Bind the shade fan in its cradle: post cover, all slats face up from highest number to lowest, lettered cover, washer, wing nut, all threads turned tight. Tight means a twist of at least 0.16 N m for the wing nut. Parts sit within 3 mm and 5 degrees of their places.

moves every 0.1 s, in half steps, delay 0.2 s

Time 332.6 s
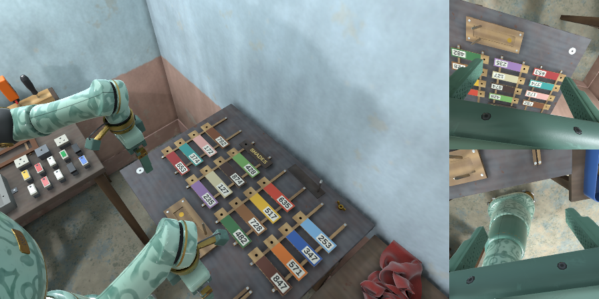C552 R469681301500600500564500423110e416642253 L428666375499600499436500577110e358627373

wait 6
L496494506500508500460
L492486517500516500460
L486474533500530500460
L482466546500546500485
L478456557500558500500e480466553
L476450562500564500500e476452566
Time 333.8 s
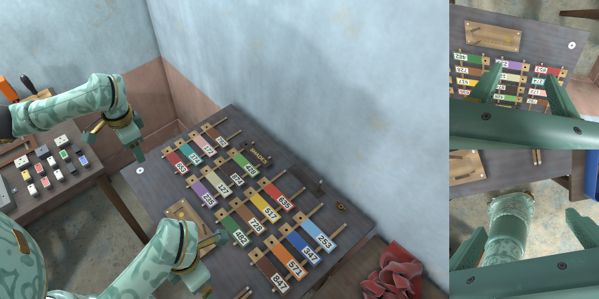C552 R469681301500600500564500423110e416642253 L426663379499600500446500584061e357625376

L473448565500566500500e474448563
L472448568501568502500e474448554
L473448565501568502500e477452546
L475448565500566500500e477454541
R499498498 L474448567500568500500e477454537
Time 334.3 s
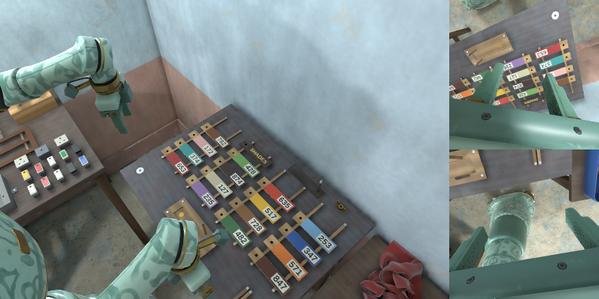C552 R469681301500600500564500423110e416642253 L419649397499600500508500600056e350611393

L473448565500566500500e479454532
L476452557500560500500e483460525
L480458551502554499500e486464522
L486472537502538499500e490474516
L490482522501522502500e492480510
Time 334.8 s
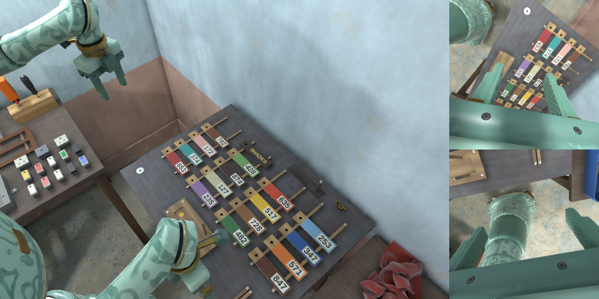C552 R469681301500600500564500423110e416642253 L413636413500600499559500581056e345602400

L495492509501510502500e496488506
hold
hold
hold
hold
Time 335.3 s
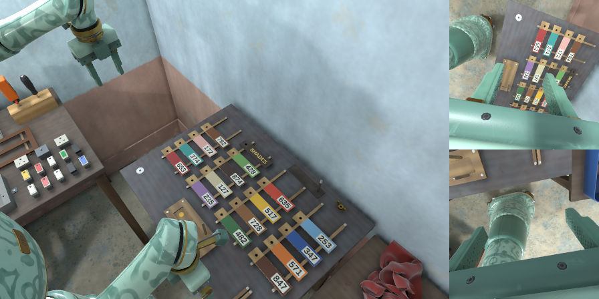C552 R469681301500600500564500423110e416642253 L411632419500600500574500568056e344597403

R503498505502498499500
R509494514505496496500
R515488524506494493500
R520484533509490491500
R523480545512486488500e520496504
R529474553515484484500e525496506
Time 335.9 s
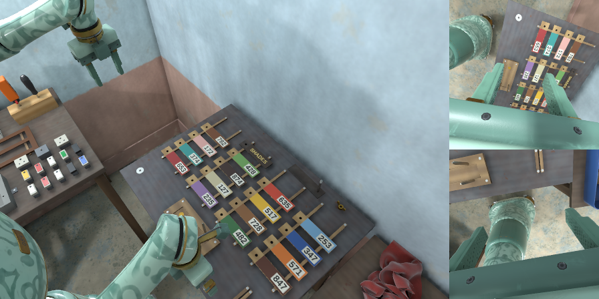C552 R472679305505600505568500426110e419642253 L411632418500600500574500568056e344597403

R533466562518480481500e531494505
R539458570520476477500e538492502
R540450578522474472500e544490504
R543444584523470469500e547488502
R543436588523466465500
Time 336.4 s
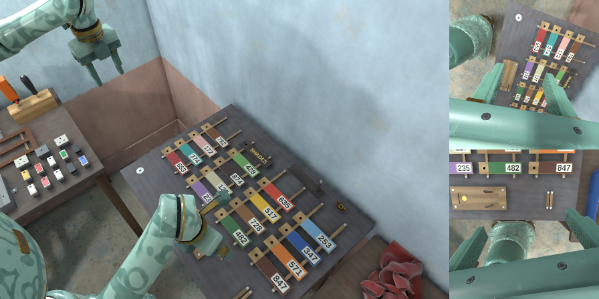C552 R480671321518596520579498439110e426640255 L411632418500600500574500568056e344597403

R543426593525464458500
R539418594525460453500
R535408596523456450500
R529402597523454445500
R522394596523452441500
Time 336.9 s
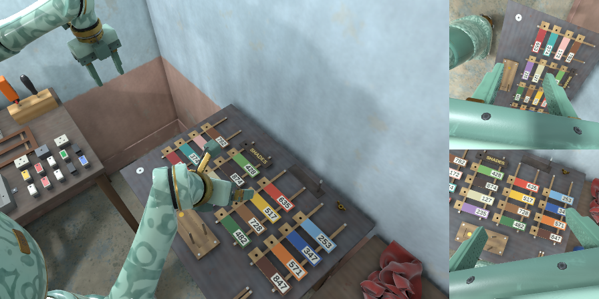C552 R492650348541576551591472469110e443634257 L411632418500600500574500568056e344597403

R512390589523450434500e568458495
R504388580520448429500e571452492
R495390571518448425500e568450491
R485392562518448424500e564446490
R472400550516448420500e562442487
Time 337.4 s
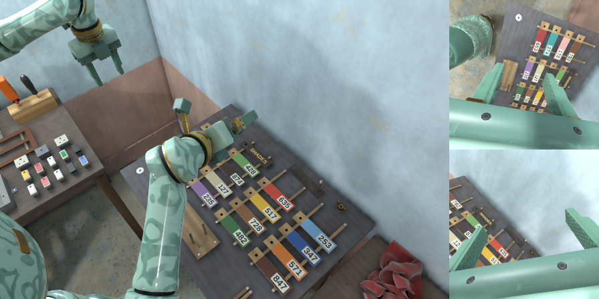C552 R495622371545537582566425498110e460622257 L411632418500600500574500568056e344597403

R466408536515448418500e558438482
R459418521516448415500
R454430506514450416500
R447442494514448412500
R432452485517446402500
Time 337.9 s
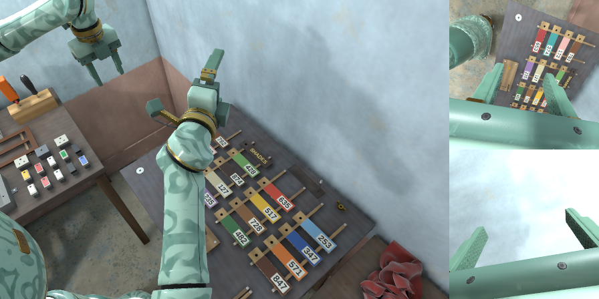C552 R487601379519503598503400503110e472610254 L411632419500600500574500568056e344597403

R413468478517444393500
R398490474515442390500
R396518471512442393500
R407544461508442397500e513460509
R427566452504442403500e510464508
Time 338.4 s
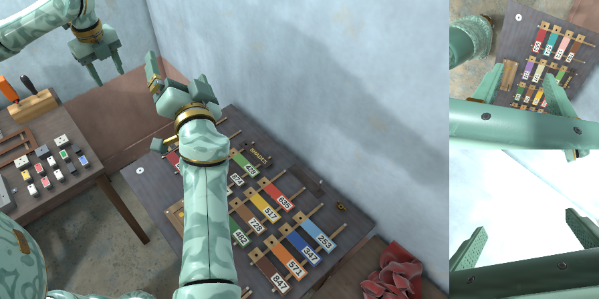C552 R464594374462499592422447467110e483590251 L411632418500600500574500568056e344597403

R451584441497442407500e510460508
R476590434492442411500e509458505
R501596427485444415500e508458507
R524594423480448419500e507458506
R545588420478452424500e506460504
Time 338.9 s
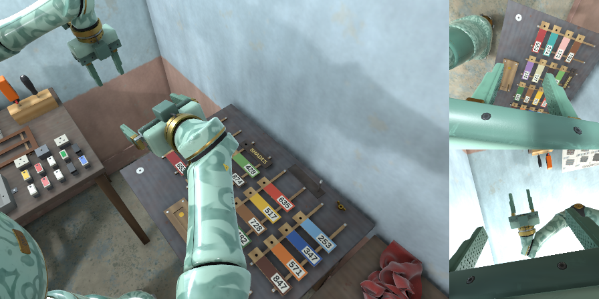C552 R453612361438541567429507430110e485583252 L411632418500600500574500568056e344597403

R564574420474454430500e504462505
R578562420470460435500e503464503
R585548421470464439500e503462503
R588532429471468443500e503466505
R587514440476470447500e501470502
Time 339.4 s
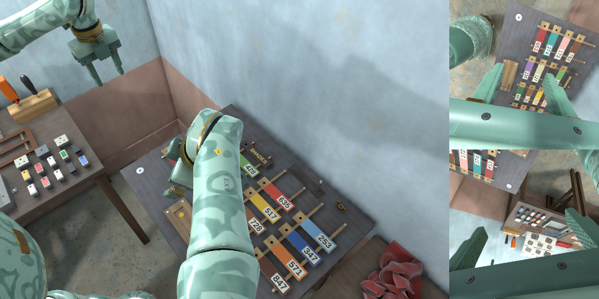C552 R470634338464589527478520404110e487571252 L411632418500600500574500568056e344597403

R580500454481470449500e500468504
R571490472486466451500e499466507
R560480492493462451500e498468510
R549470511499460454500
R538464524505456458500
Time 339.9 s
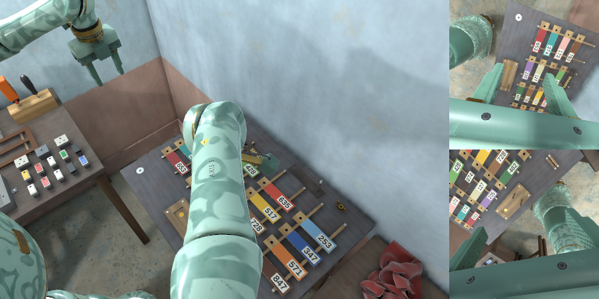C552 R489635328499600508511508401110e487565252 L411632418500600500574500568056e344597403

R524466529506458464500
R515468528505462469500
R509472524504470476500
R504480518503480483500
R502490508501490493500
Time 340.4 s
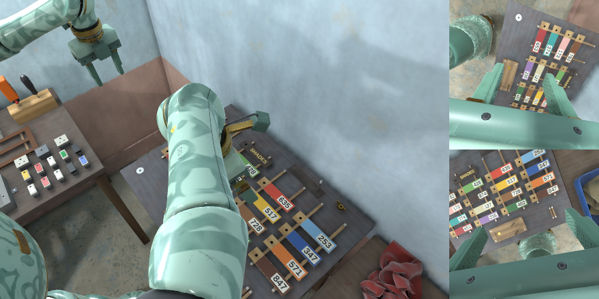C552 R497625334529594518550501413110e486556254 L411632418500600500574500568056e344597403

R499496503501496497500
hold
hold
hold
hold
hold
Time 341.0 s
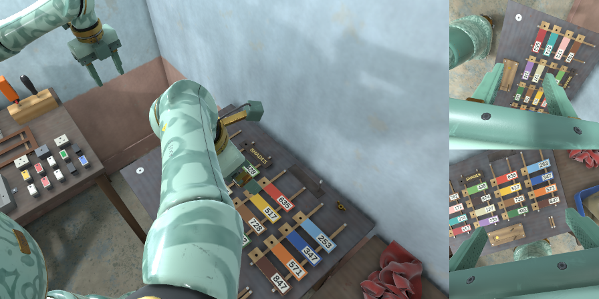C552 R497624336532593520554500416110e486556255 L411632418500600500574500568056e344597403

R500504500 L499504498
R499510498e500510500 L499510498e494500505
R499518498e500516500 L500516500e493502510
R499524498e500522500 L498522501e493510510
R500528500e499526503 L498528501e494516507
R500534500e501532502 L500534500e494524505
R500540500e501538502 L500540500e495530504
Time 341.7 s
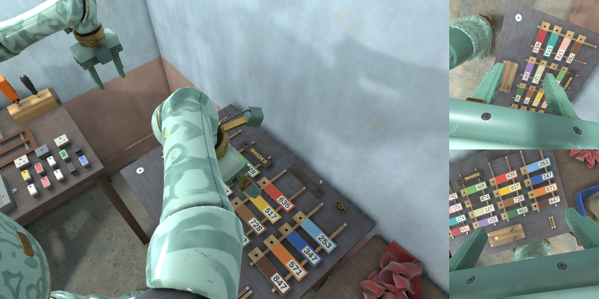C552 R497629336532593520554500416110e486560255 L411637418500600500574500568056e343599404

R497548499e501544502 L499548498e495536504
R497552499e501546502 L499552498e495538503
R500548500e501544502 L500548500e496538502
R500540500e501538502 L498540501e497534503
R499542498e501540502 L499542498e497536503
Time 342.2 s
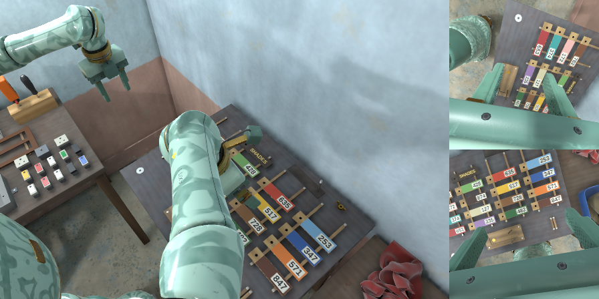C552 R497641336532593520554500416110e486572255 L411649418500600500574500568056e342608405

R499542498e500540500 L499542498e497538503
R499542498e500542500 L499542498e499538503
R500542500e501542502 L500542500e499536503
R500540500e501540502 L500538500e499536503
R499538498e501538502 L500536500e499536503
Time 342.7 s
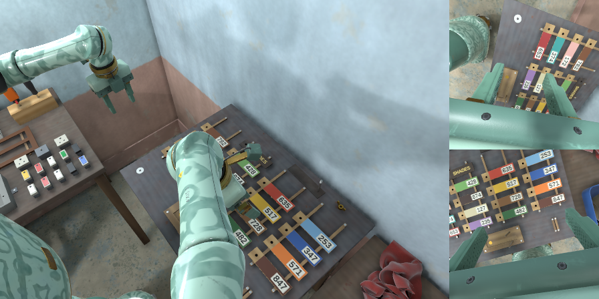C552 R497653336532593520554500416110e486583256 L411661418500600500574500568056e341618406

R499536498e502538499 L499536498e497534503
R499538498e503538501 L497538499e497534503
R500538500e501538502 L497540499e497536503
R498540501e501540502 L500542500e499538503
R498540501e503540501 L500540500e500538504
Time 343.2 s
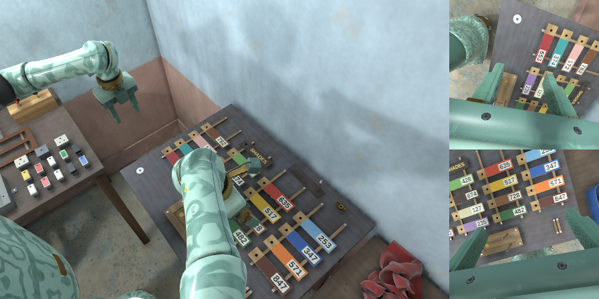C552 R497663336532593520554500416110e487591256 L411670418500600500574500568056e341626407

R500540500e503540501 L500540500e500538504
R499540498e503540501 L499540498e500538504
R499544498e503542503 L499544498e500540504
R500544500e503542503 L500542500e500540504
R500542500e505542502 L500542500e500540504
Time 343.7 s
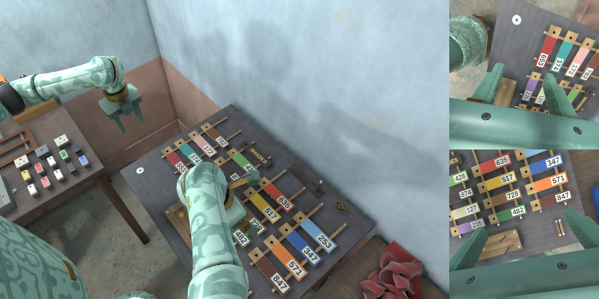C552 R497675336532593520554500416110e488604256 L411683418500600500574500568056e341638408

R500538500e504540500 L500538500e500538504
R499540498e505542502 L500542500e500538504
R499542498e505540502 L499542498e500538504
R499540498e505538502 L499540498e498538505
R500538500e505540502 L500538500e499538507
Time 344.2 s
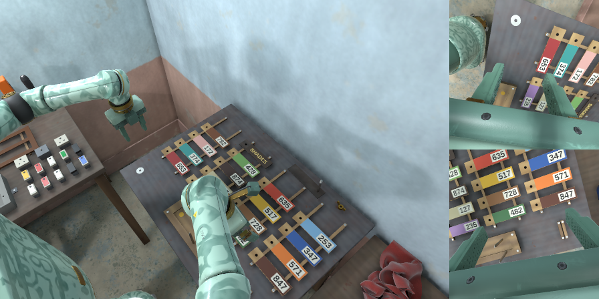C552 R497686336532593520554500416110e489615256 L411694419500600500573500568056e340649409

R500544500e505544502 L500544500e499542507
R500546500e506544504 L499544498e499542507
R499544498e507544501 L499542498e499542507
R499544498e507544501 L498544501e499542507
R499546498e508546503 L498546501e499542507
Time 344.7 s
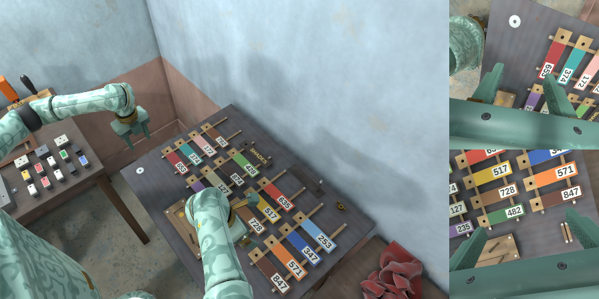C552 R498698336532593520554500416110e490626257 L411706419500600500574500568056e340660411

R500544500498500501500e508544503 L500544500e499540507
R500540500e508542503 L499542498e499540507
R500538500500500500500e508540503 L499540498e499538507
R497540499e508540503 L499540498e499538507
R497540499e508538503 L500538500e500536509
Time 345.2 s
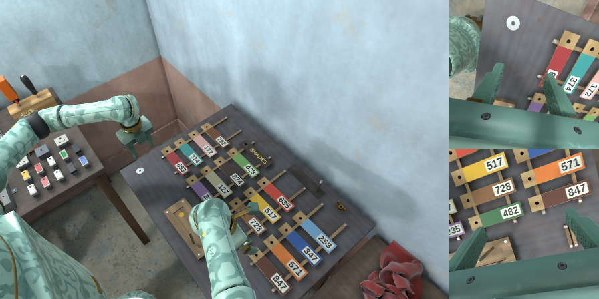C552 R498710336531593520554500416110e493638257 L411718419500600500573500568056e340671413

R499540498e510540502 L500540500e500538509
R500538500e510540502 L500538500e500538509
R500532500e509536500 L499532498e500534509
R499526498e509532500 L497526499e500530509
R499520498e506522499 L497520499e499520507
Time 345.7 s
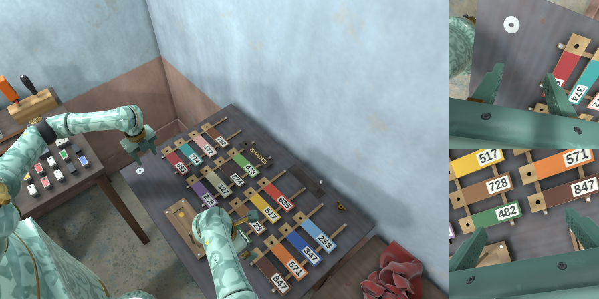C552 R497720336531593520554500416110e495648258 L411728419500600500573500568056e340680415

R497514499e503514501 L499514498e498512505
Le499504503
hold
hold
hold
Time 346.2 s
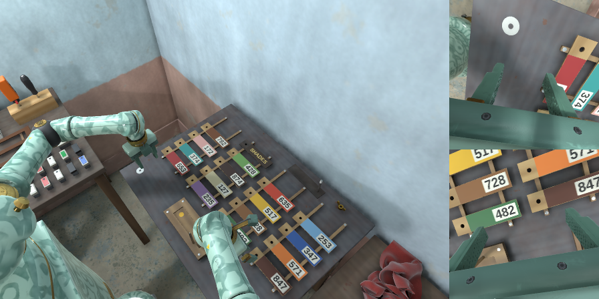C552 R497724336531593520554500416110e496651258 L411732418500600500573500568056e339683417

hold
B501500500
B504499500
B507499499
L501502502500502500500 B510498499
B513498499
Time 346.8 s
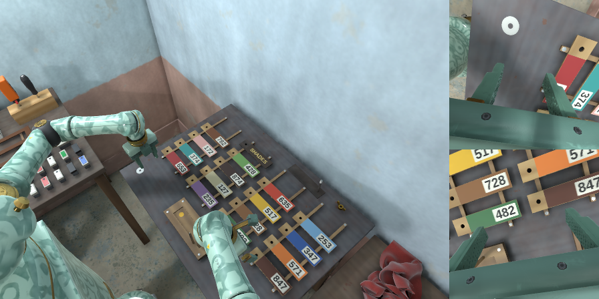C552 R498724336531593520554500416110e497651258 L412732419500600500573500568056e340683417

B515498499
B518497499
B520496499
B522496499
B523496498
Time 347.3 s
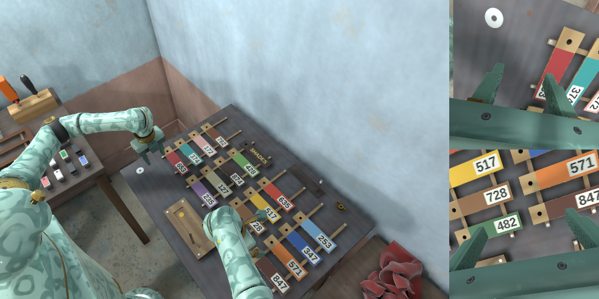C552 R505724340532593520553500415110e505651262 L419732423500600500574500567056e349683422

B524496498
B525496498
L499498498 B526496498
B526496498
B525496499
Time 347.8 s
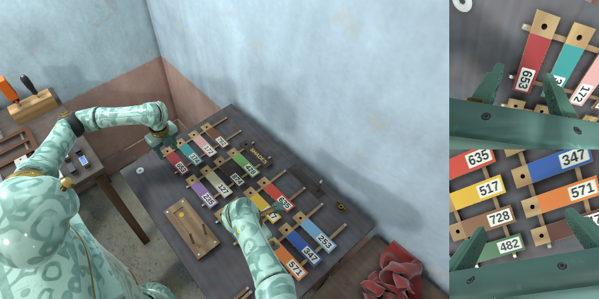C552 R517724345532593519553500415110e516651268 L432732429500600500575500566056e361683429

B525496499
B524496498
B523496498
B522496498
B520497499
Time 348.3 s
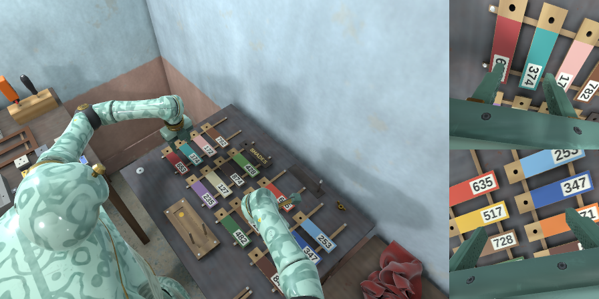C552 R528724351532593519552500415110e525651273 L443732435500600500575500566056e371683434

B517498499
B514498499
B512498499
B510498499
B507499500
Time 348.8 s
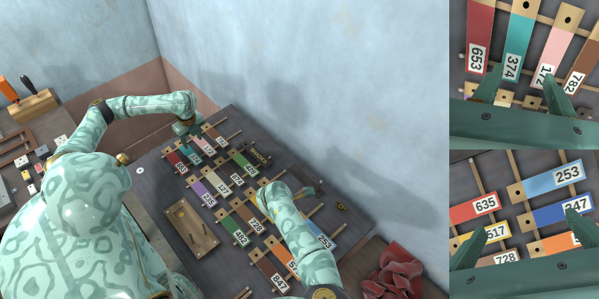C552 R537724355532593519552500414110e535651278 L453732440500600500575500566056e382683440

hold
hold
hold
hold
hold
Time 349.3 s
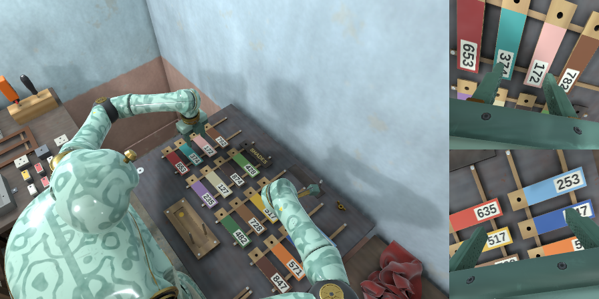C552 R539724356532593519552500414110e537651278 L455732441500600500575500566056e383683441

hold
hold
R506500508500500500460
R515500519500500500460
R529502539500502500460
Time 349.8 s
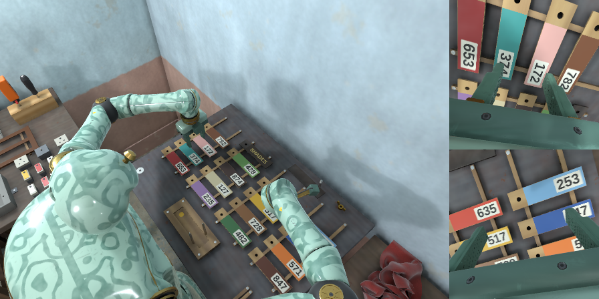C552 R539724356532593519552500414110e537651278 L455732441500600500576500566056e383683441

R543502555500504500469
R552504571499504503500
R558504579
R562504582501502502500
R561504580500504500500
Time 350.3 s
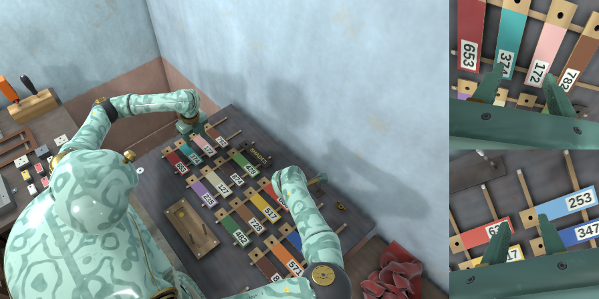C552 R550725370531594517550500413040e534655293 L455732441500600500575500566056e383683441

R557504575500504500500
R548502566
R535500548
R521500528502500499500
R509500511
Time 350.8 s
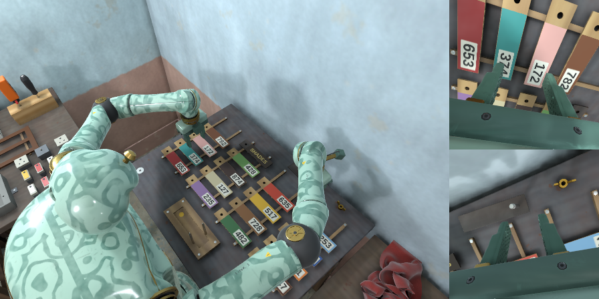C552 R565726390530594516548500412040e524663315 L455732441500600500575500566056e383683441

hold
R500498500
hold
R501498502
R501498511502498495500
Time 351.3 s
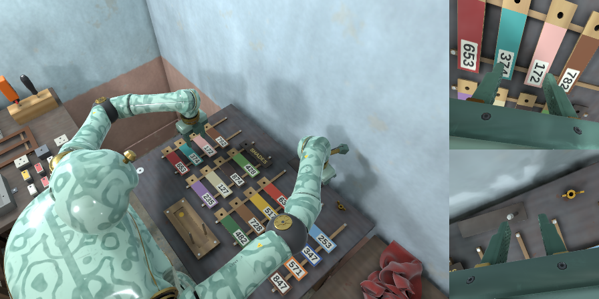C552 R567726392530594516548500412040e522664317 L455732441500600500576500566056e383683441

R499498522503496492500
R500498529505494491500
R501496526506494493500
R500496515
R503498505501500497500
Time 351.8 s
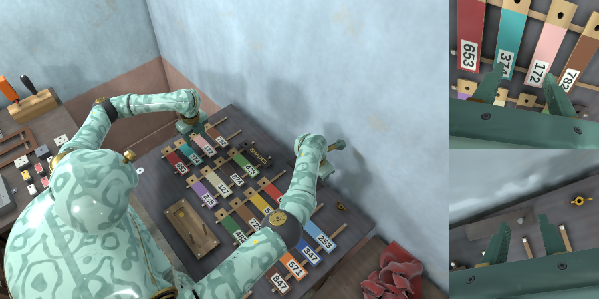C552 R567726398534592520551500414040e519666321 L455732441500600500575500566056e383683441

hold
hold
R499504498
R502510499
R502520499
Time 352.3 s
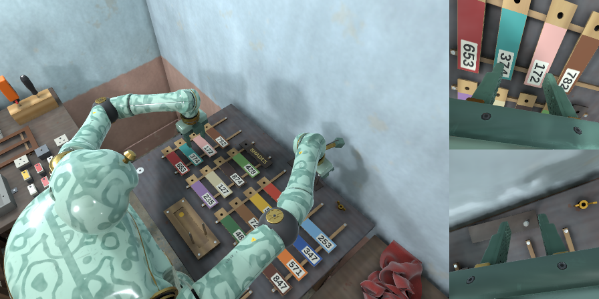C552 R568726399535591521551500414040e518666322 L455732441500600500576500566056e383683441

R500526500
R500530500
R502528499500498500500
R499524498
R499514498
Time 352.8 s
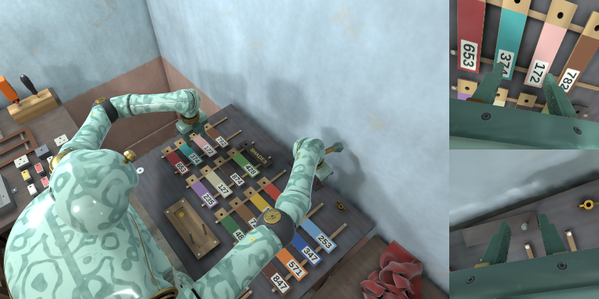C552 R568734399535591521551500414040e516671323 L455732441500600500575500566056e383683441

hold
R498500501
R498500501500500500460
hold
hold
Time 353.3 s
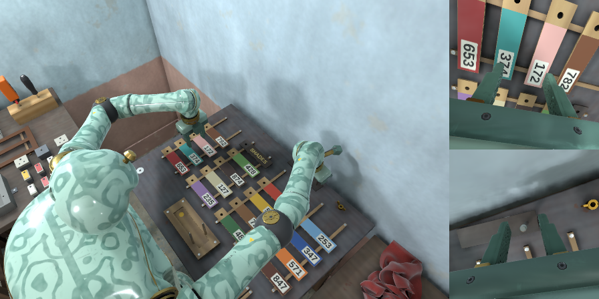C552 R568736399535591521552500414038e516672324 L455732441500600500575500566056e383683441

hold
R499494498
R499482498
R502466499
R500442500
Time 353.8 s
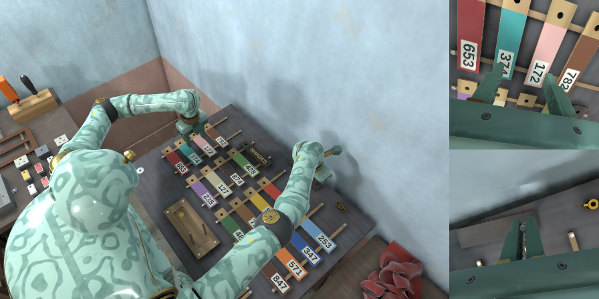C552 R568734399535591521552500414007e516671323 L455732441500600500575500566056e383683441

R497418499
R497408499
R499412498
R500432500
R500454500
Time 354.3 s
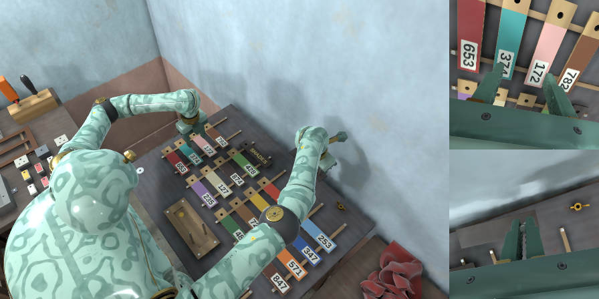C552 R568715399535591521552500414007e518660322 L455732441500600500575500566056e383683441

R500476500
hold
hold
hold
R487498495500510500500
R469498490500522500500
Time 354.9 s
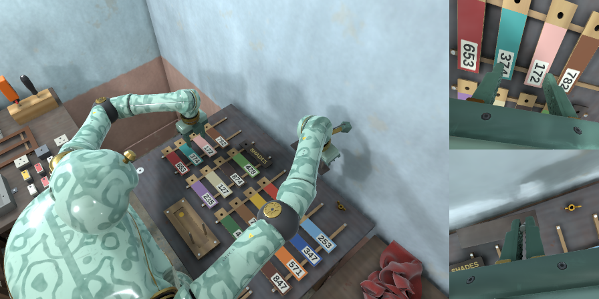C552 R568709399535591521552500414007e517657322 L455732441500600500576500566056e383683441

R444498484500540500500
R420498475500558500500
R403498470500572500500
R392498466501578502500
R387498466499580503500
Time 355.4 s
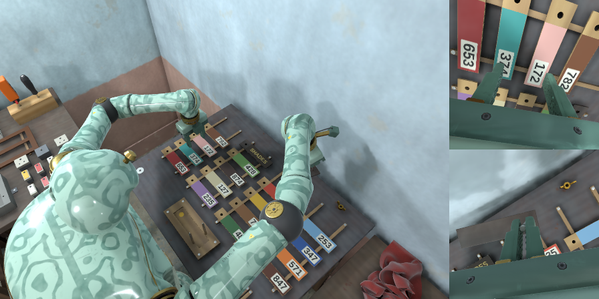C552 R557709396540591510526500403007e518651320 L455732441500600500575500566056e383683441

R386498467498582501500e464490528
R384498468498582501500e463494530
R383500466499580503500
R382500469499580503500
R380500469501580502500
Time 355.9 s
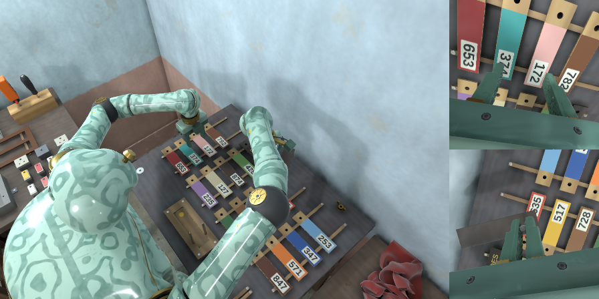C552 R528708387537591482454500411007e510646326 L455732441500600500576500566056e383683440

R380500469501582502500
R380500469499582503500
R379498472499582503500
R378498475501580502500e510540507
R378500475501582502500
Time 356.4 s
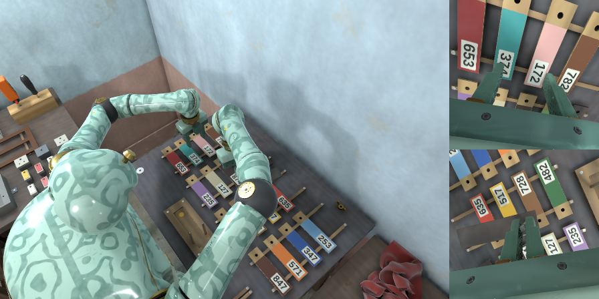C552 R494709378511592462404500472007e506648330 L455732441500600500576500566056e383683440

R381500476501582502500
R379500476501582502500
R380500478499580503500
R390500480499574503500
R402498483501568502500e490582502
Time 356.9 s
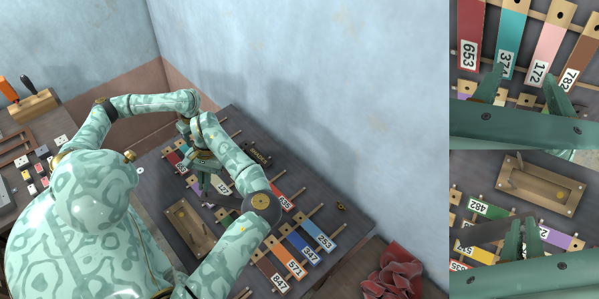C552 R462709372483592465411501545007e510665330 L455732441500600500575500566056e383683441

R427498490501550502500
R453500493501532502500
R479500497
hold
hold
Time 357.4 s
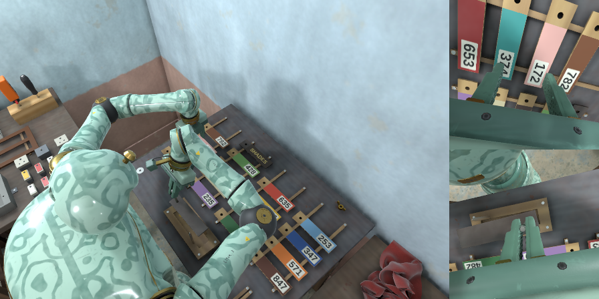C552 R443709369469592477441500580007e507678331 L455732441500600500575500566056e383683441

R499498498
R497498499500502500500
R499498503
R501500506
R500504504
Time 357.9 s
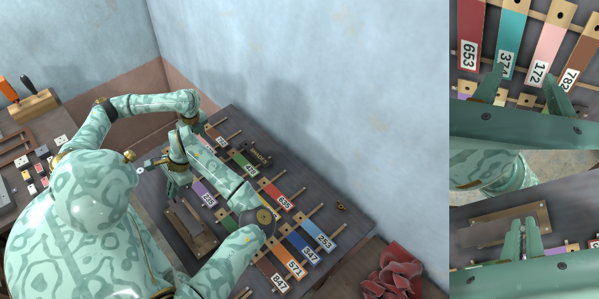C552 R443709370468592478441499581007e507678331 L455732441500600500576500566056e383683441

R501508502
R500514500
R499518498
R499522498
R499524498
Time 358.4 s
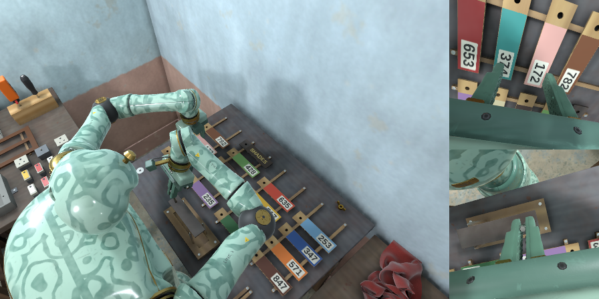C552 R443712371468592478441500581007e507679331 L455732441500600500576500566056e383683441

R500538500
R500554500
R499562498
R499560498
R500544500
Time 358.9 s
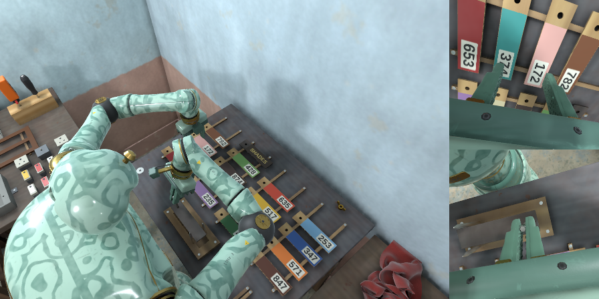C552 R443724370468592477441500581007e507687329 L455732441500600500575500566056e383683441

R500526500
R499512498
hold
hold
hold
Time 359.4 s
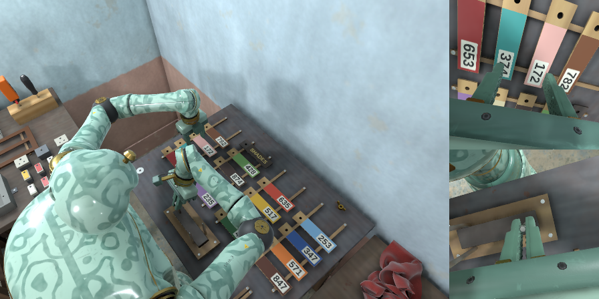C552 R443731370468592478441499581007e506691328 L455732441500600500575500566056e383683441

R500498500
hold
R502500499
R503504501
R502506499
R500508500
R499508498
R499508498
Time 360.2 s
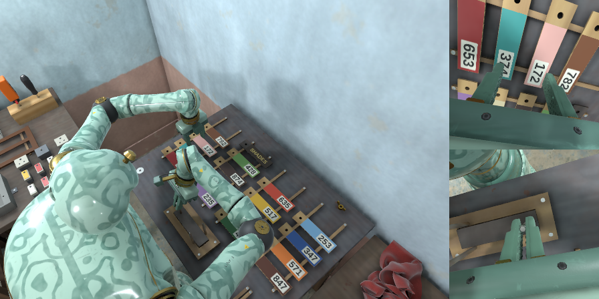C552 R443732371468592477442500581007e506691327 L455732441500600500575500566056e383683441

R500498500
hold
hold
R499500498
hold
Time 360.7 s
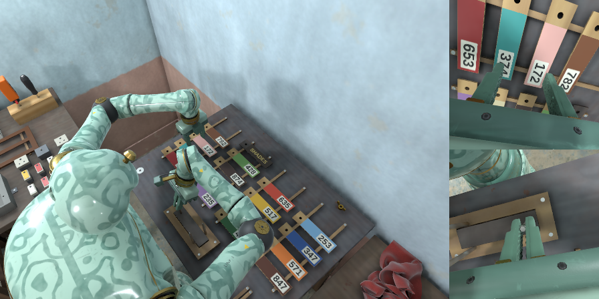C552 R443732371468592477442500581007e506691327 L455732441500600500576500566056e383683441

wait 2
R501498497
R501500497
hold
R499502498
R499504498
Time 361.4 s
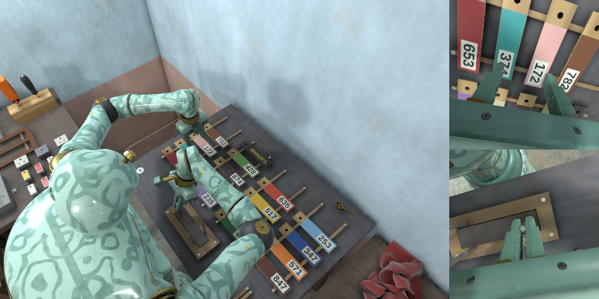C552 R443732370468592478441500581007e506691327 L455732441500600500575500566056e383683441

R499506498
R500498500
hold
hold
R499500498
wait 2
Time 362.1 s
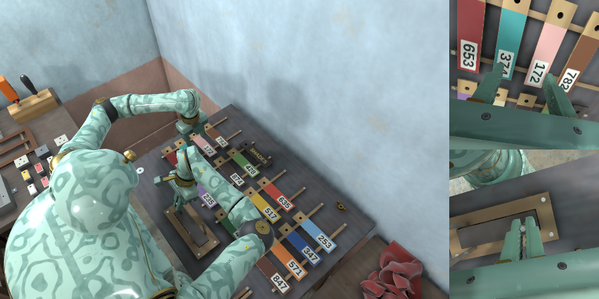C552 R443732371468592477442500581007e506691327 L455732441500600500576500566056e383683441

hold
hold
hold
R498500501
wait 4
R499502498
R499504498
R499506498
R500498500
hold
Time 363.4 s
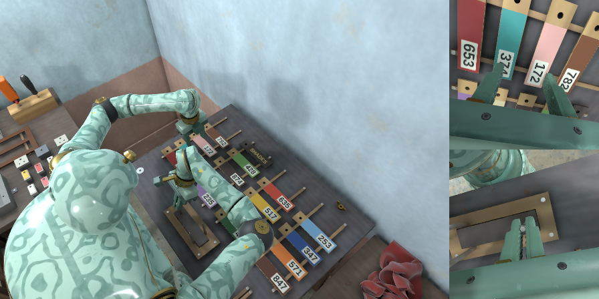C552 R443733371469592478441500581007e506691327 L455732441500600500575500566056e383683441

hold
R499500498
hold
hold
hold
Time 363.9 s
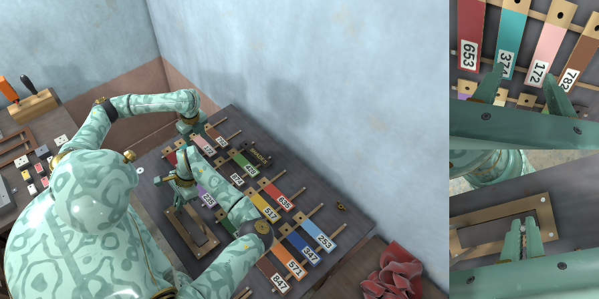C552 R443732371468592477441500581007e506691327 L455732441500600500576500566056e383683441

hold
R497500499
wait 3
R499500498
R499502498
R499504498
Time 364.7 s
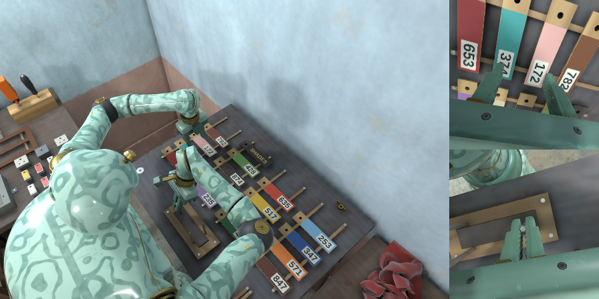C552 R443733371468592478441499581007e506691327 L455732441500600500575500566056e383683441

R500504500
R500504500
hold
hold
R500498500500500500500
hold
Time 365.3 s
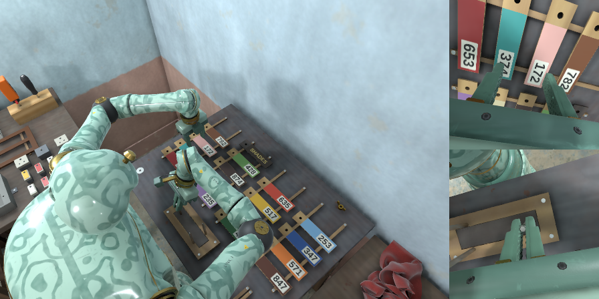C552 R443733370468592477441500581007e506691327 L455732441500600500575500566056e383683441

hold
R499500498
R499500498500500500540 L501500497
R499500498500500500540 L509502491
R499498498500500500540 L523506483
R500488500500500500513 L542514467500502500500
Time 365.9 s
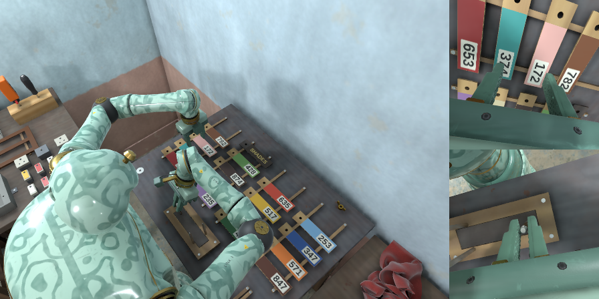C552 R443733370468592477441500581043e506691327 L456732440500600500576500566056e384684440

R500474500 L560522453500504500500
R502454499 L573526444500504500500
R505442496501496497500 L579526442500504500500
R518452487506486493500 L575524443
R539474475510476489500 L565520450501504497500
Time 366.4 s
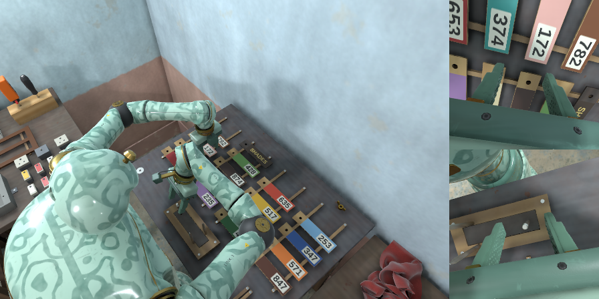C552 R444725370469592477441500580056e507686329 L472738428499600500577501563056e401688437

R566490461518462483500 L545514464
R584498453523448478500 L528508479
R591502449528442479500 L513502490
R595504448528440480500e568462423
R594510446525438486500e565476411
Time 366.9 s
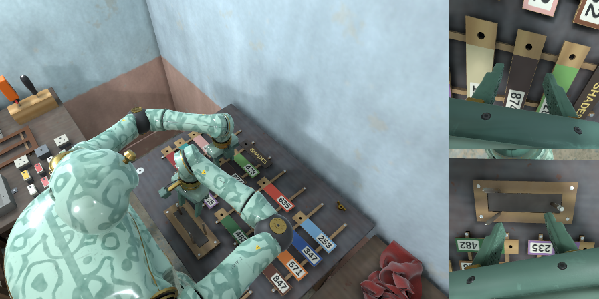C552 R459722362488598485418499557056e516676323 L483742420500600500579500562056e412691433

R589520446518440492500
R587530445510442498500
R585536445504444498500
R582540444499444498500
R582540444499444498500
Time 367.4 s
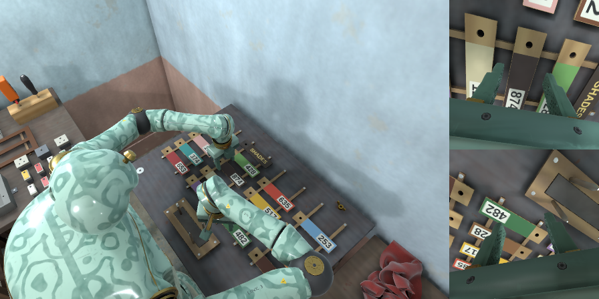C552 R485728346500600501400500500056e535670293 L483742420500600500578500562056e412691433

R582540444500444500500
R582538444500446500500
R575536448499450498500
R563530455499456498500
R545522468499468498500 L498500501
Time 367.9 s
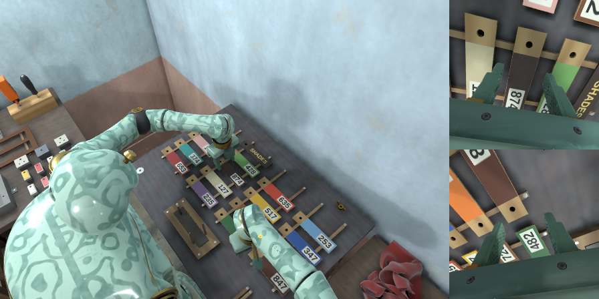C552 R507739331500600501412500452056e538668267 L483742420500600500579500562056e412691433

R527512481500482500500
R512504492500492500500
R504500498
hold
hold
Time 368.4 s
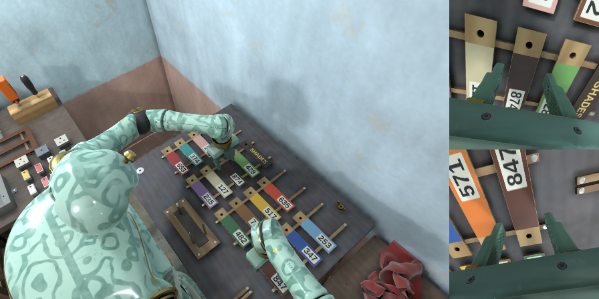C552 R514742326500600501422500438056e538668260 L483742420500600500578500562056e412691433

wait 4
R496506502497500499500 L499508498
R496514502 L499518498498502501500
R497522499 L499526498
R497524499 L499526498
R499520498 L499522498
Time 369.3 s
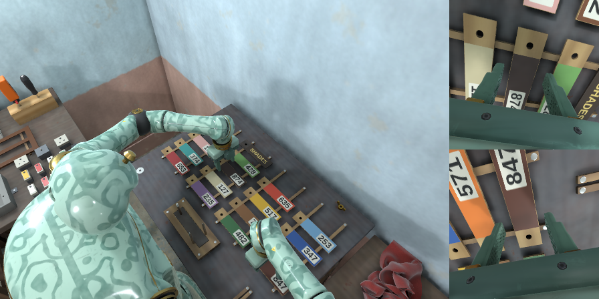C552 R513744327500600499421500438056e538669262 L483745420500600499579501561056e412693432

R500514500 L497514499
L497506499
L500502500
hold
R500500500500500500460 L500498500500500500460
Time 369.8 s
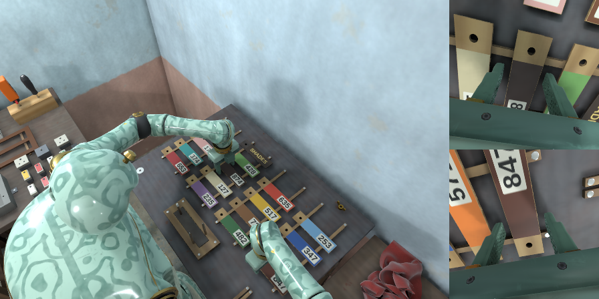C552 R513748327500600499421500438056e538671263 L483749420500600499579501561056e412695432

R500500500500500500460 L500498500500500500460
R497498499500500500460 L500498500502500499460
R497498499500500500490 L499498498502500499490
R500496500500500500490 L497496499500500500490
R500486500500500500490 L497480499500500500490
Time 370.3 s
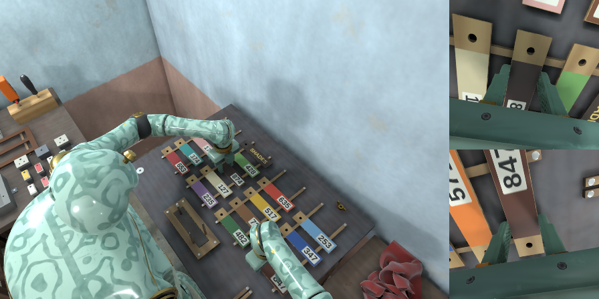C552 R513748327500600499421500438039e538671263 L483749420500600500579500561039e412695432

R500470500 L499456498
R497444499 L495428494
R496424500 L492408488
R491416504 L489420485
R485418507 L489444485
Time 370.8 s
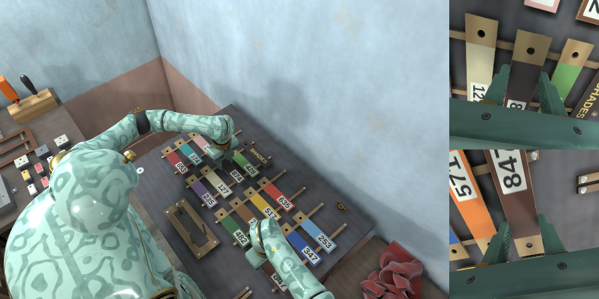C552 R513739327500600500421500438039e538666261 L482738419501600500579499561039e412686435

R484436508 L494472492e502488504
R487460506
R493482503 L499500498
hold
hold
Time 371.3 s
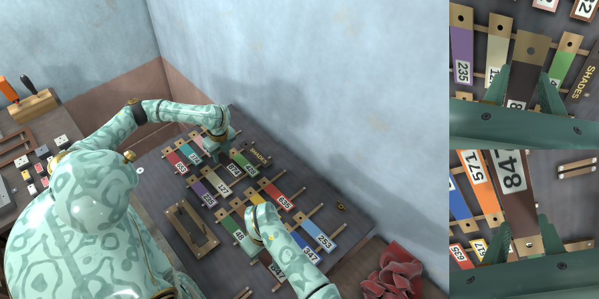C552 R510723328500600499421500438039e538659263 L481728417500600500579500561039e412682436

hold
L495498489
L488496475
R500498500 L476490452
L464488431
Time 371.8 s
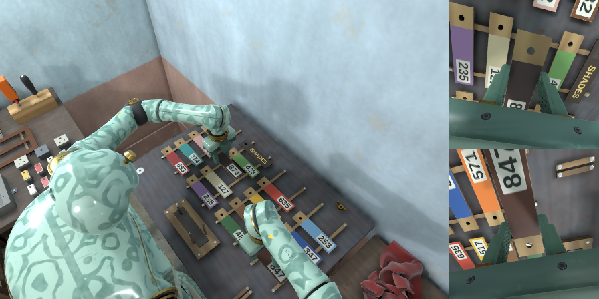C552 R510723328500600499421500438039e538659263 L481728416500600500579500561039e412682436

L454488415498500501500
L450486406
L449486403498498501500
L449486403e522484494
L452486410e527486492
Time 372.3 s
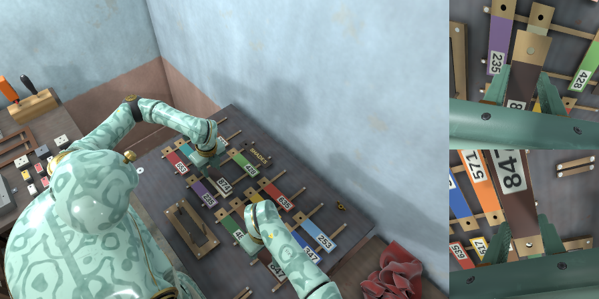C552 R510723329500600499421500438039e538659263 L471725398500600500579500561039e411678437

L457488421e529484491
L469492442
L481494463
L492498482
L497498495
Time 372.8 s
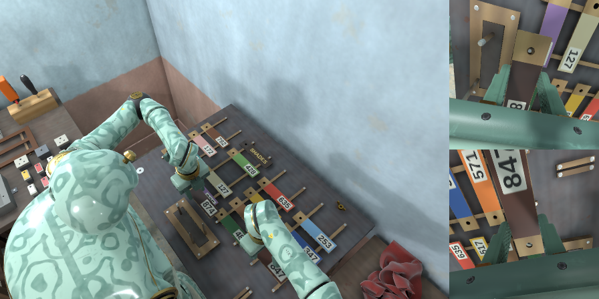C552 R510723329500600499421500438039e538658263 L459722375500600500578500562039e419673435

hold
hold
hold
L493500494
L484500485
L473498471
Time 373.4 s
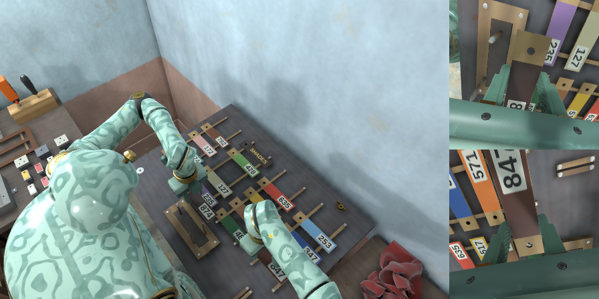C552 R510723329500600499421500438039e538658263 L458721374500600500578500562039e419673434

L465500461500502500500
L465510461
L470520468498502501500e514520491
L480524481e506528493
L490520492
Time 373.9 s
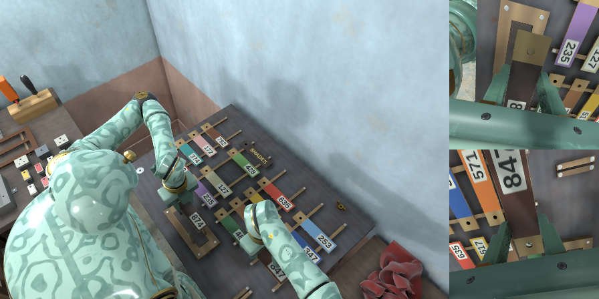C552 R510723328500600499421500438039e538658263 L450724365500600500579500561039e423673432

L497510497
hold
hold
L500502500
L500506500
L500510500
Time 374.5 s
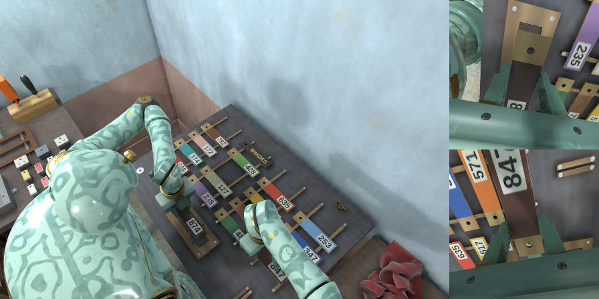C552 R510723329500600499421500438039e538658263 L449727364500600499579501561039e423676432

L498514501
L498524501
L500536500
L500550500
L500560500e481560493
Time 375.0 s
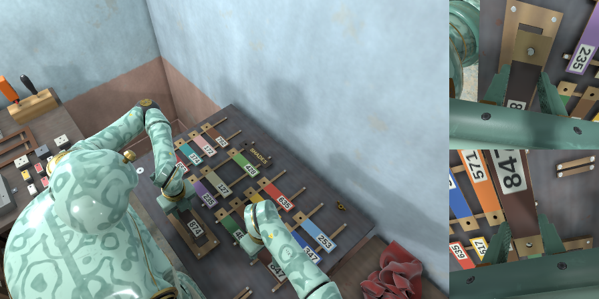C552 R510723329500600499421500438039e538658263 L449732364500600499579501561039e422681431

L500556500e481558491
L498546501
L500530500
L499518498500500500517
L499508498
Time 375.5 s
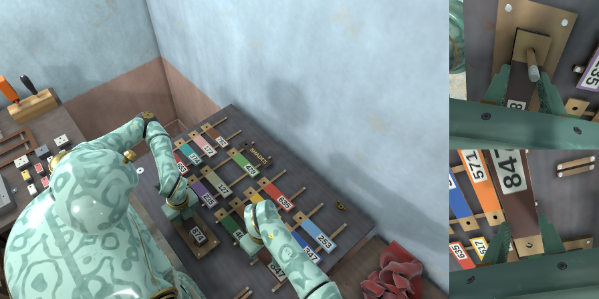C552 R510723329500600499421500438039e538658263 L449746365500600499579501561039e418694430

hold
hold
hold
hold
hold
hold
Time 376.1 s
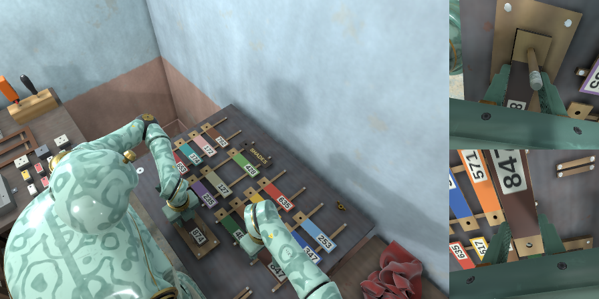C552 R510723329500600499421500438039e538658263 L449747364499600499579501561056e417695429

L500498500
L500488500
R498500501 L503476501
R490498507 L515472513
R479498516 L532474527
R460498534 L551484545
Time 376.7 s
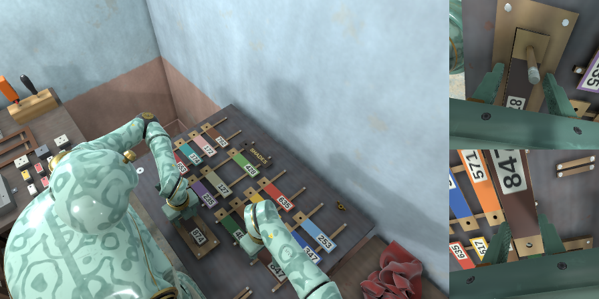C552 R510723329500600499421500438039e538658264 L450743365500600499579501561056e418691430

R443498548 L565490560e486498509
R431498560 L558496579
R423496566 L543498593
R419496568 L523500602
R417496569503500501500 L509502606
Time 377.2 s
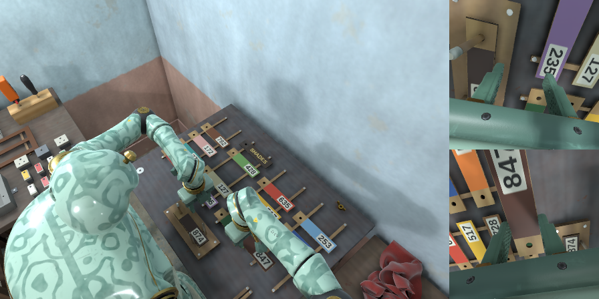C552 R496723341500600499421500438039e536659285 L464740380499600499579502561056e413689434

R417496569 L501502607
R417496569 L501502607
R419496568 L501502607504500498500
R421496567 L501502607
R427496562 L501502607
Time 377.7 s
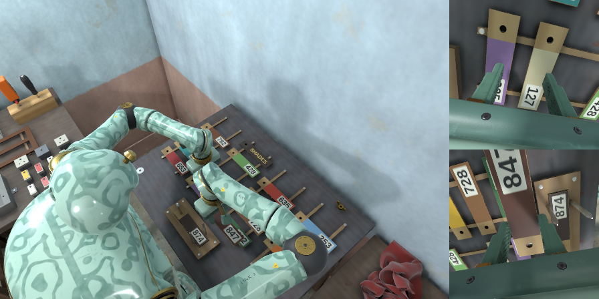C552 R477722357500600499421500438039e528660308 L466741406499600498579501561056e401688438

R437496553 L502502605e481504502
R454498539 L502500605e488508499
R471498524 L502500605e497502499
R487498510 L502502605
L504502604
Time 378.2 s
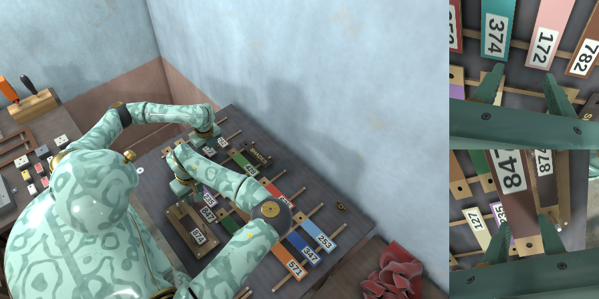C552 R459721373501600499421500438039e514660326 L467742435500600499579500561056e395688439

L502500596
L502500585
L503500560
L502500539
L503498516
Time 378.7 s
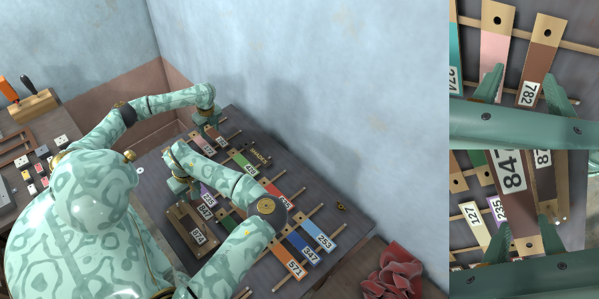C552 R458721374500600500421500438039e512660327 L467742463500600499579500561056e400687438

hold
hold
hold
hold
hold
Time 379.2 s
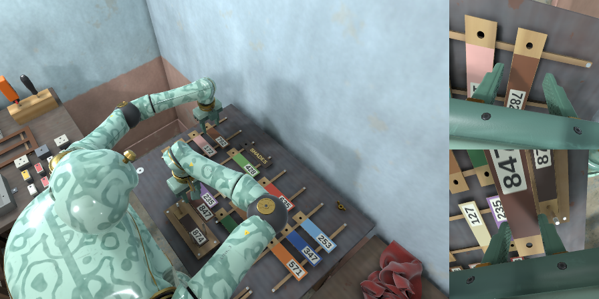C552 R458721374500600500421500438039e512660327 L468742466501600500579500561056e401687438

L499498498
R502500499
L499498498
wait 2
R494498492
R486498484
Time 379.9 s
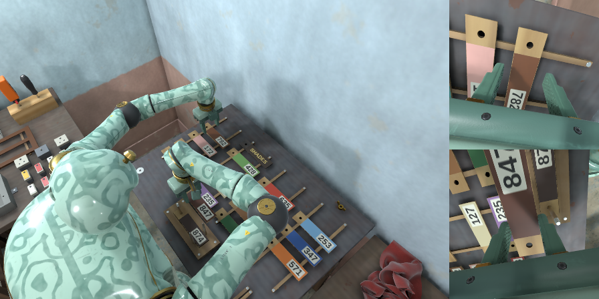C552 R458721374500600500421500438039e512660327 L468742466501600500579500561056e401687438

R476498471
R467502462
R466510460
R472518467
R483522482
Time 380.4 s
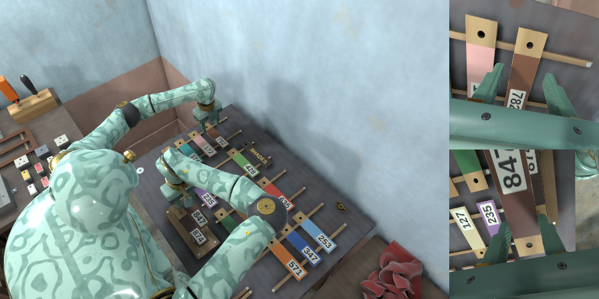C552 R452722367500600500421500438039e512661328 L468742466501600500579500561056e401687438

R492520493
hold
R499502498
hold
hold
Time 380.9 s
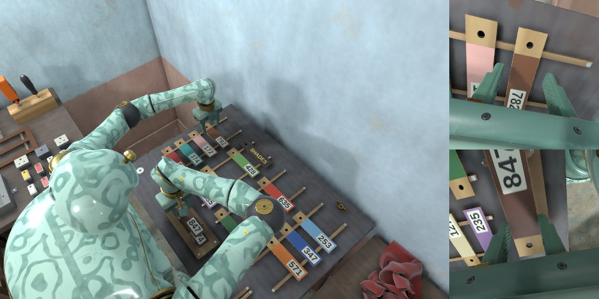C552 R449726364500600500421500438039e511664328 L468742466501600500579500561056e401687438

R500502500 L500508500500498500500
R500504500 L500518500
R500508500 L499524498
R500514500 L499526498
R499524498 L499522498
R499536498 L500514500
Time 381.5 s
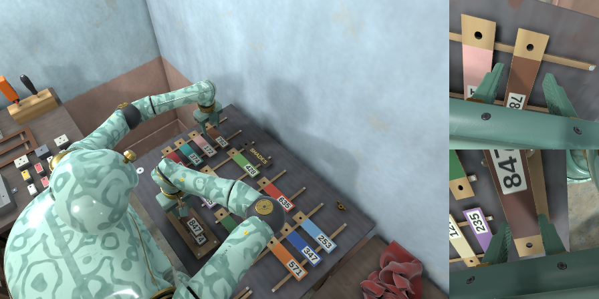C552 R449727364500600500421500438039e511665328 L468746466500600500579500562056e401689437

R499548498 L500506500501500502500
R500556500e499544498 L499500498501500502460
R500552500e500544496 L499498498500500500460
R499542498e497528499 L498498501500500500460
R499530498
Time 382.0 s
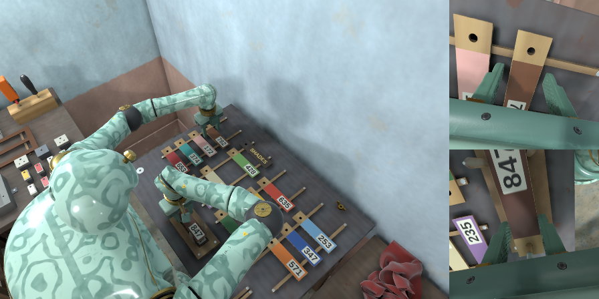C552 R449740364500600499421500438039e511674328 L468749466500600500579500562056e402690437

R500518500500502500517
hold
L499498498500500500460
hold
hold
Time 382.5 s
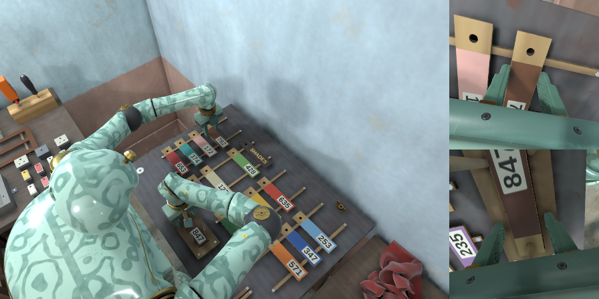C552 R450745364500600499421500439056e510677329 L468749466500600500579500562039e402690437

R500486500
R503474503 L500496500
R520466515 L500478500
R541466532 L499454498
R565470545 L498424492
R582476548 L498406486
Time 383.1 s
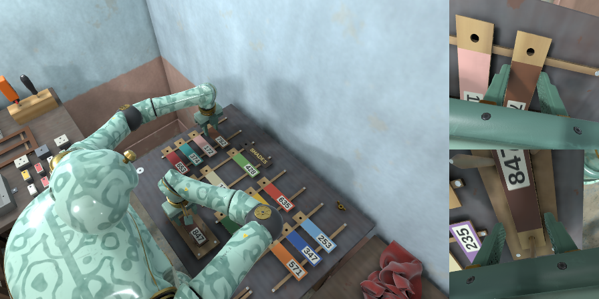C552 R452740367500600499421500439056e512672328 L468746466500600500579500562039e402688437

R596482526 L496416482
R602490497 L496440482
R604498472 L499470487
R604502459 L499488494
R605504451
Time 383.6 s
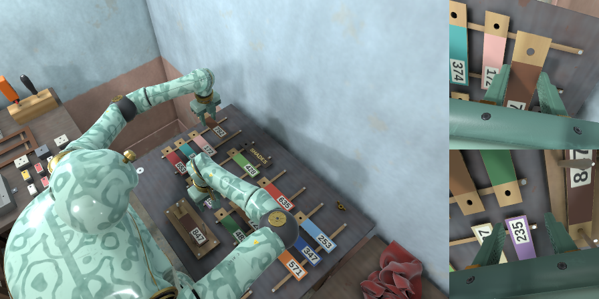C552 R476735373500600500421500439056e523666316 L467727463500600500579500562039e399680440

R604502452e546498417
R594502455500498500500
R585502461
R564502471
R538500482
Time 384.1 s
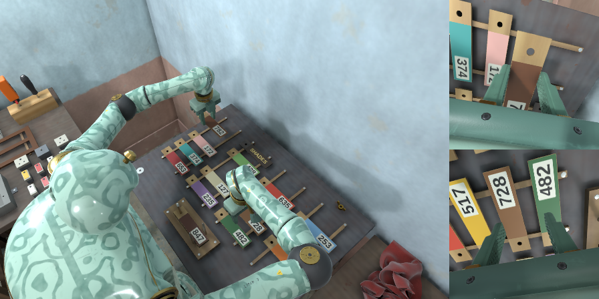C552 R503736361499600500421499438056e534665295 L467727463500600500579500562039e399680440

R516500491
hold
hold
R500498500
L498500496
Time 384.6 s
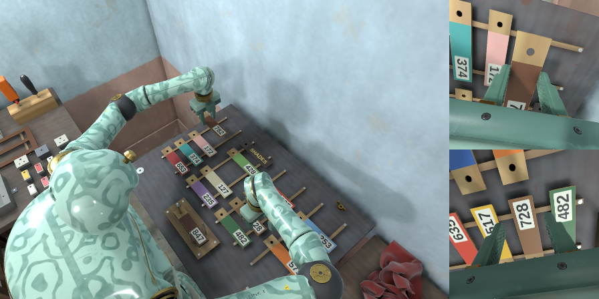C552 R510737357500600500421500438056e535665291 L467727463500600500579500562039e399680440

L499498487
L495496474
L489494448
L485494423
L482494405
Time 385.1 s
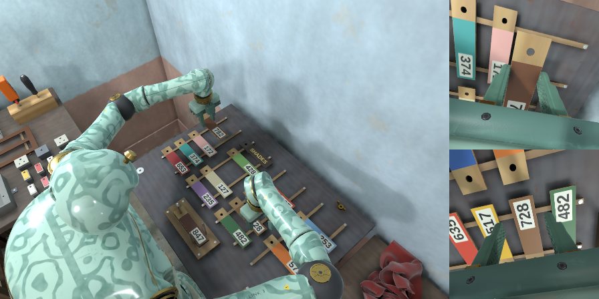C552 R510737357500600500421500438056e535665291 L466726457500600501579500562039e396680440

L480494395
L480492395497500499500
L479492393
L479492393
L480492390
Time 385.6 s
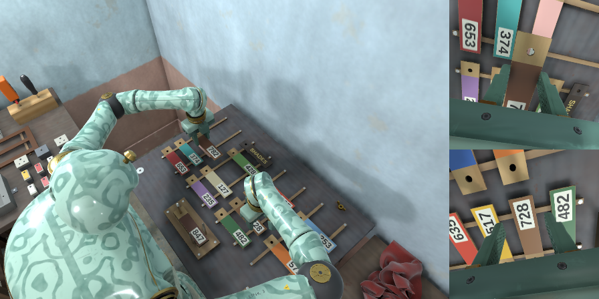C552 R510737357500600500421500438056e535665291 L461725430501600501579499562039e390678441

L480492390
L478492391
L479492393
L481492392
L480492390
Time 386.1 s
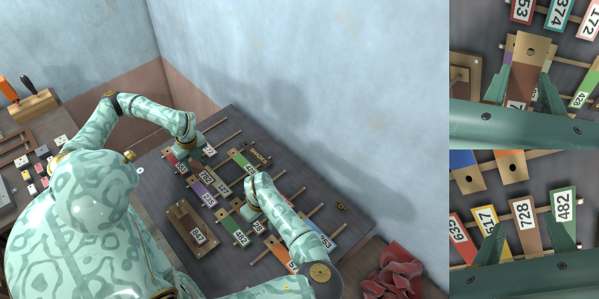C552 R510736357500600500421500438056e535665291 L455723402500600500579499562039e396675441

L480492390
L481492392e580490478
L481494396
L485504415
L489516437
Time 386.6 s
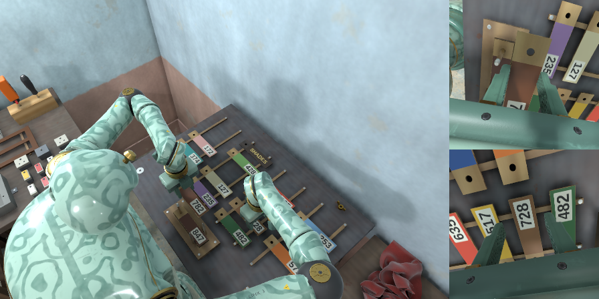C552 R510736357500600500421500438056e535665291 L450721374500600501578500562039e415671436

L494524463497500499500
L497524484
L498516496
hold
hold
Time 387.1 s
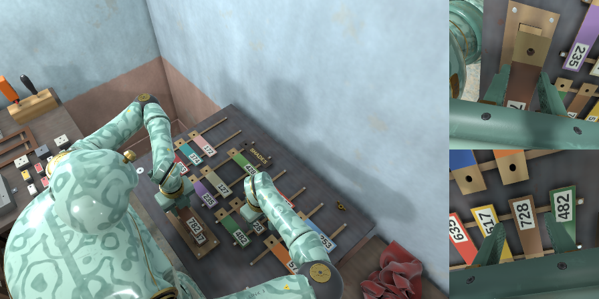C552 R510737357500600500421500438056e535665291 L448726365500600500579500562039e423675432

hold
L500500500
L502502499500502500500
L502508499
L500514500
L498522501
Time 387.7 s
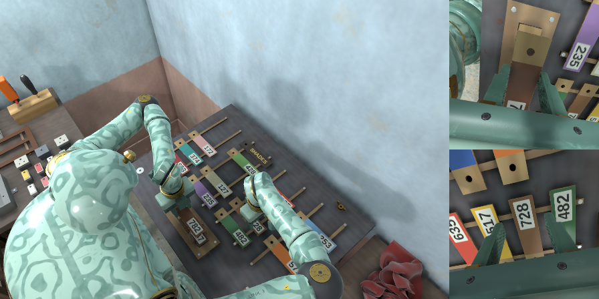C552 R510736357500600500421500438056e535665291 L449727365500600500579500561039e423676432

L500532500
L499546498e491548495
L499554498e486556493
L500550500e484548494
L500540500e487536495
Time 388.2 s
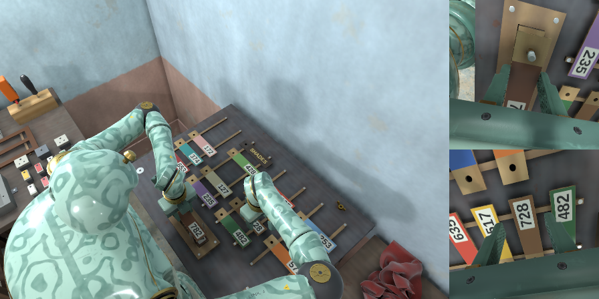C552 R510737357500600500421500438056e535665291 L449738365500600500579500561039e421686431

L499526498e489526496
L499516498500500500517
hold
L498502501
hold
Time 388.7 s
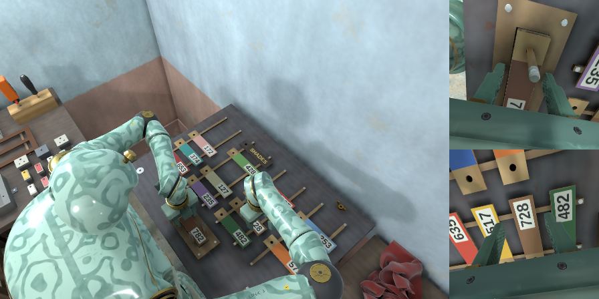C552 R510736357500600500421500438056e535665291 L449744365500600500579500561056e418692430

L500498500
L499486498
L503476501
L517472514
R498500501 L536474530
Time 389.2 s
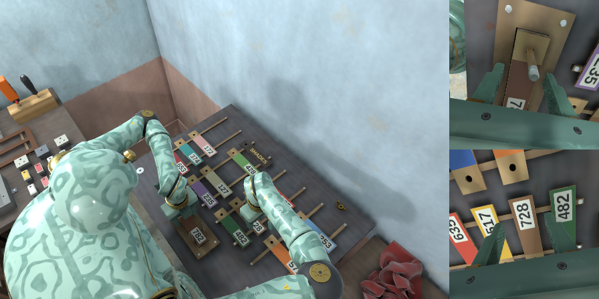C552 R510736357500600500421500438056e535665291 L449742365500600500579500561056e419689431

R493502508 L555484547
R485504516 L562492562e484498509
R473510532 L541498574e465504516
R462516546 L508500580e442502522
R454516554 L472502588e413502527
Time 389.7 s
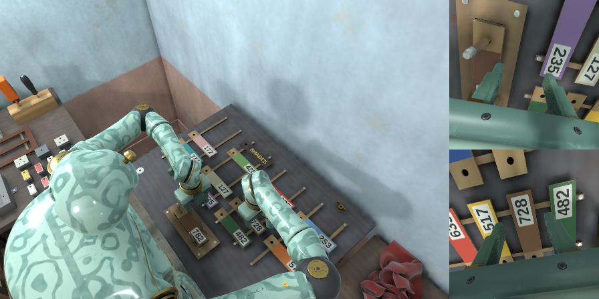C552 R508737360500600500421500438056e535665294 L461738376500600499579501561056e417686433

R455516551 L450504591
R467512539 L439506592502498499500
R480506524502500499500 L439506592
R489502509 L438506590
R496500502 L438506590
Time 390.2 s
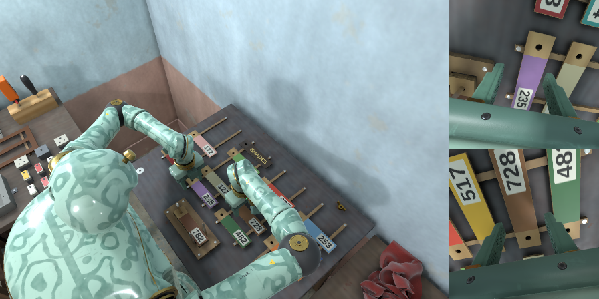C552 R498742373500600500421500438056e528669309 L450740402501600499579500562056e388685440

L439506592
L439506592503500501500
L443506586
L448504574
L463502554
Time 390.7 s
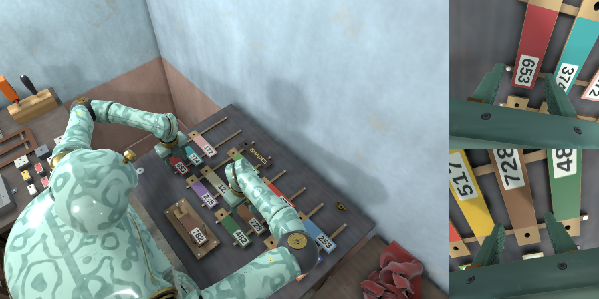C552 R498742373500600500421500438056e527669309 L435741425500600500579500562056e366681439

L477502532
L491502513
L497500503
hold
hold
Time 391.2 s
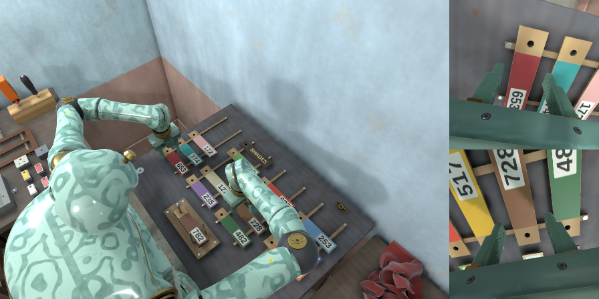C552 R498742373500600500421500438056e527669309 L428742435500600500579500562056e357677436

R500508500 L500508500
R503516501500502500500 L498518501
R503524501 L498524501
R501526502 L500524500
R498522501 L500520500
R500514500 L499514498
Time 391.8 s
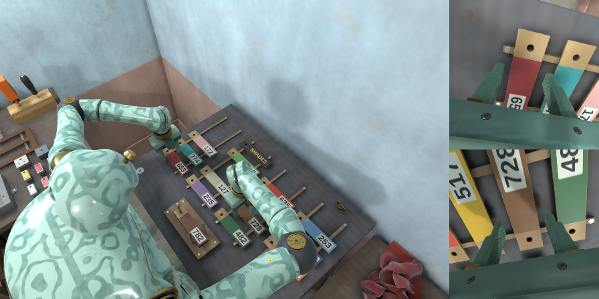C552 R498746373500600500421500439056e527672310 L428747435500600500579500562056e357678436

R499506498
R499502498 L499502498
L500500500
R500500500499500498460 L500500500498500501460
R500500500500500500460 L500498500498500501460
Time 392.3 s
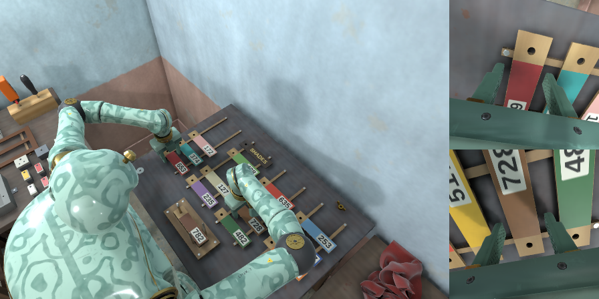C552 R498748373500600500421500439056e527674310 L428749435500600500579500562056e357679436

R500498500500500500460 L500498500500500500460
R499498498500500500490 L499498498502500499490
R499496498500500500490 L499496498500500500490
R499480498500500500490 L499484498500500500490
R499456498 L500468500
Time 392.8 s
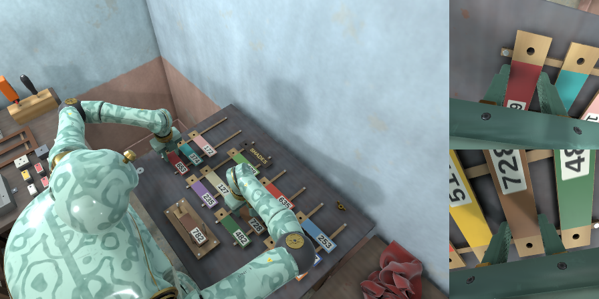C552 R498748373500600500421500439039e527673310 L428749435500600500579500562039e357679436

R493426499 L500442500
R486406498 L500420496
R482416495 L500410491
R482444495 L501416484
R489474496 L505436482
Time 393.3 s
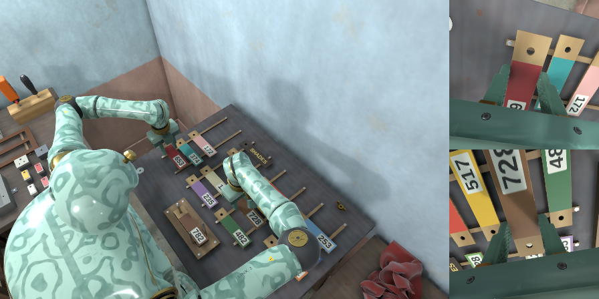C552 R496730373501600500421501439039e527662309 L428732435501600500579499562039e356674436

R496490500 L505458487
L503478492
hold
hold
hold
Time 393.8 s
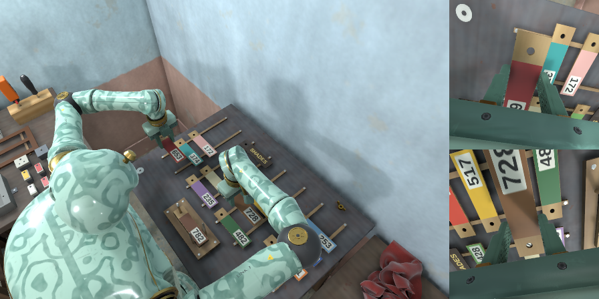C552 R495727373500600500421500439039e527660309 L429723432500600500579500562039e357672437

R490498498
R478496495
R456494491
R435490488
R418488485
R408486481
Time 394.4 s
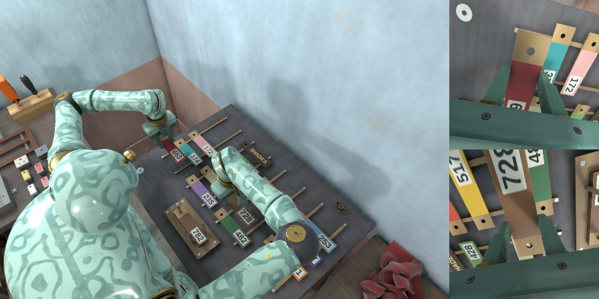C552 R486726371500600500421500439039e525659312 L429723432500600500579500562039e357672437

R403486481e470506540
R403486481
R406488482
R411490484
R430502486
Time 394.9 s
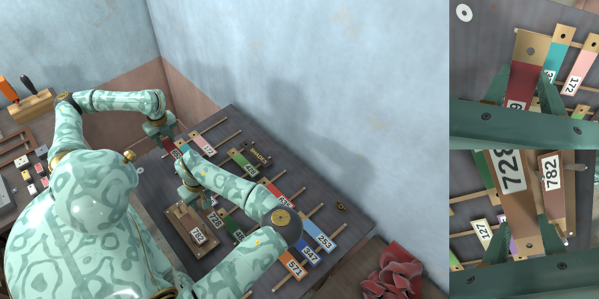C552 R461722366501600500421500439039e517660323 L429723432500600500579500562039e357672437

R451516489501500502500
R475524494
R490522498
R497512499
R499504498
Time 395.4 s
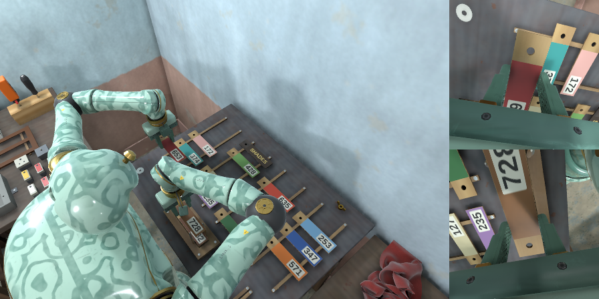C552 R450726365500600500421500439039e512663328 L429723432500600500579500562039e357672437

hold
hold
R500502500500498500500
R500504500
R500508500
R500512500
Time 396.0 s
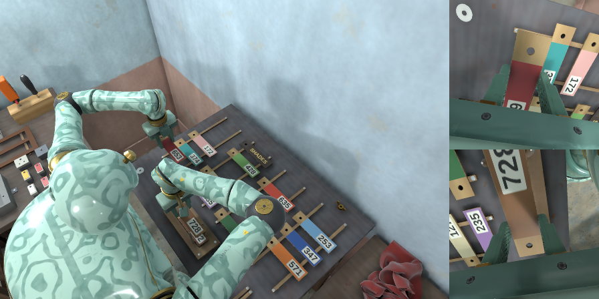C552 R449727364500600500421500438039e512664328 L429723432500600500579500562039e357672437

R500522500
R500530500
R499542498
R499550498
R500546500
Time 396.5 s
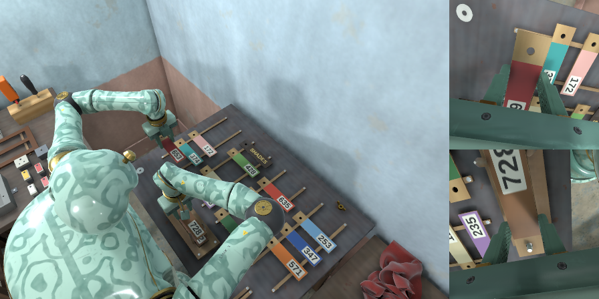C552 R449734364500600500421500438039e511668329 L429723432500600500579500562039e357672437

R500536500
R500524500
R501516497500500500517
hold
hold
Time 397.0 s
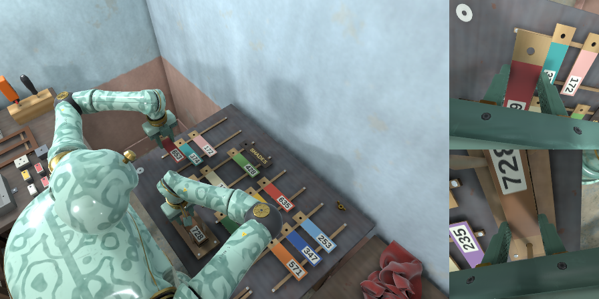C552 R450743364500600500421500438047e511673329 L429723432500600500579500562039e357672437

hold
R500496500
R501486502
R504474505 L501498497
R520472515 L504498485
R540476530e515488489 L508498470
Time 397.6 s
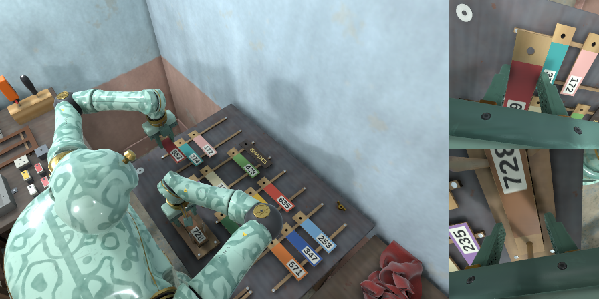C552 R450742365500600500421500438056e511672329 L429723432500600500579500562039e357672437

R564484548 L516498444
R581494557 L524498418
R597498557 L529496401
R603502547 L532496393
R608506538 L533496390
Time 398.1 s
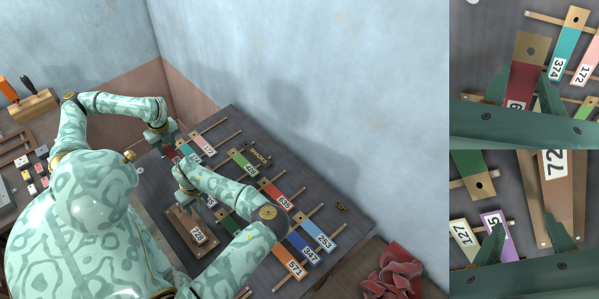C552 R463737374500600500421500438056e514669326 L432722420500600500579500562039e363673439

R609508531 L533496390
R608508529 L537496390
R608508529 L542496390
R608508529 L537496390
R608508529 L529498392
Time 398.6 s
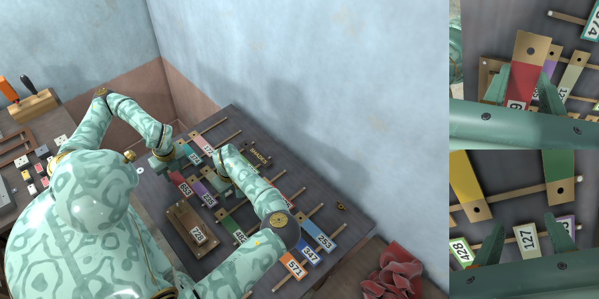C552 R494739386499600500421499438056e520668320 L442721389500600501579500562039e398674441

R601508528 L521506407
R589506525 L513516428
R564504519 L508524459
R539504513 L503526483e510534489
R519502507 L502518495e498528496
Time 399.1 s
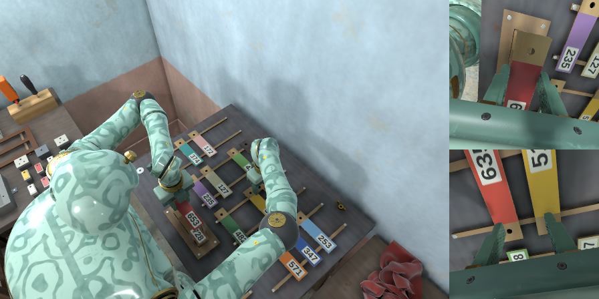C552 R521741393499600500421499438056e517670323 L449723366499600501579500562039e423673432

hold
L499500498
hold
hold
R500506500 L499502498
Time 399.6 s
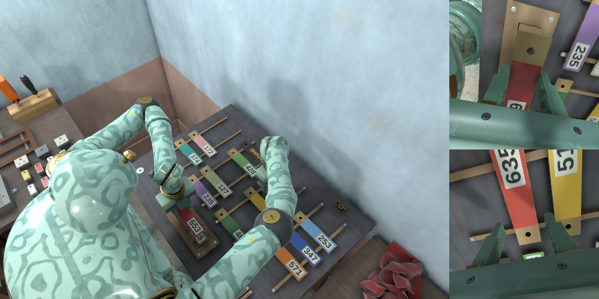C552 R525742394500600500421500438056e516671324 L449727365500600500579500562039e423677432

R502516499 L499504498
R501524497 L499508498
R499526498 L498512501
R500522500499500498500 L498520501
R500516500 L499530498
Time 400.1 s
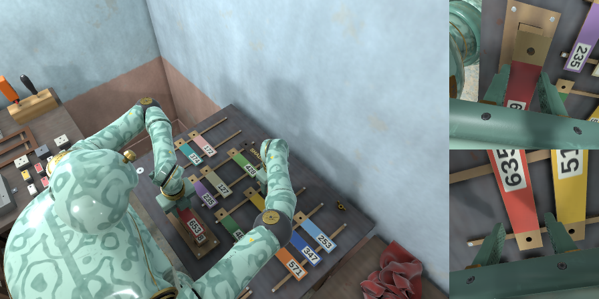C552 R525746394500600500421500438056e515674324 L449728364500600500579500562039e423678431

L499538498
R499502498500500500460 L500544500
R497498499500500500460 L500542500
R498498501500500500460 L500534500
R500498500500500500490 L499524498e489530496
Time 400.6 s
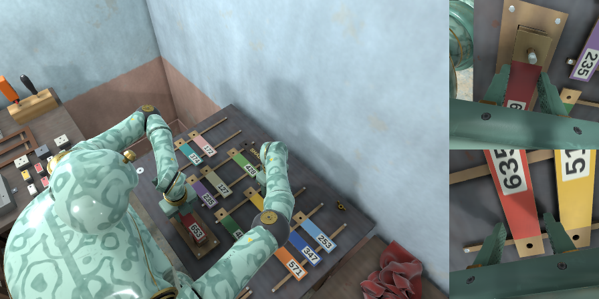C552 R525748394501600500421500438039e515675325 L449739364499600500579500562039e421687431

R499500498500500500490 L499514498500500500517
R499500498500500500490 L500506500
R500498500
hold
L497498499
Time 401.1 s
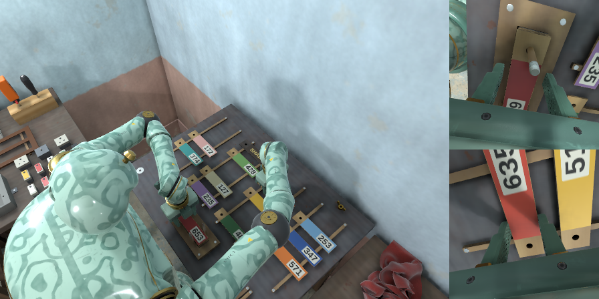C552 R525748394500600499421500438039e514675325 L449742364499600500579500562056e419691430

L497488499
R499496498 L503476503
R499478498 L517470514
R499456498 L532472527
R492426497 L553480544
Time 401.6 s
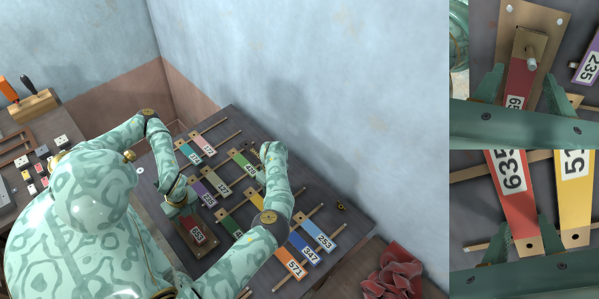C552 R525747394501600500421500438039e515674325 L450739366499600500579500561056e420688431

R487408495 L568490557e488498508
R483418492 L569494574e482506508
R483444492 L561496584e476506509
R489470496 L552498593
L545502598
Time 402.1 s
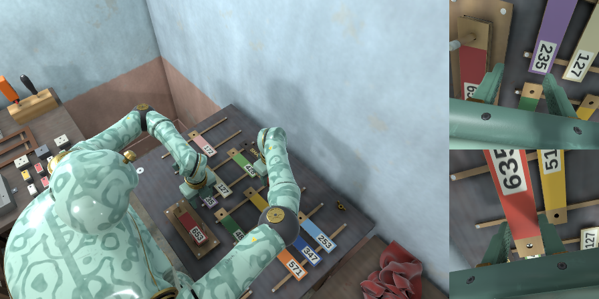C552 R522728393501600500421500438039e519662321 L467736382499600500579501561056e416686433

L540504601
L538502601
L539500599
L540502601
L540502601e508510494
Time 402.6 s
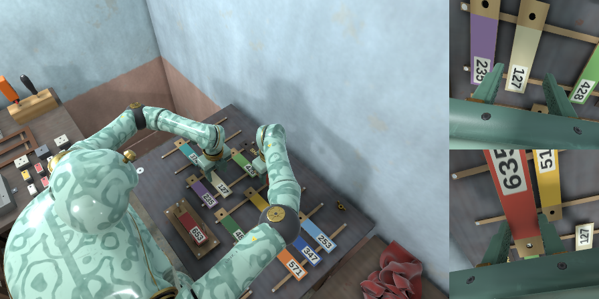C552 R522727393500600499421500438039e518661321 L478736409499600499579501561056e411686435

L539502599
L535502590
L531500581
L522500558
L514500535
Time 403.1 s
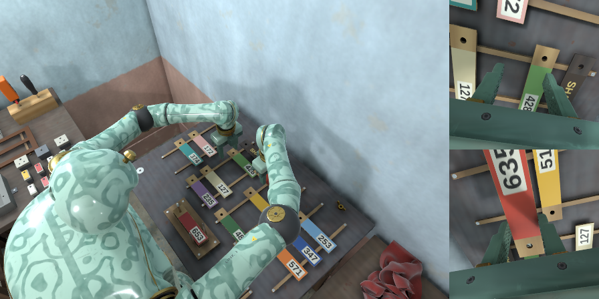C552 R522727393501600499421500438039e518661321 L488737433499600499579501561056e416687433

L508500516
hold
hold
hold
R487498495
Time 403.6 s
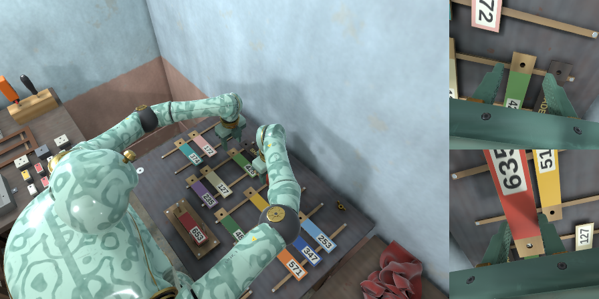C552 R522727393500600499421500438039e518661321 L490737438500600500579500561056e418687432

R473496488e511502486
R449492480
R427492470
R410490462
R402490459
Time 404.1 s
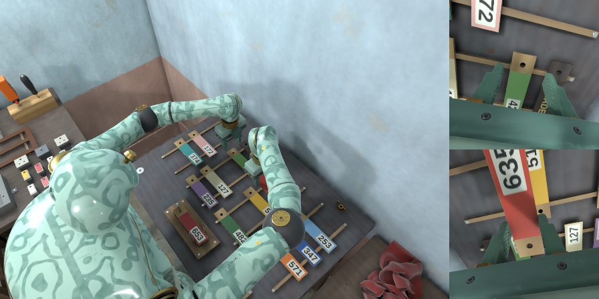C552 R511726389501600500421501438039e521660318 L490737438500600500579500561056e418687432

R397490459
R397490457
R397490457
R397490459
R397490459501502502500
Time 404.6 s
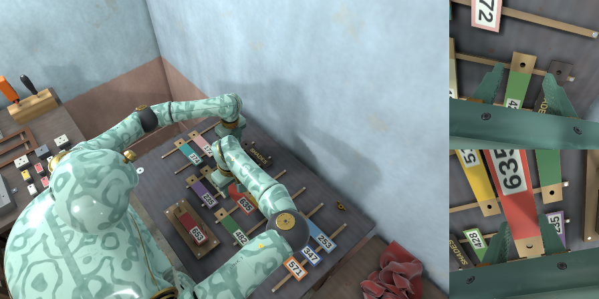C552 R488724379501600500421501438039e522658317 L490737438500600500579500561056e418687432

R396488460
R397490459
R402492459e468510535
R419502467
R438514476
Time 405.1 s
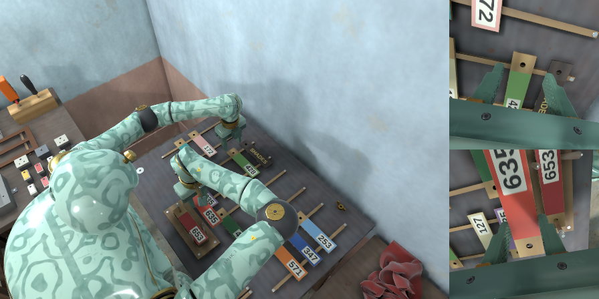C552 R458721368501600500421501439039e515658324 L490737438500600500579500561056e418687432

R465524485
R486526493
R497516497
hold
hold
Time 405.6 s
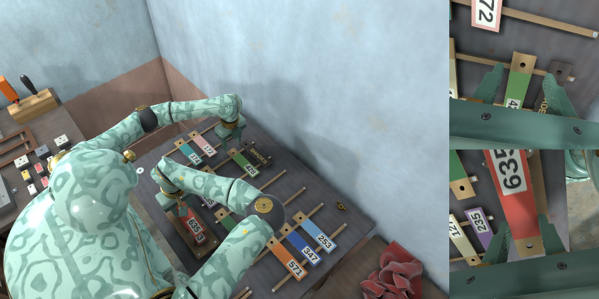C552 R450726364500600500421500439039e511662328 L490737438500600500579500561056e418687432

hold
R500502500500498500500
R500506500
R500510500
R500512500
R499518498
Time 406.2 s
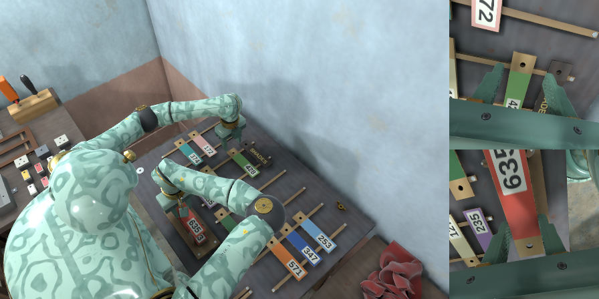C552 R450728364500600500421500438039e511663328 L490737438500600500579500561056e418687432

R499528498
R499538498
R500542500
R499538498
R500532500
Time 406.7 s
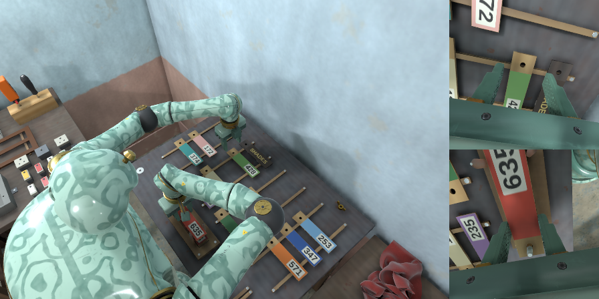C552 R450736364500600500421500438039e511668329 L490737438500600500579500561056e418687432

R500522500
R500512500500500500517
R499506498
hold
hold
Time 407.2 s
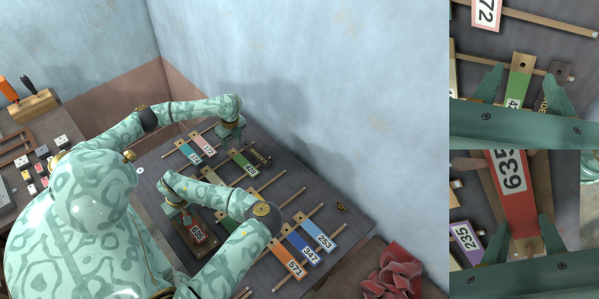C552 R450741364500600500421500438055e511671329 L490737438500600500579500561056e418687432

R500496500
R500486500 L503502492
R503474503 L510508484
R520472515 L521516473
R540476530 L526520466
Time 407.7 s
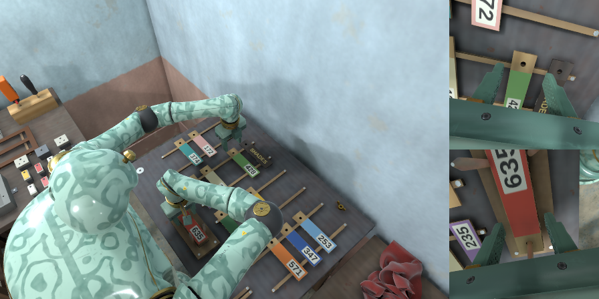C552 R450739365500600500421500438056e511669329 L491738437500600500579500561056e419687431

R562484544 L522518470
R582492548 L515512480
R592500524
R596504489e550500446 L502500495
R595506458e560502429
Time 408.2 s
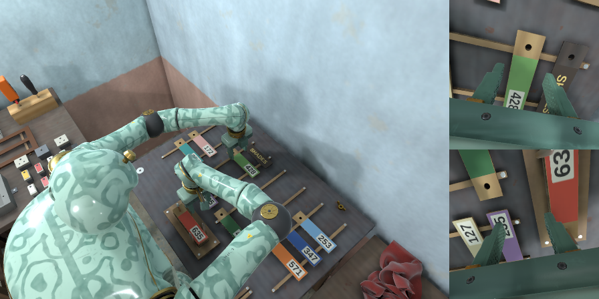C552 R468736374500600500421499438056e517665323 L496742431500600500579500562056e424689428

R595508443 L499498498
R596510436
R594510437
R594508437
R596508436
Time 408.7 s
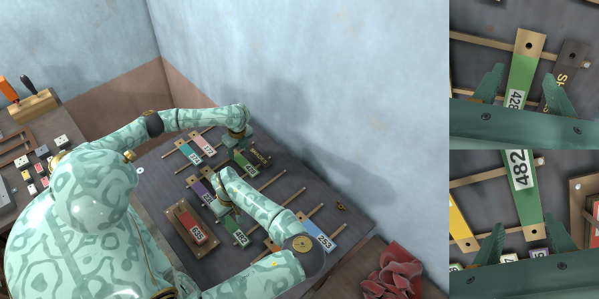C552 R493738360500600500421500438056e532665301 L496742431500600500579500561056e424689428

R594510437
R592510438
R589508439
R579506446
R557506461
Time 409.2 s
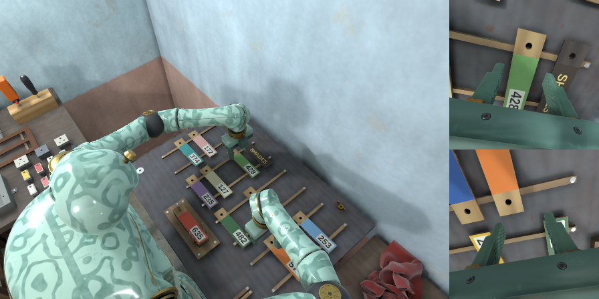C552 R518740343499600500421500438056e538663277 L496742431500600500579500561056e424689428

R536504477
R516500491
hold
hold
hold
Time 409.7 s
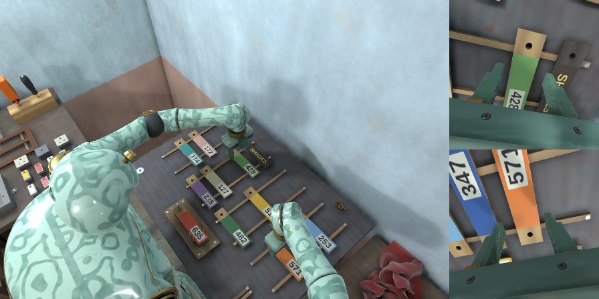C552 R527741337500600500421500438056e538663269 L496742431500600500579500561056e424689428

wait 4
R497508499
R495518498
R495526498499500498500
R497528499
R500522500
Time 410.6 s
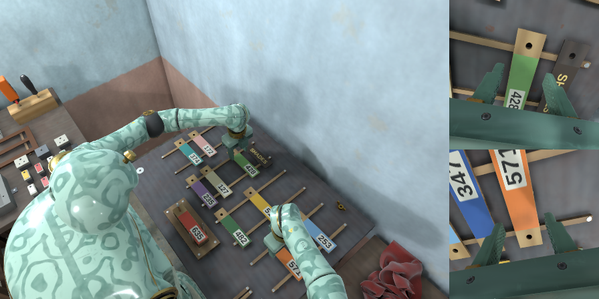C552 R526744337500600500421500438056e538664270 L496742431500600500579500561056e424689428

R500514500
R499506498
hold
hold
R500500500500500500460
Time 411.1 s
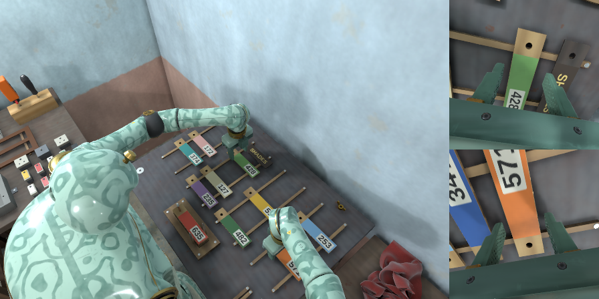C552 R526748337501600500421500438056e538667271 L496742431500600500579500561056e424689428

R500500500500500500460
R497498499500500500461
hold
R500496500
R500478500
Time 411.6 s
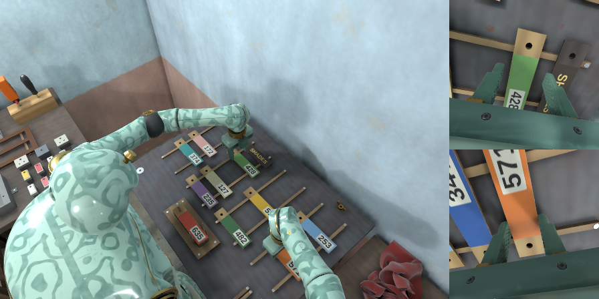C552 R526748337500600500421500438039e538667271 L496742431500600500579500561056e424689428

R498456501
R492426502
R486408504
R482418504
R482444504
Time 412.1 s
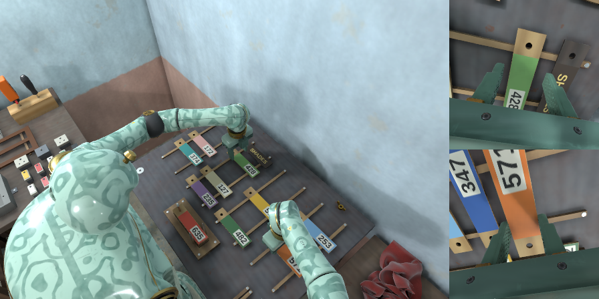C552 R525734338501600500421501438039e538660269 L496742431500600500579500561056e424689428

R488470503
R496490502
hold
hold
R488498503
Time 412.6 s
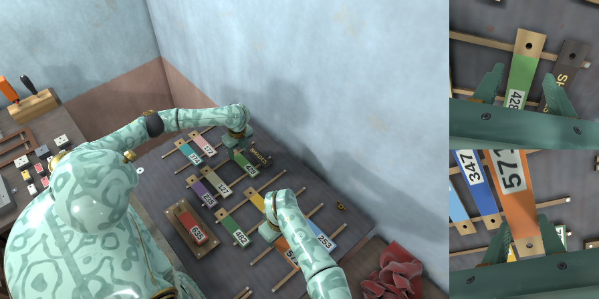C552 R523727338500600500421500438039e538656270 L496742431500600500579500561056e424689428

R471496509
R447494518
R424494526
R408492534501500502500
R400490535
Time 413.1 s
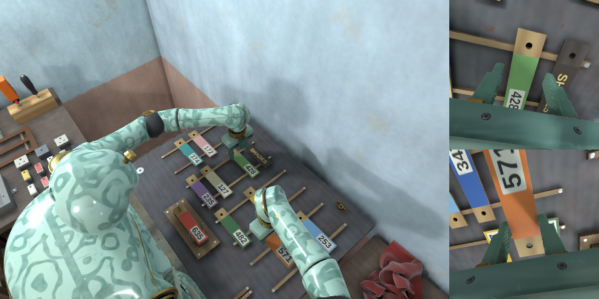C552 R512726342501600499421500438039e537655276 L496742430500600500579500561056e424689428

R395490535
R395490535
R395490535
R395490535
R396492537
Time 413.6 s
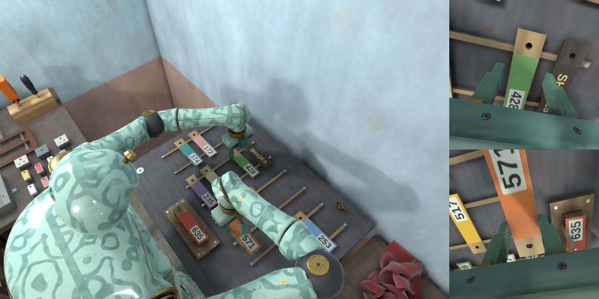C552 R488724351500600499421500438039e534656294 L496742431500600500579500561056e424689428

R396490537
R397490534
R401492533
R417502530
R439514521
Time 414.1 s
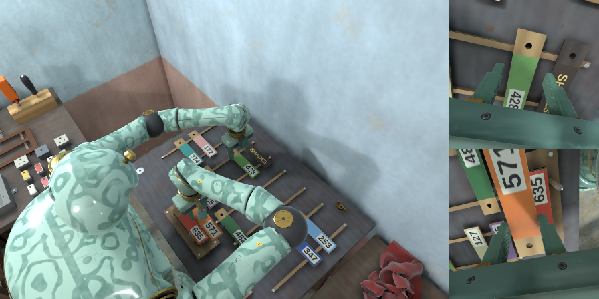C552 R458721361501600499421500438039e517656322 L496742431500600500579500561056e424689428

R466524511
R486526504
R496516500
hold
R500500500
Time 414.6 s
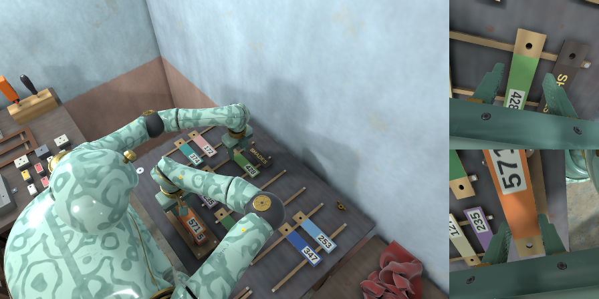C552 R449726365500600500421500439039e511660329 L496742431500600500579500561056e424689428

hold
hold
R501502497500502500500
R502504499
R502508499
R500514500
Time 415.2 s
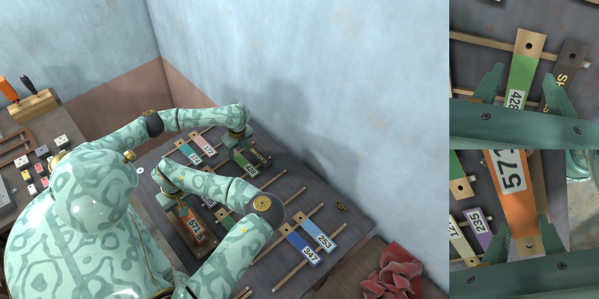C552 R450727365500600500421500439039e511660329 L496742431500600500579500561056e424689428

R499526498
R499538498
R500544500
R500544500
R500534500
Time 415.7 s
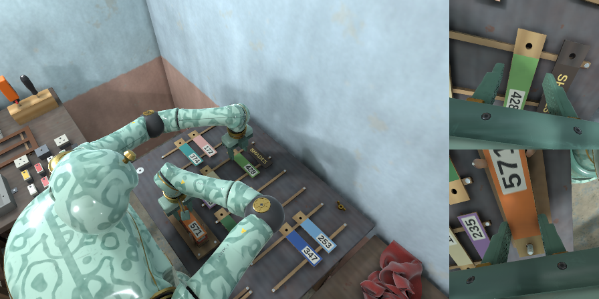C552 R450734364500600499421500439039e511664329 L496742431500600500579500561056e424689428

R500522500502500499517
hold
R499502498
hold
R499498498
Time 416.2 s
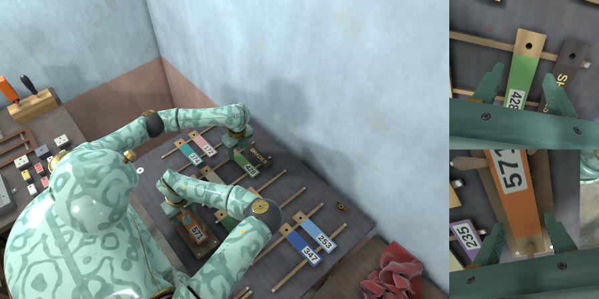C552 R450740365500600500421500439056e510668329 L496742431500600500579500561056e424689428

R500486500
R503474503
R518472516
R538476529
R560484545
R579492556
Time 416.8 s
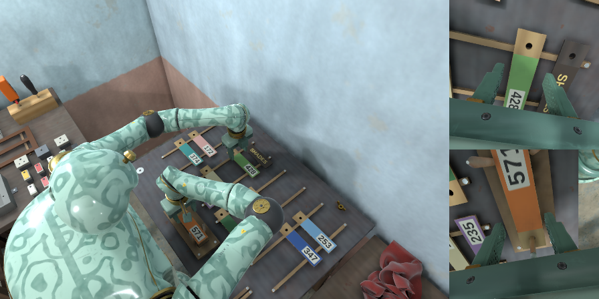C552 R452736367500600500421500439056e512665328 L496742431500600500579500561056e424689428

R593502549
R601508537500500500500
R607512526
R608516519
R608518514
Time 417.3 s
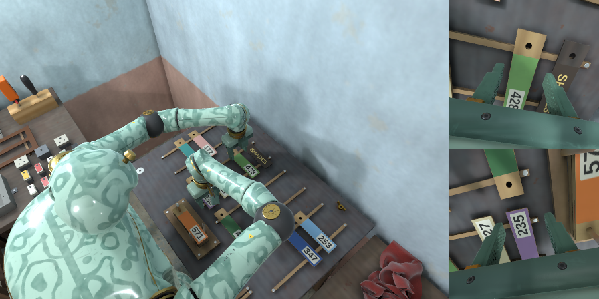C552 R476736379500600500421500439056e518663322 L496742431500600500579500561056e424689428

R609518512e524518471
R600516511e517516479
R589514512
R566508509
R539506504
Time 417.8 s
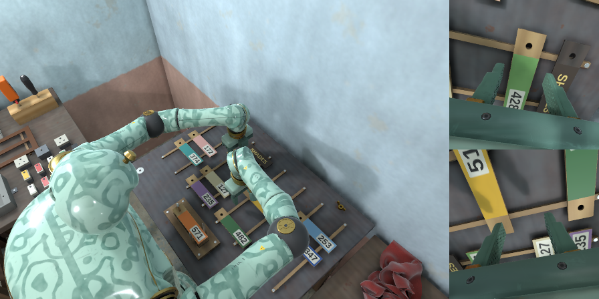C552 R504740382499600500421499439056e523666315 L496742431500600500579500561056e424689428

R518502501
hold
hold
hold
R498508501
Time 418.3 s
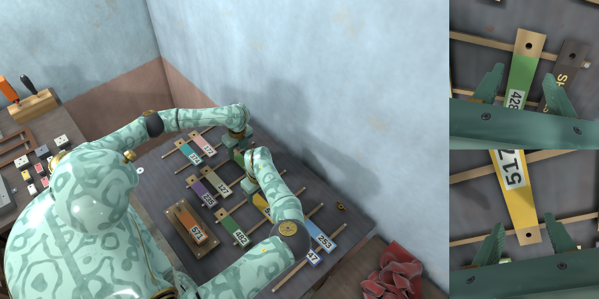C552 R512742383500600500421500439056e524667315 L496742431500600500579500561056e424689428

R498516501
R500524500
R500526500500498500500
R497522499
R497514499
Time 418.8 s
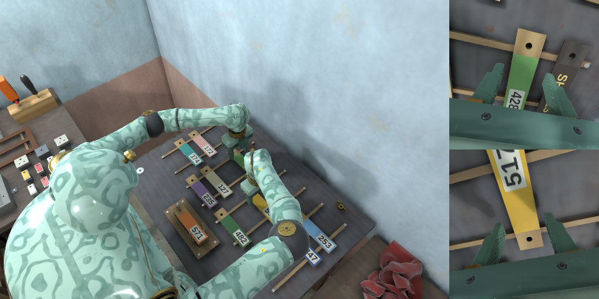C552 R512746384500600500421500439056e523670316 L496742431500600500579500561056e424689428

R500506500
R500502500
hold
R497500499500500500460
R499498498500500500460
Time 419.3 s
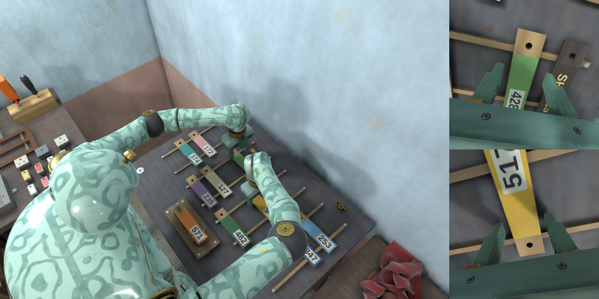C552 R512748384500600500421500438056e523671316 L496742431500600500579500561056e424689428

R499498498500500500460
R500498500500500500490
R498496501500500500490
R497480499500500500490
R497456499
R494424496
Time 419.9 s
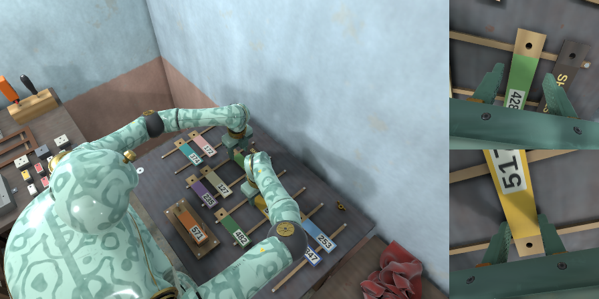C552 R511748384500600500421500438039e523670316 L496742431500600500579500561056e424689428

R487406495
R484418494
R484444494
R489472496
R495490498
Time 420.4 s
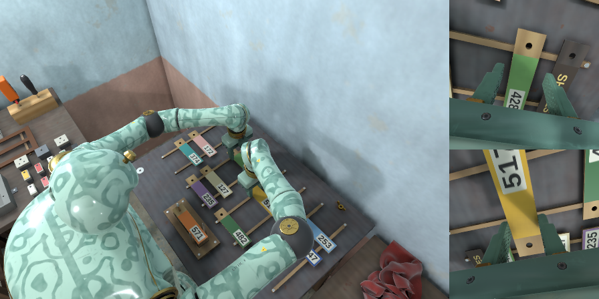C552 R509729383500600500421500438039e524658314 L496742431500600500579500562056e424689428

hold
hold
R489498496
R474496492
R453494484
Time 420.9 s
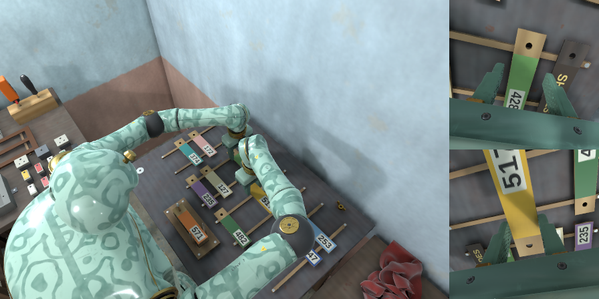C552 R508727383500600500421500439039e524657314 L496742431500600500579500561056e424689428

R430492477
R414490471
R403488470500500500500
R400488469
R399488467
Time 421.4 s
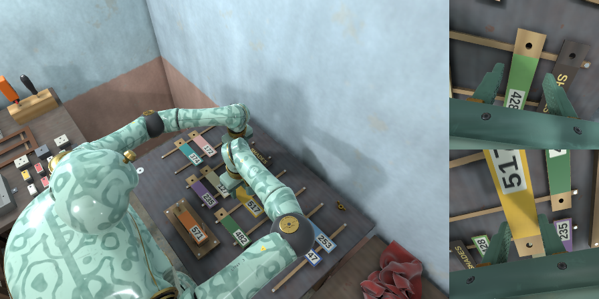C552 R491725377500600500421500438039e523655315 L496742431500600500579500561056e424689428

R401488466e478502528
R402488468e475508531
R403488470e467504537
R407492470
R423504476
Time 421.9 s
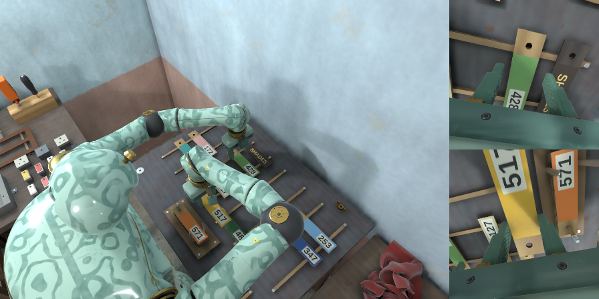C552 R465722369501600500421501439039e516655323 L496742431500600500579500561056e424689428

R443516482
R469522490
R489522494
R497514497
R500506500
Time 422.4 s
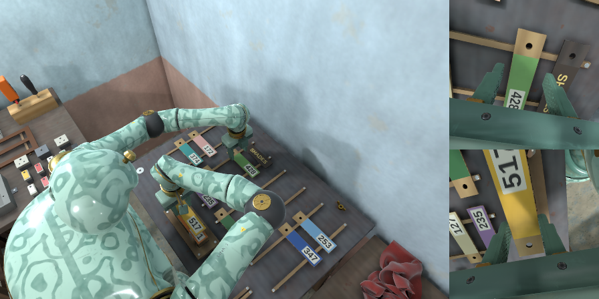C552 R450724365500600500421500439039e511657328 L496742431500600500579500561056e424689428

hold
hold
R499500498
R500504500
R500508500
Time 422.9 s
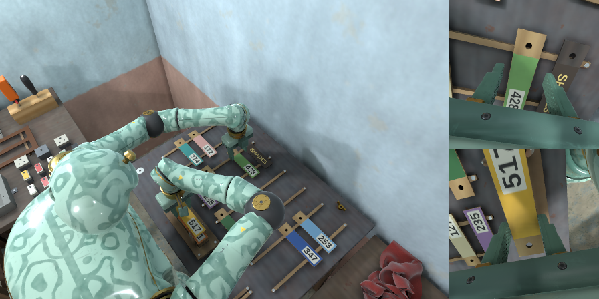C552 R449726364500600500421500439039e511659329 L496742431500600500579500561056e424689428

R500514500
R499524498
R499534498
R500542500
R500542500
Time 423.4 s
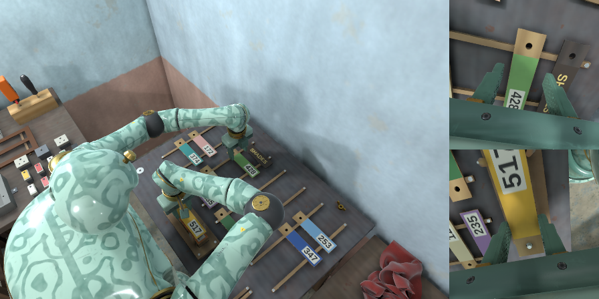C552 R449732364500600500421500438039e510662329 L496742431500600500579500561056e424689428

R499532498
R499520498502500499517
hold
hold
hold
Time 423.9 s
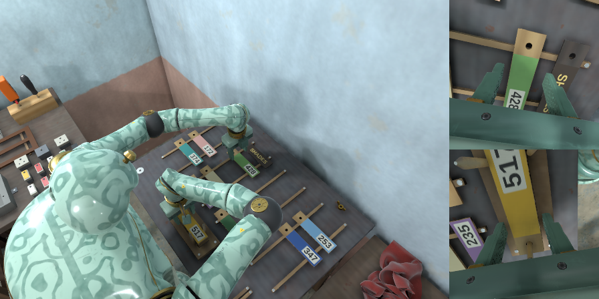C552 R449739364500600500421500439056e510666330 L496742431500600500579500561056e424689428

R500498500
R500490500
R503478501
R513472509
R527474521
R548482537
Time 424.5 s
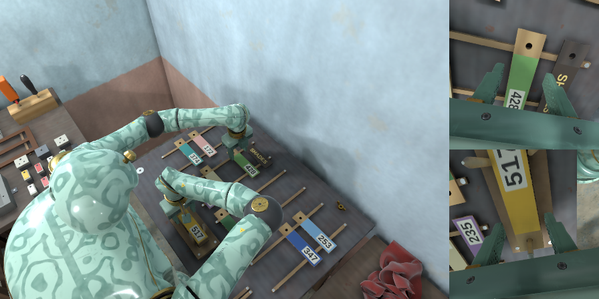C552 R451736365500600500421501438056e511664329 L496742431500600500579500561056e424689428

R564492548
R572500537
R576508516
R577518485
R576526460
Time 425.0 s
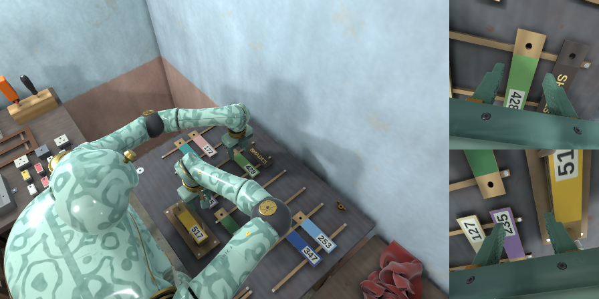C552 R467734374500600500421500438056e516661324 L496742431500600500579500561056e424689428

R568528451
R556524454
R540518466
R526510479
R511504491
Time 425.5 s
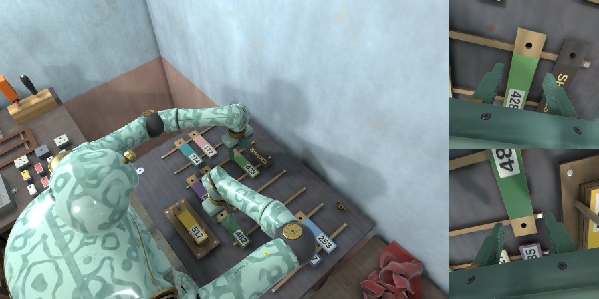C552 R484741364500600501421500438056e527663310 L496742431500600500579500561056e424689428

hold
hold
R500508500 L499508498
R501518502498500501500 L500520496
R499524503 L501528497
R498526501 L502528499
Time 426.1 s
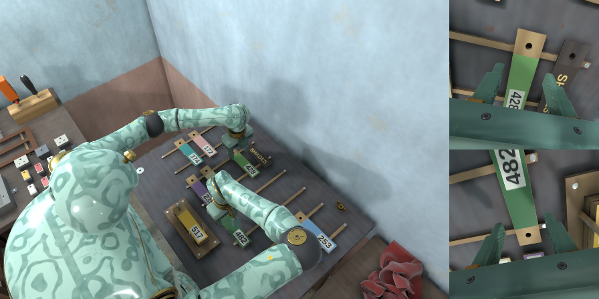C552 R485743363500600500421500439056e528665309 L496743430500600500579500562056e424691428

R499522498 L499522498499498498500
R499516498 L499514498
L499506498500500500500
L499502498
R500500500
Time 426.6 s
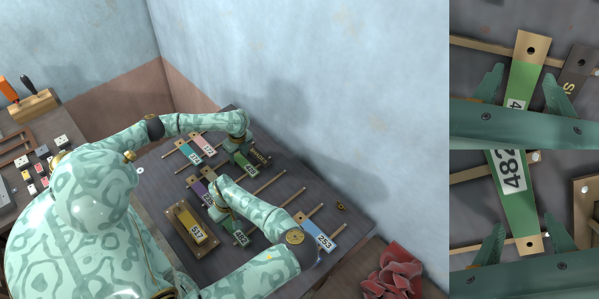C552 R485748363500600499421499439056e527668310 L496749430500600499578500562056e424693426

R500500500500500500460 L498498501500500500460
R500500500500500500460 L498498501500500500460
R500498500500500500460 L500498500500500500460
R499498498500500500490 L499500498500500500490
R499496498500500500490 L499496498500500500490
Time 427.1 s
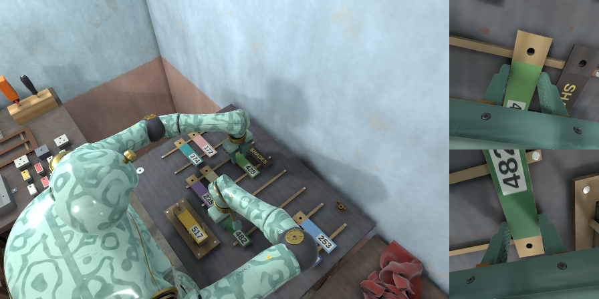C552 R485749363500600499421499439039e527668310 L496749430500600499579500562039e424693426

R497484499500500500490 L499478498500500500490
R498468501 L499454498
R500442500 L495422494
R497422497e503458492 L491404489500500500500
R488412499 L489416485
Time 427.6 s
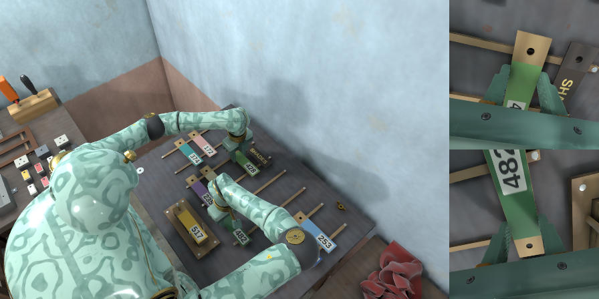C552 R485744363500600499421499439039e528664309 L496743430500600499579500562039e423689428

R482416499 L489442485
R482436499 L491470491
R485458500
R491480500
hold
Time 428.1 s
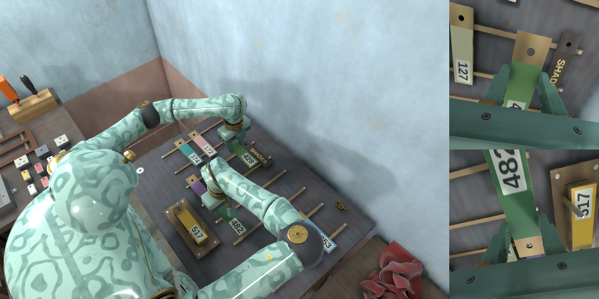C552 R482724363500600500421500439039e527653309 L494727427500600500579500562039e422681431

hold
R487498501
R470498501
R444496502
R419494502
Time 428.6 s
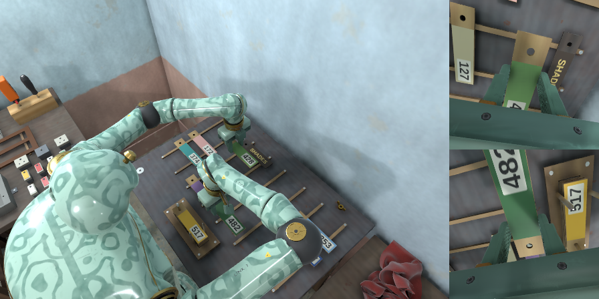C552 R479722363500600499421499439039e525653311 L494727427500600499579500562039e422681431

R401492504502500499500
R396494504
R410504502
R432514501
R462524500
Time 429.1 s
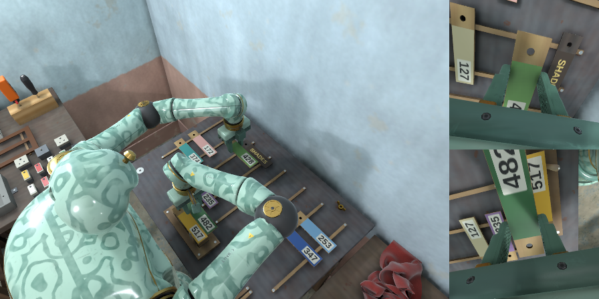C552 R457721364501600500421501439039e516653322 L494727427500600499579500562039e422681431

R485526500
R496516500
hold
hold
hold
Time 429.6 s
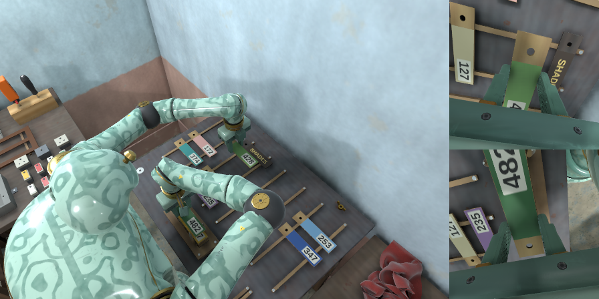C552 R450726365500600500421500439039e510657329 L494727427500600499579500562039e422681431

hold
hold
R501500497
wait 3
R498502501
R496504502
R497508499
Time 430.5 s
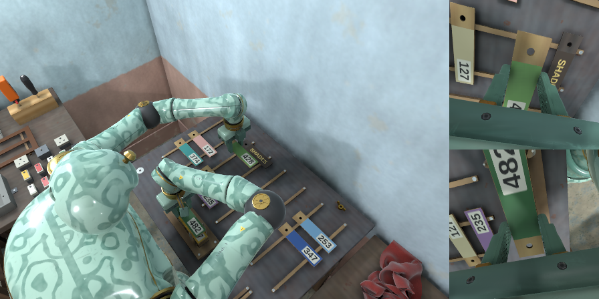C552 R450727364500600500421500439039e511657328 L494727427500600499579500562039e422681431

R499512498
R499522498
R500532500
R500538500
R499536498
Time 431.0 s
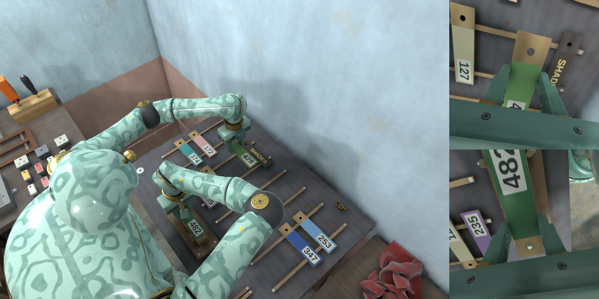C552 R450731364500600500421500439039e510659329 L494727427500600500579500562039e422681431

R499528498
R500518500500500500517
hold
hold
hold
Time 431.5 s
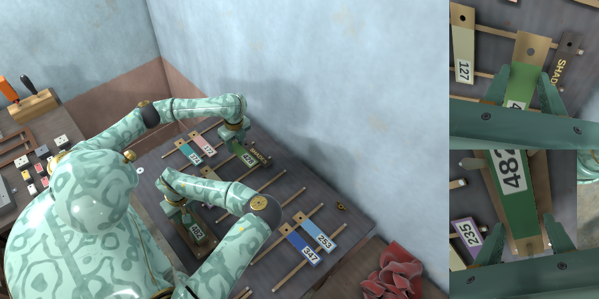C552 R450738364500600500421500439056e510664330 L494727427500600499579500562039e422681431

hold
R500488500
R503476503
R517470514
R535474528
R557484542
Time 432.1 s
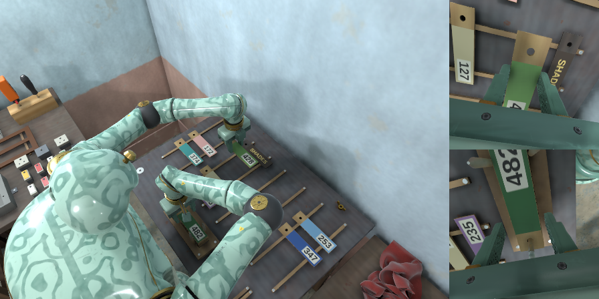C552 R451734366500600500421500439056e511661329 L494727427500600499579500562039e422681431

R578492550e523494478 L499500498
R590500529e535500466 L493498490
R596504502e546500452 L485496476
R596506474 L468494455
R596508456 L454492438
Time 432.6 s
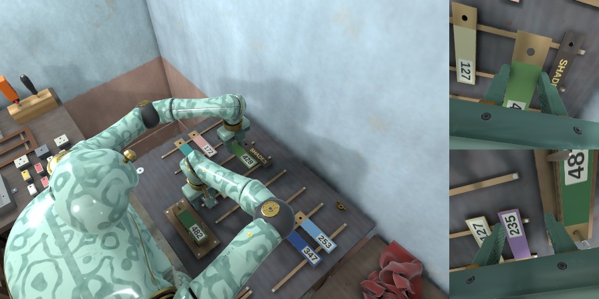C552 R472733374500600500421500438056e518660321 L492727425500600500579500562039e421681432

R595510448 L444490422
R596510449 L438490414
R599510452499500498500 L436490408
R600510454 L434492409e485490507
R602512458 L434490409e494490505
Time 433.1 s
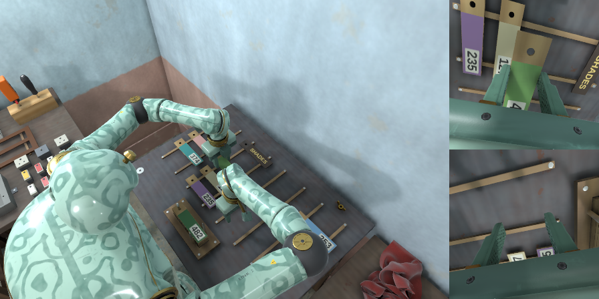C552 R498735361500600500421500438056e531659301 L478725405501600500579499562039e413679436

R601512462 L437492410
R602514464 L437492410
R602514468 L437490410
R596514474 L437490410
R585512479 L438492414e539484484
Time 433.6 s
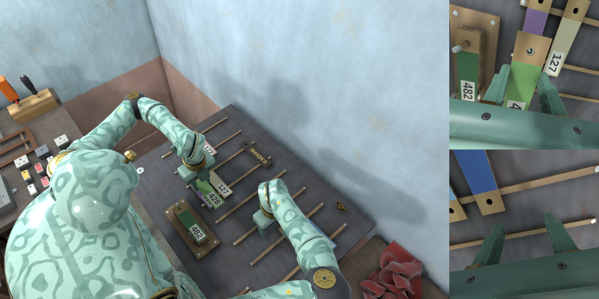C552 R525739351500600500421500438056e537660284 L461722381501600500579499562039e415674436

R563508484 L449502429e538498482
R538504491 L462514447
R516502497 L477524469
R504500500 L490526487
L496516495
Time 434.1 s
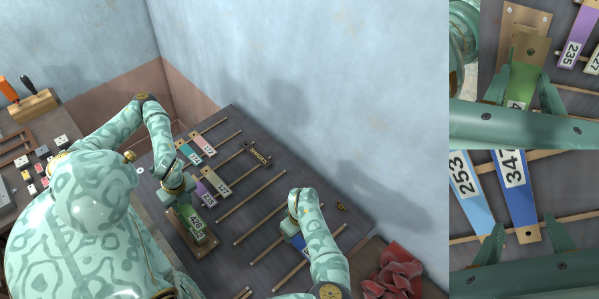C552 R540741347500600500421500438056e537661280 L449724365500600500579500562039e423674432

hold
hold
hold
L500502500
L500504500500502500500
L500508500
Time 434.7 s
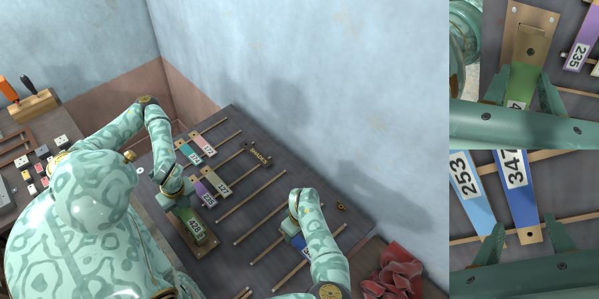C552 R540741348500600500421500438056e537661280 L449727365500600500579500562039e423676432

L499512498
L499520498
L500528500
L498534501
L498534501
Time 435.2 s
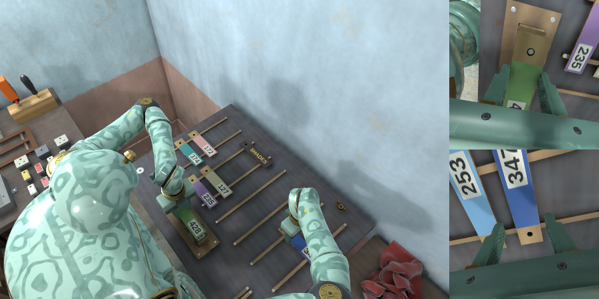C552 R540741348500600500421500438056e537661280 L449730365500600500579501561039e422680432

L500526500
L500516500501500497517e494522496
hold
L499502498500500500500
hold
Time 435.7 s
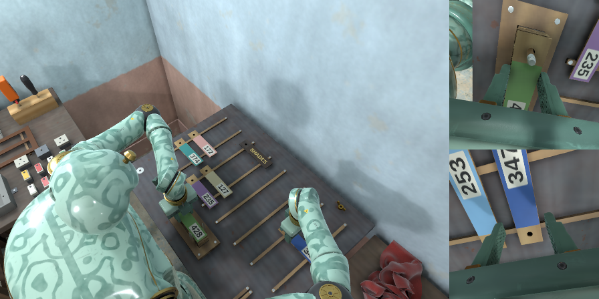C552 R540741348500600500421500438056e537661280 L449738365500600500579500561056e421686431

L500498500
L500486500
L503474503
L518470516
L537476533
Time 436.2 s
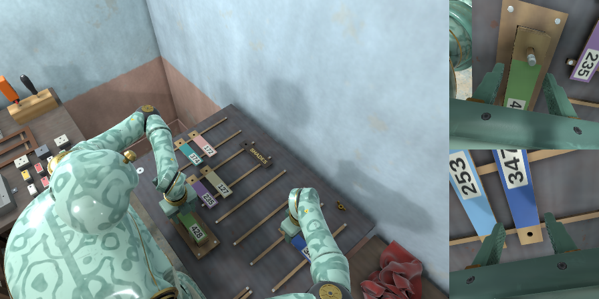C552 R540741348500600500421500438056e537661280 L449736365500600500579500561056e421684431

L557486551e483496510
L564492567e476502511
L543500584e456510518
L510508594e433514522
L481514601502498499500e411514526
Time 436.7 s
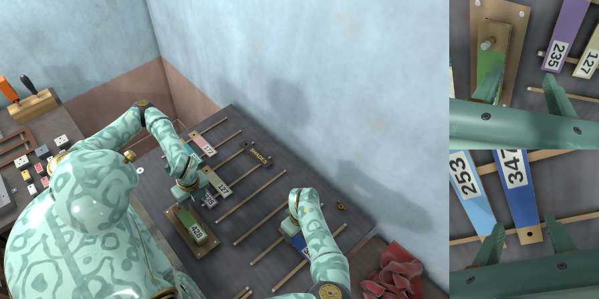C552 R540741348500600500421500438056e537661280 L460732375500600500579501561056e418681434

L465516606
L461518606
L460518604
L460516604502498499500
L460516604
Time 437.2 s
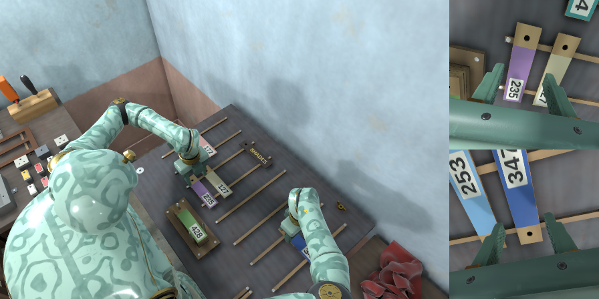C552 R540741348500600500421500438056e537661280 L456736405500600500579500562056e390684440

L460516604
L461516602
L463514596
L466512588500498500500
L475508565
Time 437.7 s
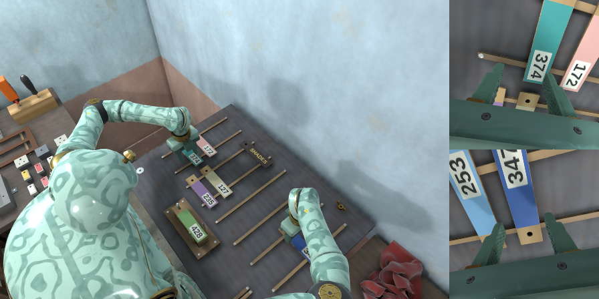C552 R540741348500600500421500438056e537661280 L445740433501600500578500562056e372683440

L484506538
L492502517
L498500505
hold
hold
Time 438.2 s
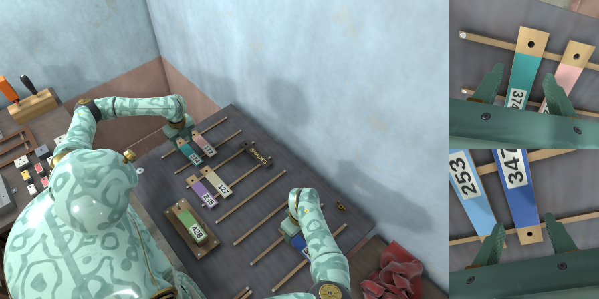C552 R540741348500600500421500438056e537661280 L440742445501600499578500563056e368682439

R499508498 L502508499
R497518497 L502516499503500501500
R497526497 L500524500
R499526498 L499526498
R499522498 L499522498
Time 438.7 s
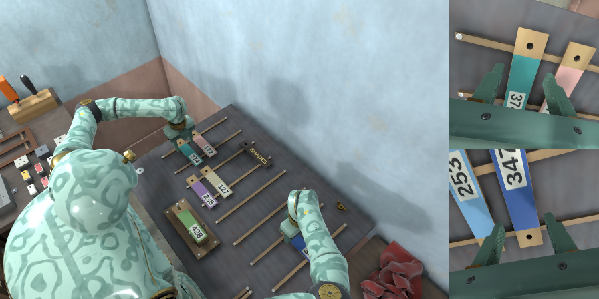C552 R540745347500600500421500438056e537663280 L441745446500600501578500563056e369684439

R499516498 L500514500
hold
hold
hold
R499500498500500500460 L497500499500500500460
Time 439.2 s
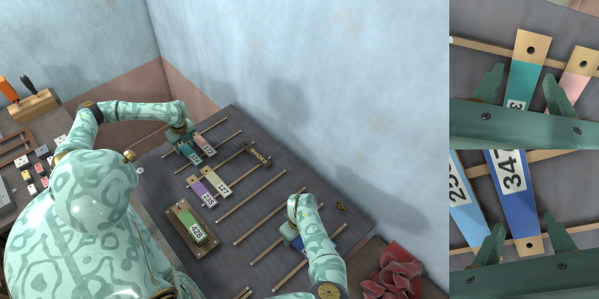C552 R540748347500600500421500438056e537665281 L441749445500600501578500563056e370685438

R500500500501500502460 L497500499500500500460
R500500500498500501461 L500500500500500500460
R500500500500500500500 L500498500500500500490
R499488498 L500488500500500500490
R499468498 L499468498500500500490
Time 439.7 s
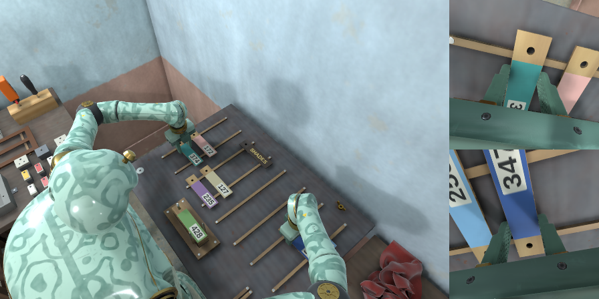C552 R540749347500600500421500438039e537665281 L441749445500600500578500563039e369685438

R496440500 L499438494
R488412503 L499410489
R482410504 L500408485
R481430502 L501428482
R485460500 L501458484
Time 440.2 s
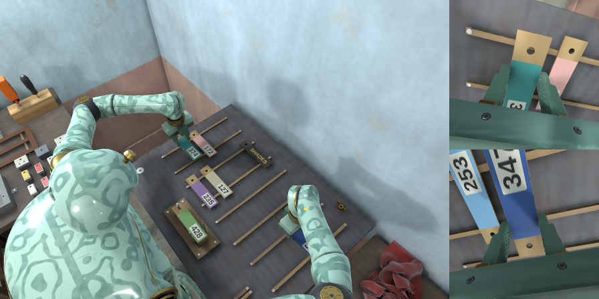C552 R538732348500600500421501439039e537656278 L441732444500600501578499563039e369679440

R494482501
L501496497
hold
hold
L500498487
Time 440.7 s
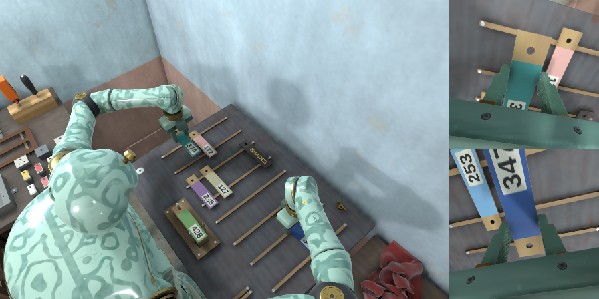C552 R536727348500600500421500439039e537653278 L441727442500600500578500563039e369677440

L502496471
L505494445
L508492422
L508492404
L511492394498502501500
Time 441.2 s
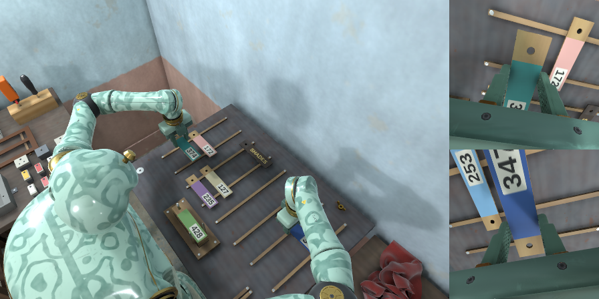C552 R536727348500600500421500438039e537653278 L442726431500600501578499563039e371676441

L511490389
L511490389
L511490389
L511490389497502499500
L512490391
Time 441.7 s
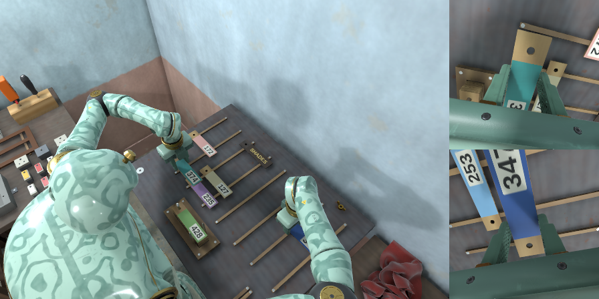C552 R536727348500600500421500439039e537653278 L445724402500600501578500562039e386676442

L511490389
L511490389e614490476
L511492394
L510504412
L507514435497502499500
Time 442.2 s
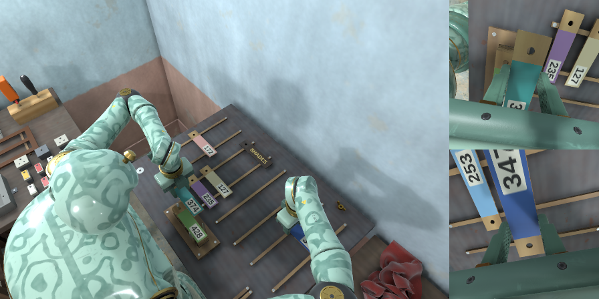C552 R536727348500600500421500439039e537653278 L448721374500600501579500562039e414672437

L504522461
L501524484
L500516496
hold
hold
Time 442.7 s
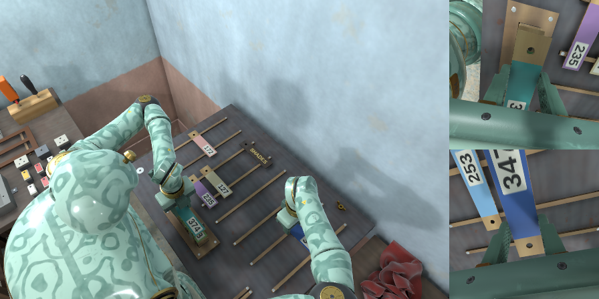C552 R536727348500600500421500438039e537653278 L449726365500600500579500561039e423676432

hold
L498502501
L498506501
L497510499
L499514498
L499520498e497526497
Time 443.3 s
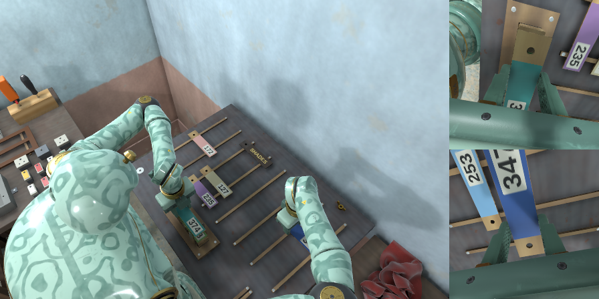C552 R536727348500600500421500438039e537653278 L449727365500600500579500561039e423677432

L500526500
L500530500
L500530500
L500522500
L498514501500500500517
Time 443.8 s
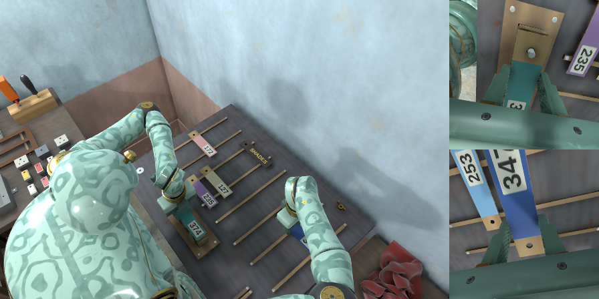C552 R536727348500600500421500438039e537653278 L449734364500600500579500561039e421684431

L497506499
L499502498
hold
R497500499 L500496500
R487498501 L500486500
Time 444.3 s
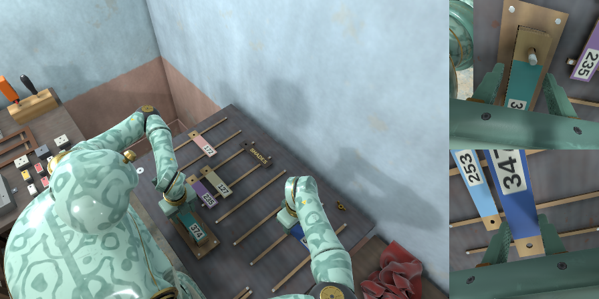C552 R536727348500600500421500439039e537653278 L449737364500600500579500561056e421686431

R472496506 L503476503
R448494511 L515472513
R423494514 L533476529e493484508
R406492517 L552484546e484494509
R396492519 L561492560e482502508
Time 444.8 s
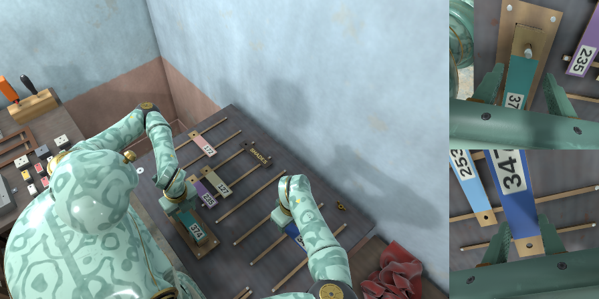C552 R530726349500600500421500439039e537653280 L450733366500600500579500561056e421682432

R392492519 L544500572e465508514
R392492519 L515506581502498499500e444512521
R392490519 L481510588e418512527
R392490519 L456516591e398512527
R392490519 L446518593e388510521
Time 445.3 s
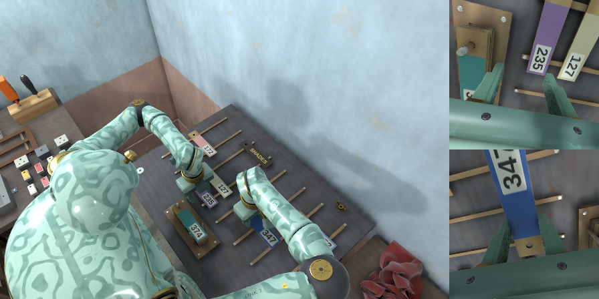C552 R503724354501600500421500439039e534651291 L462731382500600499579501562056e413683435

R393492521 L445516591
R392492519501502502500 L449514585
R392492519 L456514576
R394492518 L469510556
R400494517 L480506533
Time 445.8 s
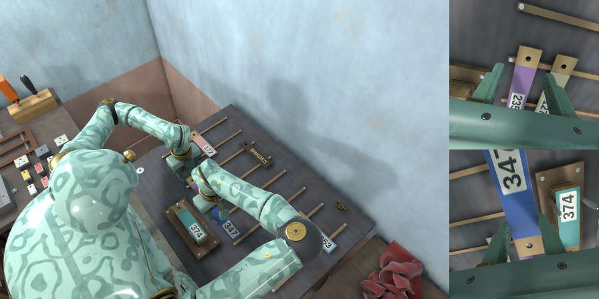C552 R472722360500600500420500439039e522651315 L448736408500600499579500562056e381684440

R416504514 L491502513
R439514511 L497500503
R465522505
R487524501
R497516499
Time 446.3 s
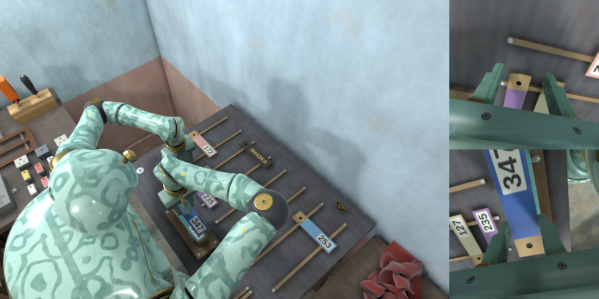C552 R450723364500600500421500439039e510654328 L444737415500600500579500562056e376683440

hold
hold
hold
R500502500500498500500
R502506499
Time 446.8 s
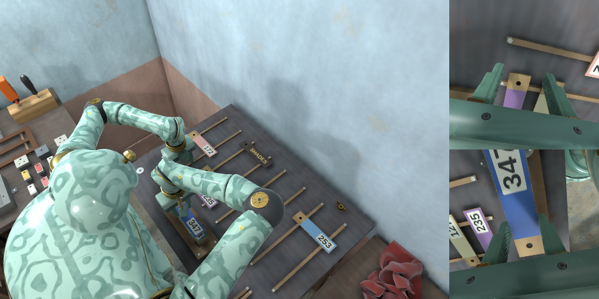C552 R449726364500600500421500439039e510655329 L444737415500600500579500562056e377683440

R500510500
R500512500
R500518500
R500522500
R500526500
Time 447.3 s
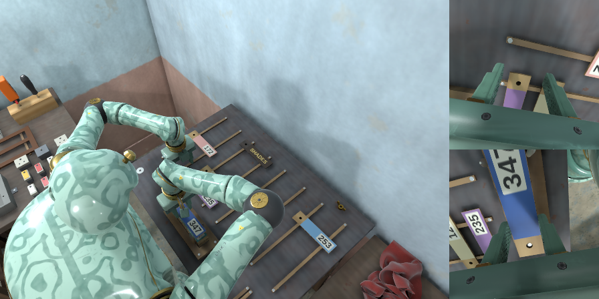C552 R450729365500600500421500439039e510657329 L444737415500600500579500562056e377683440

R500526500
R499520498
R500512500500500500517
R500504500
hold
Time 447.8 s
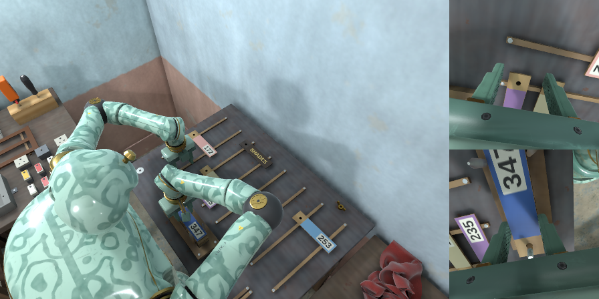C552 R450735364500600500421500439039e510660330 L444737415500600500579500562056e377684440

hold
hold
R500488500
R503476501
R517472512
R534476526
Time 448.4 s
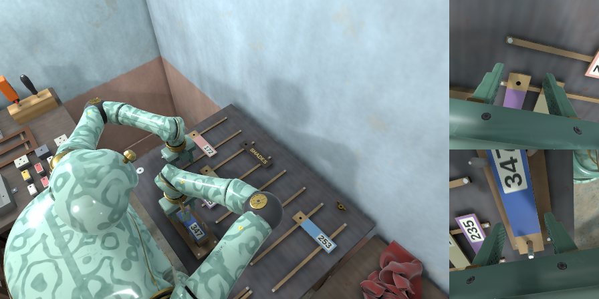C552 R450733365500600500421500439056e510659329 L444737415500600500579500562056e377684440

R557484542
R574492552
R591500540
R600504520
R605508498
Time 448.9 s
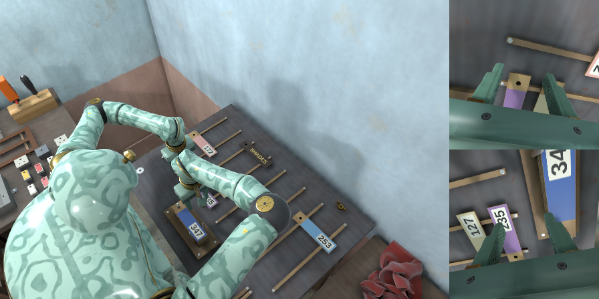C552 R466730375499600499421499439056e515656324 L444737415500600500579500562056e377684440

R604512483
R604514476
R602514477
R604514476499500498500
R605516476
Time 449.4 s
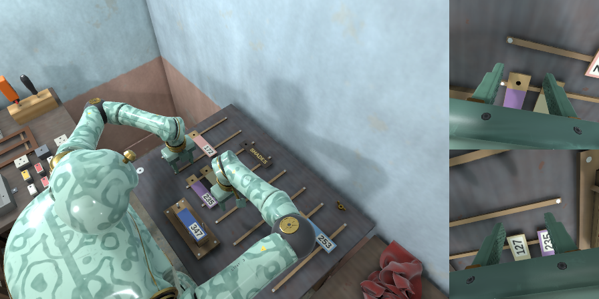C552 R494733372499600500421499439056e526657310 L444737415500600500579500562056e377683440

R604514476
R603514475
R601514475
R604514476
R604514476
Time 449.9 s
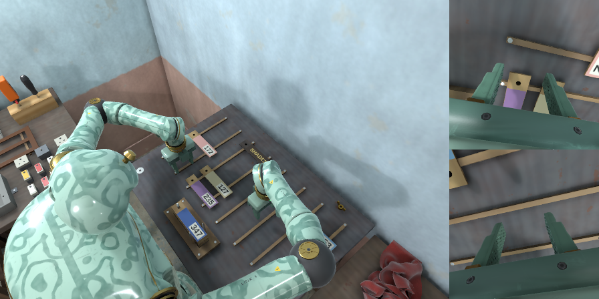C552 R522737365499600499421499439056e533659298 L444737415500600500579500562056e377683440

R602514477
R596512478
R583510479
R560508486
R536504492
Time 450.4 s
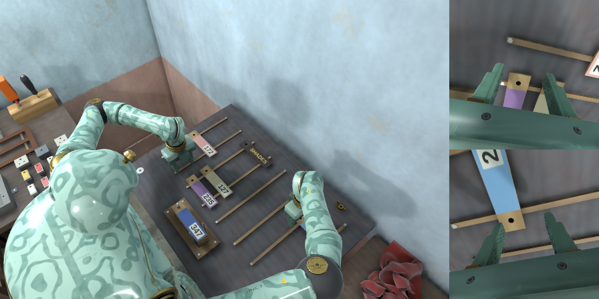C552 R548741359499600499421499438056e535662292 L444737415500600500579500562056e377683440

R516500497
hold
hold
hold
R499508498
R499518498
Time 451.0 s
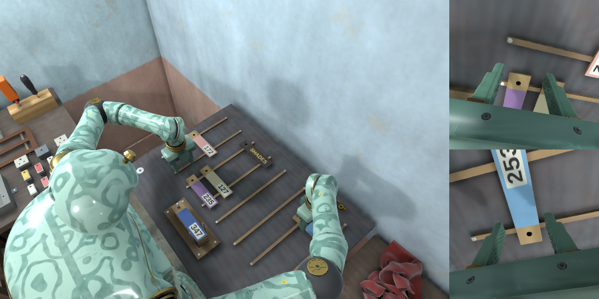C552 R553741358500600499421500439056e535663292 L444737415500600500579500562056e377683440

R498526496
R499526498
R499522498
R500514500502500499500
R500506500
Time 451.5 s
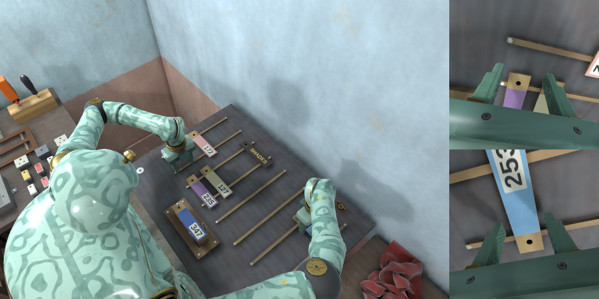C552 R553748358500600499421500439056e535667293 L444737415500600500579500562056e377684440

hold
hold
R497500499500500500460
R497500499500500500460
R499498498500500500460
R500498500500500500490
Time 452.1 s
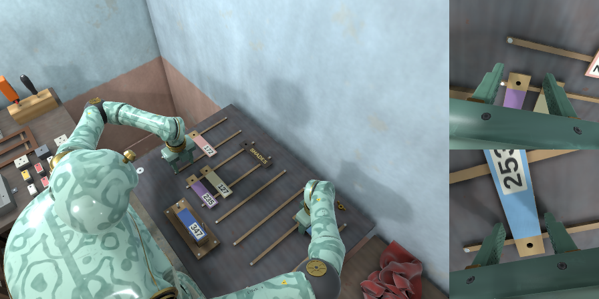C552 R553749358500600500421500439040e535667293 L444737415500600500579500562056e377683440

R500496500500500500490
R500478500500500500490
R497456499
R491426500
R487406500
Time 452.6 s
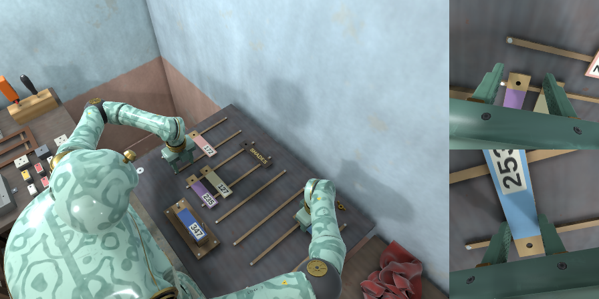C552 R553746358500600500421500439039e535666292 L444737415500600500579500562056e377684440

R482416499
R482442499
R489472501
hold
hold
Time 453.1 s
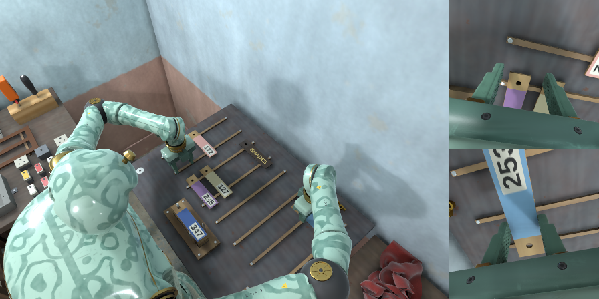C552 R550727358500600500421501439039e535655289 L444737415500600500579500562056e377683440

hold
R487498500
R470498501
R446496503
R423494505
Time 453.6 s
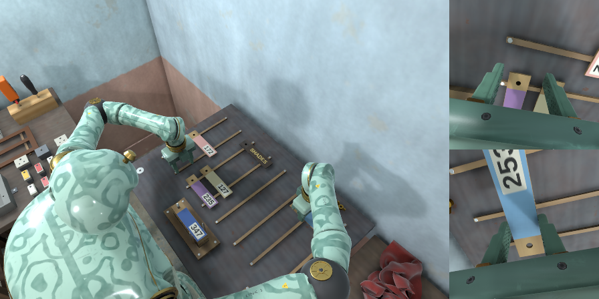C552 R547727358500600500421500439039e535654289 L444737415500600500579500562056e377684440

R404492507
R395490507
R392492506
R390492505
R388492505
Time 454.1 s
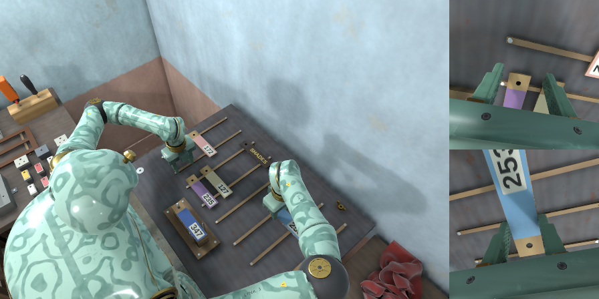C552 R522725360501600500421501439039e534651291 L444737415500600500579500562056e377683440

R391492506
R391492506
R391492506
R391492506
R391494506
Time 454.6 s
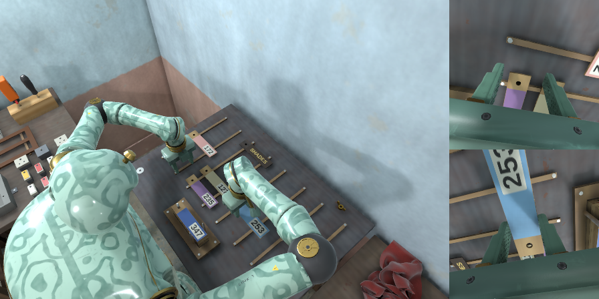C552 R493723362501600500421501439039e529649302 L444737415500600500579500562056e377684440

R392494506
R392492506
R392492506
R397494506
R414504504
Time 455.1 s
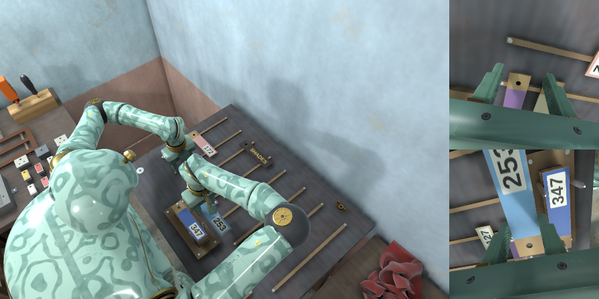C552 R467722363501600500421500439039e521649316 L444737415500600500579500562056e377683440

R435516503
R464524503
R487524500
R497516499
hold
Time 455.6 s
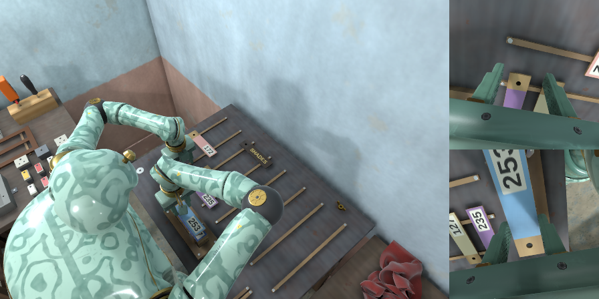C552 R449726365500600500421500439039e509653329 L444737415500600500579500562056e377684440

hold
hold
R502502499
R502504499
R501508497
R499512498
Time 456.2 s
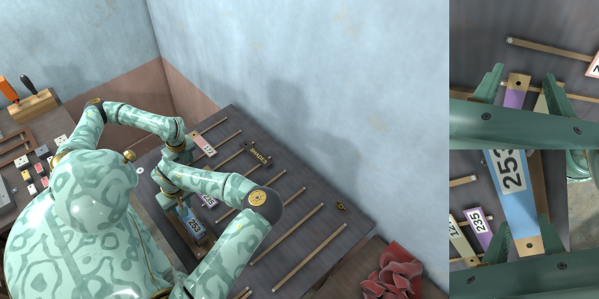C552 R449727365500600500421500439039e509654329 L444737415500600500579500562056e377684440

R499516498
R500520500
R500522500
R500522500
R499516498
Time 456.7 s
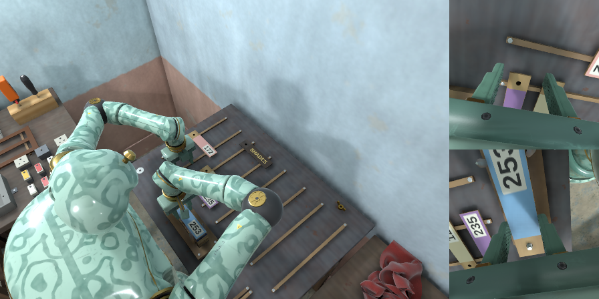C552 R450732365500600500421500439039e509657330 L444737415500600500579500562056e377683440

R499510498500502500517
hold
hold
hold
R500496500
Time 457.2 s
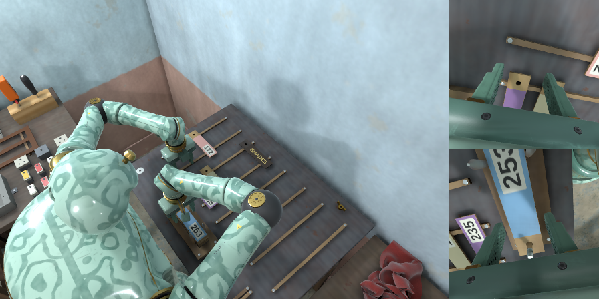C552 R450734364500600500420500439056e509658330 L444737415500600500579500562056e377683440

R500486500
R503476503
R520472515
R538476531
R563484546500498500500
R583492550499496498500
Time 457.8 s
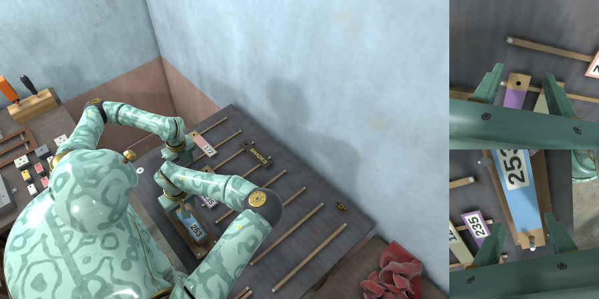C552 R452730367500600500420500439056e511655328 L444737415500600500579500562056e377683440

R597498530498488496500
R605500502497480497500
R609502478496474495500 L505500491
R609502465495470494500 L513504481
R607504460495470494500 L526508466
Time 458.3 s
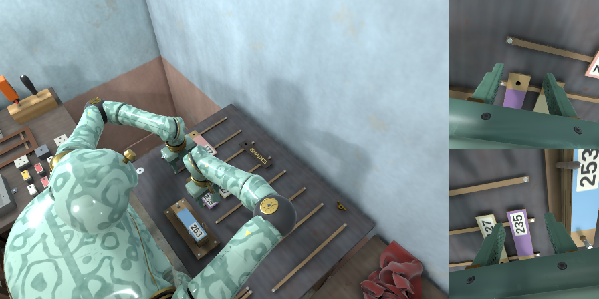C552 R477728374502600498428500431056e519652319 L444737415500600500579500562056e377684440

R608504461497470493500 L537512452
R608504461497470493500 L543516445
R609504459495468494500 L541516446
R607504460497468493500 L530510460
R606504462496470491500 L518506476500500500500
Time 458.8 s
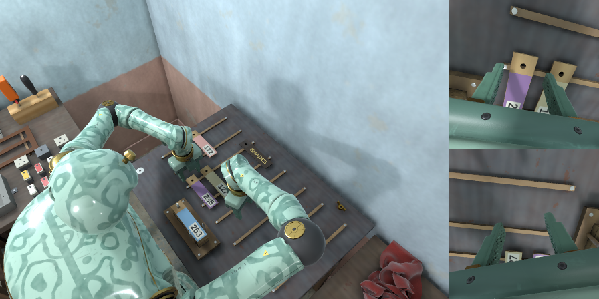C552 R506730363508600496450500413056e529648302 L453741404500600500579500562056e392688439

R606502462496470491500 L508502488
R608502461497470493500
R608504461498470492500
R608504461498468492500
R608502461498468490500
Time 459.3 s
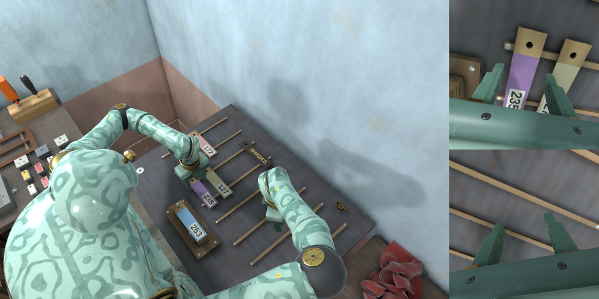C552 R534731353516599496476500403056e534647288 L456742399500600500579500562056e396689438

R606502462500470491500
R609504463500470491500
R606504462500470491500
R599502466500470491500
R588502471501474493500e508530470
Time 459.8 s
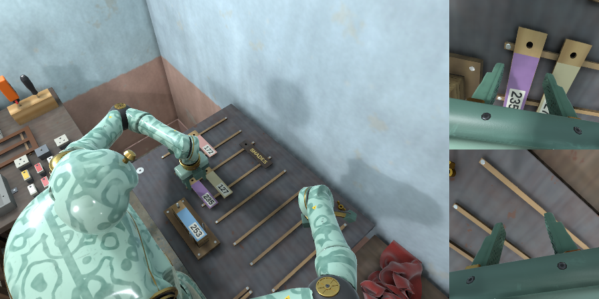C552 R563732343523597501505500400056e536649276 L456742399500600500579500562056e396689438

R563502480500482496500e507534477
R540502486500490496500e503518488
R517498494501494497500
R504498498
hold
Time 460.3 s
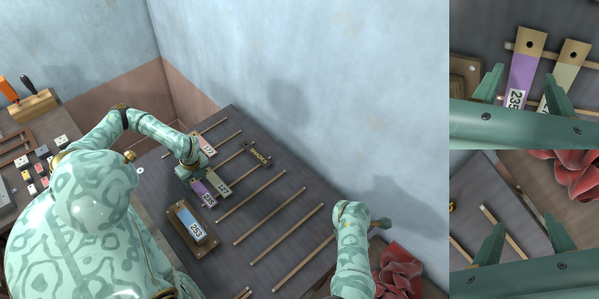C552 R581733336527596506523500403056e537654272 L457742399500600500579500562056e396689438

hold
hold
hold
R496498502
hold
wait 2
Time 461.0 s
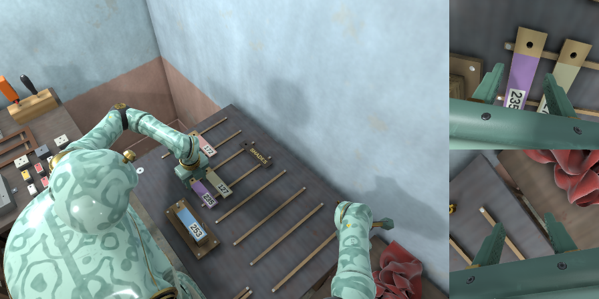C552 R581733337527596507523500403056e537655272 L456742399500600500579500562056e396689438

L500508500
L500520500
L497526499
L497526499
L500522500
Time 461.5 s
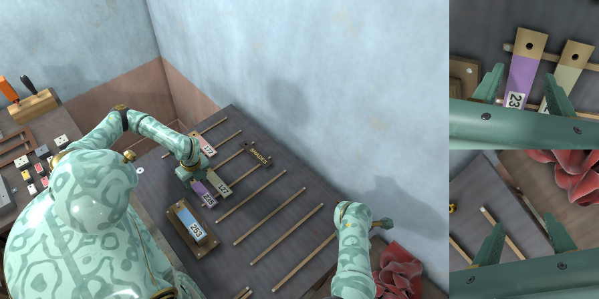C552 R581733337527596507523500403056e537655272 L456746399500600500579500562056e395691437

L500516500
hold
hold
L499500498
L499500498499500498460
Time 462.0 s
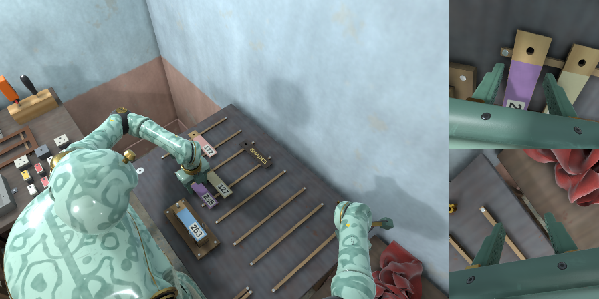C552 R581733337527596507523500403056e537655272 L456749399500600500579500562056e395693437

L499500498500500500460
L498498501500500500460
hold
L500492500
L499478498
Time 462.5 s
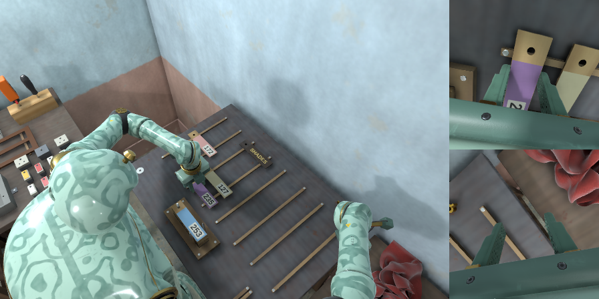C552 R581733337527596507523500403056e537655272 L456749399500600500579500562039e395694437

L499454498e506480508
L499428498
L497414495
R499498498 L496412486
L494424483
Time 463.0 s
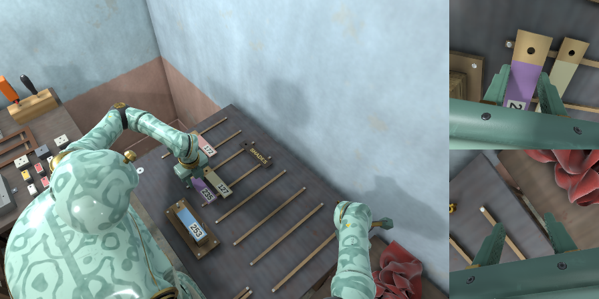C552 R581733337527596507523500403056e538655272 L456735399501600500579499562039e396685439

L494444483
L497468488
hold
hold
hold
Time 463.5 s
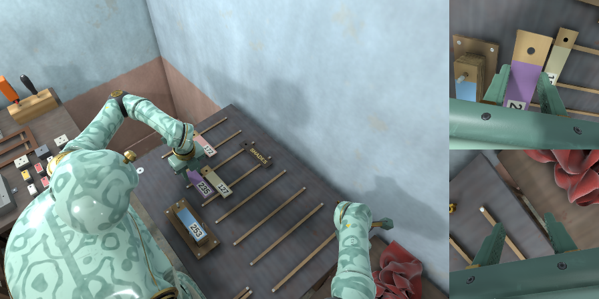C552 R581733337527596507523500403056e538655271 L456723396500600500579500562039e400676441

L496498486
L493496470
L489496443
L483494420
L480494404e570490479
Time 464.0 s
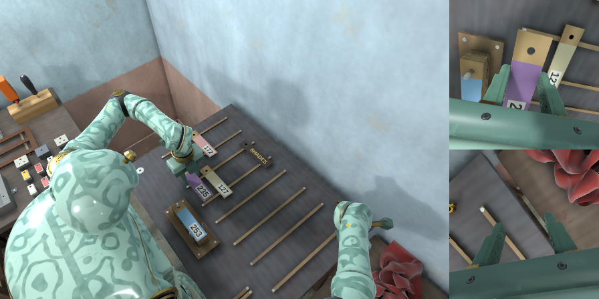C552 R581733337527596507523500403056e538655271 L454722389500600500579500562039e403675440

L479494397e580490474
L481504412e574496470
L485514434
L491524462
L494526483
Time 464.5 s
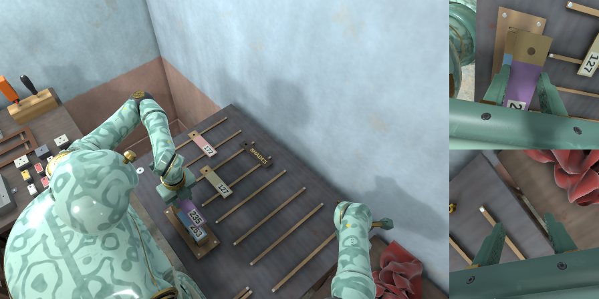C552 R581733336527596507523500403056e537655271 L449723367500600501578500562039e422673433

L497516495
hold
hold
hold
L498502501
L499506503
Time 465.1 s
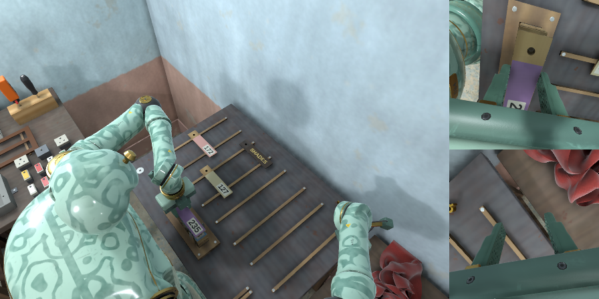C552 R581733337527596507523500403056e537655271 L449727364500600500579500562039e424676432

L501508502
L500512500
L499520498
L499526498
L500522500
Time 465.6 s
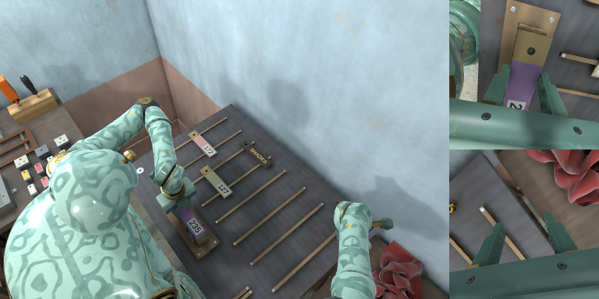C552 R581733337527596507523500403056e537655271 L449729365500600500579500562039e423679432

L498516501500500500517
hold
L500502500
hold
L499498498
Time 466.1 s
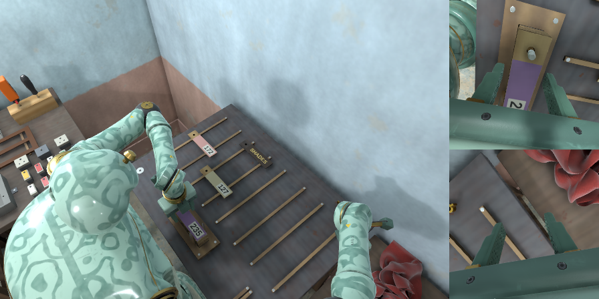C552 R581733337527596507523500403056e537655271 L449734365500600500579500562056e422682431

L500486500
L503476503e502486504
L517472514
L533476529
L555484547
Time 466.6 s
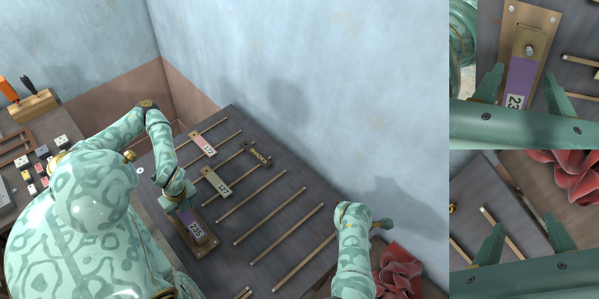C552 R581733337527596507523500403056e538655271 L451730366500600500579500562056e422679432

L567492564
L553502581e461516516
L529508597e441524521
L504514604
L489518606
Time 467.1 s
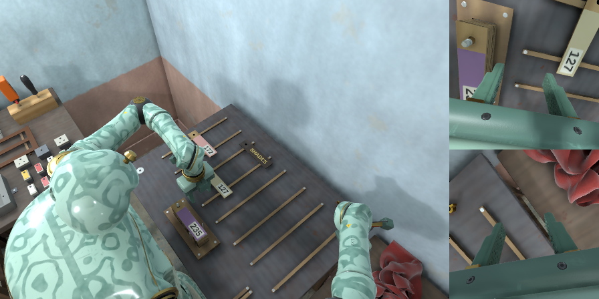C552 R581733336527596507523500403056e537655271 L464729384499600499579501562056e414680436

L484520609
L483520607
L482520605
L483520607
L481520608
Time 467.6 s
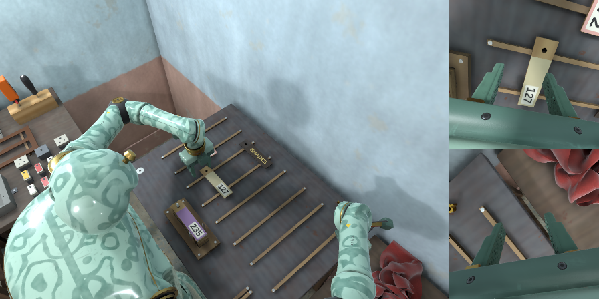C552 R581733337527596507523500403056e537655271 L461733410500600499579501562056e397684439

L483520607
L482520605
L484518604
L486516599
L487516587
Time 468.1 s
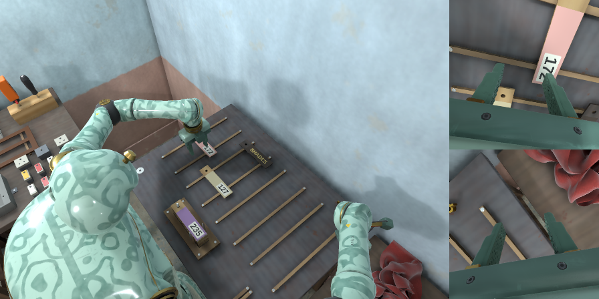C552 R581733337527596507523500403056e537655271 L456739441500600499579501562056e384686440

L489512562
L493506538
L497502517
hold
hold
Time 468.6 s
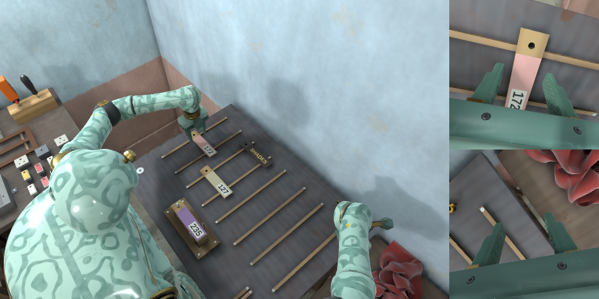C552 R581733337527596507523500403056e537655271 L454742456500600499579500562056e384686440

L504508498
L504518498e506516495
L503526497
L501526497
L499520498
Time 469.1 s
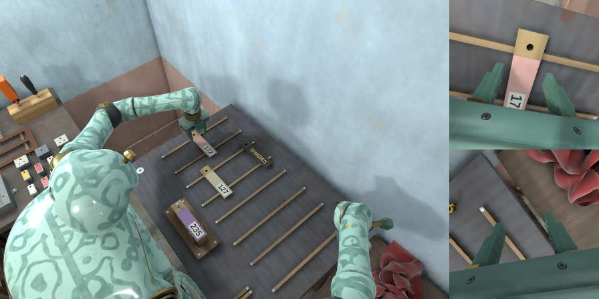C552 R581733337527596507523500403056e537655271 L455745456500600500579500562056e384688439

L500514500
hold
hold
L499498498502500499460
L499500498500500500460
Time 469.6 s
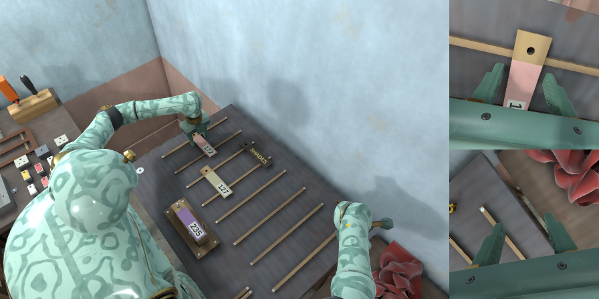C552 R581733337527596507523500403056e537654272 L455749456500600500579500562056e385691438

L500500500500500500460
hold
L500496500
L497478499
L499454498
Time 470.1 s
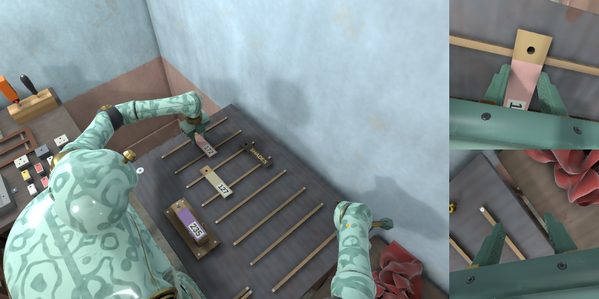C552 R581733337527596507523500403056e537654272 L455749456500600500579500562039e385690438

L498424492
L498406486
L496416482
L498442481
L499472487
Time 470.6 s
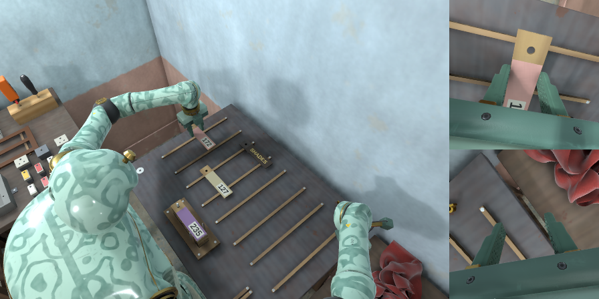C552 R581733337527596507523500403056e537654272 L455732454501600501579499562039e384684440

hold
L500498500
hold
L499498498
L499498487
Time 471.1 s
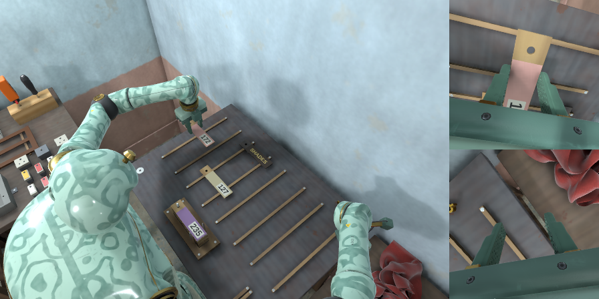C552 R581733337527596507523500403056e537654272 L455727452500600500579500562039e384680441

L498496472
L495494447
L493494422
L493492404
L493492395
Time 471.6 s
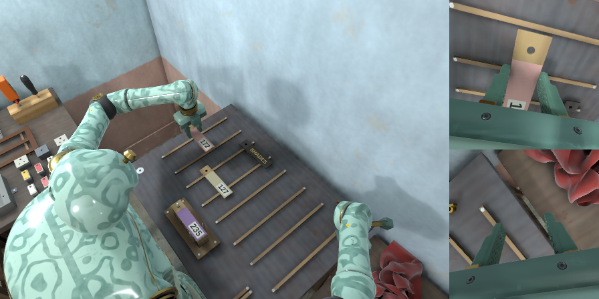C552 R581733337527596507523500403056e537654272 L454726444500600501579499562039e382680441

L494492391
L494492391
L493492389
L494490391
L493490389
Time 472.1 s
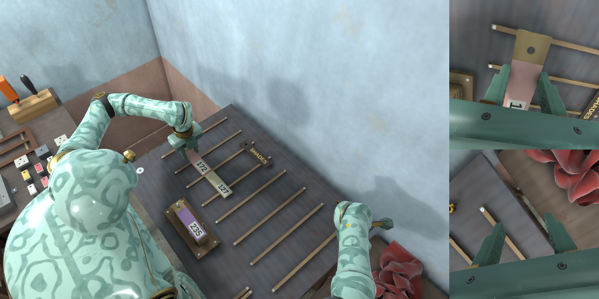C552 R581733337527596507523500403056e537654272 L452724413500600501579499562039e386677442

L493492389
L493492389
L494490391e587490484
L494490391
L493494395
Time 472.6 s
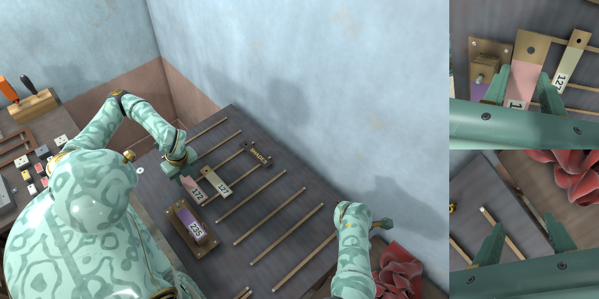C552 R581733337527596507523500403056e537655272 L450722385500600501579499562039e404674440

L495504412
L497514435
L498522463
L497524484
L497516495
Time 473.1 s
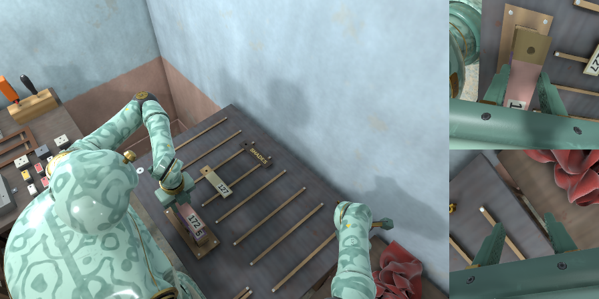C552 R581733336527596507523500403056e537655272 L449724365500600501579500562039e424673432

hold
hold
hold
L500502500
L500504500
L500508500
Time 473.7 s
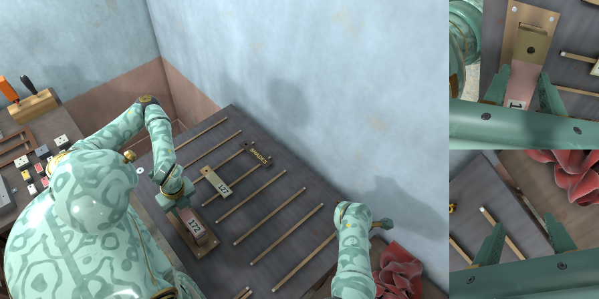C552 R581733337527596507523500403056e537655271 L449726364500600500579500562039e424675432

L500512500e496522500
L500518500e494528501
L500522500
L500520500
L499514498500502500517
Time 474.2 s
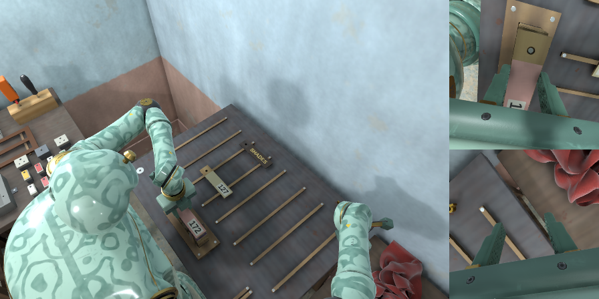C552 R581733337527596507523500403056e537655271 L449730364500600500579500562039e423680431

L500508500
hold
hold
L497496499
L499486498
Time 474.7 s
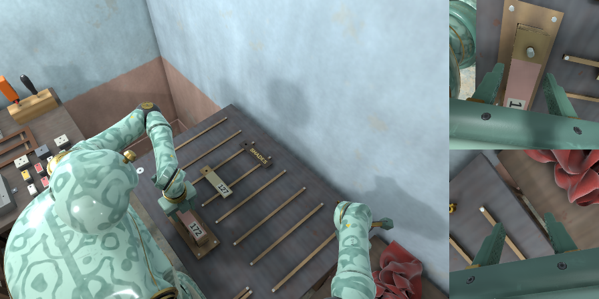C552 R581733337527596507523500403056e537655271 L449733365500600500579500561056e422682431

L503474503
L520472515
L537476532
L557486553
L570496567e478512510
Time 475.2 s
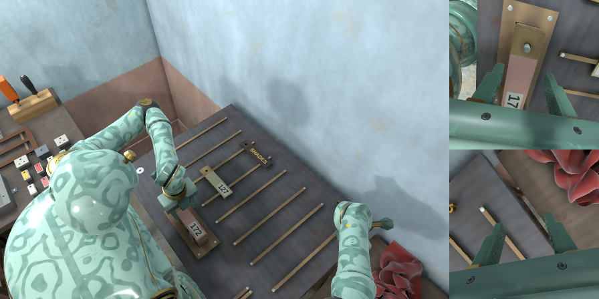C552 R581733336527596507523500403056e537655271 L452728367500600500579500561056e422677432

L562514582e467530511
L544530594e453538513
L526542600
L516546603501498497500
L511546596
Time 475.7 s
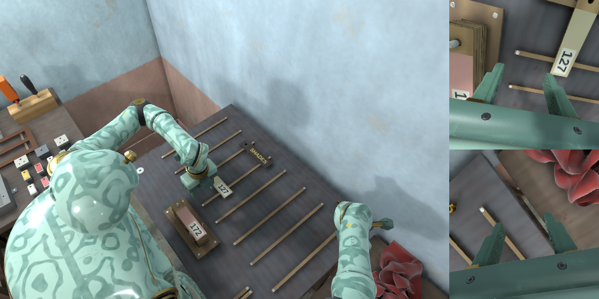C552 R581733337527596507523500403056e537655271 L467731387499600499579501561056e412684435

L510542584
L506532561
L502520539
L501508517
L500502504
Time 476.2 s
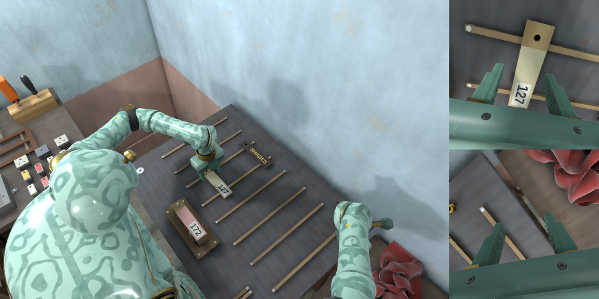C552 R581733337527596507523500403056e537655271 L470741408500600499579501562056e403690436

hold
hold
L497510499
L497520499
L497526499
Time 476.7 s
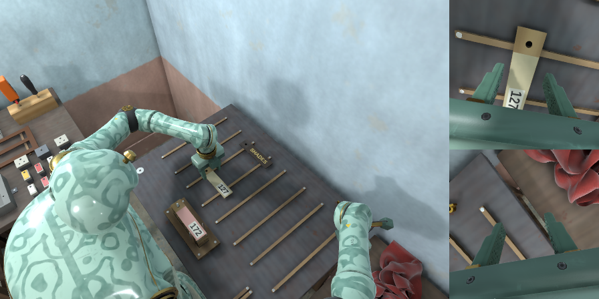C552 R581733337527596507523500403056e537655271 L470742410500600500579500562056e403691436

L497526499
L499522498
L500516500
hold
hold
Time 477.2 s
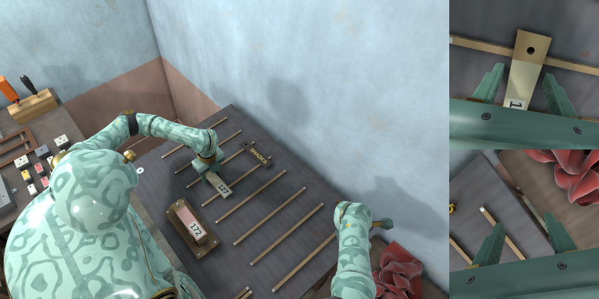C552 R581733337527596507523500403056e537655271 L470749409500600500579500562056e402694435

L499498498
L499498498500500500460
L497500499500500500460
L498500501500500500460
L500500500500500500490
L500488500500500500490
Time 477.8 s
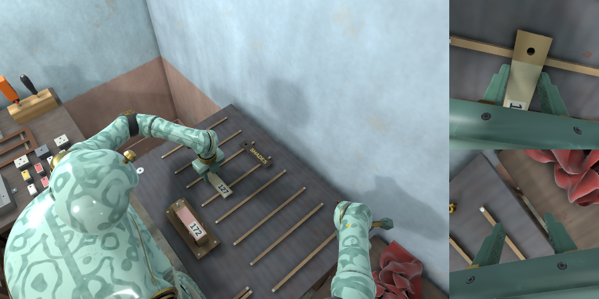C552 R581733337527596507523500403056e537655271 L470749409500600500579500562039e402695435

L499468498500500500490
L497440495
L493412490e509452514
L491408486
L491428484
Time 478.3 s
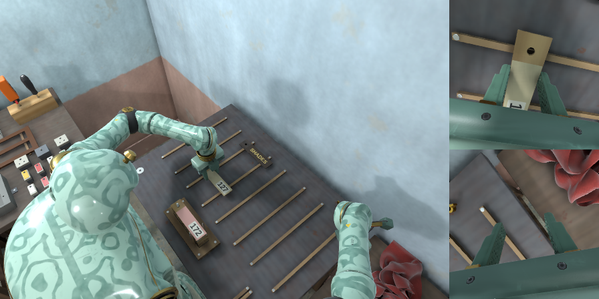C552 R581733337527596507523500403056e537655271 L469740409501600500579500562039e403688437

L493458485
L497482493
L499494498
hold
hold
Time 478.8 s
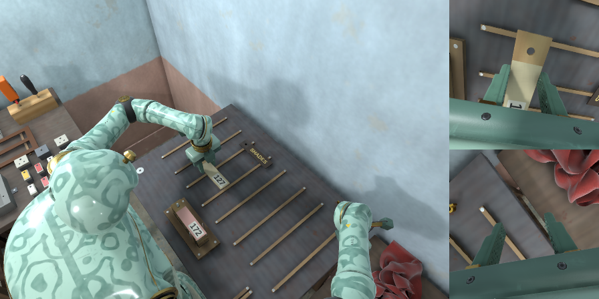C552 R581733337527596507523500403056e537655272 L468727406500600500579500562039e404681439

L495498489
L490496478
L481492458
L472490440
L465488424
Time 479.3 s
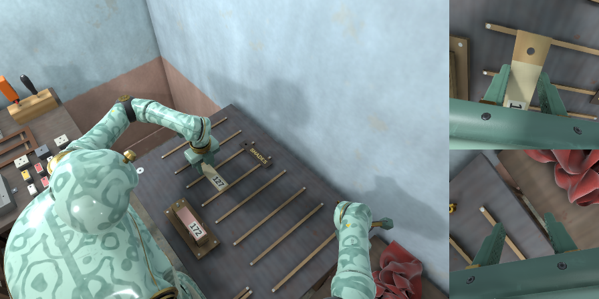C552 R581733337527596507523500403056e537655271 L466726402500600500579500562039e404680439

L461486415
L459486411e536482492
L458486409e548484485
L459486411e555480481
L464490417e558480478
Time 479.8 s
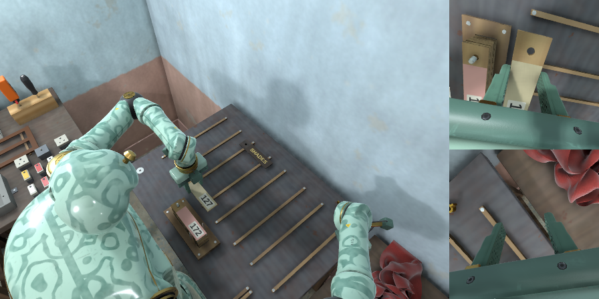C552 R581733337527596507523500403056e537655271 L456723380500600500579499562039e413675437

L470502435e547494478
L479514455
L488522475
L495522489
L498514496
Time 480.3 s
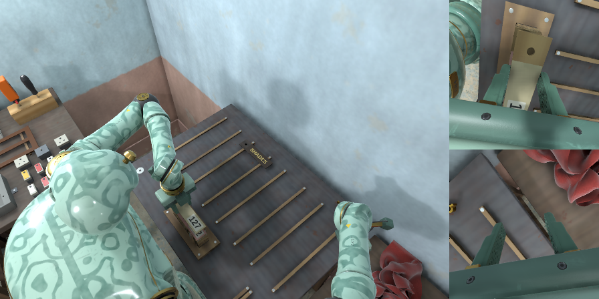C552 R581733337527596507523500403056e538655271 L449725365500600500579500562039e423675432

hold
hold
hold
L498502501
L498504501
L498508501
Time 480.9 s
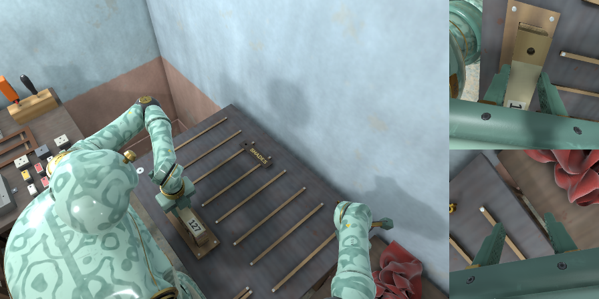C552 R581733337527596507523500403056e537655271 L449726364500600500579500562039e423676432

L500512500
L500516500
L499516498
L500514500
L500510500500502500517
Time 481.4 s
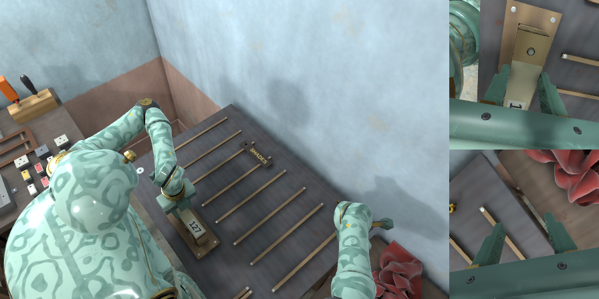C552 R581733337527596507523500403056e537655271 L449730365500600500579500562039e422680432

hold
hold
hold
L497498499
L500488500
L503476503
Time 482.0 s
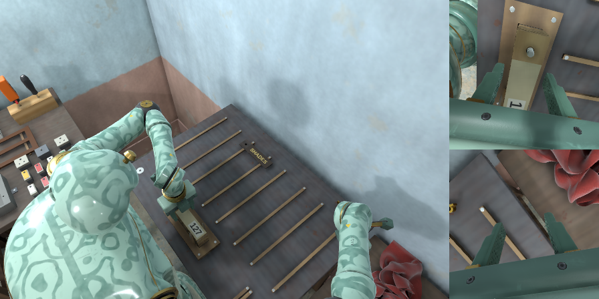C552 R581733337527596507523500403056e537655271 L449732365500600500579500561056e422681432

L517472512
L532474527e492486506
L554484546e485500507
L570492560e485506507
L575502571502498499500e485514505
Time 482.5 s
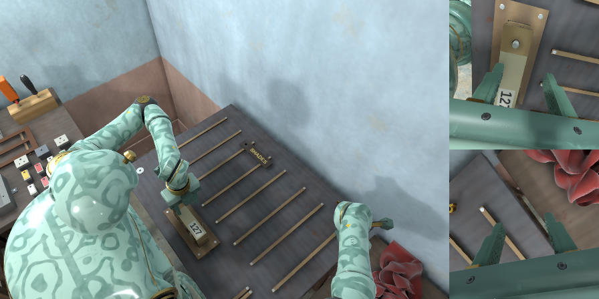C552 R581733336527596507523500403056e537655271 L456726370500600500579501561056e421677433

L572508579e486520502
L567516584
L562522586
L561522589
L559522590
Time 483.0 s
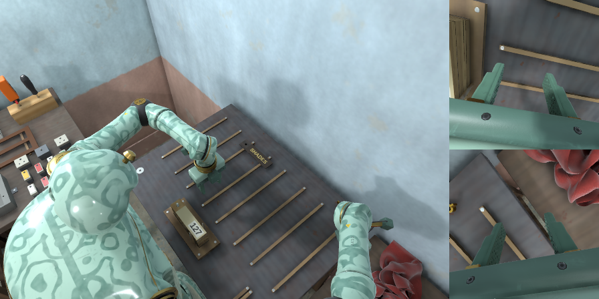C552 R581733337527596507523500403056e537655271 L475729391499600500579501562056e417682434

L561524589
L560524587e519524485
L560524587e526526479
L560522587
L560522587
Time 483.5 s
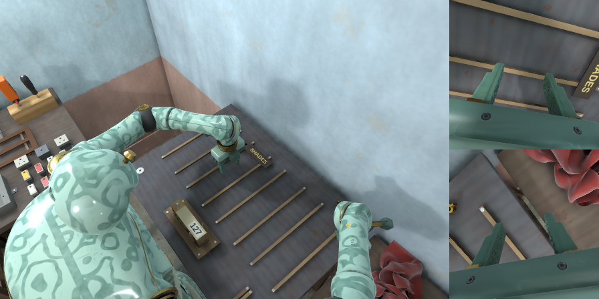C552 R581733337527596507523500403056e537655271 L491735415499600499579501562056e421687430

L560522587
L557522581
L550518570
L533514548
L521508532504500498500
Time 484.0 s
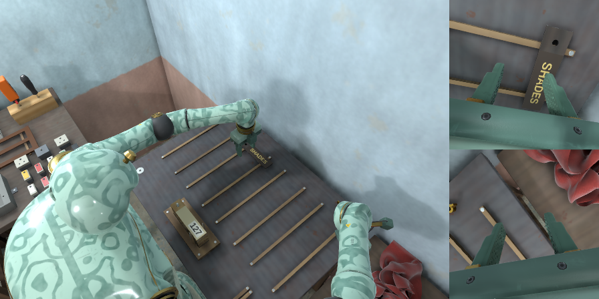C552 R581733337527596507523500403056e537655271 L505741435499600499579501562056e433687423

L511502515
L506498504
hold
hold
L502508499
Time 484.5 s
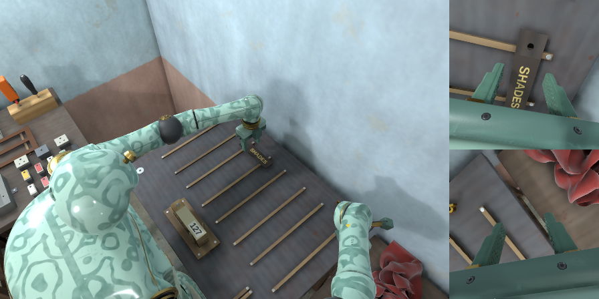C552 R581733337527596507523500403056e537655271 L509742441500600500579500562056e441684416

L502518499
L502526499
L500526500
L501522497
L501514497
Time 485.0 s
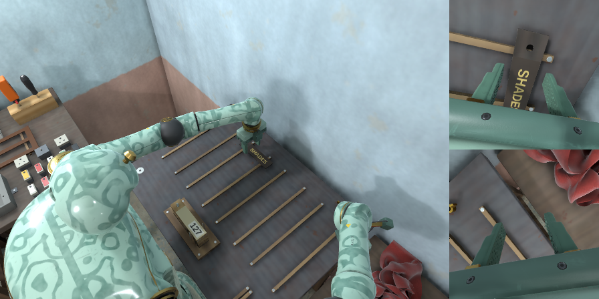C552 R581733337527596507523500403056e537655271 L509747441500600500579500562056e442685414

L498508501
L498502501
hold
L500498500500500500460
L500498500500500500460
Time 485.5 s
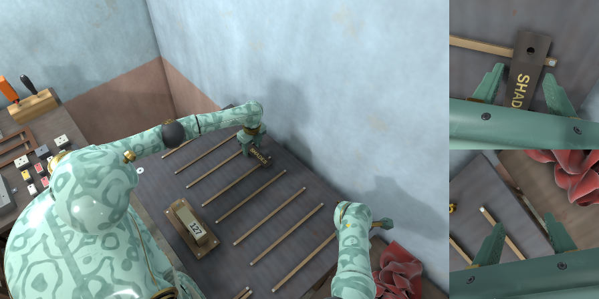C552 R581733337527596507523500403056e537655271 L510749440500600500579500562056e443686413

L499498498500500500460
L499498498500500500490
L497496499500500500490
L500478500500500500490
L497454499
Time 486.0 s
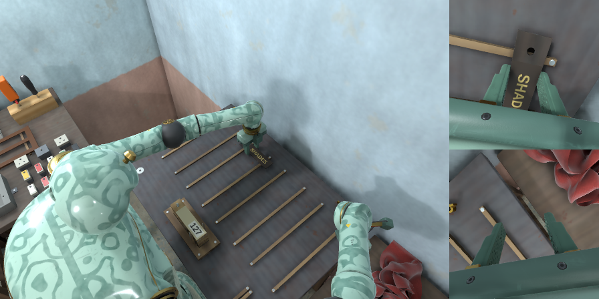C552 R581733337527596507523500403056e537655271 L510749440500600500579500562039e443686413

L495422494
L491404489
L487416486
L487440486
L491470491
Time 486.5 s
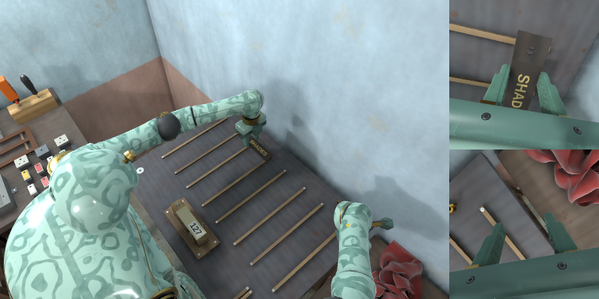C552 R581733337527596507523500403056e537655271 L508731439500600501579499562039e438681419

hold
L497498499500500500500
hold
hold
L491498489
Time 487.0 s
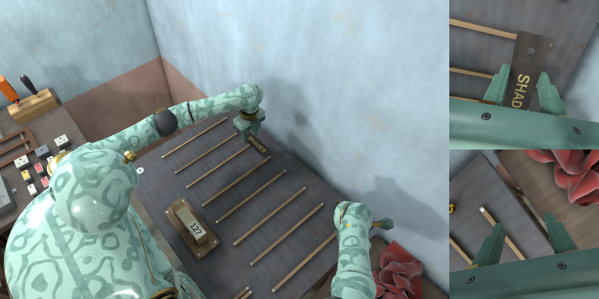C552 R581733337527596507523500403056e537655271 L507727438500600500579500562039e437680421

L482498475e472506521
L464496455
L448492436
L436492419
L430492411
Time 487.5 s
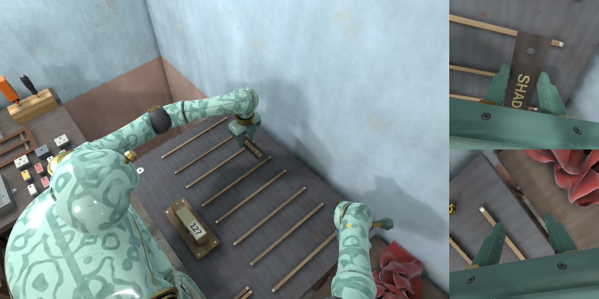C552 R581733337527596507523500403056e538655271 L500726429501600501579498562039e429683427

L428492410496500502500
L426492411
L425492409
L427492408
L430492409e484488509
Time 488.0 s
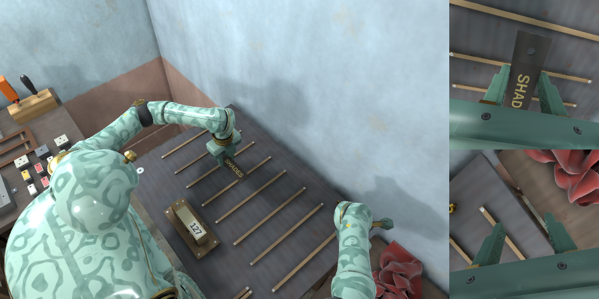C552 R581733337527596507523500403056e538655271 L481724405501600501579499562039e416681435

L430492409e492490506
L428492410e503486501
L427492408
L429492407
L433494412498500501500
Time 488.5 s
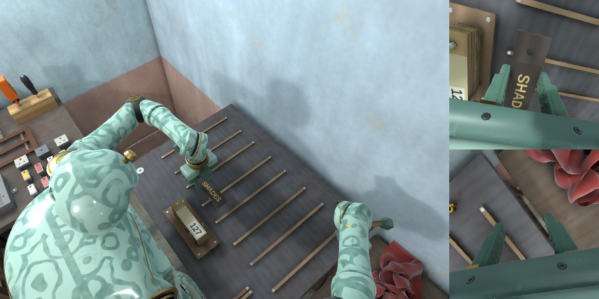C552 R581733337527596507523500403056e537655272 L462722382501600501579499562039e415677436

L442502427e533494485
L455512446
L473522466
L488526484
L497518495
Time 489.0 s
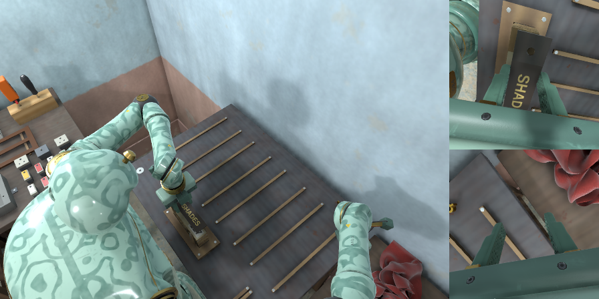C552 R581733337527596507523500403056e537655272 L449724365500600500579499562039e423676432

hold
hold
hold
L498500501
L498502501
L498508501
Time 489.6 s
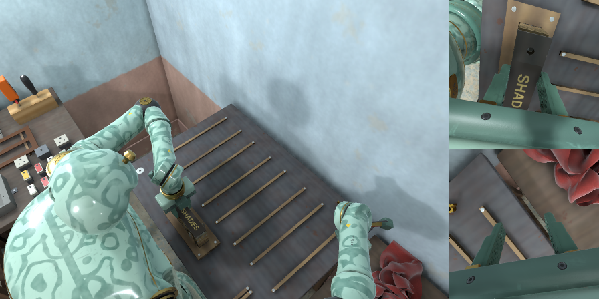C552 R581733337527596507523500403056e537655271 L449727365500600500579500562039e423678432

L500512500
L500512500
L499510498
L499508498
L500506500500500500517
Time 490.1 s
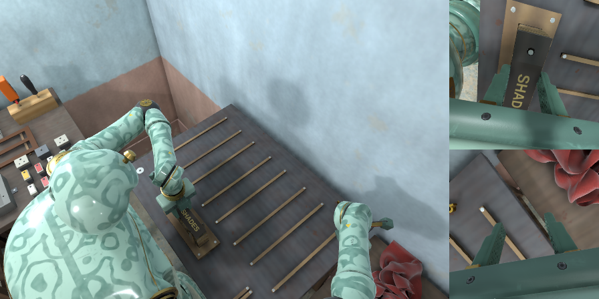C552 R581733337527596507523500403056e537655271 L449730365500600500579500562039e422680432

hold
hold
L497500499
L497498499
L499486498
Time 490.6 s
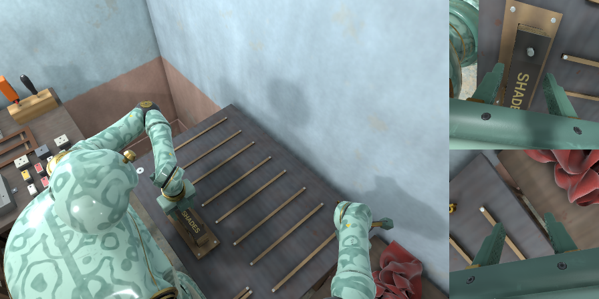C552 R581733337527596507523500403056e537655271 L449730365500600500579500562056e422681431

L500472500
L497456508e496468511
L492450521
L489464552
L486486579
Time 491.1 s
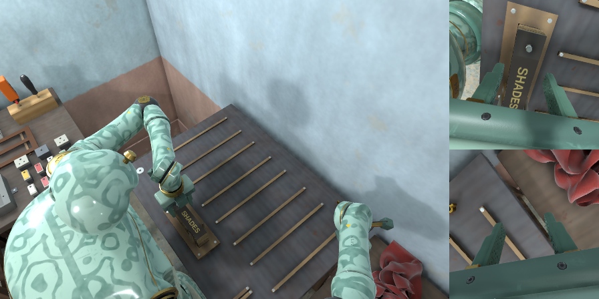C552 R581733336527596507523500403056e538655271 L448722367500600500579500562056e421674433

L477504599500502500500
L468514607500506500500
L455528602501508502500e361532513
L448538597503510501500
L448544592502512499500
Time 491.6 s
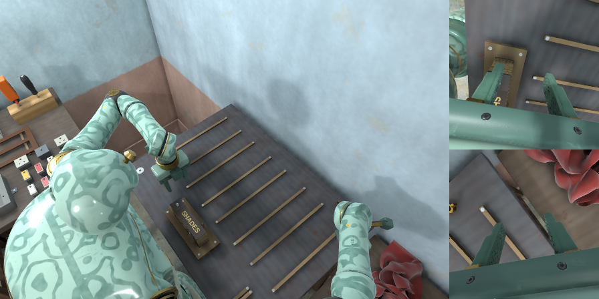C552 R581733337527596507523500403056e537655271 L441724392500600498581501559056e389678442

L449548590502514499500
L454548592503514501500
L459546592503512501500
L464544589503512501500
L469540580502512499500
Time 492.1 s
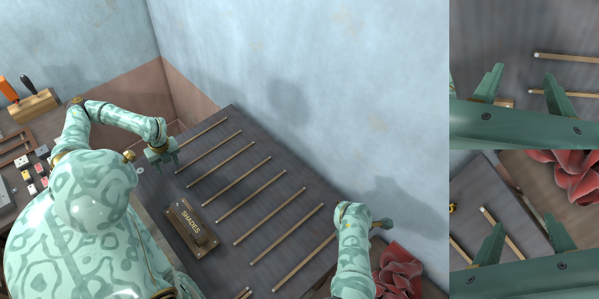C552 R581733337527596507523500403056e537655271 L430735414500600499587501550056e364680438

L476528557500508500500
L485516535502504499500
L494506516502502499500
L497502503
hold
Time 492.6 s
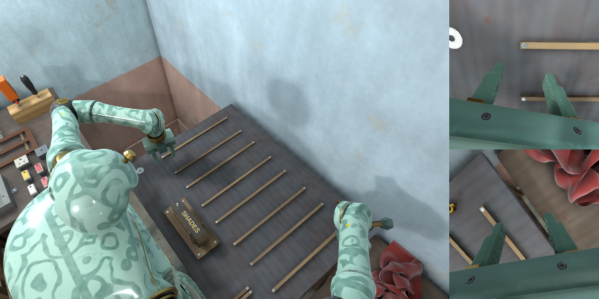C552 R581733337527596507523500403056e537655271 L423743430500600499590500543056e352676434

hold
B500500501
B498498511
B495494528
B493490544
L499498498 B491487555
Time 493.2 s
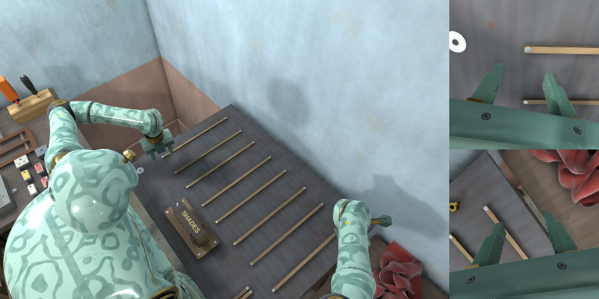C552 R580733342526596508527500404056e539655275 L419743429500600499589500546056e347676431

B490487557
B491489551
B494492537
B497496518
hold
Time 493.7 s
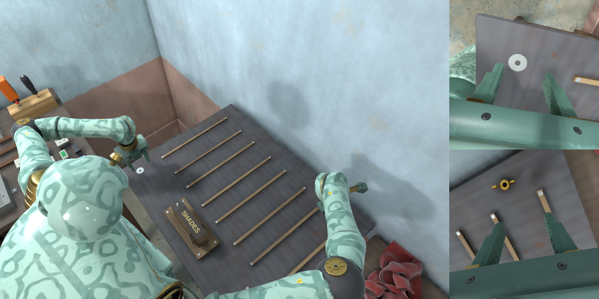C552 R571733365525596512544500410056e543654292 L397743421501600500579500562056e326676410

hold
hold
L502508499500500500481
L504518500
L504526500498500501500
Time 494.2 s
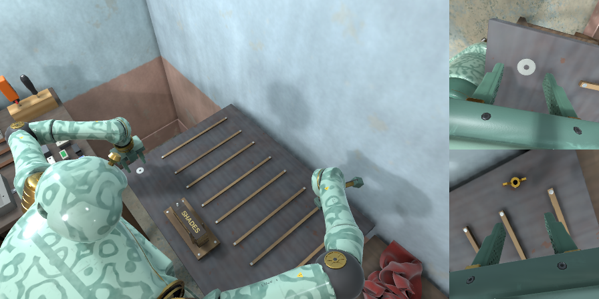C552 R570733366525596513545500411056e543655293 L396743421500600500578500562056e325676409

L504528500
L502522499
L499516498
L499510498
L500506500
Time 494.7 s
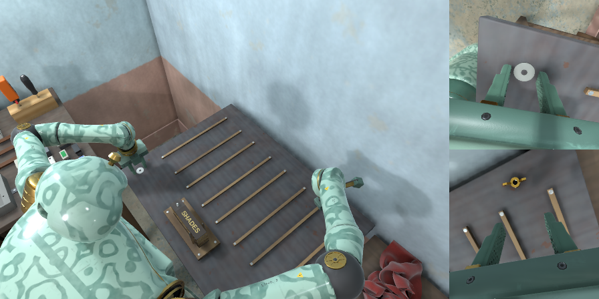C552 R570733366525596513545500411056e543655293 L397750421500600499578501562037e327680410

L500502500
hold
L499500498
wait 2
L500500500500500500497
hold
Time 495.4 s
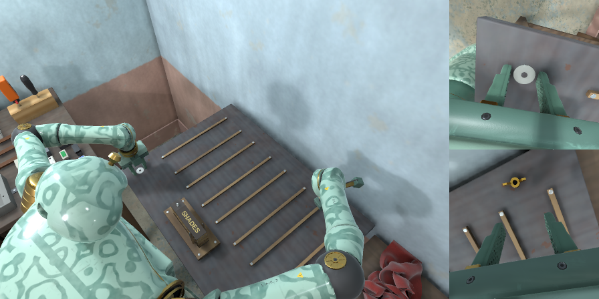C552 R570733366525596513545500411056e543655293 L397751421500600499578501562037e327680410

L500500500500500500497
hold
L499500498500500500497
hold
L500500500500500500497
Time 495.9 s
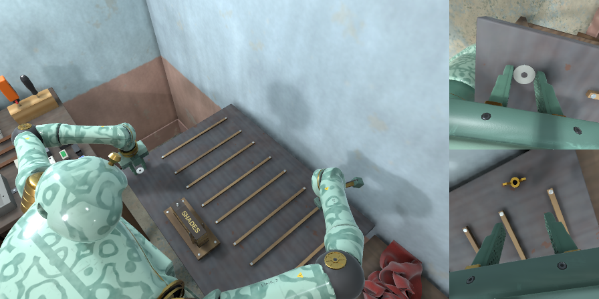C552 R570733366525596513545500411056e543655293 L397751421500600499578501562028e328680410

L500500500
hold
L499500498500500500496
L499492498500500500508
L499476498
L500464500
L498462501
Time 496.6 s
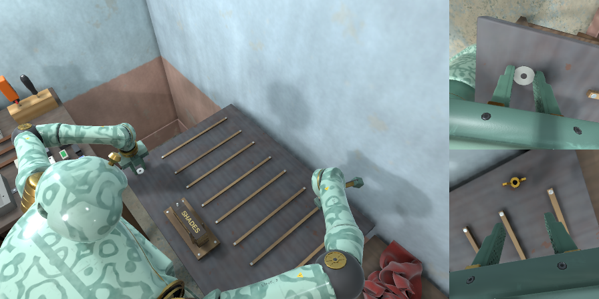C552 R570733366525596513545500411056e543655293 L397750421500600499578501562027e327679410

L500470500
L499484498
hold
hold
hold
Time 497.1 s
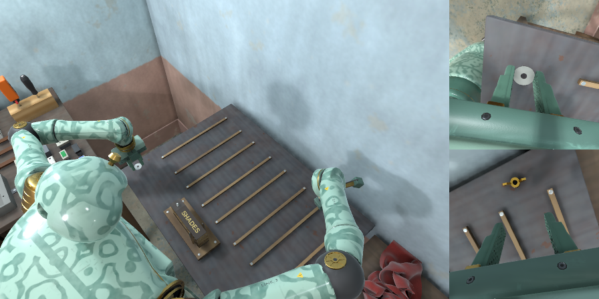C552 R570733366525596513545500411056e543655293 L397743421500600499578501562027e326677410

hold
hold
L498500501
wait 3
L500486500
L501468497
L507444490
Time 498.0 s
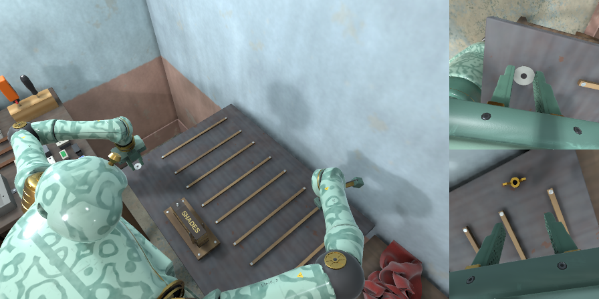C552 R570733366525596513545500411056e543655293 L397742421500600499578501562027e326677410

L516426482
L533426463
L553438443
L568460429500502500500
L574480422
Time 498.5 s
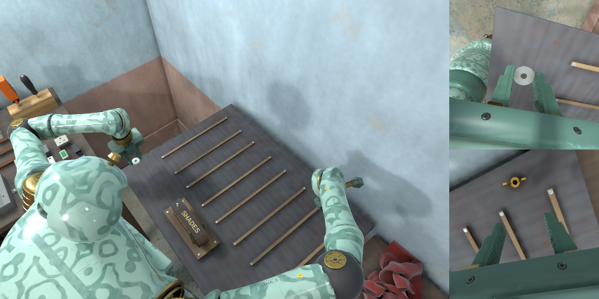C552 R570733366525596513545500411056e543654293 L402726415500600499578501562027e332675414

L577492418
L576496417499500498500
L576496417
L578496416
L578496416
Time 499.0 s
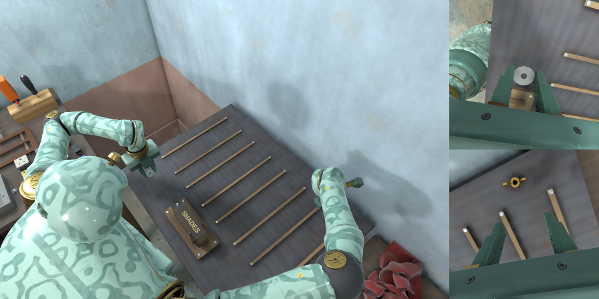C552 R570733366525596513545500411056e543654293 L420722397500600500579501562027e353679423

L575496419
L565500430
L550508446e583510484
L531518466e548524485
L512522483
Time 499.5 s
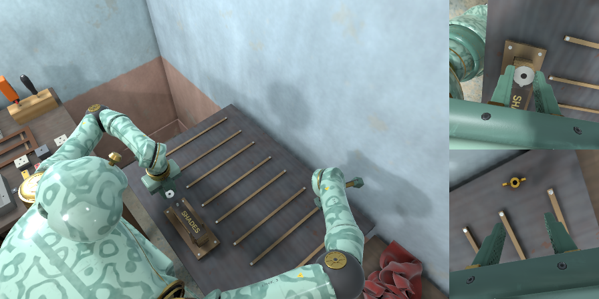C552 R570733366525596513545500411056e543655293 L440722375500600500579500562027e391677424

L504516494
hold
L500500500
hold
hold
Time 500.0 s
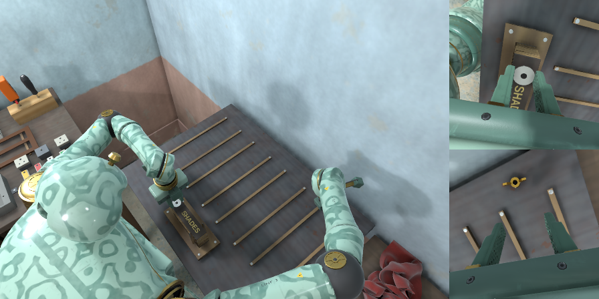C552 R570733366525596513545500411056e543654293 L443726371500600499579500562027e393681422

L498500501
L499502503
L498504501
L500506500
L500508500
L500510500
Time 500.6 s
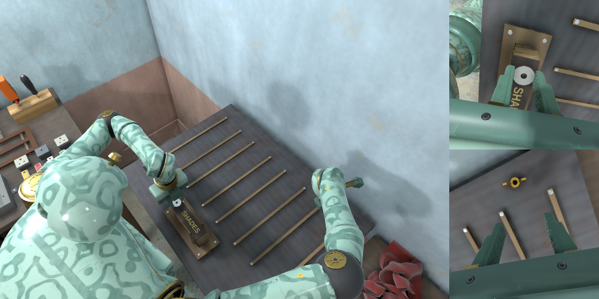C552 R570733366525596513545500411056e543654293 L443727372500600499579500562027e392682422

L499512498
L499512498
L499508498
L500504500
hold
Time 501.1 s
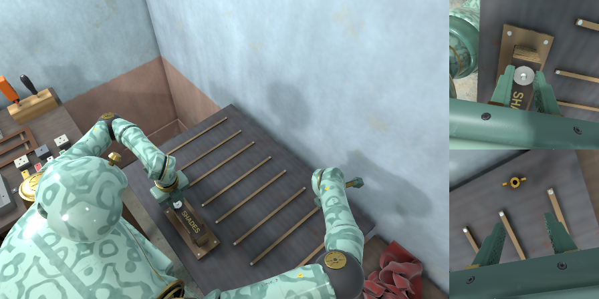C552 R570733366525596513545500411056e543655293 L443730372500600499579500562027e392684422

hold
hold
L497498499502502499519
hold
L500500500500500500500
L500500500
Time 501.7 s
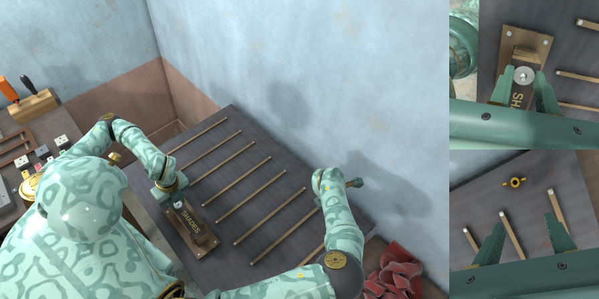C552 R570733366525596513545500411056e543654293 L443730372501600500579500561046e392684422

R503502503 L499492498
R512506508 L499478498
R524512513 L495460504
R537518523 L489444514
R544522528500498500500 L473440532e461454516
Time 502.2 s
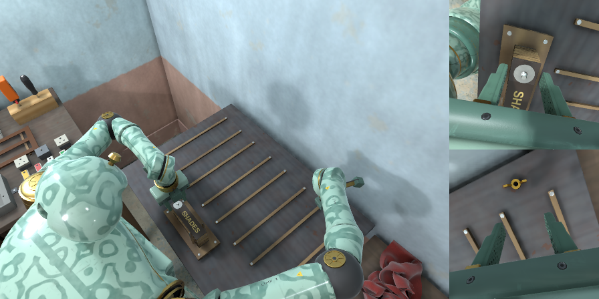C552 R572734367525596512545500411056e542656295 L443727372500600500579500561046e392680423

R547524529 L453448557e424466517
R540520525 L438454577e396474513
R529512520 L433458584e383476505
R518506511 L431458585e386476495
L433458584e393478488
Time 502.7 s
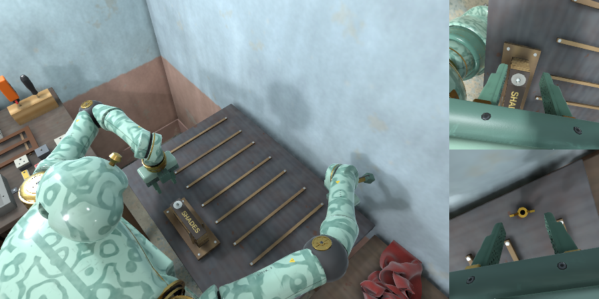C552 R583740374524596512546500411056e539665306 L433713386501600499579500561046e371671426

L435460583e403480481
L438462577e415482478
L450468563e440484479
R500500500 L465480543e460492485
L480490524
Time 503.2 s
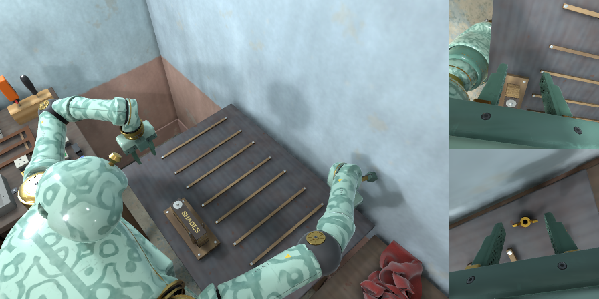C552 R585740375524596513546500411056e538666307 L418703405501600499579500561046e350667423

L492496510
hold
hold
hold
R499508498
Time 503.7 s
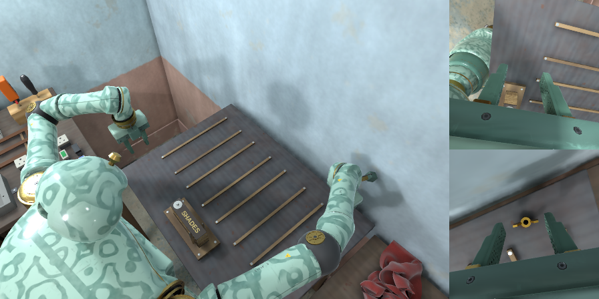C552 R585741375525596513546500411056e538666307 L413700411501600499579500561046e344666421

R499518498
R500524500
R500526500
R499522498
R500516500
R500510500
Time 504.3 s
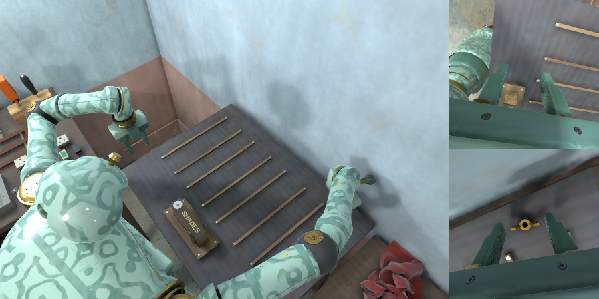C552 R585746375524596513546500411056e537670309 L413700411501600499579500561046e344666421

R497506499
R499502498
hold
R500500500500498500495
hold
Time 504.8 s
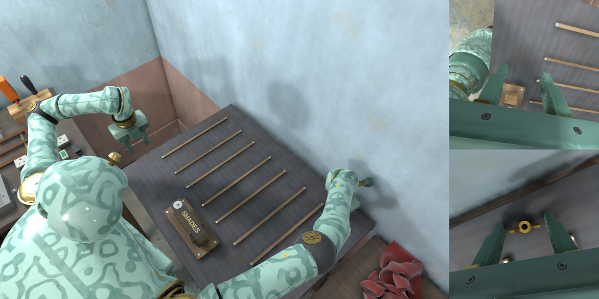C552 R585748375525596513546500411056e537671309 L413700411501600499579500561046e344666421

R500498500500500500495
hold
R499498498500500500495
hold
R500498500499500498495
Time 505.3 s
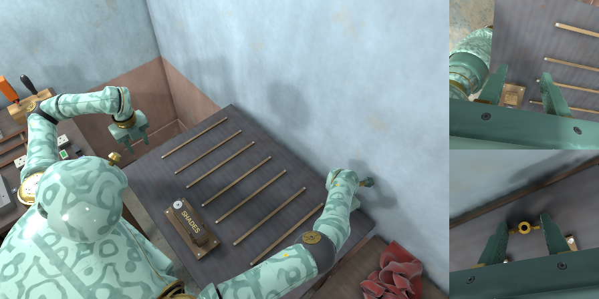C552 R585748375524596513546500411045e537671309 L413700411501600499579500561046e344666421

hold
R497496499500500500500
R496484495
R495470494500500500495
R492462493
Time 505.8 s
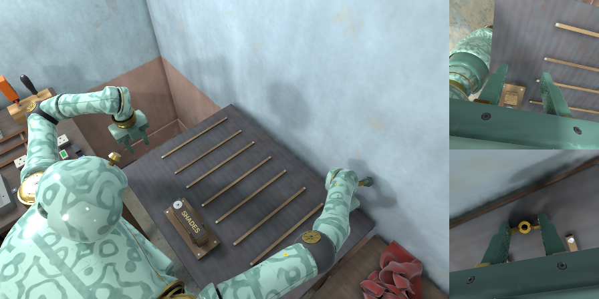C552 R585748375525596512546499411039e537671309 L413700411501600499579500561046e344666421

R493462494
R494476496
hold
hold
R500500500
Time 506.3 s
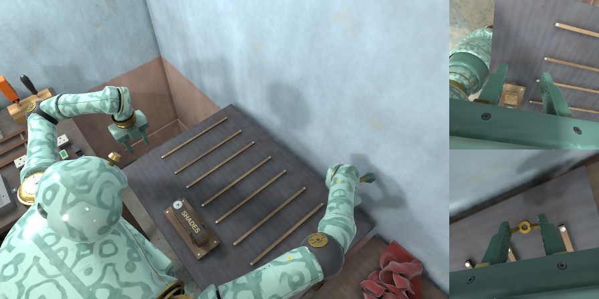C552 R583740373525596512546499411039e539664305 L413700411501600499579500561046e344666421

R497498499
R490490498
R480478494
R460460485500498500500
R441444481501496502500
R422438479501494502500
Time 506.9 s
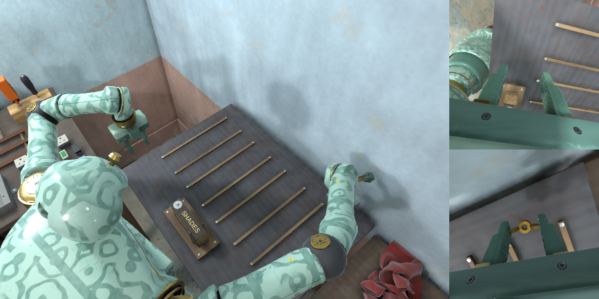C552 R581738373525596512546499411039e540662303 L413700411501600499579500561046e344666421

R408444481
R397456488498494501500
R390468496498492501500
R388482501499492503500
R385490504499494503500
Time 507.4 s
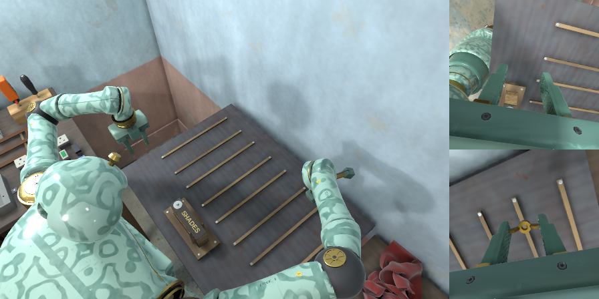C552 R558724369524596514551500414039e541647292 L413700411501600499579500561046e344666421

R386494506500492500500
R384496507500492500500
R384498507501492502500
R384498507499492503500
R386496506498492501500
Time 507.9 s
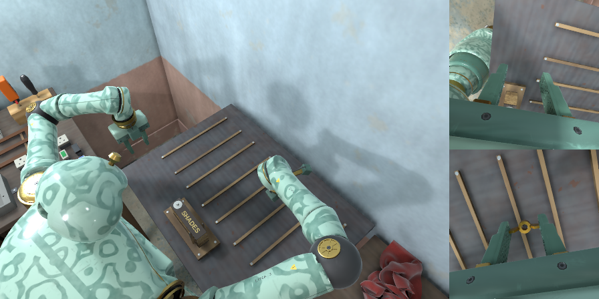C552 R527722370523596516556500417039e538643299 L413700411501600499579500561046e344666421

R386496506500492500500
R386496506501494502500
R384498507501494502500
R386498506501492502500
R386496506500492500500
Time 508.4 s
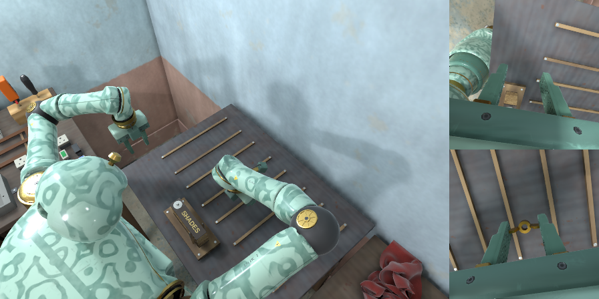C552 R497721372522596517561500421039e529640315 L413700411501600499579500561046e344666421

R385496504498492501500
R386496506499492503500
R388496505501492502500
R392498504501492502500
R402504499501494502500
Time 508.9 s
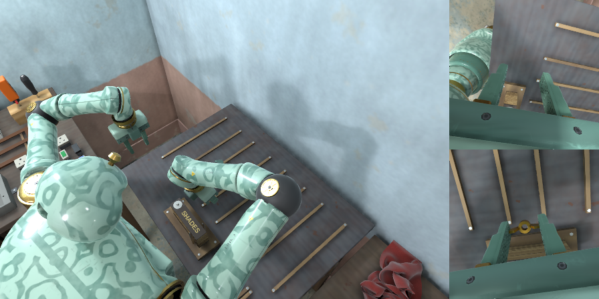C552 R467720374521596518567500426039e511640332 L413700411501600499579500561046e344666421

R418512494501496502500
R447516489
R470516487500498500500
R490510492
hold
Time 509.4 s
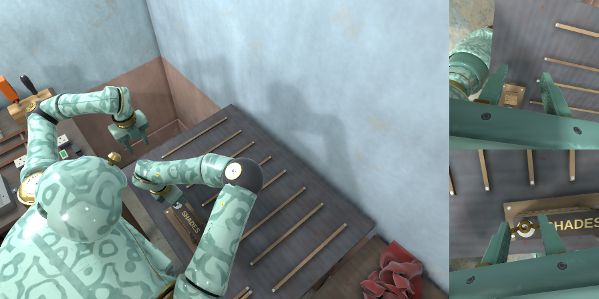C552 R447722373520596519570500428039e499642341 L413700411501600499579500561046e344666421

hold
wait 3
R501500497
hold
hold
hold
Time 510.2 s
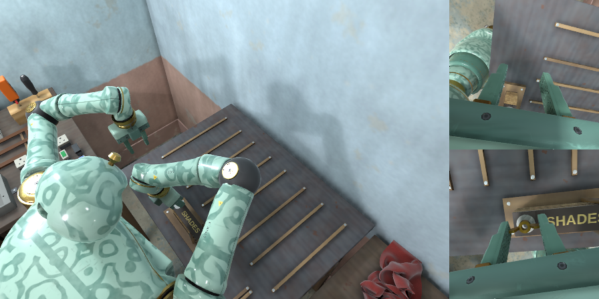C552 R445724372520596519570500429039e498642341 L413700411501600499579500561046e344666421

R499500498
R497502497
R497504497
R499504498
R500506500
R500508500
R500508500
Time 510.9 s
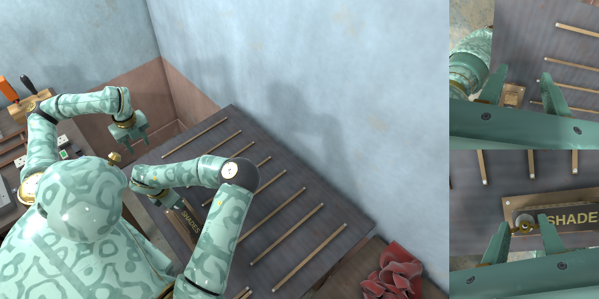C552 R445725372520596519570500429039e497643342 L413700411501600499579500561046e344666421

R500506500
hold
hold
R500500500
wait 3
R500500500500500500512
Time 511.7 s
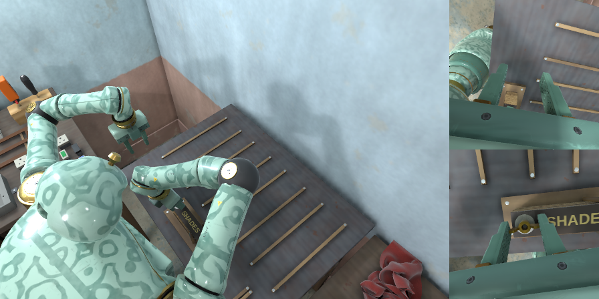C552 R445726372520596519570500429039e497644342 L413700411501600499579500561046e344666421

hold
hold
hold
R499498498500496500500
R499500498499488503500
R498502501497476503500
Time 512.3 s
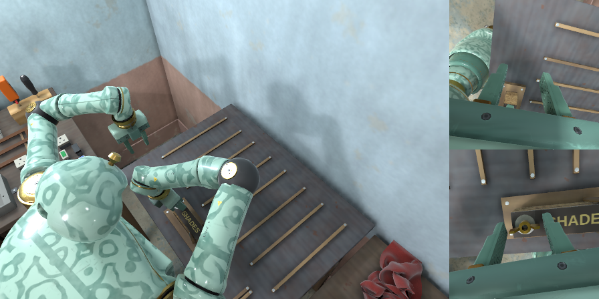C552 R445727372520596519571500429051e497644342 L413700411501600499579500561046e344666421

R497502499492458506500
R497502497488440508500
R497500497485430507500
R497502497483424506500
R497502499482422504500
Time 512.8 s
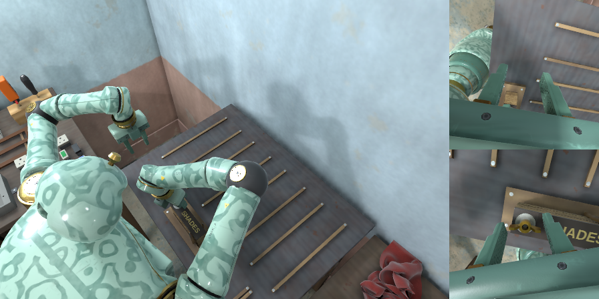C552 R444727372506598516594500466051e503644339 L413700411501600499579500561046e344666421

R499502498483424501500
R500500496484428499500
R500500496488440497500
R501500497492460497500
R501500497495476498500
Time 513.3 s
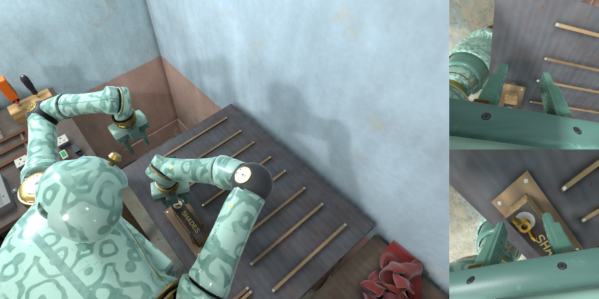C552 R444728371499600503595500531051e504644339 L413700411501600499579500561046e344666421

hold
hold
R500498500500500500495
hold
R499498498499502498495
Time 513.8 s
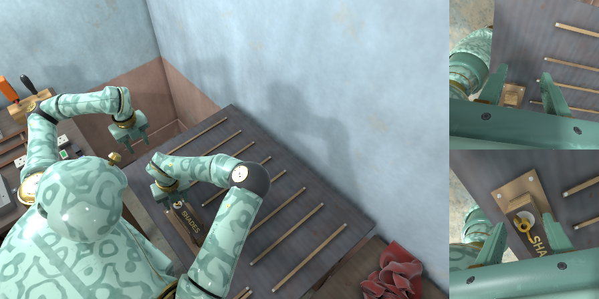C552 R444728371499600500591500541049e503644339 L413700411501600499579500561046e344666421

R499498498499502498495
R499498498500500500495
R500498500500500500495
R500500500500500500495
R499500498500500500495
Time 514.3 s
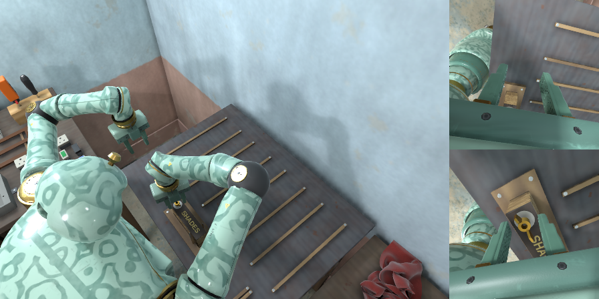C552 R444727371500600500591500540036e503644340 L413700411501600499579500561046e344666421

R499500498500500500495
R502498499500500500495
R500498500500500500495
R499500498500500500495
R499500498500500500495
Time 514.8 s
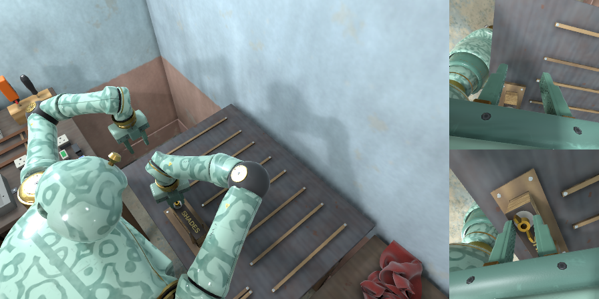C552 R444727371500600500592500540024e503644340 L413700411501600499579500561046e344666421

R499500498500500500495
R500498500500500500495
R500498500502500499495
hold
R500498500500504500495
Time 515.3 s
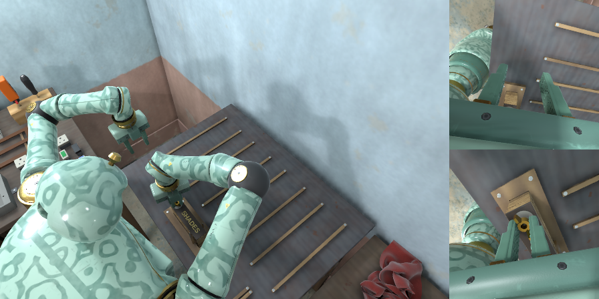C552 R444727371500600500592500540015e502644340 L413700411501600499579500561046e344666421

R500500500500534500500
R500500500500570500500e505516502
R499500498500596500500
R500500500501610502500
R500500500500618500500
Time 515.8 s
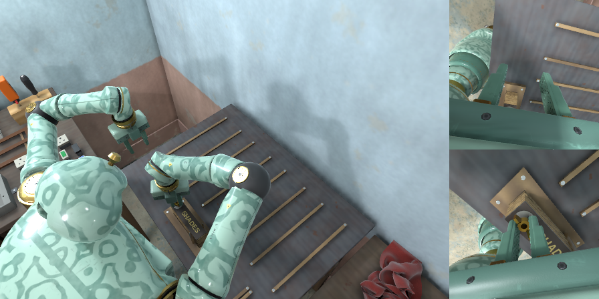C552 R444727371500600500600500507015e503645340 L413700411501600499579500561046e344666421

R502500499500622500500
R501500497500622500500
R501500497500620500500
R499500498500620500500
R499500498500620500500
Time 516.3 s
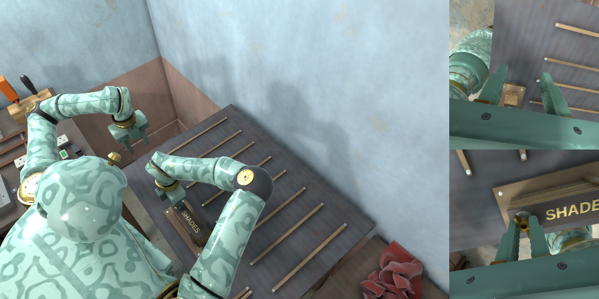C552 R444727371500600500542500409015e505650340 L413700411501600499579500561046e344666421

R500500500500620500500
R502500499500620500500e509528500
R502500499502620499500
R501500497500622500500
R499500498500620500500
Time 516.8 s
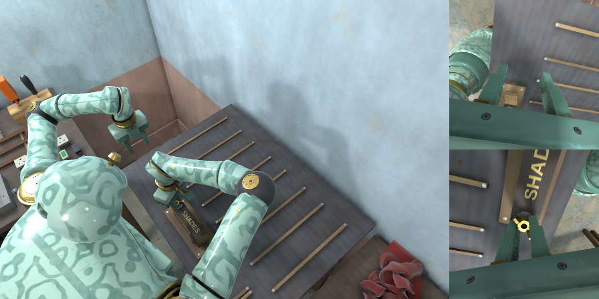C552 R444728371500600500437500422015e507656340 L413701411501600499579500561046e344666421

R499500498500620500500
R499500498500620500500
R499500498500620500500
R499500498500620500500e504536498
R499500498500620500500
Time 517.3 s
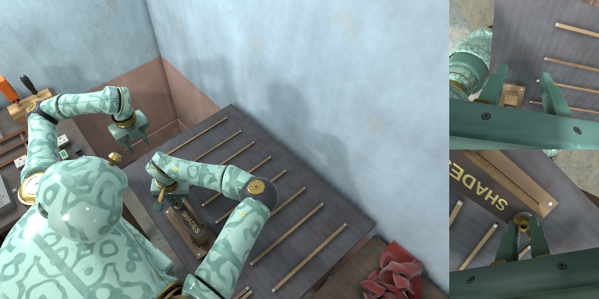C552 R444728371500600500402500522015e509663340 L413700411501600499579500561046e344666421

R500500500500620500500
R500500500500620500500
R500500500500622500500
R499500498500620500500
R499500498500620500500
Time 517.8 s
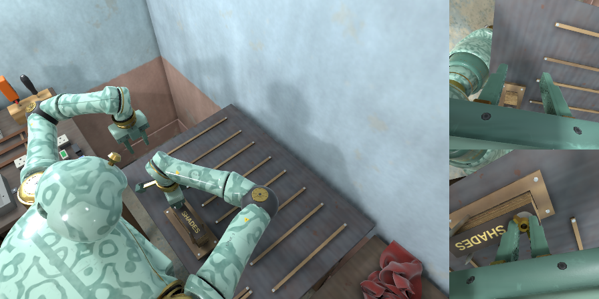C552 R444728371500600500477500597015e509672339 L413700411501600499579500561046e344666421

R499500498500620500500
R500500500501620502500e495546494
R500500500501616502500
R500500500500602500500e482570490
R499500498500580500500
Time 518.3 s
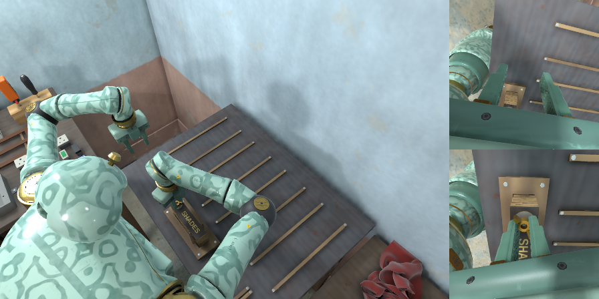C552 R444728371500600500577500564015e508683338 L413700411501600499579500561046e344666421

R499500498500548500500
hold
hold
hold
R500500500500500500533
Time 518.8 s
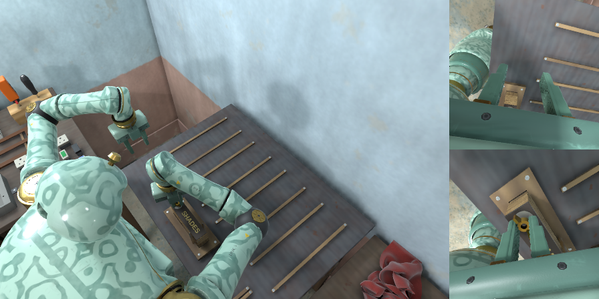C552 R444728371500600500595500531015e504694336 L413700411501600499579500561046e344666421

hold
hold
hold
R499500498500480500500
R499500498500448500500
R499498498500416500500
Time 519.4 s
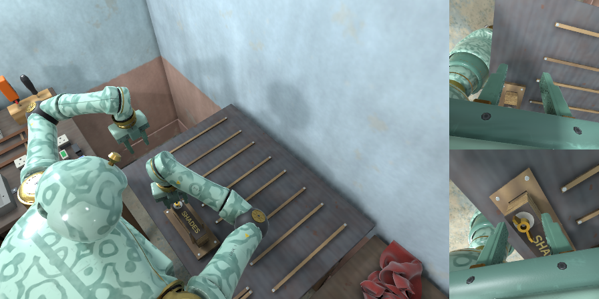C552 R444728371500600500595500532048e504694336 L413700411501600499579500561046e344666421

R500498500500394500500e517452508
R500498500500384500500e519438509
R499498498500382500500
R499498498500382500500
R500498500500382500500
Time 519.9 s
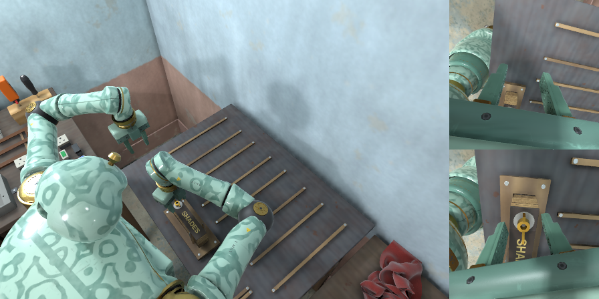C552 R444728371500600500536500593048e508681338 L413700411501600499579500561046e344666421

R500498500500382500500
R500498500500382500500
R500498500501382502500
R499498498498382501500
R499498498500382500500e499472503
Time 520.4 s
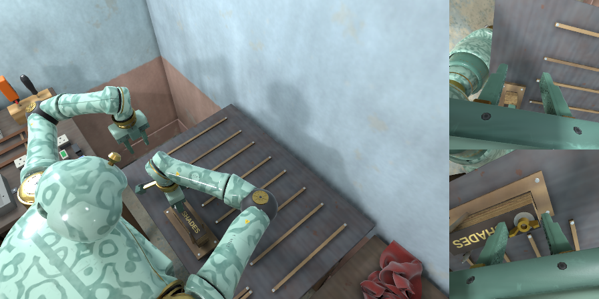C552 R444728371500600500433500574048e509670339 L413700411501600499579500561046e344666421

R500498500500382500500
R500500500500382500500
R500498500500382500500
R499498498500382500500
R499498498500380500500
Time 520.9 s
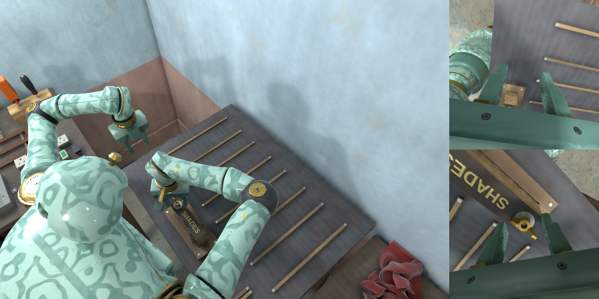C552 R444728371500600500403500475048e508662340 L413700411501600499579500561046e344666421

R499498498500382500500
R500498500500382500500
R500498500498382501500e497484499
R500498500498382501500
R499500498500382500500
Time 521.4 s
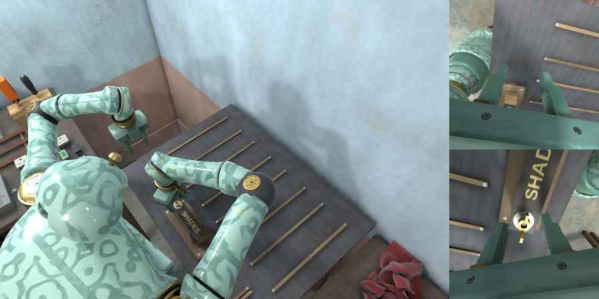C552 R444728371501600500468500405048e507655340 L413700411501600499579500561046e344666421

R499500498500380500500
R500498500500382500500
R500498500500382500500
R499498498500382500500
R499500498500382500500
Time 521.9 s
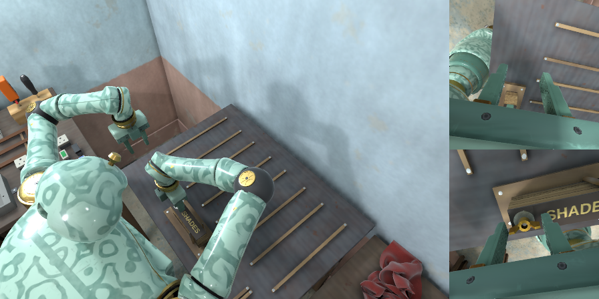C552 R444727371500600500578500437048e505649340 L413700411501600499579500561046e344666421

R502500499500390500500
R500498500500406500500
R500498500500434500500
R499500498499470498500
hold
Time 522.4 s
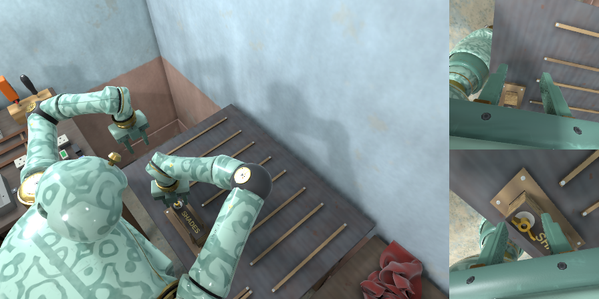C552 R444727371500600500596500529048e504645339 L413700411501600499579500561046e344666421

R500498500500500500500
hold
hold
R501502497500502500495
R500502496500504500500
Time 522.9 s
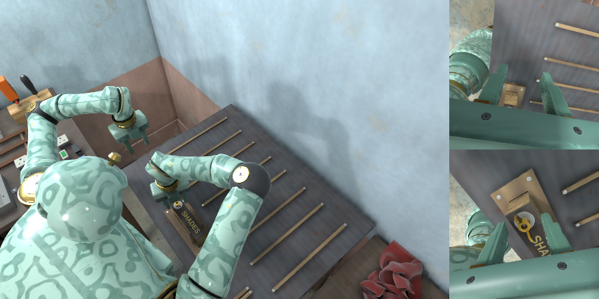C552 R444727371500600500593500536048e503645340 L413700411501600499579500561046e344666421

R501500497500502500495
hold
R500500500500500500495
hold
R499500498500500500495
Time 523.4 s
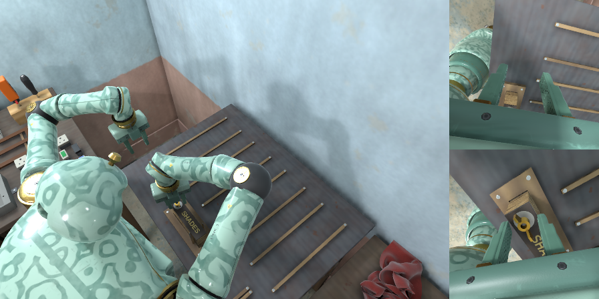C552 R445728371500600500594500534033e503645339 L413700411501600499579500561046e344666421

hold
R499498498500500500495
hold
R500498500500500500495
hold
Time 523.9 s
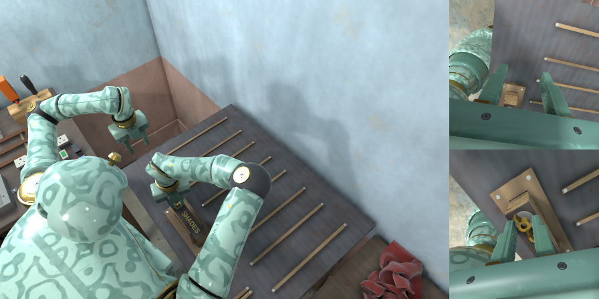C552 R444728371500600500594500534023e503645339 L413700411501600499579500561046e344666421

R500500500500500500495
hold
R499500498500500500495
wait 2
R499500498500506500500
R500500500500536500500
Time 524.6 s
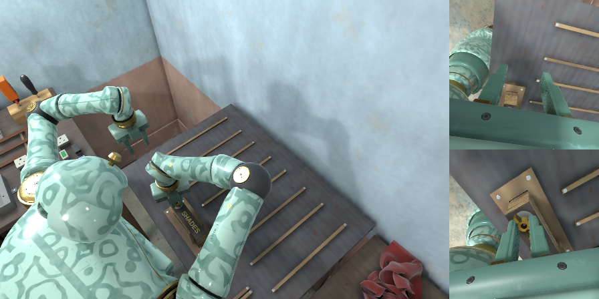C552 R444728371500600500594500534015e503645339 L413700411501600499579500561046e344666421

R500500500500570500500e509516500
R500500500500596500500
R502500499501610502500
R502500499501616502500
R499500498500618500500
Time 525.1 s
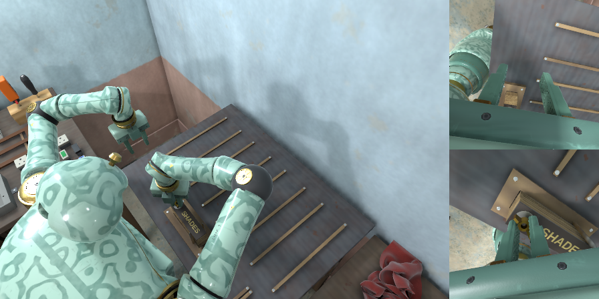C552 R444728371500600500595500469015e505648340 L413700411501600499579500561046e344666421

R499500498500620500500
R499500498500618500500
R502500499500618500500
R502500499500618500500e509530500
R502500499500620500500
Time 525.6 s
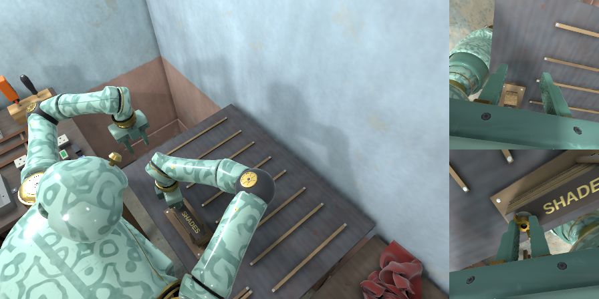C552 R444728371500600500516500401015e506653340 L413700411501600499579500561046e344666421

R501500497500620500500
R501500497500618500500
R501500497500618500500
R501500497500618500500
R501500497500620500500
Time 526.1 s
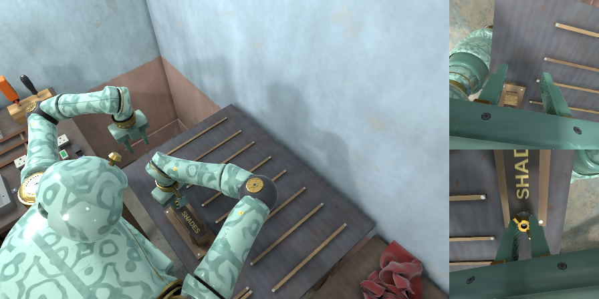C552 R444728371500600500426500433015e508659340 L413700411501600499579500561046e344666421

R501500497500620500500
R501500497500618500500e502538499
R501500497500618500500
R501500497498620501500
R501500497498620501500
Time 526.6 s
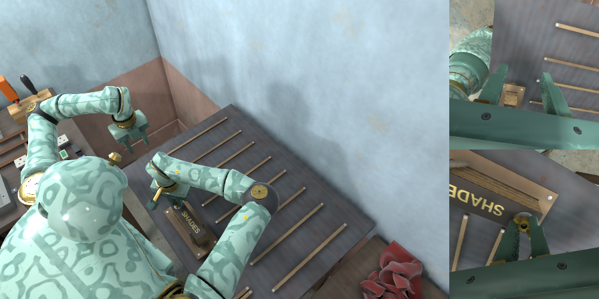C552 R444728371500600501411500545015e509669339 L413700411501600499579500561046e344666421

R501500497498620501500
R501500497499618498500
R501502497499618498500
R499502498500618500500e493544494
R501500497498618501500
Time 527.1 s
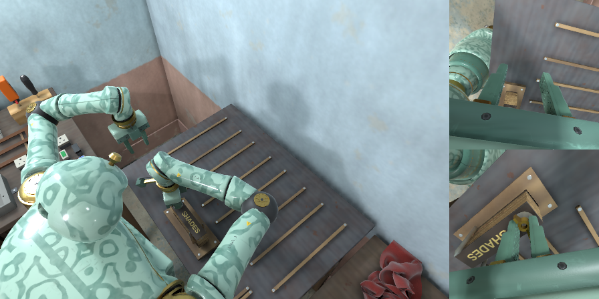C552 R444728371500600500500500600015e509678339 L413700411501600499579500561046e344666421

R501502497498620501500
R499502498500616500500
R499502498500602500500e486542493
R501500497500582500500e478558490
R501500497500546500500
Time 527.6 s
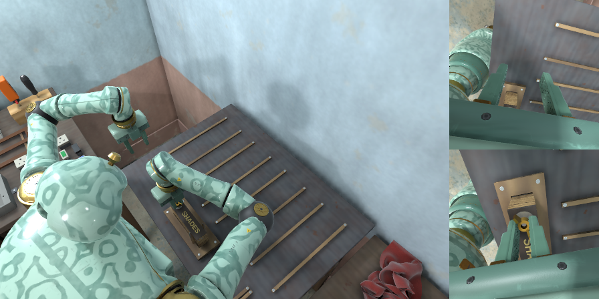C552 R444728371500600500587500550015e506689337 L413700411501600499579500561046e344666421

R499502498498516501500
hold
hold
R500500500500500500500
hold
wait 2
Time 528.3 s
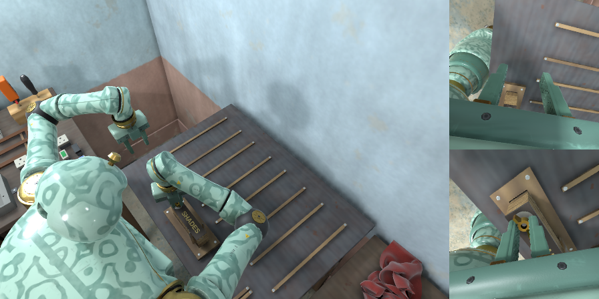C552 R444728371499600500595501530015e504694336 L413700411501600499579500561046e344666421

R500500500500500500500
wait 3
R500500500500500500533
hold
hold
R499498498
hold
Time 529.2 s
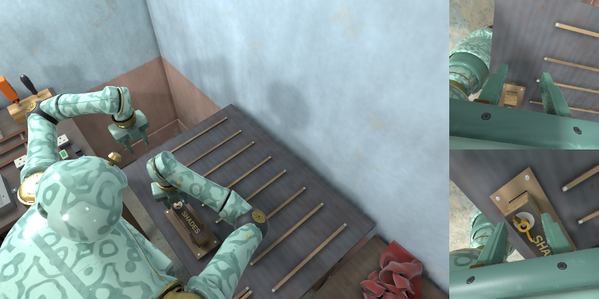C552 R444728371499600500595501530048e504695336 L413700411501600499579500561046e344666421

R499500498502476499500
R501500497502442499500e513470505
R501500497500412500500
R500500500500394500500
R500500500500384500500
R500498500500382500500
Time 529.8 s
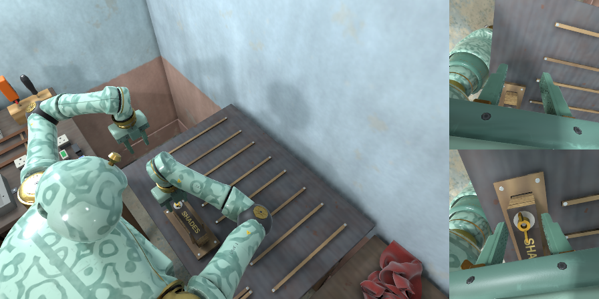C552 R444728371500600500563500578048e507688337 L413700411501600499579500561046e344666421

R499498498500382500500
R499498498500382500500
R500498500500380500500
R500498500500380500500e503468503
R499498498500382500500
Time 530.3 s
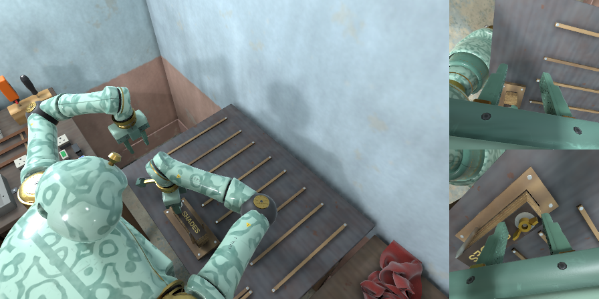C552 R444728371500600500459500591048e509676339 L413700411501600499579500561046e344666421

R499500498500384500500
R500500500500382500500
R500498500500382500500
R500498500500380500500
R499498498498380501500
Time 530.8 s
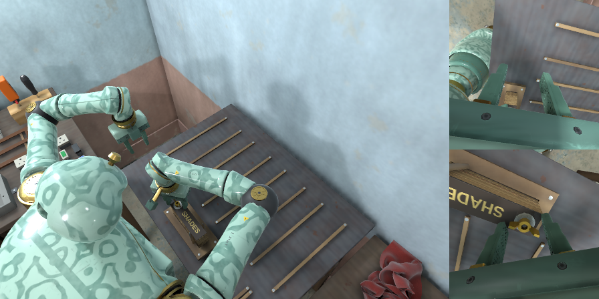C552 R445728371501600500400501505048e509666340 L413700411501600499579500561046e344666421

R499498498498380501500e500476500
R500498500501382502500
R500500500501382502500
R500500500500382500500
R499498498500382500500
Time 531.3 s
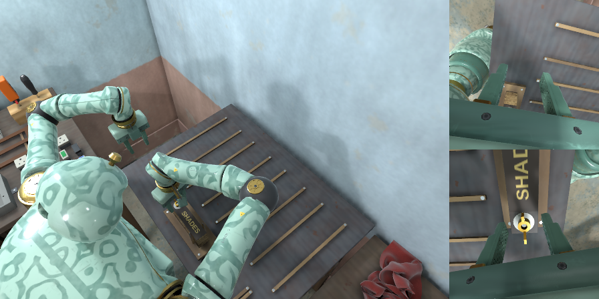C552 R444728371500600500442500419048e508660340 L413700411501600499579500561046e344666421

R500498500500382500500
R500498500500382500500
R500500500500382500500
R499500498500380500500
R499500498500380500500e496488500
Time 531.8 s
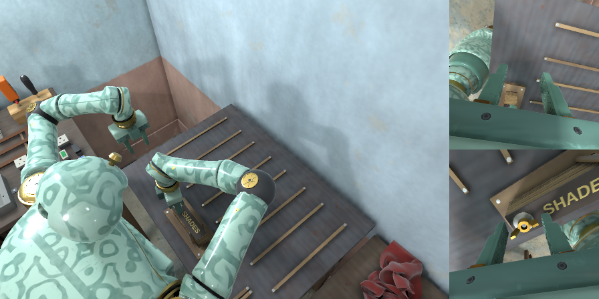C552 R445728371500600500555500417048e506651340 L413700411501600499579500561046e344666421

R499498498500380500500
R500498500500382500500
R500498500500392500500
R500500500500410500500
R499500498500440500500
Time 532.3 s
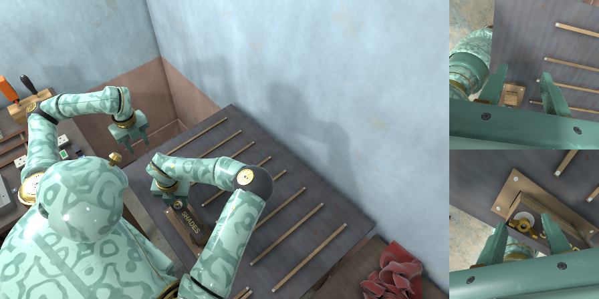C552 R444728371500600500600500510048e505647340 L413700411501600499579500561046e344666421

R500498500500472500500
hold
hold
R499500498500502500495
R501500497501504497500
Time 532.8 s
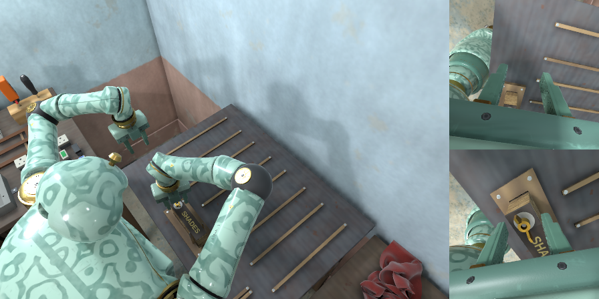C552 R444728371499600500593501536048e504646340 L413700411501600499579500561046e344666421

R501500497501504497495
hold
R499500498500502500495
hold
R499498498500500500495
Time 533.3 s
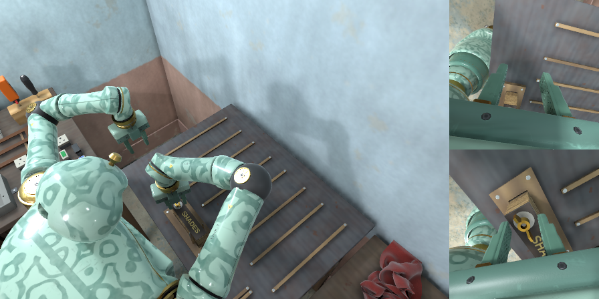C552 R445728371501600500594499534033e504646340 L413700411501600499579500561046e344666421

hold
R500498500500500500495
R500500500
R500500500500500500495
hold
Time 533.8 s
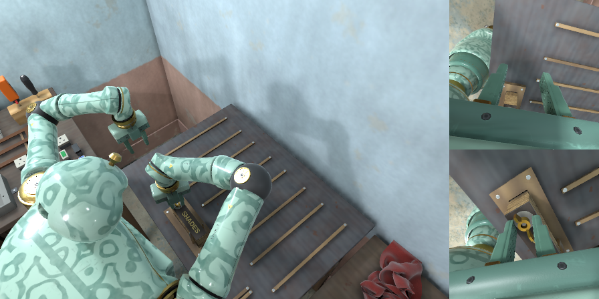C552 R445728371501600500594500534024e504646340 L413700411501600499579500561046e344666421

R499498498500500500495
hold
R499500498500500500495
hold
R499500498500506500500
R499500498500534500500
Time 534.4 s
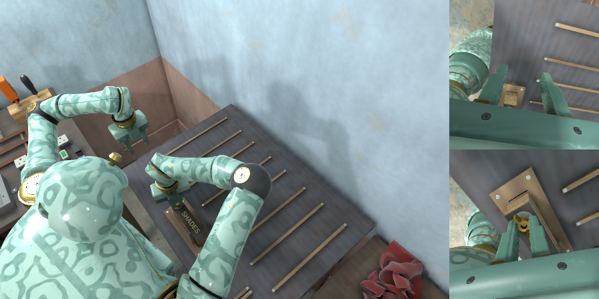C552 R444728371501600500594499534015e504646340 L413700411501600499579500561046e344666421

R499500498500568500500
R500500500500596500500
R502500499500612500500
R502500499500618500500e511522499
R501500497500618500500
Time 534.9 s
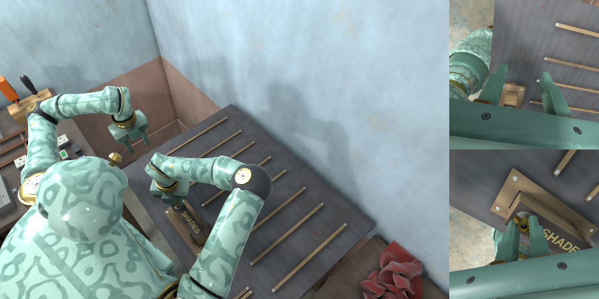C552 R444728371501600500598499479015e504647340 L413700411501600499579500561046e344666421

R501500497500618500500
R501500497500618500500
R501500497500618500500
R501500497500618500500e509530500
R501500497500618500500
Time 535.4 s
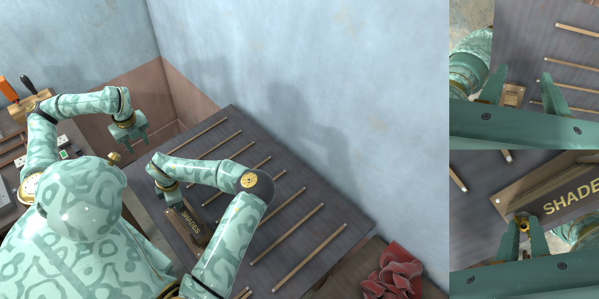C552 R444728371500600499516499401015e507654340 L413701411501600499579500561046e344666421

R501500497500618500500
R500500496500620500500
R500500496500620500500
R503500497499618498500
R503500497497618499500
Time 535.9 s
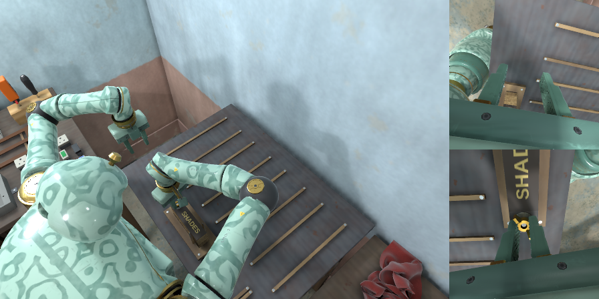C552 R444728371499600500419499441015e509661340 L413700411501600499579500561046e344666421

R501500497500618500500e505538496
R500500496500620500500
R501500497500618500500
R501500497498618501500
R501500497498618501500
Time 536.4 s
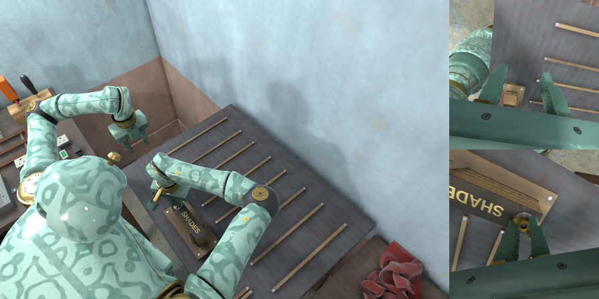C552 R444728371499600501411499545015e510670339 L413700411501600499579500561046e344665421

R501500497500620500500
R501500497500620500500
R501500497500618500500e492544497
R501500497498618501500
R501500497498620501500
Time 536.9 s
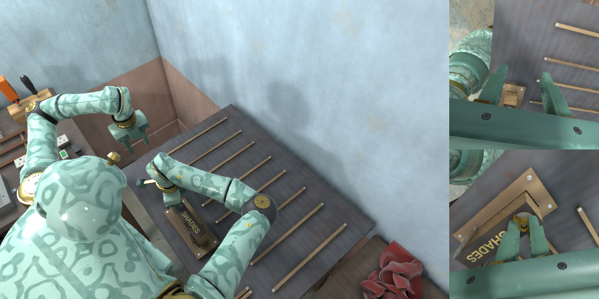C552 R444728371500600501500499600015e509680338 L413700411501600499579500561046e344666421

R501500497499618498500
R498500496499616498500
R499500498500600500500
R502500499498582501500e483546492
R502500499498546501500
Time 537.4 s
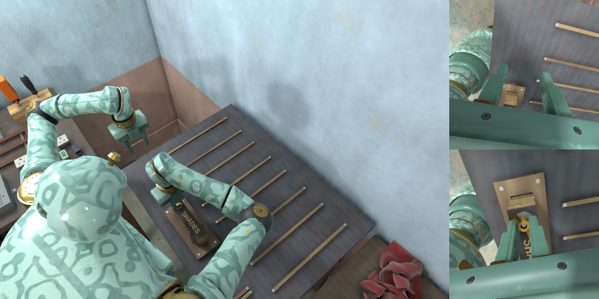C552 R444728371501600501587499550015e506690337 L413700411501600499579500561046e344666421

hold
R501500497500502500500
hold
hold
R501500497500498500533
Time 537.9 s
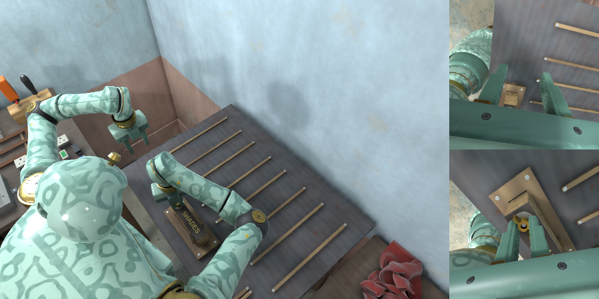C552 R444728371500600500595500530015e504694336 L413700411501600499579500561046e344666421

hold
hold
R500498500
R500498500500494500500
R499500498502466499500
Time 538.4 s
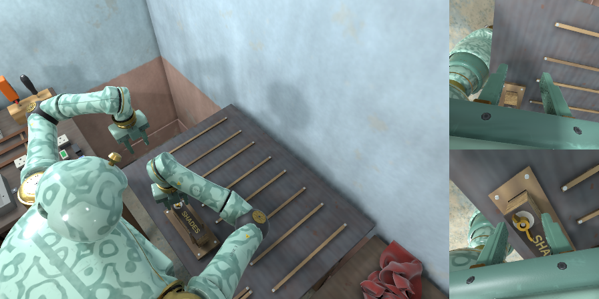C552 R445728371500600500595500531048e504694336 L413700411501600499579500561046e344666421

R499500498502432499500
R497498499500404500500
R498498501500388500500e518446510
R500498500500384500500
R500498500500382500500
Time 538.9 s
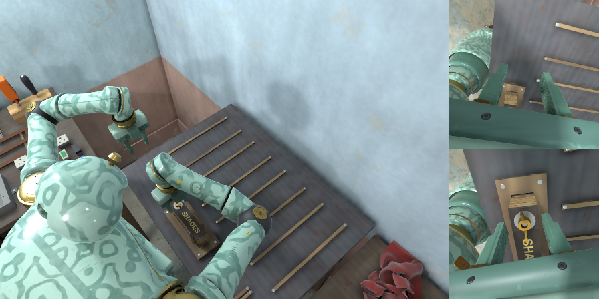C552 R444729371500600500555499583048e507687337 L413700411501600499579500561046e344666421

R500498500500382500500
R500498500500382500500
R499498498500382500500
R499498498501382502500
R500498500501382502500
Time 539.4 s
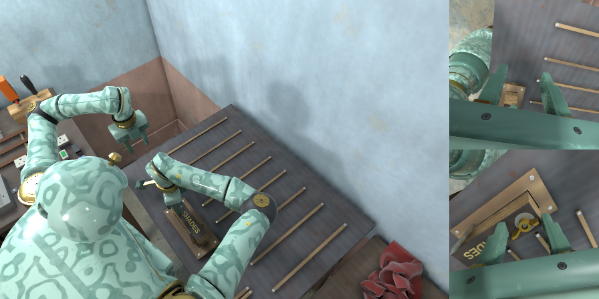C552 R444728371500600500451500587048e509675339 L413700411501600499579500561046e344666421

R502498499500382500500
R499498498500382500500
R499498498500380500500
R500498500500382500500
R500500500500382500500
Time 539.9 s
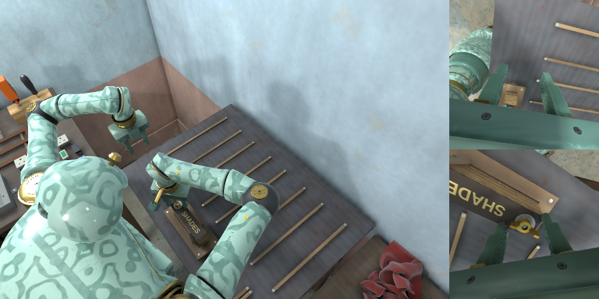C552 R444728371500600500400500507048e509666339 L413700411501600499579500561046e344666421

R500500500500382500500e496476500
R499498498500382500500
R499498498500382500500
R499498498500382500500
R500498500500382500500
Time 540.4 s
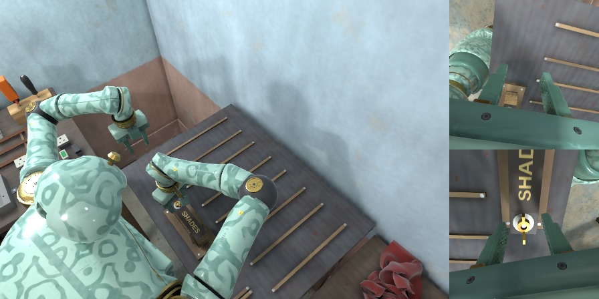C552 R444728371500600500448500414048e508658340 L413700411501600499579500561046e344665421

R500498500500382500500
R500498500500380500500e496484500
R500498500500382500500
R499500498500382500500
R499500498500380500500
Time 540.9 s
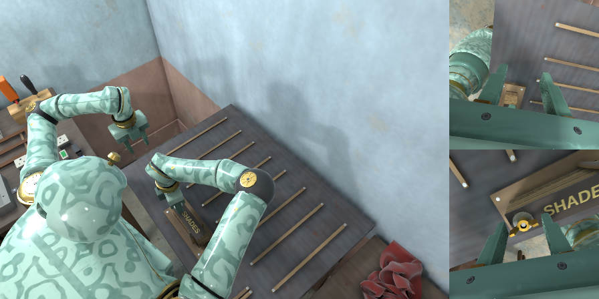C552 R444728371500600500562500421048e506651340 L413700411501600499579500561046e344666421

R499498498499382498500
R500498500499386498500
R500498500500398500500
R500500500500418500500
R502500499500452500500
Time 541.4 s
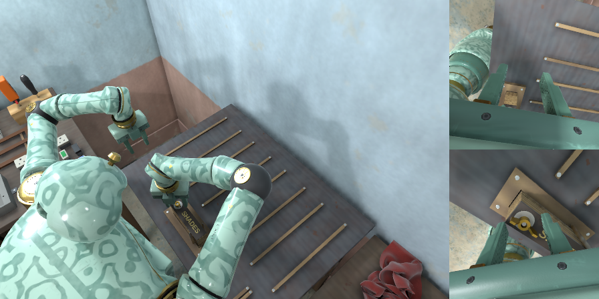C552 R444728371501600500600499506048e504646340 L413700411501600499579500561046e344666421

hold
hold
hold
R497500499500502500495
R498500501
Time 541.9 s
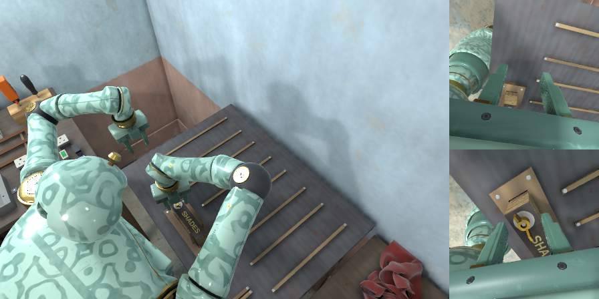C552 R445728371500600500594500535048e503645339 L413700411501600499579500561046e344666421

R500500500500500500495
hold
R499500498500500500495
hold
R500500500500500500495
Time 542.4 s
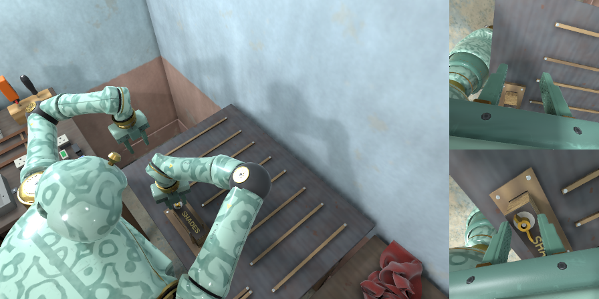C552 R444728371500600500594500535033e503645340 L413700411501600499579500561046e344666421

R500498500
R499498498500500500495
hold
R499500498500500500495
R500500500
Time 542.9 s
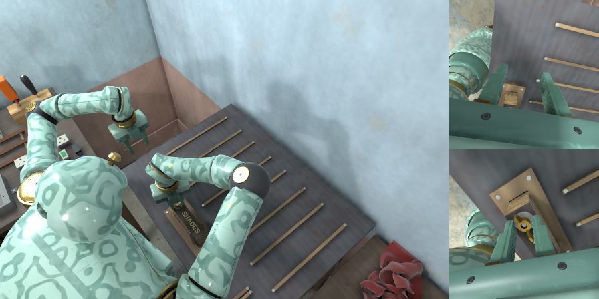C552 R444728371500600500594500535023e503645340 L413700411501600499579500561046e344666421

R500500500500500500495
hold
R499498498500500500495
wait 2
R500500500500506500500
R500500500500536500500
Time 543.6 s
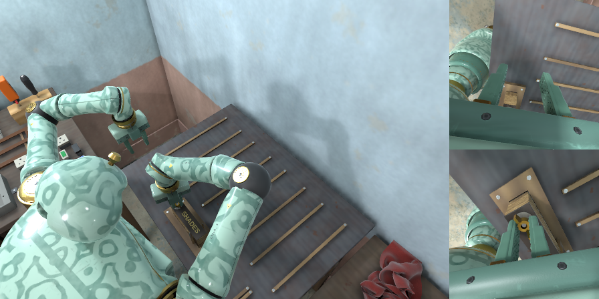C552 R444728371500600500594500535015e503645340 L413700411501600499579500561046e344666421

R500498500500570500500
R500500500500596500500e509518500
R500500500500612500500
R499500498500618500500
R499500498501618502500
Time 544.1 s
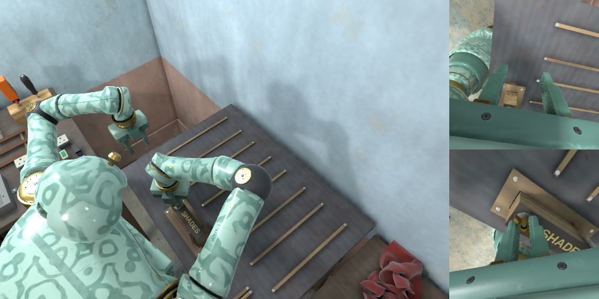C552 R444728371500600500595500469015e504648340 L413700411501600499579500561046e344665421

R499500498501620502500
R499500498500620500500
R499500498500620500500
R501500497500620500500e511528499
R501500497500620500500
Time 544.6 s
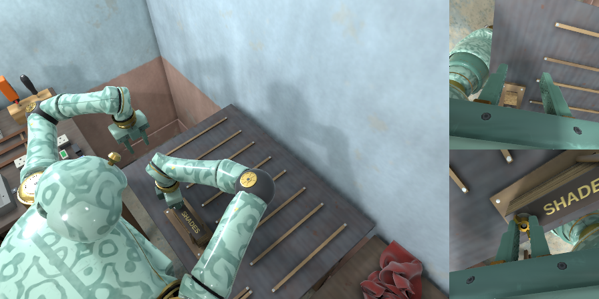C552 R444728371500600500515500401015e506653340 L413700411501600499579500561046e344666421

R502500499500620500500
R501500497500620500500
R501500497500620500500
R501500497500620500500
R501500497500620500500
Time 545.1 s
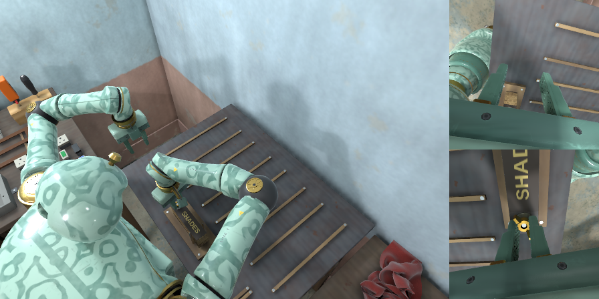C552 R444728371500600500418500442015e508660340 L413700411501600499579500561046e344666421

R501500497500620500500e504538498
R499500498500620500500
R501500497500622500500
R501500497500622500500
R501500497498620501500
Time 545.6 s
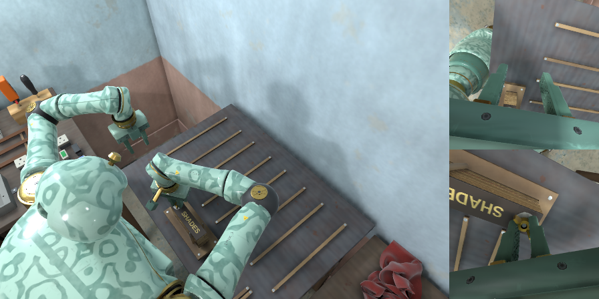C552 R444729371500600501412500548015e509669339 L413700411501600499579500561046e344666421

R501500497498618501500
R501500497500618500500
R499500498500620500500
R499500498500620500500e491544495
R499500498500616500500
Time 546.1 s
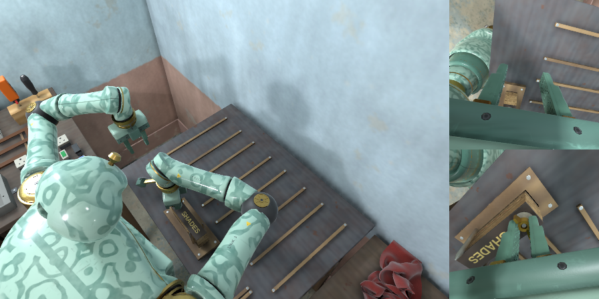C552 R444729371500600500504500600015e509679338 L413700411501600499579500561046e344666421

R499500498498602501500
R499500498498582501500
R499500498500566500500
R499500498500554500500
R499500498500546500500
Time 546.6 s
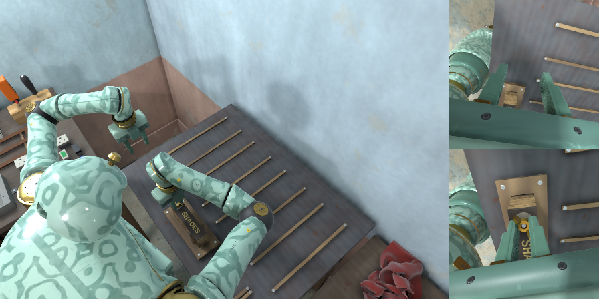C552 R444729371500600500579500562015e507687337 L413700411501600499579500561046e344666421

R499500498500538500500e489532496
R499500498500530500500
R500500500498524501500
R502500499498514501500
R501500497500506500500
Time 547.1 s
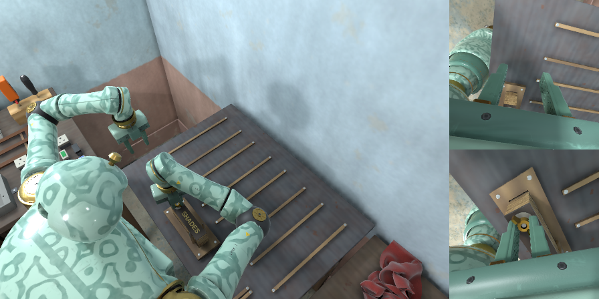C552 R444729371500600500594500534016e504694336 L413700411501600499579500561046e344666421

hold
hold
R499500498500502500532
hold
hold
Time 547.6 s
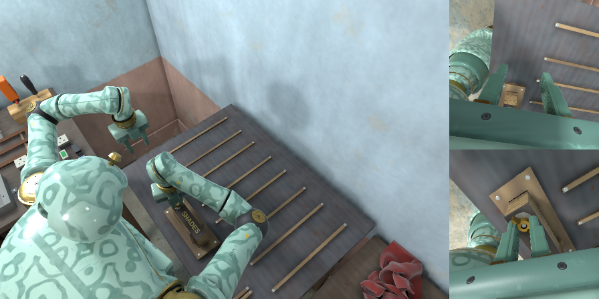C552 R444729371500600499595500531027e504695336 L413700411501600499579500561046e344666421

R500498500
R500496500
R500488500
R501474497
R502452495
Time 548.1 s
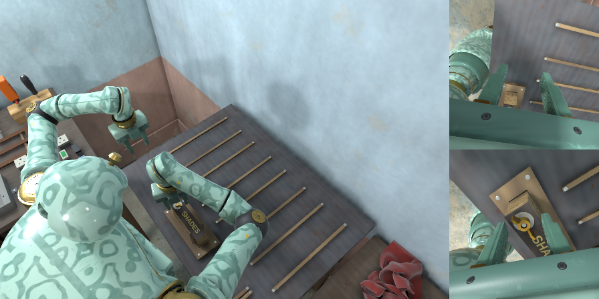C552 R444728371500600500595500531048e504694336 L413700411501600499579500561046e344666421

R501430488
R506422466
R514424445
R519436436
R518450439
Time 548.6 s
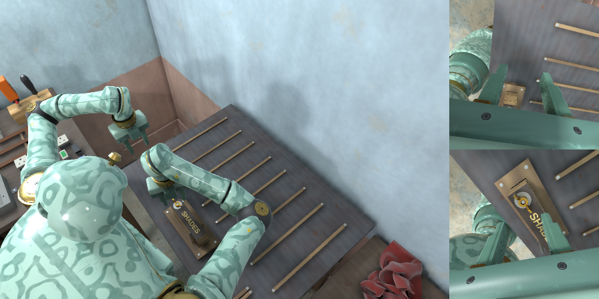C552 R446711364500600500595500531048e508684338 L413700411501600499579500561046e344666421

R512464455
R506478471
R504490485
hold
hold
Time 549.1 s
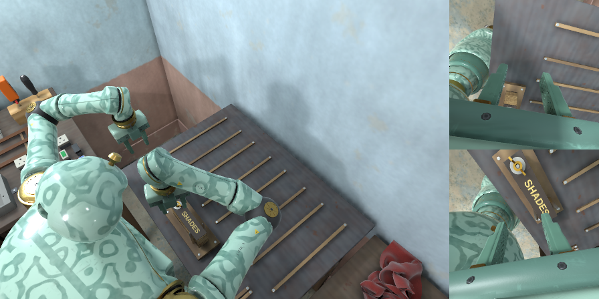C552 R449702354500600500595500531048e511680337 L413700411501600499579500561046e344666421

hold
hold
hold
hold
hold
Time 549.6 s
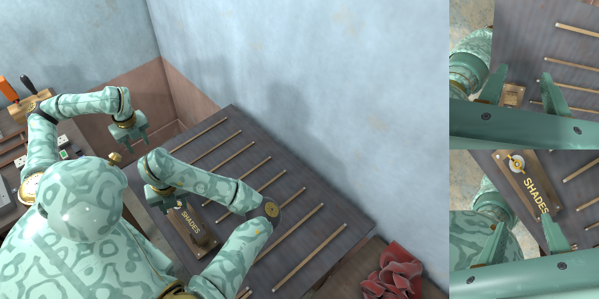C552 R449702354500600500595500531048e511680337 L413700411501600499579500561046e344666421

hold
hold
hold
hold
hold
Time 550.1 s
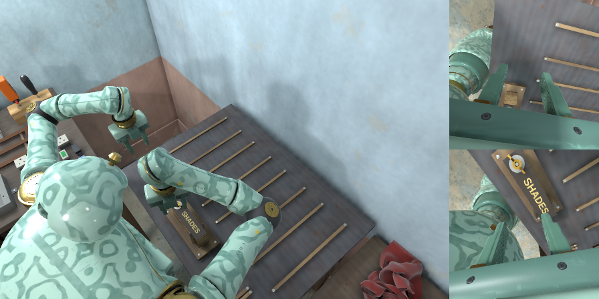C552 R449702354500600500595500531048e511680337 L413700411501600499579500561046e344666421

done
